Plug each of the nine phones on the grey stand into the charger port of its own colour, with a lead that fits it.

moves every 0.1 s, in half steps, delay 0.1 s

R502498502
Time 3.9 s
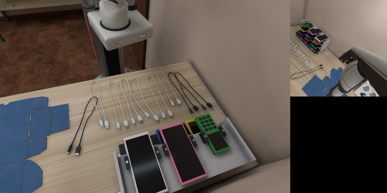C556 R412563314500600500549500413136t521485675i530648677m506649678r482650673l460647646e447496427

R502504502
R502518502e500518500
R502534502e500536500
R502538502e500544500
R502528502e500536500
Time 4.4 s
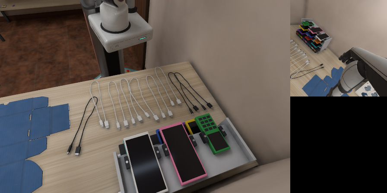C556 R412569314500600500549500413136t521485675i530648677m506649678r482650673l460647646e447500427

R502514502e500520500
hold
hold
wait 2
B500499498
B501492486
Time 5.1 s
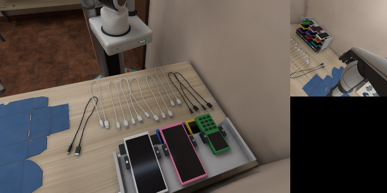C556 R412572314500600500549500413136t521485675i530648677m506649678r482650673l460647646e447505427

B503480468
B505470453
B505466446
R498500500 B504467447
B503474458
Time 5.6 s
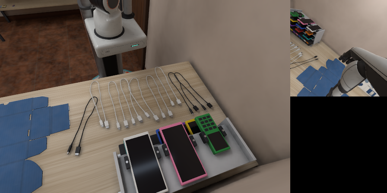C556 R384572314499600500538500407136t521485675i530648677m506649678r482650673l460647646e433505422

B502486476
hold
hold
hold
hold
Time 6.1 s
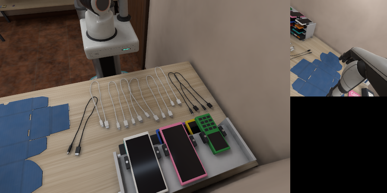C556 R366572317500600500530500405136t521484675i530648677m506649678r482650673l460647646e424505420

hold
hold
hold
hold
Ri499500500m500491500r500498500
Ri496500500m500463493r500472500l501489505
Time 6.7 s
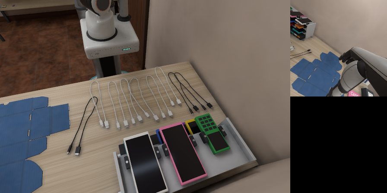C556 R366572317500600500530500405136t521484675i530648677m506649678r482650673l460647646e424505419

Ri493500499m501428466r501427480l505450508
Ri493500499m503426436r503412438l510414480
Rm503454443r503441426l509422440
Rm502484467r502480444l506459436
Rm500497490l501494458
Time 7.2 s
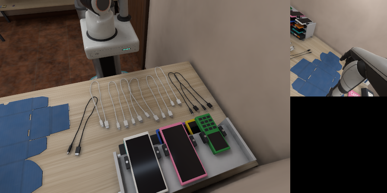C556 R366572317500600500530500405100t521484675i522648676m508564616r485557607l471554611e424505420

Rm500499492r501500493l500502490
Rl501500497
R508502503t500504501i500489502l500501497
R529510505t500509501i500483502
R555520505t500511501i500483501
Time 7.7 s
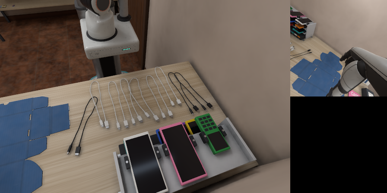C556 R367573317500600500530500405094t522486676i522642677m508562606r486557594l470555586e424505420

R582530508500504500500t500513500i500487500
R602538512500512500500t500512500i500487500
R614542512500520500500t500513500i500486500
R621546513500526498500t500513500i500487498
R610542513500530498500t500513500i500487490
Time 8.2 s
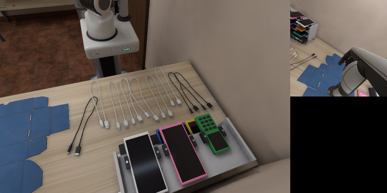C556 R389582319500600500522500402065t522504676i522620678m508562606r486557594l469555585e438500431

R602538512500530498500t500511500i501487482
R588532509500528498500t500510497i502489482
R574528509500526498500t500510490i502490488
R563526508500522498500t501511482i502490496
R559522507500520498500i501490499
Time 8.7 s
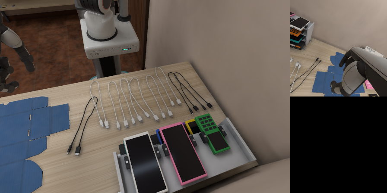C556 R415592321502600500495500400037t522523674i524599657m508562606r486557594l469555585e449499446

R551520504500520498500t501508487
R549518504500520498500t501510494i500495500
R545516505500518498500t501510497i500496500
R543516507500516498500t501507499
R543518505500516498500t501504500
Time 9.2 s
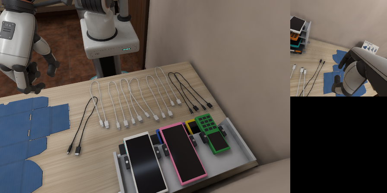C556 R430598323503600499474500403014t524539655i525589657m509562605r486557594l469555585e449499452

R543518505500518498500
R543516505500518498500t500503500
R543518505500518498500t500504500
R547520504500520498500t500504500
R551520506500520498500t500501499i500496499
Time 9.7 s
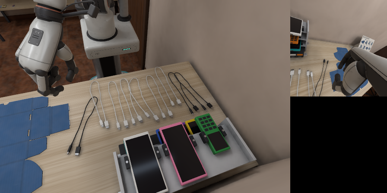C556 R443603324504600498458500409009t524544655i525588657m509562605r486557594l469555585e447499452

R555522507500522498500t500499500i500499500
R563526506500526498500t500501499i500497499
R575532507498528498500t500507498i501494497m500500496r500501497l501501497
R588536507498532498500t500501500i500501500m500501500r499500500l501500500
R602542510500536496500t500500501i500501501m500500501r500500501
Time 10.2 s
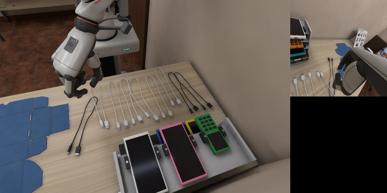C556 R461611326505600495438499422003t524549653i526584655m509561603r486558592l470556583e447499446

R614548510500540496500
R618556512500538496500r500500501
R612564512500532496500
R596576510500528496500
R571584507500520498500
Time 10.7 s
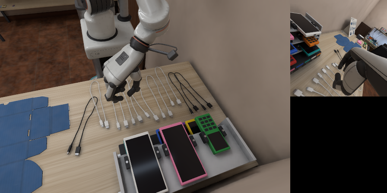C556 R491626328504599491415499447006t524547655i525586657m509561605r486557594l470555585e461502424

R539584505502510498500
R517574504
R502556502
R498540502
R496518500
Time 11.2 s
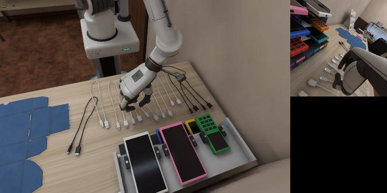C556 R500645329504600491411499453006t524547655i525586657m509561605r486557594l470555585e476510411

R498504500500500498500
hold
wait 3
R496496502
hold
hold
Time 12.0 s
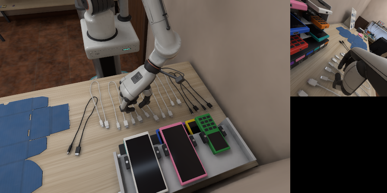C556 R500647329504599491411500453006t524547655i525586657m509561605r486557594l470555585e476510410

hold
R505514489
R512528480
R508532485
R503526496
R498518502
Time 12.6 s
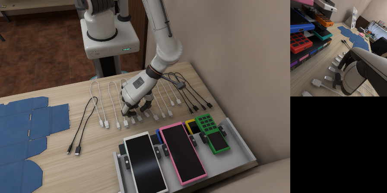C556 R502652326504600491411500454006t524547655i525586657m509561605r486557594l470555585e480513405

R498512502
R498504500
hold
Rt500503500i500497500
Rt500505500i500495500
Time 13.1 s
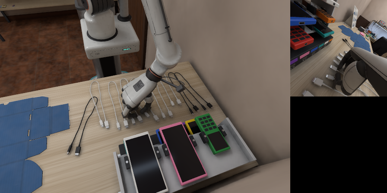C556 R502655326504599491411500453005t524547655i525586657m509561605r486557594l470555585e481515404

Ri500495500
Rt500504500i501494500
Rt500503500i501494500
Rt500503500i501494500
Rt500503500i500494499
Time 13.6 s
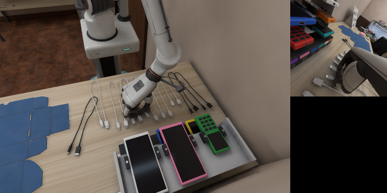C556 R502655326504599491411500453000t524552655i526581657m509561605r486557594l470555585e481515404

Rt500504500
Rt500504500
Rt500504500
Rt500502498i501496498m500501500r500500499l500500499
R498492502t501506496i502492496m500500497r500500496l500501497
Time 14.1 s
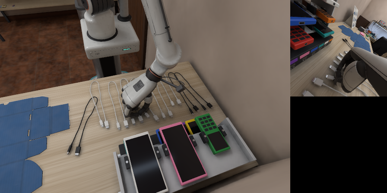C556 R502655326504599491411500453000t524557655i526575657m509561605r486557594l470555585e481515404

R498482502t501509494i502489494m500500495l501500496
R498476500t502511494i502489494r500500496l501501496
R498472500t501511494m500500495r500500496l501501496
R498464500m500500496r500500496
R498458500m500500496r500501496l501501497
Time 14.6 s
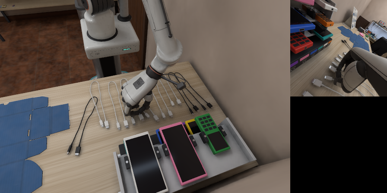C556 R502650326505599491411500454000t525556655i527574657m509561600r486557589l470556580e479513406

R498472502m500500496r500501496l500501497
Rm500500496r500501496l500501497
Rm500500496r499501496l500501497
Rm500501496r499501497l500501497
R498498502
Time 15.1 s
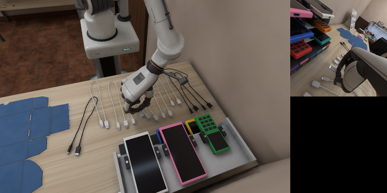C556 R502645326504599491411500453000t525556655i527574657m509562593r486558583l470558575e477511409

R501488508502502498500m500502498r500502498l500501498
R505480511504508498500
R514494502507516495500
R523516487511520493500
R520528467511518493500
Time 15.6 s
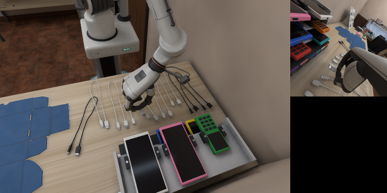C556 R504643327506600493409503459000t525556655i527574657m509564590r486560580l469559572e477511409

R515526454507512495500
R511518454
R510510463
R507502475
R506500481
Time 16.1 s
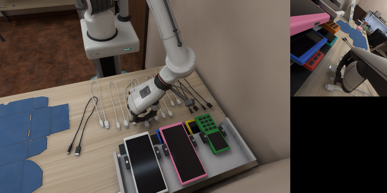C556 R509649317509600499405508469000t525556655i527574657m509564590r486560580l469559572e483520398

R503498488
R501498492
R500498496
hold
hold
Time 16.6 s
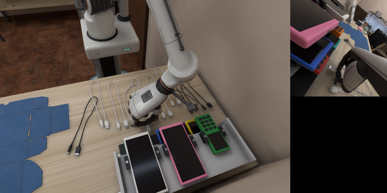C556 R510649313509600498405508468000t525556655i527574657m509564590r486560580l469559572e484521396

hold
R499498494498500498500
R502498486
R502498486
R503498488
R501498490
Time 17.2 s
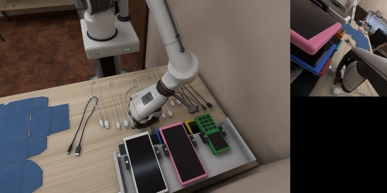C556 R511649311510599498406508468000t525556655i527574657m509564590r486560580l469559572e484522395

R501498492
R501498492
R501498490
R502496486
R504496481
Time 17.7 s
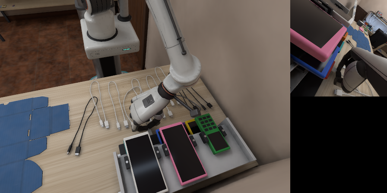C556 R511649308510600498405508468000t525556655i527574657m509564590r486560580l469559572e485524393

R505496477
R507494475
R507494477
R506496485
hold
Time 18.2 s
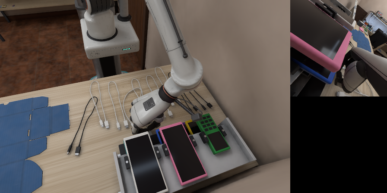C556 R512649306509600498405508469000t522557655i527574657m509564590r486560580l469559572e485526391

hold
R503498494
R500498502m500500499r499501499
R500498502t503506496i500495496m500499503r500500502l501499502
Rt502497498i499505498m500498510r500499505l501498505
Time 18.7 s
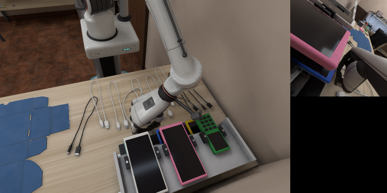C556 R512649306510599497405508469000t523556655i527574657m509564589r486560579l469560572e485525392

Rt502491501i498512500m500500510r500497511l502496509
R500498500t502489501i498513501m500500507r500498507l501497509
Rt500492501i498511501m500500503
Rt500497500i500503500m500500503r500500503
Rm500500503l500500502
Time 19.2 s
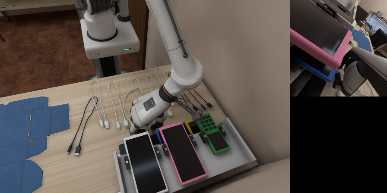C556 R512649306510599497406508468007t524546655i525588656m509562600r486558589l470555583e485525392

Ri500498500m500500503r500500503
Rm499500503r500500503
R498494502
R498486502m500500502
R497476504
R494466513m500500501
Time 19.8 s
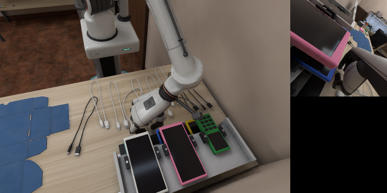C556 R512648306510599497406508468007t524546655i525587657m509562604r486557594l469555584e485525392

R491460521
R481462528
R468466534
R453460544498500502500
R440448554497500504500
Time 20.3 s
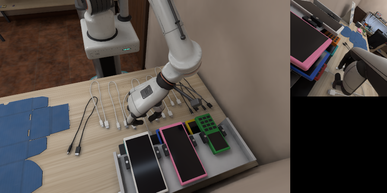C556 R509640311510599497406508468007t524546655i525587657m509562605r486557594l469555584e480517399

R429440561495502505500
R421448560495502507500
R432496537497502508500
R453548508497502506500
R475574495497502506500
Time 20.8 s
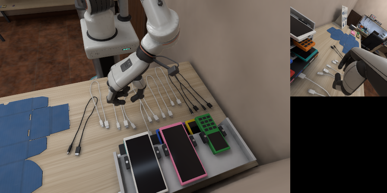C556 R490628325506599492405503469007t524546655i525587657m509562605r486557594l469555584e467505415

R490570497
R496554500
R498538502
R498518502
hold
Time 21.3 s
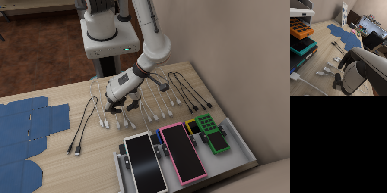C556 R487645324503599490405500469007t524546655i525587657m509562605r486557594l469555584e473510407

hold
R500518486t500502500i500498500
R505536471t500503499i500497499r500500499
R503538477t500502500i500498500r500499500
R501526492t500503499i500497499m500500499r500500499
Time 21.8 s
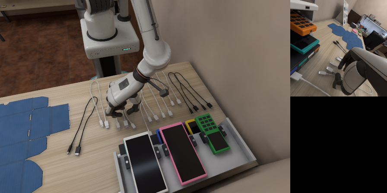C556 R487650321503600491405500469005t524548655i525586657m509562605r486557594l469555584e475513402

R498518502t500500501i500499500m500500501r500500501
R498510502t500499500m500500501
R498504502t500499500
hold
Rt500503500i500498500
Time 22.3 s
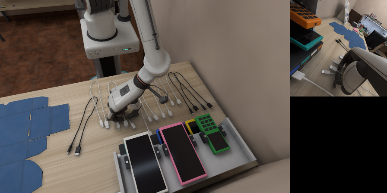C556 R488655320503599490405500469003t524549655i525585656m509561605r486557594l469555584e477516399

Rt500505500i501495500
hold
Rt500504500i501495500
Rt500503500i500495500
Rt500503500i500495500
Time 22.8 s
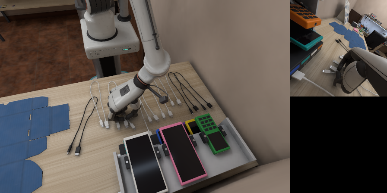C556 R488655320503599490405500469000t524553655i526580657m509561605r486557594l469555584e477516399

Rt500503500i500495500
Rt500504500i501495500
Rt500504500i501495499
Rt500505500i500500499
Rt500503498i500496498r500500499
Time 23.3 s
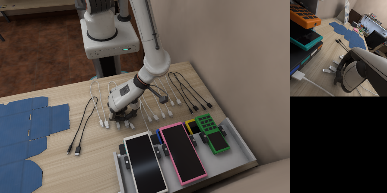C556 R488655320503599490405500469000t524557655i527575658m509561605r486557594l469555584e477516399

R498492502t501505497i501493497m500500497r500500497l501501498
R498484502i501492496m500499495r500500496l501501496
R498476500t501506496r500500496
R498472500t501507496i502492496m500500495r500500496l500500496
R498462500t501508496m500500495r500500496l500501497
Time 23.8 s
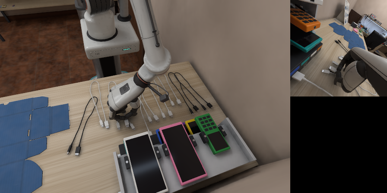C556 R488652320503599490405500469000t524557655i526575657m509561601r486557590l470556581e476514401

R498460502i502491495r500500496l500501497
R498472502t501509495m500500496r500501496l501501497
Rt501510495i501490494m500501496l500501497
Rr499501497l500501497
R498498500t502511494m500501497r499501497
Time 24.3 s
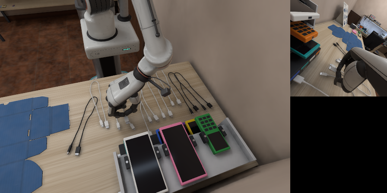C556 R488645320503599490405500469000t524557655i527574658m509561595r486558585l470558576e473512404

Rt502512494i503489493m500501497l500501498
R503490506m500501497r500502498l500501498
R509478511
R526482519498500500500
R545500525i499489494m500501499r500502498
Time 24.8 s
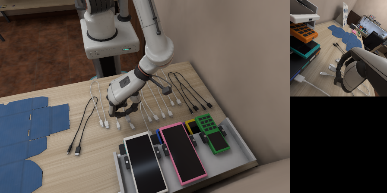C556 R488643321503599490405500469000t524557655i530574657m509563590r486559581l469559573e473511406

R547518506498500500500
R535530470498500500500
R520530451498500500500
R514522450
R509510461
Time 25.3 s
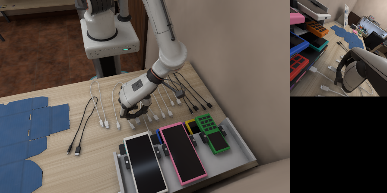C556 R499646319502599488405499469000t523557656i527574657m509564589r486561580l469559572e480516401

R507502471
R504498481
R503498490
R501498494
hold
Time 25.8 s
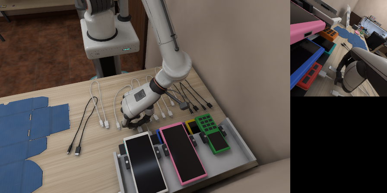C556 R501649311502599488405499470000t523557656i527574657m509564589r486561580l469559572e482520396

hold
hold
R498502498500502500500
R497504494500504500500
R499506492502506500500
R499504492
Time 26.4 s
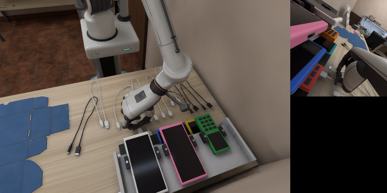C556 R501650309502599488404498471000t523557656i527574657m509564589r486561580l469559572e483521395

R499502494500502500500
R499500494
R499498494
R499498494
R501498494
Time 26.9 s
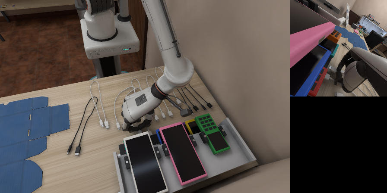C556 R502651307502599489404499473000t523557656i527574657m509564589r486561580l469559572e484523393

R501498494
R501498492
R501498490
R501494494
R503490494
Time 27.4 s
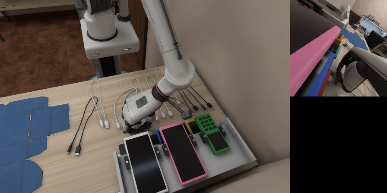C556 R502651305502599489404499473000t523557656i527574657m509564589r486561580l469559572e484525392

R505488489
R506490481
R507492477
R509494473
R507494479
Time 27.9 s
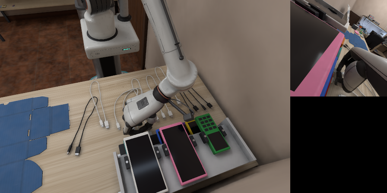C556 R503649303501599489404498473000t521557656i527574657m509564589r486561580l469559572e485526391

hold
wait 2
R508496479
R507496477
R507496475
R507496473
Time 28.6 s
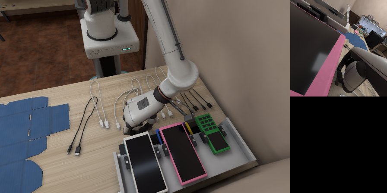C556 R503649303501599489403498474000t520557655i527574657m509564589r486561580l469559572e485526391

hold
hold
R505498487
R500500500t506512494i502489493
R498502500t505507495i501494495m500500503r499499502l501499502
R500500498502500500500t504497498i499505498m500499505r500498504l501498505
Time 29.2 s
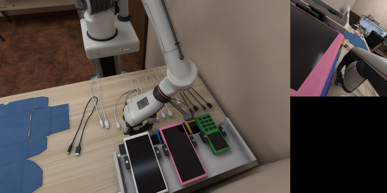C556 R503649303502599488404499473000t520557656i526574657m509564589r486561580l469559572e484525391

R500500498t504490500i499512499m499498513r500497512l502496509
Rt504489501i498513501m500499508r500497510l501497509
Rt502490501i499511501
Rt502494500i500503500m500500503r500500503
Rt501496500m500500503r500500503l500500502
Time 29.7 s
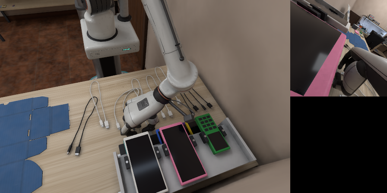C556 R503649302502599489404499473007t524547654i525588657m509563600r486557592l470555583e485525391

Rr500500502
R498498502t501498501m500500503
R498496502
R498486502
R499476504t500500501
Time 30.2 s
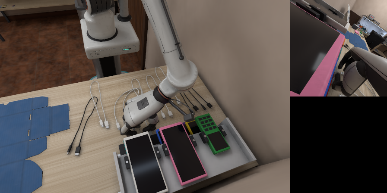C556 R503649303502599489404499473009t525544655i526587656m509562605r486557594l469555585e484525391

R496466513t499502500
R493462523t499503500
R496464533
R501466542
R507462560
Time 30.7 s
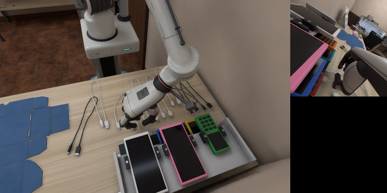C556 R503640308502599489404499473007t524546655i526587656m509562605r486557594l469555585e482520397

R513452573502498500500
R525446586502496500500
R541448588502496500500
R569464572502496500500
R589490550502494500500
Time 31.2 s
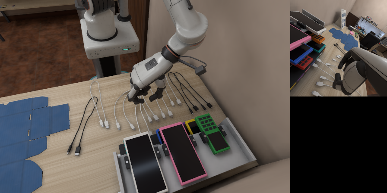C556 R511627329503599488404499470007t524547655i526587656m509562605r486557594l469555585e478510412

R582530526
R558564511504496500500
R531576504
R510566501502498498500
R500550500
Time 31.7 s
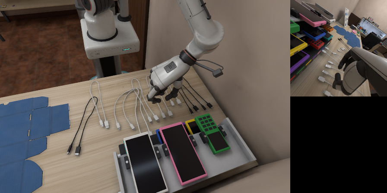C556 R527639335502599490405499467007t524547655i526587656m509562605r486557594l469555585e489516410

R498536500
R498518500
hold
hold
hold
R503516488
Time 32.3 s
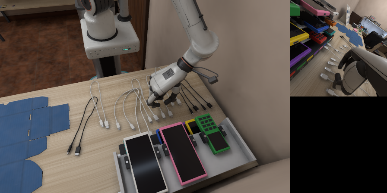C556 R528646334503599490406500467007t524547655i526587656m509562605r486557594l469555585e492519407

R509532477
R506536483
R499526494
R496518500
R498510502
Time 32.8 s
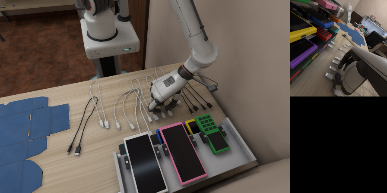C556 R529652331503600491406500467007t524547655i526587656m509562605r486557594l469555585e496524403

R498504502
hold
R498500500t500501500i500498500
Rt500504500i500496501
Ri500496500
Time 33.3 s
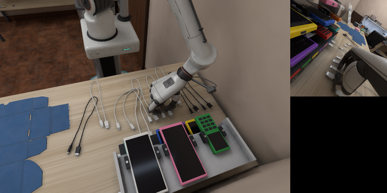C556 R529655331503599490406500467006t524547655i526587656m509562605r486557594l469555585e496525403

Rt500504500i500495500
Rt500503500i500495500
Rt500503500i500495500
Rt500503500i501495500
Rt500503500i501495500
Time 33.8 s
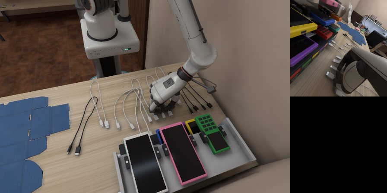C556 R529655331503599490406500467000t524553655i526580657m509562605r486557594l469555585e496525403

Rt500504500i501495500
Rt500504500
Rt500504500
Rt500502498i500496498
R498496502t501505497i501493497m500500496r500500496l501501497
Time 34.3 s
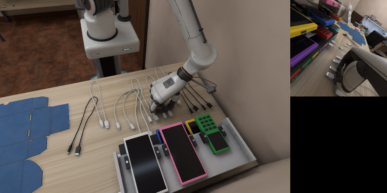C556 R529655331503599490406500467000t524557655i527575658m509562605r486557594l469555585e496525403

R498490502t501507495i501491495l501501496
R498482500m500500495r500500496l502501496
R496476500t501509496m500500495r500500496l501501496
R496472500r500500496
R498464500i502492495m500500496r500501496l500501497
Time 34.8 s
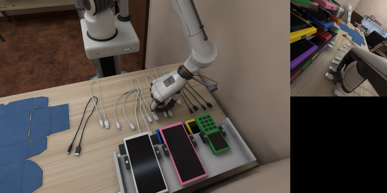C556 R529652331503599490406500467000t524556655i527574657m509562599r486557589l470556580e495523404

R500458500i502491495m500500496r500501496l500501497
R498470502t502509495m500500496r500501496l500501497
R498490502t501510495m500500496r500501496l500501497
Rt501511494i501490494m500500496r500501496l500501497
Ri502490494m500501497
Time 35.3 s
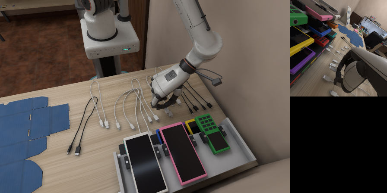C556 R529645331503599490406500467000t524556655i527574657m510562593r486559583l470558575e492520406

R492498503500502500500i502489494m500501497r499502498l500501498
R474496515500506500500m500502498
R453494528500512500500r499502499
R430492541498532500500
R416494551500552500500
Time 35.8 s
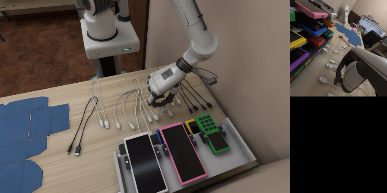C556 R524644334503599490404500471000t524556655i527574657m510564589r486561580l469559572e490518407

R416496551500564500500
R416496551500572502500
R421496548502574502500
R423498548502576500500
R423498546502576502500
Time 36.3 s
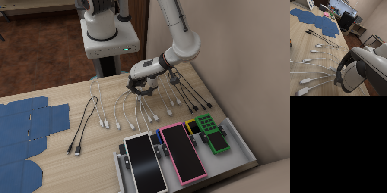C556 R502644347497599489405501530000t524556655i527574657m510564588r486561580l469559572e482514406

R421500546502574502500
R417500548502572500500
R414502551502568500500
R415510549502554500500
R427518543502538500500
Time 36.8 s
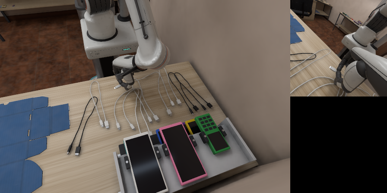C556 R480644360491599493445501584000t524556655i527574657m510564588r486561580l469559572e470510405

R449528530502520502500
R474534515
R491532505
R498524502
R500516500
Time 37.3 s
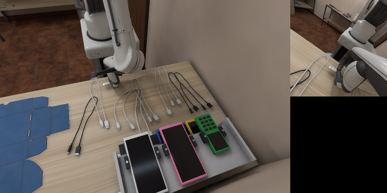C556 R468652367490599496461500592000t524556655i527574657m510564588r486561580l469559572e465511402

R498512500
hold
hold
hold
Rt502510495i502491495m500499502r500500501l500500501
Rt501502497i501500497m499498507r500497504l501499502
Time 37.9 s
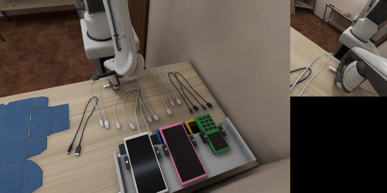C556 R468655367490599496461500592000t524556655i527574657m510564588r486561580l469559572e466512400

Rt500494499i499509499m499498512r500499507l501497507
Rt500491500i498513500m499499513r500498508l501496510
Rt500490501i498512501r500499506
Ri499506501m500499505r500500503l501499505
Rt500498500m500500503r500500503l501500503
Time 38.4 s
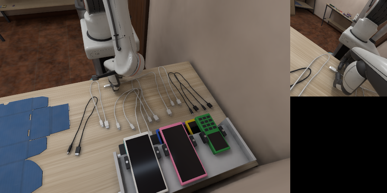C556 R468655367490599496461500592004t524549655i525585657m509562603r486558588l469555582e466512400

Rr500500503
hold
Ri500499500r500499502
R498492502r500499502
R498482502
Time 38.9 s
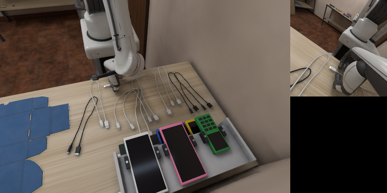C556 R468655367490599496461500592007t524546655i525587657m509562605r486558593l470555585e466512400

R500472500
R500464500
R500454500
R498446500
R510432497500492500500
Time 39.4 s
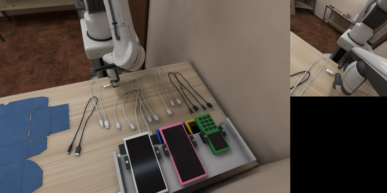C556 R468645367490599496461500592006t524546655i525587657m509562605r486557594l470555585e464508406

R527412489500476500500
R556416477500458500500
R588442463500442502500
R607470455500432502500
R613490454500426502500
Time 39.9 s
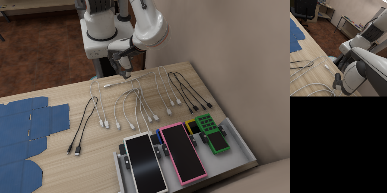C556 R483626361493599492431501572006t524547655i525587657m509562605r486557594l470555585e465505416

R606500457500426500500
R604502457500426498500
R603502455500426498500
R607504455498426498500
R609518454498428498500
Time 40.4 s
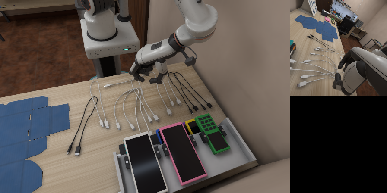C556 R513626348498600491401499511006t524547655i525587657m509562605r486557594l470555585e479510414

R602540457498434498500
R580560466498448496500
R546572480500468496500
R519568492498482496500
R504556498
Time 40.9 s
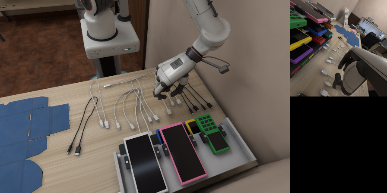C556 R533637340502600491405499467006t524547655i525587657m509562605r486557594l470555585e492517411

R498532502
R498514502
hold
hold
hold
R475498491500494500500
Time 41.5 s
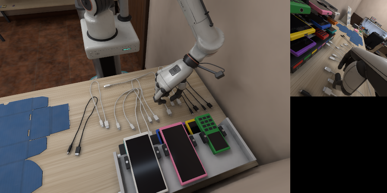C556 R534646339503599490407499464006t524547655i525587657m509562605r486557594l470555585e495520409

R453498480500488500500
R445498475502484498500
R446498474500484498500
R446496474500486500500
R451496478500486500500
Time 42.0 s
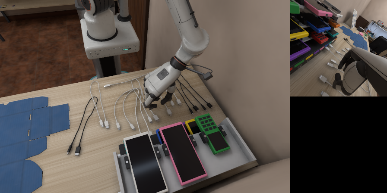C556 R522646333505599491412501453006t524547655i525587657m509562605r486557594l470555585e488516409

R468498488
R488498497498498502500
hold
hold
R502508496498512500500
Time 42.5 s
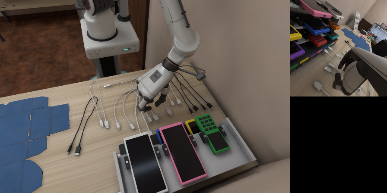C556 R517646331505600491414500449006t524547655i525587657m509562605r486557594l470555585e484513409

R507518491500524500500
R509522489500528500500
R509522489500526500500
R503522494500516500500
R500524498
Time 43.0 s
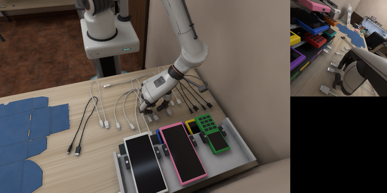C556 R520651328503600490405499467006t524547655i525587657m509562605r486557594l470555585e490520404

R498518500
R498510500
R496502500
R496500500
Ri500500499
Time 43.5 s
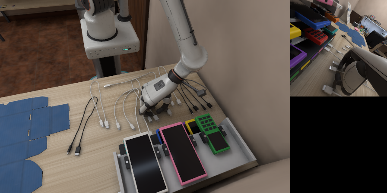C556 R520655328503599490405499468006t524547655i525587657m509562605r486557594l470555585e492523401

Rt500503500i500497500
Rt500505500i500495500
hold
Rt500504500i501495500
Rt500503500i501495500
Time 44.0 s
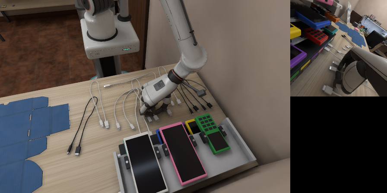C556 R520655327503599490405499468000t524551655i525583657m509562605r486557594l470555585e492523401

Rt500503500i501495500
Rt500503500i500495500
Rt500504500i500495500
Rt500504500
Rt500504500
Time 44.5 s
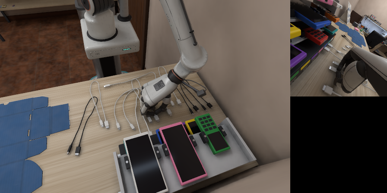C556 R520655327503599490405500468000t524556655i526576657m509562605r486557594l470555585e492523401

Rt500501498i500497498m500500499
R498490502t501502498i501495497m500500497r500500497l500501498
R498482502t500504498i501494497m500500496r500500496l501501497
R498476500t501505498m500500495r500500496l501500496
R498470500t501506497i501494497m500500495r500500496l501501496
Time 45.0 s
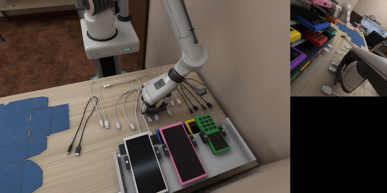C556 R520653328503599490405499468000t524556655i526574657m509562602r486557591l470556582e491522402

R498462500t501507497m500500495r500501496
R496460502i501493496m500500496r500501496l500501497
R498472500t501508496m500501496r500501497l500501497
Ri502492496m500501497r500501497l500501497
Rt501509495i502491495m500501497r500501497l500501497
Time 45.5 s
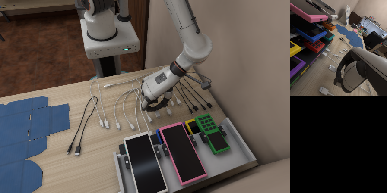C556 R520645328503599490405500468000t524556655i526574657m509563595r486558585l470557577e488518405

hold
Rt501510495i501490494m500500497r499501498l500501498
R499494504t501511495r499502498
R499482510498500498500
R502478516496502499500t502511494i502489494m500501498r500502498l500500498
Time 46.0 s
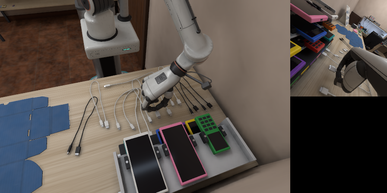C556 R520644328503599490405500468000t524556655i526574657m509563591r486560582l469559574e488518405

R511494523492506499500
R518518518490508499500
R519530490492508499500
R515528460494506499500
R512518452
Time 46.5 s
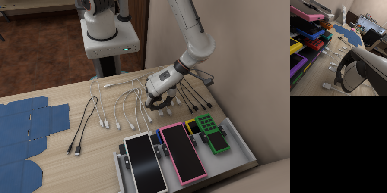C556 R524647328503598483404498474000t524556655i526574657m509564590r486561580l469559572e491519406

R509510461
R507502473
R506498481
R503498488
R501500492
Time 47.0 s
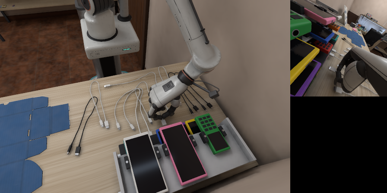C556 R527649320503598482403498474000t524556655i526574657m509564590r486561580l469559572e495525400

R500498496
hold
hold
R499498494498496496500
R503498488496494497500
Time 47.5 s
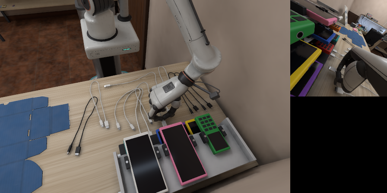C556 R527649318504598482404499474000t524556655i526574657m509564590r486561580l469559572e495526399

R502496486
R503498488
R501498490
R499498492
R499498492500498498500
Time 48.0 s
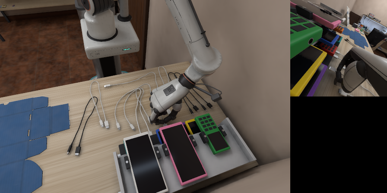C556 R528649315505598480404499472000t524556655i526574657m509564590r486561580l469559572e495527399

R501498490
R503496488
R506496481
R507494477
R507494475
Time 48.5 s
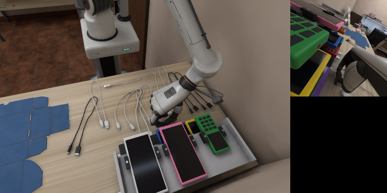C556 R529649312505598481404500471000t523556655i526574657m509564590r486561580l469559572e495528397

hold
hold
R501498494
R498500500r500500499
R498500502t502507496i501494495m500499503r500499502l501499502
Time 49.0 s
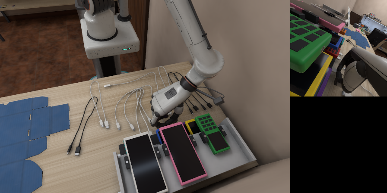C556 R529649311506598480404500471000t523556655i526574657m509564590r486561580l469559572e495529397

Rt502498498i500505498m500499505r500497508l501499505
Rt501491500i499511499m499498513r500498509l502496509
Rt501490501i498512500r500498506l501498509
Rt500491501i498510501r500500503
Rt500496500i499504500m500500503r500500503l500500503
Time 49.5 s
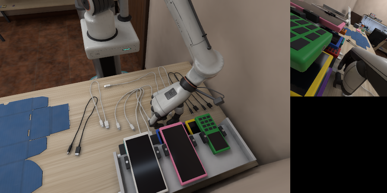C556 R530649311506598480404500471004t524548655i525585656m509562602r486558589l470555582e495528397

Rt500499499i500501500m500500503r500500503l500500502
Rt500501500i500499500r500500503
Rr500499502
R498494502r500499502
R498486502
R497476504
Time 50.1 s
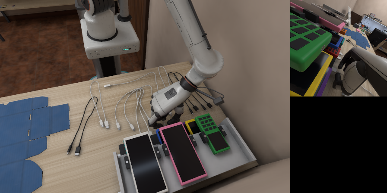C556 R530649311506598480404500471006t524547655i525587657m509561605r486557593l469556585e495528397

R494466513
R493460521
R498464532
R503468542
R507462558502500502500
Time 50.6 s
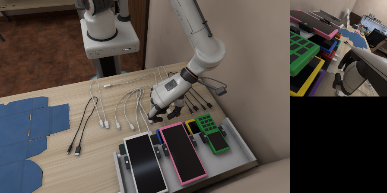C556 R529640316506598480404500471006t524547655i525587657m509561605r486557594l469556585e492522402

R511452571506498503500
R515442587508494503500
R517448589510494503500
R513498561510494503500
R509552525508494503500
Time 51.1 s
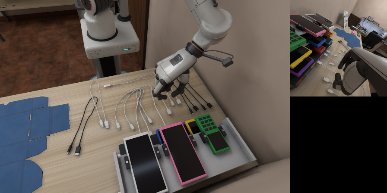C556 R533628336505599485405500467006t524547655i525587657m509561605r486557594l469556585e487514414

R505572505508496503500
R500564500
R496548500
R496534500
R498516500
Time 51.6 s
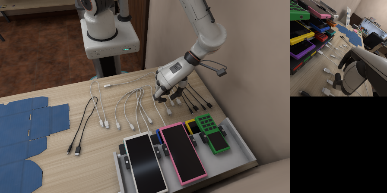C556 R534644339503599490406499465006t524547655i525587657m509561605r486557594l469556585e494519410

R498504500
hold
hold
R503516490
R507532479
R506534483
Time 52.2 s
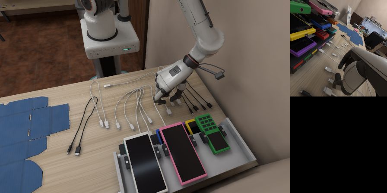C556 R535647338504599490406500465006t524547655i525587657m509561605r486557594l469556585e496521408

R501526494
R498516500
R496510502
R498504502
R498504502
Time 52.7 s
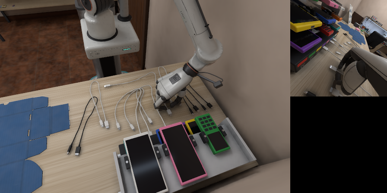C556 R536654335503599490406500465005t525548654i525587657m509561605r486557594l469556585e499525405

Rt500500501i500497500
Rt500502501i501495500
hold
Rt499502501i500495500
Rt499502501i500495500
Rt499502501i500495500
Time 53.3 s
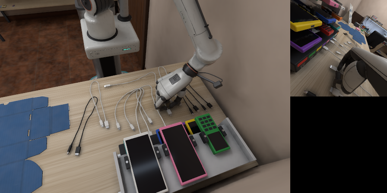C556 R536654335504599490406500465000t525552654i526583657m509562605r486557594l469556585e499525405

Rt500502501i501494500
Rt500502501i501494500
Rt500503501
Rt499503500
Rt499503500i500498499
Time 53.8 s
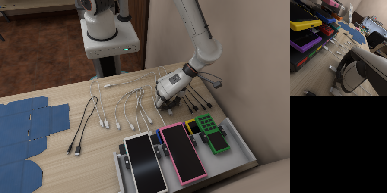C556 R536654336504599490406500465000t525556654i527576658m509561605r486557594l469556585e499525405

Rt500501499i500496498
R498498502t501502498i501495497m500500497r500500497l501500498
R498492502t500503498i501493497m500500496r500500496l501501496
R498484502t500504498i501493497m500500495r500500496
R498474500t500506498m500500495r500500496l500500496
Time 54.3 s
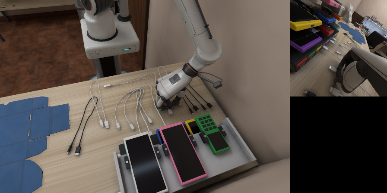C556 R536654336504599490406500465000t525556654i527575657m509562603r486557591l470556583e499525405

R498470500t501507497i502493496m500500495r500500496l500500497
R498464500m500500496r500501496l500501497
R498460502t501508496i502492495m500500496r500501497l501501497
R498472502i501491494m500501497r500501497l500501497
hold
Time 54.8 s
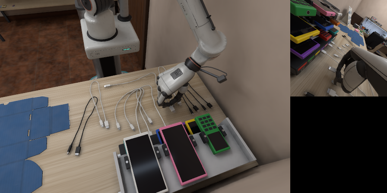C556 R536646336504599490406500465000t525556654i527574658m509562596r486558586l470557577e496522408

R498498500t501509496i501490494m500501497r499501497l500501498
hold
R496494500t501511495i502489493m500501497r499501497l500501498
R490476501
R480454502500502500500m500501498r500502498l500501498
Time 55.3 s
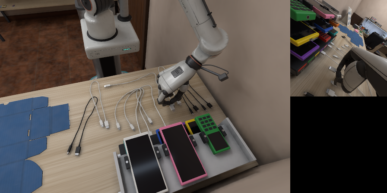C556 R536644336503599490406500465000t524556655i526574658m509563592r486559582l469559574e495521408

R459436511
R438434518498504498500
R417468514496506499500
R408512503496506500500
R432552474496506500500
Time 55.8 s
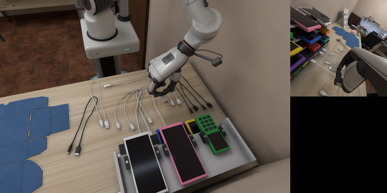C556 R523631338505599488406500467000t524556655i526574658m509564590r486560580l469560572e483511415

R471568447496506500500
R498564436
R511548438498502502500
R514530446498502500500
R515518454
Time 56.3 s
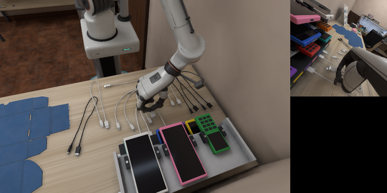C556 R516646325504599486404499471000t524556655i526574658m509564590r486560580l469560572e487518404

R510506465
R507502475
R504498483
R503498490
hold
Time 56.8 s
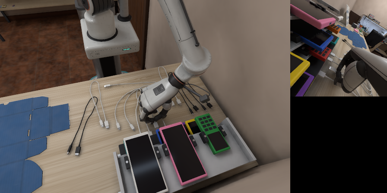C556 R518649316503599486404499471000t524556655i526574658m509564590r486560580l469560572e490523398

hold
hold
R499498494496500499500
R503498488
R502500486
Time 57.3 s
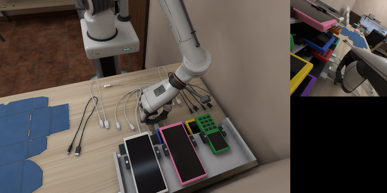C556 R519649315504599484404499471000t524556655i526574658m509564590r486560580l469560572e490524398

R501498488
R501498490
R501498492
R501498492
R503496490
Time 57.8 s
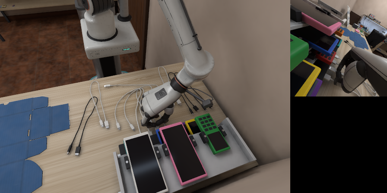C556 R520649311504599484404499472000t524556655i526574658m509564590r486560580l469560572e491525396

R503496488
R504496483
R506496479
R507496477
hold
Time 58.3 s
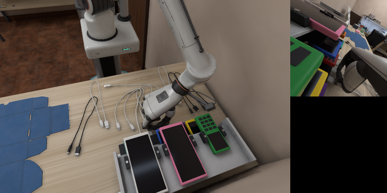C556 R521649308504599484404499472000t523557654i526575658m509564590r486560580l469560572e492527395

R504496485
hold
hold
R501498494
R498500500t503510495r500501499
R498500500500498500500t503505497i502493495m500499503r500500502l501499502
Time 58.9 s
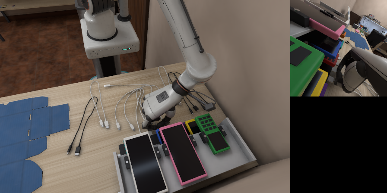C556 R521649308504599484404499472000t523557654i526575658m509564590r486560580l469560572e492527395

Rt502497499i500504497m500499505r500497509l501498504
Rt501491501i499511499m500498513r500498508l501497510
Rt501490501i499512499r500498511l501497509
Rt500491501i498510501
R498498502t501494500i499503500m500500503r500499504
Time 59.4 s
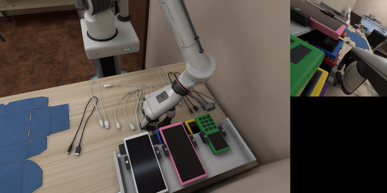C556 R521649308504599484404499471001t523550654i526584656m509562601r486558589l469556581e492527395

Rt500499500m500500503r500500502l500500502
Ri500499500
R498496502
R498494502t500501500
R498486502
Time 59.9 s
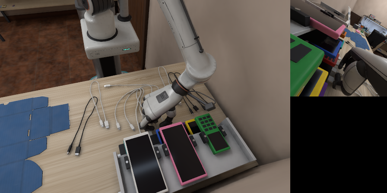C556 R521649308504599484404499471007t524546655i525587657m509562605r486557594l469556585e492527395

R497478504
R494466513
R493460523
R498460534
R504466546
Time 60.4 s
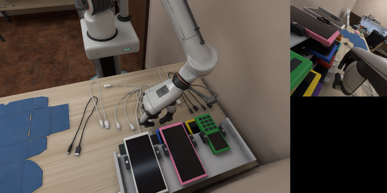C556 R520642311504599483404499471006t524547655i525587657m509562605r486557594l469556585e489523398

R510458565502498502500
R516448585504496501500
R530444599504494500500
R545452601504494502500
R568468598506494501500
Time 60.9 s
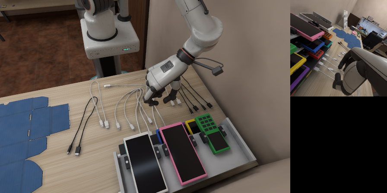C556 R524631327504599484405499469006t524547655i525587657m509562605r486557594l469556585e485513411

R583492589508492501500
R581528567506492501500
R566558548506494501500
R542574531
R518572514504496498500
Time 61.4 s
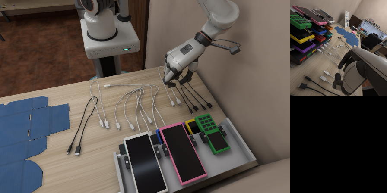C556 R545632351503599489407499462006t524547655i525587657m509562605r486557594l469556585e494516418

R504558503
R498542502
R498520500
R498506500
hold
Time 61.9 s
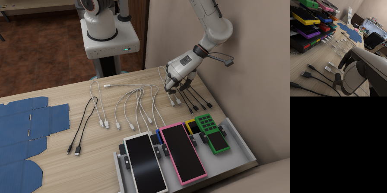C556 R547646353504599490408500461006t524547655i525587657m509562605r486557594l469556585e500521415

hold
R503514490496502498500
R508530479494502497500
R506534483
R501526494498500498500
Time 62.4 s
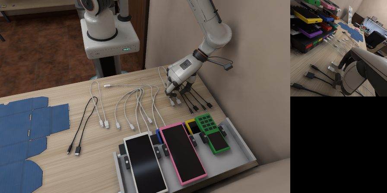C556 R549651350505599488408500462006t524547655i525587657m509562605r486557594l469556585e502524414

R498518498
R498510500
hold
R496500502
Rt500502500i500497500
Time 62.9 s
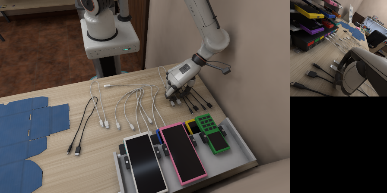C556 R549655350505599487408500462006t524547655i525587657m509562605r486557594l469556585e504526413

R498498500t500504500i501495500
Rt500504500
Rt500504500i501495500
Rt500503500i500495500
Rt500503500i500495500
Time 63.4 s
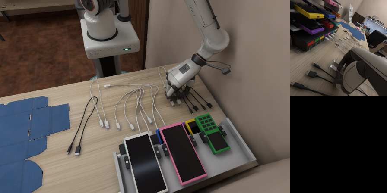C556 R549655350505599487408500462000t524551655i526582657m509562605r486557594l469556585e504526413

Rt500503500i500495500
Rt500504500i501495500
Rt500504500
Rt500504500i500497500
Rt500500499i500499499
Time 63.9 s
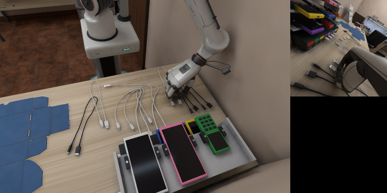C556 R549655350505599487408500462000t524556655i527575657m509562605r486557594l469556585e504526413

Rt500503498i500496498m499500499r500500499l501500499
Rt501504498i501495498m500500496r500500496l501500497
R498490500i501495498l501500496
R498482500m500500496r500500496
R496476502t501505497i501495497m500500496r500500496l500501497
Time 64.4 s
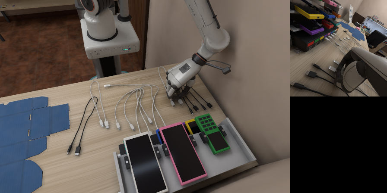C556 R549654350505599487408500462000t524556655i527574657m509562602r486557591l470556582e504526413

R496472502t501506497i501494497m500500496r500501496l500501497
R498462500m500500496r500501496l500501497
R500458500t501507496i501493496m500500496l500501497
R498472500t501508496m500501496r499501497
Ri502492495r499501497l500501498
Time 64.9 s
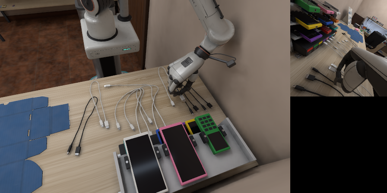C556 R549645350506599487408500462000t524556655i526574657m509562596r486558585l469557577e500522415

Rt501509496i502491495m500501497l500501498
Rt501510495r500502498
Ri501490494m500500498r500502498l501501498
R494494499t502511495m500500498r500502498
R479484491500502500500
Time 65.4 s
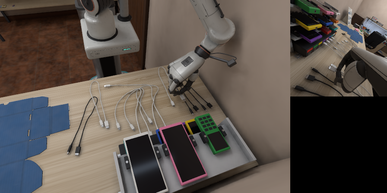C556 R549645350505599487408500462000t524556655i526574657m509563592r486560582l469559574e500522415

R459478481498504500500m500501498r500501498l500500499
R440484469498508502500
R432496458498510502500
R439512445498512502500
R456522439496512502500
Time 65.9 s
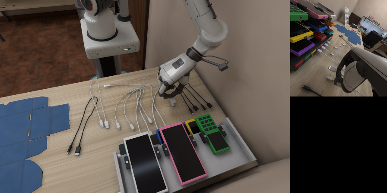C556 R535642341504599486405499468000t524557655i526574657m509564590r486561580l469559573e494518413

R487528439
R507528445498504502500
R513520454
R512510464
R507502473
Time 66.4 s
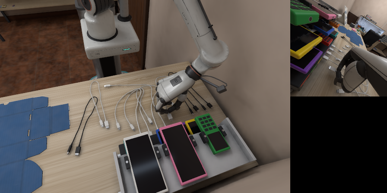C556 R534649327501599485404497473000t524557655i526574657m509564590r486561580l469559573e498526403

R504498481
R503498488
R501498492
R500498496
hold
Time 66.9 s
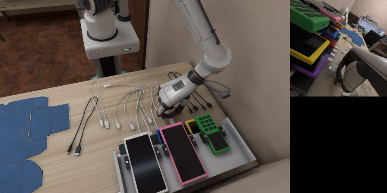C556 R535649321501599485404497473000t524557655i526574657m509564590r486561580l469559573e499530400

hold
hold
R501498494497496494500
R504496487497494492500
R503496488
R503498488500498498500
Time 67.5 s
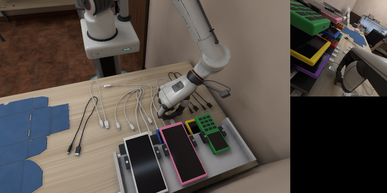C556 R536649320504599484404499471000t524557655i526574657m509564590r486561580l469559573e498529400

R501498490
R501496492
R501498492
R501498490
R502496486
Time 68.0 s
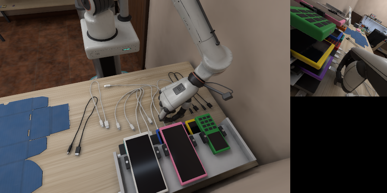C556 R537649317505599484405500470000t524557655i526574657m509564590r486561580l469559573e499530399

R505494477
R507494473
R509494471
R511494474i503487492m500500499l500501499
hold
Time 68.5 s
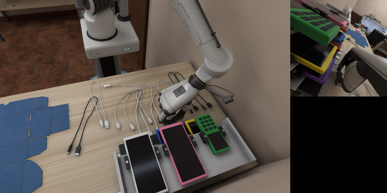C556 R537649315505599484404500471000t521558655i526577658m509564590r486561580l469559573e499532397

hold
hold
R513494490
R510494503
R505494511
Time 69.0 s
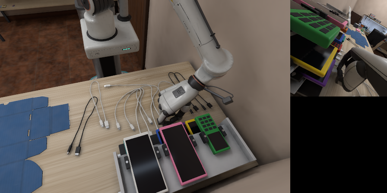C556 R536649314505599484404500471000t522563652i527578659m510564589r486561580l468560572e499532397

R500496516i502485492
R493498525502502504500t502506497
R488500534503506508500
R489500526t502507497i501489493
hold
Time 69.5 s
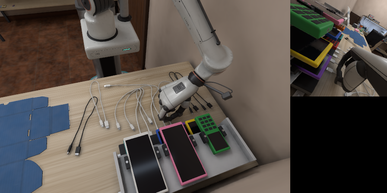C556 R536649320502599484404498472000t524560653i528575658m510564589r486561580l468560572e499530399

hold
hold
Rt502505498i501491494m500500499r499501498l500500499
Rt501500499i500496496m500499503r500499501l501499502
Rt501491501i499506498m499499508r500497506l501498505
Rt500486502i498513499m499496512r500496513l502496511
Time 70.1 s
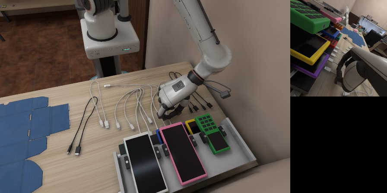C556 R536649321502599484404497472000t524560653i528575658m510564589r486562579l468560572e499529400

Rt500487502i498513500m500498511l501498506
Rt500492501i498508501m500500509
Rr500500503l500500502
Rt501500500m500501503r500500502
R498498500500502500500r500500502
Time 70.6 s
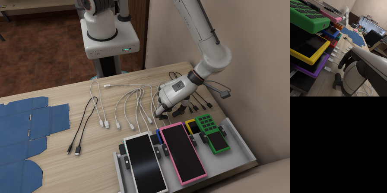C556 R536649321502599484404497472008t524545654i525588657m509562604r486557592l469557581e499529400

R502498498500510498500l501500502
R505500495500520496500
R507502493498524496500
R505502493498524496500l501499501
R501500496
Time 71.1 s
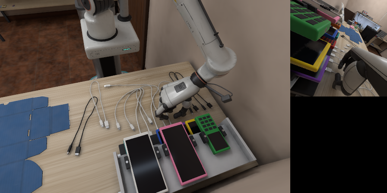C556 R537649320501599483401499485007t525546654i525588657m509562605r486557594l470556584e501533397

R500498498500504498500
hold
R498498502500500500500
hold
R498500500
R499502492
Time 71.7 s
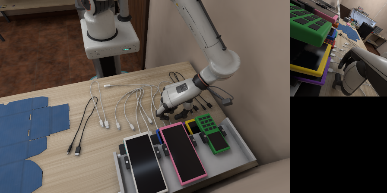C556 R538650319501599483400500491007t525546654i525588657m509562605r486557594l470555584e502535396

R500506486
R501512488
R499520494i500499500
R498518498
R496512500i500498499
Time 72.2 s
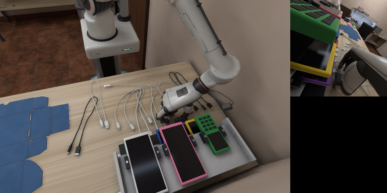C556 R538653317501599483400500491007t525546654i525588657m509562605r486557594l470555584e503538394

R498504502
R498502502
Rt500502500i500498500
Rt500504501i500496501
hold
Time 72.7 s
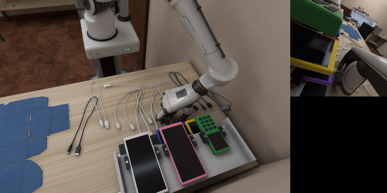C556 R538654317501598483400500491006t525546654i525586656m509562605r486557594l470555584e503539394

Rt499504500i500496500
Rt500504500i501495500
Ri501495500
Rt500503500i500495500
Rt500504500i500494500
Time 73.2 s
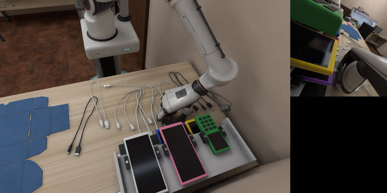C556 R538655317501599483400500491000t524552655i526580657m509562605r486557594l470555584e503539394

Rt500504500
Rt500504500i501494499
Rt500504499i501494498
Rt500505499i501494498
Rt500502498i500496498
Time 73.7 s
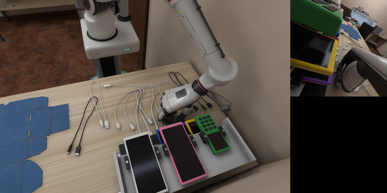C556 R538655317501598483400500491000t524557655i526576658m509562605r486557594l470555584e503539394

R497492504t501505497i501494497m500500497r500500497l500501498
R495484511m500500495r500500496l500500496
R494474517t501506497i502493496r500500496
R490470519t501507497m500500495r500500496l501501496
R489462524i502492495m500500496r500500496l501501497
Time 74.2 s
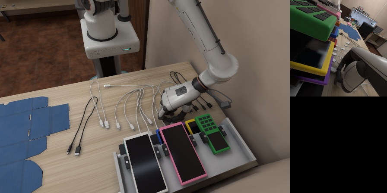C556 R538652319502598483400500491000t524557655i527575658m509562601r486557590l470555581e502536396

R489462528t501508496m500500496r500501496l501501497
R494474519t501509496i501491495m500500496r500501496l500501497
hold
R496498500t501510495i501490494m500501496r500501497l500501497
R496498500
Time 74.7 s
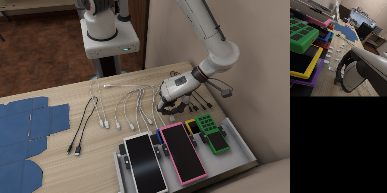C556 R536645323502598483400500491000t524557655i527575658m509562595r486558585l470557576e499530399

R498498500500498500500t502511494i502489493m500501497r500501497l500501498
R498506498498492498500
R497514494496484497500m500501498r499501497l500501498
R497518494495480495500
R497516494497482494500
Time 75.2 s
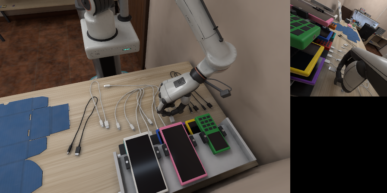C556 R536647322504598482401501485000t524557655i527575658m509563591r486559581l469559573e499529400

R498508496498490496500i502488493m500500499r500502499
hold
R498498502
hold
R498498500
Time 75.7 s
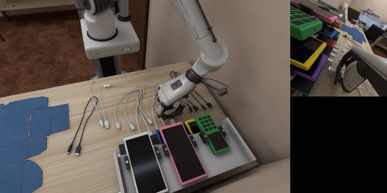C556 R536649321508598480403503476000t525557655i528575658m509564589r486561580l469559572e498527401

R499496494502500502500
R501496488504502501500
R501498488504502501500
R501498488
R501498490
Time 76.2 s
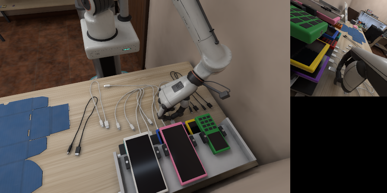C556 R537649319506598483403502477000t525557655i528575658m509564589r486561580l469559572e498529399

R501498492
R501498492
R501498490
R502496486
R504496481
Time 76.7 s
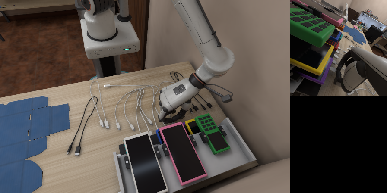C556 R537649317506598483403502477000t525557655i528575658m509564589r486561580l469559572e499531398

R505496477
R505494477498498498500
R504494483
R504496483
hold
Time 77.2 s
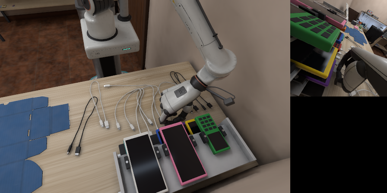C556 R538649314506598483403502477000t523557655i528575658m509564589r486561580l469559572e500533396

hold
R501498494
R498500502t502508496i501491495
Rt501503499i500497499
Rt499500500i500501500
R498498500t500499500i500502500
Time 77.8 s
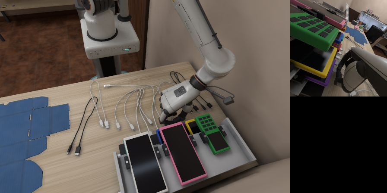C556 R538649314507598482403502477000t523557655i527575658m509564589r486561580l469559572e499532397

Rt500498500i500503500
Rt500497500i500503500
Rt500494500i499507500m500499502r500499502l500499502
Rt501491499i498512499m500499508r500498506
Rt501493499i498509499m500497511r500498505l501497507
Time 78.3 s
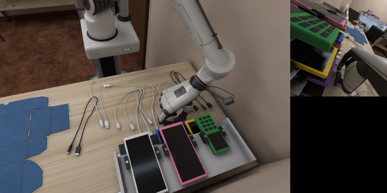C556 R538649314507598482403502476000t523552655i527581657m509563590r486560581l469558573e499532397

Ri499504500m500498510r500498509l501499504
Rm499500508l502497505
Ri500499500r500499507l501498504
Rr500500503l501498504
Rm500500502r500500503
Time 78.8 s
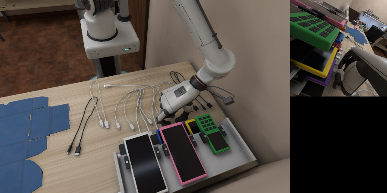C556 R538649314507598482403502476007t524546654i526587657m509562603r486557591l470555580e499532397

R498494502l500501502
R498486502
R497476504l500501502
R494466513
R493462523
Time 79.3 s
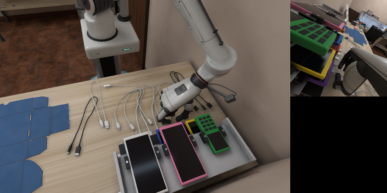C556 R538645315507598482403503476007t524546654i526587657m509561605r486557594l470555584e499531398

R494462533
R495466541502496502500
R495460555502484502500
R497450571504472503500
R495440589504458503500
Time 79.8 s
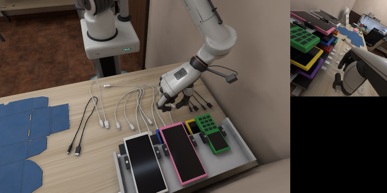C556 R537635327508598484405502468007t524546654i526587657m509561605r486557594l470555585e494521406

R495450589507450505500
R492500565507450507500
R494554531505456505500
R495576511504468503500
R496566502502480502500
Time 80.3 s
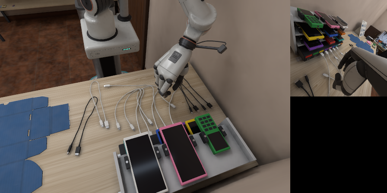C556 R536636344508599492427500431007t524546654i526587657m509561605r486557594l470555585e483509420

R498550500
R498534500500498500500
R498518500
hold
hold
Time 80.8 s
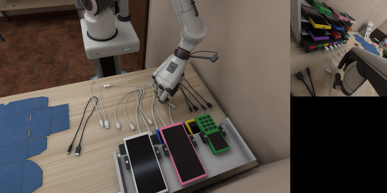C556 R536646344507599493432500427007t524546654i526587657m509561605r486557594l470555585e487512417

hold
R495516507
R492532513500498500500
R493536511
R497526504
R498518500
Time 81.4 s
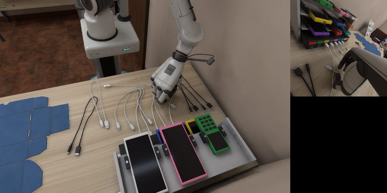C556 R535652345507599493433500426007t524546654i526587657m509561605r486557594l470555585e489514416

R496512500
hold
hold
hold
Rt500505500i500495500
hold
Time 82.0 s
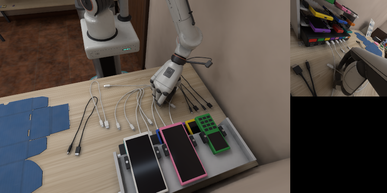C556 R535655345507599493433500426007t524546654i526587657m509561605r486557594l470555585e491515415

Ri500495500
Rt500503501i500495500
Ri500495500
Rt501503500i501494500
Rt501504499i501494499
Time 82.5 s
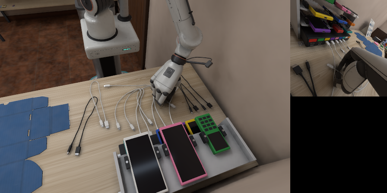C556 R535655345507599493433500426000t524552655i526580657m509561605r486557594l470555585e491515415

Rt500505499i501495499
Rt500504500i501495499
Rt500504500i501495499
R496496502t500504500i500495499
R493492507t500505500
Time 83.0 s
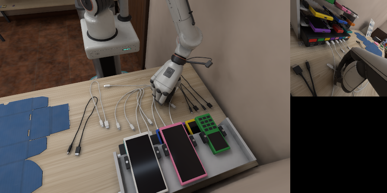C556 R535655345507599493433500426000t524557655i527575657m509561605r486557594l470555585e491515415

R485488512t500502498i500498498
R476488519t501506496i501493495m500500497r500500497l501500498
R469492526t502510494i503489493m500499495r500500496l501501496
R467492530t502512494i503488493r500500496
R467488530i502488493m500500495r500500496l501501496
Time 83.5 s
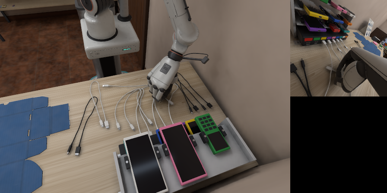C556 R532653349508599493433500426000t524557655i526574657m509562604r486557593l470555584e487512418

R467480528m500500495r500500496l501501497
R469470526r500500496l501501497
R476462521m500500496r500501496l500501497
R485470512m500500496r500501496l500500497
R493486505m500500496r499501496l500500497
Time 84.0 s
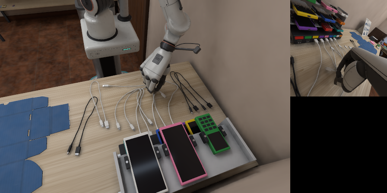C556 R524648356508599492433500426000t524558655i526574657m509561596r486557586l471557578e478506424

Rm500501496r499501496l500501497
hold
Rm500502498r500502498l500501498
R496498502500502500500m500502498r500502498l500501499
R484496516500512500500l500501499
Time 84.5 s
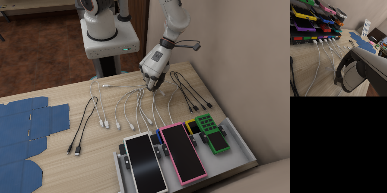C556 R522645357507599493433500426000t524558655i526574657m509562590r486559581l469559573e477505425

R473494527500524500500r499502499
R468494532500540500500
R468496532500556500500
R470498532500566500500
R470500532502572500500
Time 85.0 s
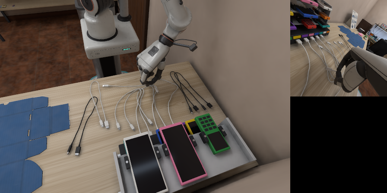C556 R516644364505599490414500449000t524558655i526574657m509564589r485561580l469560572e477505426

R471500530502574502500
R471500528502576502500
R473502527502574500500
R473502527502574500500
R471500528502574500500
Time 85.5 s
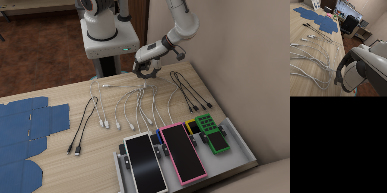C556 R508644372498599489401500515000t524558655i526574657m509564589r485561580l469560572e482509420

R471500528502572500500
R469504528502572500500
R469506528502568500500
R469508528502558500500
R473514525500546500500
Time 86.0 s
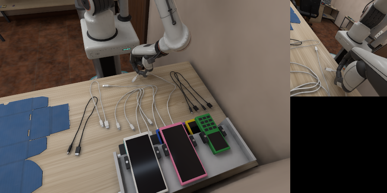C556 R502645379493599492429500570000t524558655i526574657m509564589r485561580l469560572e479510413

R476524521500530500500
R484532514502514500500
R491530507
R496522502
R498514500
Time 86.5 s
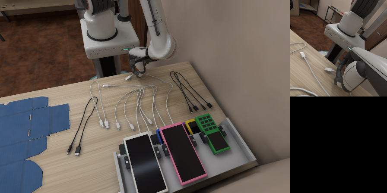C556 R496652384490599495454499589000t524558655i526574657m509564589r485561580l469560572e478511410

R498512500t502511494
Rt501504496i501496496m500500503r500499502l501498503
Rt500493498i499508498m500496508r501496508l501498504
Rt500486500i498516499m500499510r500497512l501497510
Rt501485501i498517501m500499508r500498510l501498509
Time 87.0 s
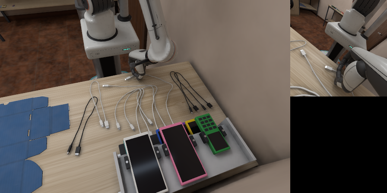C556 R496655384490599495453499588000t524557654i527575656m509563592r486559582l469558575e479512408

Rt500490501i498510501m500500505
Rt500497500i500503500m500500503r500500503
Rm499500506l500499502
Rm500500503
Rm500500503
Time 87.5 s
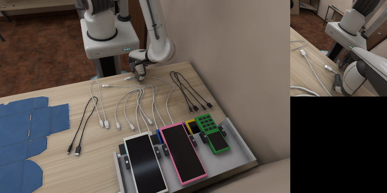C556 R496655384490599495453499588012t524542655i525591656m509561601r486558593l470556584e479512408

hold
Rm500501501
R498496500
R498486500
R498474500t500503500i500497500
R498462500t500501499i500499499l501500499
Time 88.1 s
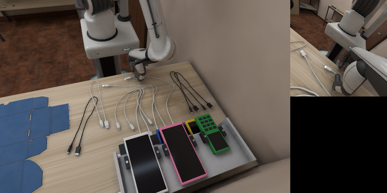C556 R496653384490599495453500588012t524543655i525591656m509562605r486558594l469555585e478511409

R498458500t500505498i500495498m500500497r500500497l501501497
R498472500t500499500i500499500m500500501r500499500l501500500
Rt500503499i500496499m500500499r500500499l500500499
Rt500500501i500499501m500500502r500500502l500500502
Rt500501500i500498500r500500501l500501500
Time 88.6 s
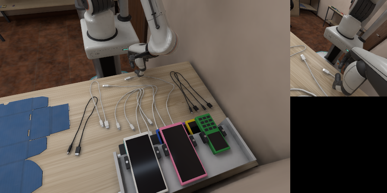C556 R496646384490599495453500588007t524546654i525587655m509562604r486557593l470555584e475508413

Rt501505499i501495499m500500497r500500497l501501498
R498498502t500501500i500499500m500500501r500499500l501500500
R498484502t500499501i500501501r500500501
R500460500
R506438497493492495500l500500501
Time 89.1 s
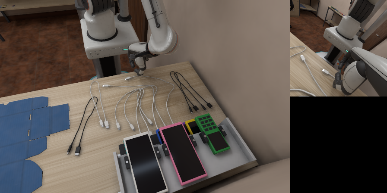C556 R496644385490599495453499588005t525548654i525586656m509562605r486557593l470556584e474508413

R515426492483478490500
R532430484474462489500
R553446473472448489500
R568466463473440493500
R573486457476438499500
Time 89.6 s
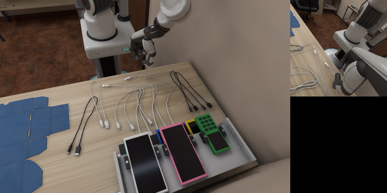C556 R506627379505597476428520567007t524546655i525587657m509562605r486557594l470556585e464501428

R577498454476436503500
R577502454476436505500
R577502454478436505500
R577502452479436507500
R581502450479436507500
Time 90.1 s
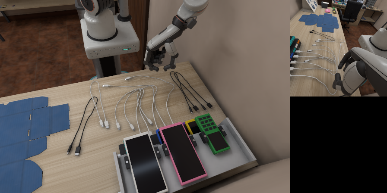C556 R529626365520591464403525509007t524546655i525587657m509562605r486557594l470556585e472503430

R586502447479434509500
R592504442479436511500
R597508438479440511500
R594524442481448512500
R581548450486456514500
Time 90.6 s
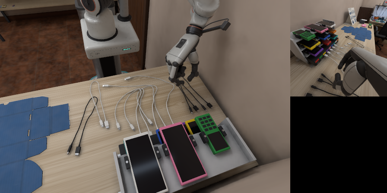C556 R555627350532587463414510450007t524546655i525587657m509562605r486557594l470556585e483508427

R556564463492470513500
R528568478495484509500
R507560493498492502500
R498548500
R494530501
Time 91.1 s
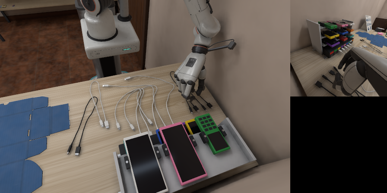C556 R566644344531589466426500433007t524546655i525587657m509562605r486557594l470556585e498518421

R494512501
hold
hold
R498500498
R498514498500492500500
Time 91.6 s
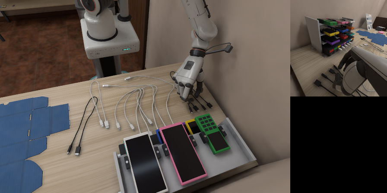C556 R566646344531588465426500433007t524546655i525587657m509562605r486557594l470556585e500519420

R498530498500486500500
R500532498500490500500
R502524498
R500518498
R500510498
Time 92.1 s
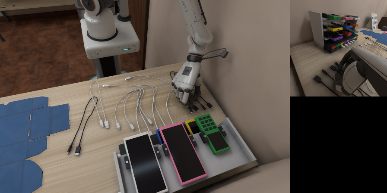C556 R566654343533589468430500428007t524546655i525587657m509562605r486557594l470556585e502522418

R498504500
hold
R498500500
Rt500504500i500498501
Rt500506500i500496501
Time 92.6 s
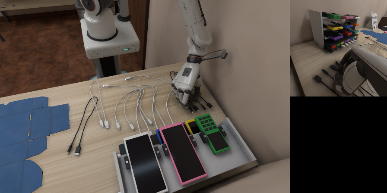C556 R567654343533588467430500428006t524546655i526586656m509562605r486557594l470556585e503523418

Ri500496500
Rt500504500i500495500
Rt500503500i500495500
Rt500503500
Rt500503500i501495500
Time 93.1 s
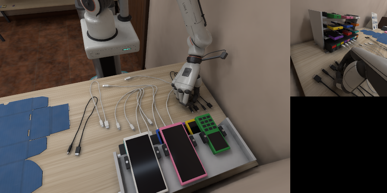C556 R567655342533589468430500428000t524553655i526579657m509562605r486557594l470556585e503523418

Rt500504500i501496500
Rt500504500
Rt500504499i500495499
Rt500505500i499500500
R498490500
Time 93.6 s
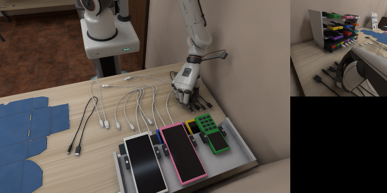C556 R567655343533589468430500428000t524557655i527574657m509562605r486557594l470556585e503523418

R498482500t500505499
R498476500t501502498i501496498
R498472500t501506496i501492496m499500497r500500497l500500497
R498472502t502510494i502488494m500499495r500500496l501500496
R498478502t502512494i502488494r500500496
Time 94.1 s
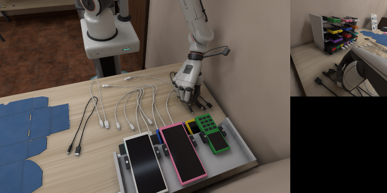C556 R567649342533588468430500428000t524559655i526575657m509562604r486557593l470556583e501520419

R498486500m500500495r500500496l501501496
R498494500t502512493m500500495r500500496
Rr500500496l501501497
Rm500500496r500501496l500501497
R496496500m500500496r500501496l500501497
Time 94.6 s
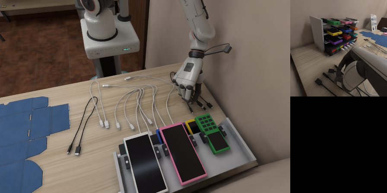C556 R567647343533589468430500428000t524558656i526575658m509562597r486557587l470557578e499519420

R482490498500508502500m500500496r500501496l500501497
R465484494504516503500m500500496r500501496l500501497
R452484490509530507500m500501496l500501497
R444490489513544510500r499502498
R448504490515546510500m500502498l500501499
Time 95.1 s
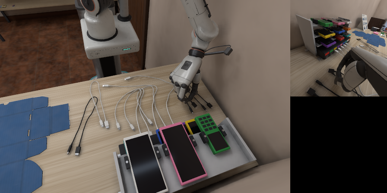C556 R558645341524591467419500442000t524558656i526575658m510562590r486558581l469559573e498518419

R455518491515540508500r499502499
R469526494511526505500r500502499
R486530498504514503500
R494528501
R496524502
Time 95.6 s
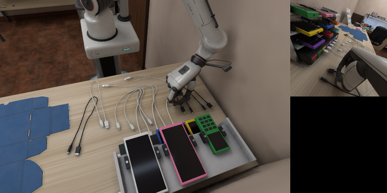C556 R549651339511595471406500465000t524558656i526575658m510564589r486561580l469560572e502525413

R498516502
R498510500
Rt501506495i501495495m500500503r500499502l501499502
Rt501495499i500506498m500499506r500499505l501498505
Rt500487501i498513499m499498513r500495510l502496509
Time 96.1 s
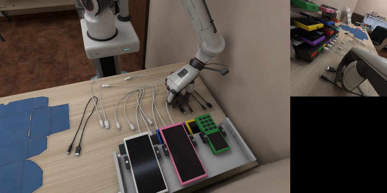C556 R549655339511595471407499464000t524558655i526575657m510564590r486560581l469559573e504527411

Rt500486500i498514500m499499508r500497511l501497509
R498498502i499509501
Rm500500503r500501504
Rt500499500m500500503r500501502l500500502
Rm500500503
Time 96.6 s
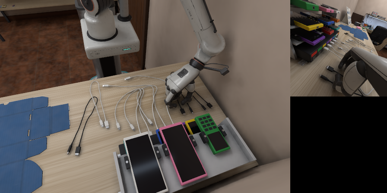C556 R549655339511595471407499465010t524544654i525589657m509562601r486557593l470555583e504527411

Rm500500503
R498496500
R498486500m500500502
R498476500502500500500t501503500i500498500
R496470502513500504500t501503499i500497499r500500499l500500499
R497470504521500507500t500502500i500498500r500499500l501500500
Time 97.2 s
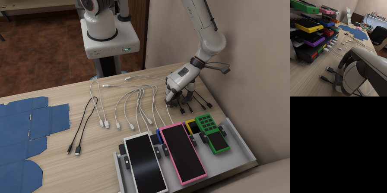C556 R549652339511595471407500464009t524545655i525589657m509562605r486557594l470555585e503526412

R499470504525500509500t500502499i500497499m500500499r500500499l501500499
R497474504525500509500t500500501i500499500m500500501r500500501l500500501
R497484504t500502499i500497499m500500499r500500499l500500499
R498494502504500501500t500499500i500500501m500500501r500500501l500500501
hold
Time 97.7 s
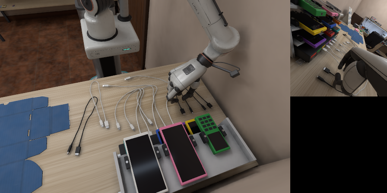C556 R548646341504599490407500464005t524547655i525586656m509561605r486557594l470555584e502526409

Ri500501500
R500502498
R510516487500498500500
R519530475500496500500
R514534482
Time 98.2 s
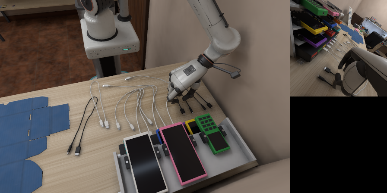C556 R550647340503599490407500464006t524547654i525587656m509561605r486557594l470555585e503528408

R503528494
R498518500
R498510500
hold
hold
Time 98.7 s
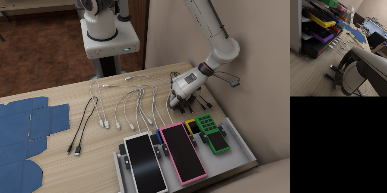C556 R552655337503599490407499463006t524546654i525587656m509561605r486557594l470555585e507533406

Rt500503500i500498500
Rt500505500i500496500
Ri500496500
Rt500504500i500495500
Ri501495500
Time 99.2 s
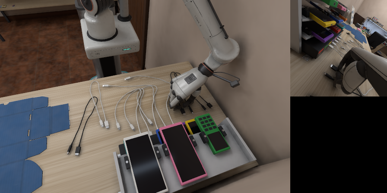C556 R552655337503599490407499463001t524551654i525584656m509561605r486557594l470555585e507533406

Rt500502500i501495500
Rt500503500i501495500
Rt500503500i500495500
Rt500503500i500495500
Rt500504500
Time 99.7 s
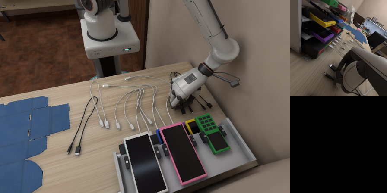C556 R552655337503599490407499463000t525555654i526576657m509561605r486557594l470555585e507533406

Rt500504500
Rt500504500i500499500
Rt500505500
R498492502t500505499i500499499
R498482502t501502498i501496498
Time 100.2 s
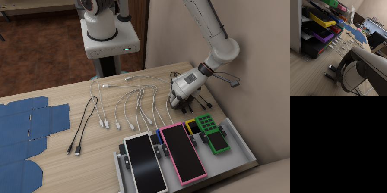C556 R552655337503599490407499463000t524558656i526576658m509561605r486557594l470555585e507533406

R496474500t501506496i502492496m500500497r500500497l500501497
R496470500t501510494i502488494m500499495r500500496l501500496
R498462500t501512494i502488493r500500496l501501496
R498460502m500500495r500500496l501501496
R498472500m500500495r499500496l501501496
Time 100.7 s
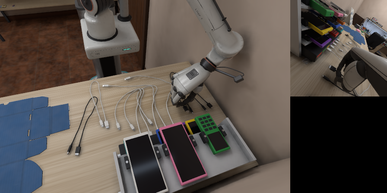C556 R552648337503599490407500463000t524558655i526575657m509561601r486557591l470556581e505530407

R498490500r499500496
Rm500500496r500501496l500501497
Rm500500496r500501496l500501497
R496496502
R495486507502500498500m500501496r500501496l500501497
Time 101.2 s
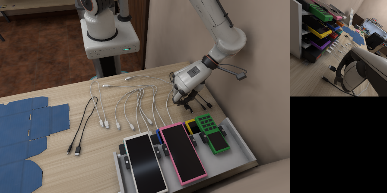C556 R552645337503599490407499463000t524558655i526575657m509561594r486558584l470558576e504528408

R491478511503502496500
R484490514507506491500
R480510515510508487500m500502498r499502498l500501499
R491524489510506487500
R505526459509506489500
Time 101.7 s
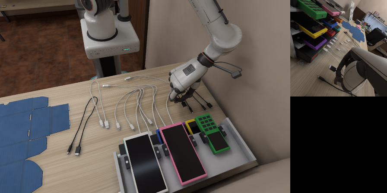C556 R549644340511599496406509467000t524558655i526575657m510563590r486559580l469559573e500524408

R512522450
R511512458
R509504471
R504500479
R502498486
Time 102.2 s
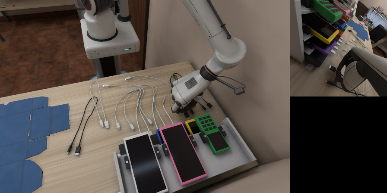C556 R553649329514599499406513469000t524558655i526575657m510564589r486560580l469560573e502531401

R501496492
R500498496
hold
hold
hold
R501496496500500498500
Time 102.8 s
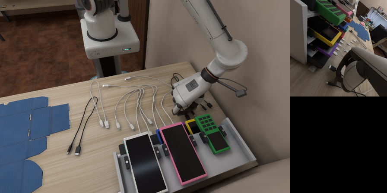C556 R553649327514599499406513469000t524558655i526575657m510564589r486560580l469560573e502533400

R503494490
R502496486500500498500
R501498488
R501498490
R501496492
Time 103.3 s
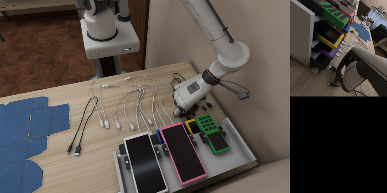C556 R554649324515599499406514469000t524558655i526575657m510564589r486560580l469560573e503534398

R501498492
R501498490
R502496486
R504496479
R505496475
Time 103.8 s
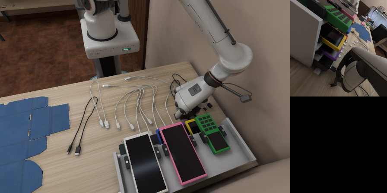C556 R555649322515599499406514470000t523558656i526575657m510564589r486560580l469560573e503536397

R507494473
R507494475
R504496483
hold
hold
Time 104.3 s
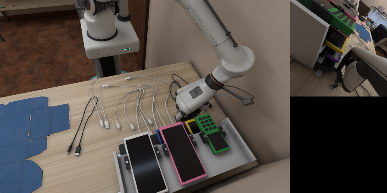C556 R555649320515599499406514470000t521558656i526575658m510564589r486560580l469560573e504538395

R501496494
R500498500r500501499
R500498502t504506495i501493495m500500503r500500502l501499502
Rt504496498i500503498m500499506r500499505l501498504
Rt503490499i499510499m499498513r500497511l501497510
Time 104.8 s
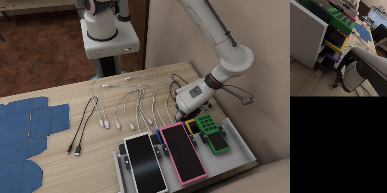C556 R555649320515599498406514470000t521558655i526575657m510564590r486560581l469559573e504537396

Rt503488500i499512500m499499508r500498507l501497509
Rt500491501i498511501
Rt500497500i499504500m500500503r500500503
Rm500500503l500500502
Ri500498500m500500503r500500503
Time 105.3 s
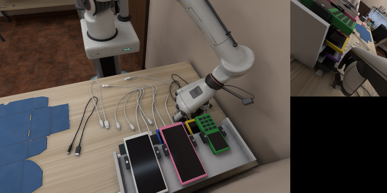C556 R556649319515599498406514469007t524546655i525588657m509562601r486557590l470556583e504537396

R496496502m500500503r500500503
R496494502m500500503
R498486502l501500500
R497476504
R495466511
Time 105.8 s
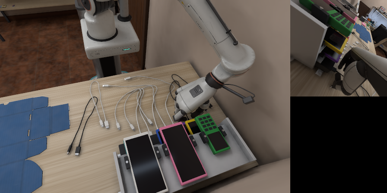C556 R556647320515599498406514469006t524547654i525587657m509562605r486557594l470556585e503537396

R493460521500498500500t500497500i500503499
R496464533498494500500t500491500i499508499
R501468540496486499500t499488501i499511500
R503474542490470497500
R503474540483456496500t499496500
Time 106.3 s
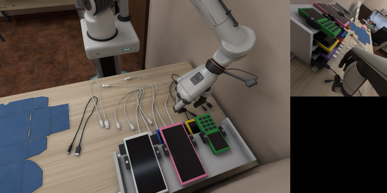C556 R556638327517599497409514461020t524537655i524596656m509562605r486557594l470556585e500528402

R501474540479446494500
R501474538479440491500
R502478536480440486500
R502478532482440484500
R504478532484442484500
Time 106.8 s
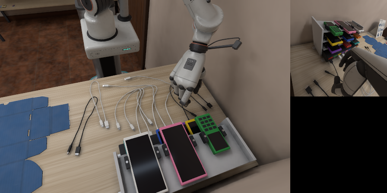C556 R558632337529595490444509418023t523535655i524598657m509562605r486557594l470556585e486511418

R508478531486444482500
R518478532488446481500
R533478536492452483500
R568488530497472488500
R595506519
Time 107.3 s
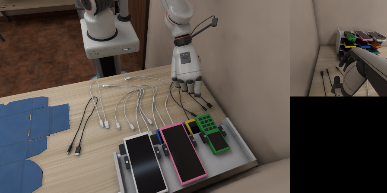C556 R565627347546589498491503401023t523535655i524598657m509562605r486557594l470556585e471503426

R588540509
R559568503
R530570496
R510558497
R498542498
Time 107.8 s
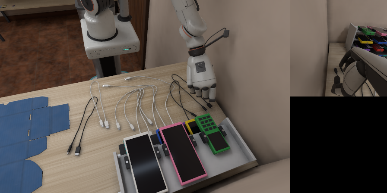C556 R583640349546589500492504400023t523535655i524598657m509562605r486557594l470556585e487511420

R496530499
R496514497
R498504498
hold
hold
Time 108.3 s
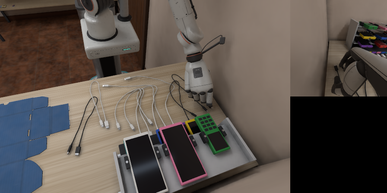C556 R583646349547588499492504400023t523535655i524598657m509562605r486557594l470556585e491514417

R487514508494500503500t501506500i500497500
R478530515491500505500i500495500
R485532512492500503500i500495500
R499526504t500499500i500499500
R502520502t500501499i500498498m500500499r500500498l500500499
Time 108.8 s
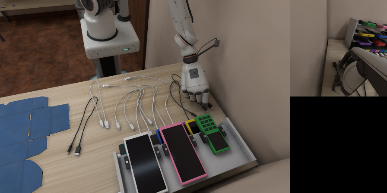C556 R580652350544589495492498400016t524541655i524594657m509562605r486557594l470556585e494516418

R500510500t500498500i500497500m500500501r500499500l500499500
R498504500t500499500i500498500m500500501r500499500l500499500
Rt501503499i501495499m500500498r500500498l500500498
Rt501509497i502491496m500499495r500500496l501501496
Ri501492497r500500496l502501496
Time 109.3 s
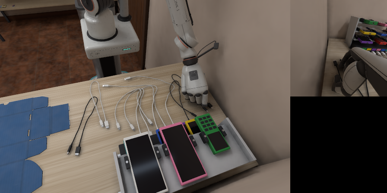C556 R581655350544589495492498400013t524541654i525590656m509562604r486557592l469555583e496518417

Rt501507498i501493498m500500495r500500496l502501496
R498496500t500505499i500495499m500500495r500500496l501501496
Rt499498503i499500503m500501506r500501505l499499505
Rt499499503i499500504
Rt499501503i499499503
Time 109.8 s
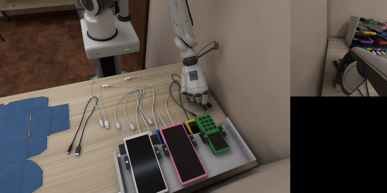C556 R581655350544589495492498400001t525549653i526583655m509561601r486557590l470555581e496518417

Rt500504501i501496501
Rt500505500i501495500
Rt500505500i501495500
Ri500495500
Rt500503500i500495500
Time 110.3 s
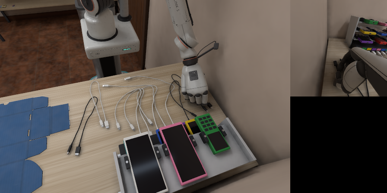C556 R581655350544589495492498400000t524554655i526578657m509562606r486557594l469555585e496518417

Rt500504500i500495499
Rt500504500i501494499
Rt500505500
Rt500505500
Rt500505499
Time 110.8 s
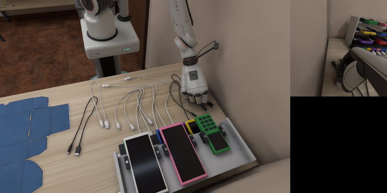C556 R581654350545589495492498400000t524557656i527573658m509562606r486557594l469555585e496518417

Rt500506499i500497498
Rt501504497i501496497m500500499r500500499l501500499
Rt501507496i501492495m500500496r500500496l501501497
Rt502511494i502488493m500499495l501501496
Rt502512494i502488493m500500495r500500496l501501496
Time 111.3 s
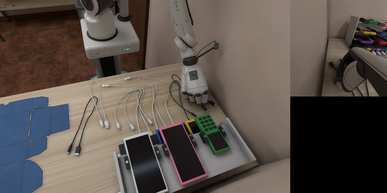C556 R581655350544589495492498400000t524558655i527573657m509562603r486557592l470556583e496518417

Rm500500495r499500496l501501496
Rm500500495r499500496
Rm500500496r500500496l500501497
R498498500m500500496r500501496l500501497
R498492500m500500496r500501496l500501497
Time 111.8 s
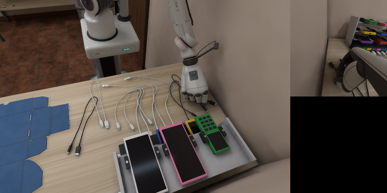C556 R581655350544589495492498400000t524558655i527573657m510562596r486557586l470557578e496518417

R498482500m500500496r500501496l500501497
R494474501m500501496r500501496l500501497
R490470501l500501497
R486464502m500502498r499502498
R484460502m500501498
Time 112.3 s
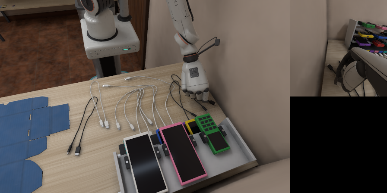C556 R580649350545589495492498400000t524558655i527573657m510563590r486559580l469559573e493515418

R488472501r499502499
R494490503t501506497i501496497m499500500r500501500l501500501
Rm499500503r500500502l501499502
Rt501507497i501495497m500499504r500499503l501499503
Rt502510495i502491495
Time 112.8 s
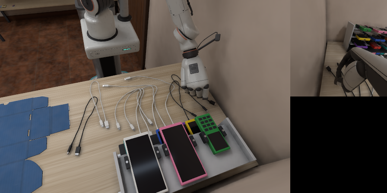C556 R578645351545589495492498400000t524558655i527574657m509563591r486560581l469559574e489512420

Rt501507496i501494496m500501497r500501497l500501498
Rt501502498i501498498m500501496
Rt501501499i500499499m500501500r500501499l500500499
Rt501501499r500499502l500499502
R500504500502496502500t501498499i500502499m500499506r500500504l500500503
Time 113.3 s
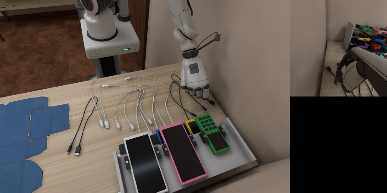C556 R578645351545589495492498400000t524558655i527575657m509564590r486560580l469559573e489512420

R504512500502492502500t500492500i499509500m500496506r500499505l501499505
R506516501502494502500t500486501i498514500m500496509r500498510l501497509
R506516503t500487501i498513501m499500509
R506512503t500493500m499502508r500499506l501499505
R506514503i500502500r500500503l501500502
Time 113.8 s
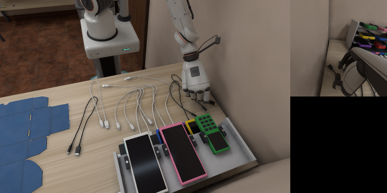C556 R580649351543590498496500400009t524544655i525589657m509561602r486558591l469555583e491514418

R504514501r500499502
R502516502l501500501
R502518502
R502516500t500501500
R502512500
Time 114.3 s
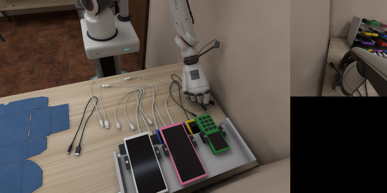C556 R581654351543590498496500400011t524544655i525590657m508562605r486557594l470556584e495517417

R500510500
Ri499500500
Ri499499499
R498504502t501505498i501495498m500500497r500501497l500500497
Rt501509497i501491496m500500495r500500496
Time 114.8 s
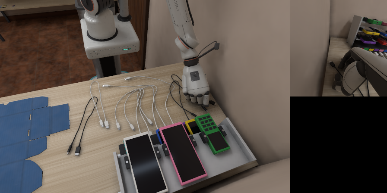C556 R582655351543590498496500400010t524545654i525590656m509562605r486557594l470556584e496518416

Rt501509497r500500496l501500496
Rt500507498i501493498m500500495r500500496l501501496
Rt500504499i501495499m500500496r500500496
Rt500503500i501495500m500500496r500500496l501501497
R498494500t500504500i500495500m500500496r500501496l500501497
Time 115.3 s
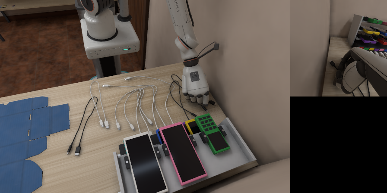C556 R582656351543590498496500400000t525555651i527579653m509562597r486557587l470557578e496518416

R498486500t500504500i500495500m500500496r499501496l500501497
R496480500t499498504i499502504m500500511r499500508l500498508
R492474501t499500503i500500503m500500512
R486468502t499501503i500498503
R478460503t499504501l500500502
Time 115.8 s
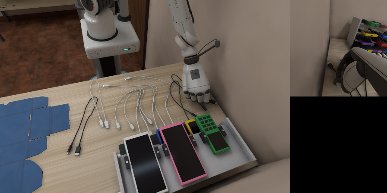C556 R581651351543590498496500400000t525556654i526578657m509561604r486557593l470555584e494516417

R476464503t500504500i500495499
R486478502t500500499i500498499
R496494500t501504498i501494497m500500499r500500499l501500499
Rt502508496i502491495m500500496r500500496l501501496
Rt502511495i502489494m500500495
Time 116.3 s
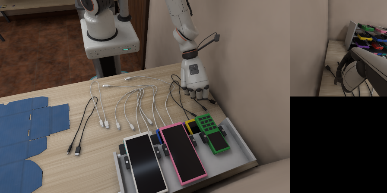C556 R578646351543590498496500400000t524558655i527575657m509561604r486557593l470555584e488512419

Rt501506497i501493496m500500495r500500496l502501496
R506518499t500501499i500498499m500500495r500500496l501501496
R520554500i500499499m500500496r500501496
R522558499500500498500t501501499i501499499m500500496r500501496l500500497
R512520499t501501499m500501498r500502498l500501498
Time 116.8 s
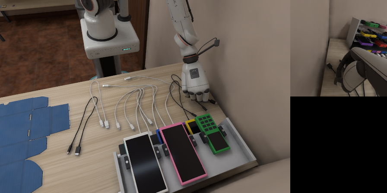C556 R581653351543590498496500400000t524558654i526575657m509562597r486557586l470557578e493515417

R498484500l500500499
R490474501t501505498i501495497m500501501l500500501
R484466502t501509496i501491495m500500499r499501499l501500500
R478458503t501511495i501490494m500501497r499501497l500501498
R480464502t501509496m500500496r500501496l501501497
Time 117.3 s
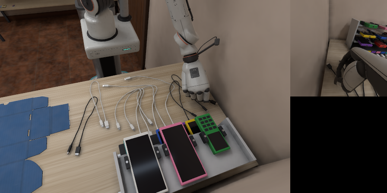C556 R580649351544590498496500400000t524558654i527574656m509563595r486559585l470557577e492515418

R488482501t501505497i501495497m500500496r500501496l500501497
Rt501500500i501500500m500501496r500501496l500501497
Rm500501499r500501499l500501499
Rm500500503r500500502l501499502
R493498509500504500500t500499499i500501499r500499502l501499502
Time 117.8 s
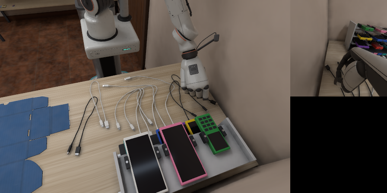C556 R578646351544590498496500400000t525557654i527575657m509564590r486560580l469559573e488512419

R483500524500514498500t499493500i499507500m500499507r500500505l500500504
R476502537500522496500t500487501i499513500m500500509r500499504l500499505
R473504542500524496500t500487501i498513501m499500509r500498510l501497509
R475504541500524498500i498508500m499500508
R473504542500524498500t500497500m500499505r500499507
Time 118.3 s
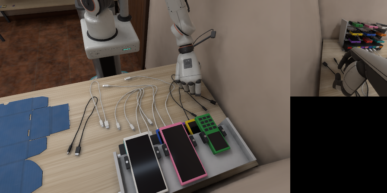C556 R573646359545589490479500402009t524545655i526589657m509563602r486558589l469556581e488511424

R478502531500518498500m500499502l501500502
R488502516500510500500t500501500m500500501
hold
hold
hold
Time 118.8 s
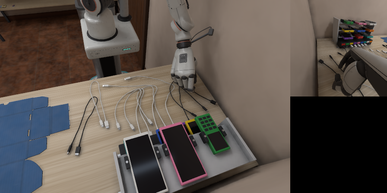C556 R570647364545588485468500405011t524544655i525590657m509562606r486557594l470555585e489510428

R509518489
R516536482
R512536486
R505524493
R500514500
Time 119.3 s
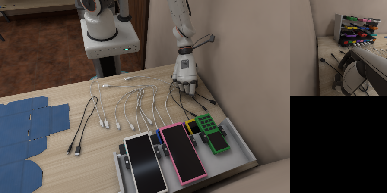C556 R573654361544588485469500405011t524544654i525590657m509562606r486557594l470555585e495514425

R500508500
R500504500
Rt500501500i500499500m500500499r500500499
Rt501504499i501496499m500500496r500500496l500501497
Rt501507498i501493497m500499495l501500496
Ri501493497m500500495r500500496l501500496
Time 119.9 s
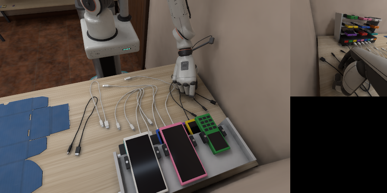C556 R573655361545588485469500405009t525545654i525589656m509562604r486557593l470556584e497516424

Rt500505498m500500495r500500496l501501496
Rt499503500i500497500m500500496r500500496l501501496
Ri500497500m500500496r500500496
R496498502t500503500i500497500m500500496r499501496l500501497
R489498509500502500500t500504500i500497500m500500496r499501496l500501497
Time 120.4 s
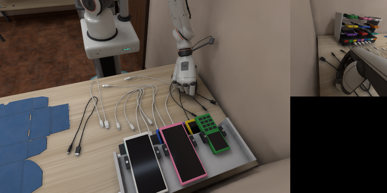C556 R573656361545588485469500405000t525552652i526581654m509562596r486557586l471557578e497516424

R480498517500504502500i500497500m500500496r499501496l500501497
R480498517500504502500t500503500i500497500m500501496r500501497l500501497
R489498509t500503500i500497500r500501497l500501498
Rt499500502i499501503m500500514r500499512l501497511
Rt499501502i500499503
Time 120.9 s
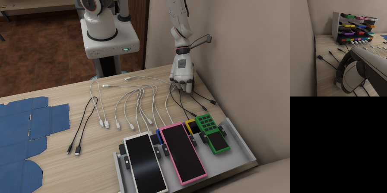C556 R570656364543589484466500406000t525557652i527577654m509563590r486558581l469559573e496515426

R498492500t499491502i498509502
R498478500502500500500t500483502i498516502r500500503l500500502
R498468498506502501500t500483502i498519500
R498468496513502506500t500490500i499510500
R500476496519500508500
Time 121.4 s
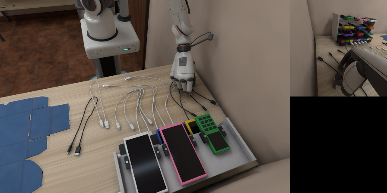C556 R569652364543589486466502406012t525543655i525591657m509562605r486557594l470555584e492513426

R501478496525498507500i500499500
R500480496527498505500
R499480494528496501500i500499500
R497482494528494497500
R497484494526492495500
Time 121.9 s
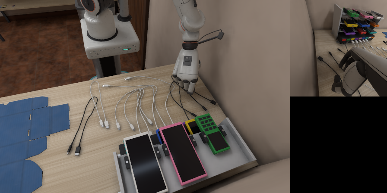C556 R570646364539592506466520408017t524540655i524594656m509562605r486557593l470555584e486509424

R498486496525490491500
R496486497523490489500
R494486497519490488500
R494486499514490484500
R494488499512488482500
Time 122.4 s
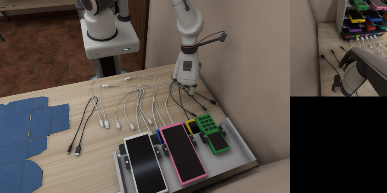C556 R570643363544586527475540412017t524540655i524594656m509562605r486557593l470555584e480508420

R494488499508488483500
R494488501504490483500
R494486503496488482500
R493484505482484484500
R493480507462478488500
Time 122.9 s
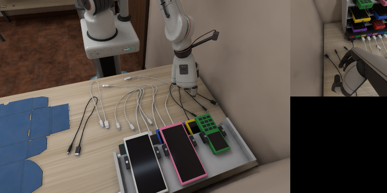C556 R570639363553576538491549413017t524540655i524594656m509562605r486557593l470555584e475506419

R495480511453476492500
R497486512457480495500
R495492509464484498500
R497492506466488500500
R499486508468490504500
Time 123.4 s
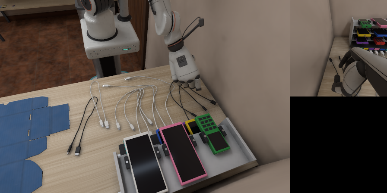C556 R568635364553583519514513402017t524540655i524594656m509562605r486557593l470555584e471503426

R497484510473492507500
R495486511477494513500
R497486510480494517500
R499486510484496518500
R497486508486498518500
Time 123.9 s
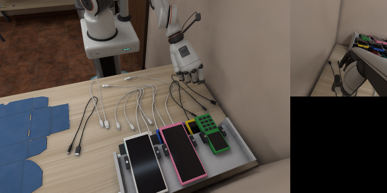C556 R567632366544590500521490403017t524540655i524594656m509562605r486557593l470555584e469502430

R497486508488498520500
R497486508493498521500
R495488509497498523500
R495488509499498522500
R493488509503498524500
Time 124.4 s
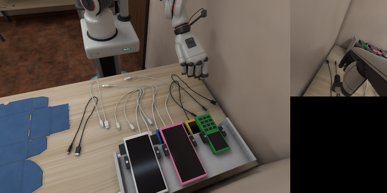C556 R566629367526596492525485404017t524540655i524594656m509562605r486557593l470555584e469502433

R491488511507496523500
R486486516511496523500
R478486521515496520500
R453494548512498513500
R423504576
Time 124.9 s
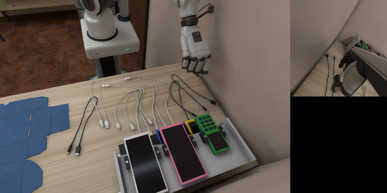C556 R562626372505600499530498405017t524540655i524594656m509562605r486557593l470555584e467501434

R413528583
R426556569
R453574544
R476574521
R491558507
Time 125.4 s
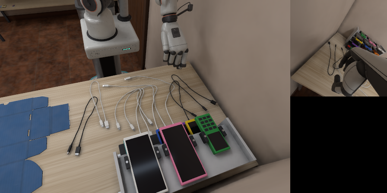C556 R545634389504600500530499405017t524540655i524594656m509562605r486557593l470555584e458499440

R496542502
R498522500
R498506500500500500500
hold
hold
R511518493t500501500i500498500
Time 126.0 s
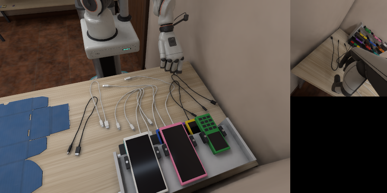C556 R543646391503600501530500405017t524540655i524594656m509562605r486557593l470555584e466501437

R523536487i500499500
R519538490t500504499i500496499m500500498r500501498l500501499
R505530495t500504500i500497500m500500501r500500501l500500501
R498520500t500503499i500496499m500500499r500500499l500500499
R496514500t500499500i500499500m500500502r500500501l500500501
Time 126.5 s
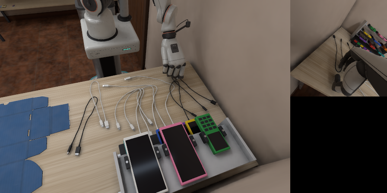C556 R547654389503600501530501405012t524543654i525591656m509562604r486557593l470556584e476504434

Rt500500499i500498499m499500500
Rt501504499i501495499m500500497r500501497l501501498
Rt501508497i501492497m500499495r500500496l501501496
Rt501507498i501493498m500500495r500500496
Rt500506498i501494498m500500495r500500496l501501496
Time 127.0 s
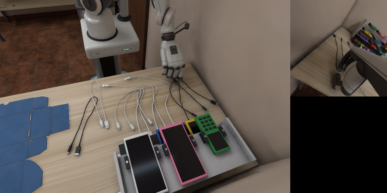C556 R547656389503600501530500405005t525547653i526585654m509561602r486558591l470556582e478504434

Rt500505499i501495499m500500495r500500496l501501497
Rt499496503i499503504m500501507r500500505l500499505
Rt499500503i499501504
Rt499501503i499500503
Rt500504501i500498502
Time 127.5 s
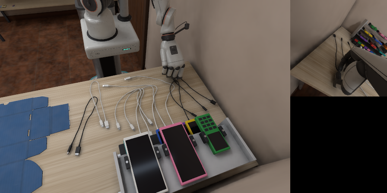C556 R547656389503600501530500405000t525550653i526581655m509561603r486557592l470556583e478504434

Rt500505501i500497502
Rt500504500i500497501
Rt500504500i500496501
Rt500504500i500496501
Ri500496501
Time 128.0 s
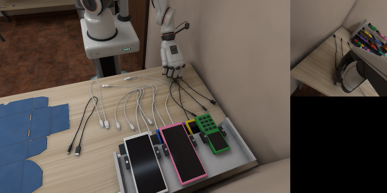C556 R547655388503600501530500405000t524556655i526578656m509562605r486557594l470556585e478504434

Rt500504500i500496500
Rt500505500i501496500
Ri500500501
Rt501504497i501496498m500500499r500500499l500500499
Rt501508495i501492496m500499495r500500496l500500496
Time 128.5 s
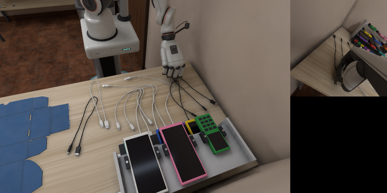C556 R547655388503600501530500405000t524559656i527576657m509562605r486557594l470556585e477504434

Rt501511493i502488494l501500496
Rm500500495r500500496l501501496
Rm500500495r500500496l501501496
Rr499500496
Rm500500496r499501496l501501497
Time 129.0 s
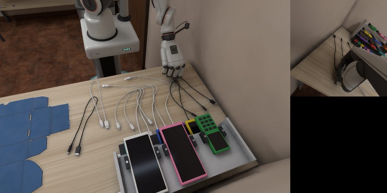C556 R547655389503600501530500405000t524559655i526575656m509562599r486557588l470557580e477504434

Rm500500496r500501496l500501497
Rm500500496r500501496l500501497
Rm500500496r500501496l500501497
Rm500501496l500501497
Rr499502497
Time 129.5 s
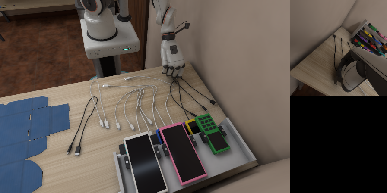C556 R547655389503600501530500405000t524559655i526575656m510562593r486558582l470558575e477504434

Rm500502498l500501498
R494498503
R491492505500502502500r500502499
R483486510500508500500
R476484517500514500500
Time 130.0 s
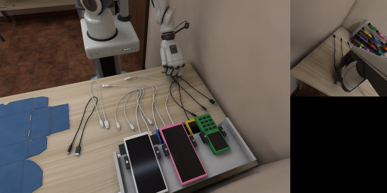C556 R546655389503600501530500404000t524558656i526575657m510564589r486560580l469560572e476504434

R466486522500518500500
R461492525500522502500
R461498527500524502500
R461504527500522502500
R463510525500520500500
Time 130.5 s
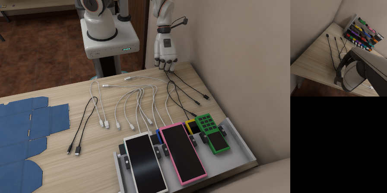C556 R538652395503600500512500401000t524558656i526575657m510564589r486561579l469560572e471502438

R466512520502518500500
R474512515502514502500
R481510510500510502500
R489508505500506502500
R494506503i502490494
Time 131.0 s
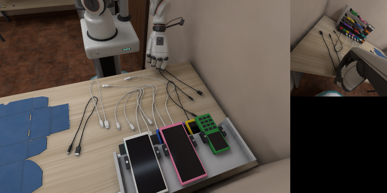C556 R530655400504600500497500400000t524558656i526575657m510564589r486561579l469560572e472502440

Rt501505495i501496496m500500503r500499502l501499502
Rt500492499i499508499m499499506r500498505l501497507
Rt500483499i498516500m499496511r500497511l501498508
Rt500482501i498518501m499498512r500498507l501497510
Rt500486502i498513501
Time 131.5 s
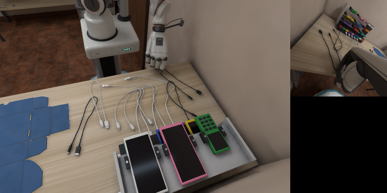C556 R530656401503600500496500400000t525552654i526581655m509562595r486559585l469557578e473502440

Rt500495500i499508501m500502505r500500503
Ri499505501m500501503l500500502
Rt500501499r500500503
R498502498m500500501r500500503
Rr500499502
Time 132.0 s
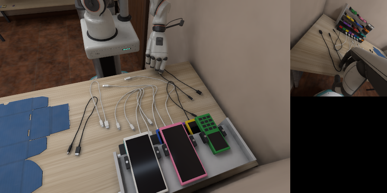C556 R530655401503600500496500400017t524540654i524594656m509562605r486558591l469555585e473502440

R500500498i499501502
R502498498502498500500
R503488496502496500500i499500502
R503478496
R503462496500498500500i500498500
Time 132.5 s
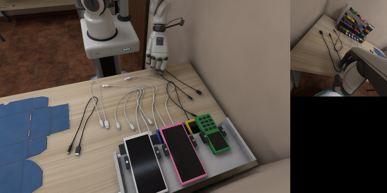C556 R530655400503600500497500400017t524540654i524595657m509562605r486557593l469555585e472502440

R505452495500496500500i501497499
R504466498
Ri500498499
R498500498
hold
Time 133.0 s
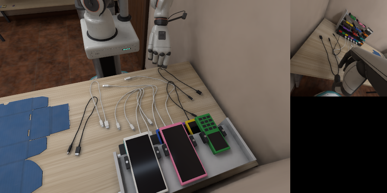C556 R532646400503600500499500400016t524540654i525593657m509562605r486557593l469555585e464500441

R498494500t500502500i500497500
R498476500t500501500i500498499l501500499
R500452498500500498500t500504499i501495498m500500497r500500498l501501497
R511426489499502494500t500499500i500499500m500500501r500500501l501500500
R525416475499504488500t500503499i501496499m500500499r500500499l500500499
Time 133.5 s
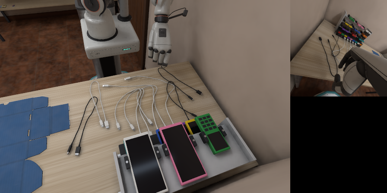C556 R532643399503600500499500400014t525542654i524591656m509562605r486557593l470555585e458499442

R550428452500506482500t500500501i500500501m500500502r500500501l500500502
R574454430499510478500t500502500i500497499m500501500l501500500
R589480419499512474500t500500501i499501501m500500501l500500501
R593498416497512472500
R589514419494510470500m500500501
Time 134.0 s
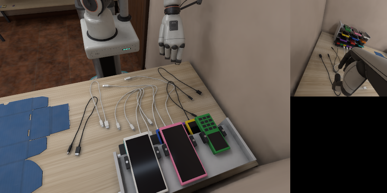C556 R548626385520598499492501400010t525544654i525588656m509562605r486557593l470556584e456499441

R583526423495510472500
R567546437495510476500
R547562456496508480500
R524564479496504486500
R509556493497502490500
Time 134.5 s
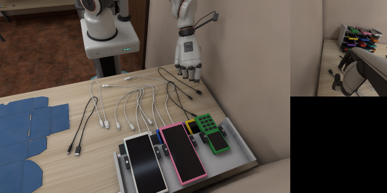C556 R570635366540592495485501401011t525543655i525590657m509562605r486557593l470556585e478505431

R502550500497502494500
R498540502
R496522502
hold
hold
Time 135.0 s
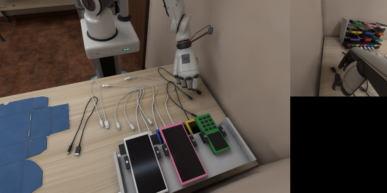C556 R572647365543590493484500401011t525543655i525590657m509562605r486557593l470556585e487509427

R503516496
R509532491
R509534493500502500500
R506524497
R502516500
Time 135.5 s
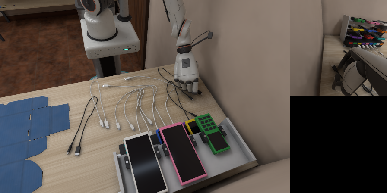C556 R573652364543590493483500401011t525543655i525590657m509562605r486557593l470556585e492513425

R500510500
hold
hold
Rt500503500i501497500
Rt500505500i501495500
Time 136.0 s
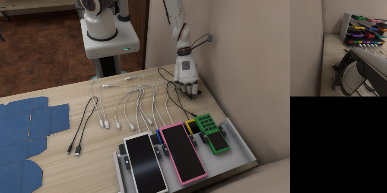C556 R574655364543590493483500401011t525543655i525589657m509562605r486557593l470556585e494514424

hold
Rt500504500i500495500
Ri500495500
Ri500495500
Rt499503500i500495500
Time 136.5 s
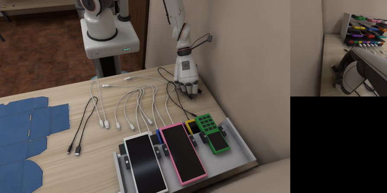C556 R574655364543590493483500401001t525549655i526582657m509562605r486557593l470556585e494514424

Rt499503500i500495500
Rt500504500i501495500
Rt500504500i501495500
Rt500504500i501495499
Rt499504500i500495499
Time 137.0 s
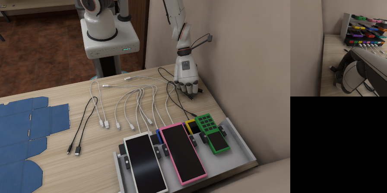C556 R574655364543590493483500401000t525554655i527576657m509562605r486557593l470556585e494514424

Rt499504500i500495499
Rt500504500i499500500
Rt500502499i501497499
Rt501506497i502493496m500500496r500501497l501500497
Rt501510495i502489494r500500496l501501496
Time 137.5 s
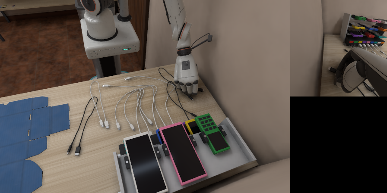C556 R574655364543590493483500401000t525556655i527574657m509562605r486557593l470556585e494514424

Rt501511494i502489493m500500495r500500496
Rm500500495r500500496l501501496
Rr500500496
Rm500500496r500500496l501501497
R500492500m500500496r499501496l500501497
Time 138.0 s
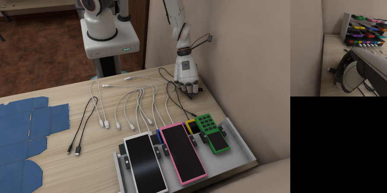C556 R574655364543590493483500401000t525556655i528574657m509562598r486557587l470557579e494514424

R500484500
R500476500t500508496i500492495m500500496r499501496l500501497
R498472500t500505498i500494497m500500496r500501496l500501497
R498462500m500501496l500501497
R498458500t500505497r500502498l500501498
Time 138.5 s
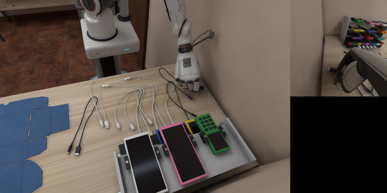C556 R574650364543590493483500401000t525556655i526574657m509562592r486558581l469559574e491512425

R498472500m500502498
R498490500
Rr499502499
hold
R496496500
R489480495500502500500
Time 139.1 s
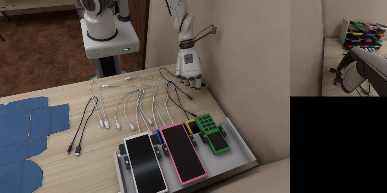C556 R574645364543590493483500401000t525555655i527574657m509564589r485561579l469560572e487510427

R481460490500506500500
R468444484500518500500t500506497i501494496
R453442480498532500500
R435448476498548502500t501507497i502493496
R418460470498560502500t501508496i502492495
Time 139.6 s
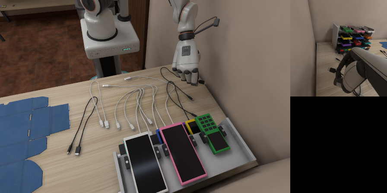C556 R567634360542590486470500405000t525555655i527574657m509564589r485561579l469560572e479506430

R411482465499568504500t501509495i502491494
R417508460499568504500t501510495i502490494
R432536452499568504500t501511494i502489493
R445558444499568504500
R468566439500558504500
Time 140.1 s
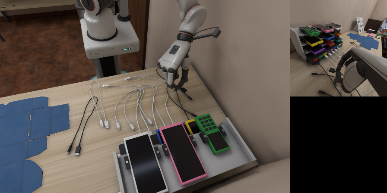C556 R543634347523590463417498444000t525555655i529574657m509564589r485561579l469560572e483508427

R486562437500546504500
R501548441500530504500
R510536446498516502500
R512522452
R510510463
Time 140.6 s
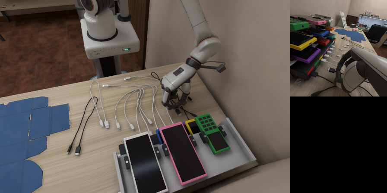C556 R541648332508591458404496473000t525555655i529574657m509564589r485561579l469560572e501524411

R509502471
R506500479
R503498488t500508496i499492495
R501496492t500506497i499494496
R500498496500500498500
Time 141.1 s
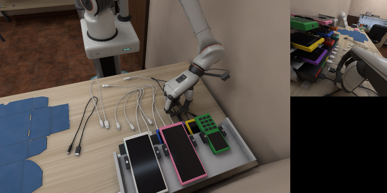C556 R544649324508590458404496473000t524556655i527574657m509564589r485561579l469560572e503528407

hold
hold
hold
R500496498501502508500
R501494496502504514500
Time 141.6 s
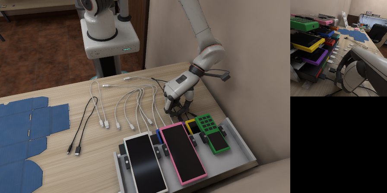C556 R544649324508590458404496473000t524556655i527574657m509564589r485561579l469560572e503528407

R503496494502506516500
R503498494502506516500i501494497
R503498492
R501498490500500504500t502507497i501493496
R499498488t502505497i501494496
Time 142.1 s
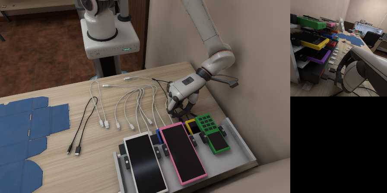C556 R545649321495591460404485477000t524556655i527574657m509564589r485561579l469560572e508535404

R501498490
R503496492
R501498492
R502498486
R504496479t501507497
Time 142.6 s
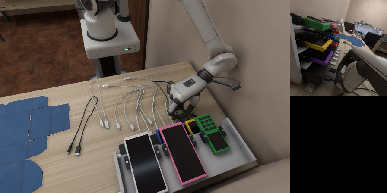C556 R545649319495592460404484476000t523555655i527573657m509564589r485561579l469560572e509537403

R505496477t502508497i501492496
R507496471t503509496
Rt503510496i502490495
Rt503511495i502488494
R507498473
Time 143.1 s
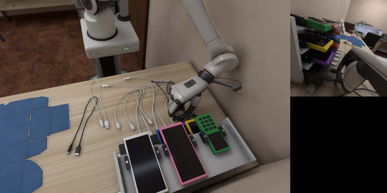C556 R546648318494592460404484476000t523556654i526575657m509564589r485561579l469560572e509538402

hold
hold
R502500482
R499500490
R496500500
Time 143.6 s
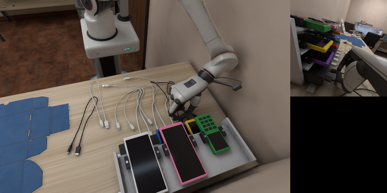C556 R546648318495591460404484476000t523556655i526575657m509564589r485561579l469560572e509538402

R493500511500500496500
R487504522498496484500
R484504532497492476500t502510495i502490494
R487498524498494482500t502511495i502489494
Rt502512494i502489493
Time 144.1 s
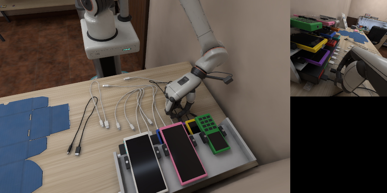C556 R544649322507590458404495473000t523555655i526574657m509564589r485561579l469560572e505530405

R498498502
Rt502508496i502492495
Rt501506497i501494496
R497496506502498500500
R492492517506488501500
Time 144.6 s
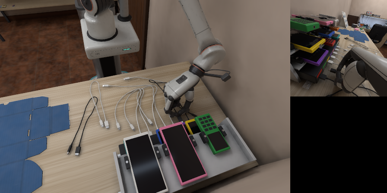C556 R544649323509590458404496472000t523555655i526574657m509564589r485561579l469560572e503528407

R488486530513478504500i501494497
R484480536517468508500
R487478538521460509500t502507497i502493496
R492476537524454513500t502508496i502492495
R500474534524452517500t502509496i502491495
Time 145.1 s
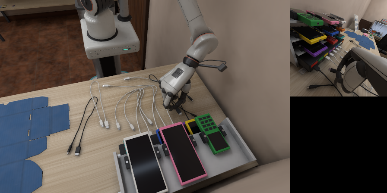C556 R542646332512596475416496446000t524555655i527574657m509564589r485561579l469560572e496520412

R513478525522454517500t502510495i501490494
R522488513520458518500t502511494i502489493
R519510506516464518500
R512528501512468515500
R506534499507474511500
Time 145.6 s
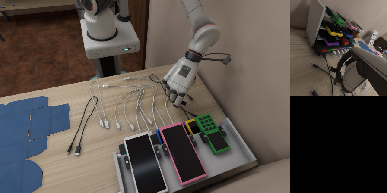C556 R545645338500600496444497417000t524555655i530573657m509564589r485561579l469560572e492516414

R500526500505482507500
R498514502
Ri498490494
Rt501508496i498493496
Rt501505497i498495497
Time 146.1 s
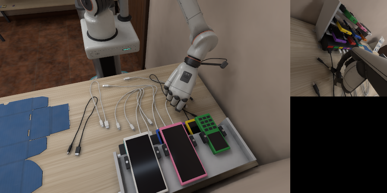C556 R546650338495600499454497411000t523556655i527573657m509564589r485561579l469560572e494518412

hold
R498508500t502504498i501496498m500500501
R496518500i501497498m500499502r500499501l501499501
R496520502t502504498m500499503r500499503l501499502
R498516502i500497499m500499504r500499504l501498503
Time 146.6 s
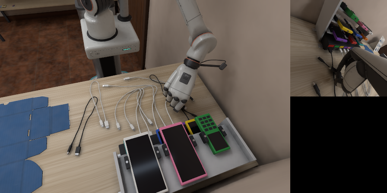C556 R546652338495600499454497411000t523555655i527573657m509563590r485560580l469559573e495519412

R501510506t501503499m500499504r500499504l501499503
R503506510m500500504l501499503
R504504514500498500500r500499502
R506504513t501504498
R506504515502500500500i501497498l501500500
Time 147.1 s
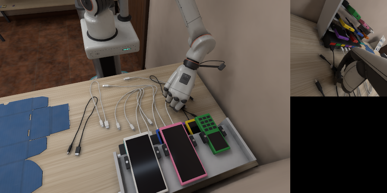C556 R547654340495600499454497411000t524555655i527573657m509563595r486559585l469557577e497520412

R504504518504500498500i501496498m500500499r500501499l501500499
R504504518503500496500t501504498m500500498r500501498l500501498
R504502518501500492500m500500497r500501497l500501498
R502504518502500484500l500501498
R500504518505502475500m500501498r500501498
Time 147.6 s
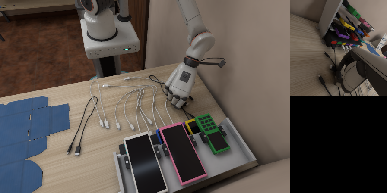C556 R549654344501600500454500411000t524556655i527573656m509563593r486560583l469558575e496519413

R498504514505502471500
R497504512502502469500
R499502512501502478500
R499502508
hold
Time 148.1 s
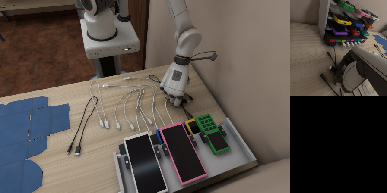C556 R550655346522598502455512412000t524556655i527573656m509564592r486560582l469559574e489514415

hold
hold
R498500502498500502500t501507497i501493497
R498492502495500509500t502511495i502490495
R498482502494498515500m500500499r500500499l501500499
R500474502490498513500m500500498r499501498
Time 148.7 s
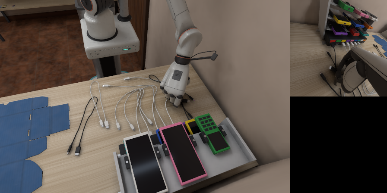C556 R550654346520598501454510412000t524556655i527573657m509564592r486560582l469559574e489514416

R500470502487500510500i501489494l500501498
R498462502t501512494
R498460500m500500499
R498472500t500509495i498492495r500500499
Rt500508496i498493496
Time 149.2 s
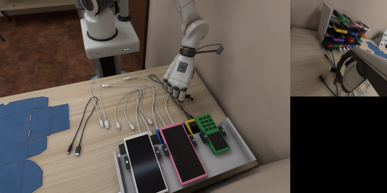C556 R550645346513599494454500411000t525556656i530572657m509564590r485561580l468560572e488512420

R498498500t501506497i499495497
Rt502505497m500500501r500500501l501499501
Rt502506497
hold
hold
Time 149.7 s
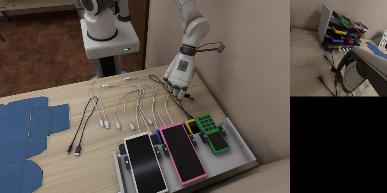C556 R550644346512599494454500411000t523556655i527572657m509564590r486561581l469559573e487511420

Rm500500499r500501499l500501499
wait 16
R498518500498500498500
R498536500498500496500
R498538500t502505497i500496497m500500501r500499501l501499501
R498530500m500500502
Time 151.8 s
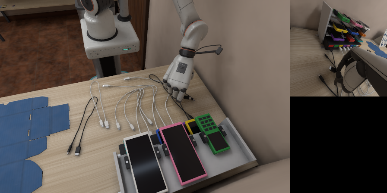C556 R550648346513599493454500411000t523556655i527572657m510564589r486561580l468560572e489513419

R498520500
R498514502t502504498i501497498m500500502r500500501l501499502
R498508502i501497499m500499503r500499503l501499503
R498506500m499499504r500499503l501499503
Ri500497499m499499504r500499503l501499503
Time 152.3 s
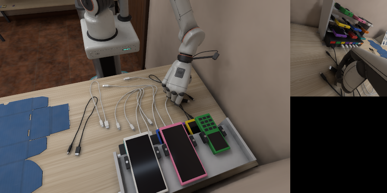C556 R550654346514599493454500411000t523555655i527573656m510563592r486560582l469558575e492515417

hold
Rm500500501
Rt502505498i501496498r500500499l500501499
Rt502506498i501495498m500501499
Rt502510496i501492496r500500498
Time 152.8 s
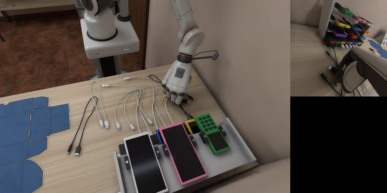C556 R551654346514599493454500411000t523555655i527573656m509562595r486559585l470557577e492515417

Rt503512494i502489494m500501497r499501497l501501498
R498494502500500502500m500501496l501501497
R498484502502500504500t503512494r500501497l500501497
R498474500m500500497
R498468498t501509496i500493496m500500498r500501498
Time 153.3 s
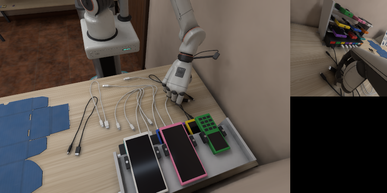C556 R551653346513599494454500411000t524555655i528572656m509564591r485560581l469559574e492515417

R498462500t501507497i499495497l500501499
R498460500
R498472500
Rt502505498i501496498m500500502r500500501l501499501
R498498502t502506497i501495497
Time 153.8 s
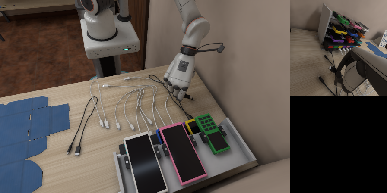C556 R550644346512599494454500411000t523556656i527572657m509564589r486561580l468560572e488512420

Rm500500501
R496494502498500498500r500500499l501500500
R497480506495498495500m500500499
R496464513493496489500
R496454513487492479500
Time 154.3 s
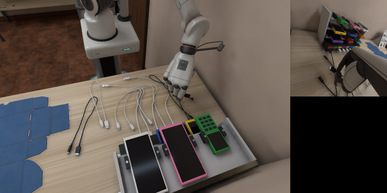C556 R550643347514599493455500411000t523555656i527572657m509563590r486561580l469559573e486510421

R497454508484488470500
R499458506487488461500t502508496i501494496r499501499l500500499
R499464504493490459500t502509496i501493496
R496468502499492460500t503510495i502492495
R496472500505492461500t503511495i502491495
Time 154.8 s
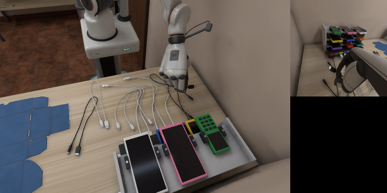C556 R552631348542589485463502407000t523556656i527572657m509563590r485561579l469559572e471503429

R494476501512494464500t503512494i502490494
R490478501518498468500t502511494i501491494m500501499
R486484502534508466500t503512494i502490494
R482490502549516460500t503511494i502491494
R480496498555520457500t503512494i502490494
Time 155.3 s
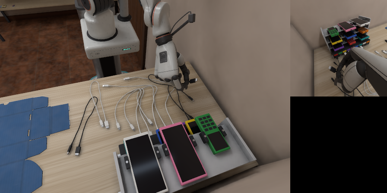C556 R552625350570572498469527409000t523556656i527572657m509564589r485561579l468559572e460500432

R477504493554518463500i501489493
R480514484549514474500
R485520478542508485500
R491522473540502495500
R491522473537498504500
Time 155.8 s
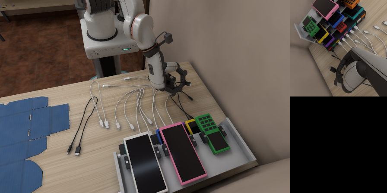C556 R549625349588546513472571436000t523556656i527572657m509564589r485561579l468559572e460501424

R491522477534496512500
R492520481530494518500
R492518481527494525500
R492518483526496531500
R494516487521498538500
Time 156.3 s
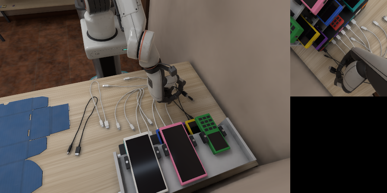C556 R546631343582548530463586464000t523556656i527572657m509564589r485561579l468559572e465507409

R495516489514498545500
R495516491506500552500
R497516492501502556500
R497516494491504560500
R500518496483506560500
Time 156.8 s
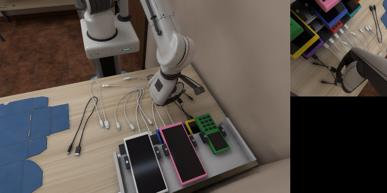C556 R542638339556575536429566475000t523556656i527572657m509564589r485561579l468559572e477514401

R502520498475508561500
R503524496467508560500
R509528489460508555500
R514532480461506545500
R516526470475504527500
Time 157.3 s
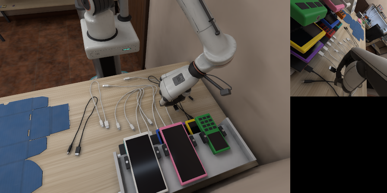C556 R539645335509599510404512475000t523556656i527572657m509564589r485561579l468559572e496526401

R516518464
R510508469
R507504479
R506500485t503511494i502491494
R503500490t502507496i501494496l501501500
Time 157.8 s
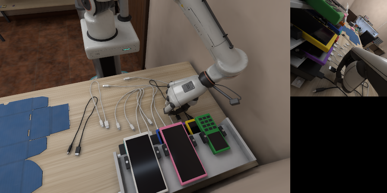C556 R542649326497600500403497476000t523556656i527572657m509564589r485561579l468559572e505538396

Rt502506497i501495497
hold
hold
hold
hold
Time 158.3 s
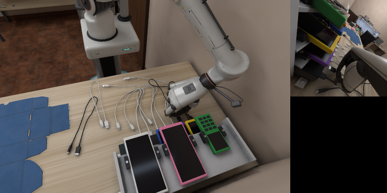C556 R543650324497600500403497476000t523556656i527572657m509564589r485561579l469560572e505539396

R500496500500500498500
R501496494499500494500
R504496487501500490500
R504496485
R503496488
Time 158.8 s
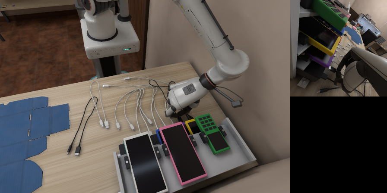C556 R544649323501600500403501476000t523556656i527572657m509564589r485561579l469560572e504538395

R501498490
R501498492
R501498492
R501498492
R501496492
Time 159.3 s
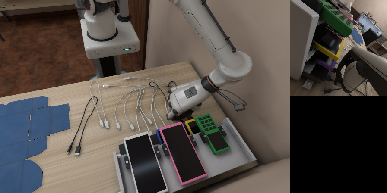C556 R545649320502600500403502476000t523556656i527572657m509564589r485561579l469560572e504540394

R501492492498500498500i501494497
R504490487t502508496i501493496
R506492483t503509495i502491495
R507494477t503510495i502490494
R509492471t504510494i502488493
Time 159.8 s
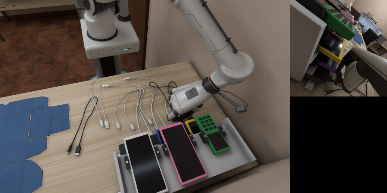C556 R546649319502600500403502476000t522556655i526574658m509564589r485561579l469560572e505541393

R511492472t505511494i502486492
hold
Rt506504499i503486492m500499501r500500501l501499501
Rt505499501i503489493m500499503r500499502l501499502
Rm500498505r500498504l501498504
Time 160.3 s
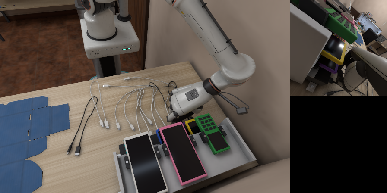C556 R546648317502600500403502477000t520562652i525578660m509564589r485561579l469560572e505543392

Rm500499505r500498504
R511494476
R513494476t505500500i502487492l501500501
R513492476
Rt506498501i502488493m500500501
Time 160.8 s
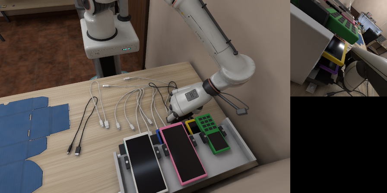C556 R545649317502600500403502478000t519563652i526579661m509562594r486559584l469558576e505543392

R513494478m500500502r500500501l501500501
hold
Rm500500503r500499502l501499502
hold
hold
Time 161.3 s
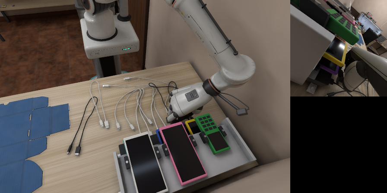C556 R545649316502600500403502478000t518563651i526580661m509562596r486559585l470557577e505543391

hold
hold
hold
hold
hold
hold
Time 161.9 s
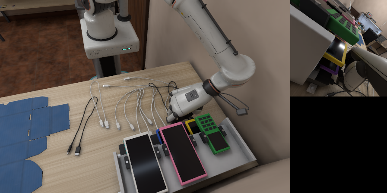C556 R545649316502600500403502478000t518563651i526580661m509562598r486558586l470556578e505543391

hold
hold
hold
hold
hold
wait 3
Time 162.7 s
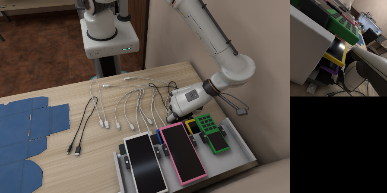C556 R545649316502600500403502478000t518563651i526580661m509562598r486558586l470556578e505543391

hold
hold
hold
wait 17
R509496493
R506498503i502488493r500500501l500500501
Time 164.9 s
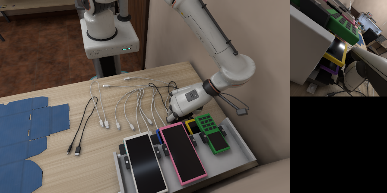C556 R545649316502600500403502478000t518563651i526580661m509562598r486558586l470556578e505543391

R506498503t506495502i501493494m500500502r500500502l501500502
Rt505490503i500502496m500500503r500498504l501499503
Rt504487503i499509498m499501505r500499506l501498504
Rt504487503i499510499m500500503r500499504
Rt506490501m500500503r500500503l500500503
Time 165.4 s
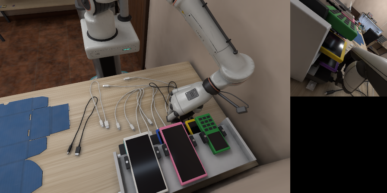C556 R546649318502600500403502476000t520554654i526580657m509562601r486557591l470555582e505542393

Rt508495500i500502500m500500502
Rt509499499m500500502
Rt509502498m500500502
Rt509504498
R497492494t510506498
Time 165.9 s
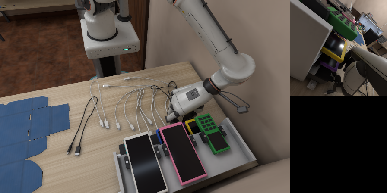C556 R546649318502600500403502476013t521541656i525587657m509562605r486557593l470555584e505542393

R497484494t510507498
R498472496t510509498
R494462503t510510497
R487456512t509509497
R475460525t503504499
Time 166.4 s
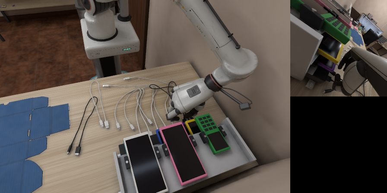C556 R546644318502600499403502475007t527546654i525587657m509562605r486557593l470555584e504539394

R462462539500498500500t495498501
R448454551498490500500t493497502
R435444558496484500500
R415444549496478500500
R397448533494474501500t499499500
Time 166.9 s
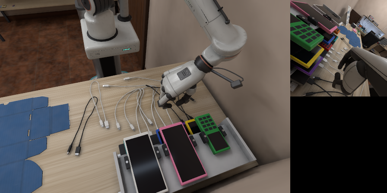C556 R535633329503600497405502469005t525548655i525587657m509562605r486557593l470555584e493521405

R397482500494472501500
R411526467494472501500
R436562457494478501500
R467576474496486500500
R487570494496492500500
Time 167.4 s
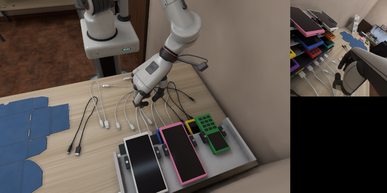C556 R512634327506600493416501446006t524547655i525587657m509562605r486557593l470555584e476509413

R494556499
R498532500
hold
R500500500
R498498500
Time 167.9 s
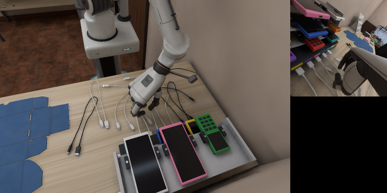C556 R511646326506599492418500443006t524547655i525587657m509562605r486557593l470555584e480512409

hold
R509492505
R526480511498504500500
R552476512496510499500
R576482511496518497500
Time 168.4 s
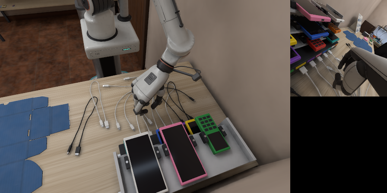C556 R515643327506599490416500445006t524547655i525587657m509562605r486557593l470555584e480512409

R592492511496524497500
R598498510493526495500
R588502507494522497500
R577504505496516497500
R556508497498508496500
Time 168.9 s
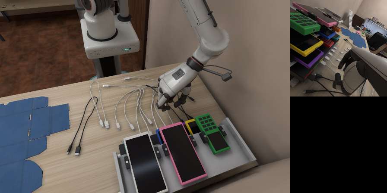C556 R539642329505598483407499464006t524547655i525587657m509562605r486557593l470555584e495521407

R539512491
R519510492500500498500
R505504495
hold
hold
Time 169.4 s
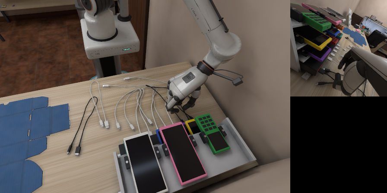C556 R547645327506598483406500466006t524547655i525587657m509562605r486557593l470555584e501528405

R498500498t500501500
R501518488t500502499i500498499
R503536477500498500500t500505498i500496498m500500497r500501498l501501498
R504538479500496500500t500501499i500498499m500499500r500501500l501500500
R503526488t500503499i500497499m500500498r500501498l500501498
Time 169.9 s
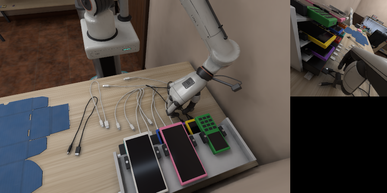C556 R548650324506598483406500465002t524550653i525584655m509562604r486557593l470556584e503531402

R501514492t500498501i500501501m500500502r500500501l500500501
R499512494t500498502l500500501
Rt500497502
Ri500501501
Rt501498501
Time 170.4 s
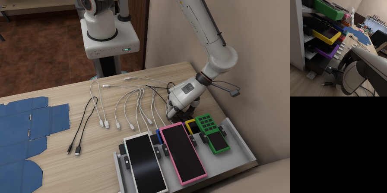C556 R548654322506598483406500465003t524549654i525585656m509562605r486557593l470556584e505534400

Rt501502501i500498501
Rt500505500i500495500
Ri500495500
Rt500504500i501494500
Rt500503500i501494500
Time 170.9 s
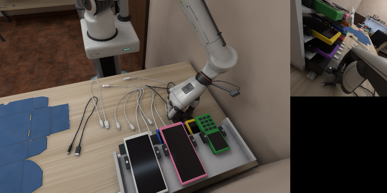C556 R548654322507598483406500465000t524553654i526581657m509562605r486557593l470556584e505534400

Rt500503500i501494499
Rt500503500i500494499
Rt500504500i500495499
Rt500504500i500495499
Rt501502499i501498499
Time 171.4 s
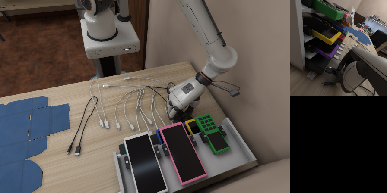C556 R548654322507598483407500465000t524556655i526574657m509562605r486557593l470556584e505534400

Rt501504497i501495497m499500497r500500498l500500498
R497496506t501505497i501494497m500500495r500500496l501500496
R496490513t501506497i501494497r500500496
R493484521t501507497i501494497m500500495r500500496l501501496
R490484529t501508496i501493496m500500496r500500496l500501497
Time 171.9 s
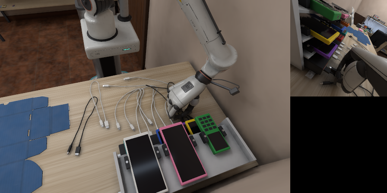C556 R548653324507598483406500465000t524555655i527573657m509562601r486557590l470556581e504533401

R488486538m500500496r500501496l500501497
R491488539t501509496i501492496m500500496r500501496l500501497
R493490527
Rt501510495i502491495m500501496r499501497l500501497
Rt501511494i502490494m500501497r499501497
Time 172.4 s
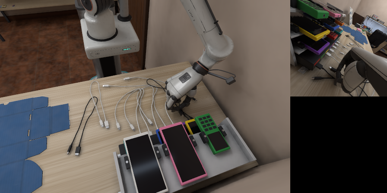C556 R546650332507598482407500464000t524555655i527573657m509562595r486558584l470557576e502527406

hold
Rt502512494i502489493m500501497r500502498l500501498
hold
hold
Rm500500499r500501498
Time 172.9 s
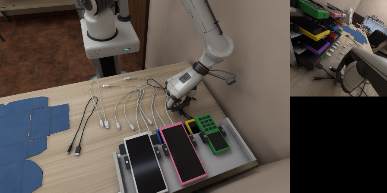C556 R546650331507598483406500465000t524555655i527573657m509564590r486560581l469559573e502528406

R499500506503502496500t501511494i502491494
R502502520518502484500t501509495i502492495l501501499
R505504528531502472500t501508496i501493496
R500504516534498466500t501507496i501494496
R496506502530496468500t501507497
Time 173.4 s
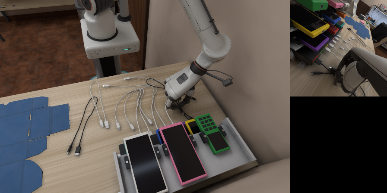C556 R548651336520598497407518467000t524555655i527573657m510564589r486561579l469560572e498525405

R496506497522496481500t501506497i501495497
R496508499511496495500
R492506499506498499500
R488504497504498502500
R485502496499498508500r499500500l500499501
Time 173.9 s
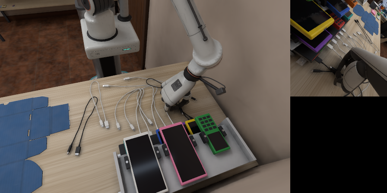C556 R548653336531595512411533468000t524555655i527573657m510564589r486561579l469560572e493523401

R485502496494500517500t501505498i501496498m500500501r500500501
R486504498492502521500m500499503r500499502l501499502
R484506500489500526500r500499502l501499502
R484506500482500532500
R488506501476502533500
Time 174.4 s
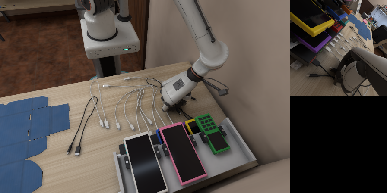C556 R543654335513599506407514466000t524555655i527573657m510563592r486560582l469558574e497527401

R492504501476502519500m500500499
R492504501479500509500r500501499
hold
R496502502
hold
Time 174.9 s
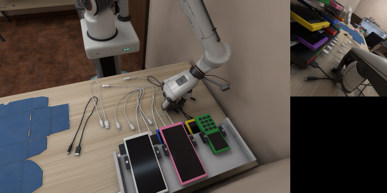C556 R541655334501599490406497466000t524555655i527573657m510563591r486560582l469558574e503530404

hold
hold
hold
R494500501514504486500t501506497i501495497
R494498499529508474500t501510495i501492495m500500501
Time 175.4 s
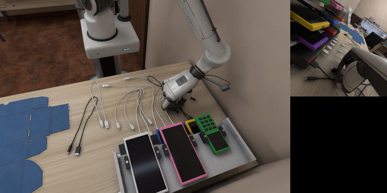C556 R541655334502600491406498466000t524555655i527573657m510563591r486560582l469558574e503530404

R494494497535508470500t502511495i502491495m500501500l501501499
R498494498533506470500i502490494m500501499
R498494498525504477500t502512494r500500498l500501499
R498496498516502484500
Rt501507496i500495496m500499503r500499502l501499502
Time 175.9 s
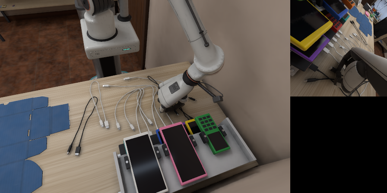C556 R542654334525596516407528475000t524556655i527573657m510564591r486560581l469559573e494526398

R496498502t501498498i499506498m499498509r500498506l502497507
Rt500491500i498513500m499498512r500499508l501497510
Rt500490501i498513501m499499506r500499506
Rt500492501i498512502m500500503l500499505
Rt500497500i498509502m500500503r500500503
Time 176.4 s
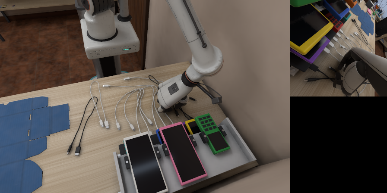C556 R542653334527595518408531476003t524548655i526583656m509562601r486559589l469556583e493526397

Ri498508502r500500503
R497500504500500500500m500500503
R497496506491500509500m500500502r500499502
R497488508480498517500r500499502
R501478512472496522500
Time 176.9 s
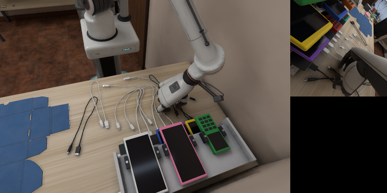C556 R542653335522597514407525474009t524546655i524591657m509561605r486558592l470555584e494526398

R502470514470494522500i500497499
R498470518472494522500i500495499
R496474517478494517500i501495499
R497484510487496510500
hold
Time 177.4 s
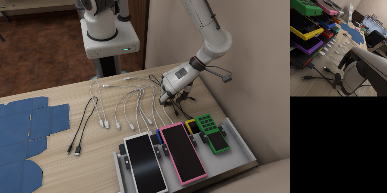C556 R541647337506600493406503466007t524546655i525588657m509561605r486557593l470555584e498523407

hold
hold
R504502481501502496500t500501500i500497500
R508508463503504494500t500504500i500495500
R501516456503502492500i500495500
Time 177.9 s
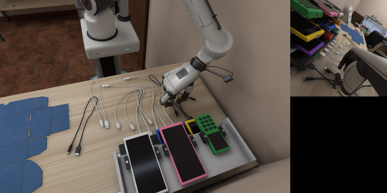C556 R541646336505599491406501466006t524546655i525587657m509561605r486557593l470555584e498524407

R491520459503500492500t500504500i500495500
R489514473501500494500t500503500i501495500
R492512485t500503500i501495500
R500508496t500503500i501494500
R506506503t500504500i500494500
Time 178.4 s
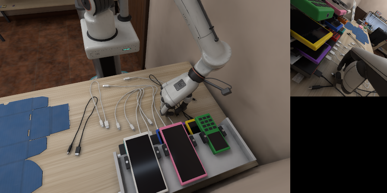C556 R541651327510599493406507467000t524552655i526579657m509561605r486557593l470555584e498528401

R513504506t500504500
R515506508t500503501
R513506506t500502501
R513508506t500501502
R509510507t500497501i500497498
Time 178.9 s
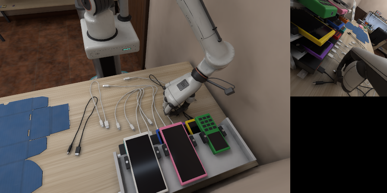C556 R545652328510599493406507467000t524559653i526576658m509561605r486557593l470555584e500529401

R507512505t501499500i502493496m500500498r500500498l501500499
R498512502i501493496m500500496r500500497l501501497
R492510501m500500495r500500496l501501496
R486508500t500501501i501493496m500500495r500500496
R482508498t500503501i501493497m500500496r500500496l500500497
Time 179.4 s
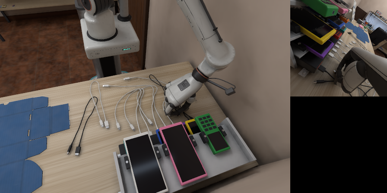C556 R545652328510599493406507467000t525558651i526575657m509562602r486557591l470556582e501530401

R484508498m500500496r500501496l500501497
Ri501493497m500500496r499501496l500501497
R494502503t501505500m500501496l500501497
R495494507500500502500i502493496r499501498
R497482523497500508500t501501500i501498497m500500501r500500501l501500501
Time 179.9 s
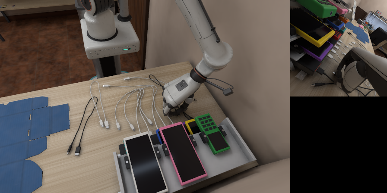C556 R543652327510599493406507467000t525558652i527573657m509562595r486558585l469557577e500529401

R499470538494500513500t500494501i499506499m500500503r500498504l500500504
R500470546495500511500t499490502i498512500m499500509r501496506l500500505
R497478541t499490502i498512500m499501506r500499508l500500504
R495488525m499502505r500501505
Rm500500503r500502503l500500502
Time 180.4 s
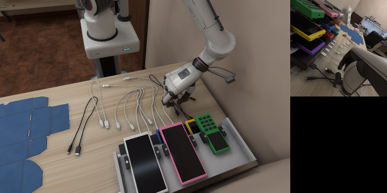C556 R543646336503599490406500466004t524548654i525585657m509563602r486556592l469557581e500525407

R498498502r500501501l500499502
hold
R500500498m500499501l501499501
R510506483498494502500l501499501
R518514468497490506500
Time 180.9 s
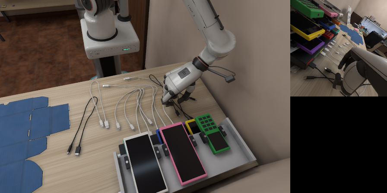C556 R543647336503599490406500466006t524547655i525587657m509562605r486557594l469556584e500525407

R516520466497492508500
R509522473497496508500
R504518483
R499512494
R492504497
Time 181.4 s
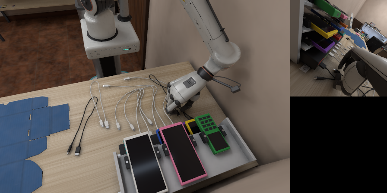C556 R546652329497599489408493461006t524547655i525587657m509562605r486557594l470556584e506534403

R486498498
R484498498
R484500498
R483500496
R486502498
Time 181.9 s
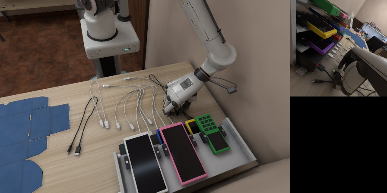C556 R543653328498599488408493461006t524547654i525587657m509562605r486557594l470556584e505533402

R490502499t501500500
R494502499
R496502499
hold
R498498502
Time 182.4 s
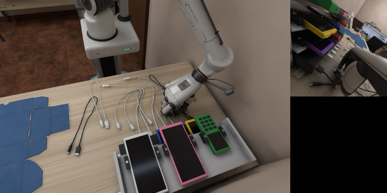C556 R542654327498599488408493461006t525547655i525587657m509562605r486557594l470556584e504533402

hold
R498496502
R500486502
R502476504498500498500
R500478514493502491500
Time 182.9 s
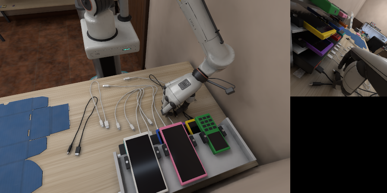C556 R542652327498599488408493461006t525547655i525587657m509562605r486557594l470556584e504532402

R493484525488504483500
R490486531485504480500
R490486533485504480500
R492488531485504480500
R491488529488502481500
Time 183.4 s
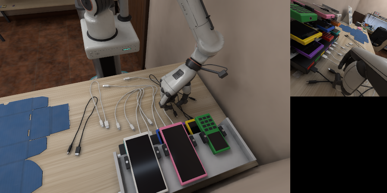C556 R542648334513596476407504464006t525547655i525587657m509562605r486557594l470556584e497522409

R492492519493502489500
hold
hold
hold
R498498500
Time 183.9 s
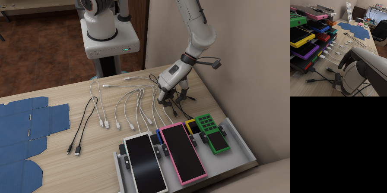C556 R541647336520594471407509465006t525547655i525587657m509562605r486557594l470556584e493517413

R499506494499502494500t500501500i500499500
R502520484498506486500t500504498i501496498m500500498r500500498l500500499
R502526480500506484500t500501500i500499500m500500501r499500500l501500500
R502522486502504484500t500505498i500495498m500500498r500500498l500500498
R501516496503502488500t500499501i500500501m500500501r500500501l500500501
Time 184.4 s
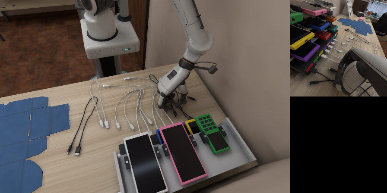C556 R542651333526592470406516468003t525549654i526585656m509562604r486557593l470556584e494518411

R500512500t500502499i500497499m500500499r500500499l500500499
R498508500t500499501i500500501m500500502r500500501l500500501
R498502500t500503501i500496501r500500501
hold
Rt499504500i500495500l501500501
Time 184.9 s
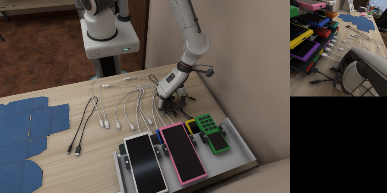C556 R543654332530591471407521469000t525551654i526582657m509561605r486557594l469556584e494519410

Rt500504500i501494500
hold
Rt500503500i501495500
Rt500503500i501494499
Rt500499500i500499499
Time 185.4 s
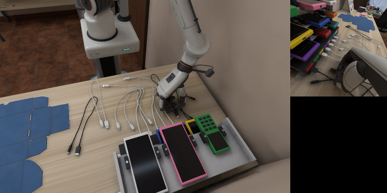C556 R543654333530591471407521469000t524556655i527576657m509561605r486557594l470556585e494519410

Rt500504498i500495497m500501499r500500498l500500499
R498496500t501505497i501495497m500500496r500500496l500500497
R498488500498500502500m500499495r500500496l501500496
R500480504497496506500t501506497i501494497m500500495r500500496
R505472507497490510500t501507497m500500495r500500496l501501496
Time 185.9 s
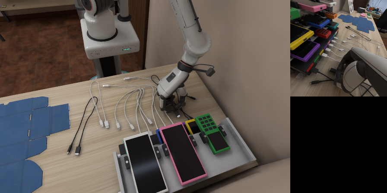C556 R543653332529591470407519469000t525555655i527574657m509561601r486557590l470556581e493519410

R512468515496482513500i501493497m500500495r500500496
R521466526494472515500t501506497i501494497m500500496r500501496l501501497
R531470541492464515500t501507497m500500496r500501496l500501497
R539478554490458515500t501508496i501493496m500500496r500501496l500501497
R540486562488454514500t501509495i502491495m500500496r499501496l500501497
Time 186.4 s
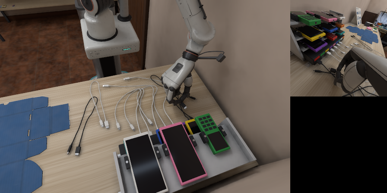C556 R549645340524593472416505446000t524555655i526574657m509562594r486557584l470557576e493516416

R535494570488450514500t501510495m500501497r499501497l500501497
R527500569487452512500t501511494i502490494m500502498r499502498
R521504570485450510500m500502498r500502498l500501498
R514508563485450508500
R505514558485454506500r500502499
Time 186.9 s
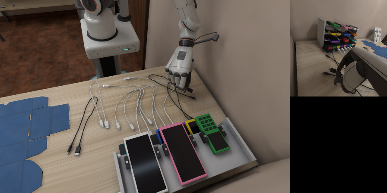C556 R558645358526592471450487414000t524556655i526574657m509564590r486559580l469559573e492512427

R500518550485458506500
R497520541487464506500
R495520529491472505500
R496518517492484501500
R497512508494492499500
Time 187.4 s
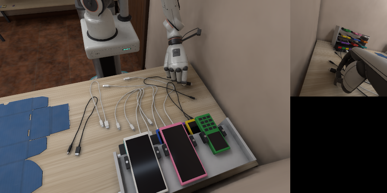C556 R558649369530590469481474405000t524556655i526574657m509564589r486561580l469559572e493512432

hold
Rt501508496i501492496m500500499r499501499
Rt501506497i501495497
R496498500500500500500
R496504499502500500500t501505498i501496498m500500501
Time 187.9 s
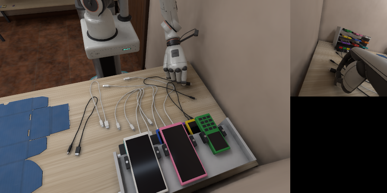C556 R558651370531589468484471406000t524555655i526574657m509564589r485561579l469559572e494513432

R496512499508500499500t501504498m500500502r500499501l501500501
R496516499516500498500i501497498m500499504r500499503l501499503
R498510498520502500500m500499504r500498504
R498506498524502501500m500499504l501499503
R498504502526500501500
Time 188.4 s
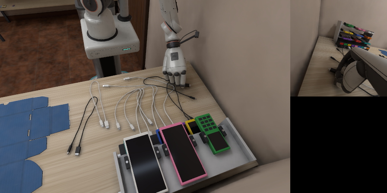C556 R558654370531592478483483403000t524555655i527574657m509563593r486560583l469558575e493512430

R498502502528500501500
R498500502528500501500i500496498
R500500504526500501500m500500499
R500498504522498501500r500501499l501500499
R500498504516498500500
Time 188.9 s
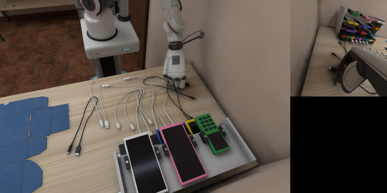C556 R558655372531595502483508402000t525556655i527574657m509562594r486559584l469558576e486509427

hold
hold
Ri501497499m500500501r500499501l500500501
hold
hold
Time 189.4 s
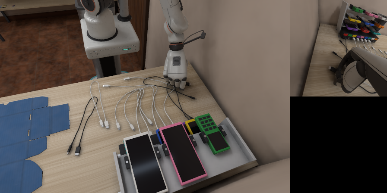C556 R558655373531595507484513402000t525556655i527574657m510562594r486559583l469558575e484508426

hold
R498498500498500502500t500506497i500494497m500500501r500500501l501499501
R498492502491502505500t501510495i501491495r500501500l501500500
R498484500483504510500t501512494i502489493m500501498r500501498l501501499
R496480486483512510500t502513493i503488493m500501496r500501497l500501497
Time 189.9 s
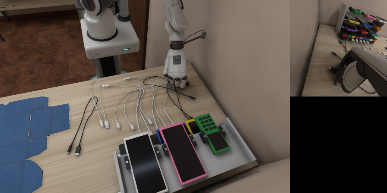C556 R558654373528596502483508402000t524556655i527574657m510562595r486559584l469557576e485508427

R492482469487520508500t502514493i503487492r499501496l500501497
R484486452491530507500m500501497
R476488438495538507500t502515492
R469492431499544506500r500501499l500501499
R462494424501550506500
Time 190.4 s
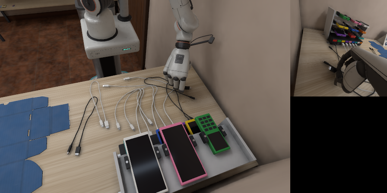C556 R554650360519597488457497410000t523556655i529573656m510564590r485560580l469559573e489511426

R461496424500552504500
R462496424500554500500
R469496427500554498500
R477496428502554498500
R490498433502550498500
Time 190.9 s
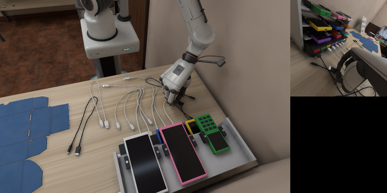C556 R544649339511598482419498441000t523556655i529573656m510564590r486561580l468560572e495518415

R498498438502542498500
R500498454500532498500
R500496468498524500500
R502496480498512500500
R503496488
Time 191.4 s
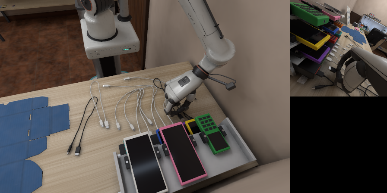C556 R544649325506598481404500471000t523556655i529573656m510564590r486561580l468560572e501529403

R499498494t503513494i500489494m500500499r500500499
R498498498t502509496i499493496
Rt502507497i499494497
hold
Ri500494497
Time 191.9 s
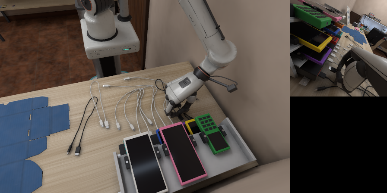C556 R544649324506598481404500471000t522556655i528573657m510564589r486561579l468560572e502530402

R498498500506504501500t503505497i500496497m500499502r500500501l501499501
R496498499519506504500m500499504r500499503l501499503
R496500497525508507500m499499505r500499504l501498504
R496502497527508507500t503506497i501495497l501499503
R496502499521506506500r500499502
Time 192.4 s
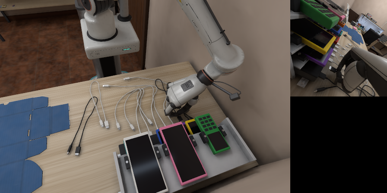C556 R543649324501600494403500475000t522556655i527573656m509563593r486560583l469558575e503534399

R496500499510502501500t503507497i501494497m500500501
Ri501493497
Rm500500499r500501498l501500499
Rm500501497r500501497l500501498
R500496496t503508496m500501496r500501497l500501497
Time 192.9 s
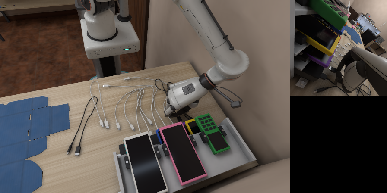C556 R543650324500600501403500477000t522556656i527573657m509563594r486560583l470558576e504538395

R505496489r499501497
R506496483
R504498483
R501498488500500500500
hold
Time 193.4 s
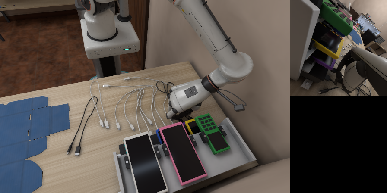C556 R545649321500600501403500477000t522556656i527573657m509564590r485560580l469559573e505541394

hold
Rm500500499r500501499l500501499
R498498500
R500498498
R499498494
R499498494
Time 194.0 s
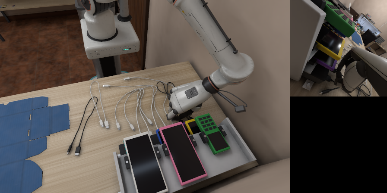C556 R545649320500600501403500477000t522556656i527573657m509564589r486561579l468560572e505541393

R499496494
R501496494498500500500
R500496496488500497500t503509496i501493496
R500498498479500493500t503510495i501492495
R498496502475500491500t504511494i502490494
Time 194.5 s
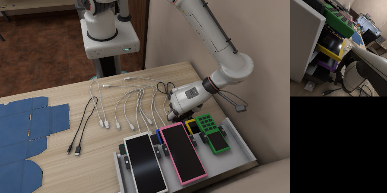C556 R545649318501600496403500477000t522556656i527573657m509564589r486561579l468560572e505541393

R498494502475500491500t504513493i502489493
R500494502483500494500t504514492i502488492
Rt505516492i503487492
hold
hold
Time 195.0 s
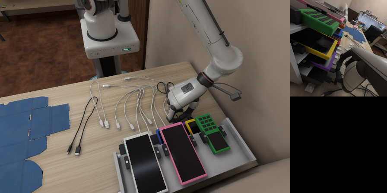C556 R545649318506598482403502477000t522557656i529573657m509564589r486561579l468560572e503535398

Rt506513493i503488493
R498496500t505510495i502491495m500500501l501499501
R501496494t504507496i501494496m500500503r500499502l502499502
R502496486t504505497i501495497m500499505r500498504l502498504
R504494481m500499506r500498505l501498505
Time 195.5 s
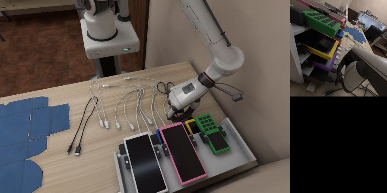C556 R546649318506598482403502477000t520557656i526574657m509563591r486560581l469559573e504535398

R502494482t505506497i501494497r500499504
R502494484t505507496i501493496
R502496484t505508496l501500500
R502496484i502491495m500500499r500500499
hold
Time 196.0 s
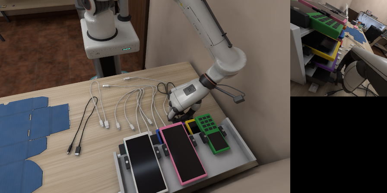C556 R547649316506598482403502478000t520556655i526574657m509562595r486559585l470557577e504537397

Rt505510495m500501498r500500498l500501498
Ri502490494r500501498
R500496486
R497496492t505511494i502489493m500500498r500501498l501501498
R496498498l500500499
R496498500t505506496i501495496m500499502r500499502l501499502
Rt504497498i499506498m500498506l501498506
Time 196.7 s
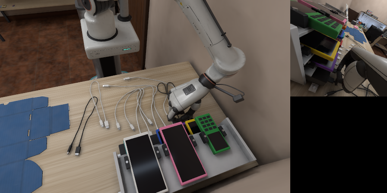C556 R546649316506598481403502477000t521556655i526574657m509563592r486560582l469558574e504536397

Rt504491500i499512499m500499511r500498509l501496506
Rt503490500i498513500m499500509r500499506l501499507
Rt502491501m499501507r499500505l500500505
R498498500t502493501r500500503l501500502
Rt501497500i500500501l500500502
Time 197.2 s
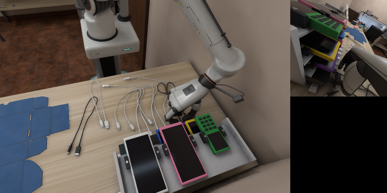C556 R546649316506598481403502477007t525546655i525587656m509562605r486558591l470556584e504536397

Rt500501500i500499500r500499502
Ri500499500r500499502
R498494502
R498484502
R497474504t499501500
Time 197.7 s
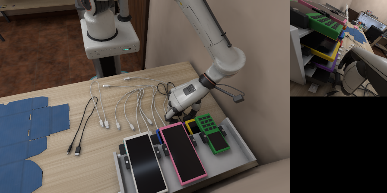C556 R546649316506598482403502477007t525546655i525587657m509562605r486557594l469555585e504536397

R494466513
R487460524
R476460533
R460460539500496500500
R444452551502488502500
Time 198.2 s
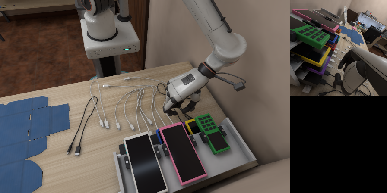C556 R543639322507598481403502476007t524547655i525587657m509562605r486557594l469555585e499528402

R424442558504482503500
R403440544507474505500
R390456520509468505500
R401500480509470505500
R418544458507474507500
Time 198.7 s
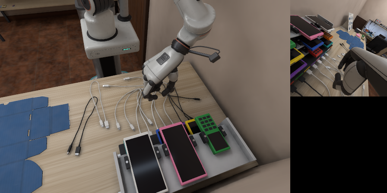C556 R519627332508599487411502455007t524547655i525587657m509562605r486557594l469555585e479509416

R453572463505480505500
R478578483502488504500
R491564495500494504500
R498542498i501500500
R500522502498500500500
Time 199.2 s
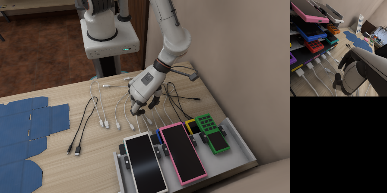C556 R510644325506600493418501443006t524547655i525587657m509562605r486557594l469555585e478511410

hold
Ri499499500
hold
R498502496
R502516486t500503499i500497499m500500499r500500499l501500499
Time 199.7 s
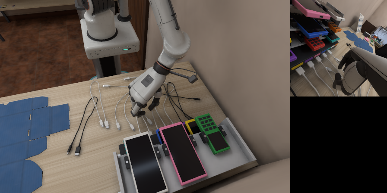C556 R511646325506599492418500443006t524547655i525587657m508562605r486557594l469555585e480512409

R505530477t501500500i500499500m501500500r499500500l501500500
R504532485t501504498i501496498m500500499r500500498l501500498
R500526496t501507497i501492497m500500495r500500496l501500496
R498516500t500501499i500498499m500500501r501500500l500500499
R498508500t499498501i499502501r500500502l500500502
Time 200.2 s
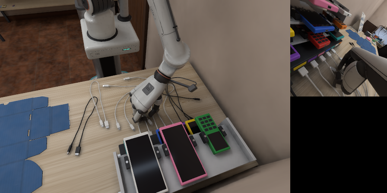C556 R512654322506600492418500443000t525552653i526581655m509562602r486557591l470555582e483516403

Rm500500503l500500502
R498500502i500503502m500500501l500500501
Rt500503501i500498501
Rt500506501i500496501
Ri500495500
Rt500504500i500494500
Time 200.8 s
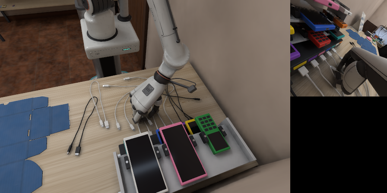C556 R512654322506599492418500443000t524552655i525583657m509561605r486557594l470555584e484517403

Rt500504500i501494500
Ri501494500
Rt500504499i501494499
Rt500504500i500494499
R498498502t500505500i500495499
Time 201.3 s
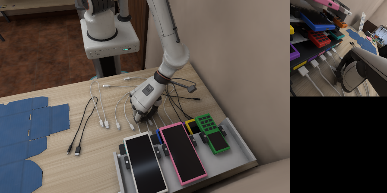C556 R512654322506599492418500443000t524557655i526576657m509561605r486557594l470555584e484517403

R498490502t501503498i501496498
R498482502t502507496i502492495m500500497r500501496l501501497
R498476500t502512493i503487492m500500495r500500496l501501496
R498470500r500500496
R498462500m500500495r500500496l501501496
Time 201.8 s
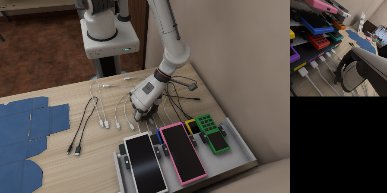C556 R512651322506599492418500443000t524558655i527575658m509561602r486557591l470556582e483516404

R498460500m500500496r500500496
R498472500500498500500m500500496r500501496l501501497
Rm500500496r500501496l500501497
Rm500500496r500501496l500501497
Rm500500496r499501496l500501497
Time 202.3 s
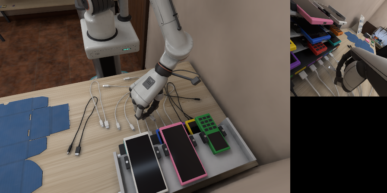C556 R512644322506599492418500442000t524558655i529575658m509561596r486557586l470557577e480513407

R500494502m500501496r499501497l500501497
R505474507500502500500
R512450515500506500500m500502498r500502498l500501498
R524430529502512500500
R532426546506516499500
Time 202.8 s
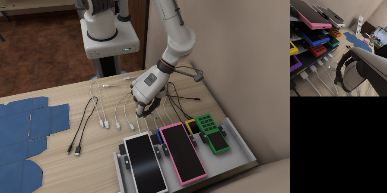C556 R513641323506599492418500443000t524558655i529575658m509562590r486559581l469559573e479511410

R543436569508522501500m500501499r499502499
R552454582508528501500
R570472576508530501500
R579490551510528501500
R577514505510526499500
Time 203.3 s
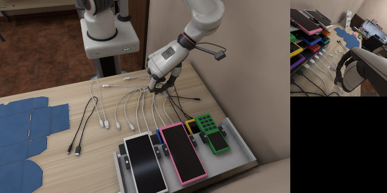C556 R524625339505600495408502461000t524558655i529575658m509564589r485561579l469560572e482510416

R562532464508520499500
R542538445506512497500
R523534443504506498500
R512522450
R509512459
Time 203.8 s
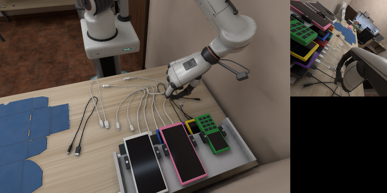C556 R542631333503600500402503479000t524558655i529575658m509564589r485561579l469560572e497525404

R506504469
R503502477
R502500486
R501498492
R500498496498500498500
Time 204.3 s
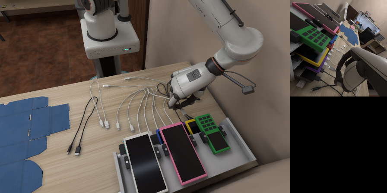C556 R544633325504600501402504479000t524558655i529575658m509564589r485561579l469560572e499530399

hold
hold
hold
R501498496
R503496490498502502500
R502498486
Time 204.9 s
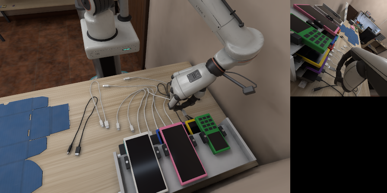C556 R545633324505600500402504479000t524558655i529575658m509564589r485561579l469560572e500531399

R503498488
R501498490
R499498492
R499498492
R501496490
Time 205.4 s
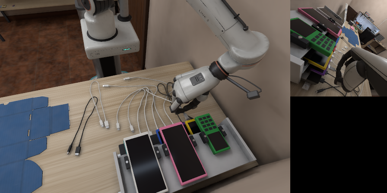C556 R546633321503600499402503480000t524558655i529575658m509564589r485561579l469560572e501534397

R502496486
R504496479
R505496475
R505496475
R504496481
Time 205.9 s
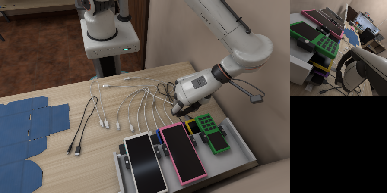C556 R547633317503600500402503480000t522558655i529576659m509564589r485561579l469560572e502537394

hold
hold
R501500494
R498500500t503509495i500489493
R496502502t501503499i500496498
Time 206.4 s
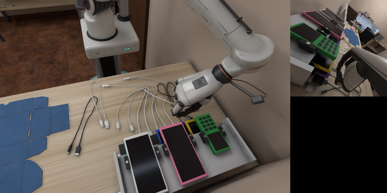C556 R547632317503600499402503481000t522558655i529576659m509564589r485561579l469560572e502537394

Rt500499500i500501500
Rt500499500i501502500
Rt500498500i501503500
Rt500497500i500503500
R498498500t500494500i499506500m500499503r500499502l500499502
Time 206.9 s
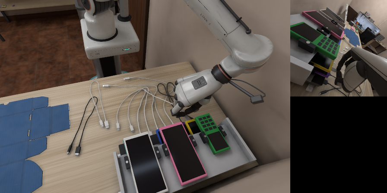C556 R547633317503600499402503480000t522557655i528577659m509564589r485561579l469560572e502537395

Rt501490500i498511499m500499508r500500505
Rt502492499i497509498m500499508r500497508l501497507
Ri498504498m500500509r500499504l502496506
Rm499499508r501496506l501498507
Rm499499507r500498506l501499506
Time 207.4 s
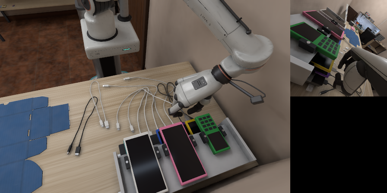C556 R547633317503600499402503480007t523547655i526588657m509563596r486559586l469557577e502537395

Ri500499500m500499505r500499507l500501504
Rr500500503l501500503
R498494502r500500502
R498486502
R497474504
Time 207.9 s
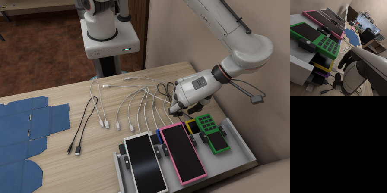C556 R547633317503600499402503480007t524546654i526587656m509562605r486557593l470556584e502537395

R494466513
R493462523500498500500t501502500i500498500
R498474536500494500500t501502499i500498499m500500499r500500499l500500499
R506490548500488500500t501502500i500498500m499500500r500501500l500499500
R506510566500478502500t500503499i500497499m500500499r500500499l500500499
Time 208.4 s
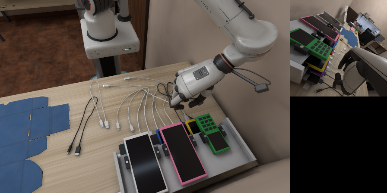C556 R546625322504600499403503478005t524548654i526586656m509562605r486557594l470555585e500531399

R502524578499468504500t500500501i500500501m500500501r500500501l500500501
R494542581496464502500t500502499i500497499m500500499r500500499l500501499
R488556570498464502500t500499501i500501501m500500501r500500501l500500501
R488558548500472502500
R490558531500480500500
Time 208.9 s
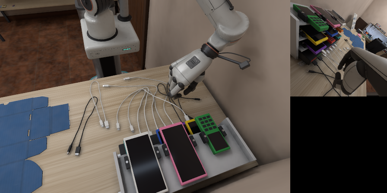C556 R547634341502600498413501451002t525550654i526584656m509562604r486557593l469556584e496520411

R494544515l501500500
R497532506500498500500
R498516502
hold
hold
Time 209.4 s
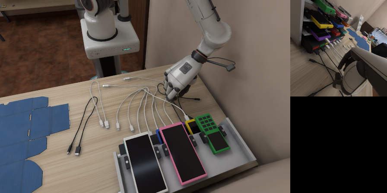C556 R546646345501600498418500443003t525549655i526585657m509562605r486557594l470555585e498521412

R497514488t500501499i500499499
R497532476t500501500
R497538478i500499500
R499530488
R500520496
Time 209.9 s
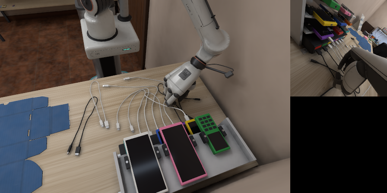C556 R546652341501600498418500443002t525549655i526585656m509562605r486557594l470555585e500524409

R498514500498500498500
hold
hold
Rt500499500
Rt500502500i500497499
Rt500504501i500495500
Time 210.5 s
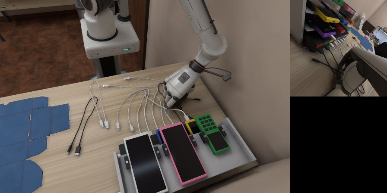C556 R546655340502600497418500443002t524550654i526584657m509562605r486557594l470555585e502526408

Rt500504501i500495500
Rt500499500i500495500
R496502500i501495500
Ri501495500
Ri501495500
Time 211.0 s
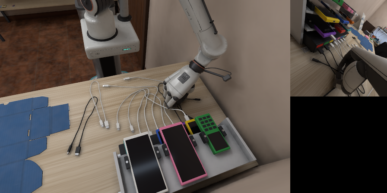C556 R546655340502600497418500443000t524551654i526578657m509561605r486557594l470555585e502526408

Ri500495500
Ri500495499
Rt500502500i500498499
Rt501507498i501495497m500500497r500500497l500501497
Rt502511497i502492495m500499495r500500496l501500496
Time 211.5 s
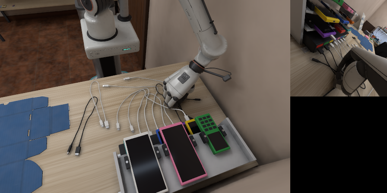C556 R546655340502600497418500443000t524551654i527572656m509561605r486557594l470555585e502526408

Rt502511496i502491495r500500496l501501496
Rt502510496m500500495r500500496l501501496
Rt501510496i501491495m500500495r500500496l501501496
R496492502r500500496
R495484507m500500496r500501496l500501497
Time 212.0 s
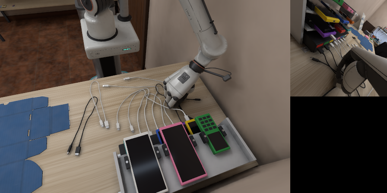C556 R546655341502600497418500443000t525554654i528571656m509561598r486557588l470557579e502526408

R486478518t502511496i502490494m500500496r500501496l500501497
R477476529500504500500m500500496r499501496l500501497
R471478542500510500500m500501496r499501496l500501497
R468480552500512500500
R467476556500512502500m500502498r500502498l500501498
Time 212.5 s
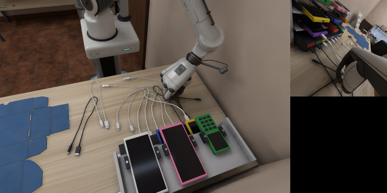C556 R541650348502600497415500447000t524555654i527572657m509562591r486558581l469558574e498521412

R466472554500514502500m500502498l500501499
R474466548502510500500r500502499
R481464541502506500500r499502499
R489462528
R494466515
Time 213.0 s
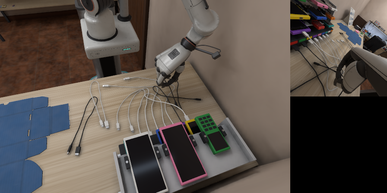C556 R534642361502600496411501455000t524555654i527572657m510564589r486560580l469560572e490513420

R497480504
hold
R498500500
R498498500
R498494500
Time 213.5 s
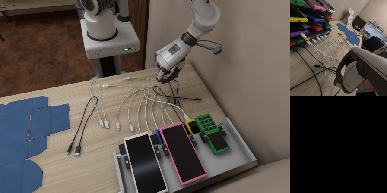C556 R534638362502600497411500455000t524555654i527572657m510564589r485561580l469560572e488511422

R502482498500492500500
R507472493500482500500
R514474484500470500500
R521482471500458500500
R521494461500450500500
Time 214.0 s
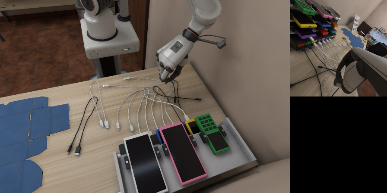C556 R537633359502600498420500440000t524555654i527572657m510564589r485561580l469560572e485509423

R523504455500446498500
R517518456500452498500
R511530460498462498500
R505544471498478498500
R502550480498490498500
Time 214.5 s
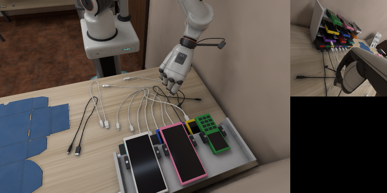C556 R542637349502600499450501413000t524555654i527572657m510564589r485561580l469560572e483509422

R501552490497496494500
R497548494495500491500
R496542499495502491500
R496532500495500491500
R496518502t501506497i501496496m500500503r500499502l501499502
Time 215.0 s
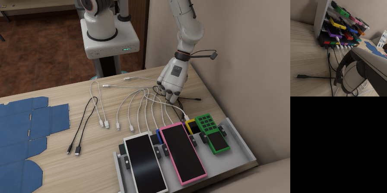C556 R543651345508600497454501411000t524555654i527572657m510564589r485561580l469560572e488513417

Rt500497499i499508499m500499506r500499505l501498504
Rt500491500i498516500m499498513r501496510l501497510
R500494500t501489501i498516501m499499508r500498511l501498506
R504484498t500492501l500499503
R510472497t500500501i500501500m500500503r500500503l500500502
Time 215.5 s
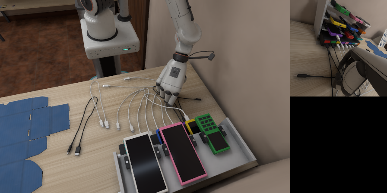C556 R543653346509599496454501411005t524548654i525585657m509562600r486557589l469557581e489513417

R521476491498498498500t500501500m500500503r500500502
R535484486498494498500t500502500m500500503
R540490483500492498500m500500503l501500502
R544488481500492496500
R542488481498492496500m500500502
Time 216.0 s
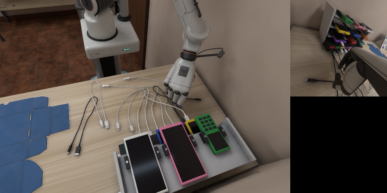C556 R552647342511599495458500409006t524547655i525587657m509562604r486557594l469556583e490514417

R538490483498492496500l500499501
R523492491m500500501
hold
R498498500
Rl501500500
R497498504500502500500
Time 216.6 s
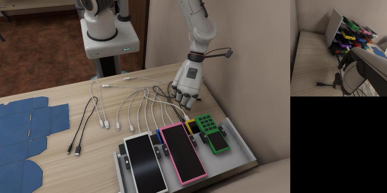C556 R559646339513599495462500407006t524547655i525587657m509562605r486557594l469555584e492516416

R486494520502514500500
R474490535502526500500
R467490546504542500500
R466492552506554499500
R466494554506562501500
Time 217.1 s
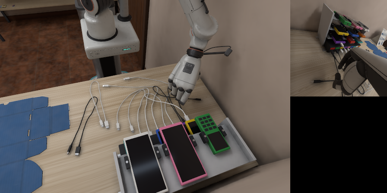C556 R555645344512599494450501414006t524547655i525587657m509562605r486557594l470556584e492515418

R466498554506568501500
R468502550506568503500
R469504546509564505500
R475504541509552507500
R476506537509544507500
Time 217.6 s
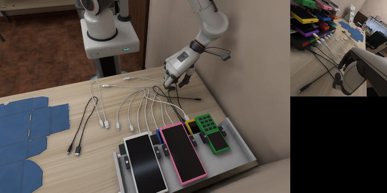C556 R546644359508599493407504463006t524547655i525587657m509562605r486557594l470556584e497518418

R478506533507532507500
R481504526505522507500
R490502515504512503500
hold
hold
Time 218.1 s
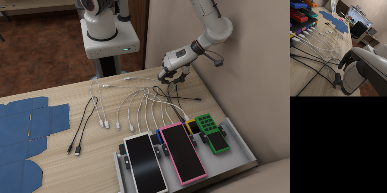C556 R541646366501600496401500490006t524547655i525587657m509562605r486557594l470556584e500521416

hold
R488514487500504500500
R479528476500508500500
R483534476500510500500
R494528487500508500500
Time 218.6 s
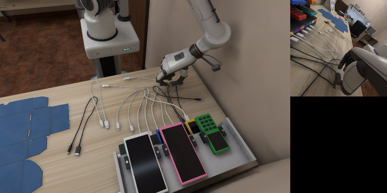C556 R539650364500600497400500493006t524547655i525587657m509562605r486557594l470556584e500523413

R500524496
R498516500
R498506500
hold
Rt500502500i500497500
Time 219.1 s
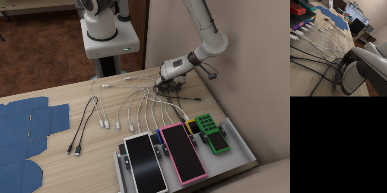C556 R538655362500600497400500497006t524547654i525587657m509562605r486557594l470556584e503526410

Rt500504500i500495500
hold
Rt500504500i500495500
Ri501495500
Rt500503501i501495500
Rt500503500i501494499
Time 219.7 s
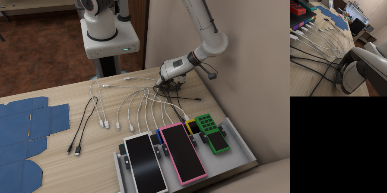C556 R539655362500600497400500496000t524551654i526581657m509562605r486557594l470556584e503526410

Rt500504500i500494500
Rt500504500i500495500
Rt500504500i500495499
Rt500501499i500498499
Rt501506497i501494496m500500497r500500497l500500498
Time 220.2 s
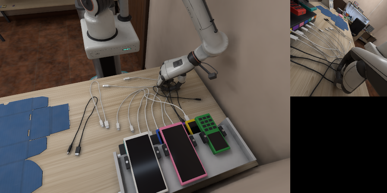C556 R539655362500600497400500496000t524554655i526575658m509561605r486557594l470556584e503526410

Rt501510495i502490494m500499495r500500496l501500496
Rt501511495i502489494r500500496
Rt501510496m500500495r500500496l501501496
Rm500500495r500500496l501501496
R498498502r500500496
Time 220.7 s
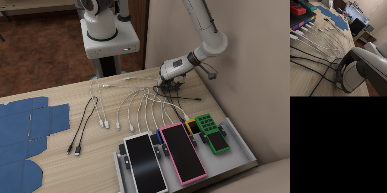C556 R538655362500600497400500496000t525556654i527572656m509561600r486557589l470556580e503526410

R499492506i502491495m500500496r500501496l500501497
R499486512m500500496r500501496l500501497
R501484528t501510495m500500496r500501496l500501497
R502488546m500501496r499501496l500501497
R501494558r499501497
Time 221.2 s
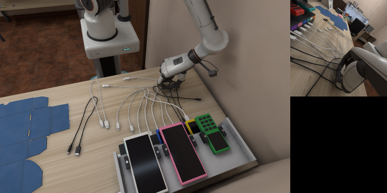C556 R539653364500600497400500496000t525556654i528572656m509561594r486558584l470558575e502524412

R499498561m500502498r499502498l500501498
R498500553500500500500m500502498l500501499
R497500539500498500500r500502499
R497500523r500502499
hold
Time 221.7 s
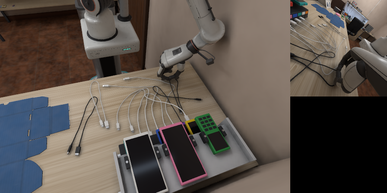C556 R539653379500600496400500496000t525556654i528572656m509564589r486560580l469559572e501521419

hold
hold
R486498502
R476496501500502500500
R472496501500504500500
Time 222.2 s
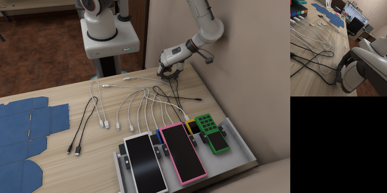C556 R539653380500600497400500496000t525556654i528572656m509564589r486561579l469559572e501520419

R476498501500506500500
R484500502
hold
hold
hold
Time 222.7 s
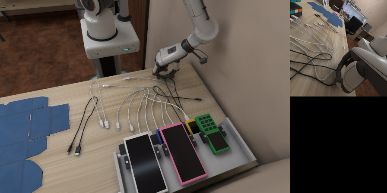C556 R533653380500600497400500499000t525556654i528572656m509564589r486561579l469559572e498519419

R498504500
R498510500
R498508500t500505497i500496497m500499504r500499502l501499502
Rt499497499i498507499m500497510r500499506l501498504
Rt499490501i498515500m500499510r500495510l501497510
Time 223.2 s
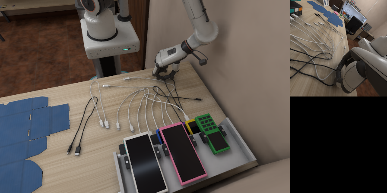C556 R534655380500600497400500499000t525556654i527572656m509563591r486560581l469559573e499519419

R498494500t500489501i498516501m500499507r500497511l501498506
R496484499500498498500l500499503
R498472496500496498500t500497500i499503500m499500503r500501504l500500502
R500466486500494500500m499500506r500501502
R507466473500490500500t500502500i500498500m500500503
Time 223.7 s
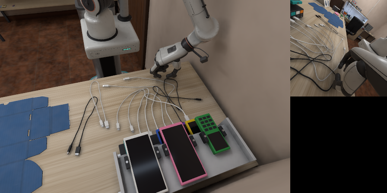C556 R533650379501600497400501497009t525545654i525589656m509562601r486557593l469556581e497518420

R515478454500486500500t500502500m500500503r500500501l501500502
R522490437498484500500
R524496431498482500500l501500502
R525496428498482500500l500499501
R525496428496482499500
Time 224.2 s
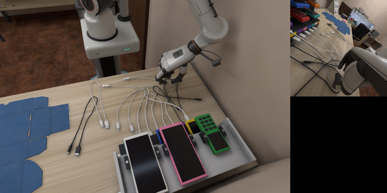C556 R539646364501600497402500482006t525547654i525587657m509561605r486557594l470556584e498519416

R525496428496480499500
R524496431496480499500
R522496433496482499500
R513498460498490498500
hold
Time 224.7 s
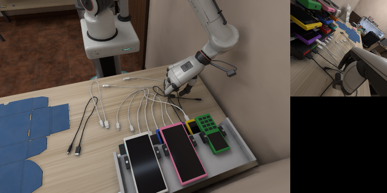C556 R545645346501600495406500467006t525547654i525587657m509561605r486557594l469555584e501525410

R498498502
hold
R496500500498498498500
R493506493498490498500t500502499i500497499r500500499
R490514485496482499500t500501500i500498500r500500499
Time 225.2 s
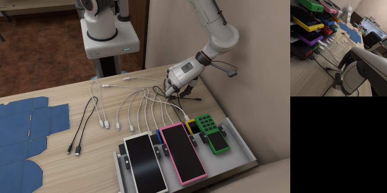C556 R546646344502600494407500464006t525547654i525587657m509561605r486557594l469555584e501525410

R487518479494478497500t500503499i500496499m500501499l501500499
R488520481494478497500t500499500i500500501m500501501l501500500
R493520489i500500501r500500501
R498522498t500499501i500501500l500500501
R498518500
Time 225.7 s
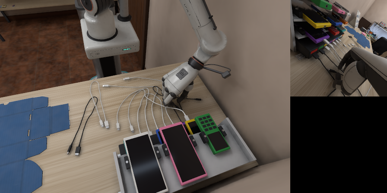C556 R544652340505600492413500450005t524548654i525586657m509562605r486557594l470555584e499523410

R498512500
hold
hold
Rt500503500i500497500
Rt500505500i501495500
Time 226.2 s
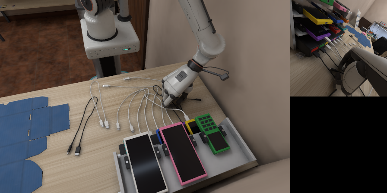C556 R544654340505599491413500451005t525548655i525586657m509562605r486557594l470555585e501525409

Rt500505500
Rt500504500i501495500
Rt500503500i500495500
Rt500503500i500495500
Rt500503500i500495500
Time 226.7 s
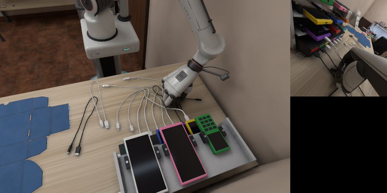C556 R544654340505599491413500451000t525554655i526579657m509562605r486557594l470555585e501525409

Rt500504500i501495500
Rt500504500i501495500
Rt500500499i500499499
Rt500504497i500495497m500500499r500500498l501500499
R498490502t501509495i501491495m500499495r500500496l501501496
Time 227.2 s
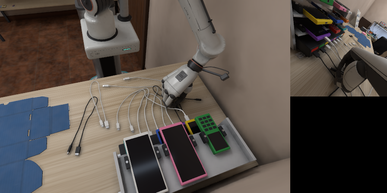C556 R544654340505599491413500451000t525556655i527575657m509562605r486557594l470555585e501525409

R498482502t501512495i502488494r500500496
R498476500m500500495r500500496l501501496
R498472500m500500495r500500496l501501496
R498462500t502512494r500500496
R498458502m500500496r500501496l500501497
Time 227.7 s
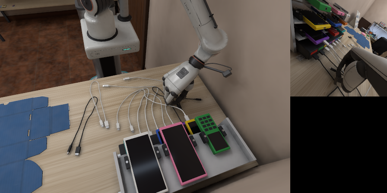C556 R544649340505599491413500451000t524557655i526575658m509562598r486557588l470557579e499523410

R498472500m500500496r500501496l500501497
R498490500
Rm500500496r499501496l500501497
hold
R496494500m500501497r499501497l500501498
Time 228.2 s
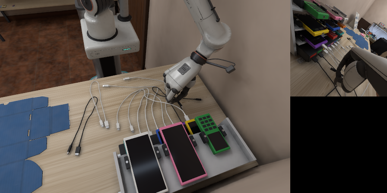C556 R544644340505599491413500451000t524557655i526575658m509562592r486558582l470558574e497521411

R492476501
R482454500m500502498r500502498l500501499
R468432500500506498500
R450422504500512498500
R425430509498516498500
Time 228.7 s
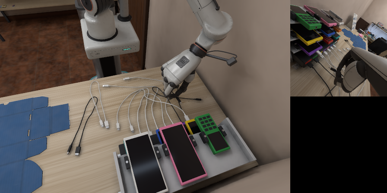C556 R539633340506599491412501453000t524557655i526575658m510564589r486560580l469560572e491516414

R403446512498520500500
R400470492498520500500
R409492467498520500500
R443516445500518502500
R475532430500514502500
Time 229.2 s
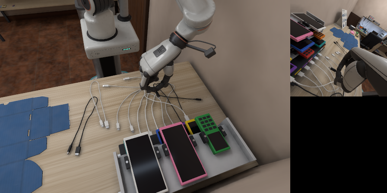C556 R518623338506599488406502467000t524557655i526575658m510564589r486560580l469560572e476507418

R502536433498508502500
R511530442
R513520454
R510510465
R507504473498500498500
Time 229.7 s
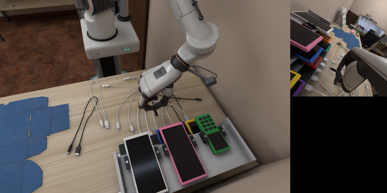C556 R517632320504599488403501474000t524557655i526575658m510564589r486560580l469560572e483515406

R506500479
R502500486
R501500492
R500498496
hold
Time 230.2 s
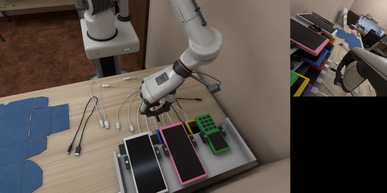C556 R519632316504599488403501474000t524557655i526575658m510564589r486560580l469560572e485518402

hold
hold
R501498496498498500500
R503498490
R504498487500498500500
R503498490
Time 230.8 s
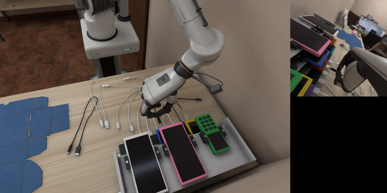C556 R520632314504599487404501473000t524557655i526575658m510564589r486560580l469560572e486518402

R501500492
R499498492
R501496490
R501496490
R499498494
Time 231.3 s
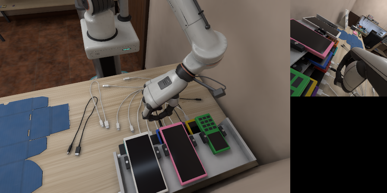C556 R520632311504599487404501473000t524557655i526575658m510564589r486560580l469560572e487520400

R500498496
hold
hold
R501496492
R504496483
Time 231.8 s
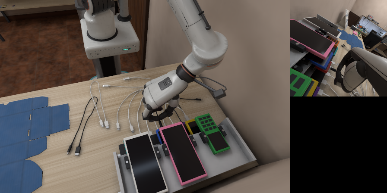C556 R521632310504599487404501473000t524557655i526575658m510564589r486560580l469560572e487521400

R504496479
R505496477
hold
hold
hold
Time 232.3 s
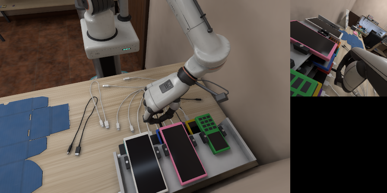C556 R521632308504599488404501473000t523557656i526575658m510564589r486560580l469560572e488522398

R501496494
R498496502r499501500
Rt502506495i502493494m500500503r500500502l501499502
Rt501497498i500503497m500499505r500499505l501498504
Rt501491499i499510498m499498513r500497511l501497510
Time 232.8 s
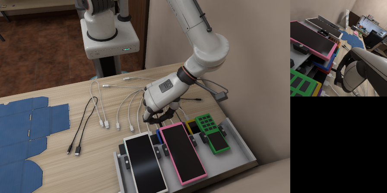C556 R521632308504599487404501473000t524557655i526576658m510564591r486560581l469559573e488522398

Rt501489501i499511500m499499508r500498507l501498506
Rt500491501i498509501l500499503
Rt500497500i499503500m500500503r500500503l500500502
Rm500500503
Rm500500503r500500503
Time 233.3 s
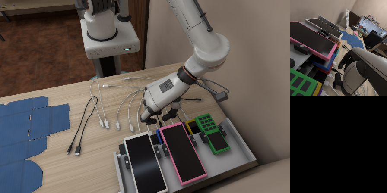C556 R521632308504599487404501473007t524546655i525587657m509562601r486558590l469556581e488522398

Rm500500503r500500503l501500502
R498496502
R496486502l501499501
R497476504m500500501l500499501
R494466513m500500501
R491462523
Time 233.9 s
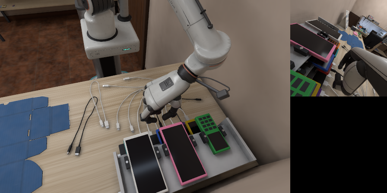C556 R521629308505599487404501473006t524547654i525587656m509562605r486557594l470556584e487521399

R486470536
R480482551500502500500
R472486570500514500500
R467486589502530500500
R462488601502548502500
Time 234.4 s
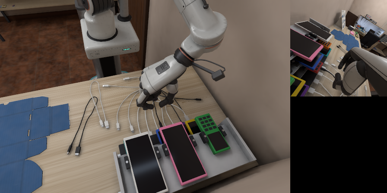C556 R517623320504599486403501477006t524547654i525587656m509561605r486557594l470555585e481513408

R461492610504562501500
R465500607504566501500
R466504603504570501500
R467508597506570501500
R467512595506568501500
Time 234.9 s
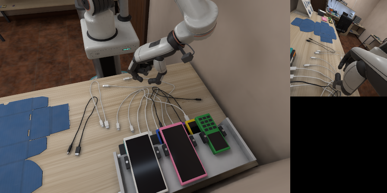C556 R507622349497599486405502532006t524547654i525587656m509561605r486557594l470555585e477509414

R468518599506570501500
R468524599506568499500
R469544590504562498500
R475560574504552498500
R484570548506538499500
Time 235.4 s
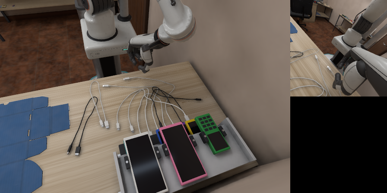C556 R499627372491599491437501578006t524547654i525587656m509561605r486557594l470555585e471506417

R491566521504522498500
R495556509
R496538502502502498500
R498520500
R498506500
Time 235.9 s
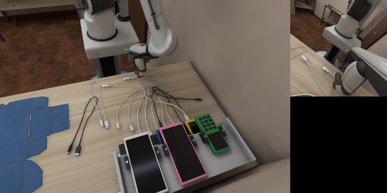C556 R496645381490599496458500591006t524547654i525587656m509561605r486557594l470555585e475509411

hold
hold
R498476500
R498450500500496500500
R498424498500490500500
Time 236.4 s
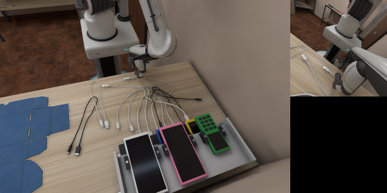C556 R497644381491599496458500591006t524547654i525587656m509561605r486557594l470555585e474509412

R498418498500484500500
R497462492500478500500
R497522488500476502500
R497556490500480504500
R498562498500486502500
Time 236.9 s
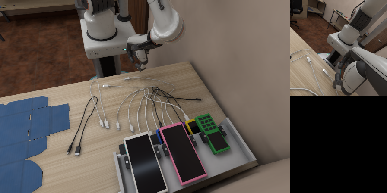C556 R496634380492600494444500583006t524547654i525587656m509561605r486557594l470555585e470505418

R498554502
R498536502
R496518500
hold
hold
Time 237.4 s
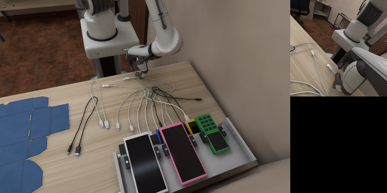C556 R496646379491599494439499579006t524547654i525587656m509561605r486557594l470555585e477509412

hold
R486514500
R474530499
R478532499
R490526499
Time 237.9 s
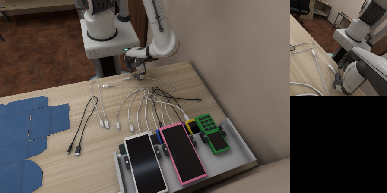C556 R493649379491599494439499579006t524547654i525587656m509561605r486557594l470555585e477510410

R496518500
R498512502
hold
R498500500
Rt500502500i500497500
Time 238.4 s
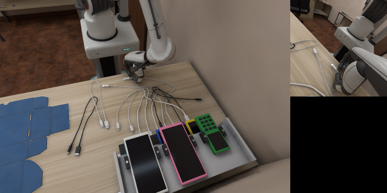C556 R492654379491599494439500579006t524547654i525587656m509561605r486557594l470555585e479512408

Rt500505500i501495500
hold
Ri501495500
Rt500502500i500495500
Rt500502500i500495500
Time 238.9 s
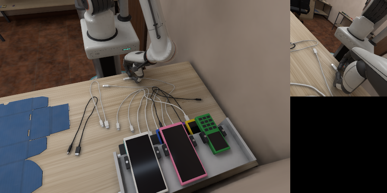C556 R492654379492599494439500579000t524552654i526582657m509562605r486557594l470555585e479512408

Rt500503500i500495500
Rt500504500i501495500
Rt500504500
Rt500504500i500497500
Rt500504500
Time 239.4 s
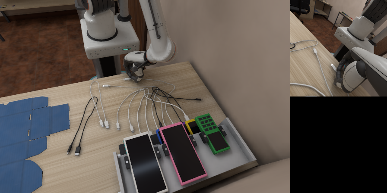C556 R492654379492599494439500579000t525556655i527575657m509562605r486557594l470555585e479512408

Rt500501499i500497498r500500499l501500499
Rt500502499i501496498m500500496r500500496l501500496
R498492500t501505497i502493496m500499495
R498484500t501509495i502490494r500500496l501500496
R498476500t502510495i502490494m500500495r500500496l501501496
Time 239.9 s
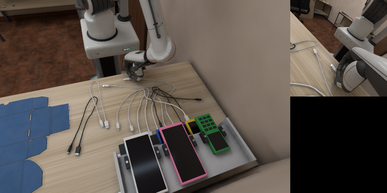C556 R492653379492599494439500579000t524557654i527574657m509561601r486557591l470555581e478512408

R498472502m500500495r500500496
R498464500r500501496l501501497
R498460500m500500496r500501496l500501497
R498474500m500500496r500501496l500501497
Rt501505498i500494497m500500496r499501496l500501497
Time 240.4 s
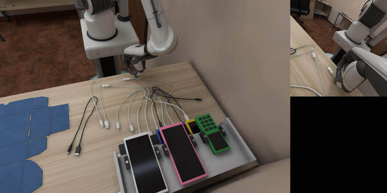C556 R492644379492599494439500579000t525558654i528573656m509561595r486558585l470557576e474508413

Rt500500499i499499499m500500496r499501496l500501497
Rm500502498r499502498l500501499
R500500500500502500500t500500499i500500499m500502500r500502500l500501501
R502506498500512500500t500498500i500503500m500501504r500500502l500499502
R506510497500522500500t500493500i499509500m500499506r500499505l500499505
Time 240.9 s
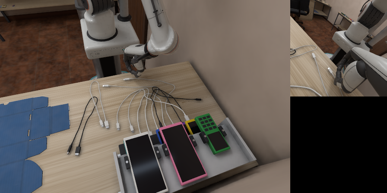C556 R493645379491599494440500580000t524556654i527574656m509563591r486560582l469559574e474508413

R507512495500526500500t500490501i499513501m500499511r500498510l501497509
R507512495500528498500i498511501m500501507r500498509l500498508
R505512495500528498500i499506500m499501506r500499506l501499505
R505510495500526500500m499500503r500500503l501500502
R503506496500516500500m500500503r500500502l501500502
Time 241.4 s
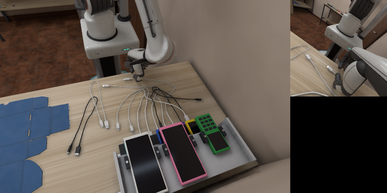C556 R495648378490599496460499592007t524546655i525588657m509563601r486557592l469556583e475511408

Rm500500503
Rm500500502
Rt500501500
Ri500499500
hold
R496500502
R488508503500498498500
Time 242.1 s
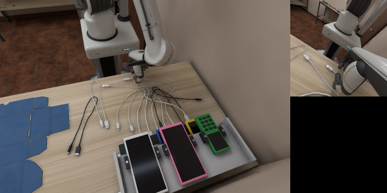C556 R495649377490599497467499594007t524547655i525588657m509562605r486557594l470556585e475511406

R480516502500496498500
R484522502500496500500
R492524501
R496518500
R498512500
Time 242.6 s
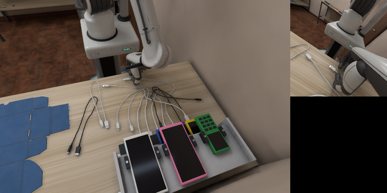C556 R493654377490599497464500593007t524547655i525588657m509562605r486557594l470556585e476513404

hold
hold
Rt500502500i500498500
Rt500504500i500496500
Rt500504500
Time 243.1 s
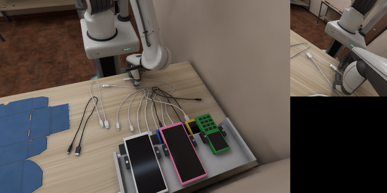C556 R493655377490599497464500593006t524547655i525587657m509562605r486557594l470556585e476513403

Rt500504500i500496500
Ri501496500
Rt500503500i501496500
Rt500503500i501496500
Rt500503500i500496500
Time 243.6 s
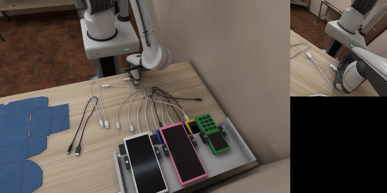C556 R493655377490599497464500593000t524552655i526582657m509562605r486557594l470556585e476513403

Rt500504500i500496500
Rt500504500i500495500
Rt500504500
Rt500500499i500499499
Rt501504497i501496497m500500498r500500498l500500498
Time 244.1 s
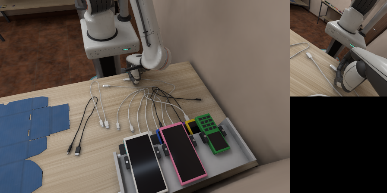C556 R493655377490599497464500593000t524557655i526577658m509562605r486557594l470556585e476513403

R498492500i501495497m500500496r500500496l501500496
R498484500m500500496r500500496
R498476500m500500496r500501496l501501497
R498472502t500505498i500495498m500500496r500501497l500501497
R498464500i501494498m500500496r500501497l500501497
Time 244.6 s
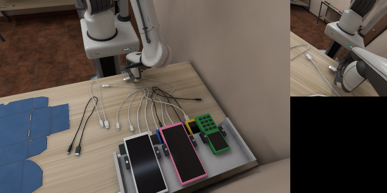C556 R493651377490599497464500593000t525557654i527576656m509562600r486557589l470556581e475512405

R498460500t501506497i501494497m500500496r500501497l500501497
R498474500t501507497i501494497r499501497
R498492502i501493496m500501497r499501497l500501498
Rt501508496m500501497r499501497l500500498
Rt501509496i502492496l500500498
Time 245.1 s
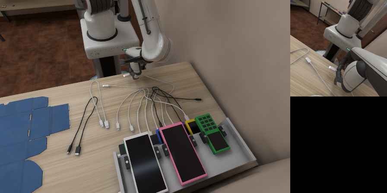C556 R493645377490599497464500593000t524557655i526575657m509563595r486559585l469558577e472509409

R498496498t501509495i502491495m500500498r500501497l501500498
R505476493500498500500t501510495m500500498r500502498l501501498
R515450488498494500500t501511494i501490494m500501497r500502498
R526424481498478500500r500501498l500501498
R537408475496460500500i502490494m500501498r500501498
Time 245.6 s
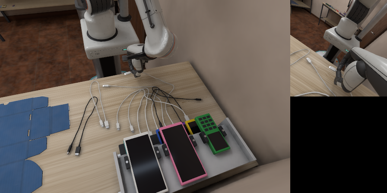C556 R495638375491599496461500592000t524558655i526575657m509564591r486561581l469559574e471508411

R554404467494444501500
R568414461492434501500
R579436456492428501500
R585456451492426499500
R584472443494426497500
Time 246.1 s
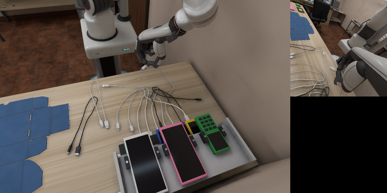C556 R513616364497599486416505555000t524558655i526575657m509564590r486561580l469559573e474506419

R579484436493428495500
R575496422493428493500
R572504413493428493500
R563514410493436493500
R556520413495446493500
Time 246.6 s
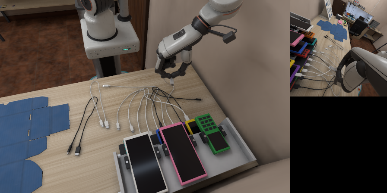C556 R533613347510598485400510498000t524558655i526575657m509564590r486561580l469559573e482509418

R539528423495464495500
R524530435495480495500
R516526446498490496500
R513516454
R510506465
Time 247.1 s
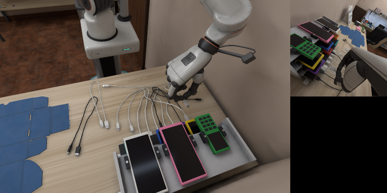C556 R544621327517598488406512468000t524558655i526575657m509564590r486561580l469559573e488515410

R505502473
R502500486
R501498492
R501498496498500498500
hold
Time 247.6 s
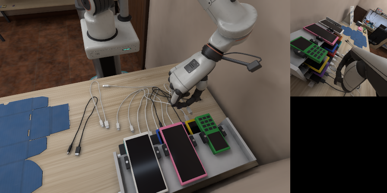C556 R546622320518598487406513468000t524558655i526575657m509564590r486561580l469559573e490519406

hold
hold
R498496496501498496500
R499494490505498491500
R499494488
R501496488
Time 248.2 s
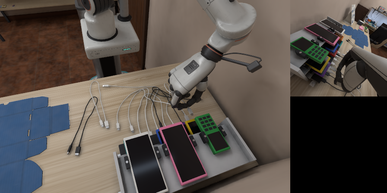C556 R546622319520597487407515467000t524558655i526575657m509564590r486561580l469559573e490518406

R501500492
R501498492
R501496492
R501496490
R501498488
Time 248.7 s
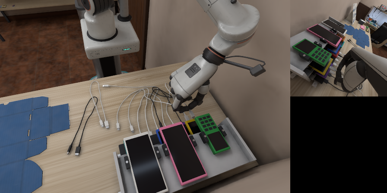C556 R547621316522597489407517467000t524558655i526575657m509564590r486561580l469559573e490520404

R502496482
R503494477
R505494477
hold
R503496488
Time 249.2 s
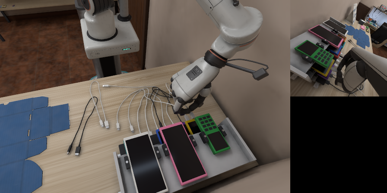C556 R548621313522597489407517468000t521558655i526576657m509564590r486561580l469559573e492522402

hold
hold
R499498494
R496500500
Rt504506496i501494496m500499502r500499502l501499502
R496498500t503496498i500504498m500499506r500495505l501497508
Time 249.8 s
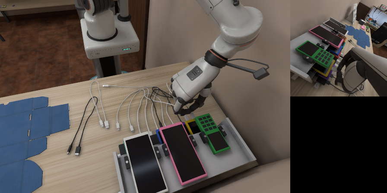C556 R548621313522597488407517467000t522558655i526576657m509564590r486561580l469559573e491522402

Rt503490501i499510500m500496511r500497512l501498506
Rt502489501i498512500m500499512r500498510l501498509
R498498500t501491501i499510501r500500507
Rt500496500i499503500m499502505r500500503l501498504
Rt500499500m499500503r500500502l500500502
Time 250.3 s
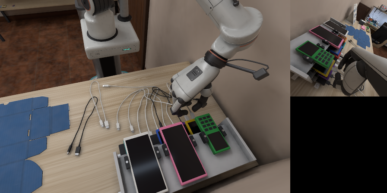C556 R548621313522597489407517467006t524547655i525587656m509562603r486557592l470556583e491522402

Rt500501500i500498500l500500501
Rt500501500m500500501
R498494502
R496486502i500499500
R497476504
R494466513
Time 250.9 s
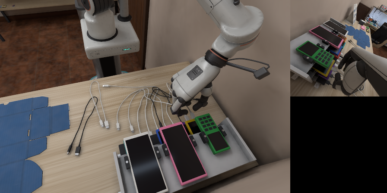C556 R548620313522597489407517467006t525547655i525587657m509562605r486557594l470555585e491521403

R491462523
R478470535
R463484547
R447488565500500502500
R433486581501500506500
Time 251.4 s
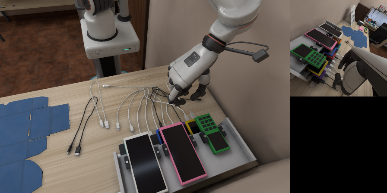C556 R545613319522597488407517467006t525547655i525587657m509562605r486557594l470555585e485514409

R413490581501500510500
R397502565503500512500
R388520520503500512500
R386536474504502514500
R396550440504502514500
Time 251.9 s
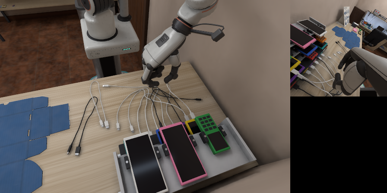C556 R519614337516598489406511466006t525547655i525587657m509562605r486557594l470555585e470504423

R406560427502500514500
R421570433499500512500
R435584445499502510500
R460584467499502508500
R480578482
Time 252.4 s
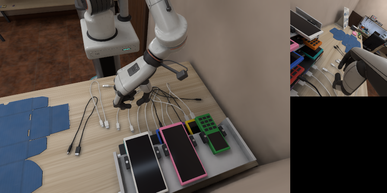C556 R496631321506599491406503467006t525547655i525587657m509562605r486557594l470555585e472508410

R491562493
R496544498
R498522502
R498506502
hold
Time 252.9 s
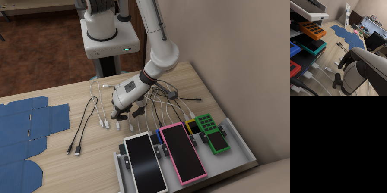C556 R493646318504599491405500468006t525547655i525587657m509562605r486557594l470555585e476514402

hold
R501516488
R501532476t500502499i500497499m500500499r500500499l500500499
R500534482t500501500i500498500m500500501r499500500l501500500
R499526494t500503499i500497499m500500499r500500499l501500499
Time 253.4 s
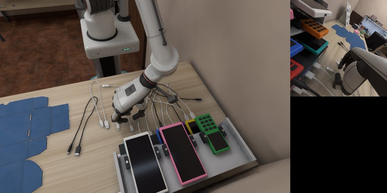C556 R494650316503599491405500468006t525547655i525587657m509562605r486557594l470555584e478516399

R498518500t500500501i500499500m500500501r500500501l501500501
R498510500i500499500
R498504500t500499500i500501500
hold
hold
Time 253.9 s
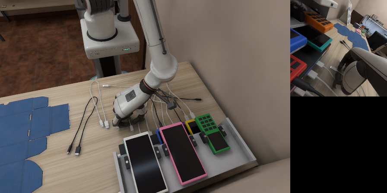C556 R494655314504599490405500468004t525548655i525585657m509561605r486557594l470555585e480519396

Rt500503500i500497500
Rt500505500i501495500
hold
Rt500503500i501495500
Rt500502500i500495500
Rt500502500i500495500
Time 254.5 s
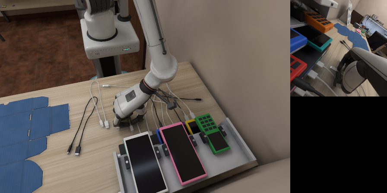C556 R494655314504599490405500468000t525552654i526582657m509561605r486557594l470555585e480519396

Rt500503500i500495500
Rt500504500i501495500
Rt500504500i501495499
Rt500504500i501495499
Rt500501499i500498499r500500499
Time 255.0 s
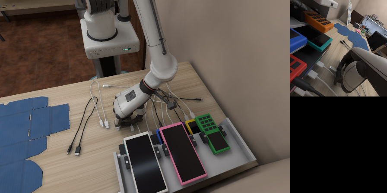C556 R494655314504599490405500468000t525556655i527575657m509561605r486557594l470555585e480519396

R498492502t500505497i500495497m500500497r500500497l500500497
R498484502t501506497i501494497m500500495r500500496l500500496
R498476500t501507497i501494497r500500496
R498470500i501493496m500500495r500500496l501501496
R498462500t501508496m500500496r500500496
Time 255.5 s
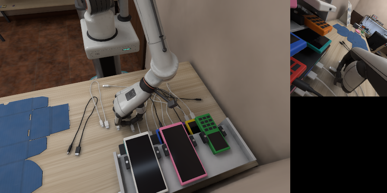C556 R494652314504599490405500468000t525556655i527574657m509562601r486557591l470556581e479518398

R498460502i502492496m500500496r500500496l501501497
R498472502t501509495i502491495m500500496r500501496l500501497
hold
Rt501510494i501490494m500501496r500501497l500501497
Rt501511494m500501497r499501497l500501497
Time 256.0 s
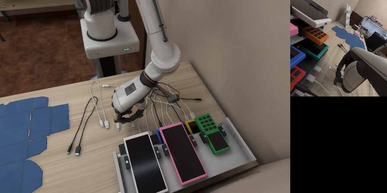C556 R494645314504599490405500467000t525556655i527574657m509562595r486557585l470557577e477515401

R500494502
R502472504i502489494m500501497r499501497l500501498
R505446505
R509422511r500502498
R513410521502502502500
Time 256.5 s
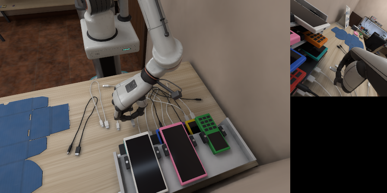C556 R494639315504599490405500467000t524556655i527573657m509564590r486558581l469559573e475513404

R520404534
R528412549t501512494m500500499r500502499l500501499
R540428566502502502500
R553448570
R564484528504502501500
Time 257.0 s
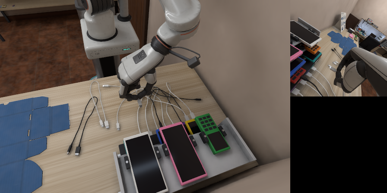C556 R501616326503600491405500469000t524556655i527573657m509564589r486561579l469560572e470506417

R566518478
R552536447
R531538442502500500500
R516528448
R511518454
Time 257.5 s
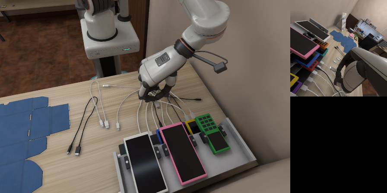C556 R516619321501600493405499470000t524556655i527573657m509564589r486561579l468560572e481513408

R508508465
R505502475
R504498483
R501500490
R499500494
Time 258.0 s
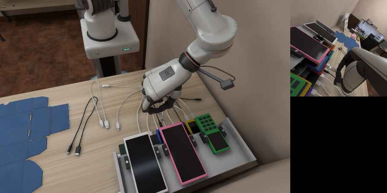C556 R519621313501600493405499470000t524556655i527573657m509564589r486561579l468560572e484518402

hold
hold
hold
R500496496498496498500
R503496488496494497500
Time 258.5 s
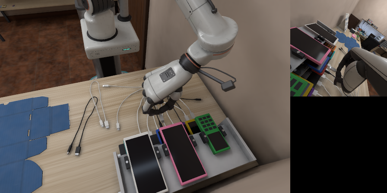C556 R519621311502600492405499469000t524556655i527573657m509564589r486561579l468560572e485518402

R502496486
R503498488
R501498492
R501496492
R501498492
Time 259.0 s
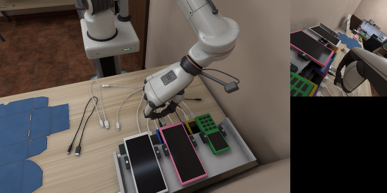C556 R521621308503600491405500467000t524556655i527573657m509564589r486561579l468560572e485519401

R501498490
R503496488
R504496483
R504496479
R504496479
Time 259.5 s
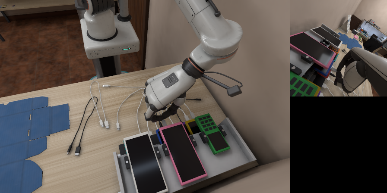C556 R521621305503600491405500468000t522556656i526574657m509564589r486561579l468560572e486520399

R504496483
R504496485498498498500
hold
hold
R499498494
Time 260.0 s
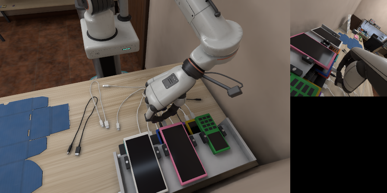C556 R522621305503599491405500468000t521556656i526574658m509564589r486561579l468560572e486521398

R498500500i502489493
R498500502t504507495i502494495m500500503r500499502l501498503
Rt503498498i500505498m500498510r500498506l501498504
Rt503492499i499512499m500500510r500495510l502495509
Rt502490500i498513500m499499512r500497511l501497509
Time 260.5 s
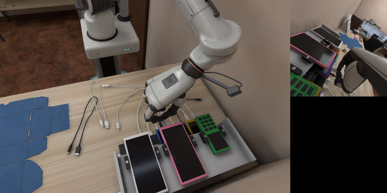C556 R522621305504599490406500467000t523555654i527575656m509562595r486559583l469558575e486520399

Ri498511501
Ri499504500m500499505r500501504l500501504
Rt500499500i500500501m500500502r500500502
Rt500501500i500499500
Rt500501500m500500501
R496494502
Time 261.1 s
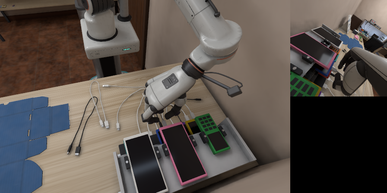C556 R522621305504599490406500467007t525546654i525587657m509562605r486557593l470556584e486520399

R496486502i500499500
R497476504
R495466511
R491462521
R476472537
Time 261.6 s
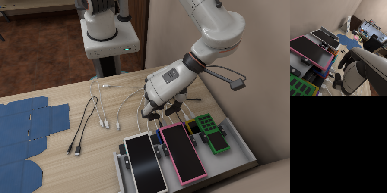C556 R521616306504599490406500467006t525547655i525587657m509561605r486557594l470556584e484518401

R464484549
R446486567
R430486583500498502500
R410490586500496502500
R392500576502496500500
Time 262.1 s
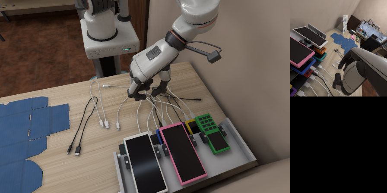C556 R508611324504599490406500466006t525547655i525587657m509561605r486557594l470556584e474507414

R377516545502496500500
R369534514502494502500
R373548483502494502500
R383556468500496502500
R397572466500496504500
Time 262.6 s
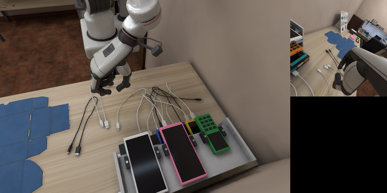C556 R475620329506599491408502460006t525547655i525587657m509561605r486557594l470556584e457500428

R418582472
R447586482498498502500
R473580491
R490562497
R496546498
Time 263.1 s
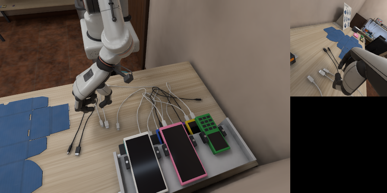C556 R460641324505600492409502458006t525547654i525587657m509561605r486557594l470556584e458503416

R500524500
R500506500
hold
hold
R502518486t500502500i500498500
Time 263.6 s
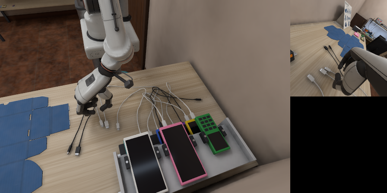C556 R459646324505599491409501458006t525547654i525587657m509561605r486557594l470556584e460505411

R507534471498502500500t500502499i500497499
R505538477t500502500i500498500
R501528494500500500500t500502499i500497499m500500499r500500499
R498518502t500505498i501494497m500500496r500501496l501500497
R498510502t500500501i500499500m500500501r499500500l500499500
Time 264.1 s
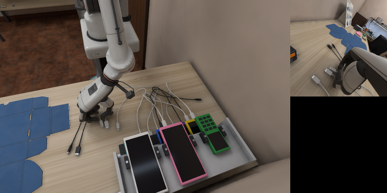C556 R461654319504600491409500459002t525549654i525584656m509561605r486557593l470556584e463509403

Rt500499501i500502501r500500501
R500500500
hold
Rt500505500i500495500
hold
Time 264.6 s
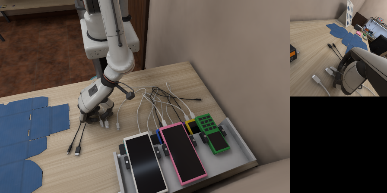C556 R461655319504599491409500459002t525549654i526585657m509561606r486557593l469555584e463510402

Ri500495500
Rt500503500i501495500
Rt500503500i501495500
Ri501495500
Rt500503500i501495499
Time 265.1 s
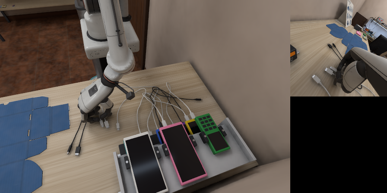C556 R461655319504599491409500459000t525555655i526578657m509561606r486557593l469555584e463510402

Rt500504500i501495499
Rt500500499i500499499
Rt500504497i500495497m500501498r500500499l501501499
Rt501508495i501491495m500499495r500500496l501501496
Rt502512494i502489494
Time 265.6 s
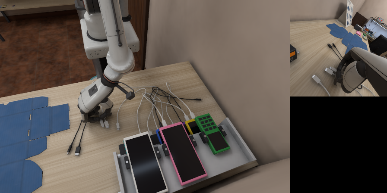C556 R461655319504599491409500459000t524556655i527574657m509562605r486557593l470555584e463510402

Rm500500495r500500496l501501496
Rm500500495r500500496l501501496
R498496502r500500496
R498488502m500500496r500501496l500501497
R498480502m500500496r500501496l500501497
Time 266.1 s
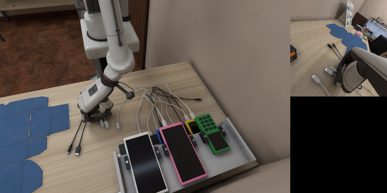C556 R461655319504599491409500459000t525556655i527574657m509561597r486557586l470557577e463510402

R500474500
R500468500m500500496r499501496l500501497
R500460500
R498466502m500501497r499502498l500501498
R498482502
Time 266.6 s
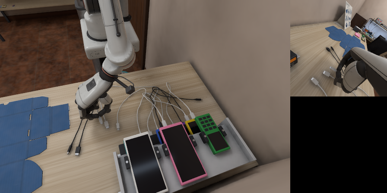C556 R461646319504599491409500459000t525556655i527574657m509561592r486558581l469559573e461507408

Rm500502498r500502499l500501499
hold
hold
R502494482498504500500
R503492459498510498500
R505494439496520499500
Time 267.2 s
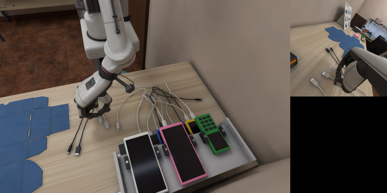C556 R461645318504599490409500460000t525556655i527574657m509563589r486560580l469560572e461507408

R506500431494526499500
R506514435492526499500
R504526447492522499500
R502532468494516499500
R501532488
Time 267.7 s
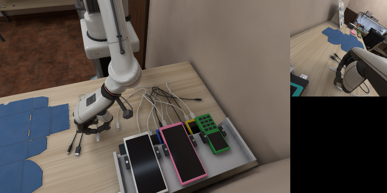C556 R462647301503599485402500480000t525556655i527574657m509564589r486560580l469560572e465515394

R498528500
R498522502
R498516502
R500512502
hold
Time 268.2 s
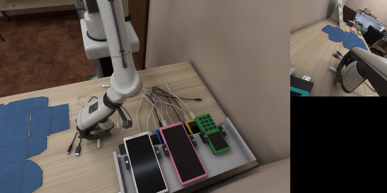C556 R462655299503599483401500483000t525556655i527574657m509564589r486560580l469560572e467520389

hold
hold
hold
Rt501510495i501491495m500500501l501499501
Rt501502497i500500497m500499507r500498503l501498505
Rt500494500i499509500m499498511r500497509l501497509
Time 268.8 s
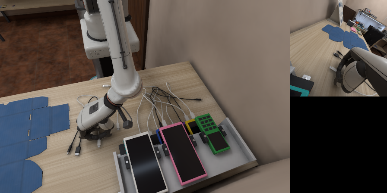C556 R463655299503599483402500483000t524556655i527574657m509564589r486560580l469560572e467520389

R498500502t500490500i498512500m499499514r500497512l501497510
Ri498511501
Rm500499504r500500506l501499504
Rm500500502
Rt500498500l500500501
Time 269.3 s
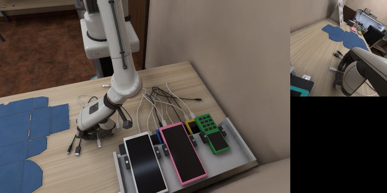C556 R462655299503599483402500483005t524547654i525586656m509562605r486557593l470556584e467520389

Rt500498501
R498498500i500499500
R498490500
R500482502
R500472502t500501500
R498464502
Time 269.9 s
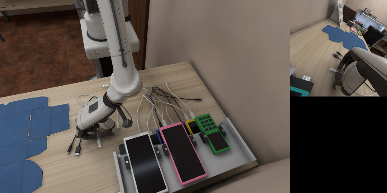C556 R463653299503599483402500483008t524545655i525587656m509561605r486557594l470556585e467519390

R498454500
R498446500t500501500
R501434506502498500500
R502414514504494500500
R505414540504490501500
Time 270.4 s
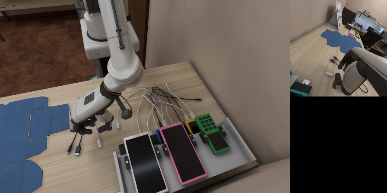C556 R463638300503599484402500481006t524547655i525587656m509561605r486557594l470556585e464514396

R510434579506486501500
R512482597506486501500
R511532589506486501500
R508568562506488501500
R504576534504492501500
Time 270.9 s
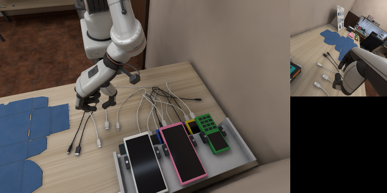C556 R465632320504599489405500469006t524547655i525587656m509561605r486557594l470556585e460504415

R501564512
R499552506
R498530502
R498512502
hold
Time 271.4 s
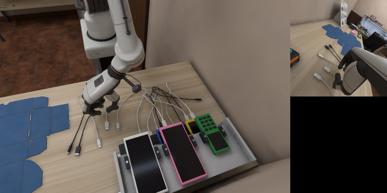C556 R466646323503599490406500467006t524547655i525587656m509561605r486557594l470556585e464507408

hold
R503506494500508500500
R508514487500516500500
R512520482500520500500
R510520483500518500500
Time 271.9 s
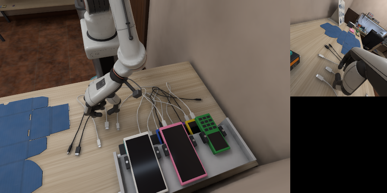C556 R467648321503599490403500474006t524547655i525587656m509561605r486557594l470556585e466509405

R507522489
R501522496500504500500
R498518502
R498512500
hold
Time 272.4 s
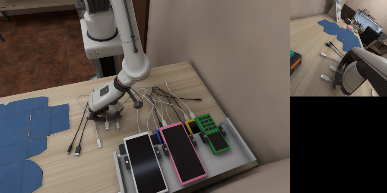C556 R469654319502599490402500482006t524547655i525587656m509561605r486557594l470556585e469514398

hold
Rt500503500i500497500
R498498502t500505500i500495500
hold
Rt500504500i501495500
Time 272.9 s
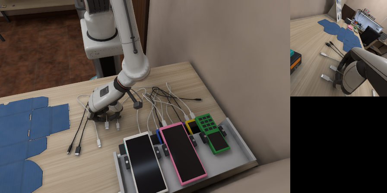C556 R468655319502599490402500481001t524550655i525584657m509561605r486557594l470556585e469514397

Rt500503500i501495500
Rt500503500i501495500
Rt500503500i500495500
Rt500504500i500495500
Rt500504500
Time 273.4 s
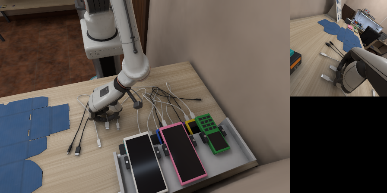C556 R468655318502599490402500481000t524555655i526578657m509561605r486557594l470556585e469514397

Rt500505499
Rt500502498i500497498m500500499r500500499
R498490502t501503497i501495497m500500497r500501497l501500497
R498482502t501504497i501494497m500500495r500500496l501500496
R498476502m500500495r500500496
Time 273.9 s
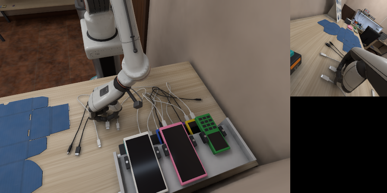C556 R468654319502599490402500481000t524557655i526575657m509561603r486557592l470556583e469514398

R498472502t501506497i501494497m500500495r500500496l501501496
R500464500t501507497m500500496r500500496
R500460500i501493497m500500496r500500496l501501497
R500472500t501508496i501493496m500500496r499501496l500501497
Rt501509496i502492496m500500496r499501496l500501497
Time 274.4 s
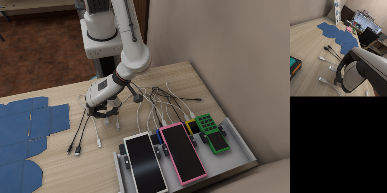C556 R469645318502599490402500481000t524556655i526574657m509562596r486557586l470557578e467511403

Ri502492495m500501496r499501496l500501497
Rt501510495i502491495m500501497r500501497l500501497
R498498502i501490494m500501497
R500496504t501511494m500501498r500502498l500501498
R515488508502498498500m500501498
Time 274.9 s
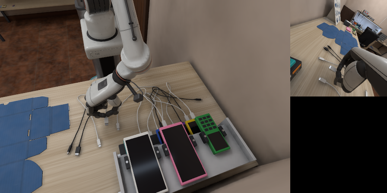C556 R469645319502599490402500481000t524557655i526574657m509563591r486558581l469559574e467510403

R532480512501496496500i502490494r499502498
R553484518503492492500r499502499
R567496518504488487500
R571512501506488485500
R562524482506488485500
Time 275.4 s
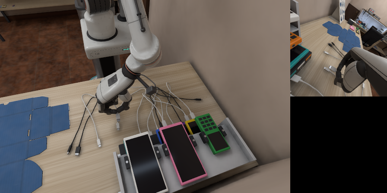C556 R482642322509599493403507475000t524557655i526574657m509564589r485561580l469559572e468509407

R542528463505492489500
R524526453503496492500
R513520454
R508510463
R507504473
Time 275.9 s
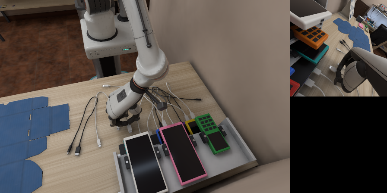C556 R491649313516599497405514471000t524557655i526574657m509564589r485561580l469559572e472515398

R504500481
R503498488498498500500
R501498492
R501500496
hold
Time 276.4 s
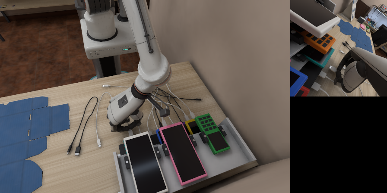C556 R493649307516599497406514470000t524557655i526574657m509564589r485561580l469559572e474517395

R498498502
hold
hold
R498498500
R501496496
R503494490
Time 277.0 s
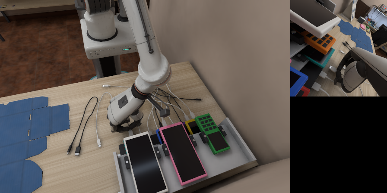C556 R493649307516599496406514470000t524557655i526574657m509564589r485561580l469559572e474517395

R504494487
R503496488
R503498492
R501498492
R501498494
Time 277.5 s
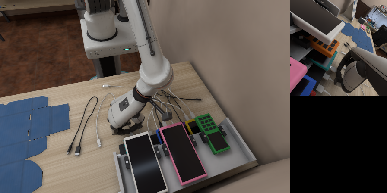C556 R494649304516599497406514470000t524557655i526574657m509564589r485561580l469559572e474519393

R501498494
R501498494
R499498494496500499500
R499498494483500494500
R498498496473500491500
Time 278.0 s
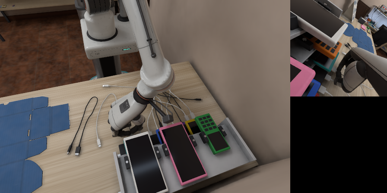C556 R494649302516599496406514470000t524557655i526574657m509564589r485561580l469559572e475520392

R500498498477500493500
R502496498
hold
hold
hold
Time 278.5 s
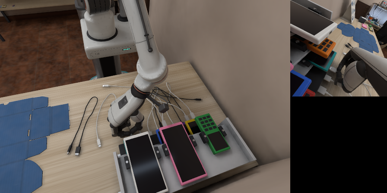C556 R495649302520596483406514468000t523557655i526575657m509564589r485561580l469559572e473516396

hold
hold
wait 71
R500496496
R503496490
R504494483
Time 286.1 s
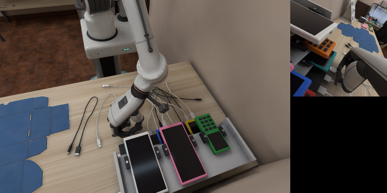C556 R495649302520596483406514468000t522557655i526575657m509564589r485561580l469559572e473517396

R506494479
R507494477
R509494477
R508494481
hold
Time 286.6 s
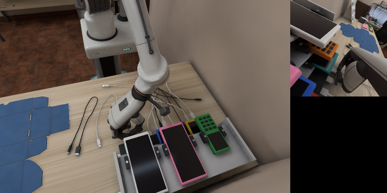C556 R495649300520597483406514469000t522557655i526575657m509564589r485561580l469559572e474518395

hold
R503496492
R500498500
R500500502t503506496i501494496m500500503r500499502l501499502
Rt503497498i500504498m500500506r501495505l502497508
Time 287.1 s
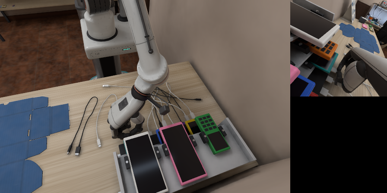C556 R495649300520596482406514468000t522557655i526575657m509564589r485561580l469559573e474517395

Rt502490500i499511499m500496511r500497512l501498506
Rt502489501i499512500m499498512r500498510l501498509
Ri498511501r500500507
Rt501495501i499504501m500502505r500500503l501498504
Rt500499500i499500500m500501503r500500502l500500502
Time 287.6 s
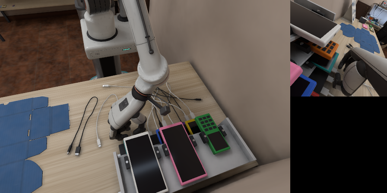C556 R495649300520596482406514468006t525547655i525587656m509561603r486557592l470556583e474517395

Rt499501500i500498500l500500501
R498496502
R498494502t500501500
R498486502
R497478504
R494466513
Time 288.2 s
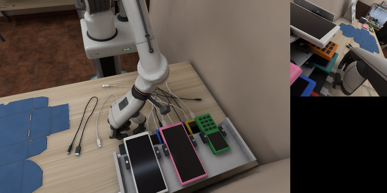C556 R495648300520596483406514468007t524547655i525587657m509562605r486557594l470555585e473517396

R491460521
R480460531
R464462539
R446454549502506504500
R428444555505512507500
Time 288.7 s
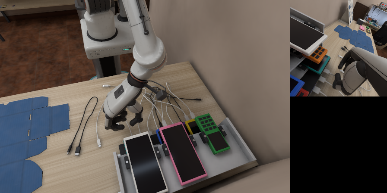C556 R492639305520596482406514468007t524547655i525587657m509562605r486557594l470555585e468510405

R406444538505516509500
R388452508507520511500
R385474468509522511500
R391498433510524513500
R402530421510522513500
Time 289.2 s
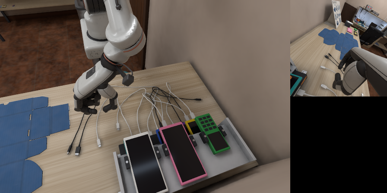C556 R465626311511598484402508483007t524547655i525587657m509562605r486557594l470555585e459505412

R421554429507518511500
R448570454503514510500
R473576477501510506500
R489564493498504504500
R496544498
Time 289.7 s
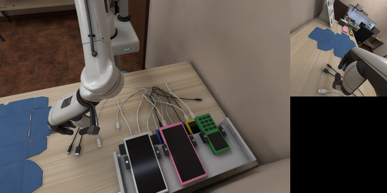C556 R447640297501600491400501499007t524547655i525587657m509562605r486557594l470555585e460517390

R500524500
hold
hold
hold
R500504498500512500500
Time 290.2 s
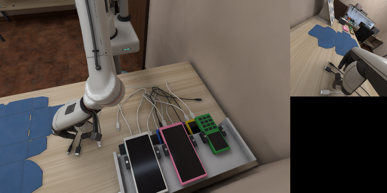C556 R446647296500600490400500499007t524547655i525587657m509562605r486557594l470555585e461520387

R499508492500522500500t500502499i500497499m500500499r500500499l501500499
R501512490500524500500t500501500i500498500m500500501r499500500l501500500
R499510490500524500500t500503498i500496498m500500499r500500499l500500499
R499510492500526500500t500501500i500499500m500500501r500500501l500500501
R499510492500524500500t500500501
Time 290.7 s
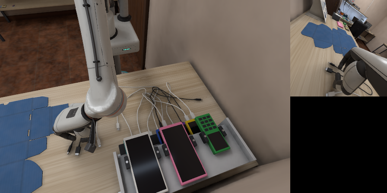C556 R446649294498599490401500517004t524548654i525586656m509561605r486557594l470555584e462525381

R499516494500514500500t500499501i500501501
R500522498
R498520500
R498512500r500500499
hold
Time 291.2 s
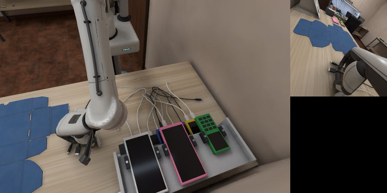C556 R446654292497600491404500528004t524548655i525586657m509561605r486557594l470555585e463531376

R500500502
Rt500503500i500497500
Rt500505500i500495500
hold
Rt500504500i501495500
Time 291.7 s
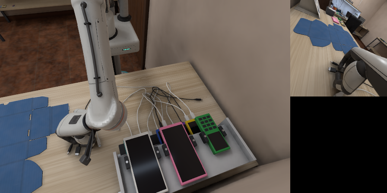C556 R446655292497600490404500528003t524549655i525585657m509561605r486557594l470555585e463531376

Rt500503500i501495500
Rt500503500i501495500
Rt500503500i500495500
Rt500504500i500495500
Rt500504500i500495499
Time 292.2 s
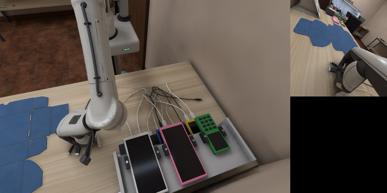C556 R446655292497600490404500528000t524555655i527577657m509561605r486557594l470555585e463531376

Rt500500499i500499499
Rt500503498i501495498m500500499r500500499l500500499
R500490502t500505497i501494497m500499495r500500496l501500496
R500482502l501501496
R498476502i501494497m500500495r500500496l502501496
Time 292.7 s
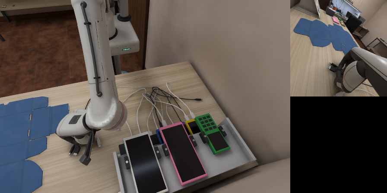C556 R446654292497600491404500528000t524556655i527575657m509561605r486557593l469555584e463531376

R498472502m500500495r500500496l501501496
R500462500t501506497r500500496
R500460500m500500496r500501496l500500497
R498474502i501494496m500500496r500501496l500501497
Rt501507497m500500496r500501496l500501497
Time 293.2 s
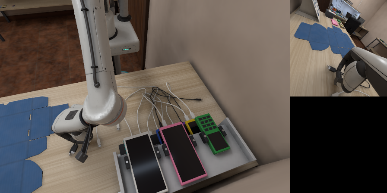C556 R446646292497599490404500528000t524556655i526574657m509561597r486557586l470557578e462527379

Ri501493496m500500496r500501496l500501497
Rm500501497l500501497
R500498502m500501497r499502498
Rm500502498r499502498l500501498
Rt501508496l500501499
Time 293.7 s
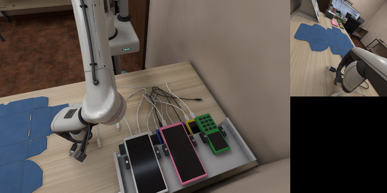C556 R446645292497600490404500528000t524557655i526574657m510562591r486558581l469558573e462527379

R500498502m500502499r500502499
Ri502492495
R500498502
hold
Rt501509496
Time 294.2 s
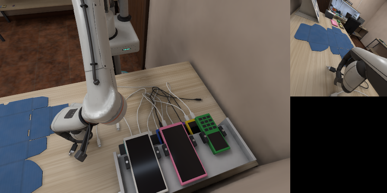C556 R446645292497600490404500528000t524557655i527574657m510564589r486561580l469559572e462527379

R511498507498496500500i501491495
R530498518498488500500
R552498532496476500500
R571500540494462501500t502510495i502490494
R582502542494452499500t502511494i502489493
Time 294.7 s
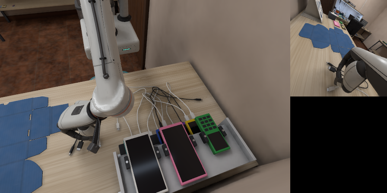C556 R452645295498599489402500518000t524557655i526574657m510564589r486561580l469559572e464523384

R581504538494452499500
R575508533494460499500
R565510524496472499500
R554508516498482498500
R545508509
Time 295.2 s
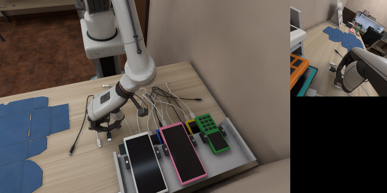C556 R473647304503599483402500482000t524557655i526574657m510564589r486561580l469559572e470516396

R533506504
R524504499
R516502498
R510502497
R504500500500500498500
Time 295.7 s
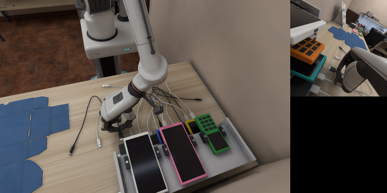C556 R484649305504598483403500476000t524557655i526574657m510564589r486561580l469559572e474517395

hold
hold
R498498500
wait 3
R496498500
hold
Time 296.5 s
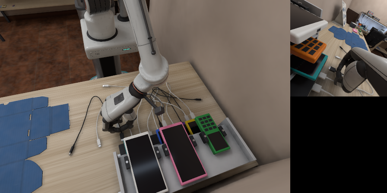C556 R484649305505598483403501476000t524557655i526574657m510564589r486561580l469559572e475518395

hold
hold
R501500496499498504500
R505498489495494509500
R506498487
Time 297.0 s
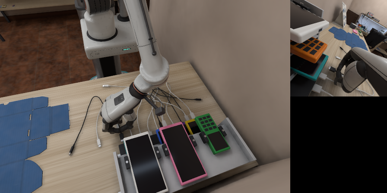C556 R484649304504598483403499476000t524557655i526574657m510564589r486561580l469559572e475518395

R505498489
R503500492
R501498492
R501496492
R503498492
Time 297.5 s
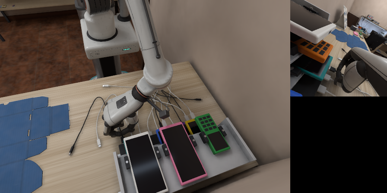C556 R486649300501598481404496474000t524557655i526574657m510564589r486561580l469559572e477520393

R504498485
R506496479
R507494475
R509496473
R506496481
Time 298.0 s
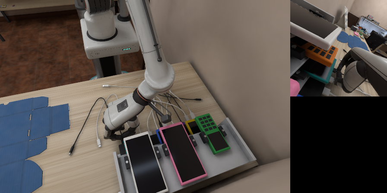C556 R487649297501598482403496474000t522557655i526575658m510564589r486561580l469559572e477522391

R506496483
hold
hold
R503498494
R500498500
R498500502t503506496i502494495m500500503r500499502l501499502
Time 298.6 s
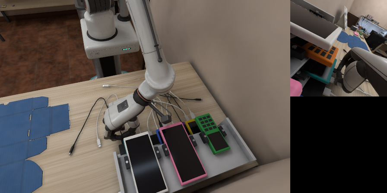C556 R487649297501598481403496474000t523557655i526575658m510564589r486561580l469559572e477522391

Rt502497499i500504498m499499506r500499506l501498504
Rt502491500i499511499m499496512r500495510l501497510
Rt501489501i498512500m499498512r500497511l501498506
Ri498510501l500499503
Ri499503500m500502505r500501504l500500502
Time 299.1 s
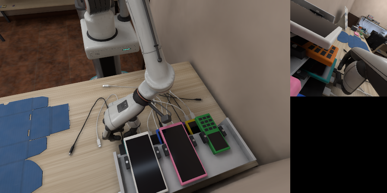C556 R487649297501598481404496474000t524552654i526582656m509561598r486557587l469557579e477522391

Rt500497500m500501503
Rm500500502r500500501
Rt500499500l500500502
R498494502
R498486502l501500502
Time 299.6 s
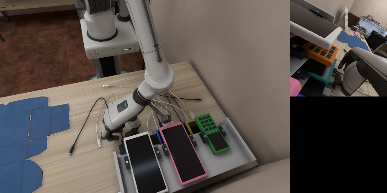C556 R487649297501598481404496474008t524545654i525588656m509562605r486557594l469556583e477522391

R499476504t500501500i500499500l501499501
R496468513t500502500
R491466523
R485480542504502500500
R481500557508506499500i500499500
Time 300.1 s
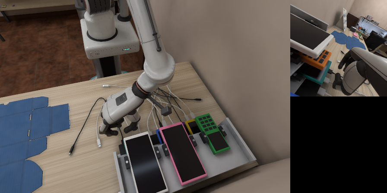C556 R486642301502598481404496474007t524547654i525588657m509562605r486557594l470555584e475518395

R480512565508508499500
R480512565508508499500
R480512565508508499500
R479510559510508499500
R487506538
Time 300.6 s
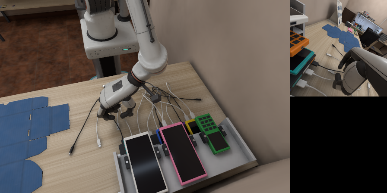C556 R481645318502599488402499481006t524547655i525588657m509562605r486557594l470555584e472513402

hold
hold
R498498500
R496502500500498500500
R487516496500490500500
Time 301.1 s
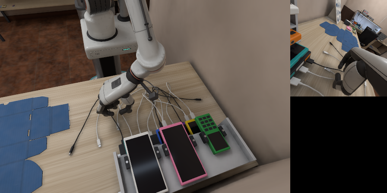C556 R480646321502599490402500481006t524547655i525588657m509562605r486557594l470555584e472512403

R481532490500482500500
R483534490500484498500
R489526493500490498500
R485514494498494500500
R475506493
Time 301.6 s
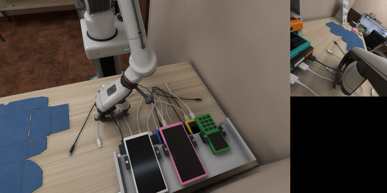C556 R476654319503600491405500470006t524547655i525588657m509562605r486557594l470555584e471513400

R467502492
R465500490
R469498494
R479494496500500500500
R494480501
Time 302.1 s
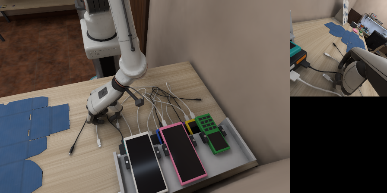C556 R468654316503599490405500469006t524547655i525588657m509562605r486557594l470555584e468513399

R511470505500502500500
R529474510500508500500
R544484517500514500500
R549492520500518502500
R547492518500518500500
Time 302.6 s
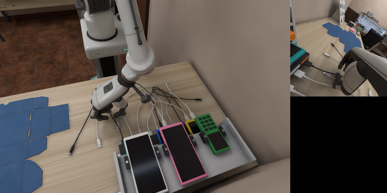C556 R475649319503599490403500477006t524547655i525588657m509562605r486557594l470555584e469512402

R528496513
R509498505
hold
hold
R505506491t500502500i500497500
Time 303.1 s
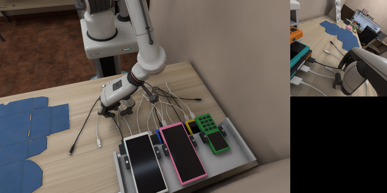C556 R480648321502599490402500483006t524547655i525587657m509562605r486557594l470555584e473513401

R512516482500498500500t500501499i500498499
R510518485t501504498i501495498m500500497r500501497l500501498
R503514494t500499500i500499499m500501500r499500500l500500501
R496508497t500503499i500496498m500500499r500500499l500500499
R490504499t500500501i500500501m500500502r500500502l500500501
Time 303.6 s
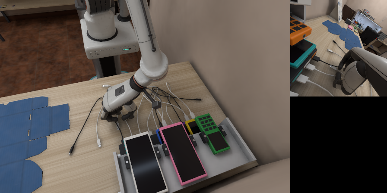C556 R483652318502600490402500482002t525549653i526584656m509562603r486557592l470556583e475516398

R488500499t500501500i500498500m500500501r500501500
R488500499t501505498i501495498m500500497r500501497l501501497
R492504501t500501500i500499500m500501501r499500500l501500500
R496508502t500499501i500501501r500499501l501499501
R498510502t499497502l500499502
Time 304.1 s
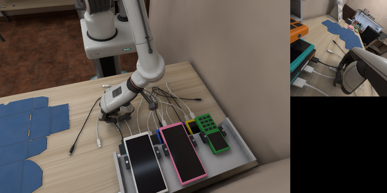C556 R480653317502599490402500482000t525552653i526582655m509562603r486557592l470556583e474516397

R498508500m500500501r500500501l500500501
hold
hold
Rt500503500i500498500
Rt500505500i500496500
Rt500505500i500495500
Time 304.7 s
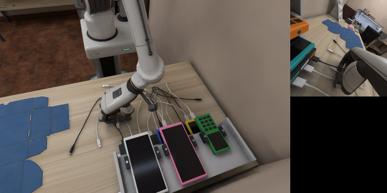C556 R480655317502599490402500482000t524551654i526583656m509562605r486557594l470556585e475517396

Rt500504500i500495500
Rt500503500i501495500
Rt500503500i501495500
Rt500503500i501495500
Rt500504500i500495500
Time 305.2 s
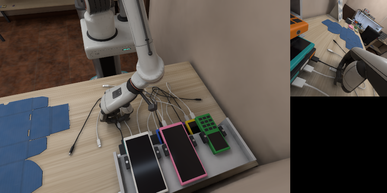C556 R480655317502599490402500482000t525557655i527577657m509562605r486557594l470556585e475517396

R500500502t500500499i500499499
R502496504500492500500t501505498i501494497m500500498r500500498l501500499
R507490507500484500500t501509495i502490494m500499495r500500496l501500496
R509488511500478500500t501512495i502488494r500500496
R510488513500476500500t501512494m500500495r500500496l501501496
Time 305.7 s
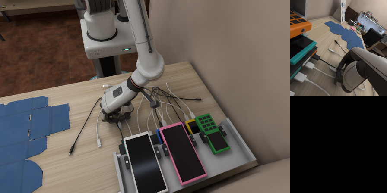C556 R481654318503599490403500474000t524557655i527576657m509561602r486557591l470556582e474516398

R505482511500486500500m500500495r500500496l501501496
R501474508r500501496
R501466506m500500496r500501496l500501497
R499460504500502498500m500500496r500501496l500501497
R498470502
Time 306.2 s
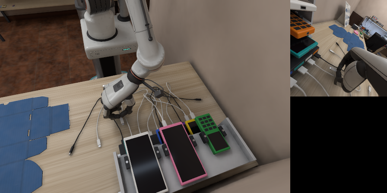C556 R483648320503599490406500465000t524557655i526575658m509561596r486557586l470557577e472512404

R498490502500502500500m500501496r500501496l500501497
hold
hold
R498480500m500502498r499502498l500501498
R498458500
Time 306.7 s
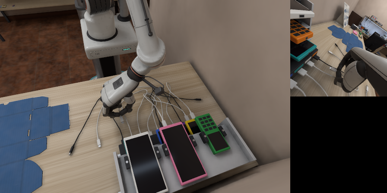C556 R483645320503599490406500467000t524557655i526575658m510562591r486558581l469558573e471510405

R500436502498502498500
R503430506496504499500
R519438508494506499500
R533460506494506499500
R534496482496504499500
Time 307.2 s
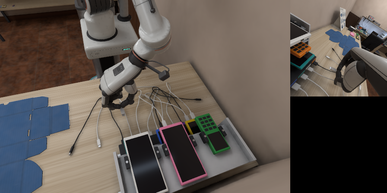C556 R486629321505599486405500470000t524557655i526575658m510564589r486560580l469559572e467506414

R527524454498502500500
R516530448500502500500
R513518454
R510508465
R507502475
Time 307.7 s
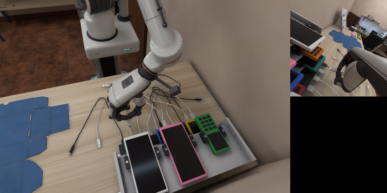C556 R492633310504599485404500472000t524557655i526575658m510564589r486560579l469559572e473511405

R502498486
R501498492
R500498496
hold
hold
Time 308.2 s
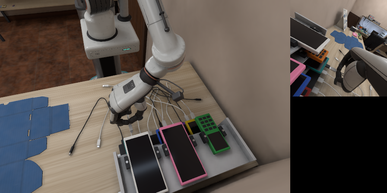C556 R493633306504599485404500472000t524557655i526575658m510564589r486560579l469559572e474513402

R501498494498500498500
R503498488
R503498488
R503498488
R503498490
R501498492
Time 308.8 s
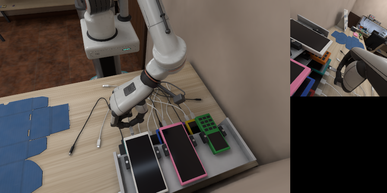C556 R494633303505599484404500472000t524557655i526575658m510564589r486560579l469559572e475514400

R501496492
R501496492
R503498488
R504498483
R506496481
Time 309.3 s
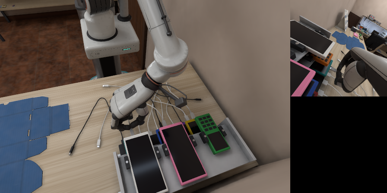C556 R495633301505599484404500472000t522557655i526576658m510564589r486560579l469559572e475516399

R507494479
hold
hold
hold
R501498494
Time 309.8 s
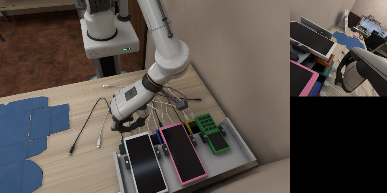C556 R495633300505599484404500473000t522557655i526576658m510564589r486560579l469559572e476516398

R500498500r500501500
R500498502t503506495i501494495m500500503r500500502l501499502
Rt502497498i500503498m499499506r500498509l501497508
Rt502490500i499510499m499496512r500498508l501498508
R498498500t502489501i499512500m499498512l501498509
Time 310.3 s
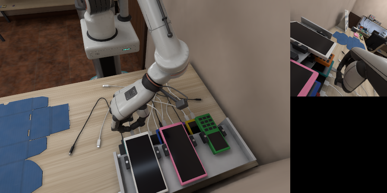C556 R495633300505599484404500472000t523557655i526576657m510564591r486560581l469559573e476516398

Rt501490501i498511501r500497505l501499506
Rt500496500i499504500m500502505r500498505
Rt500499500i500499500m500501503
Rt500501500i500498500m500500502r500501502
Rr500501502
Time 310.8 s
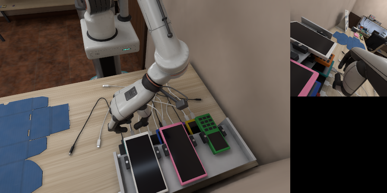C556 R495633300505599484404500472008t524546655i525588657m509562605r486556592l470556584e476516398

R498496502
R498486502
R499476504
R496466513
R489464522
R476470531
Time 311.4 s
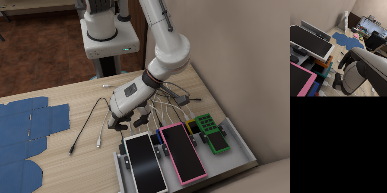C556 R495630300505599484404500472006t525547655i525587657m509562605r486557594l470556584e474514401

R459480541
R434484552502508500500
R410484555504518501500
R389490530504526501500
R376498495504534501500
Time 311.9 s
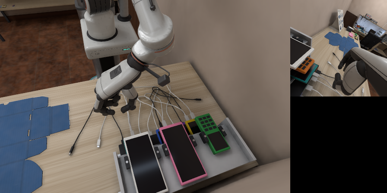C556 R484623311505599484403501475006t525547655i525587657m509562605r486557594l470556584e466506411

R376510457506536501500
R387520433506536503500
R405542429506534503500
R422562437504530502500
R447576458502522502500
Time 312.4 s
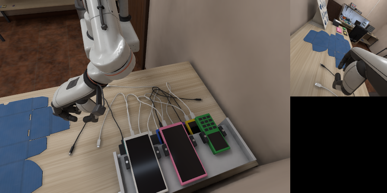C556 R450627302500599489400501509006t525547655i525587657m509562605r486557594l470556584e460512397

R471576479500512502500
R489562493498506502500
R498544500
R500522502
hold
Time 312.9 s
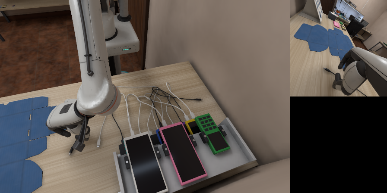C556 R442645296498600491402500520006t525547655i525587657m509562605r486557594l470556584e460523383

hold
hold
hold
R492520487500496500500
R487538477500492500500
R490538483
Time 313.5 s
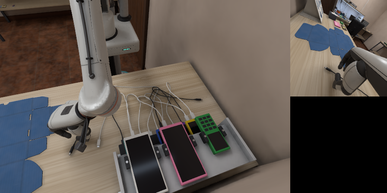C556 R442647295498599490402500519006t525547655i525587657m509562605r486557594l470556584e460524382

R495526495498498500500
R498518500
R498512502
hold
hold
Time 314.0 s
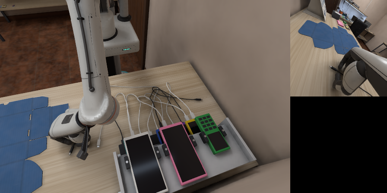C556 R441655292498599490401500516006t525547655i525587657m509562605r486557594l470556584e460528378

hold
Rt500504500i501495500
hold
Rt500504500i501495500
Rt500503500i500495500
Rt500503500i500495500
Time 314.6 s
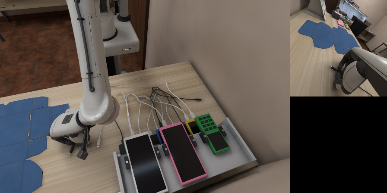C556 R441655292498599490401500516001t525550655i526583657m509562605r486557594l470556584e460528378

Rt500503500i500495500
Rt500504500i501495500
Rt500504500i501495500
Rt500504500
Rt500500499i500499499
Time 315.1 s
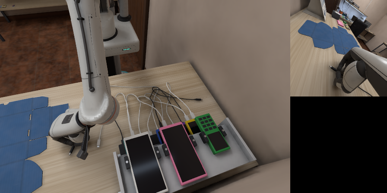C556 R441655292498599490401500516000t525555655i527576657m509562605r486557594l470556584e460528378

Rt500504497i500495497m500500498r500500498l500500499
Rm500500496r500501496l500500497
Rm500500495r500500496l500500496
Rm500500495r500500496
R500494502m500500495r500500496l501501496
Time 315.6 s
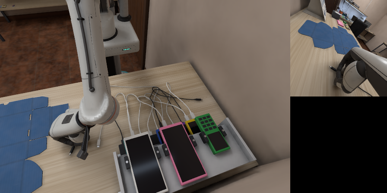C556 R441655292498599490401500516000t524555654i526575657m509562602r486557591l470556582e460528378

R500486502m500500496r500500496
R500480502m500500496r500501496l501501497
R500474500m500501497l500501497
R498468500m500501497r499502498
R498458502r499502498
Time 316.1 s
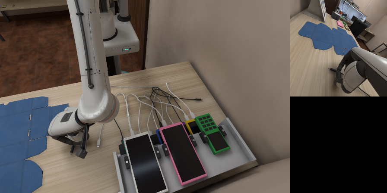C556 R441652292498599490401500516000t524556654i526575657m509562596r486557586l470557577e460527379

R498464502
R500482502
hold
hold
hold
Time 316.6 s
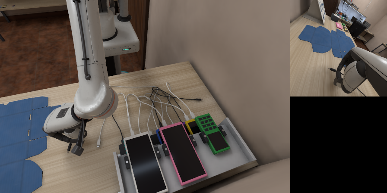C556 R441645292498599490401500516000t524556654i526575657m509563594r486559584l469558576e459524382

R507474505
R516446512498498500500
R527418523494492501500
R539404536492486501500
R555402554488480499500m500500501l501500501
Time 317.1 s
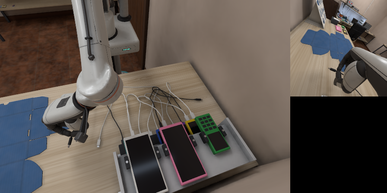C556 R445632295498599487401500512000t524556654i526575657m509563594r486559583l469558576e460518389

R565414573486476500500r500500501
R577432589484474500500m500499502r500500502l501500502
R586454596484474498500m500499502l501499502
R597474585486474498500m500500503r500499502
R605488564488474497500
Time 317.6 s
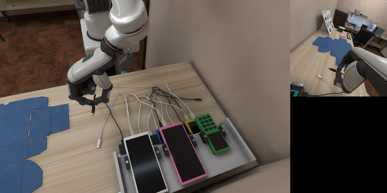C556 R464614314503596473400500491000t524556654i526575657m509562595r486559585l470557577e458502420

R603508522489478495500l500500501
R593524483491482495500r500500501
R567534454496486497500m500500501
R538538445498492496500
R519530445
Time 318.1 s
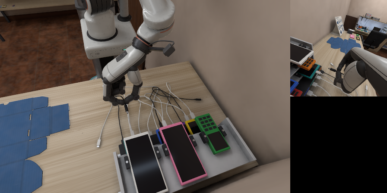C556 R490618315510593464404500472000t524556654i526575657m509562597r486558587l469557579e463502422

R514518452
R510508463
R505504473
R502500482
R501498490r500500499
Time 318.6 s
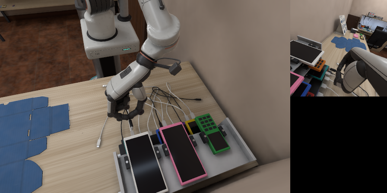C556 R494621304511593464404501472000t524556654i526575657m509562598r486558587l469557579e468506413

R502498496m500500498r500501498l501500498
Rm500500497r500501497l501501498
hold
Rm500500498r500501498l500501499
R498498500l500500499
R500498496500498498500
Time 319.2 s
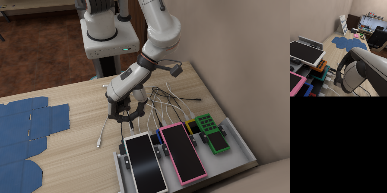C556 R494621303512593464404501472000t524556654i526575657m510562595r486559584l470558577e469507412

R501498490
R501498488
R503498490498500500500
R503498492
R501498492
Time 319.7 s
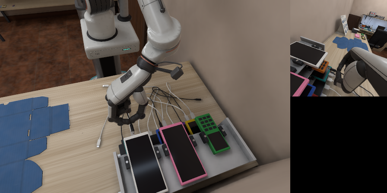C556 R495621301512592464404501471000t524556654i526575657m510562594r486560584l469558576e469508410

R501498490
R501498490
hold
hold
Rr499499500
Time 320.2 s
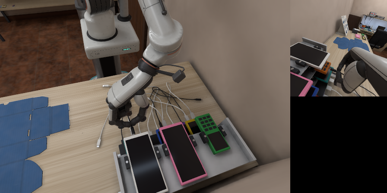C556 R495621298512592463404501471000t524556654i526575657m510562594r486560584l469558576e470509409

Rm499500501r499499501l501500501
R500498498m499500502r500499502l501499502
R503496492m500500503
R504496483r500500502l501499502
R506496479m500500502
R507494477t502505498i501495498
R507494477m500500499r500500499l500501499
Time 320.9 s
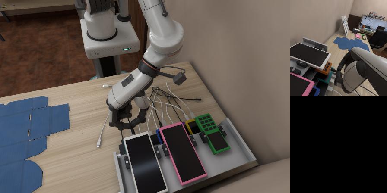C556 R496622297512592464404501471000t523556654i526575657m509562597r486559586l470556578e471509407

Rt501506498i501493497
hold
R506496485t502507497m500501498r500501498l501501498
Rt502508497i502492496m500501497r500501497
hold
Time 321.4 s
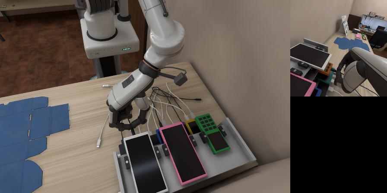C556 R496621296512592463404501472000t524556654i526575657m509562596r486559585l469557577e471510407

R504496485t502509496i502491495m500500497r500501498l500500498
R501498494
R500500500500498500500i502490495r499501498l500501499
Rt501504497i500496497m500500503r500499502l501499502
R500500500t500496499i499505499m499500508r500498506l500499504
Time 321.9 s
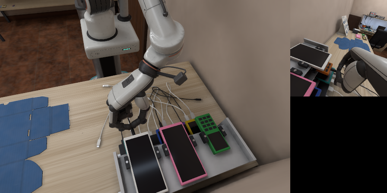C556 R496621296512592463404501471000t524556654i527575657m510563592r486560582l469558574e471509407

Rt500491501i498511500m499498511r500498505l501496507
Rt500490501i498512501m499501506r500496506l501498508
Ri499508501m500500503r500497505
Ri499502500m500500503r500499504l501500503
Rm500500503
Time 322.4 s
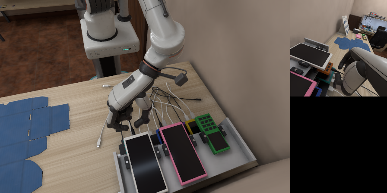C556 R496622296512592464404501471006t524547655i525587657m509563602r486556590l470555583e471510407

Ri500499500m500500503r500501502
R498496502t500501500r500501502
R498494502
R496484502
R497476504
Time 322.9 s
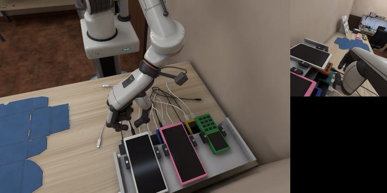C556 R496621296512592464404501471006t524547655i525587657m509562605r486557594l470555584e471509407

R494466513
R489462524
R478470535
R465484543502502500500
R448488555504504501500
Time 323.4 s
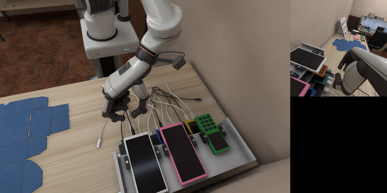C556 R493613302512592464404501471006t524547655i525587657m509562605r486557594l470555584e467506414

R433490563506508503500
R414504555510514503500
R405524532513516504500
R419552484515518504500
R443576447515518504500
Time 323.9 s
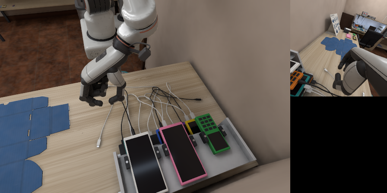C556 R472616314507595470402501481006t524547655i525587657m509562605r486557594l470555584e459502423

R465592444515516504500
R477594460510514503500
R487582479504510503500
R495570493502504502500
R498552498500502500500
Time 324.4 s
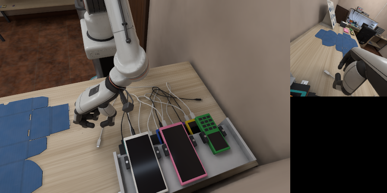C556 R465639303501598480400500493006t524547655i525587657m509562605r486557594l470555584e465512399

R498536500
R498518502
hold
hold
hold
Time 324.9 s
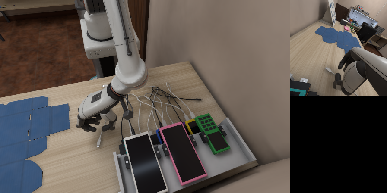C556 R464646303501598479400500494006t524547655i525587657m509562605r486557594l470555584e467516394

R501516488496500500500
R503532475492500501500
R502536480
R499526492
R498518500
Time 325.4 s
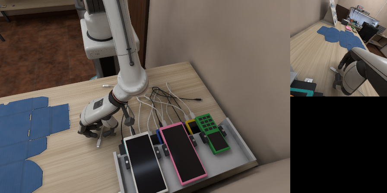C556 R465653299501597476400499494006t524547655i525587657m509562605r486557594l470555584e469519390

R500510500
hold
R498500502
R498498502t500502500i500497500
Rt501505500i501495500
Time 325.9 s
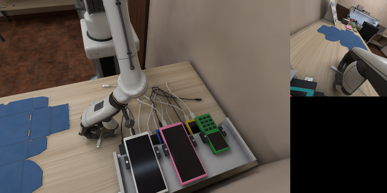C556 R465655299501597476400500494006t524547655i525587657m509562605r486557594l470555584e470521388

Ri501494500
Rt500504500i500494500
Rt500503500i501494500
Rt500503500i501494500
Rt500503500i501494500
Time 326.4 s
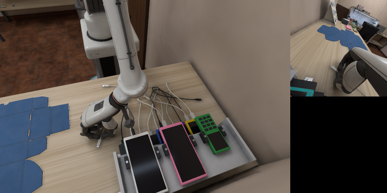C556 R465655299501597476400500494000t524552655i526580657m509562605r486557594l470555584e470521388

Rt500504500
Rt500504500i501494499
Rt500505499
Rt500501499i500499499
R498490502t500505497i500495496m500500499r500500499l500501499
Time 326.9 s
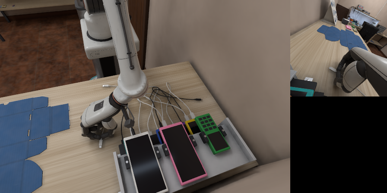C556 R465655299501597476400500494000t524556656i527574658m509562605r486557594l470555584e470521388

R498482502t501509495i501491494m500499495r500500496l500501497
R498476500t501512494i502488493l501500496
R500472500500502498500m500500495r500500496l501501496
R500464500m500500495r500500496l501501496
R498460502500500500500r500500496
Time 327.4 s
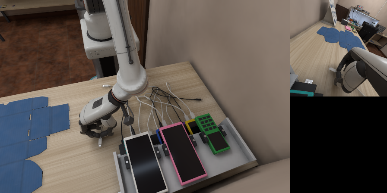C556 R465649299502597476400500494000t524556655i526574657m509562600r486557589l470556580e469519391

R498472502m500500496r500501496l500501497
Rm500500496r500501496l500501497
hold
Rm500500496r499501496l500501497
R498494502
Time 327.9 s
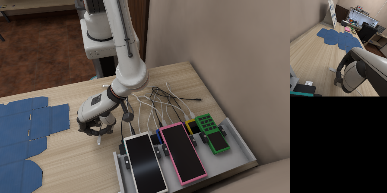C556 R465645299501597476400500494000t524556655i526574657m509562594r486558583l470558575e468516393

R500472504m500501497r499501497l500501498
R505446505500498500500
R509418507500496500500t502512494m500502498r500502499l500501499
R512400513500494498500
R517388522498490498500
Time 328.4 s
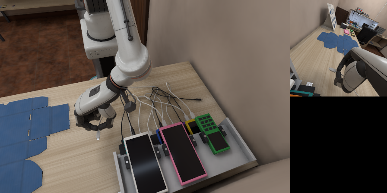C556 R466631300502597476400500492000t524556655i526574658m509564590r486559580l469559573e466512399

R522384534498486498500r499502499
R528398551498486498500
R534416566498488500500
R551436572498488500500
R566458562500488498500
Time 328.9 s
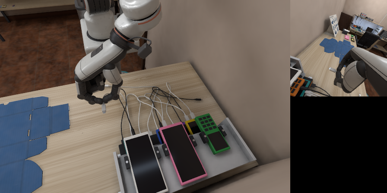C556 R475604313506596473402501480000t524556655i526574658m509564589r485561580l469560572e458502422

R573492517502488498500
R569522469502490498500
R551538443
R531536442500496498500
R516526450
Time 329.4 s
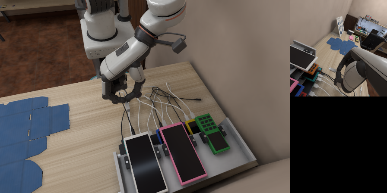C556 R491606311508596474404501473000t524556655i526574658m509564589r485561580l469560572e463503420

R513516456
R510506465
R505502475
R502500486
R501500492
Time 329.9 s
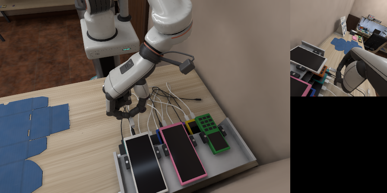C556 R495609301509596474404502472000t524556655i526574658m509564589r485561580l469560572e468507411

hold
hold
hold
R501496494
R503494488
R503496488
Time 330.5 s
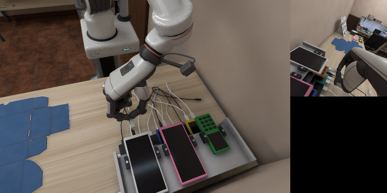C556 R495609299510596474404502472000t524556655i526574658m509564589r485561580l469560572e469508410

R503498490
R503498490
R501498492
R501496492
R501498492
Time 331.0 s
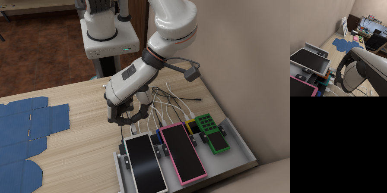C556 R496609296509596474404502472000t524556655i526574658m509564589r485561580l469560572e470509407

R503498488
R504496483500498500500
R506496481
R506496483
R504496485
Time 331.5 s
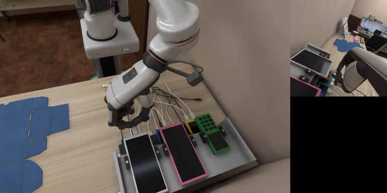C556 R497609293509596475404502472000t523556655i526574658m509564589r485561580l469560572e471511405

hold
hold
R501498494
R498500500t502509496i502491495
R498500500t501503498i501497498
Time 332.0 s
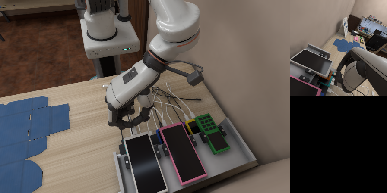C556 R497609293510596474404502472000t523556655i526574658m509564589r485561580l469560572e471511405

Rt500499500i500501500
hold
Rt499498500i499503500
Rt500497500i499503501
R498498500t500494500i499508500m500499502r500499502l500499502
Rt501491499i498514499m500501505r500500505l500500504
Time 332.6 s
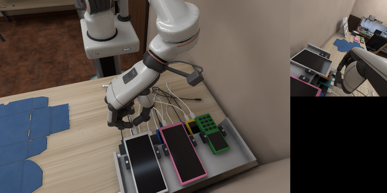C556 R497609293510596474404502471000t523553655i526577658m509564589r485561580l469560572e471510405

Rt501494500m500500507r500498505l501498505
Ri499505499m499500508r500497509l502497508
Rt501500500i500499500m499500508
Rm500499505r500501505l500500504
Rm500500503r500500503l500500503
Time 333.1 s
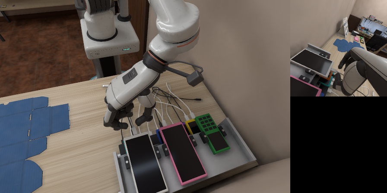C556 R497609293510596474404502471008t524546655i525588657m509564600r486557590l470556582e471510405

Rm500500503r500500503
R498494502r500499502
R498486502r500499502l501499501
R499476504m500499502
R496466513
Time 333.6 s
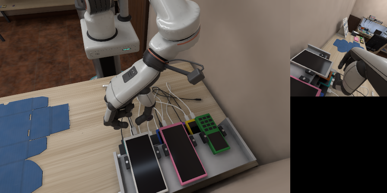C556 R497607293510596474404502471008t525546655i525588657m509563603r486557593l469556585e470510406

R491462523m500499502
R485472538
R476486553502504500500
R469490578502518500500
R464486597504536501500
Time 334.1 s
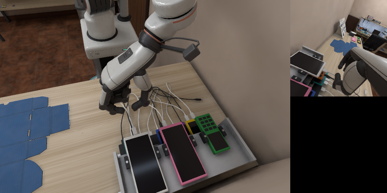C556 R493601303509596474403502474007t525546655i525588657m509562605r486557594l470555585e466506414

R460490604506554501500
R460500604508568501500
R466512597510572503500
R469522592510574501500
R474534582510572499500
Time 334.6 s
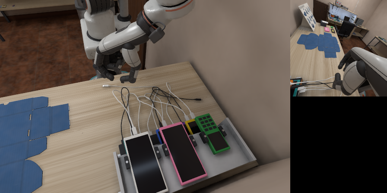C556 R483601331495597477405503530007t525546655i525588657m509562605r486557594l470555585e463503420

R473542574510572499500
R475552572512574497500
R476558569509574495500
R476564567507574495500
R476572565507572495500
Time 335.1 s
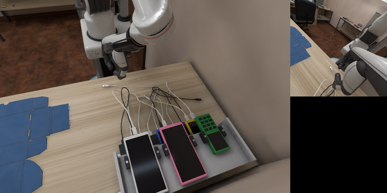C556 R476613350488599488439502579007t525546655i525588657m509562605r486557594l470555585e463505414

R479584559505566493500
R482594551503562492500
R486590536503544494500
R492578519501526496500
R497560506500512496500
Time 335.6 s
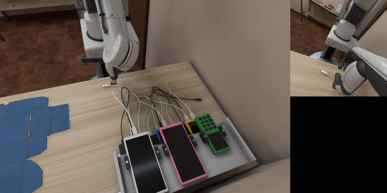C556 R472638365488599500494500600007t525546655i525587657m509562605r486557594l470555585e461507406

R496544502
R498522502
R498504502
hold
hold
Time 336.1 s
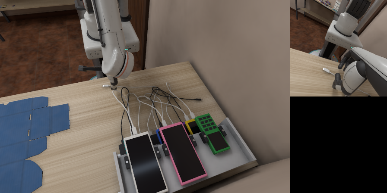C556 R471646365489599500497500600007t525546655i525587657m509562605r486557594l470555585e461510401

R481518496
R467538492
R473540495
R492528499
R498518502500498500500
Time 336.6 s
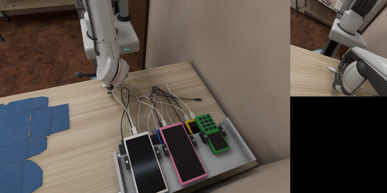C556 R467652364490599500498500600007t525546655i525587657m509562605r486557594l470555585e461513397

R500510500
R498504500
hold
Rt500502500i501497500
Rt500505500i501495500
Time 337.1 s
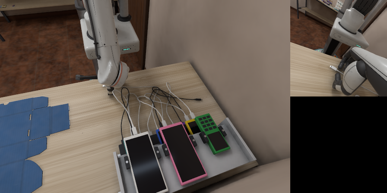C556 R467655364490599500497500600007t525546655i525587657m509562605r486557594l470555585e461514395

R500500502i501495500
Rt500504500i500495500
Rt500503500i500495500
Ri500495500
Rt500503500i501494500
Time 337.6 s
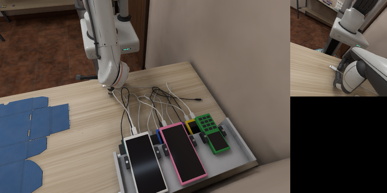C556 R467656364490599500497500600000t525552655i526581657m509562605r486557594l470555585e461514395

Rt500504500i501494500
Rt500504500
Rt500504500
Rt500502498i500497498
Rt500504497i500494497m500500498r500501497l501501498
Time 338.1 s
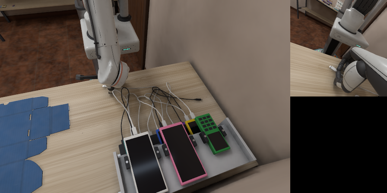C556 R467656364490599500497500600000t525556655i527575658m509562605r486557594l470555585e461514395

Ri501494497m500500496r500500496l501501497
Rm500500496r500500496l501500496
R498496502m500500496r500501496l500500497
R498490502
R498484500m500500498
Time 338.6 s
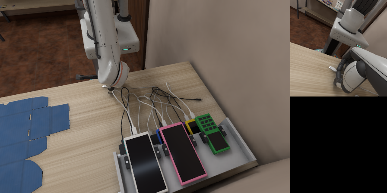C556 R467655364490599500497500600000t525555655i527574657m509562601r486557589l470556581e461514395

R500478500l501501499
R500472500
R500464502
R498462502
R498472500
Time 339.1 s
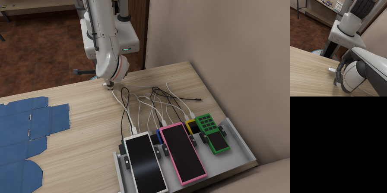C556 R467648364490599500497500600000t525555655i527574657m509562599r486558588l470557579e460511399

hold
hold
hold
hold
hold
R506474497
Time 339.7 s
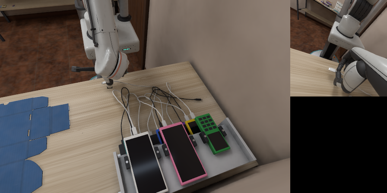C556 R467645364490599500497500600000t525555655i527574657m509562599r486558588l470557579e460510401

R511446493498494500500
R519418488497476504500
R526400483495458509500
R538390479493444511500
R545394476489434511500
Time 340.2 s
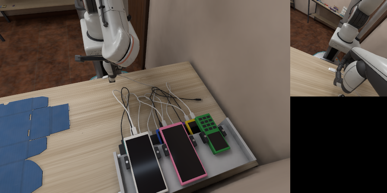C556 R471629361488599495480502598000t525555655i527574657m509562599r486558588l470557579e460506410

R555408475487428512500
R563426472487428512500
R571444467485428510500
R574458461485428506500
R575470453484428502500
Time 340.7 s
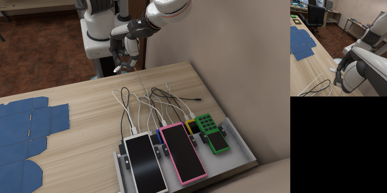C556 R487606352489596475424508564000t525555655i527574657m509562599r486558588l470557579e463502424

R572480443484430500500
R570490429481426496500
R565502422483428494500
R560512414485436492500
R552522415487446492500
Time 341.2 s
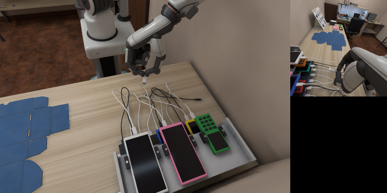C556 R508602334511591461401512501000t525555655i527574657m509562599r486558588l470557579e464501428

R539528423491460493500
R526532432493474495500
R515524444496488497500
R511516454
R508506465
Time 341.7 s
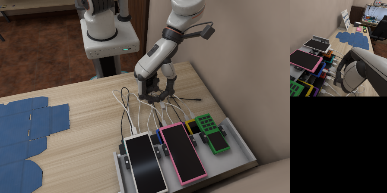C556 R519609315527588462406515469000t525555655i527574657m509562599r486558588l470557579e468504421

R505502473
R502500484
R501498490
hold
hold
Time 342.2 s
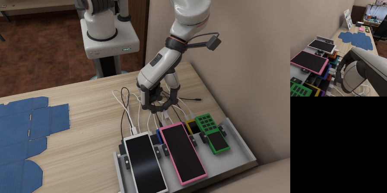C556 R521610308527588461406515468000t525555655i527574657m509562599r486558588l470557579e472506416

hold
R498498496500500498500
R497498490501500496500
R499498488
R501498488
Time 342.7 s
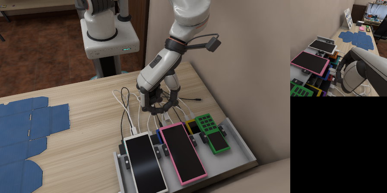C556 R521610306529588462407517469000t525555655i527574657m509562599r486558588l470557579e472506416

R501498492
R501498492
R501498492
R501498492
Rm500500499
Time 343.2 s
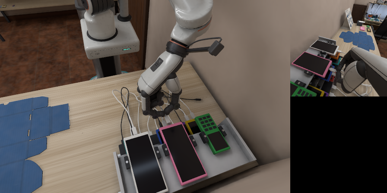C556 R522610303529588462407517469000t524555655i527574657m509562599r486558588l470557579e473507414

hold
Rt502505498r500500499l500500499
hold
Rt502507497i501494496m500500498r500500498l500500498
R500496498502500500500i501493496m500501497r500501497
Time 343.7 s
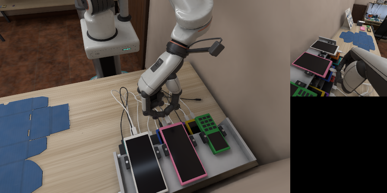C556 R522610303529588462407517469000t523555655i527574657m509562598r486558587l469557579e473508413

R500494496515500504500t502508497m500501497l501501498
R499494494525500507500t502508496i501492496m500501497r500501498l501501498
R499496494527500509500t502509496r500501498
R501496494525498507500i502491495m500500497r499501498l500501498
R503496492515498504500t503510495r499501498
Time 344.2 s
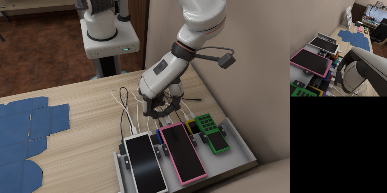C556 R522610303524594475406517472000t523555655i527573657m509563594r486559584l470558576e476511408

R502496486t503511494i502490494m500500497r499501498l500501498
R504496481r500501498
R504494481m500501498r500501498l500500498
R502494484i502489494r500501498
hold
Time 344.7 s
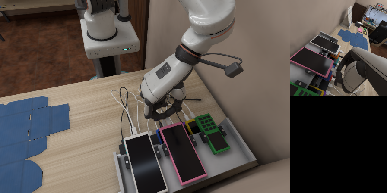C556 R523610301522596482405517472000t522556655i527574657m510564590r486561581l469559573e478513404

hold
R499498494
R498498500i502490494m500500499
R498498502t503507496i501495496m500499502r500499502l501499502
Rt503498498i500505498m499498509r501495505l501499505
Rt502492500i498512499m499499510r500497512l502496508
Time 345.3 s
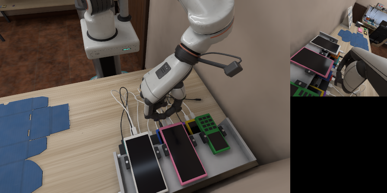C556 R523610302523596482406517472000t522555655i527574657m510564590r486561580l469559573e477513405

R496498500t502490501i498513501m500499507r500498510l501498509
Rt501491501i499510501m500500503r500500507
Ri499503501m500500503r500500503l500500503
Rt500499500m500500503r500500502l500500502
Rt500501500i500499500m500500503
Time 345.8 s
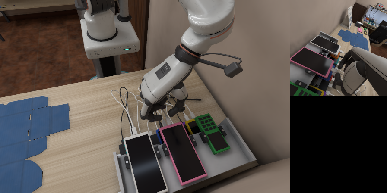C556 R523610301523596482406517472008t525546654i525588656m509562600r486557592l470556583e478513405

Rm500500503
R498494502m500500503
R498486502
R497476504
R494466513
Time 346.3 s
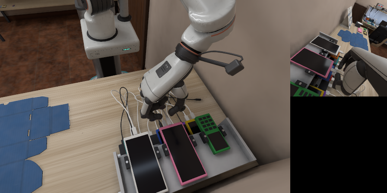C556 R523608302523596482406517472007t525546654i525587657m509562605r486557594l469556585e477513405

R493462523
R493472539
R495484557500498500500
R498488581500488502500
R500486603500474504500
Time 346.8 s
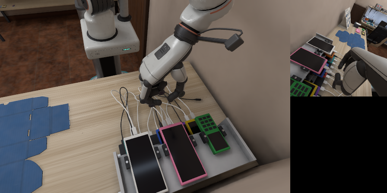C556 R522601312523596482406517470007t525546654i525587657m509562605r486557594l469556585e473508412

R509490620501458506500
R521498618501446508500
R549520603501438508500
R576540575499432508500
R594558543497430508500
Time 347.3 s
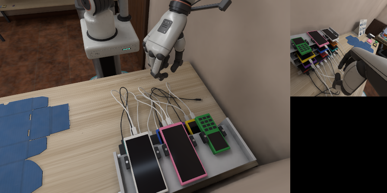C556 R530603342523597491429510430007t525546654i525587657m509562605r486557594l469556585e460500432

R603566520497430508500
R606574507497430506500
R601580506494434503500
R587590505494442499500
R567594504494452499500
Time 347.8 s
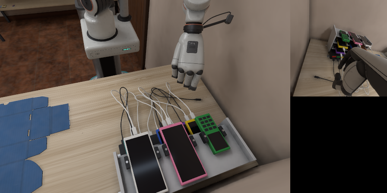C556 R558623348517599500485502401007t525546654i525587657m509562605r486557594l469556585e472503428

R536586500496470497500
R516578500498482496500
R504560498
R500540496
R498520496
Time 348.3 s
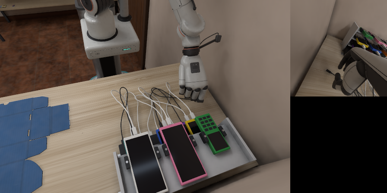C556 R565644348516599502506501400007t525546654i525587657m509562605r486557594l469556585e484510420

R498504498
hold
hold
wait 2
R508518501500498504500
R518538502499498506500
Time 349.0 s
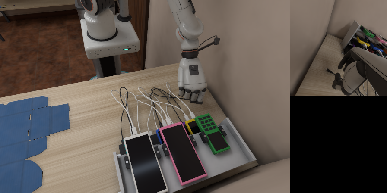C556 R566646348517598501506500400007t525546654i525587657m509562605r486557594l469556585e486511419

R516540502
R504528501
R498516502500500500500
R498510502
hold
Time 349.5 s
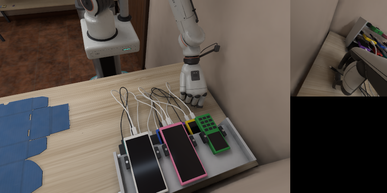C556 R568655348514599501507500400007t525546654i525587657m509562605r486557594l469556585e492516416

R498500500
hold
Rt499504500i500495500
hold
Rt500504500
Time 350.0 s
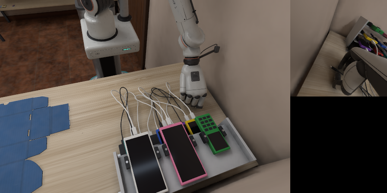C556 R569655348514599501507500400004t524548654i525585657m509562605r486557594l469556585e493516416

Rt500503500i500495500
Rt500503500
Rt500503500i501495500
Rt500503500i501495500
Rt500504500i500495500
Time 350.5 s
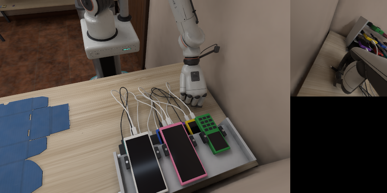C556 R569655348514599501507500400000t524553655i526579657m509562605r486557594l469556585e493516416

Rt500504500i500496500
Rt500499500i500499500
Rt501503498i501495498m500500499r500500499l501500499
Rt501504498m500500497r500500497l501500497
Rm500500496r500500496l501500496
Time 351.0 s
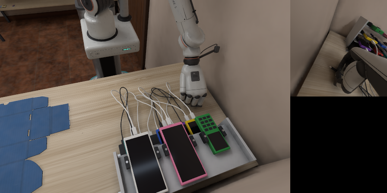C556 R569655348514599501507500400000t524555654i527575657m509562604r486557593l470556584e493516416

Rm500500496r500500496
R498494502r500501497l500501498
R498486502m500500498
R498478500l500501499
R498474500t501504498i501496498m500500498r499501499l500500499
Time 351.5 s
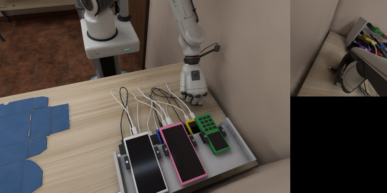C556 R569653348514599501507500400000t524556655i527574657m509562599r486558588l470557580e492515416

R498468500t501505498r499501498l500500498
R498460500i501495497m500500497r500501497
R498464500t501506497i501494497l501501498
R498480500t501507497m500501497r500501497l501501498
Rt501506497m500501496r500501496l501501497
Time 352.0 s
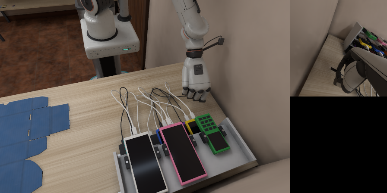C556 R569645348514599501507500400000t525556655i527574657m510562596r486559586l470557577e488512419

Rt500505498i500495498m500500496l500501497
Rm500500496r499501496l500501497
R496490500m500501497
R494468501t501506497i501495497r499502498l500501498
R492438499
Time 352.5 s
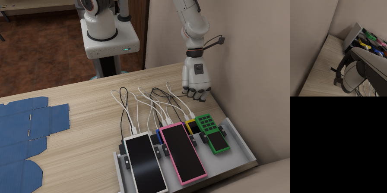C556 R568644348514599501507500400000t524555655i527573657m510563590r485560581l469559573e487512419

R487410496m500500499r500501499
R481388494500502500500t501507497i501494497
R473376493500510502500t501508496i502493496
R465384494502522502500t501509495i502492495
R457400495502542502500t501511495i502491494
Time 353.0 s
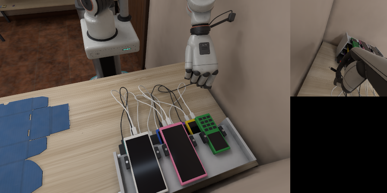C556 R564617347514599500501499400000t525556655i527573657m510564589r486561580l469560572e474504426

R449426496502560504500i501490494
R445444495503570506500t501512494
R442458489503574506500
R443476477503572506500
R449490462503574506500
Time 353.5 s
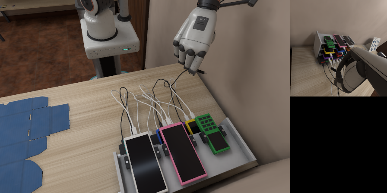C556 R549600344511599494445501416000t524556655i527573657m510564589r486561580l469560572e471503429

R463510446505574505500
R478526434505572505500
R495536430503564506500
R508536437502548504500
R512528446500526502500
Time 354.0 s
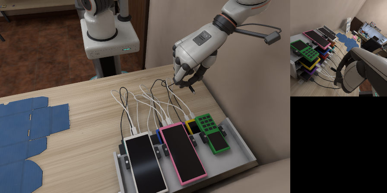C556 R543605328504600493406501465000t524556655i527573657m510564589r486561580l469560572e489515412

R511518454
R508506467
R503500477
R502498484500500498500t502511494
R501498490t502508496i502493496
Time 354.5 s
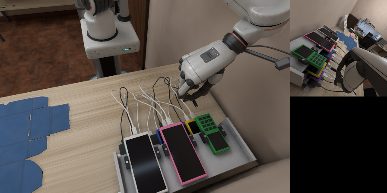C556 R546608319502600493404500472000t524556655i527573657m510564589r486561580l469560572e497526402

Rt501506497i501495497
hold
R498498502
R498498502498500500500
hold
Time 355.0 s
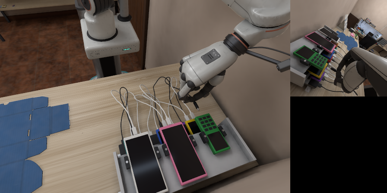C556 R547608317503600493404501472000t524556655i527573657m510564589r486561580l469560572e497527401

hold
R499498492502498500500
R500496484504496501500
R500498484504496501500
R501498488
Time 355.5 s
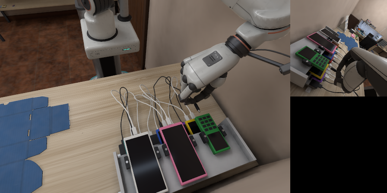C556 R547608315502600495404500471000t524556655i527573657m510564589r486561580l469560572e498528400

R501498490
R501496490
R501496490
R499498490
R499498492i501494497
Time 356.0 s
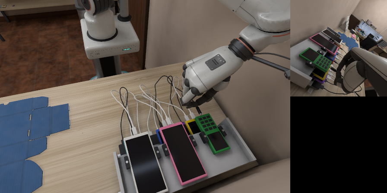C556 R548608313502600495404500470000t524556655i527574657m510564589r486561580l469560572e499531398

Rt502508496i501493496
Rt503509496i502492496
Rt503510495i502491495
Rt503511494i502490494
R501496492t503512494i502489493
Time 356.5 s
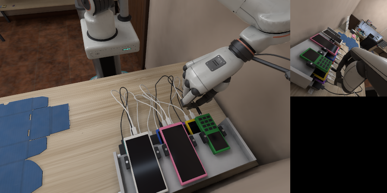C556 R548608312502600495404500470000t523556655i527574657m510564589r486561580l469560572e500532397

R502496486
R504496479
R505496475
R504496481
hold
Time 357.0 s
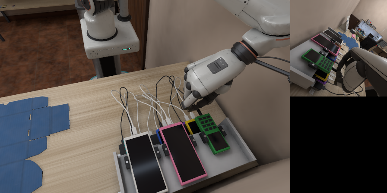C556 R549608310502600496404501471000t523557655i527575658m510564589r486561580l469560572e501535395

hold
R499496492
R496496500
R496498500t503506495i501493495m499499503r500499502l501499502
Rt502497498i499504498m499498510r501495505l501498505
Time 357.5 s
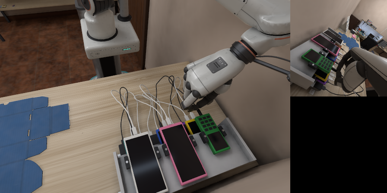C556 R548608310502600495404501470000t523557655i528575658m510563589r486561580l469560572e500533396

R498496500t502491499i498511499m499499510r500497512l502495509
Rt501490501i497513500m500500509l501497509
Rt500492501m500500503r500500507
Rt500497500i499503500m500500503r500500503l500500504
Rm500500503r500500502
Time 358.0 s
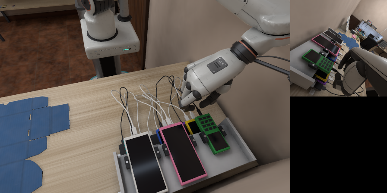C556 R548608310502600495405500470007t524547655i525587657m509562601r486557592l470555583e500533396

hold
Rm500500503
R498494500
R498486500m500500502
R497476504
R494466513
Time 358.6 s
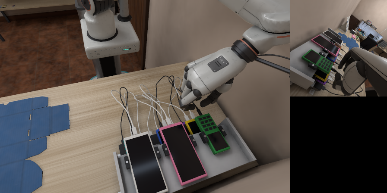C556 R549607310502600495405500470006t525546654i525587656m509561605r486557594l470555585e500533396

R491460523t500497500i500503500
R484462536t499491500i499508500
R478468549t498486501i498513500
R460464565t496483509i496516509
R436460572t496485517i497517520
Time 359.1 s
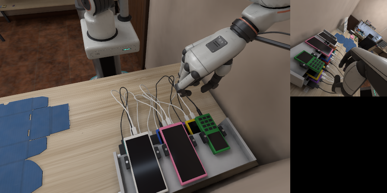C556 R545598319503600495405501470022t523536655i524597657m509562605r486557594l470555585e496525402

R404466558t499489518
R379480533
R366492508
R362498495t500498502
R359502487t500500501
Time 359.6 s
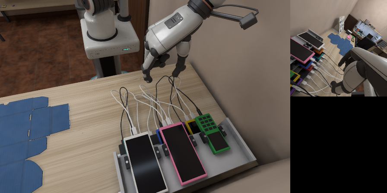C556 R516592329503600494405502470043t522522675i521612676m509562606r486557594l470555585e475507417

R361504487t500500499
R361504487t500499500
R363502486
R361504485
R365504484
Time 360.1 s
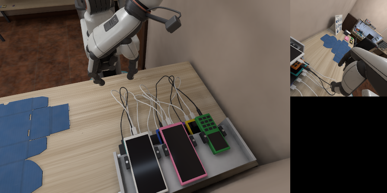C556 R479594325504600495405502470045t521520675i521612676m509562606r486557594l470555585e457500427

R369504486
R376504487
R394502489
R410502491
R435500494
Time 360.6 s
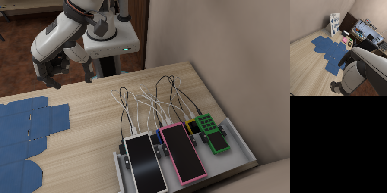C556 R450595322504600495405502470045t521520676i521612676m509562606r486557594l470555585e450499434

R455500493
R475500495
R490500499
hold
R500498500500500500500
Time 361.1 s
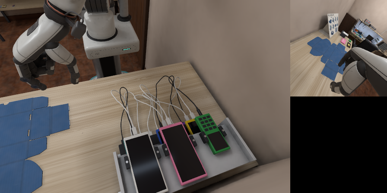C556 R439595321502600495405501470045t521520676i521612676m509562606r486557594l470555585e449499435

R500498500
hold
hold
hold
hold
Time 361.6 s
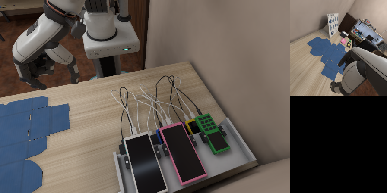C556 R439595321502600495405501470045t521520676i521612676m509562606r486557594l470555585e449499435

hold
hold
hold
hold
hold
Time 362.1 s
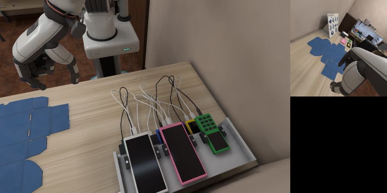C556 R439595321502600495405501470045t521520676i521612676m509562606r486557594l470555585e449499435

done
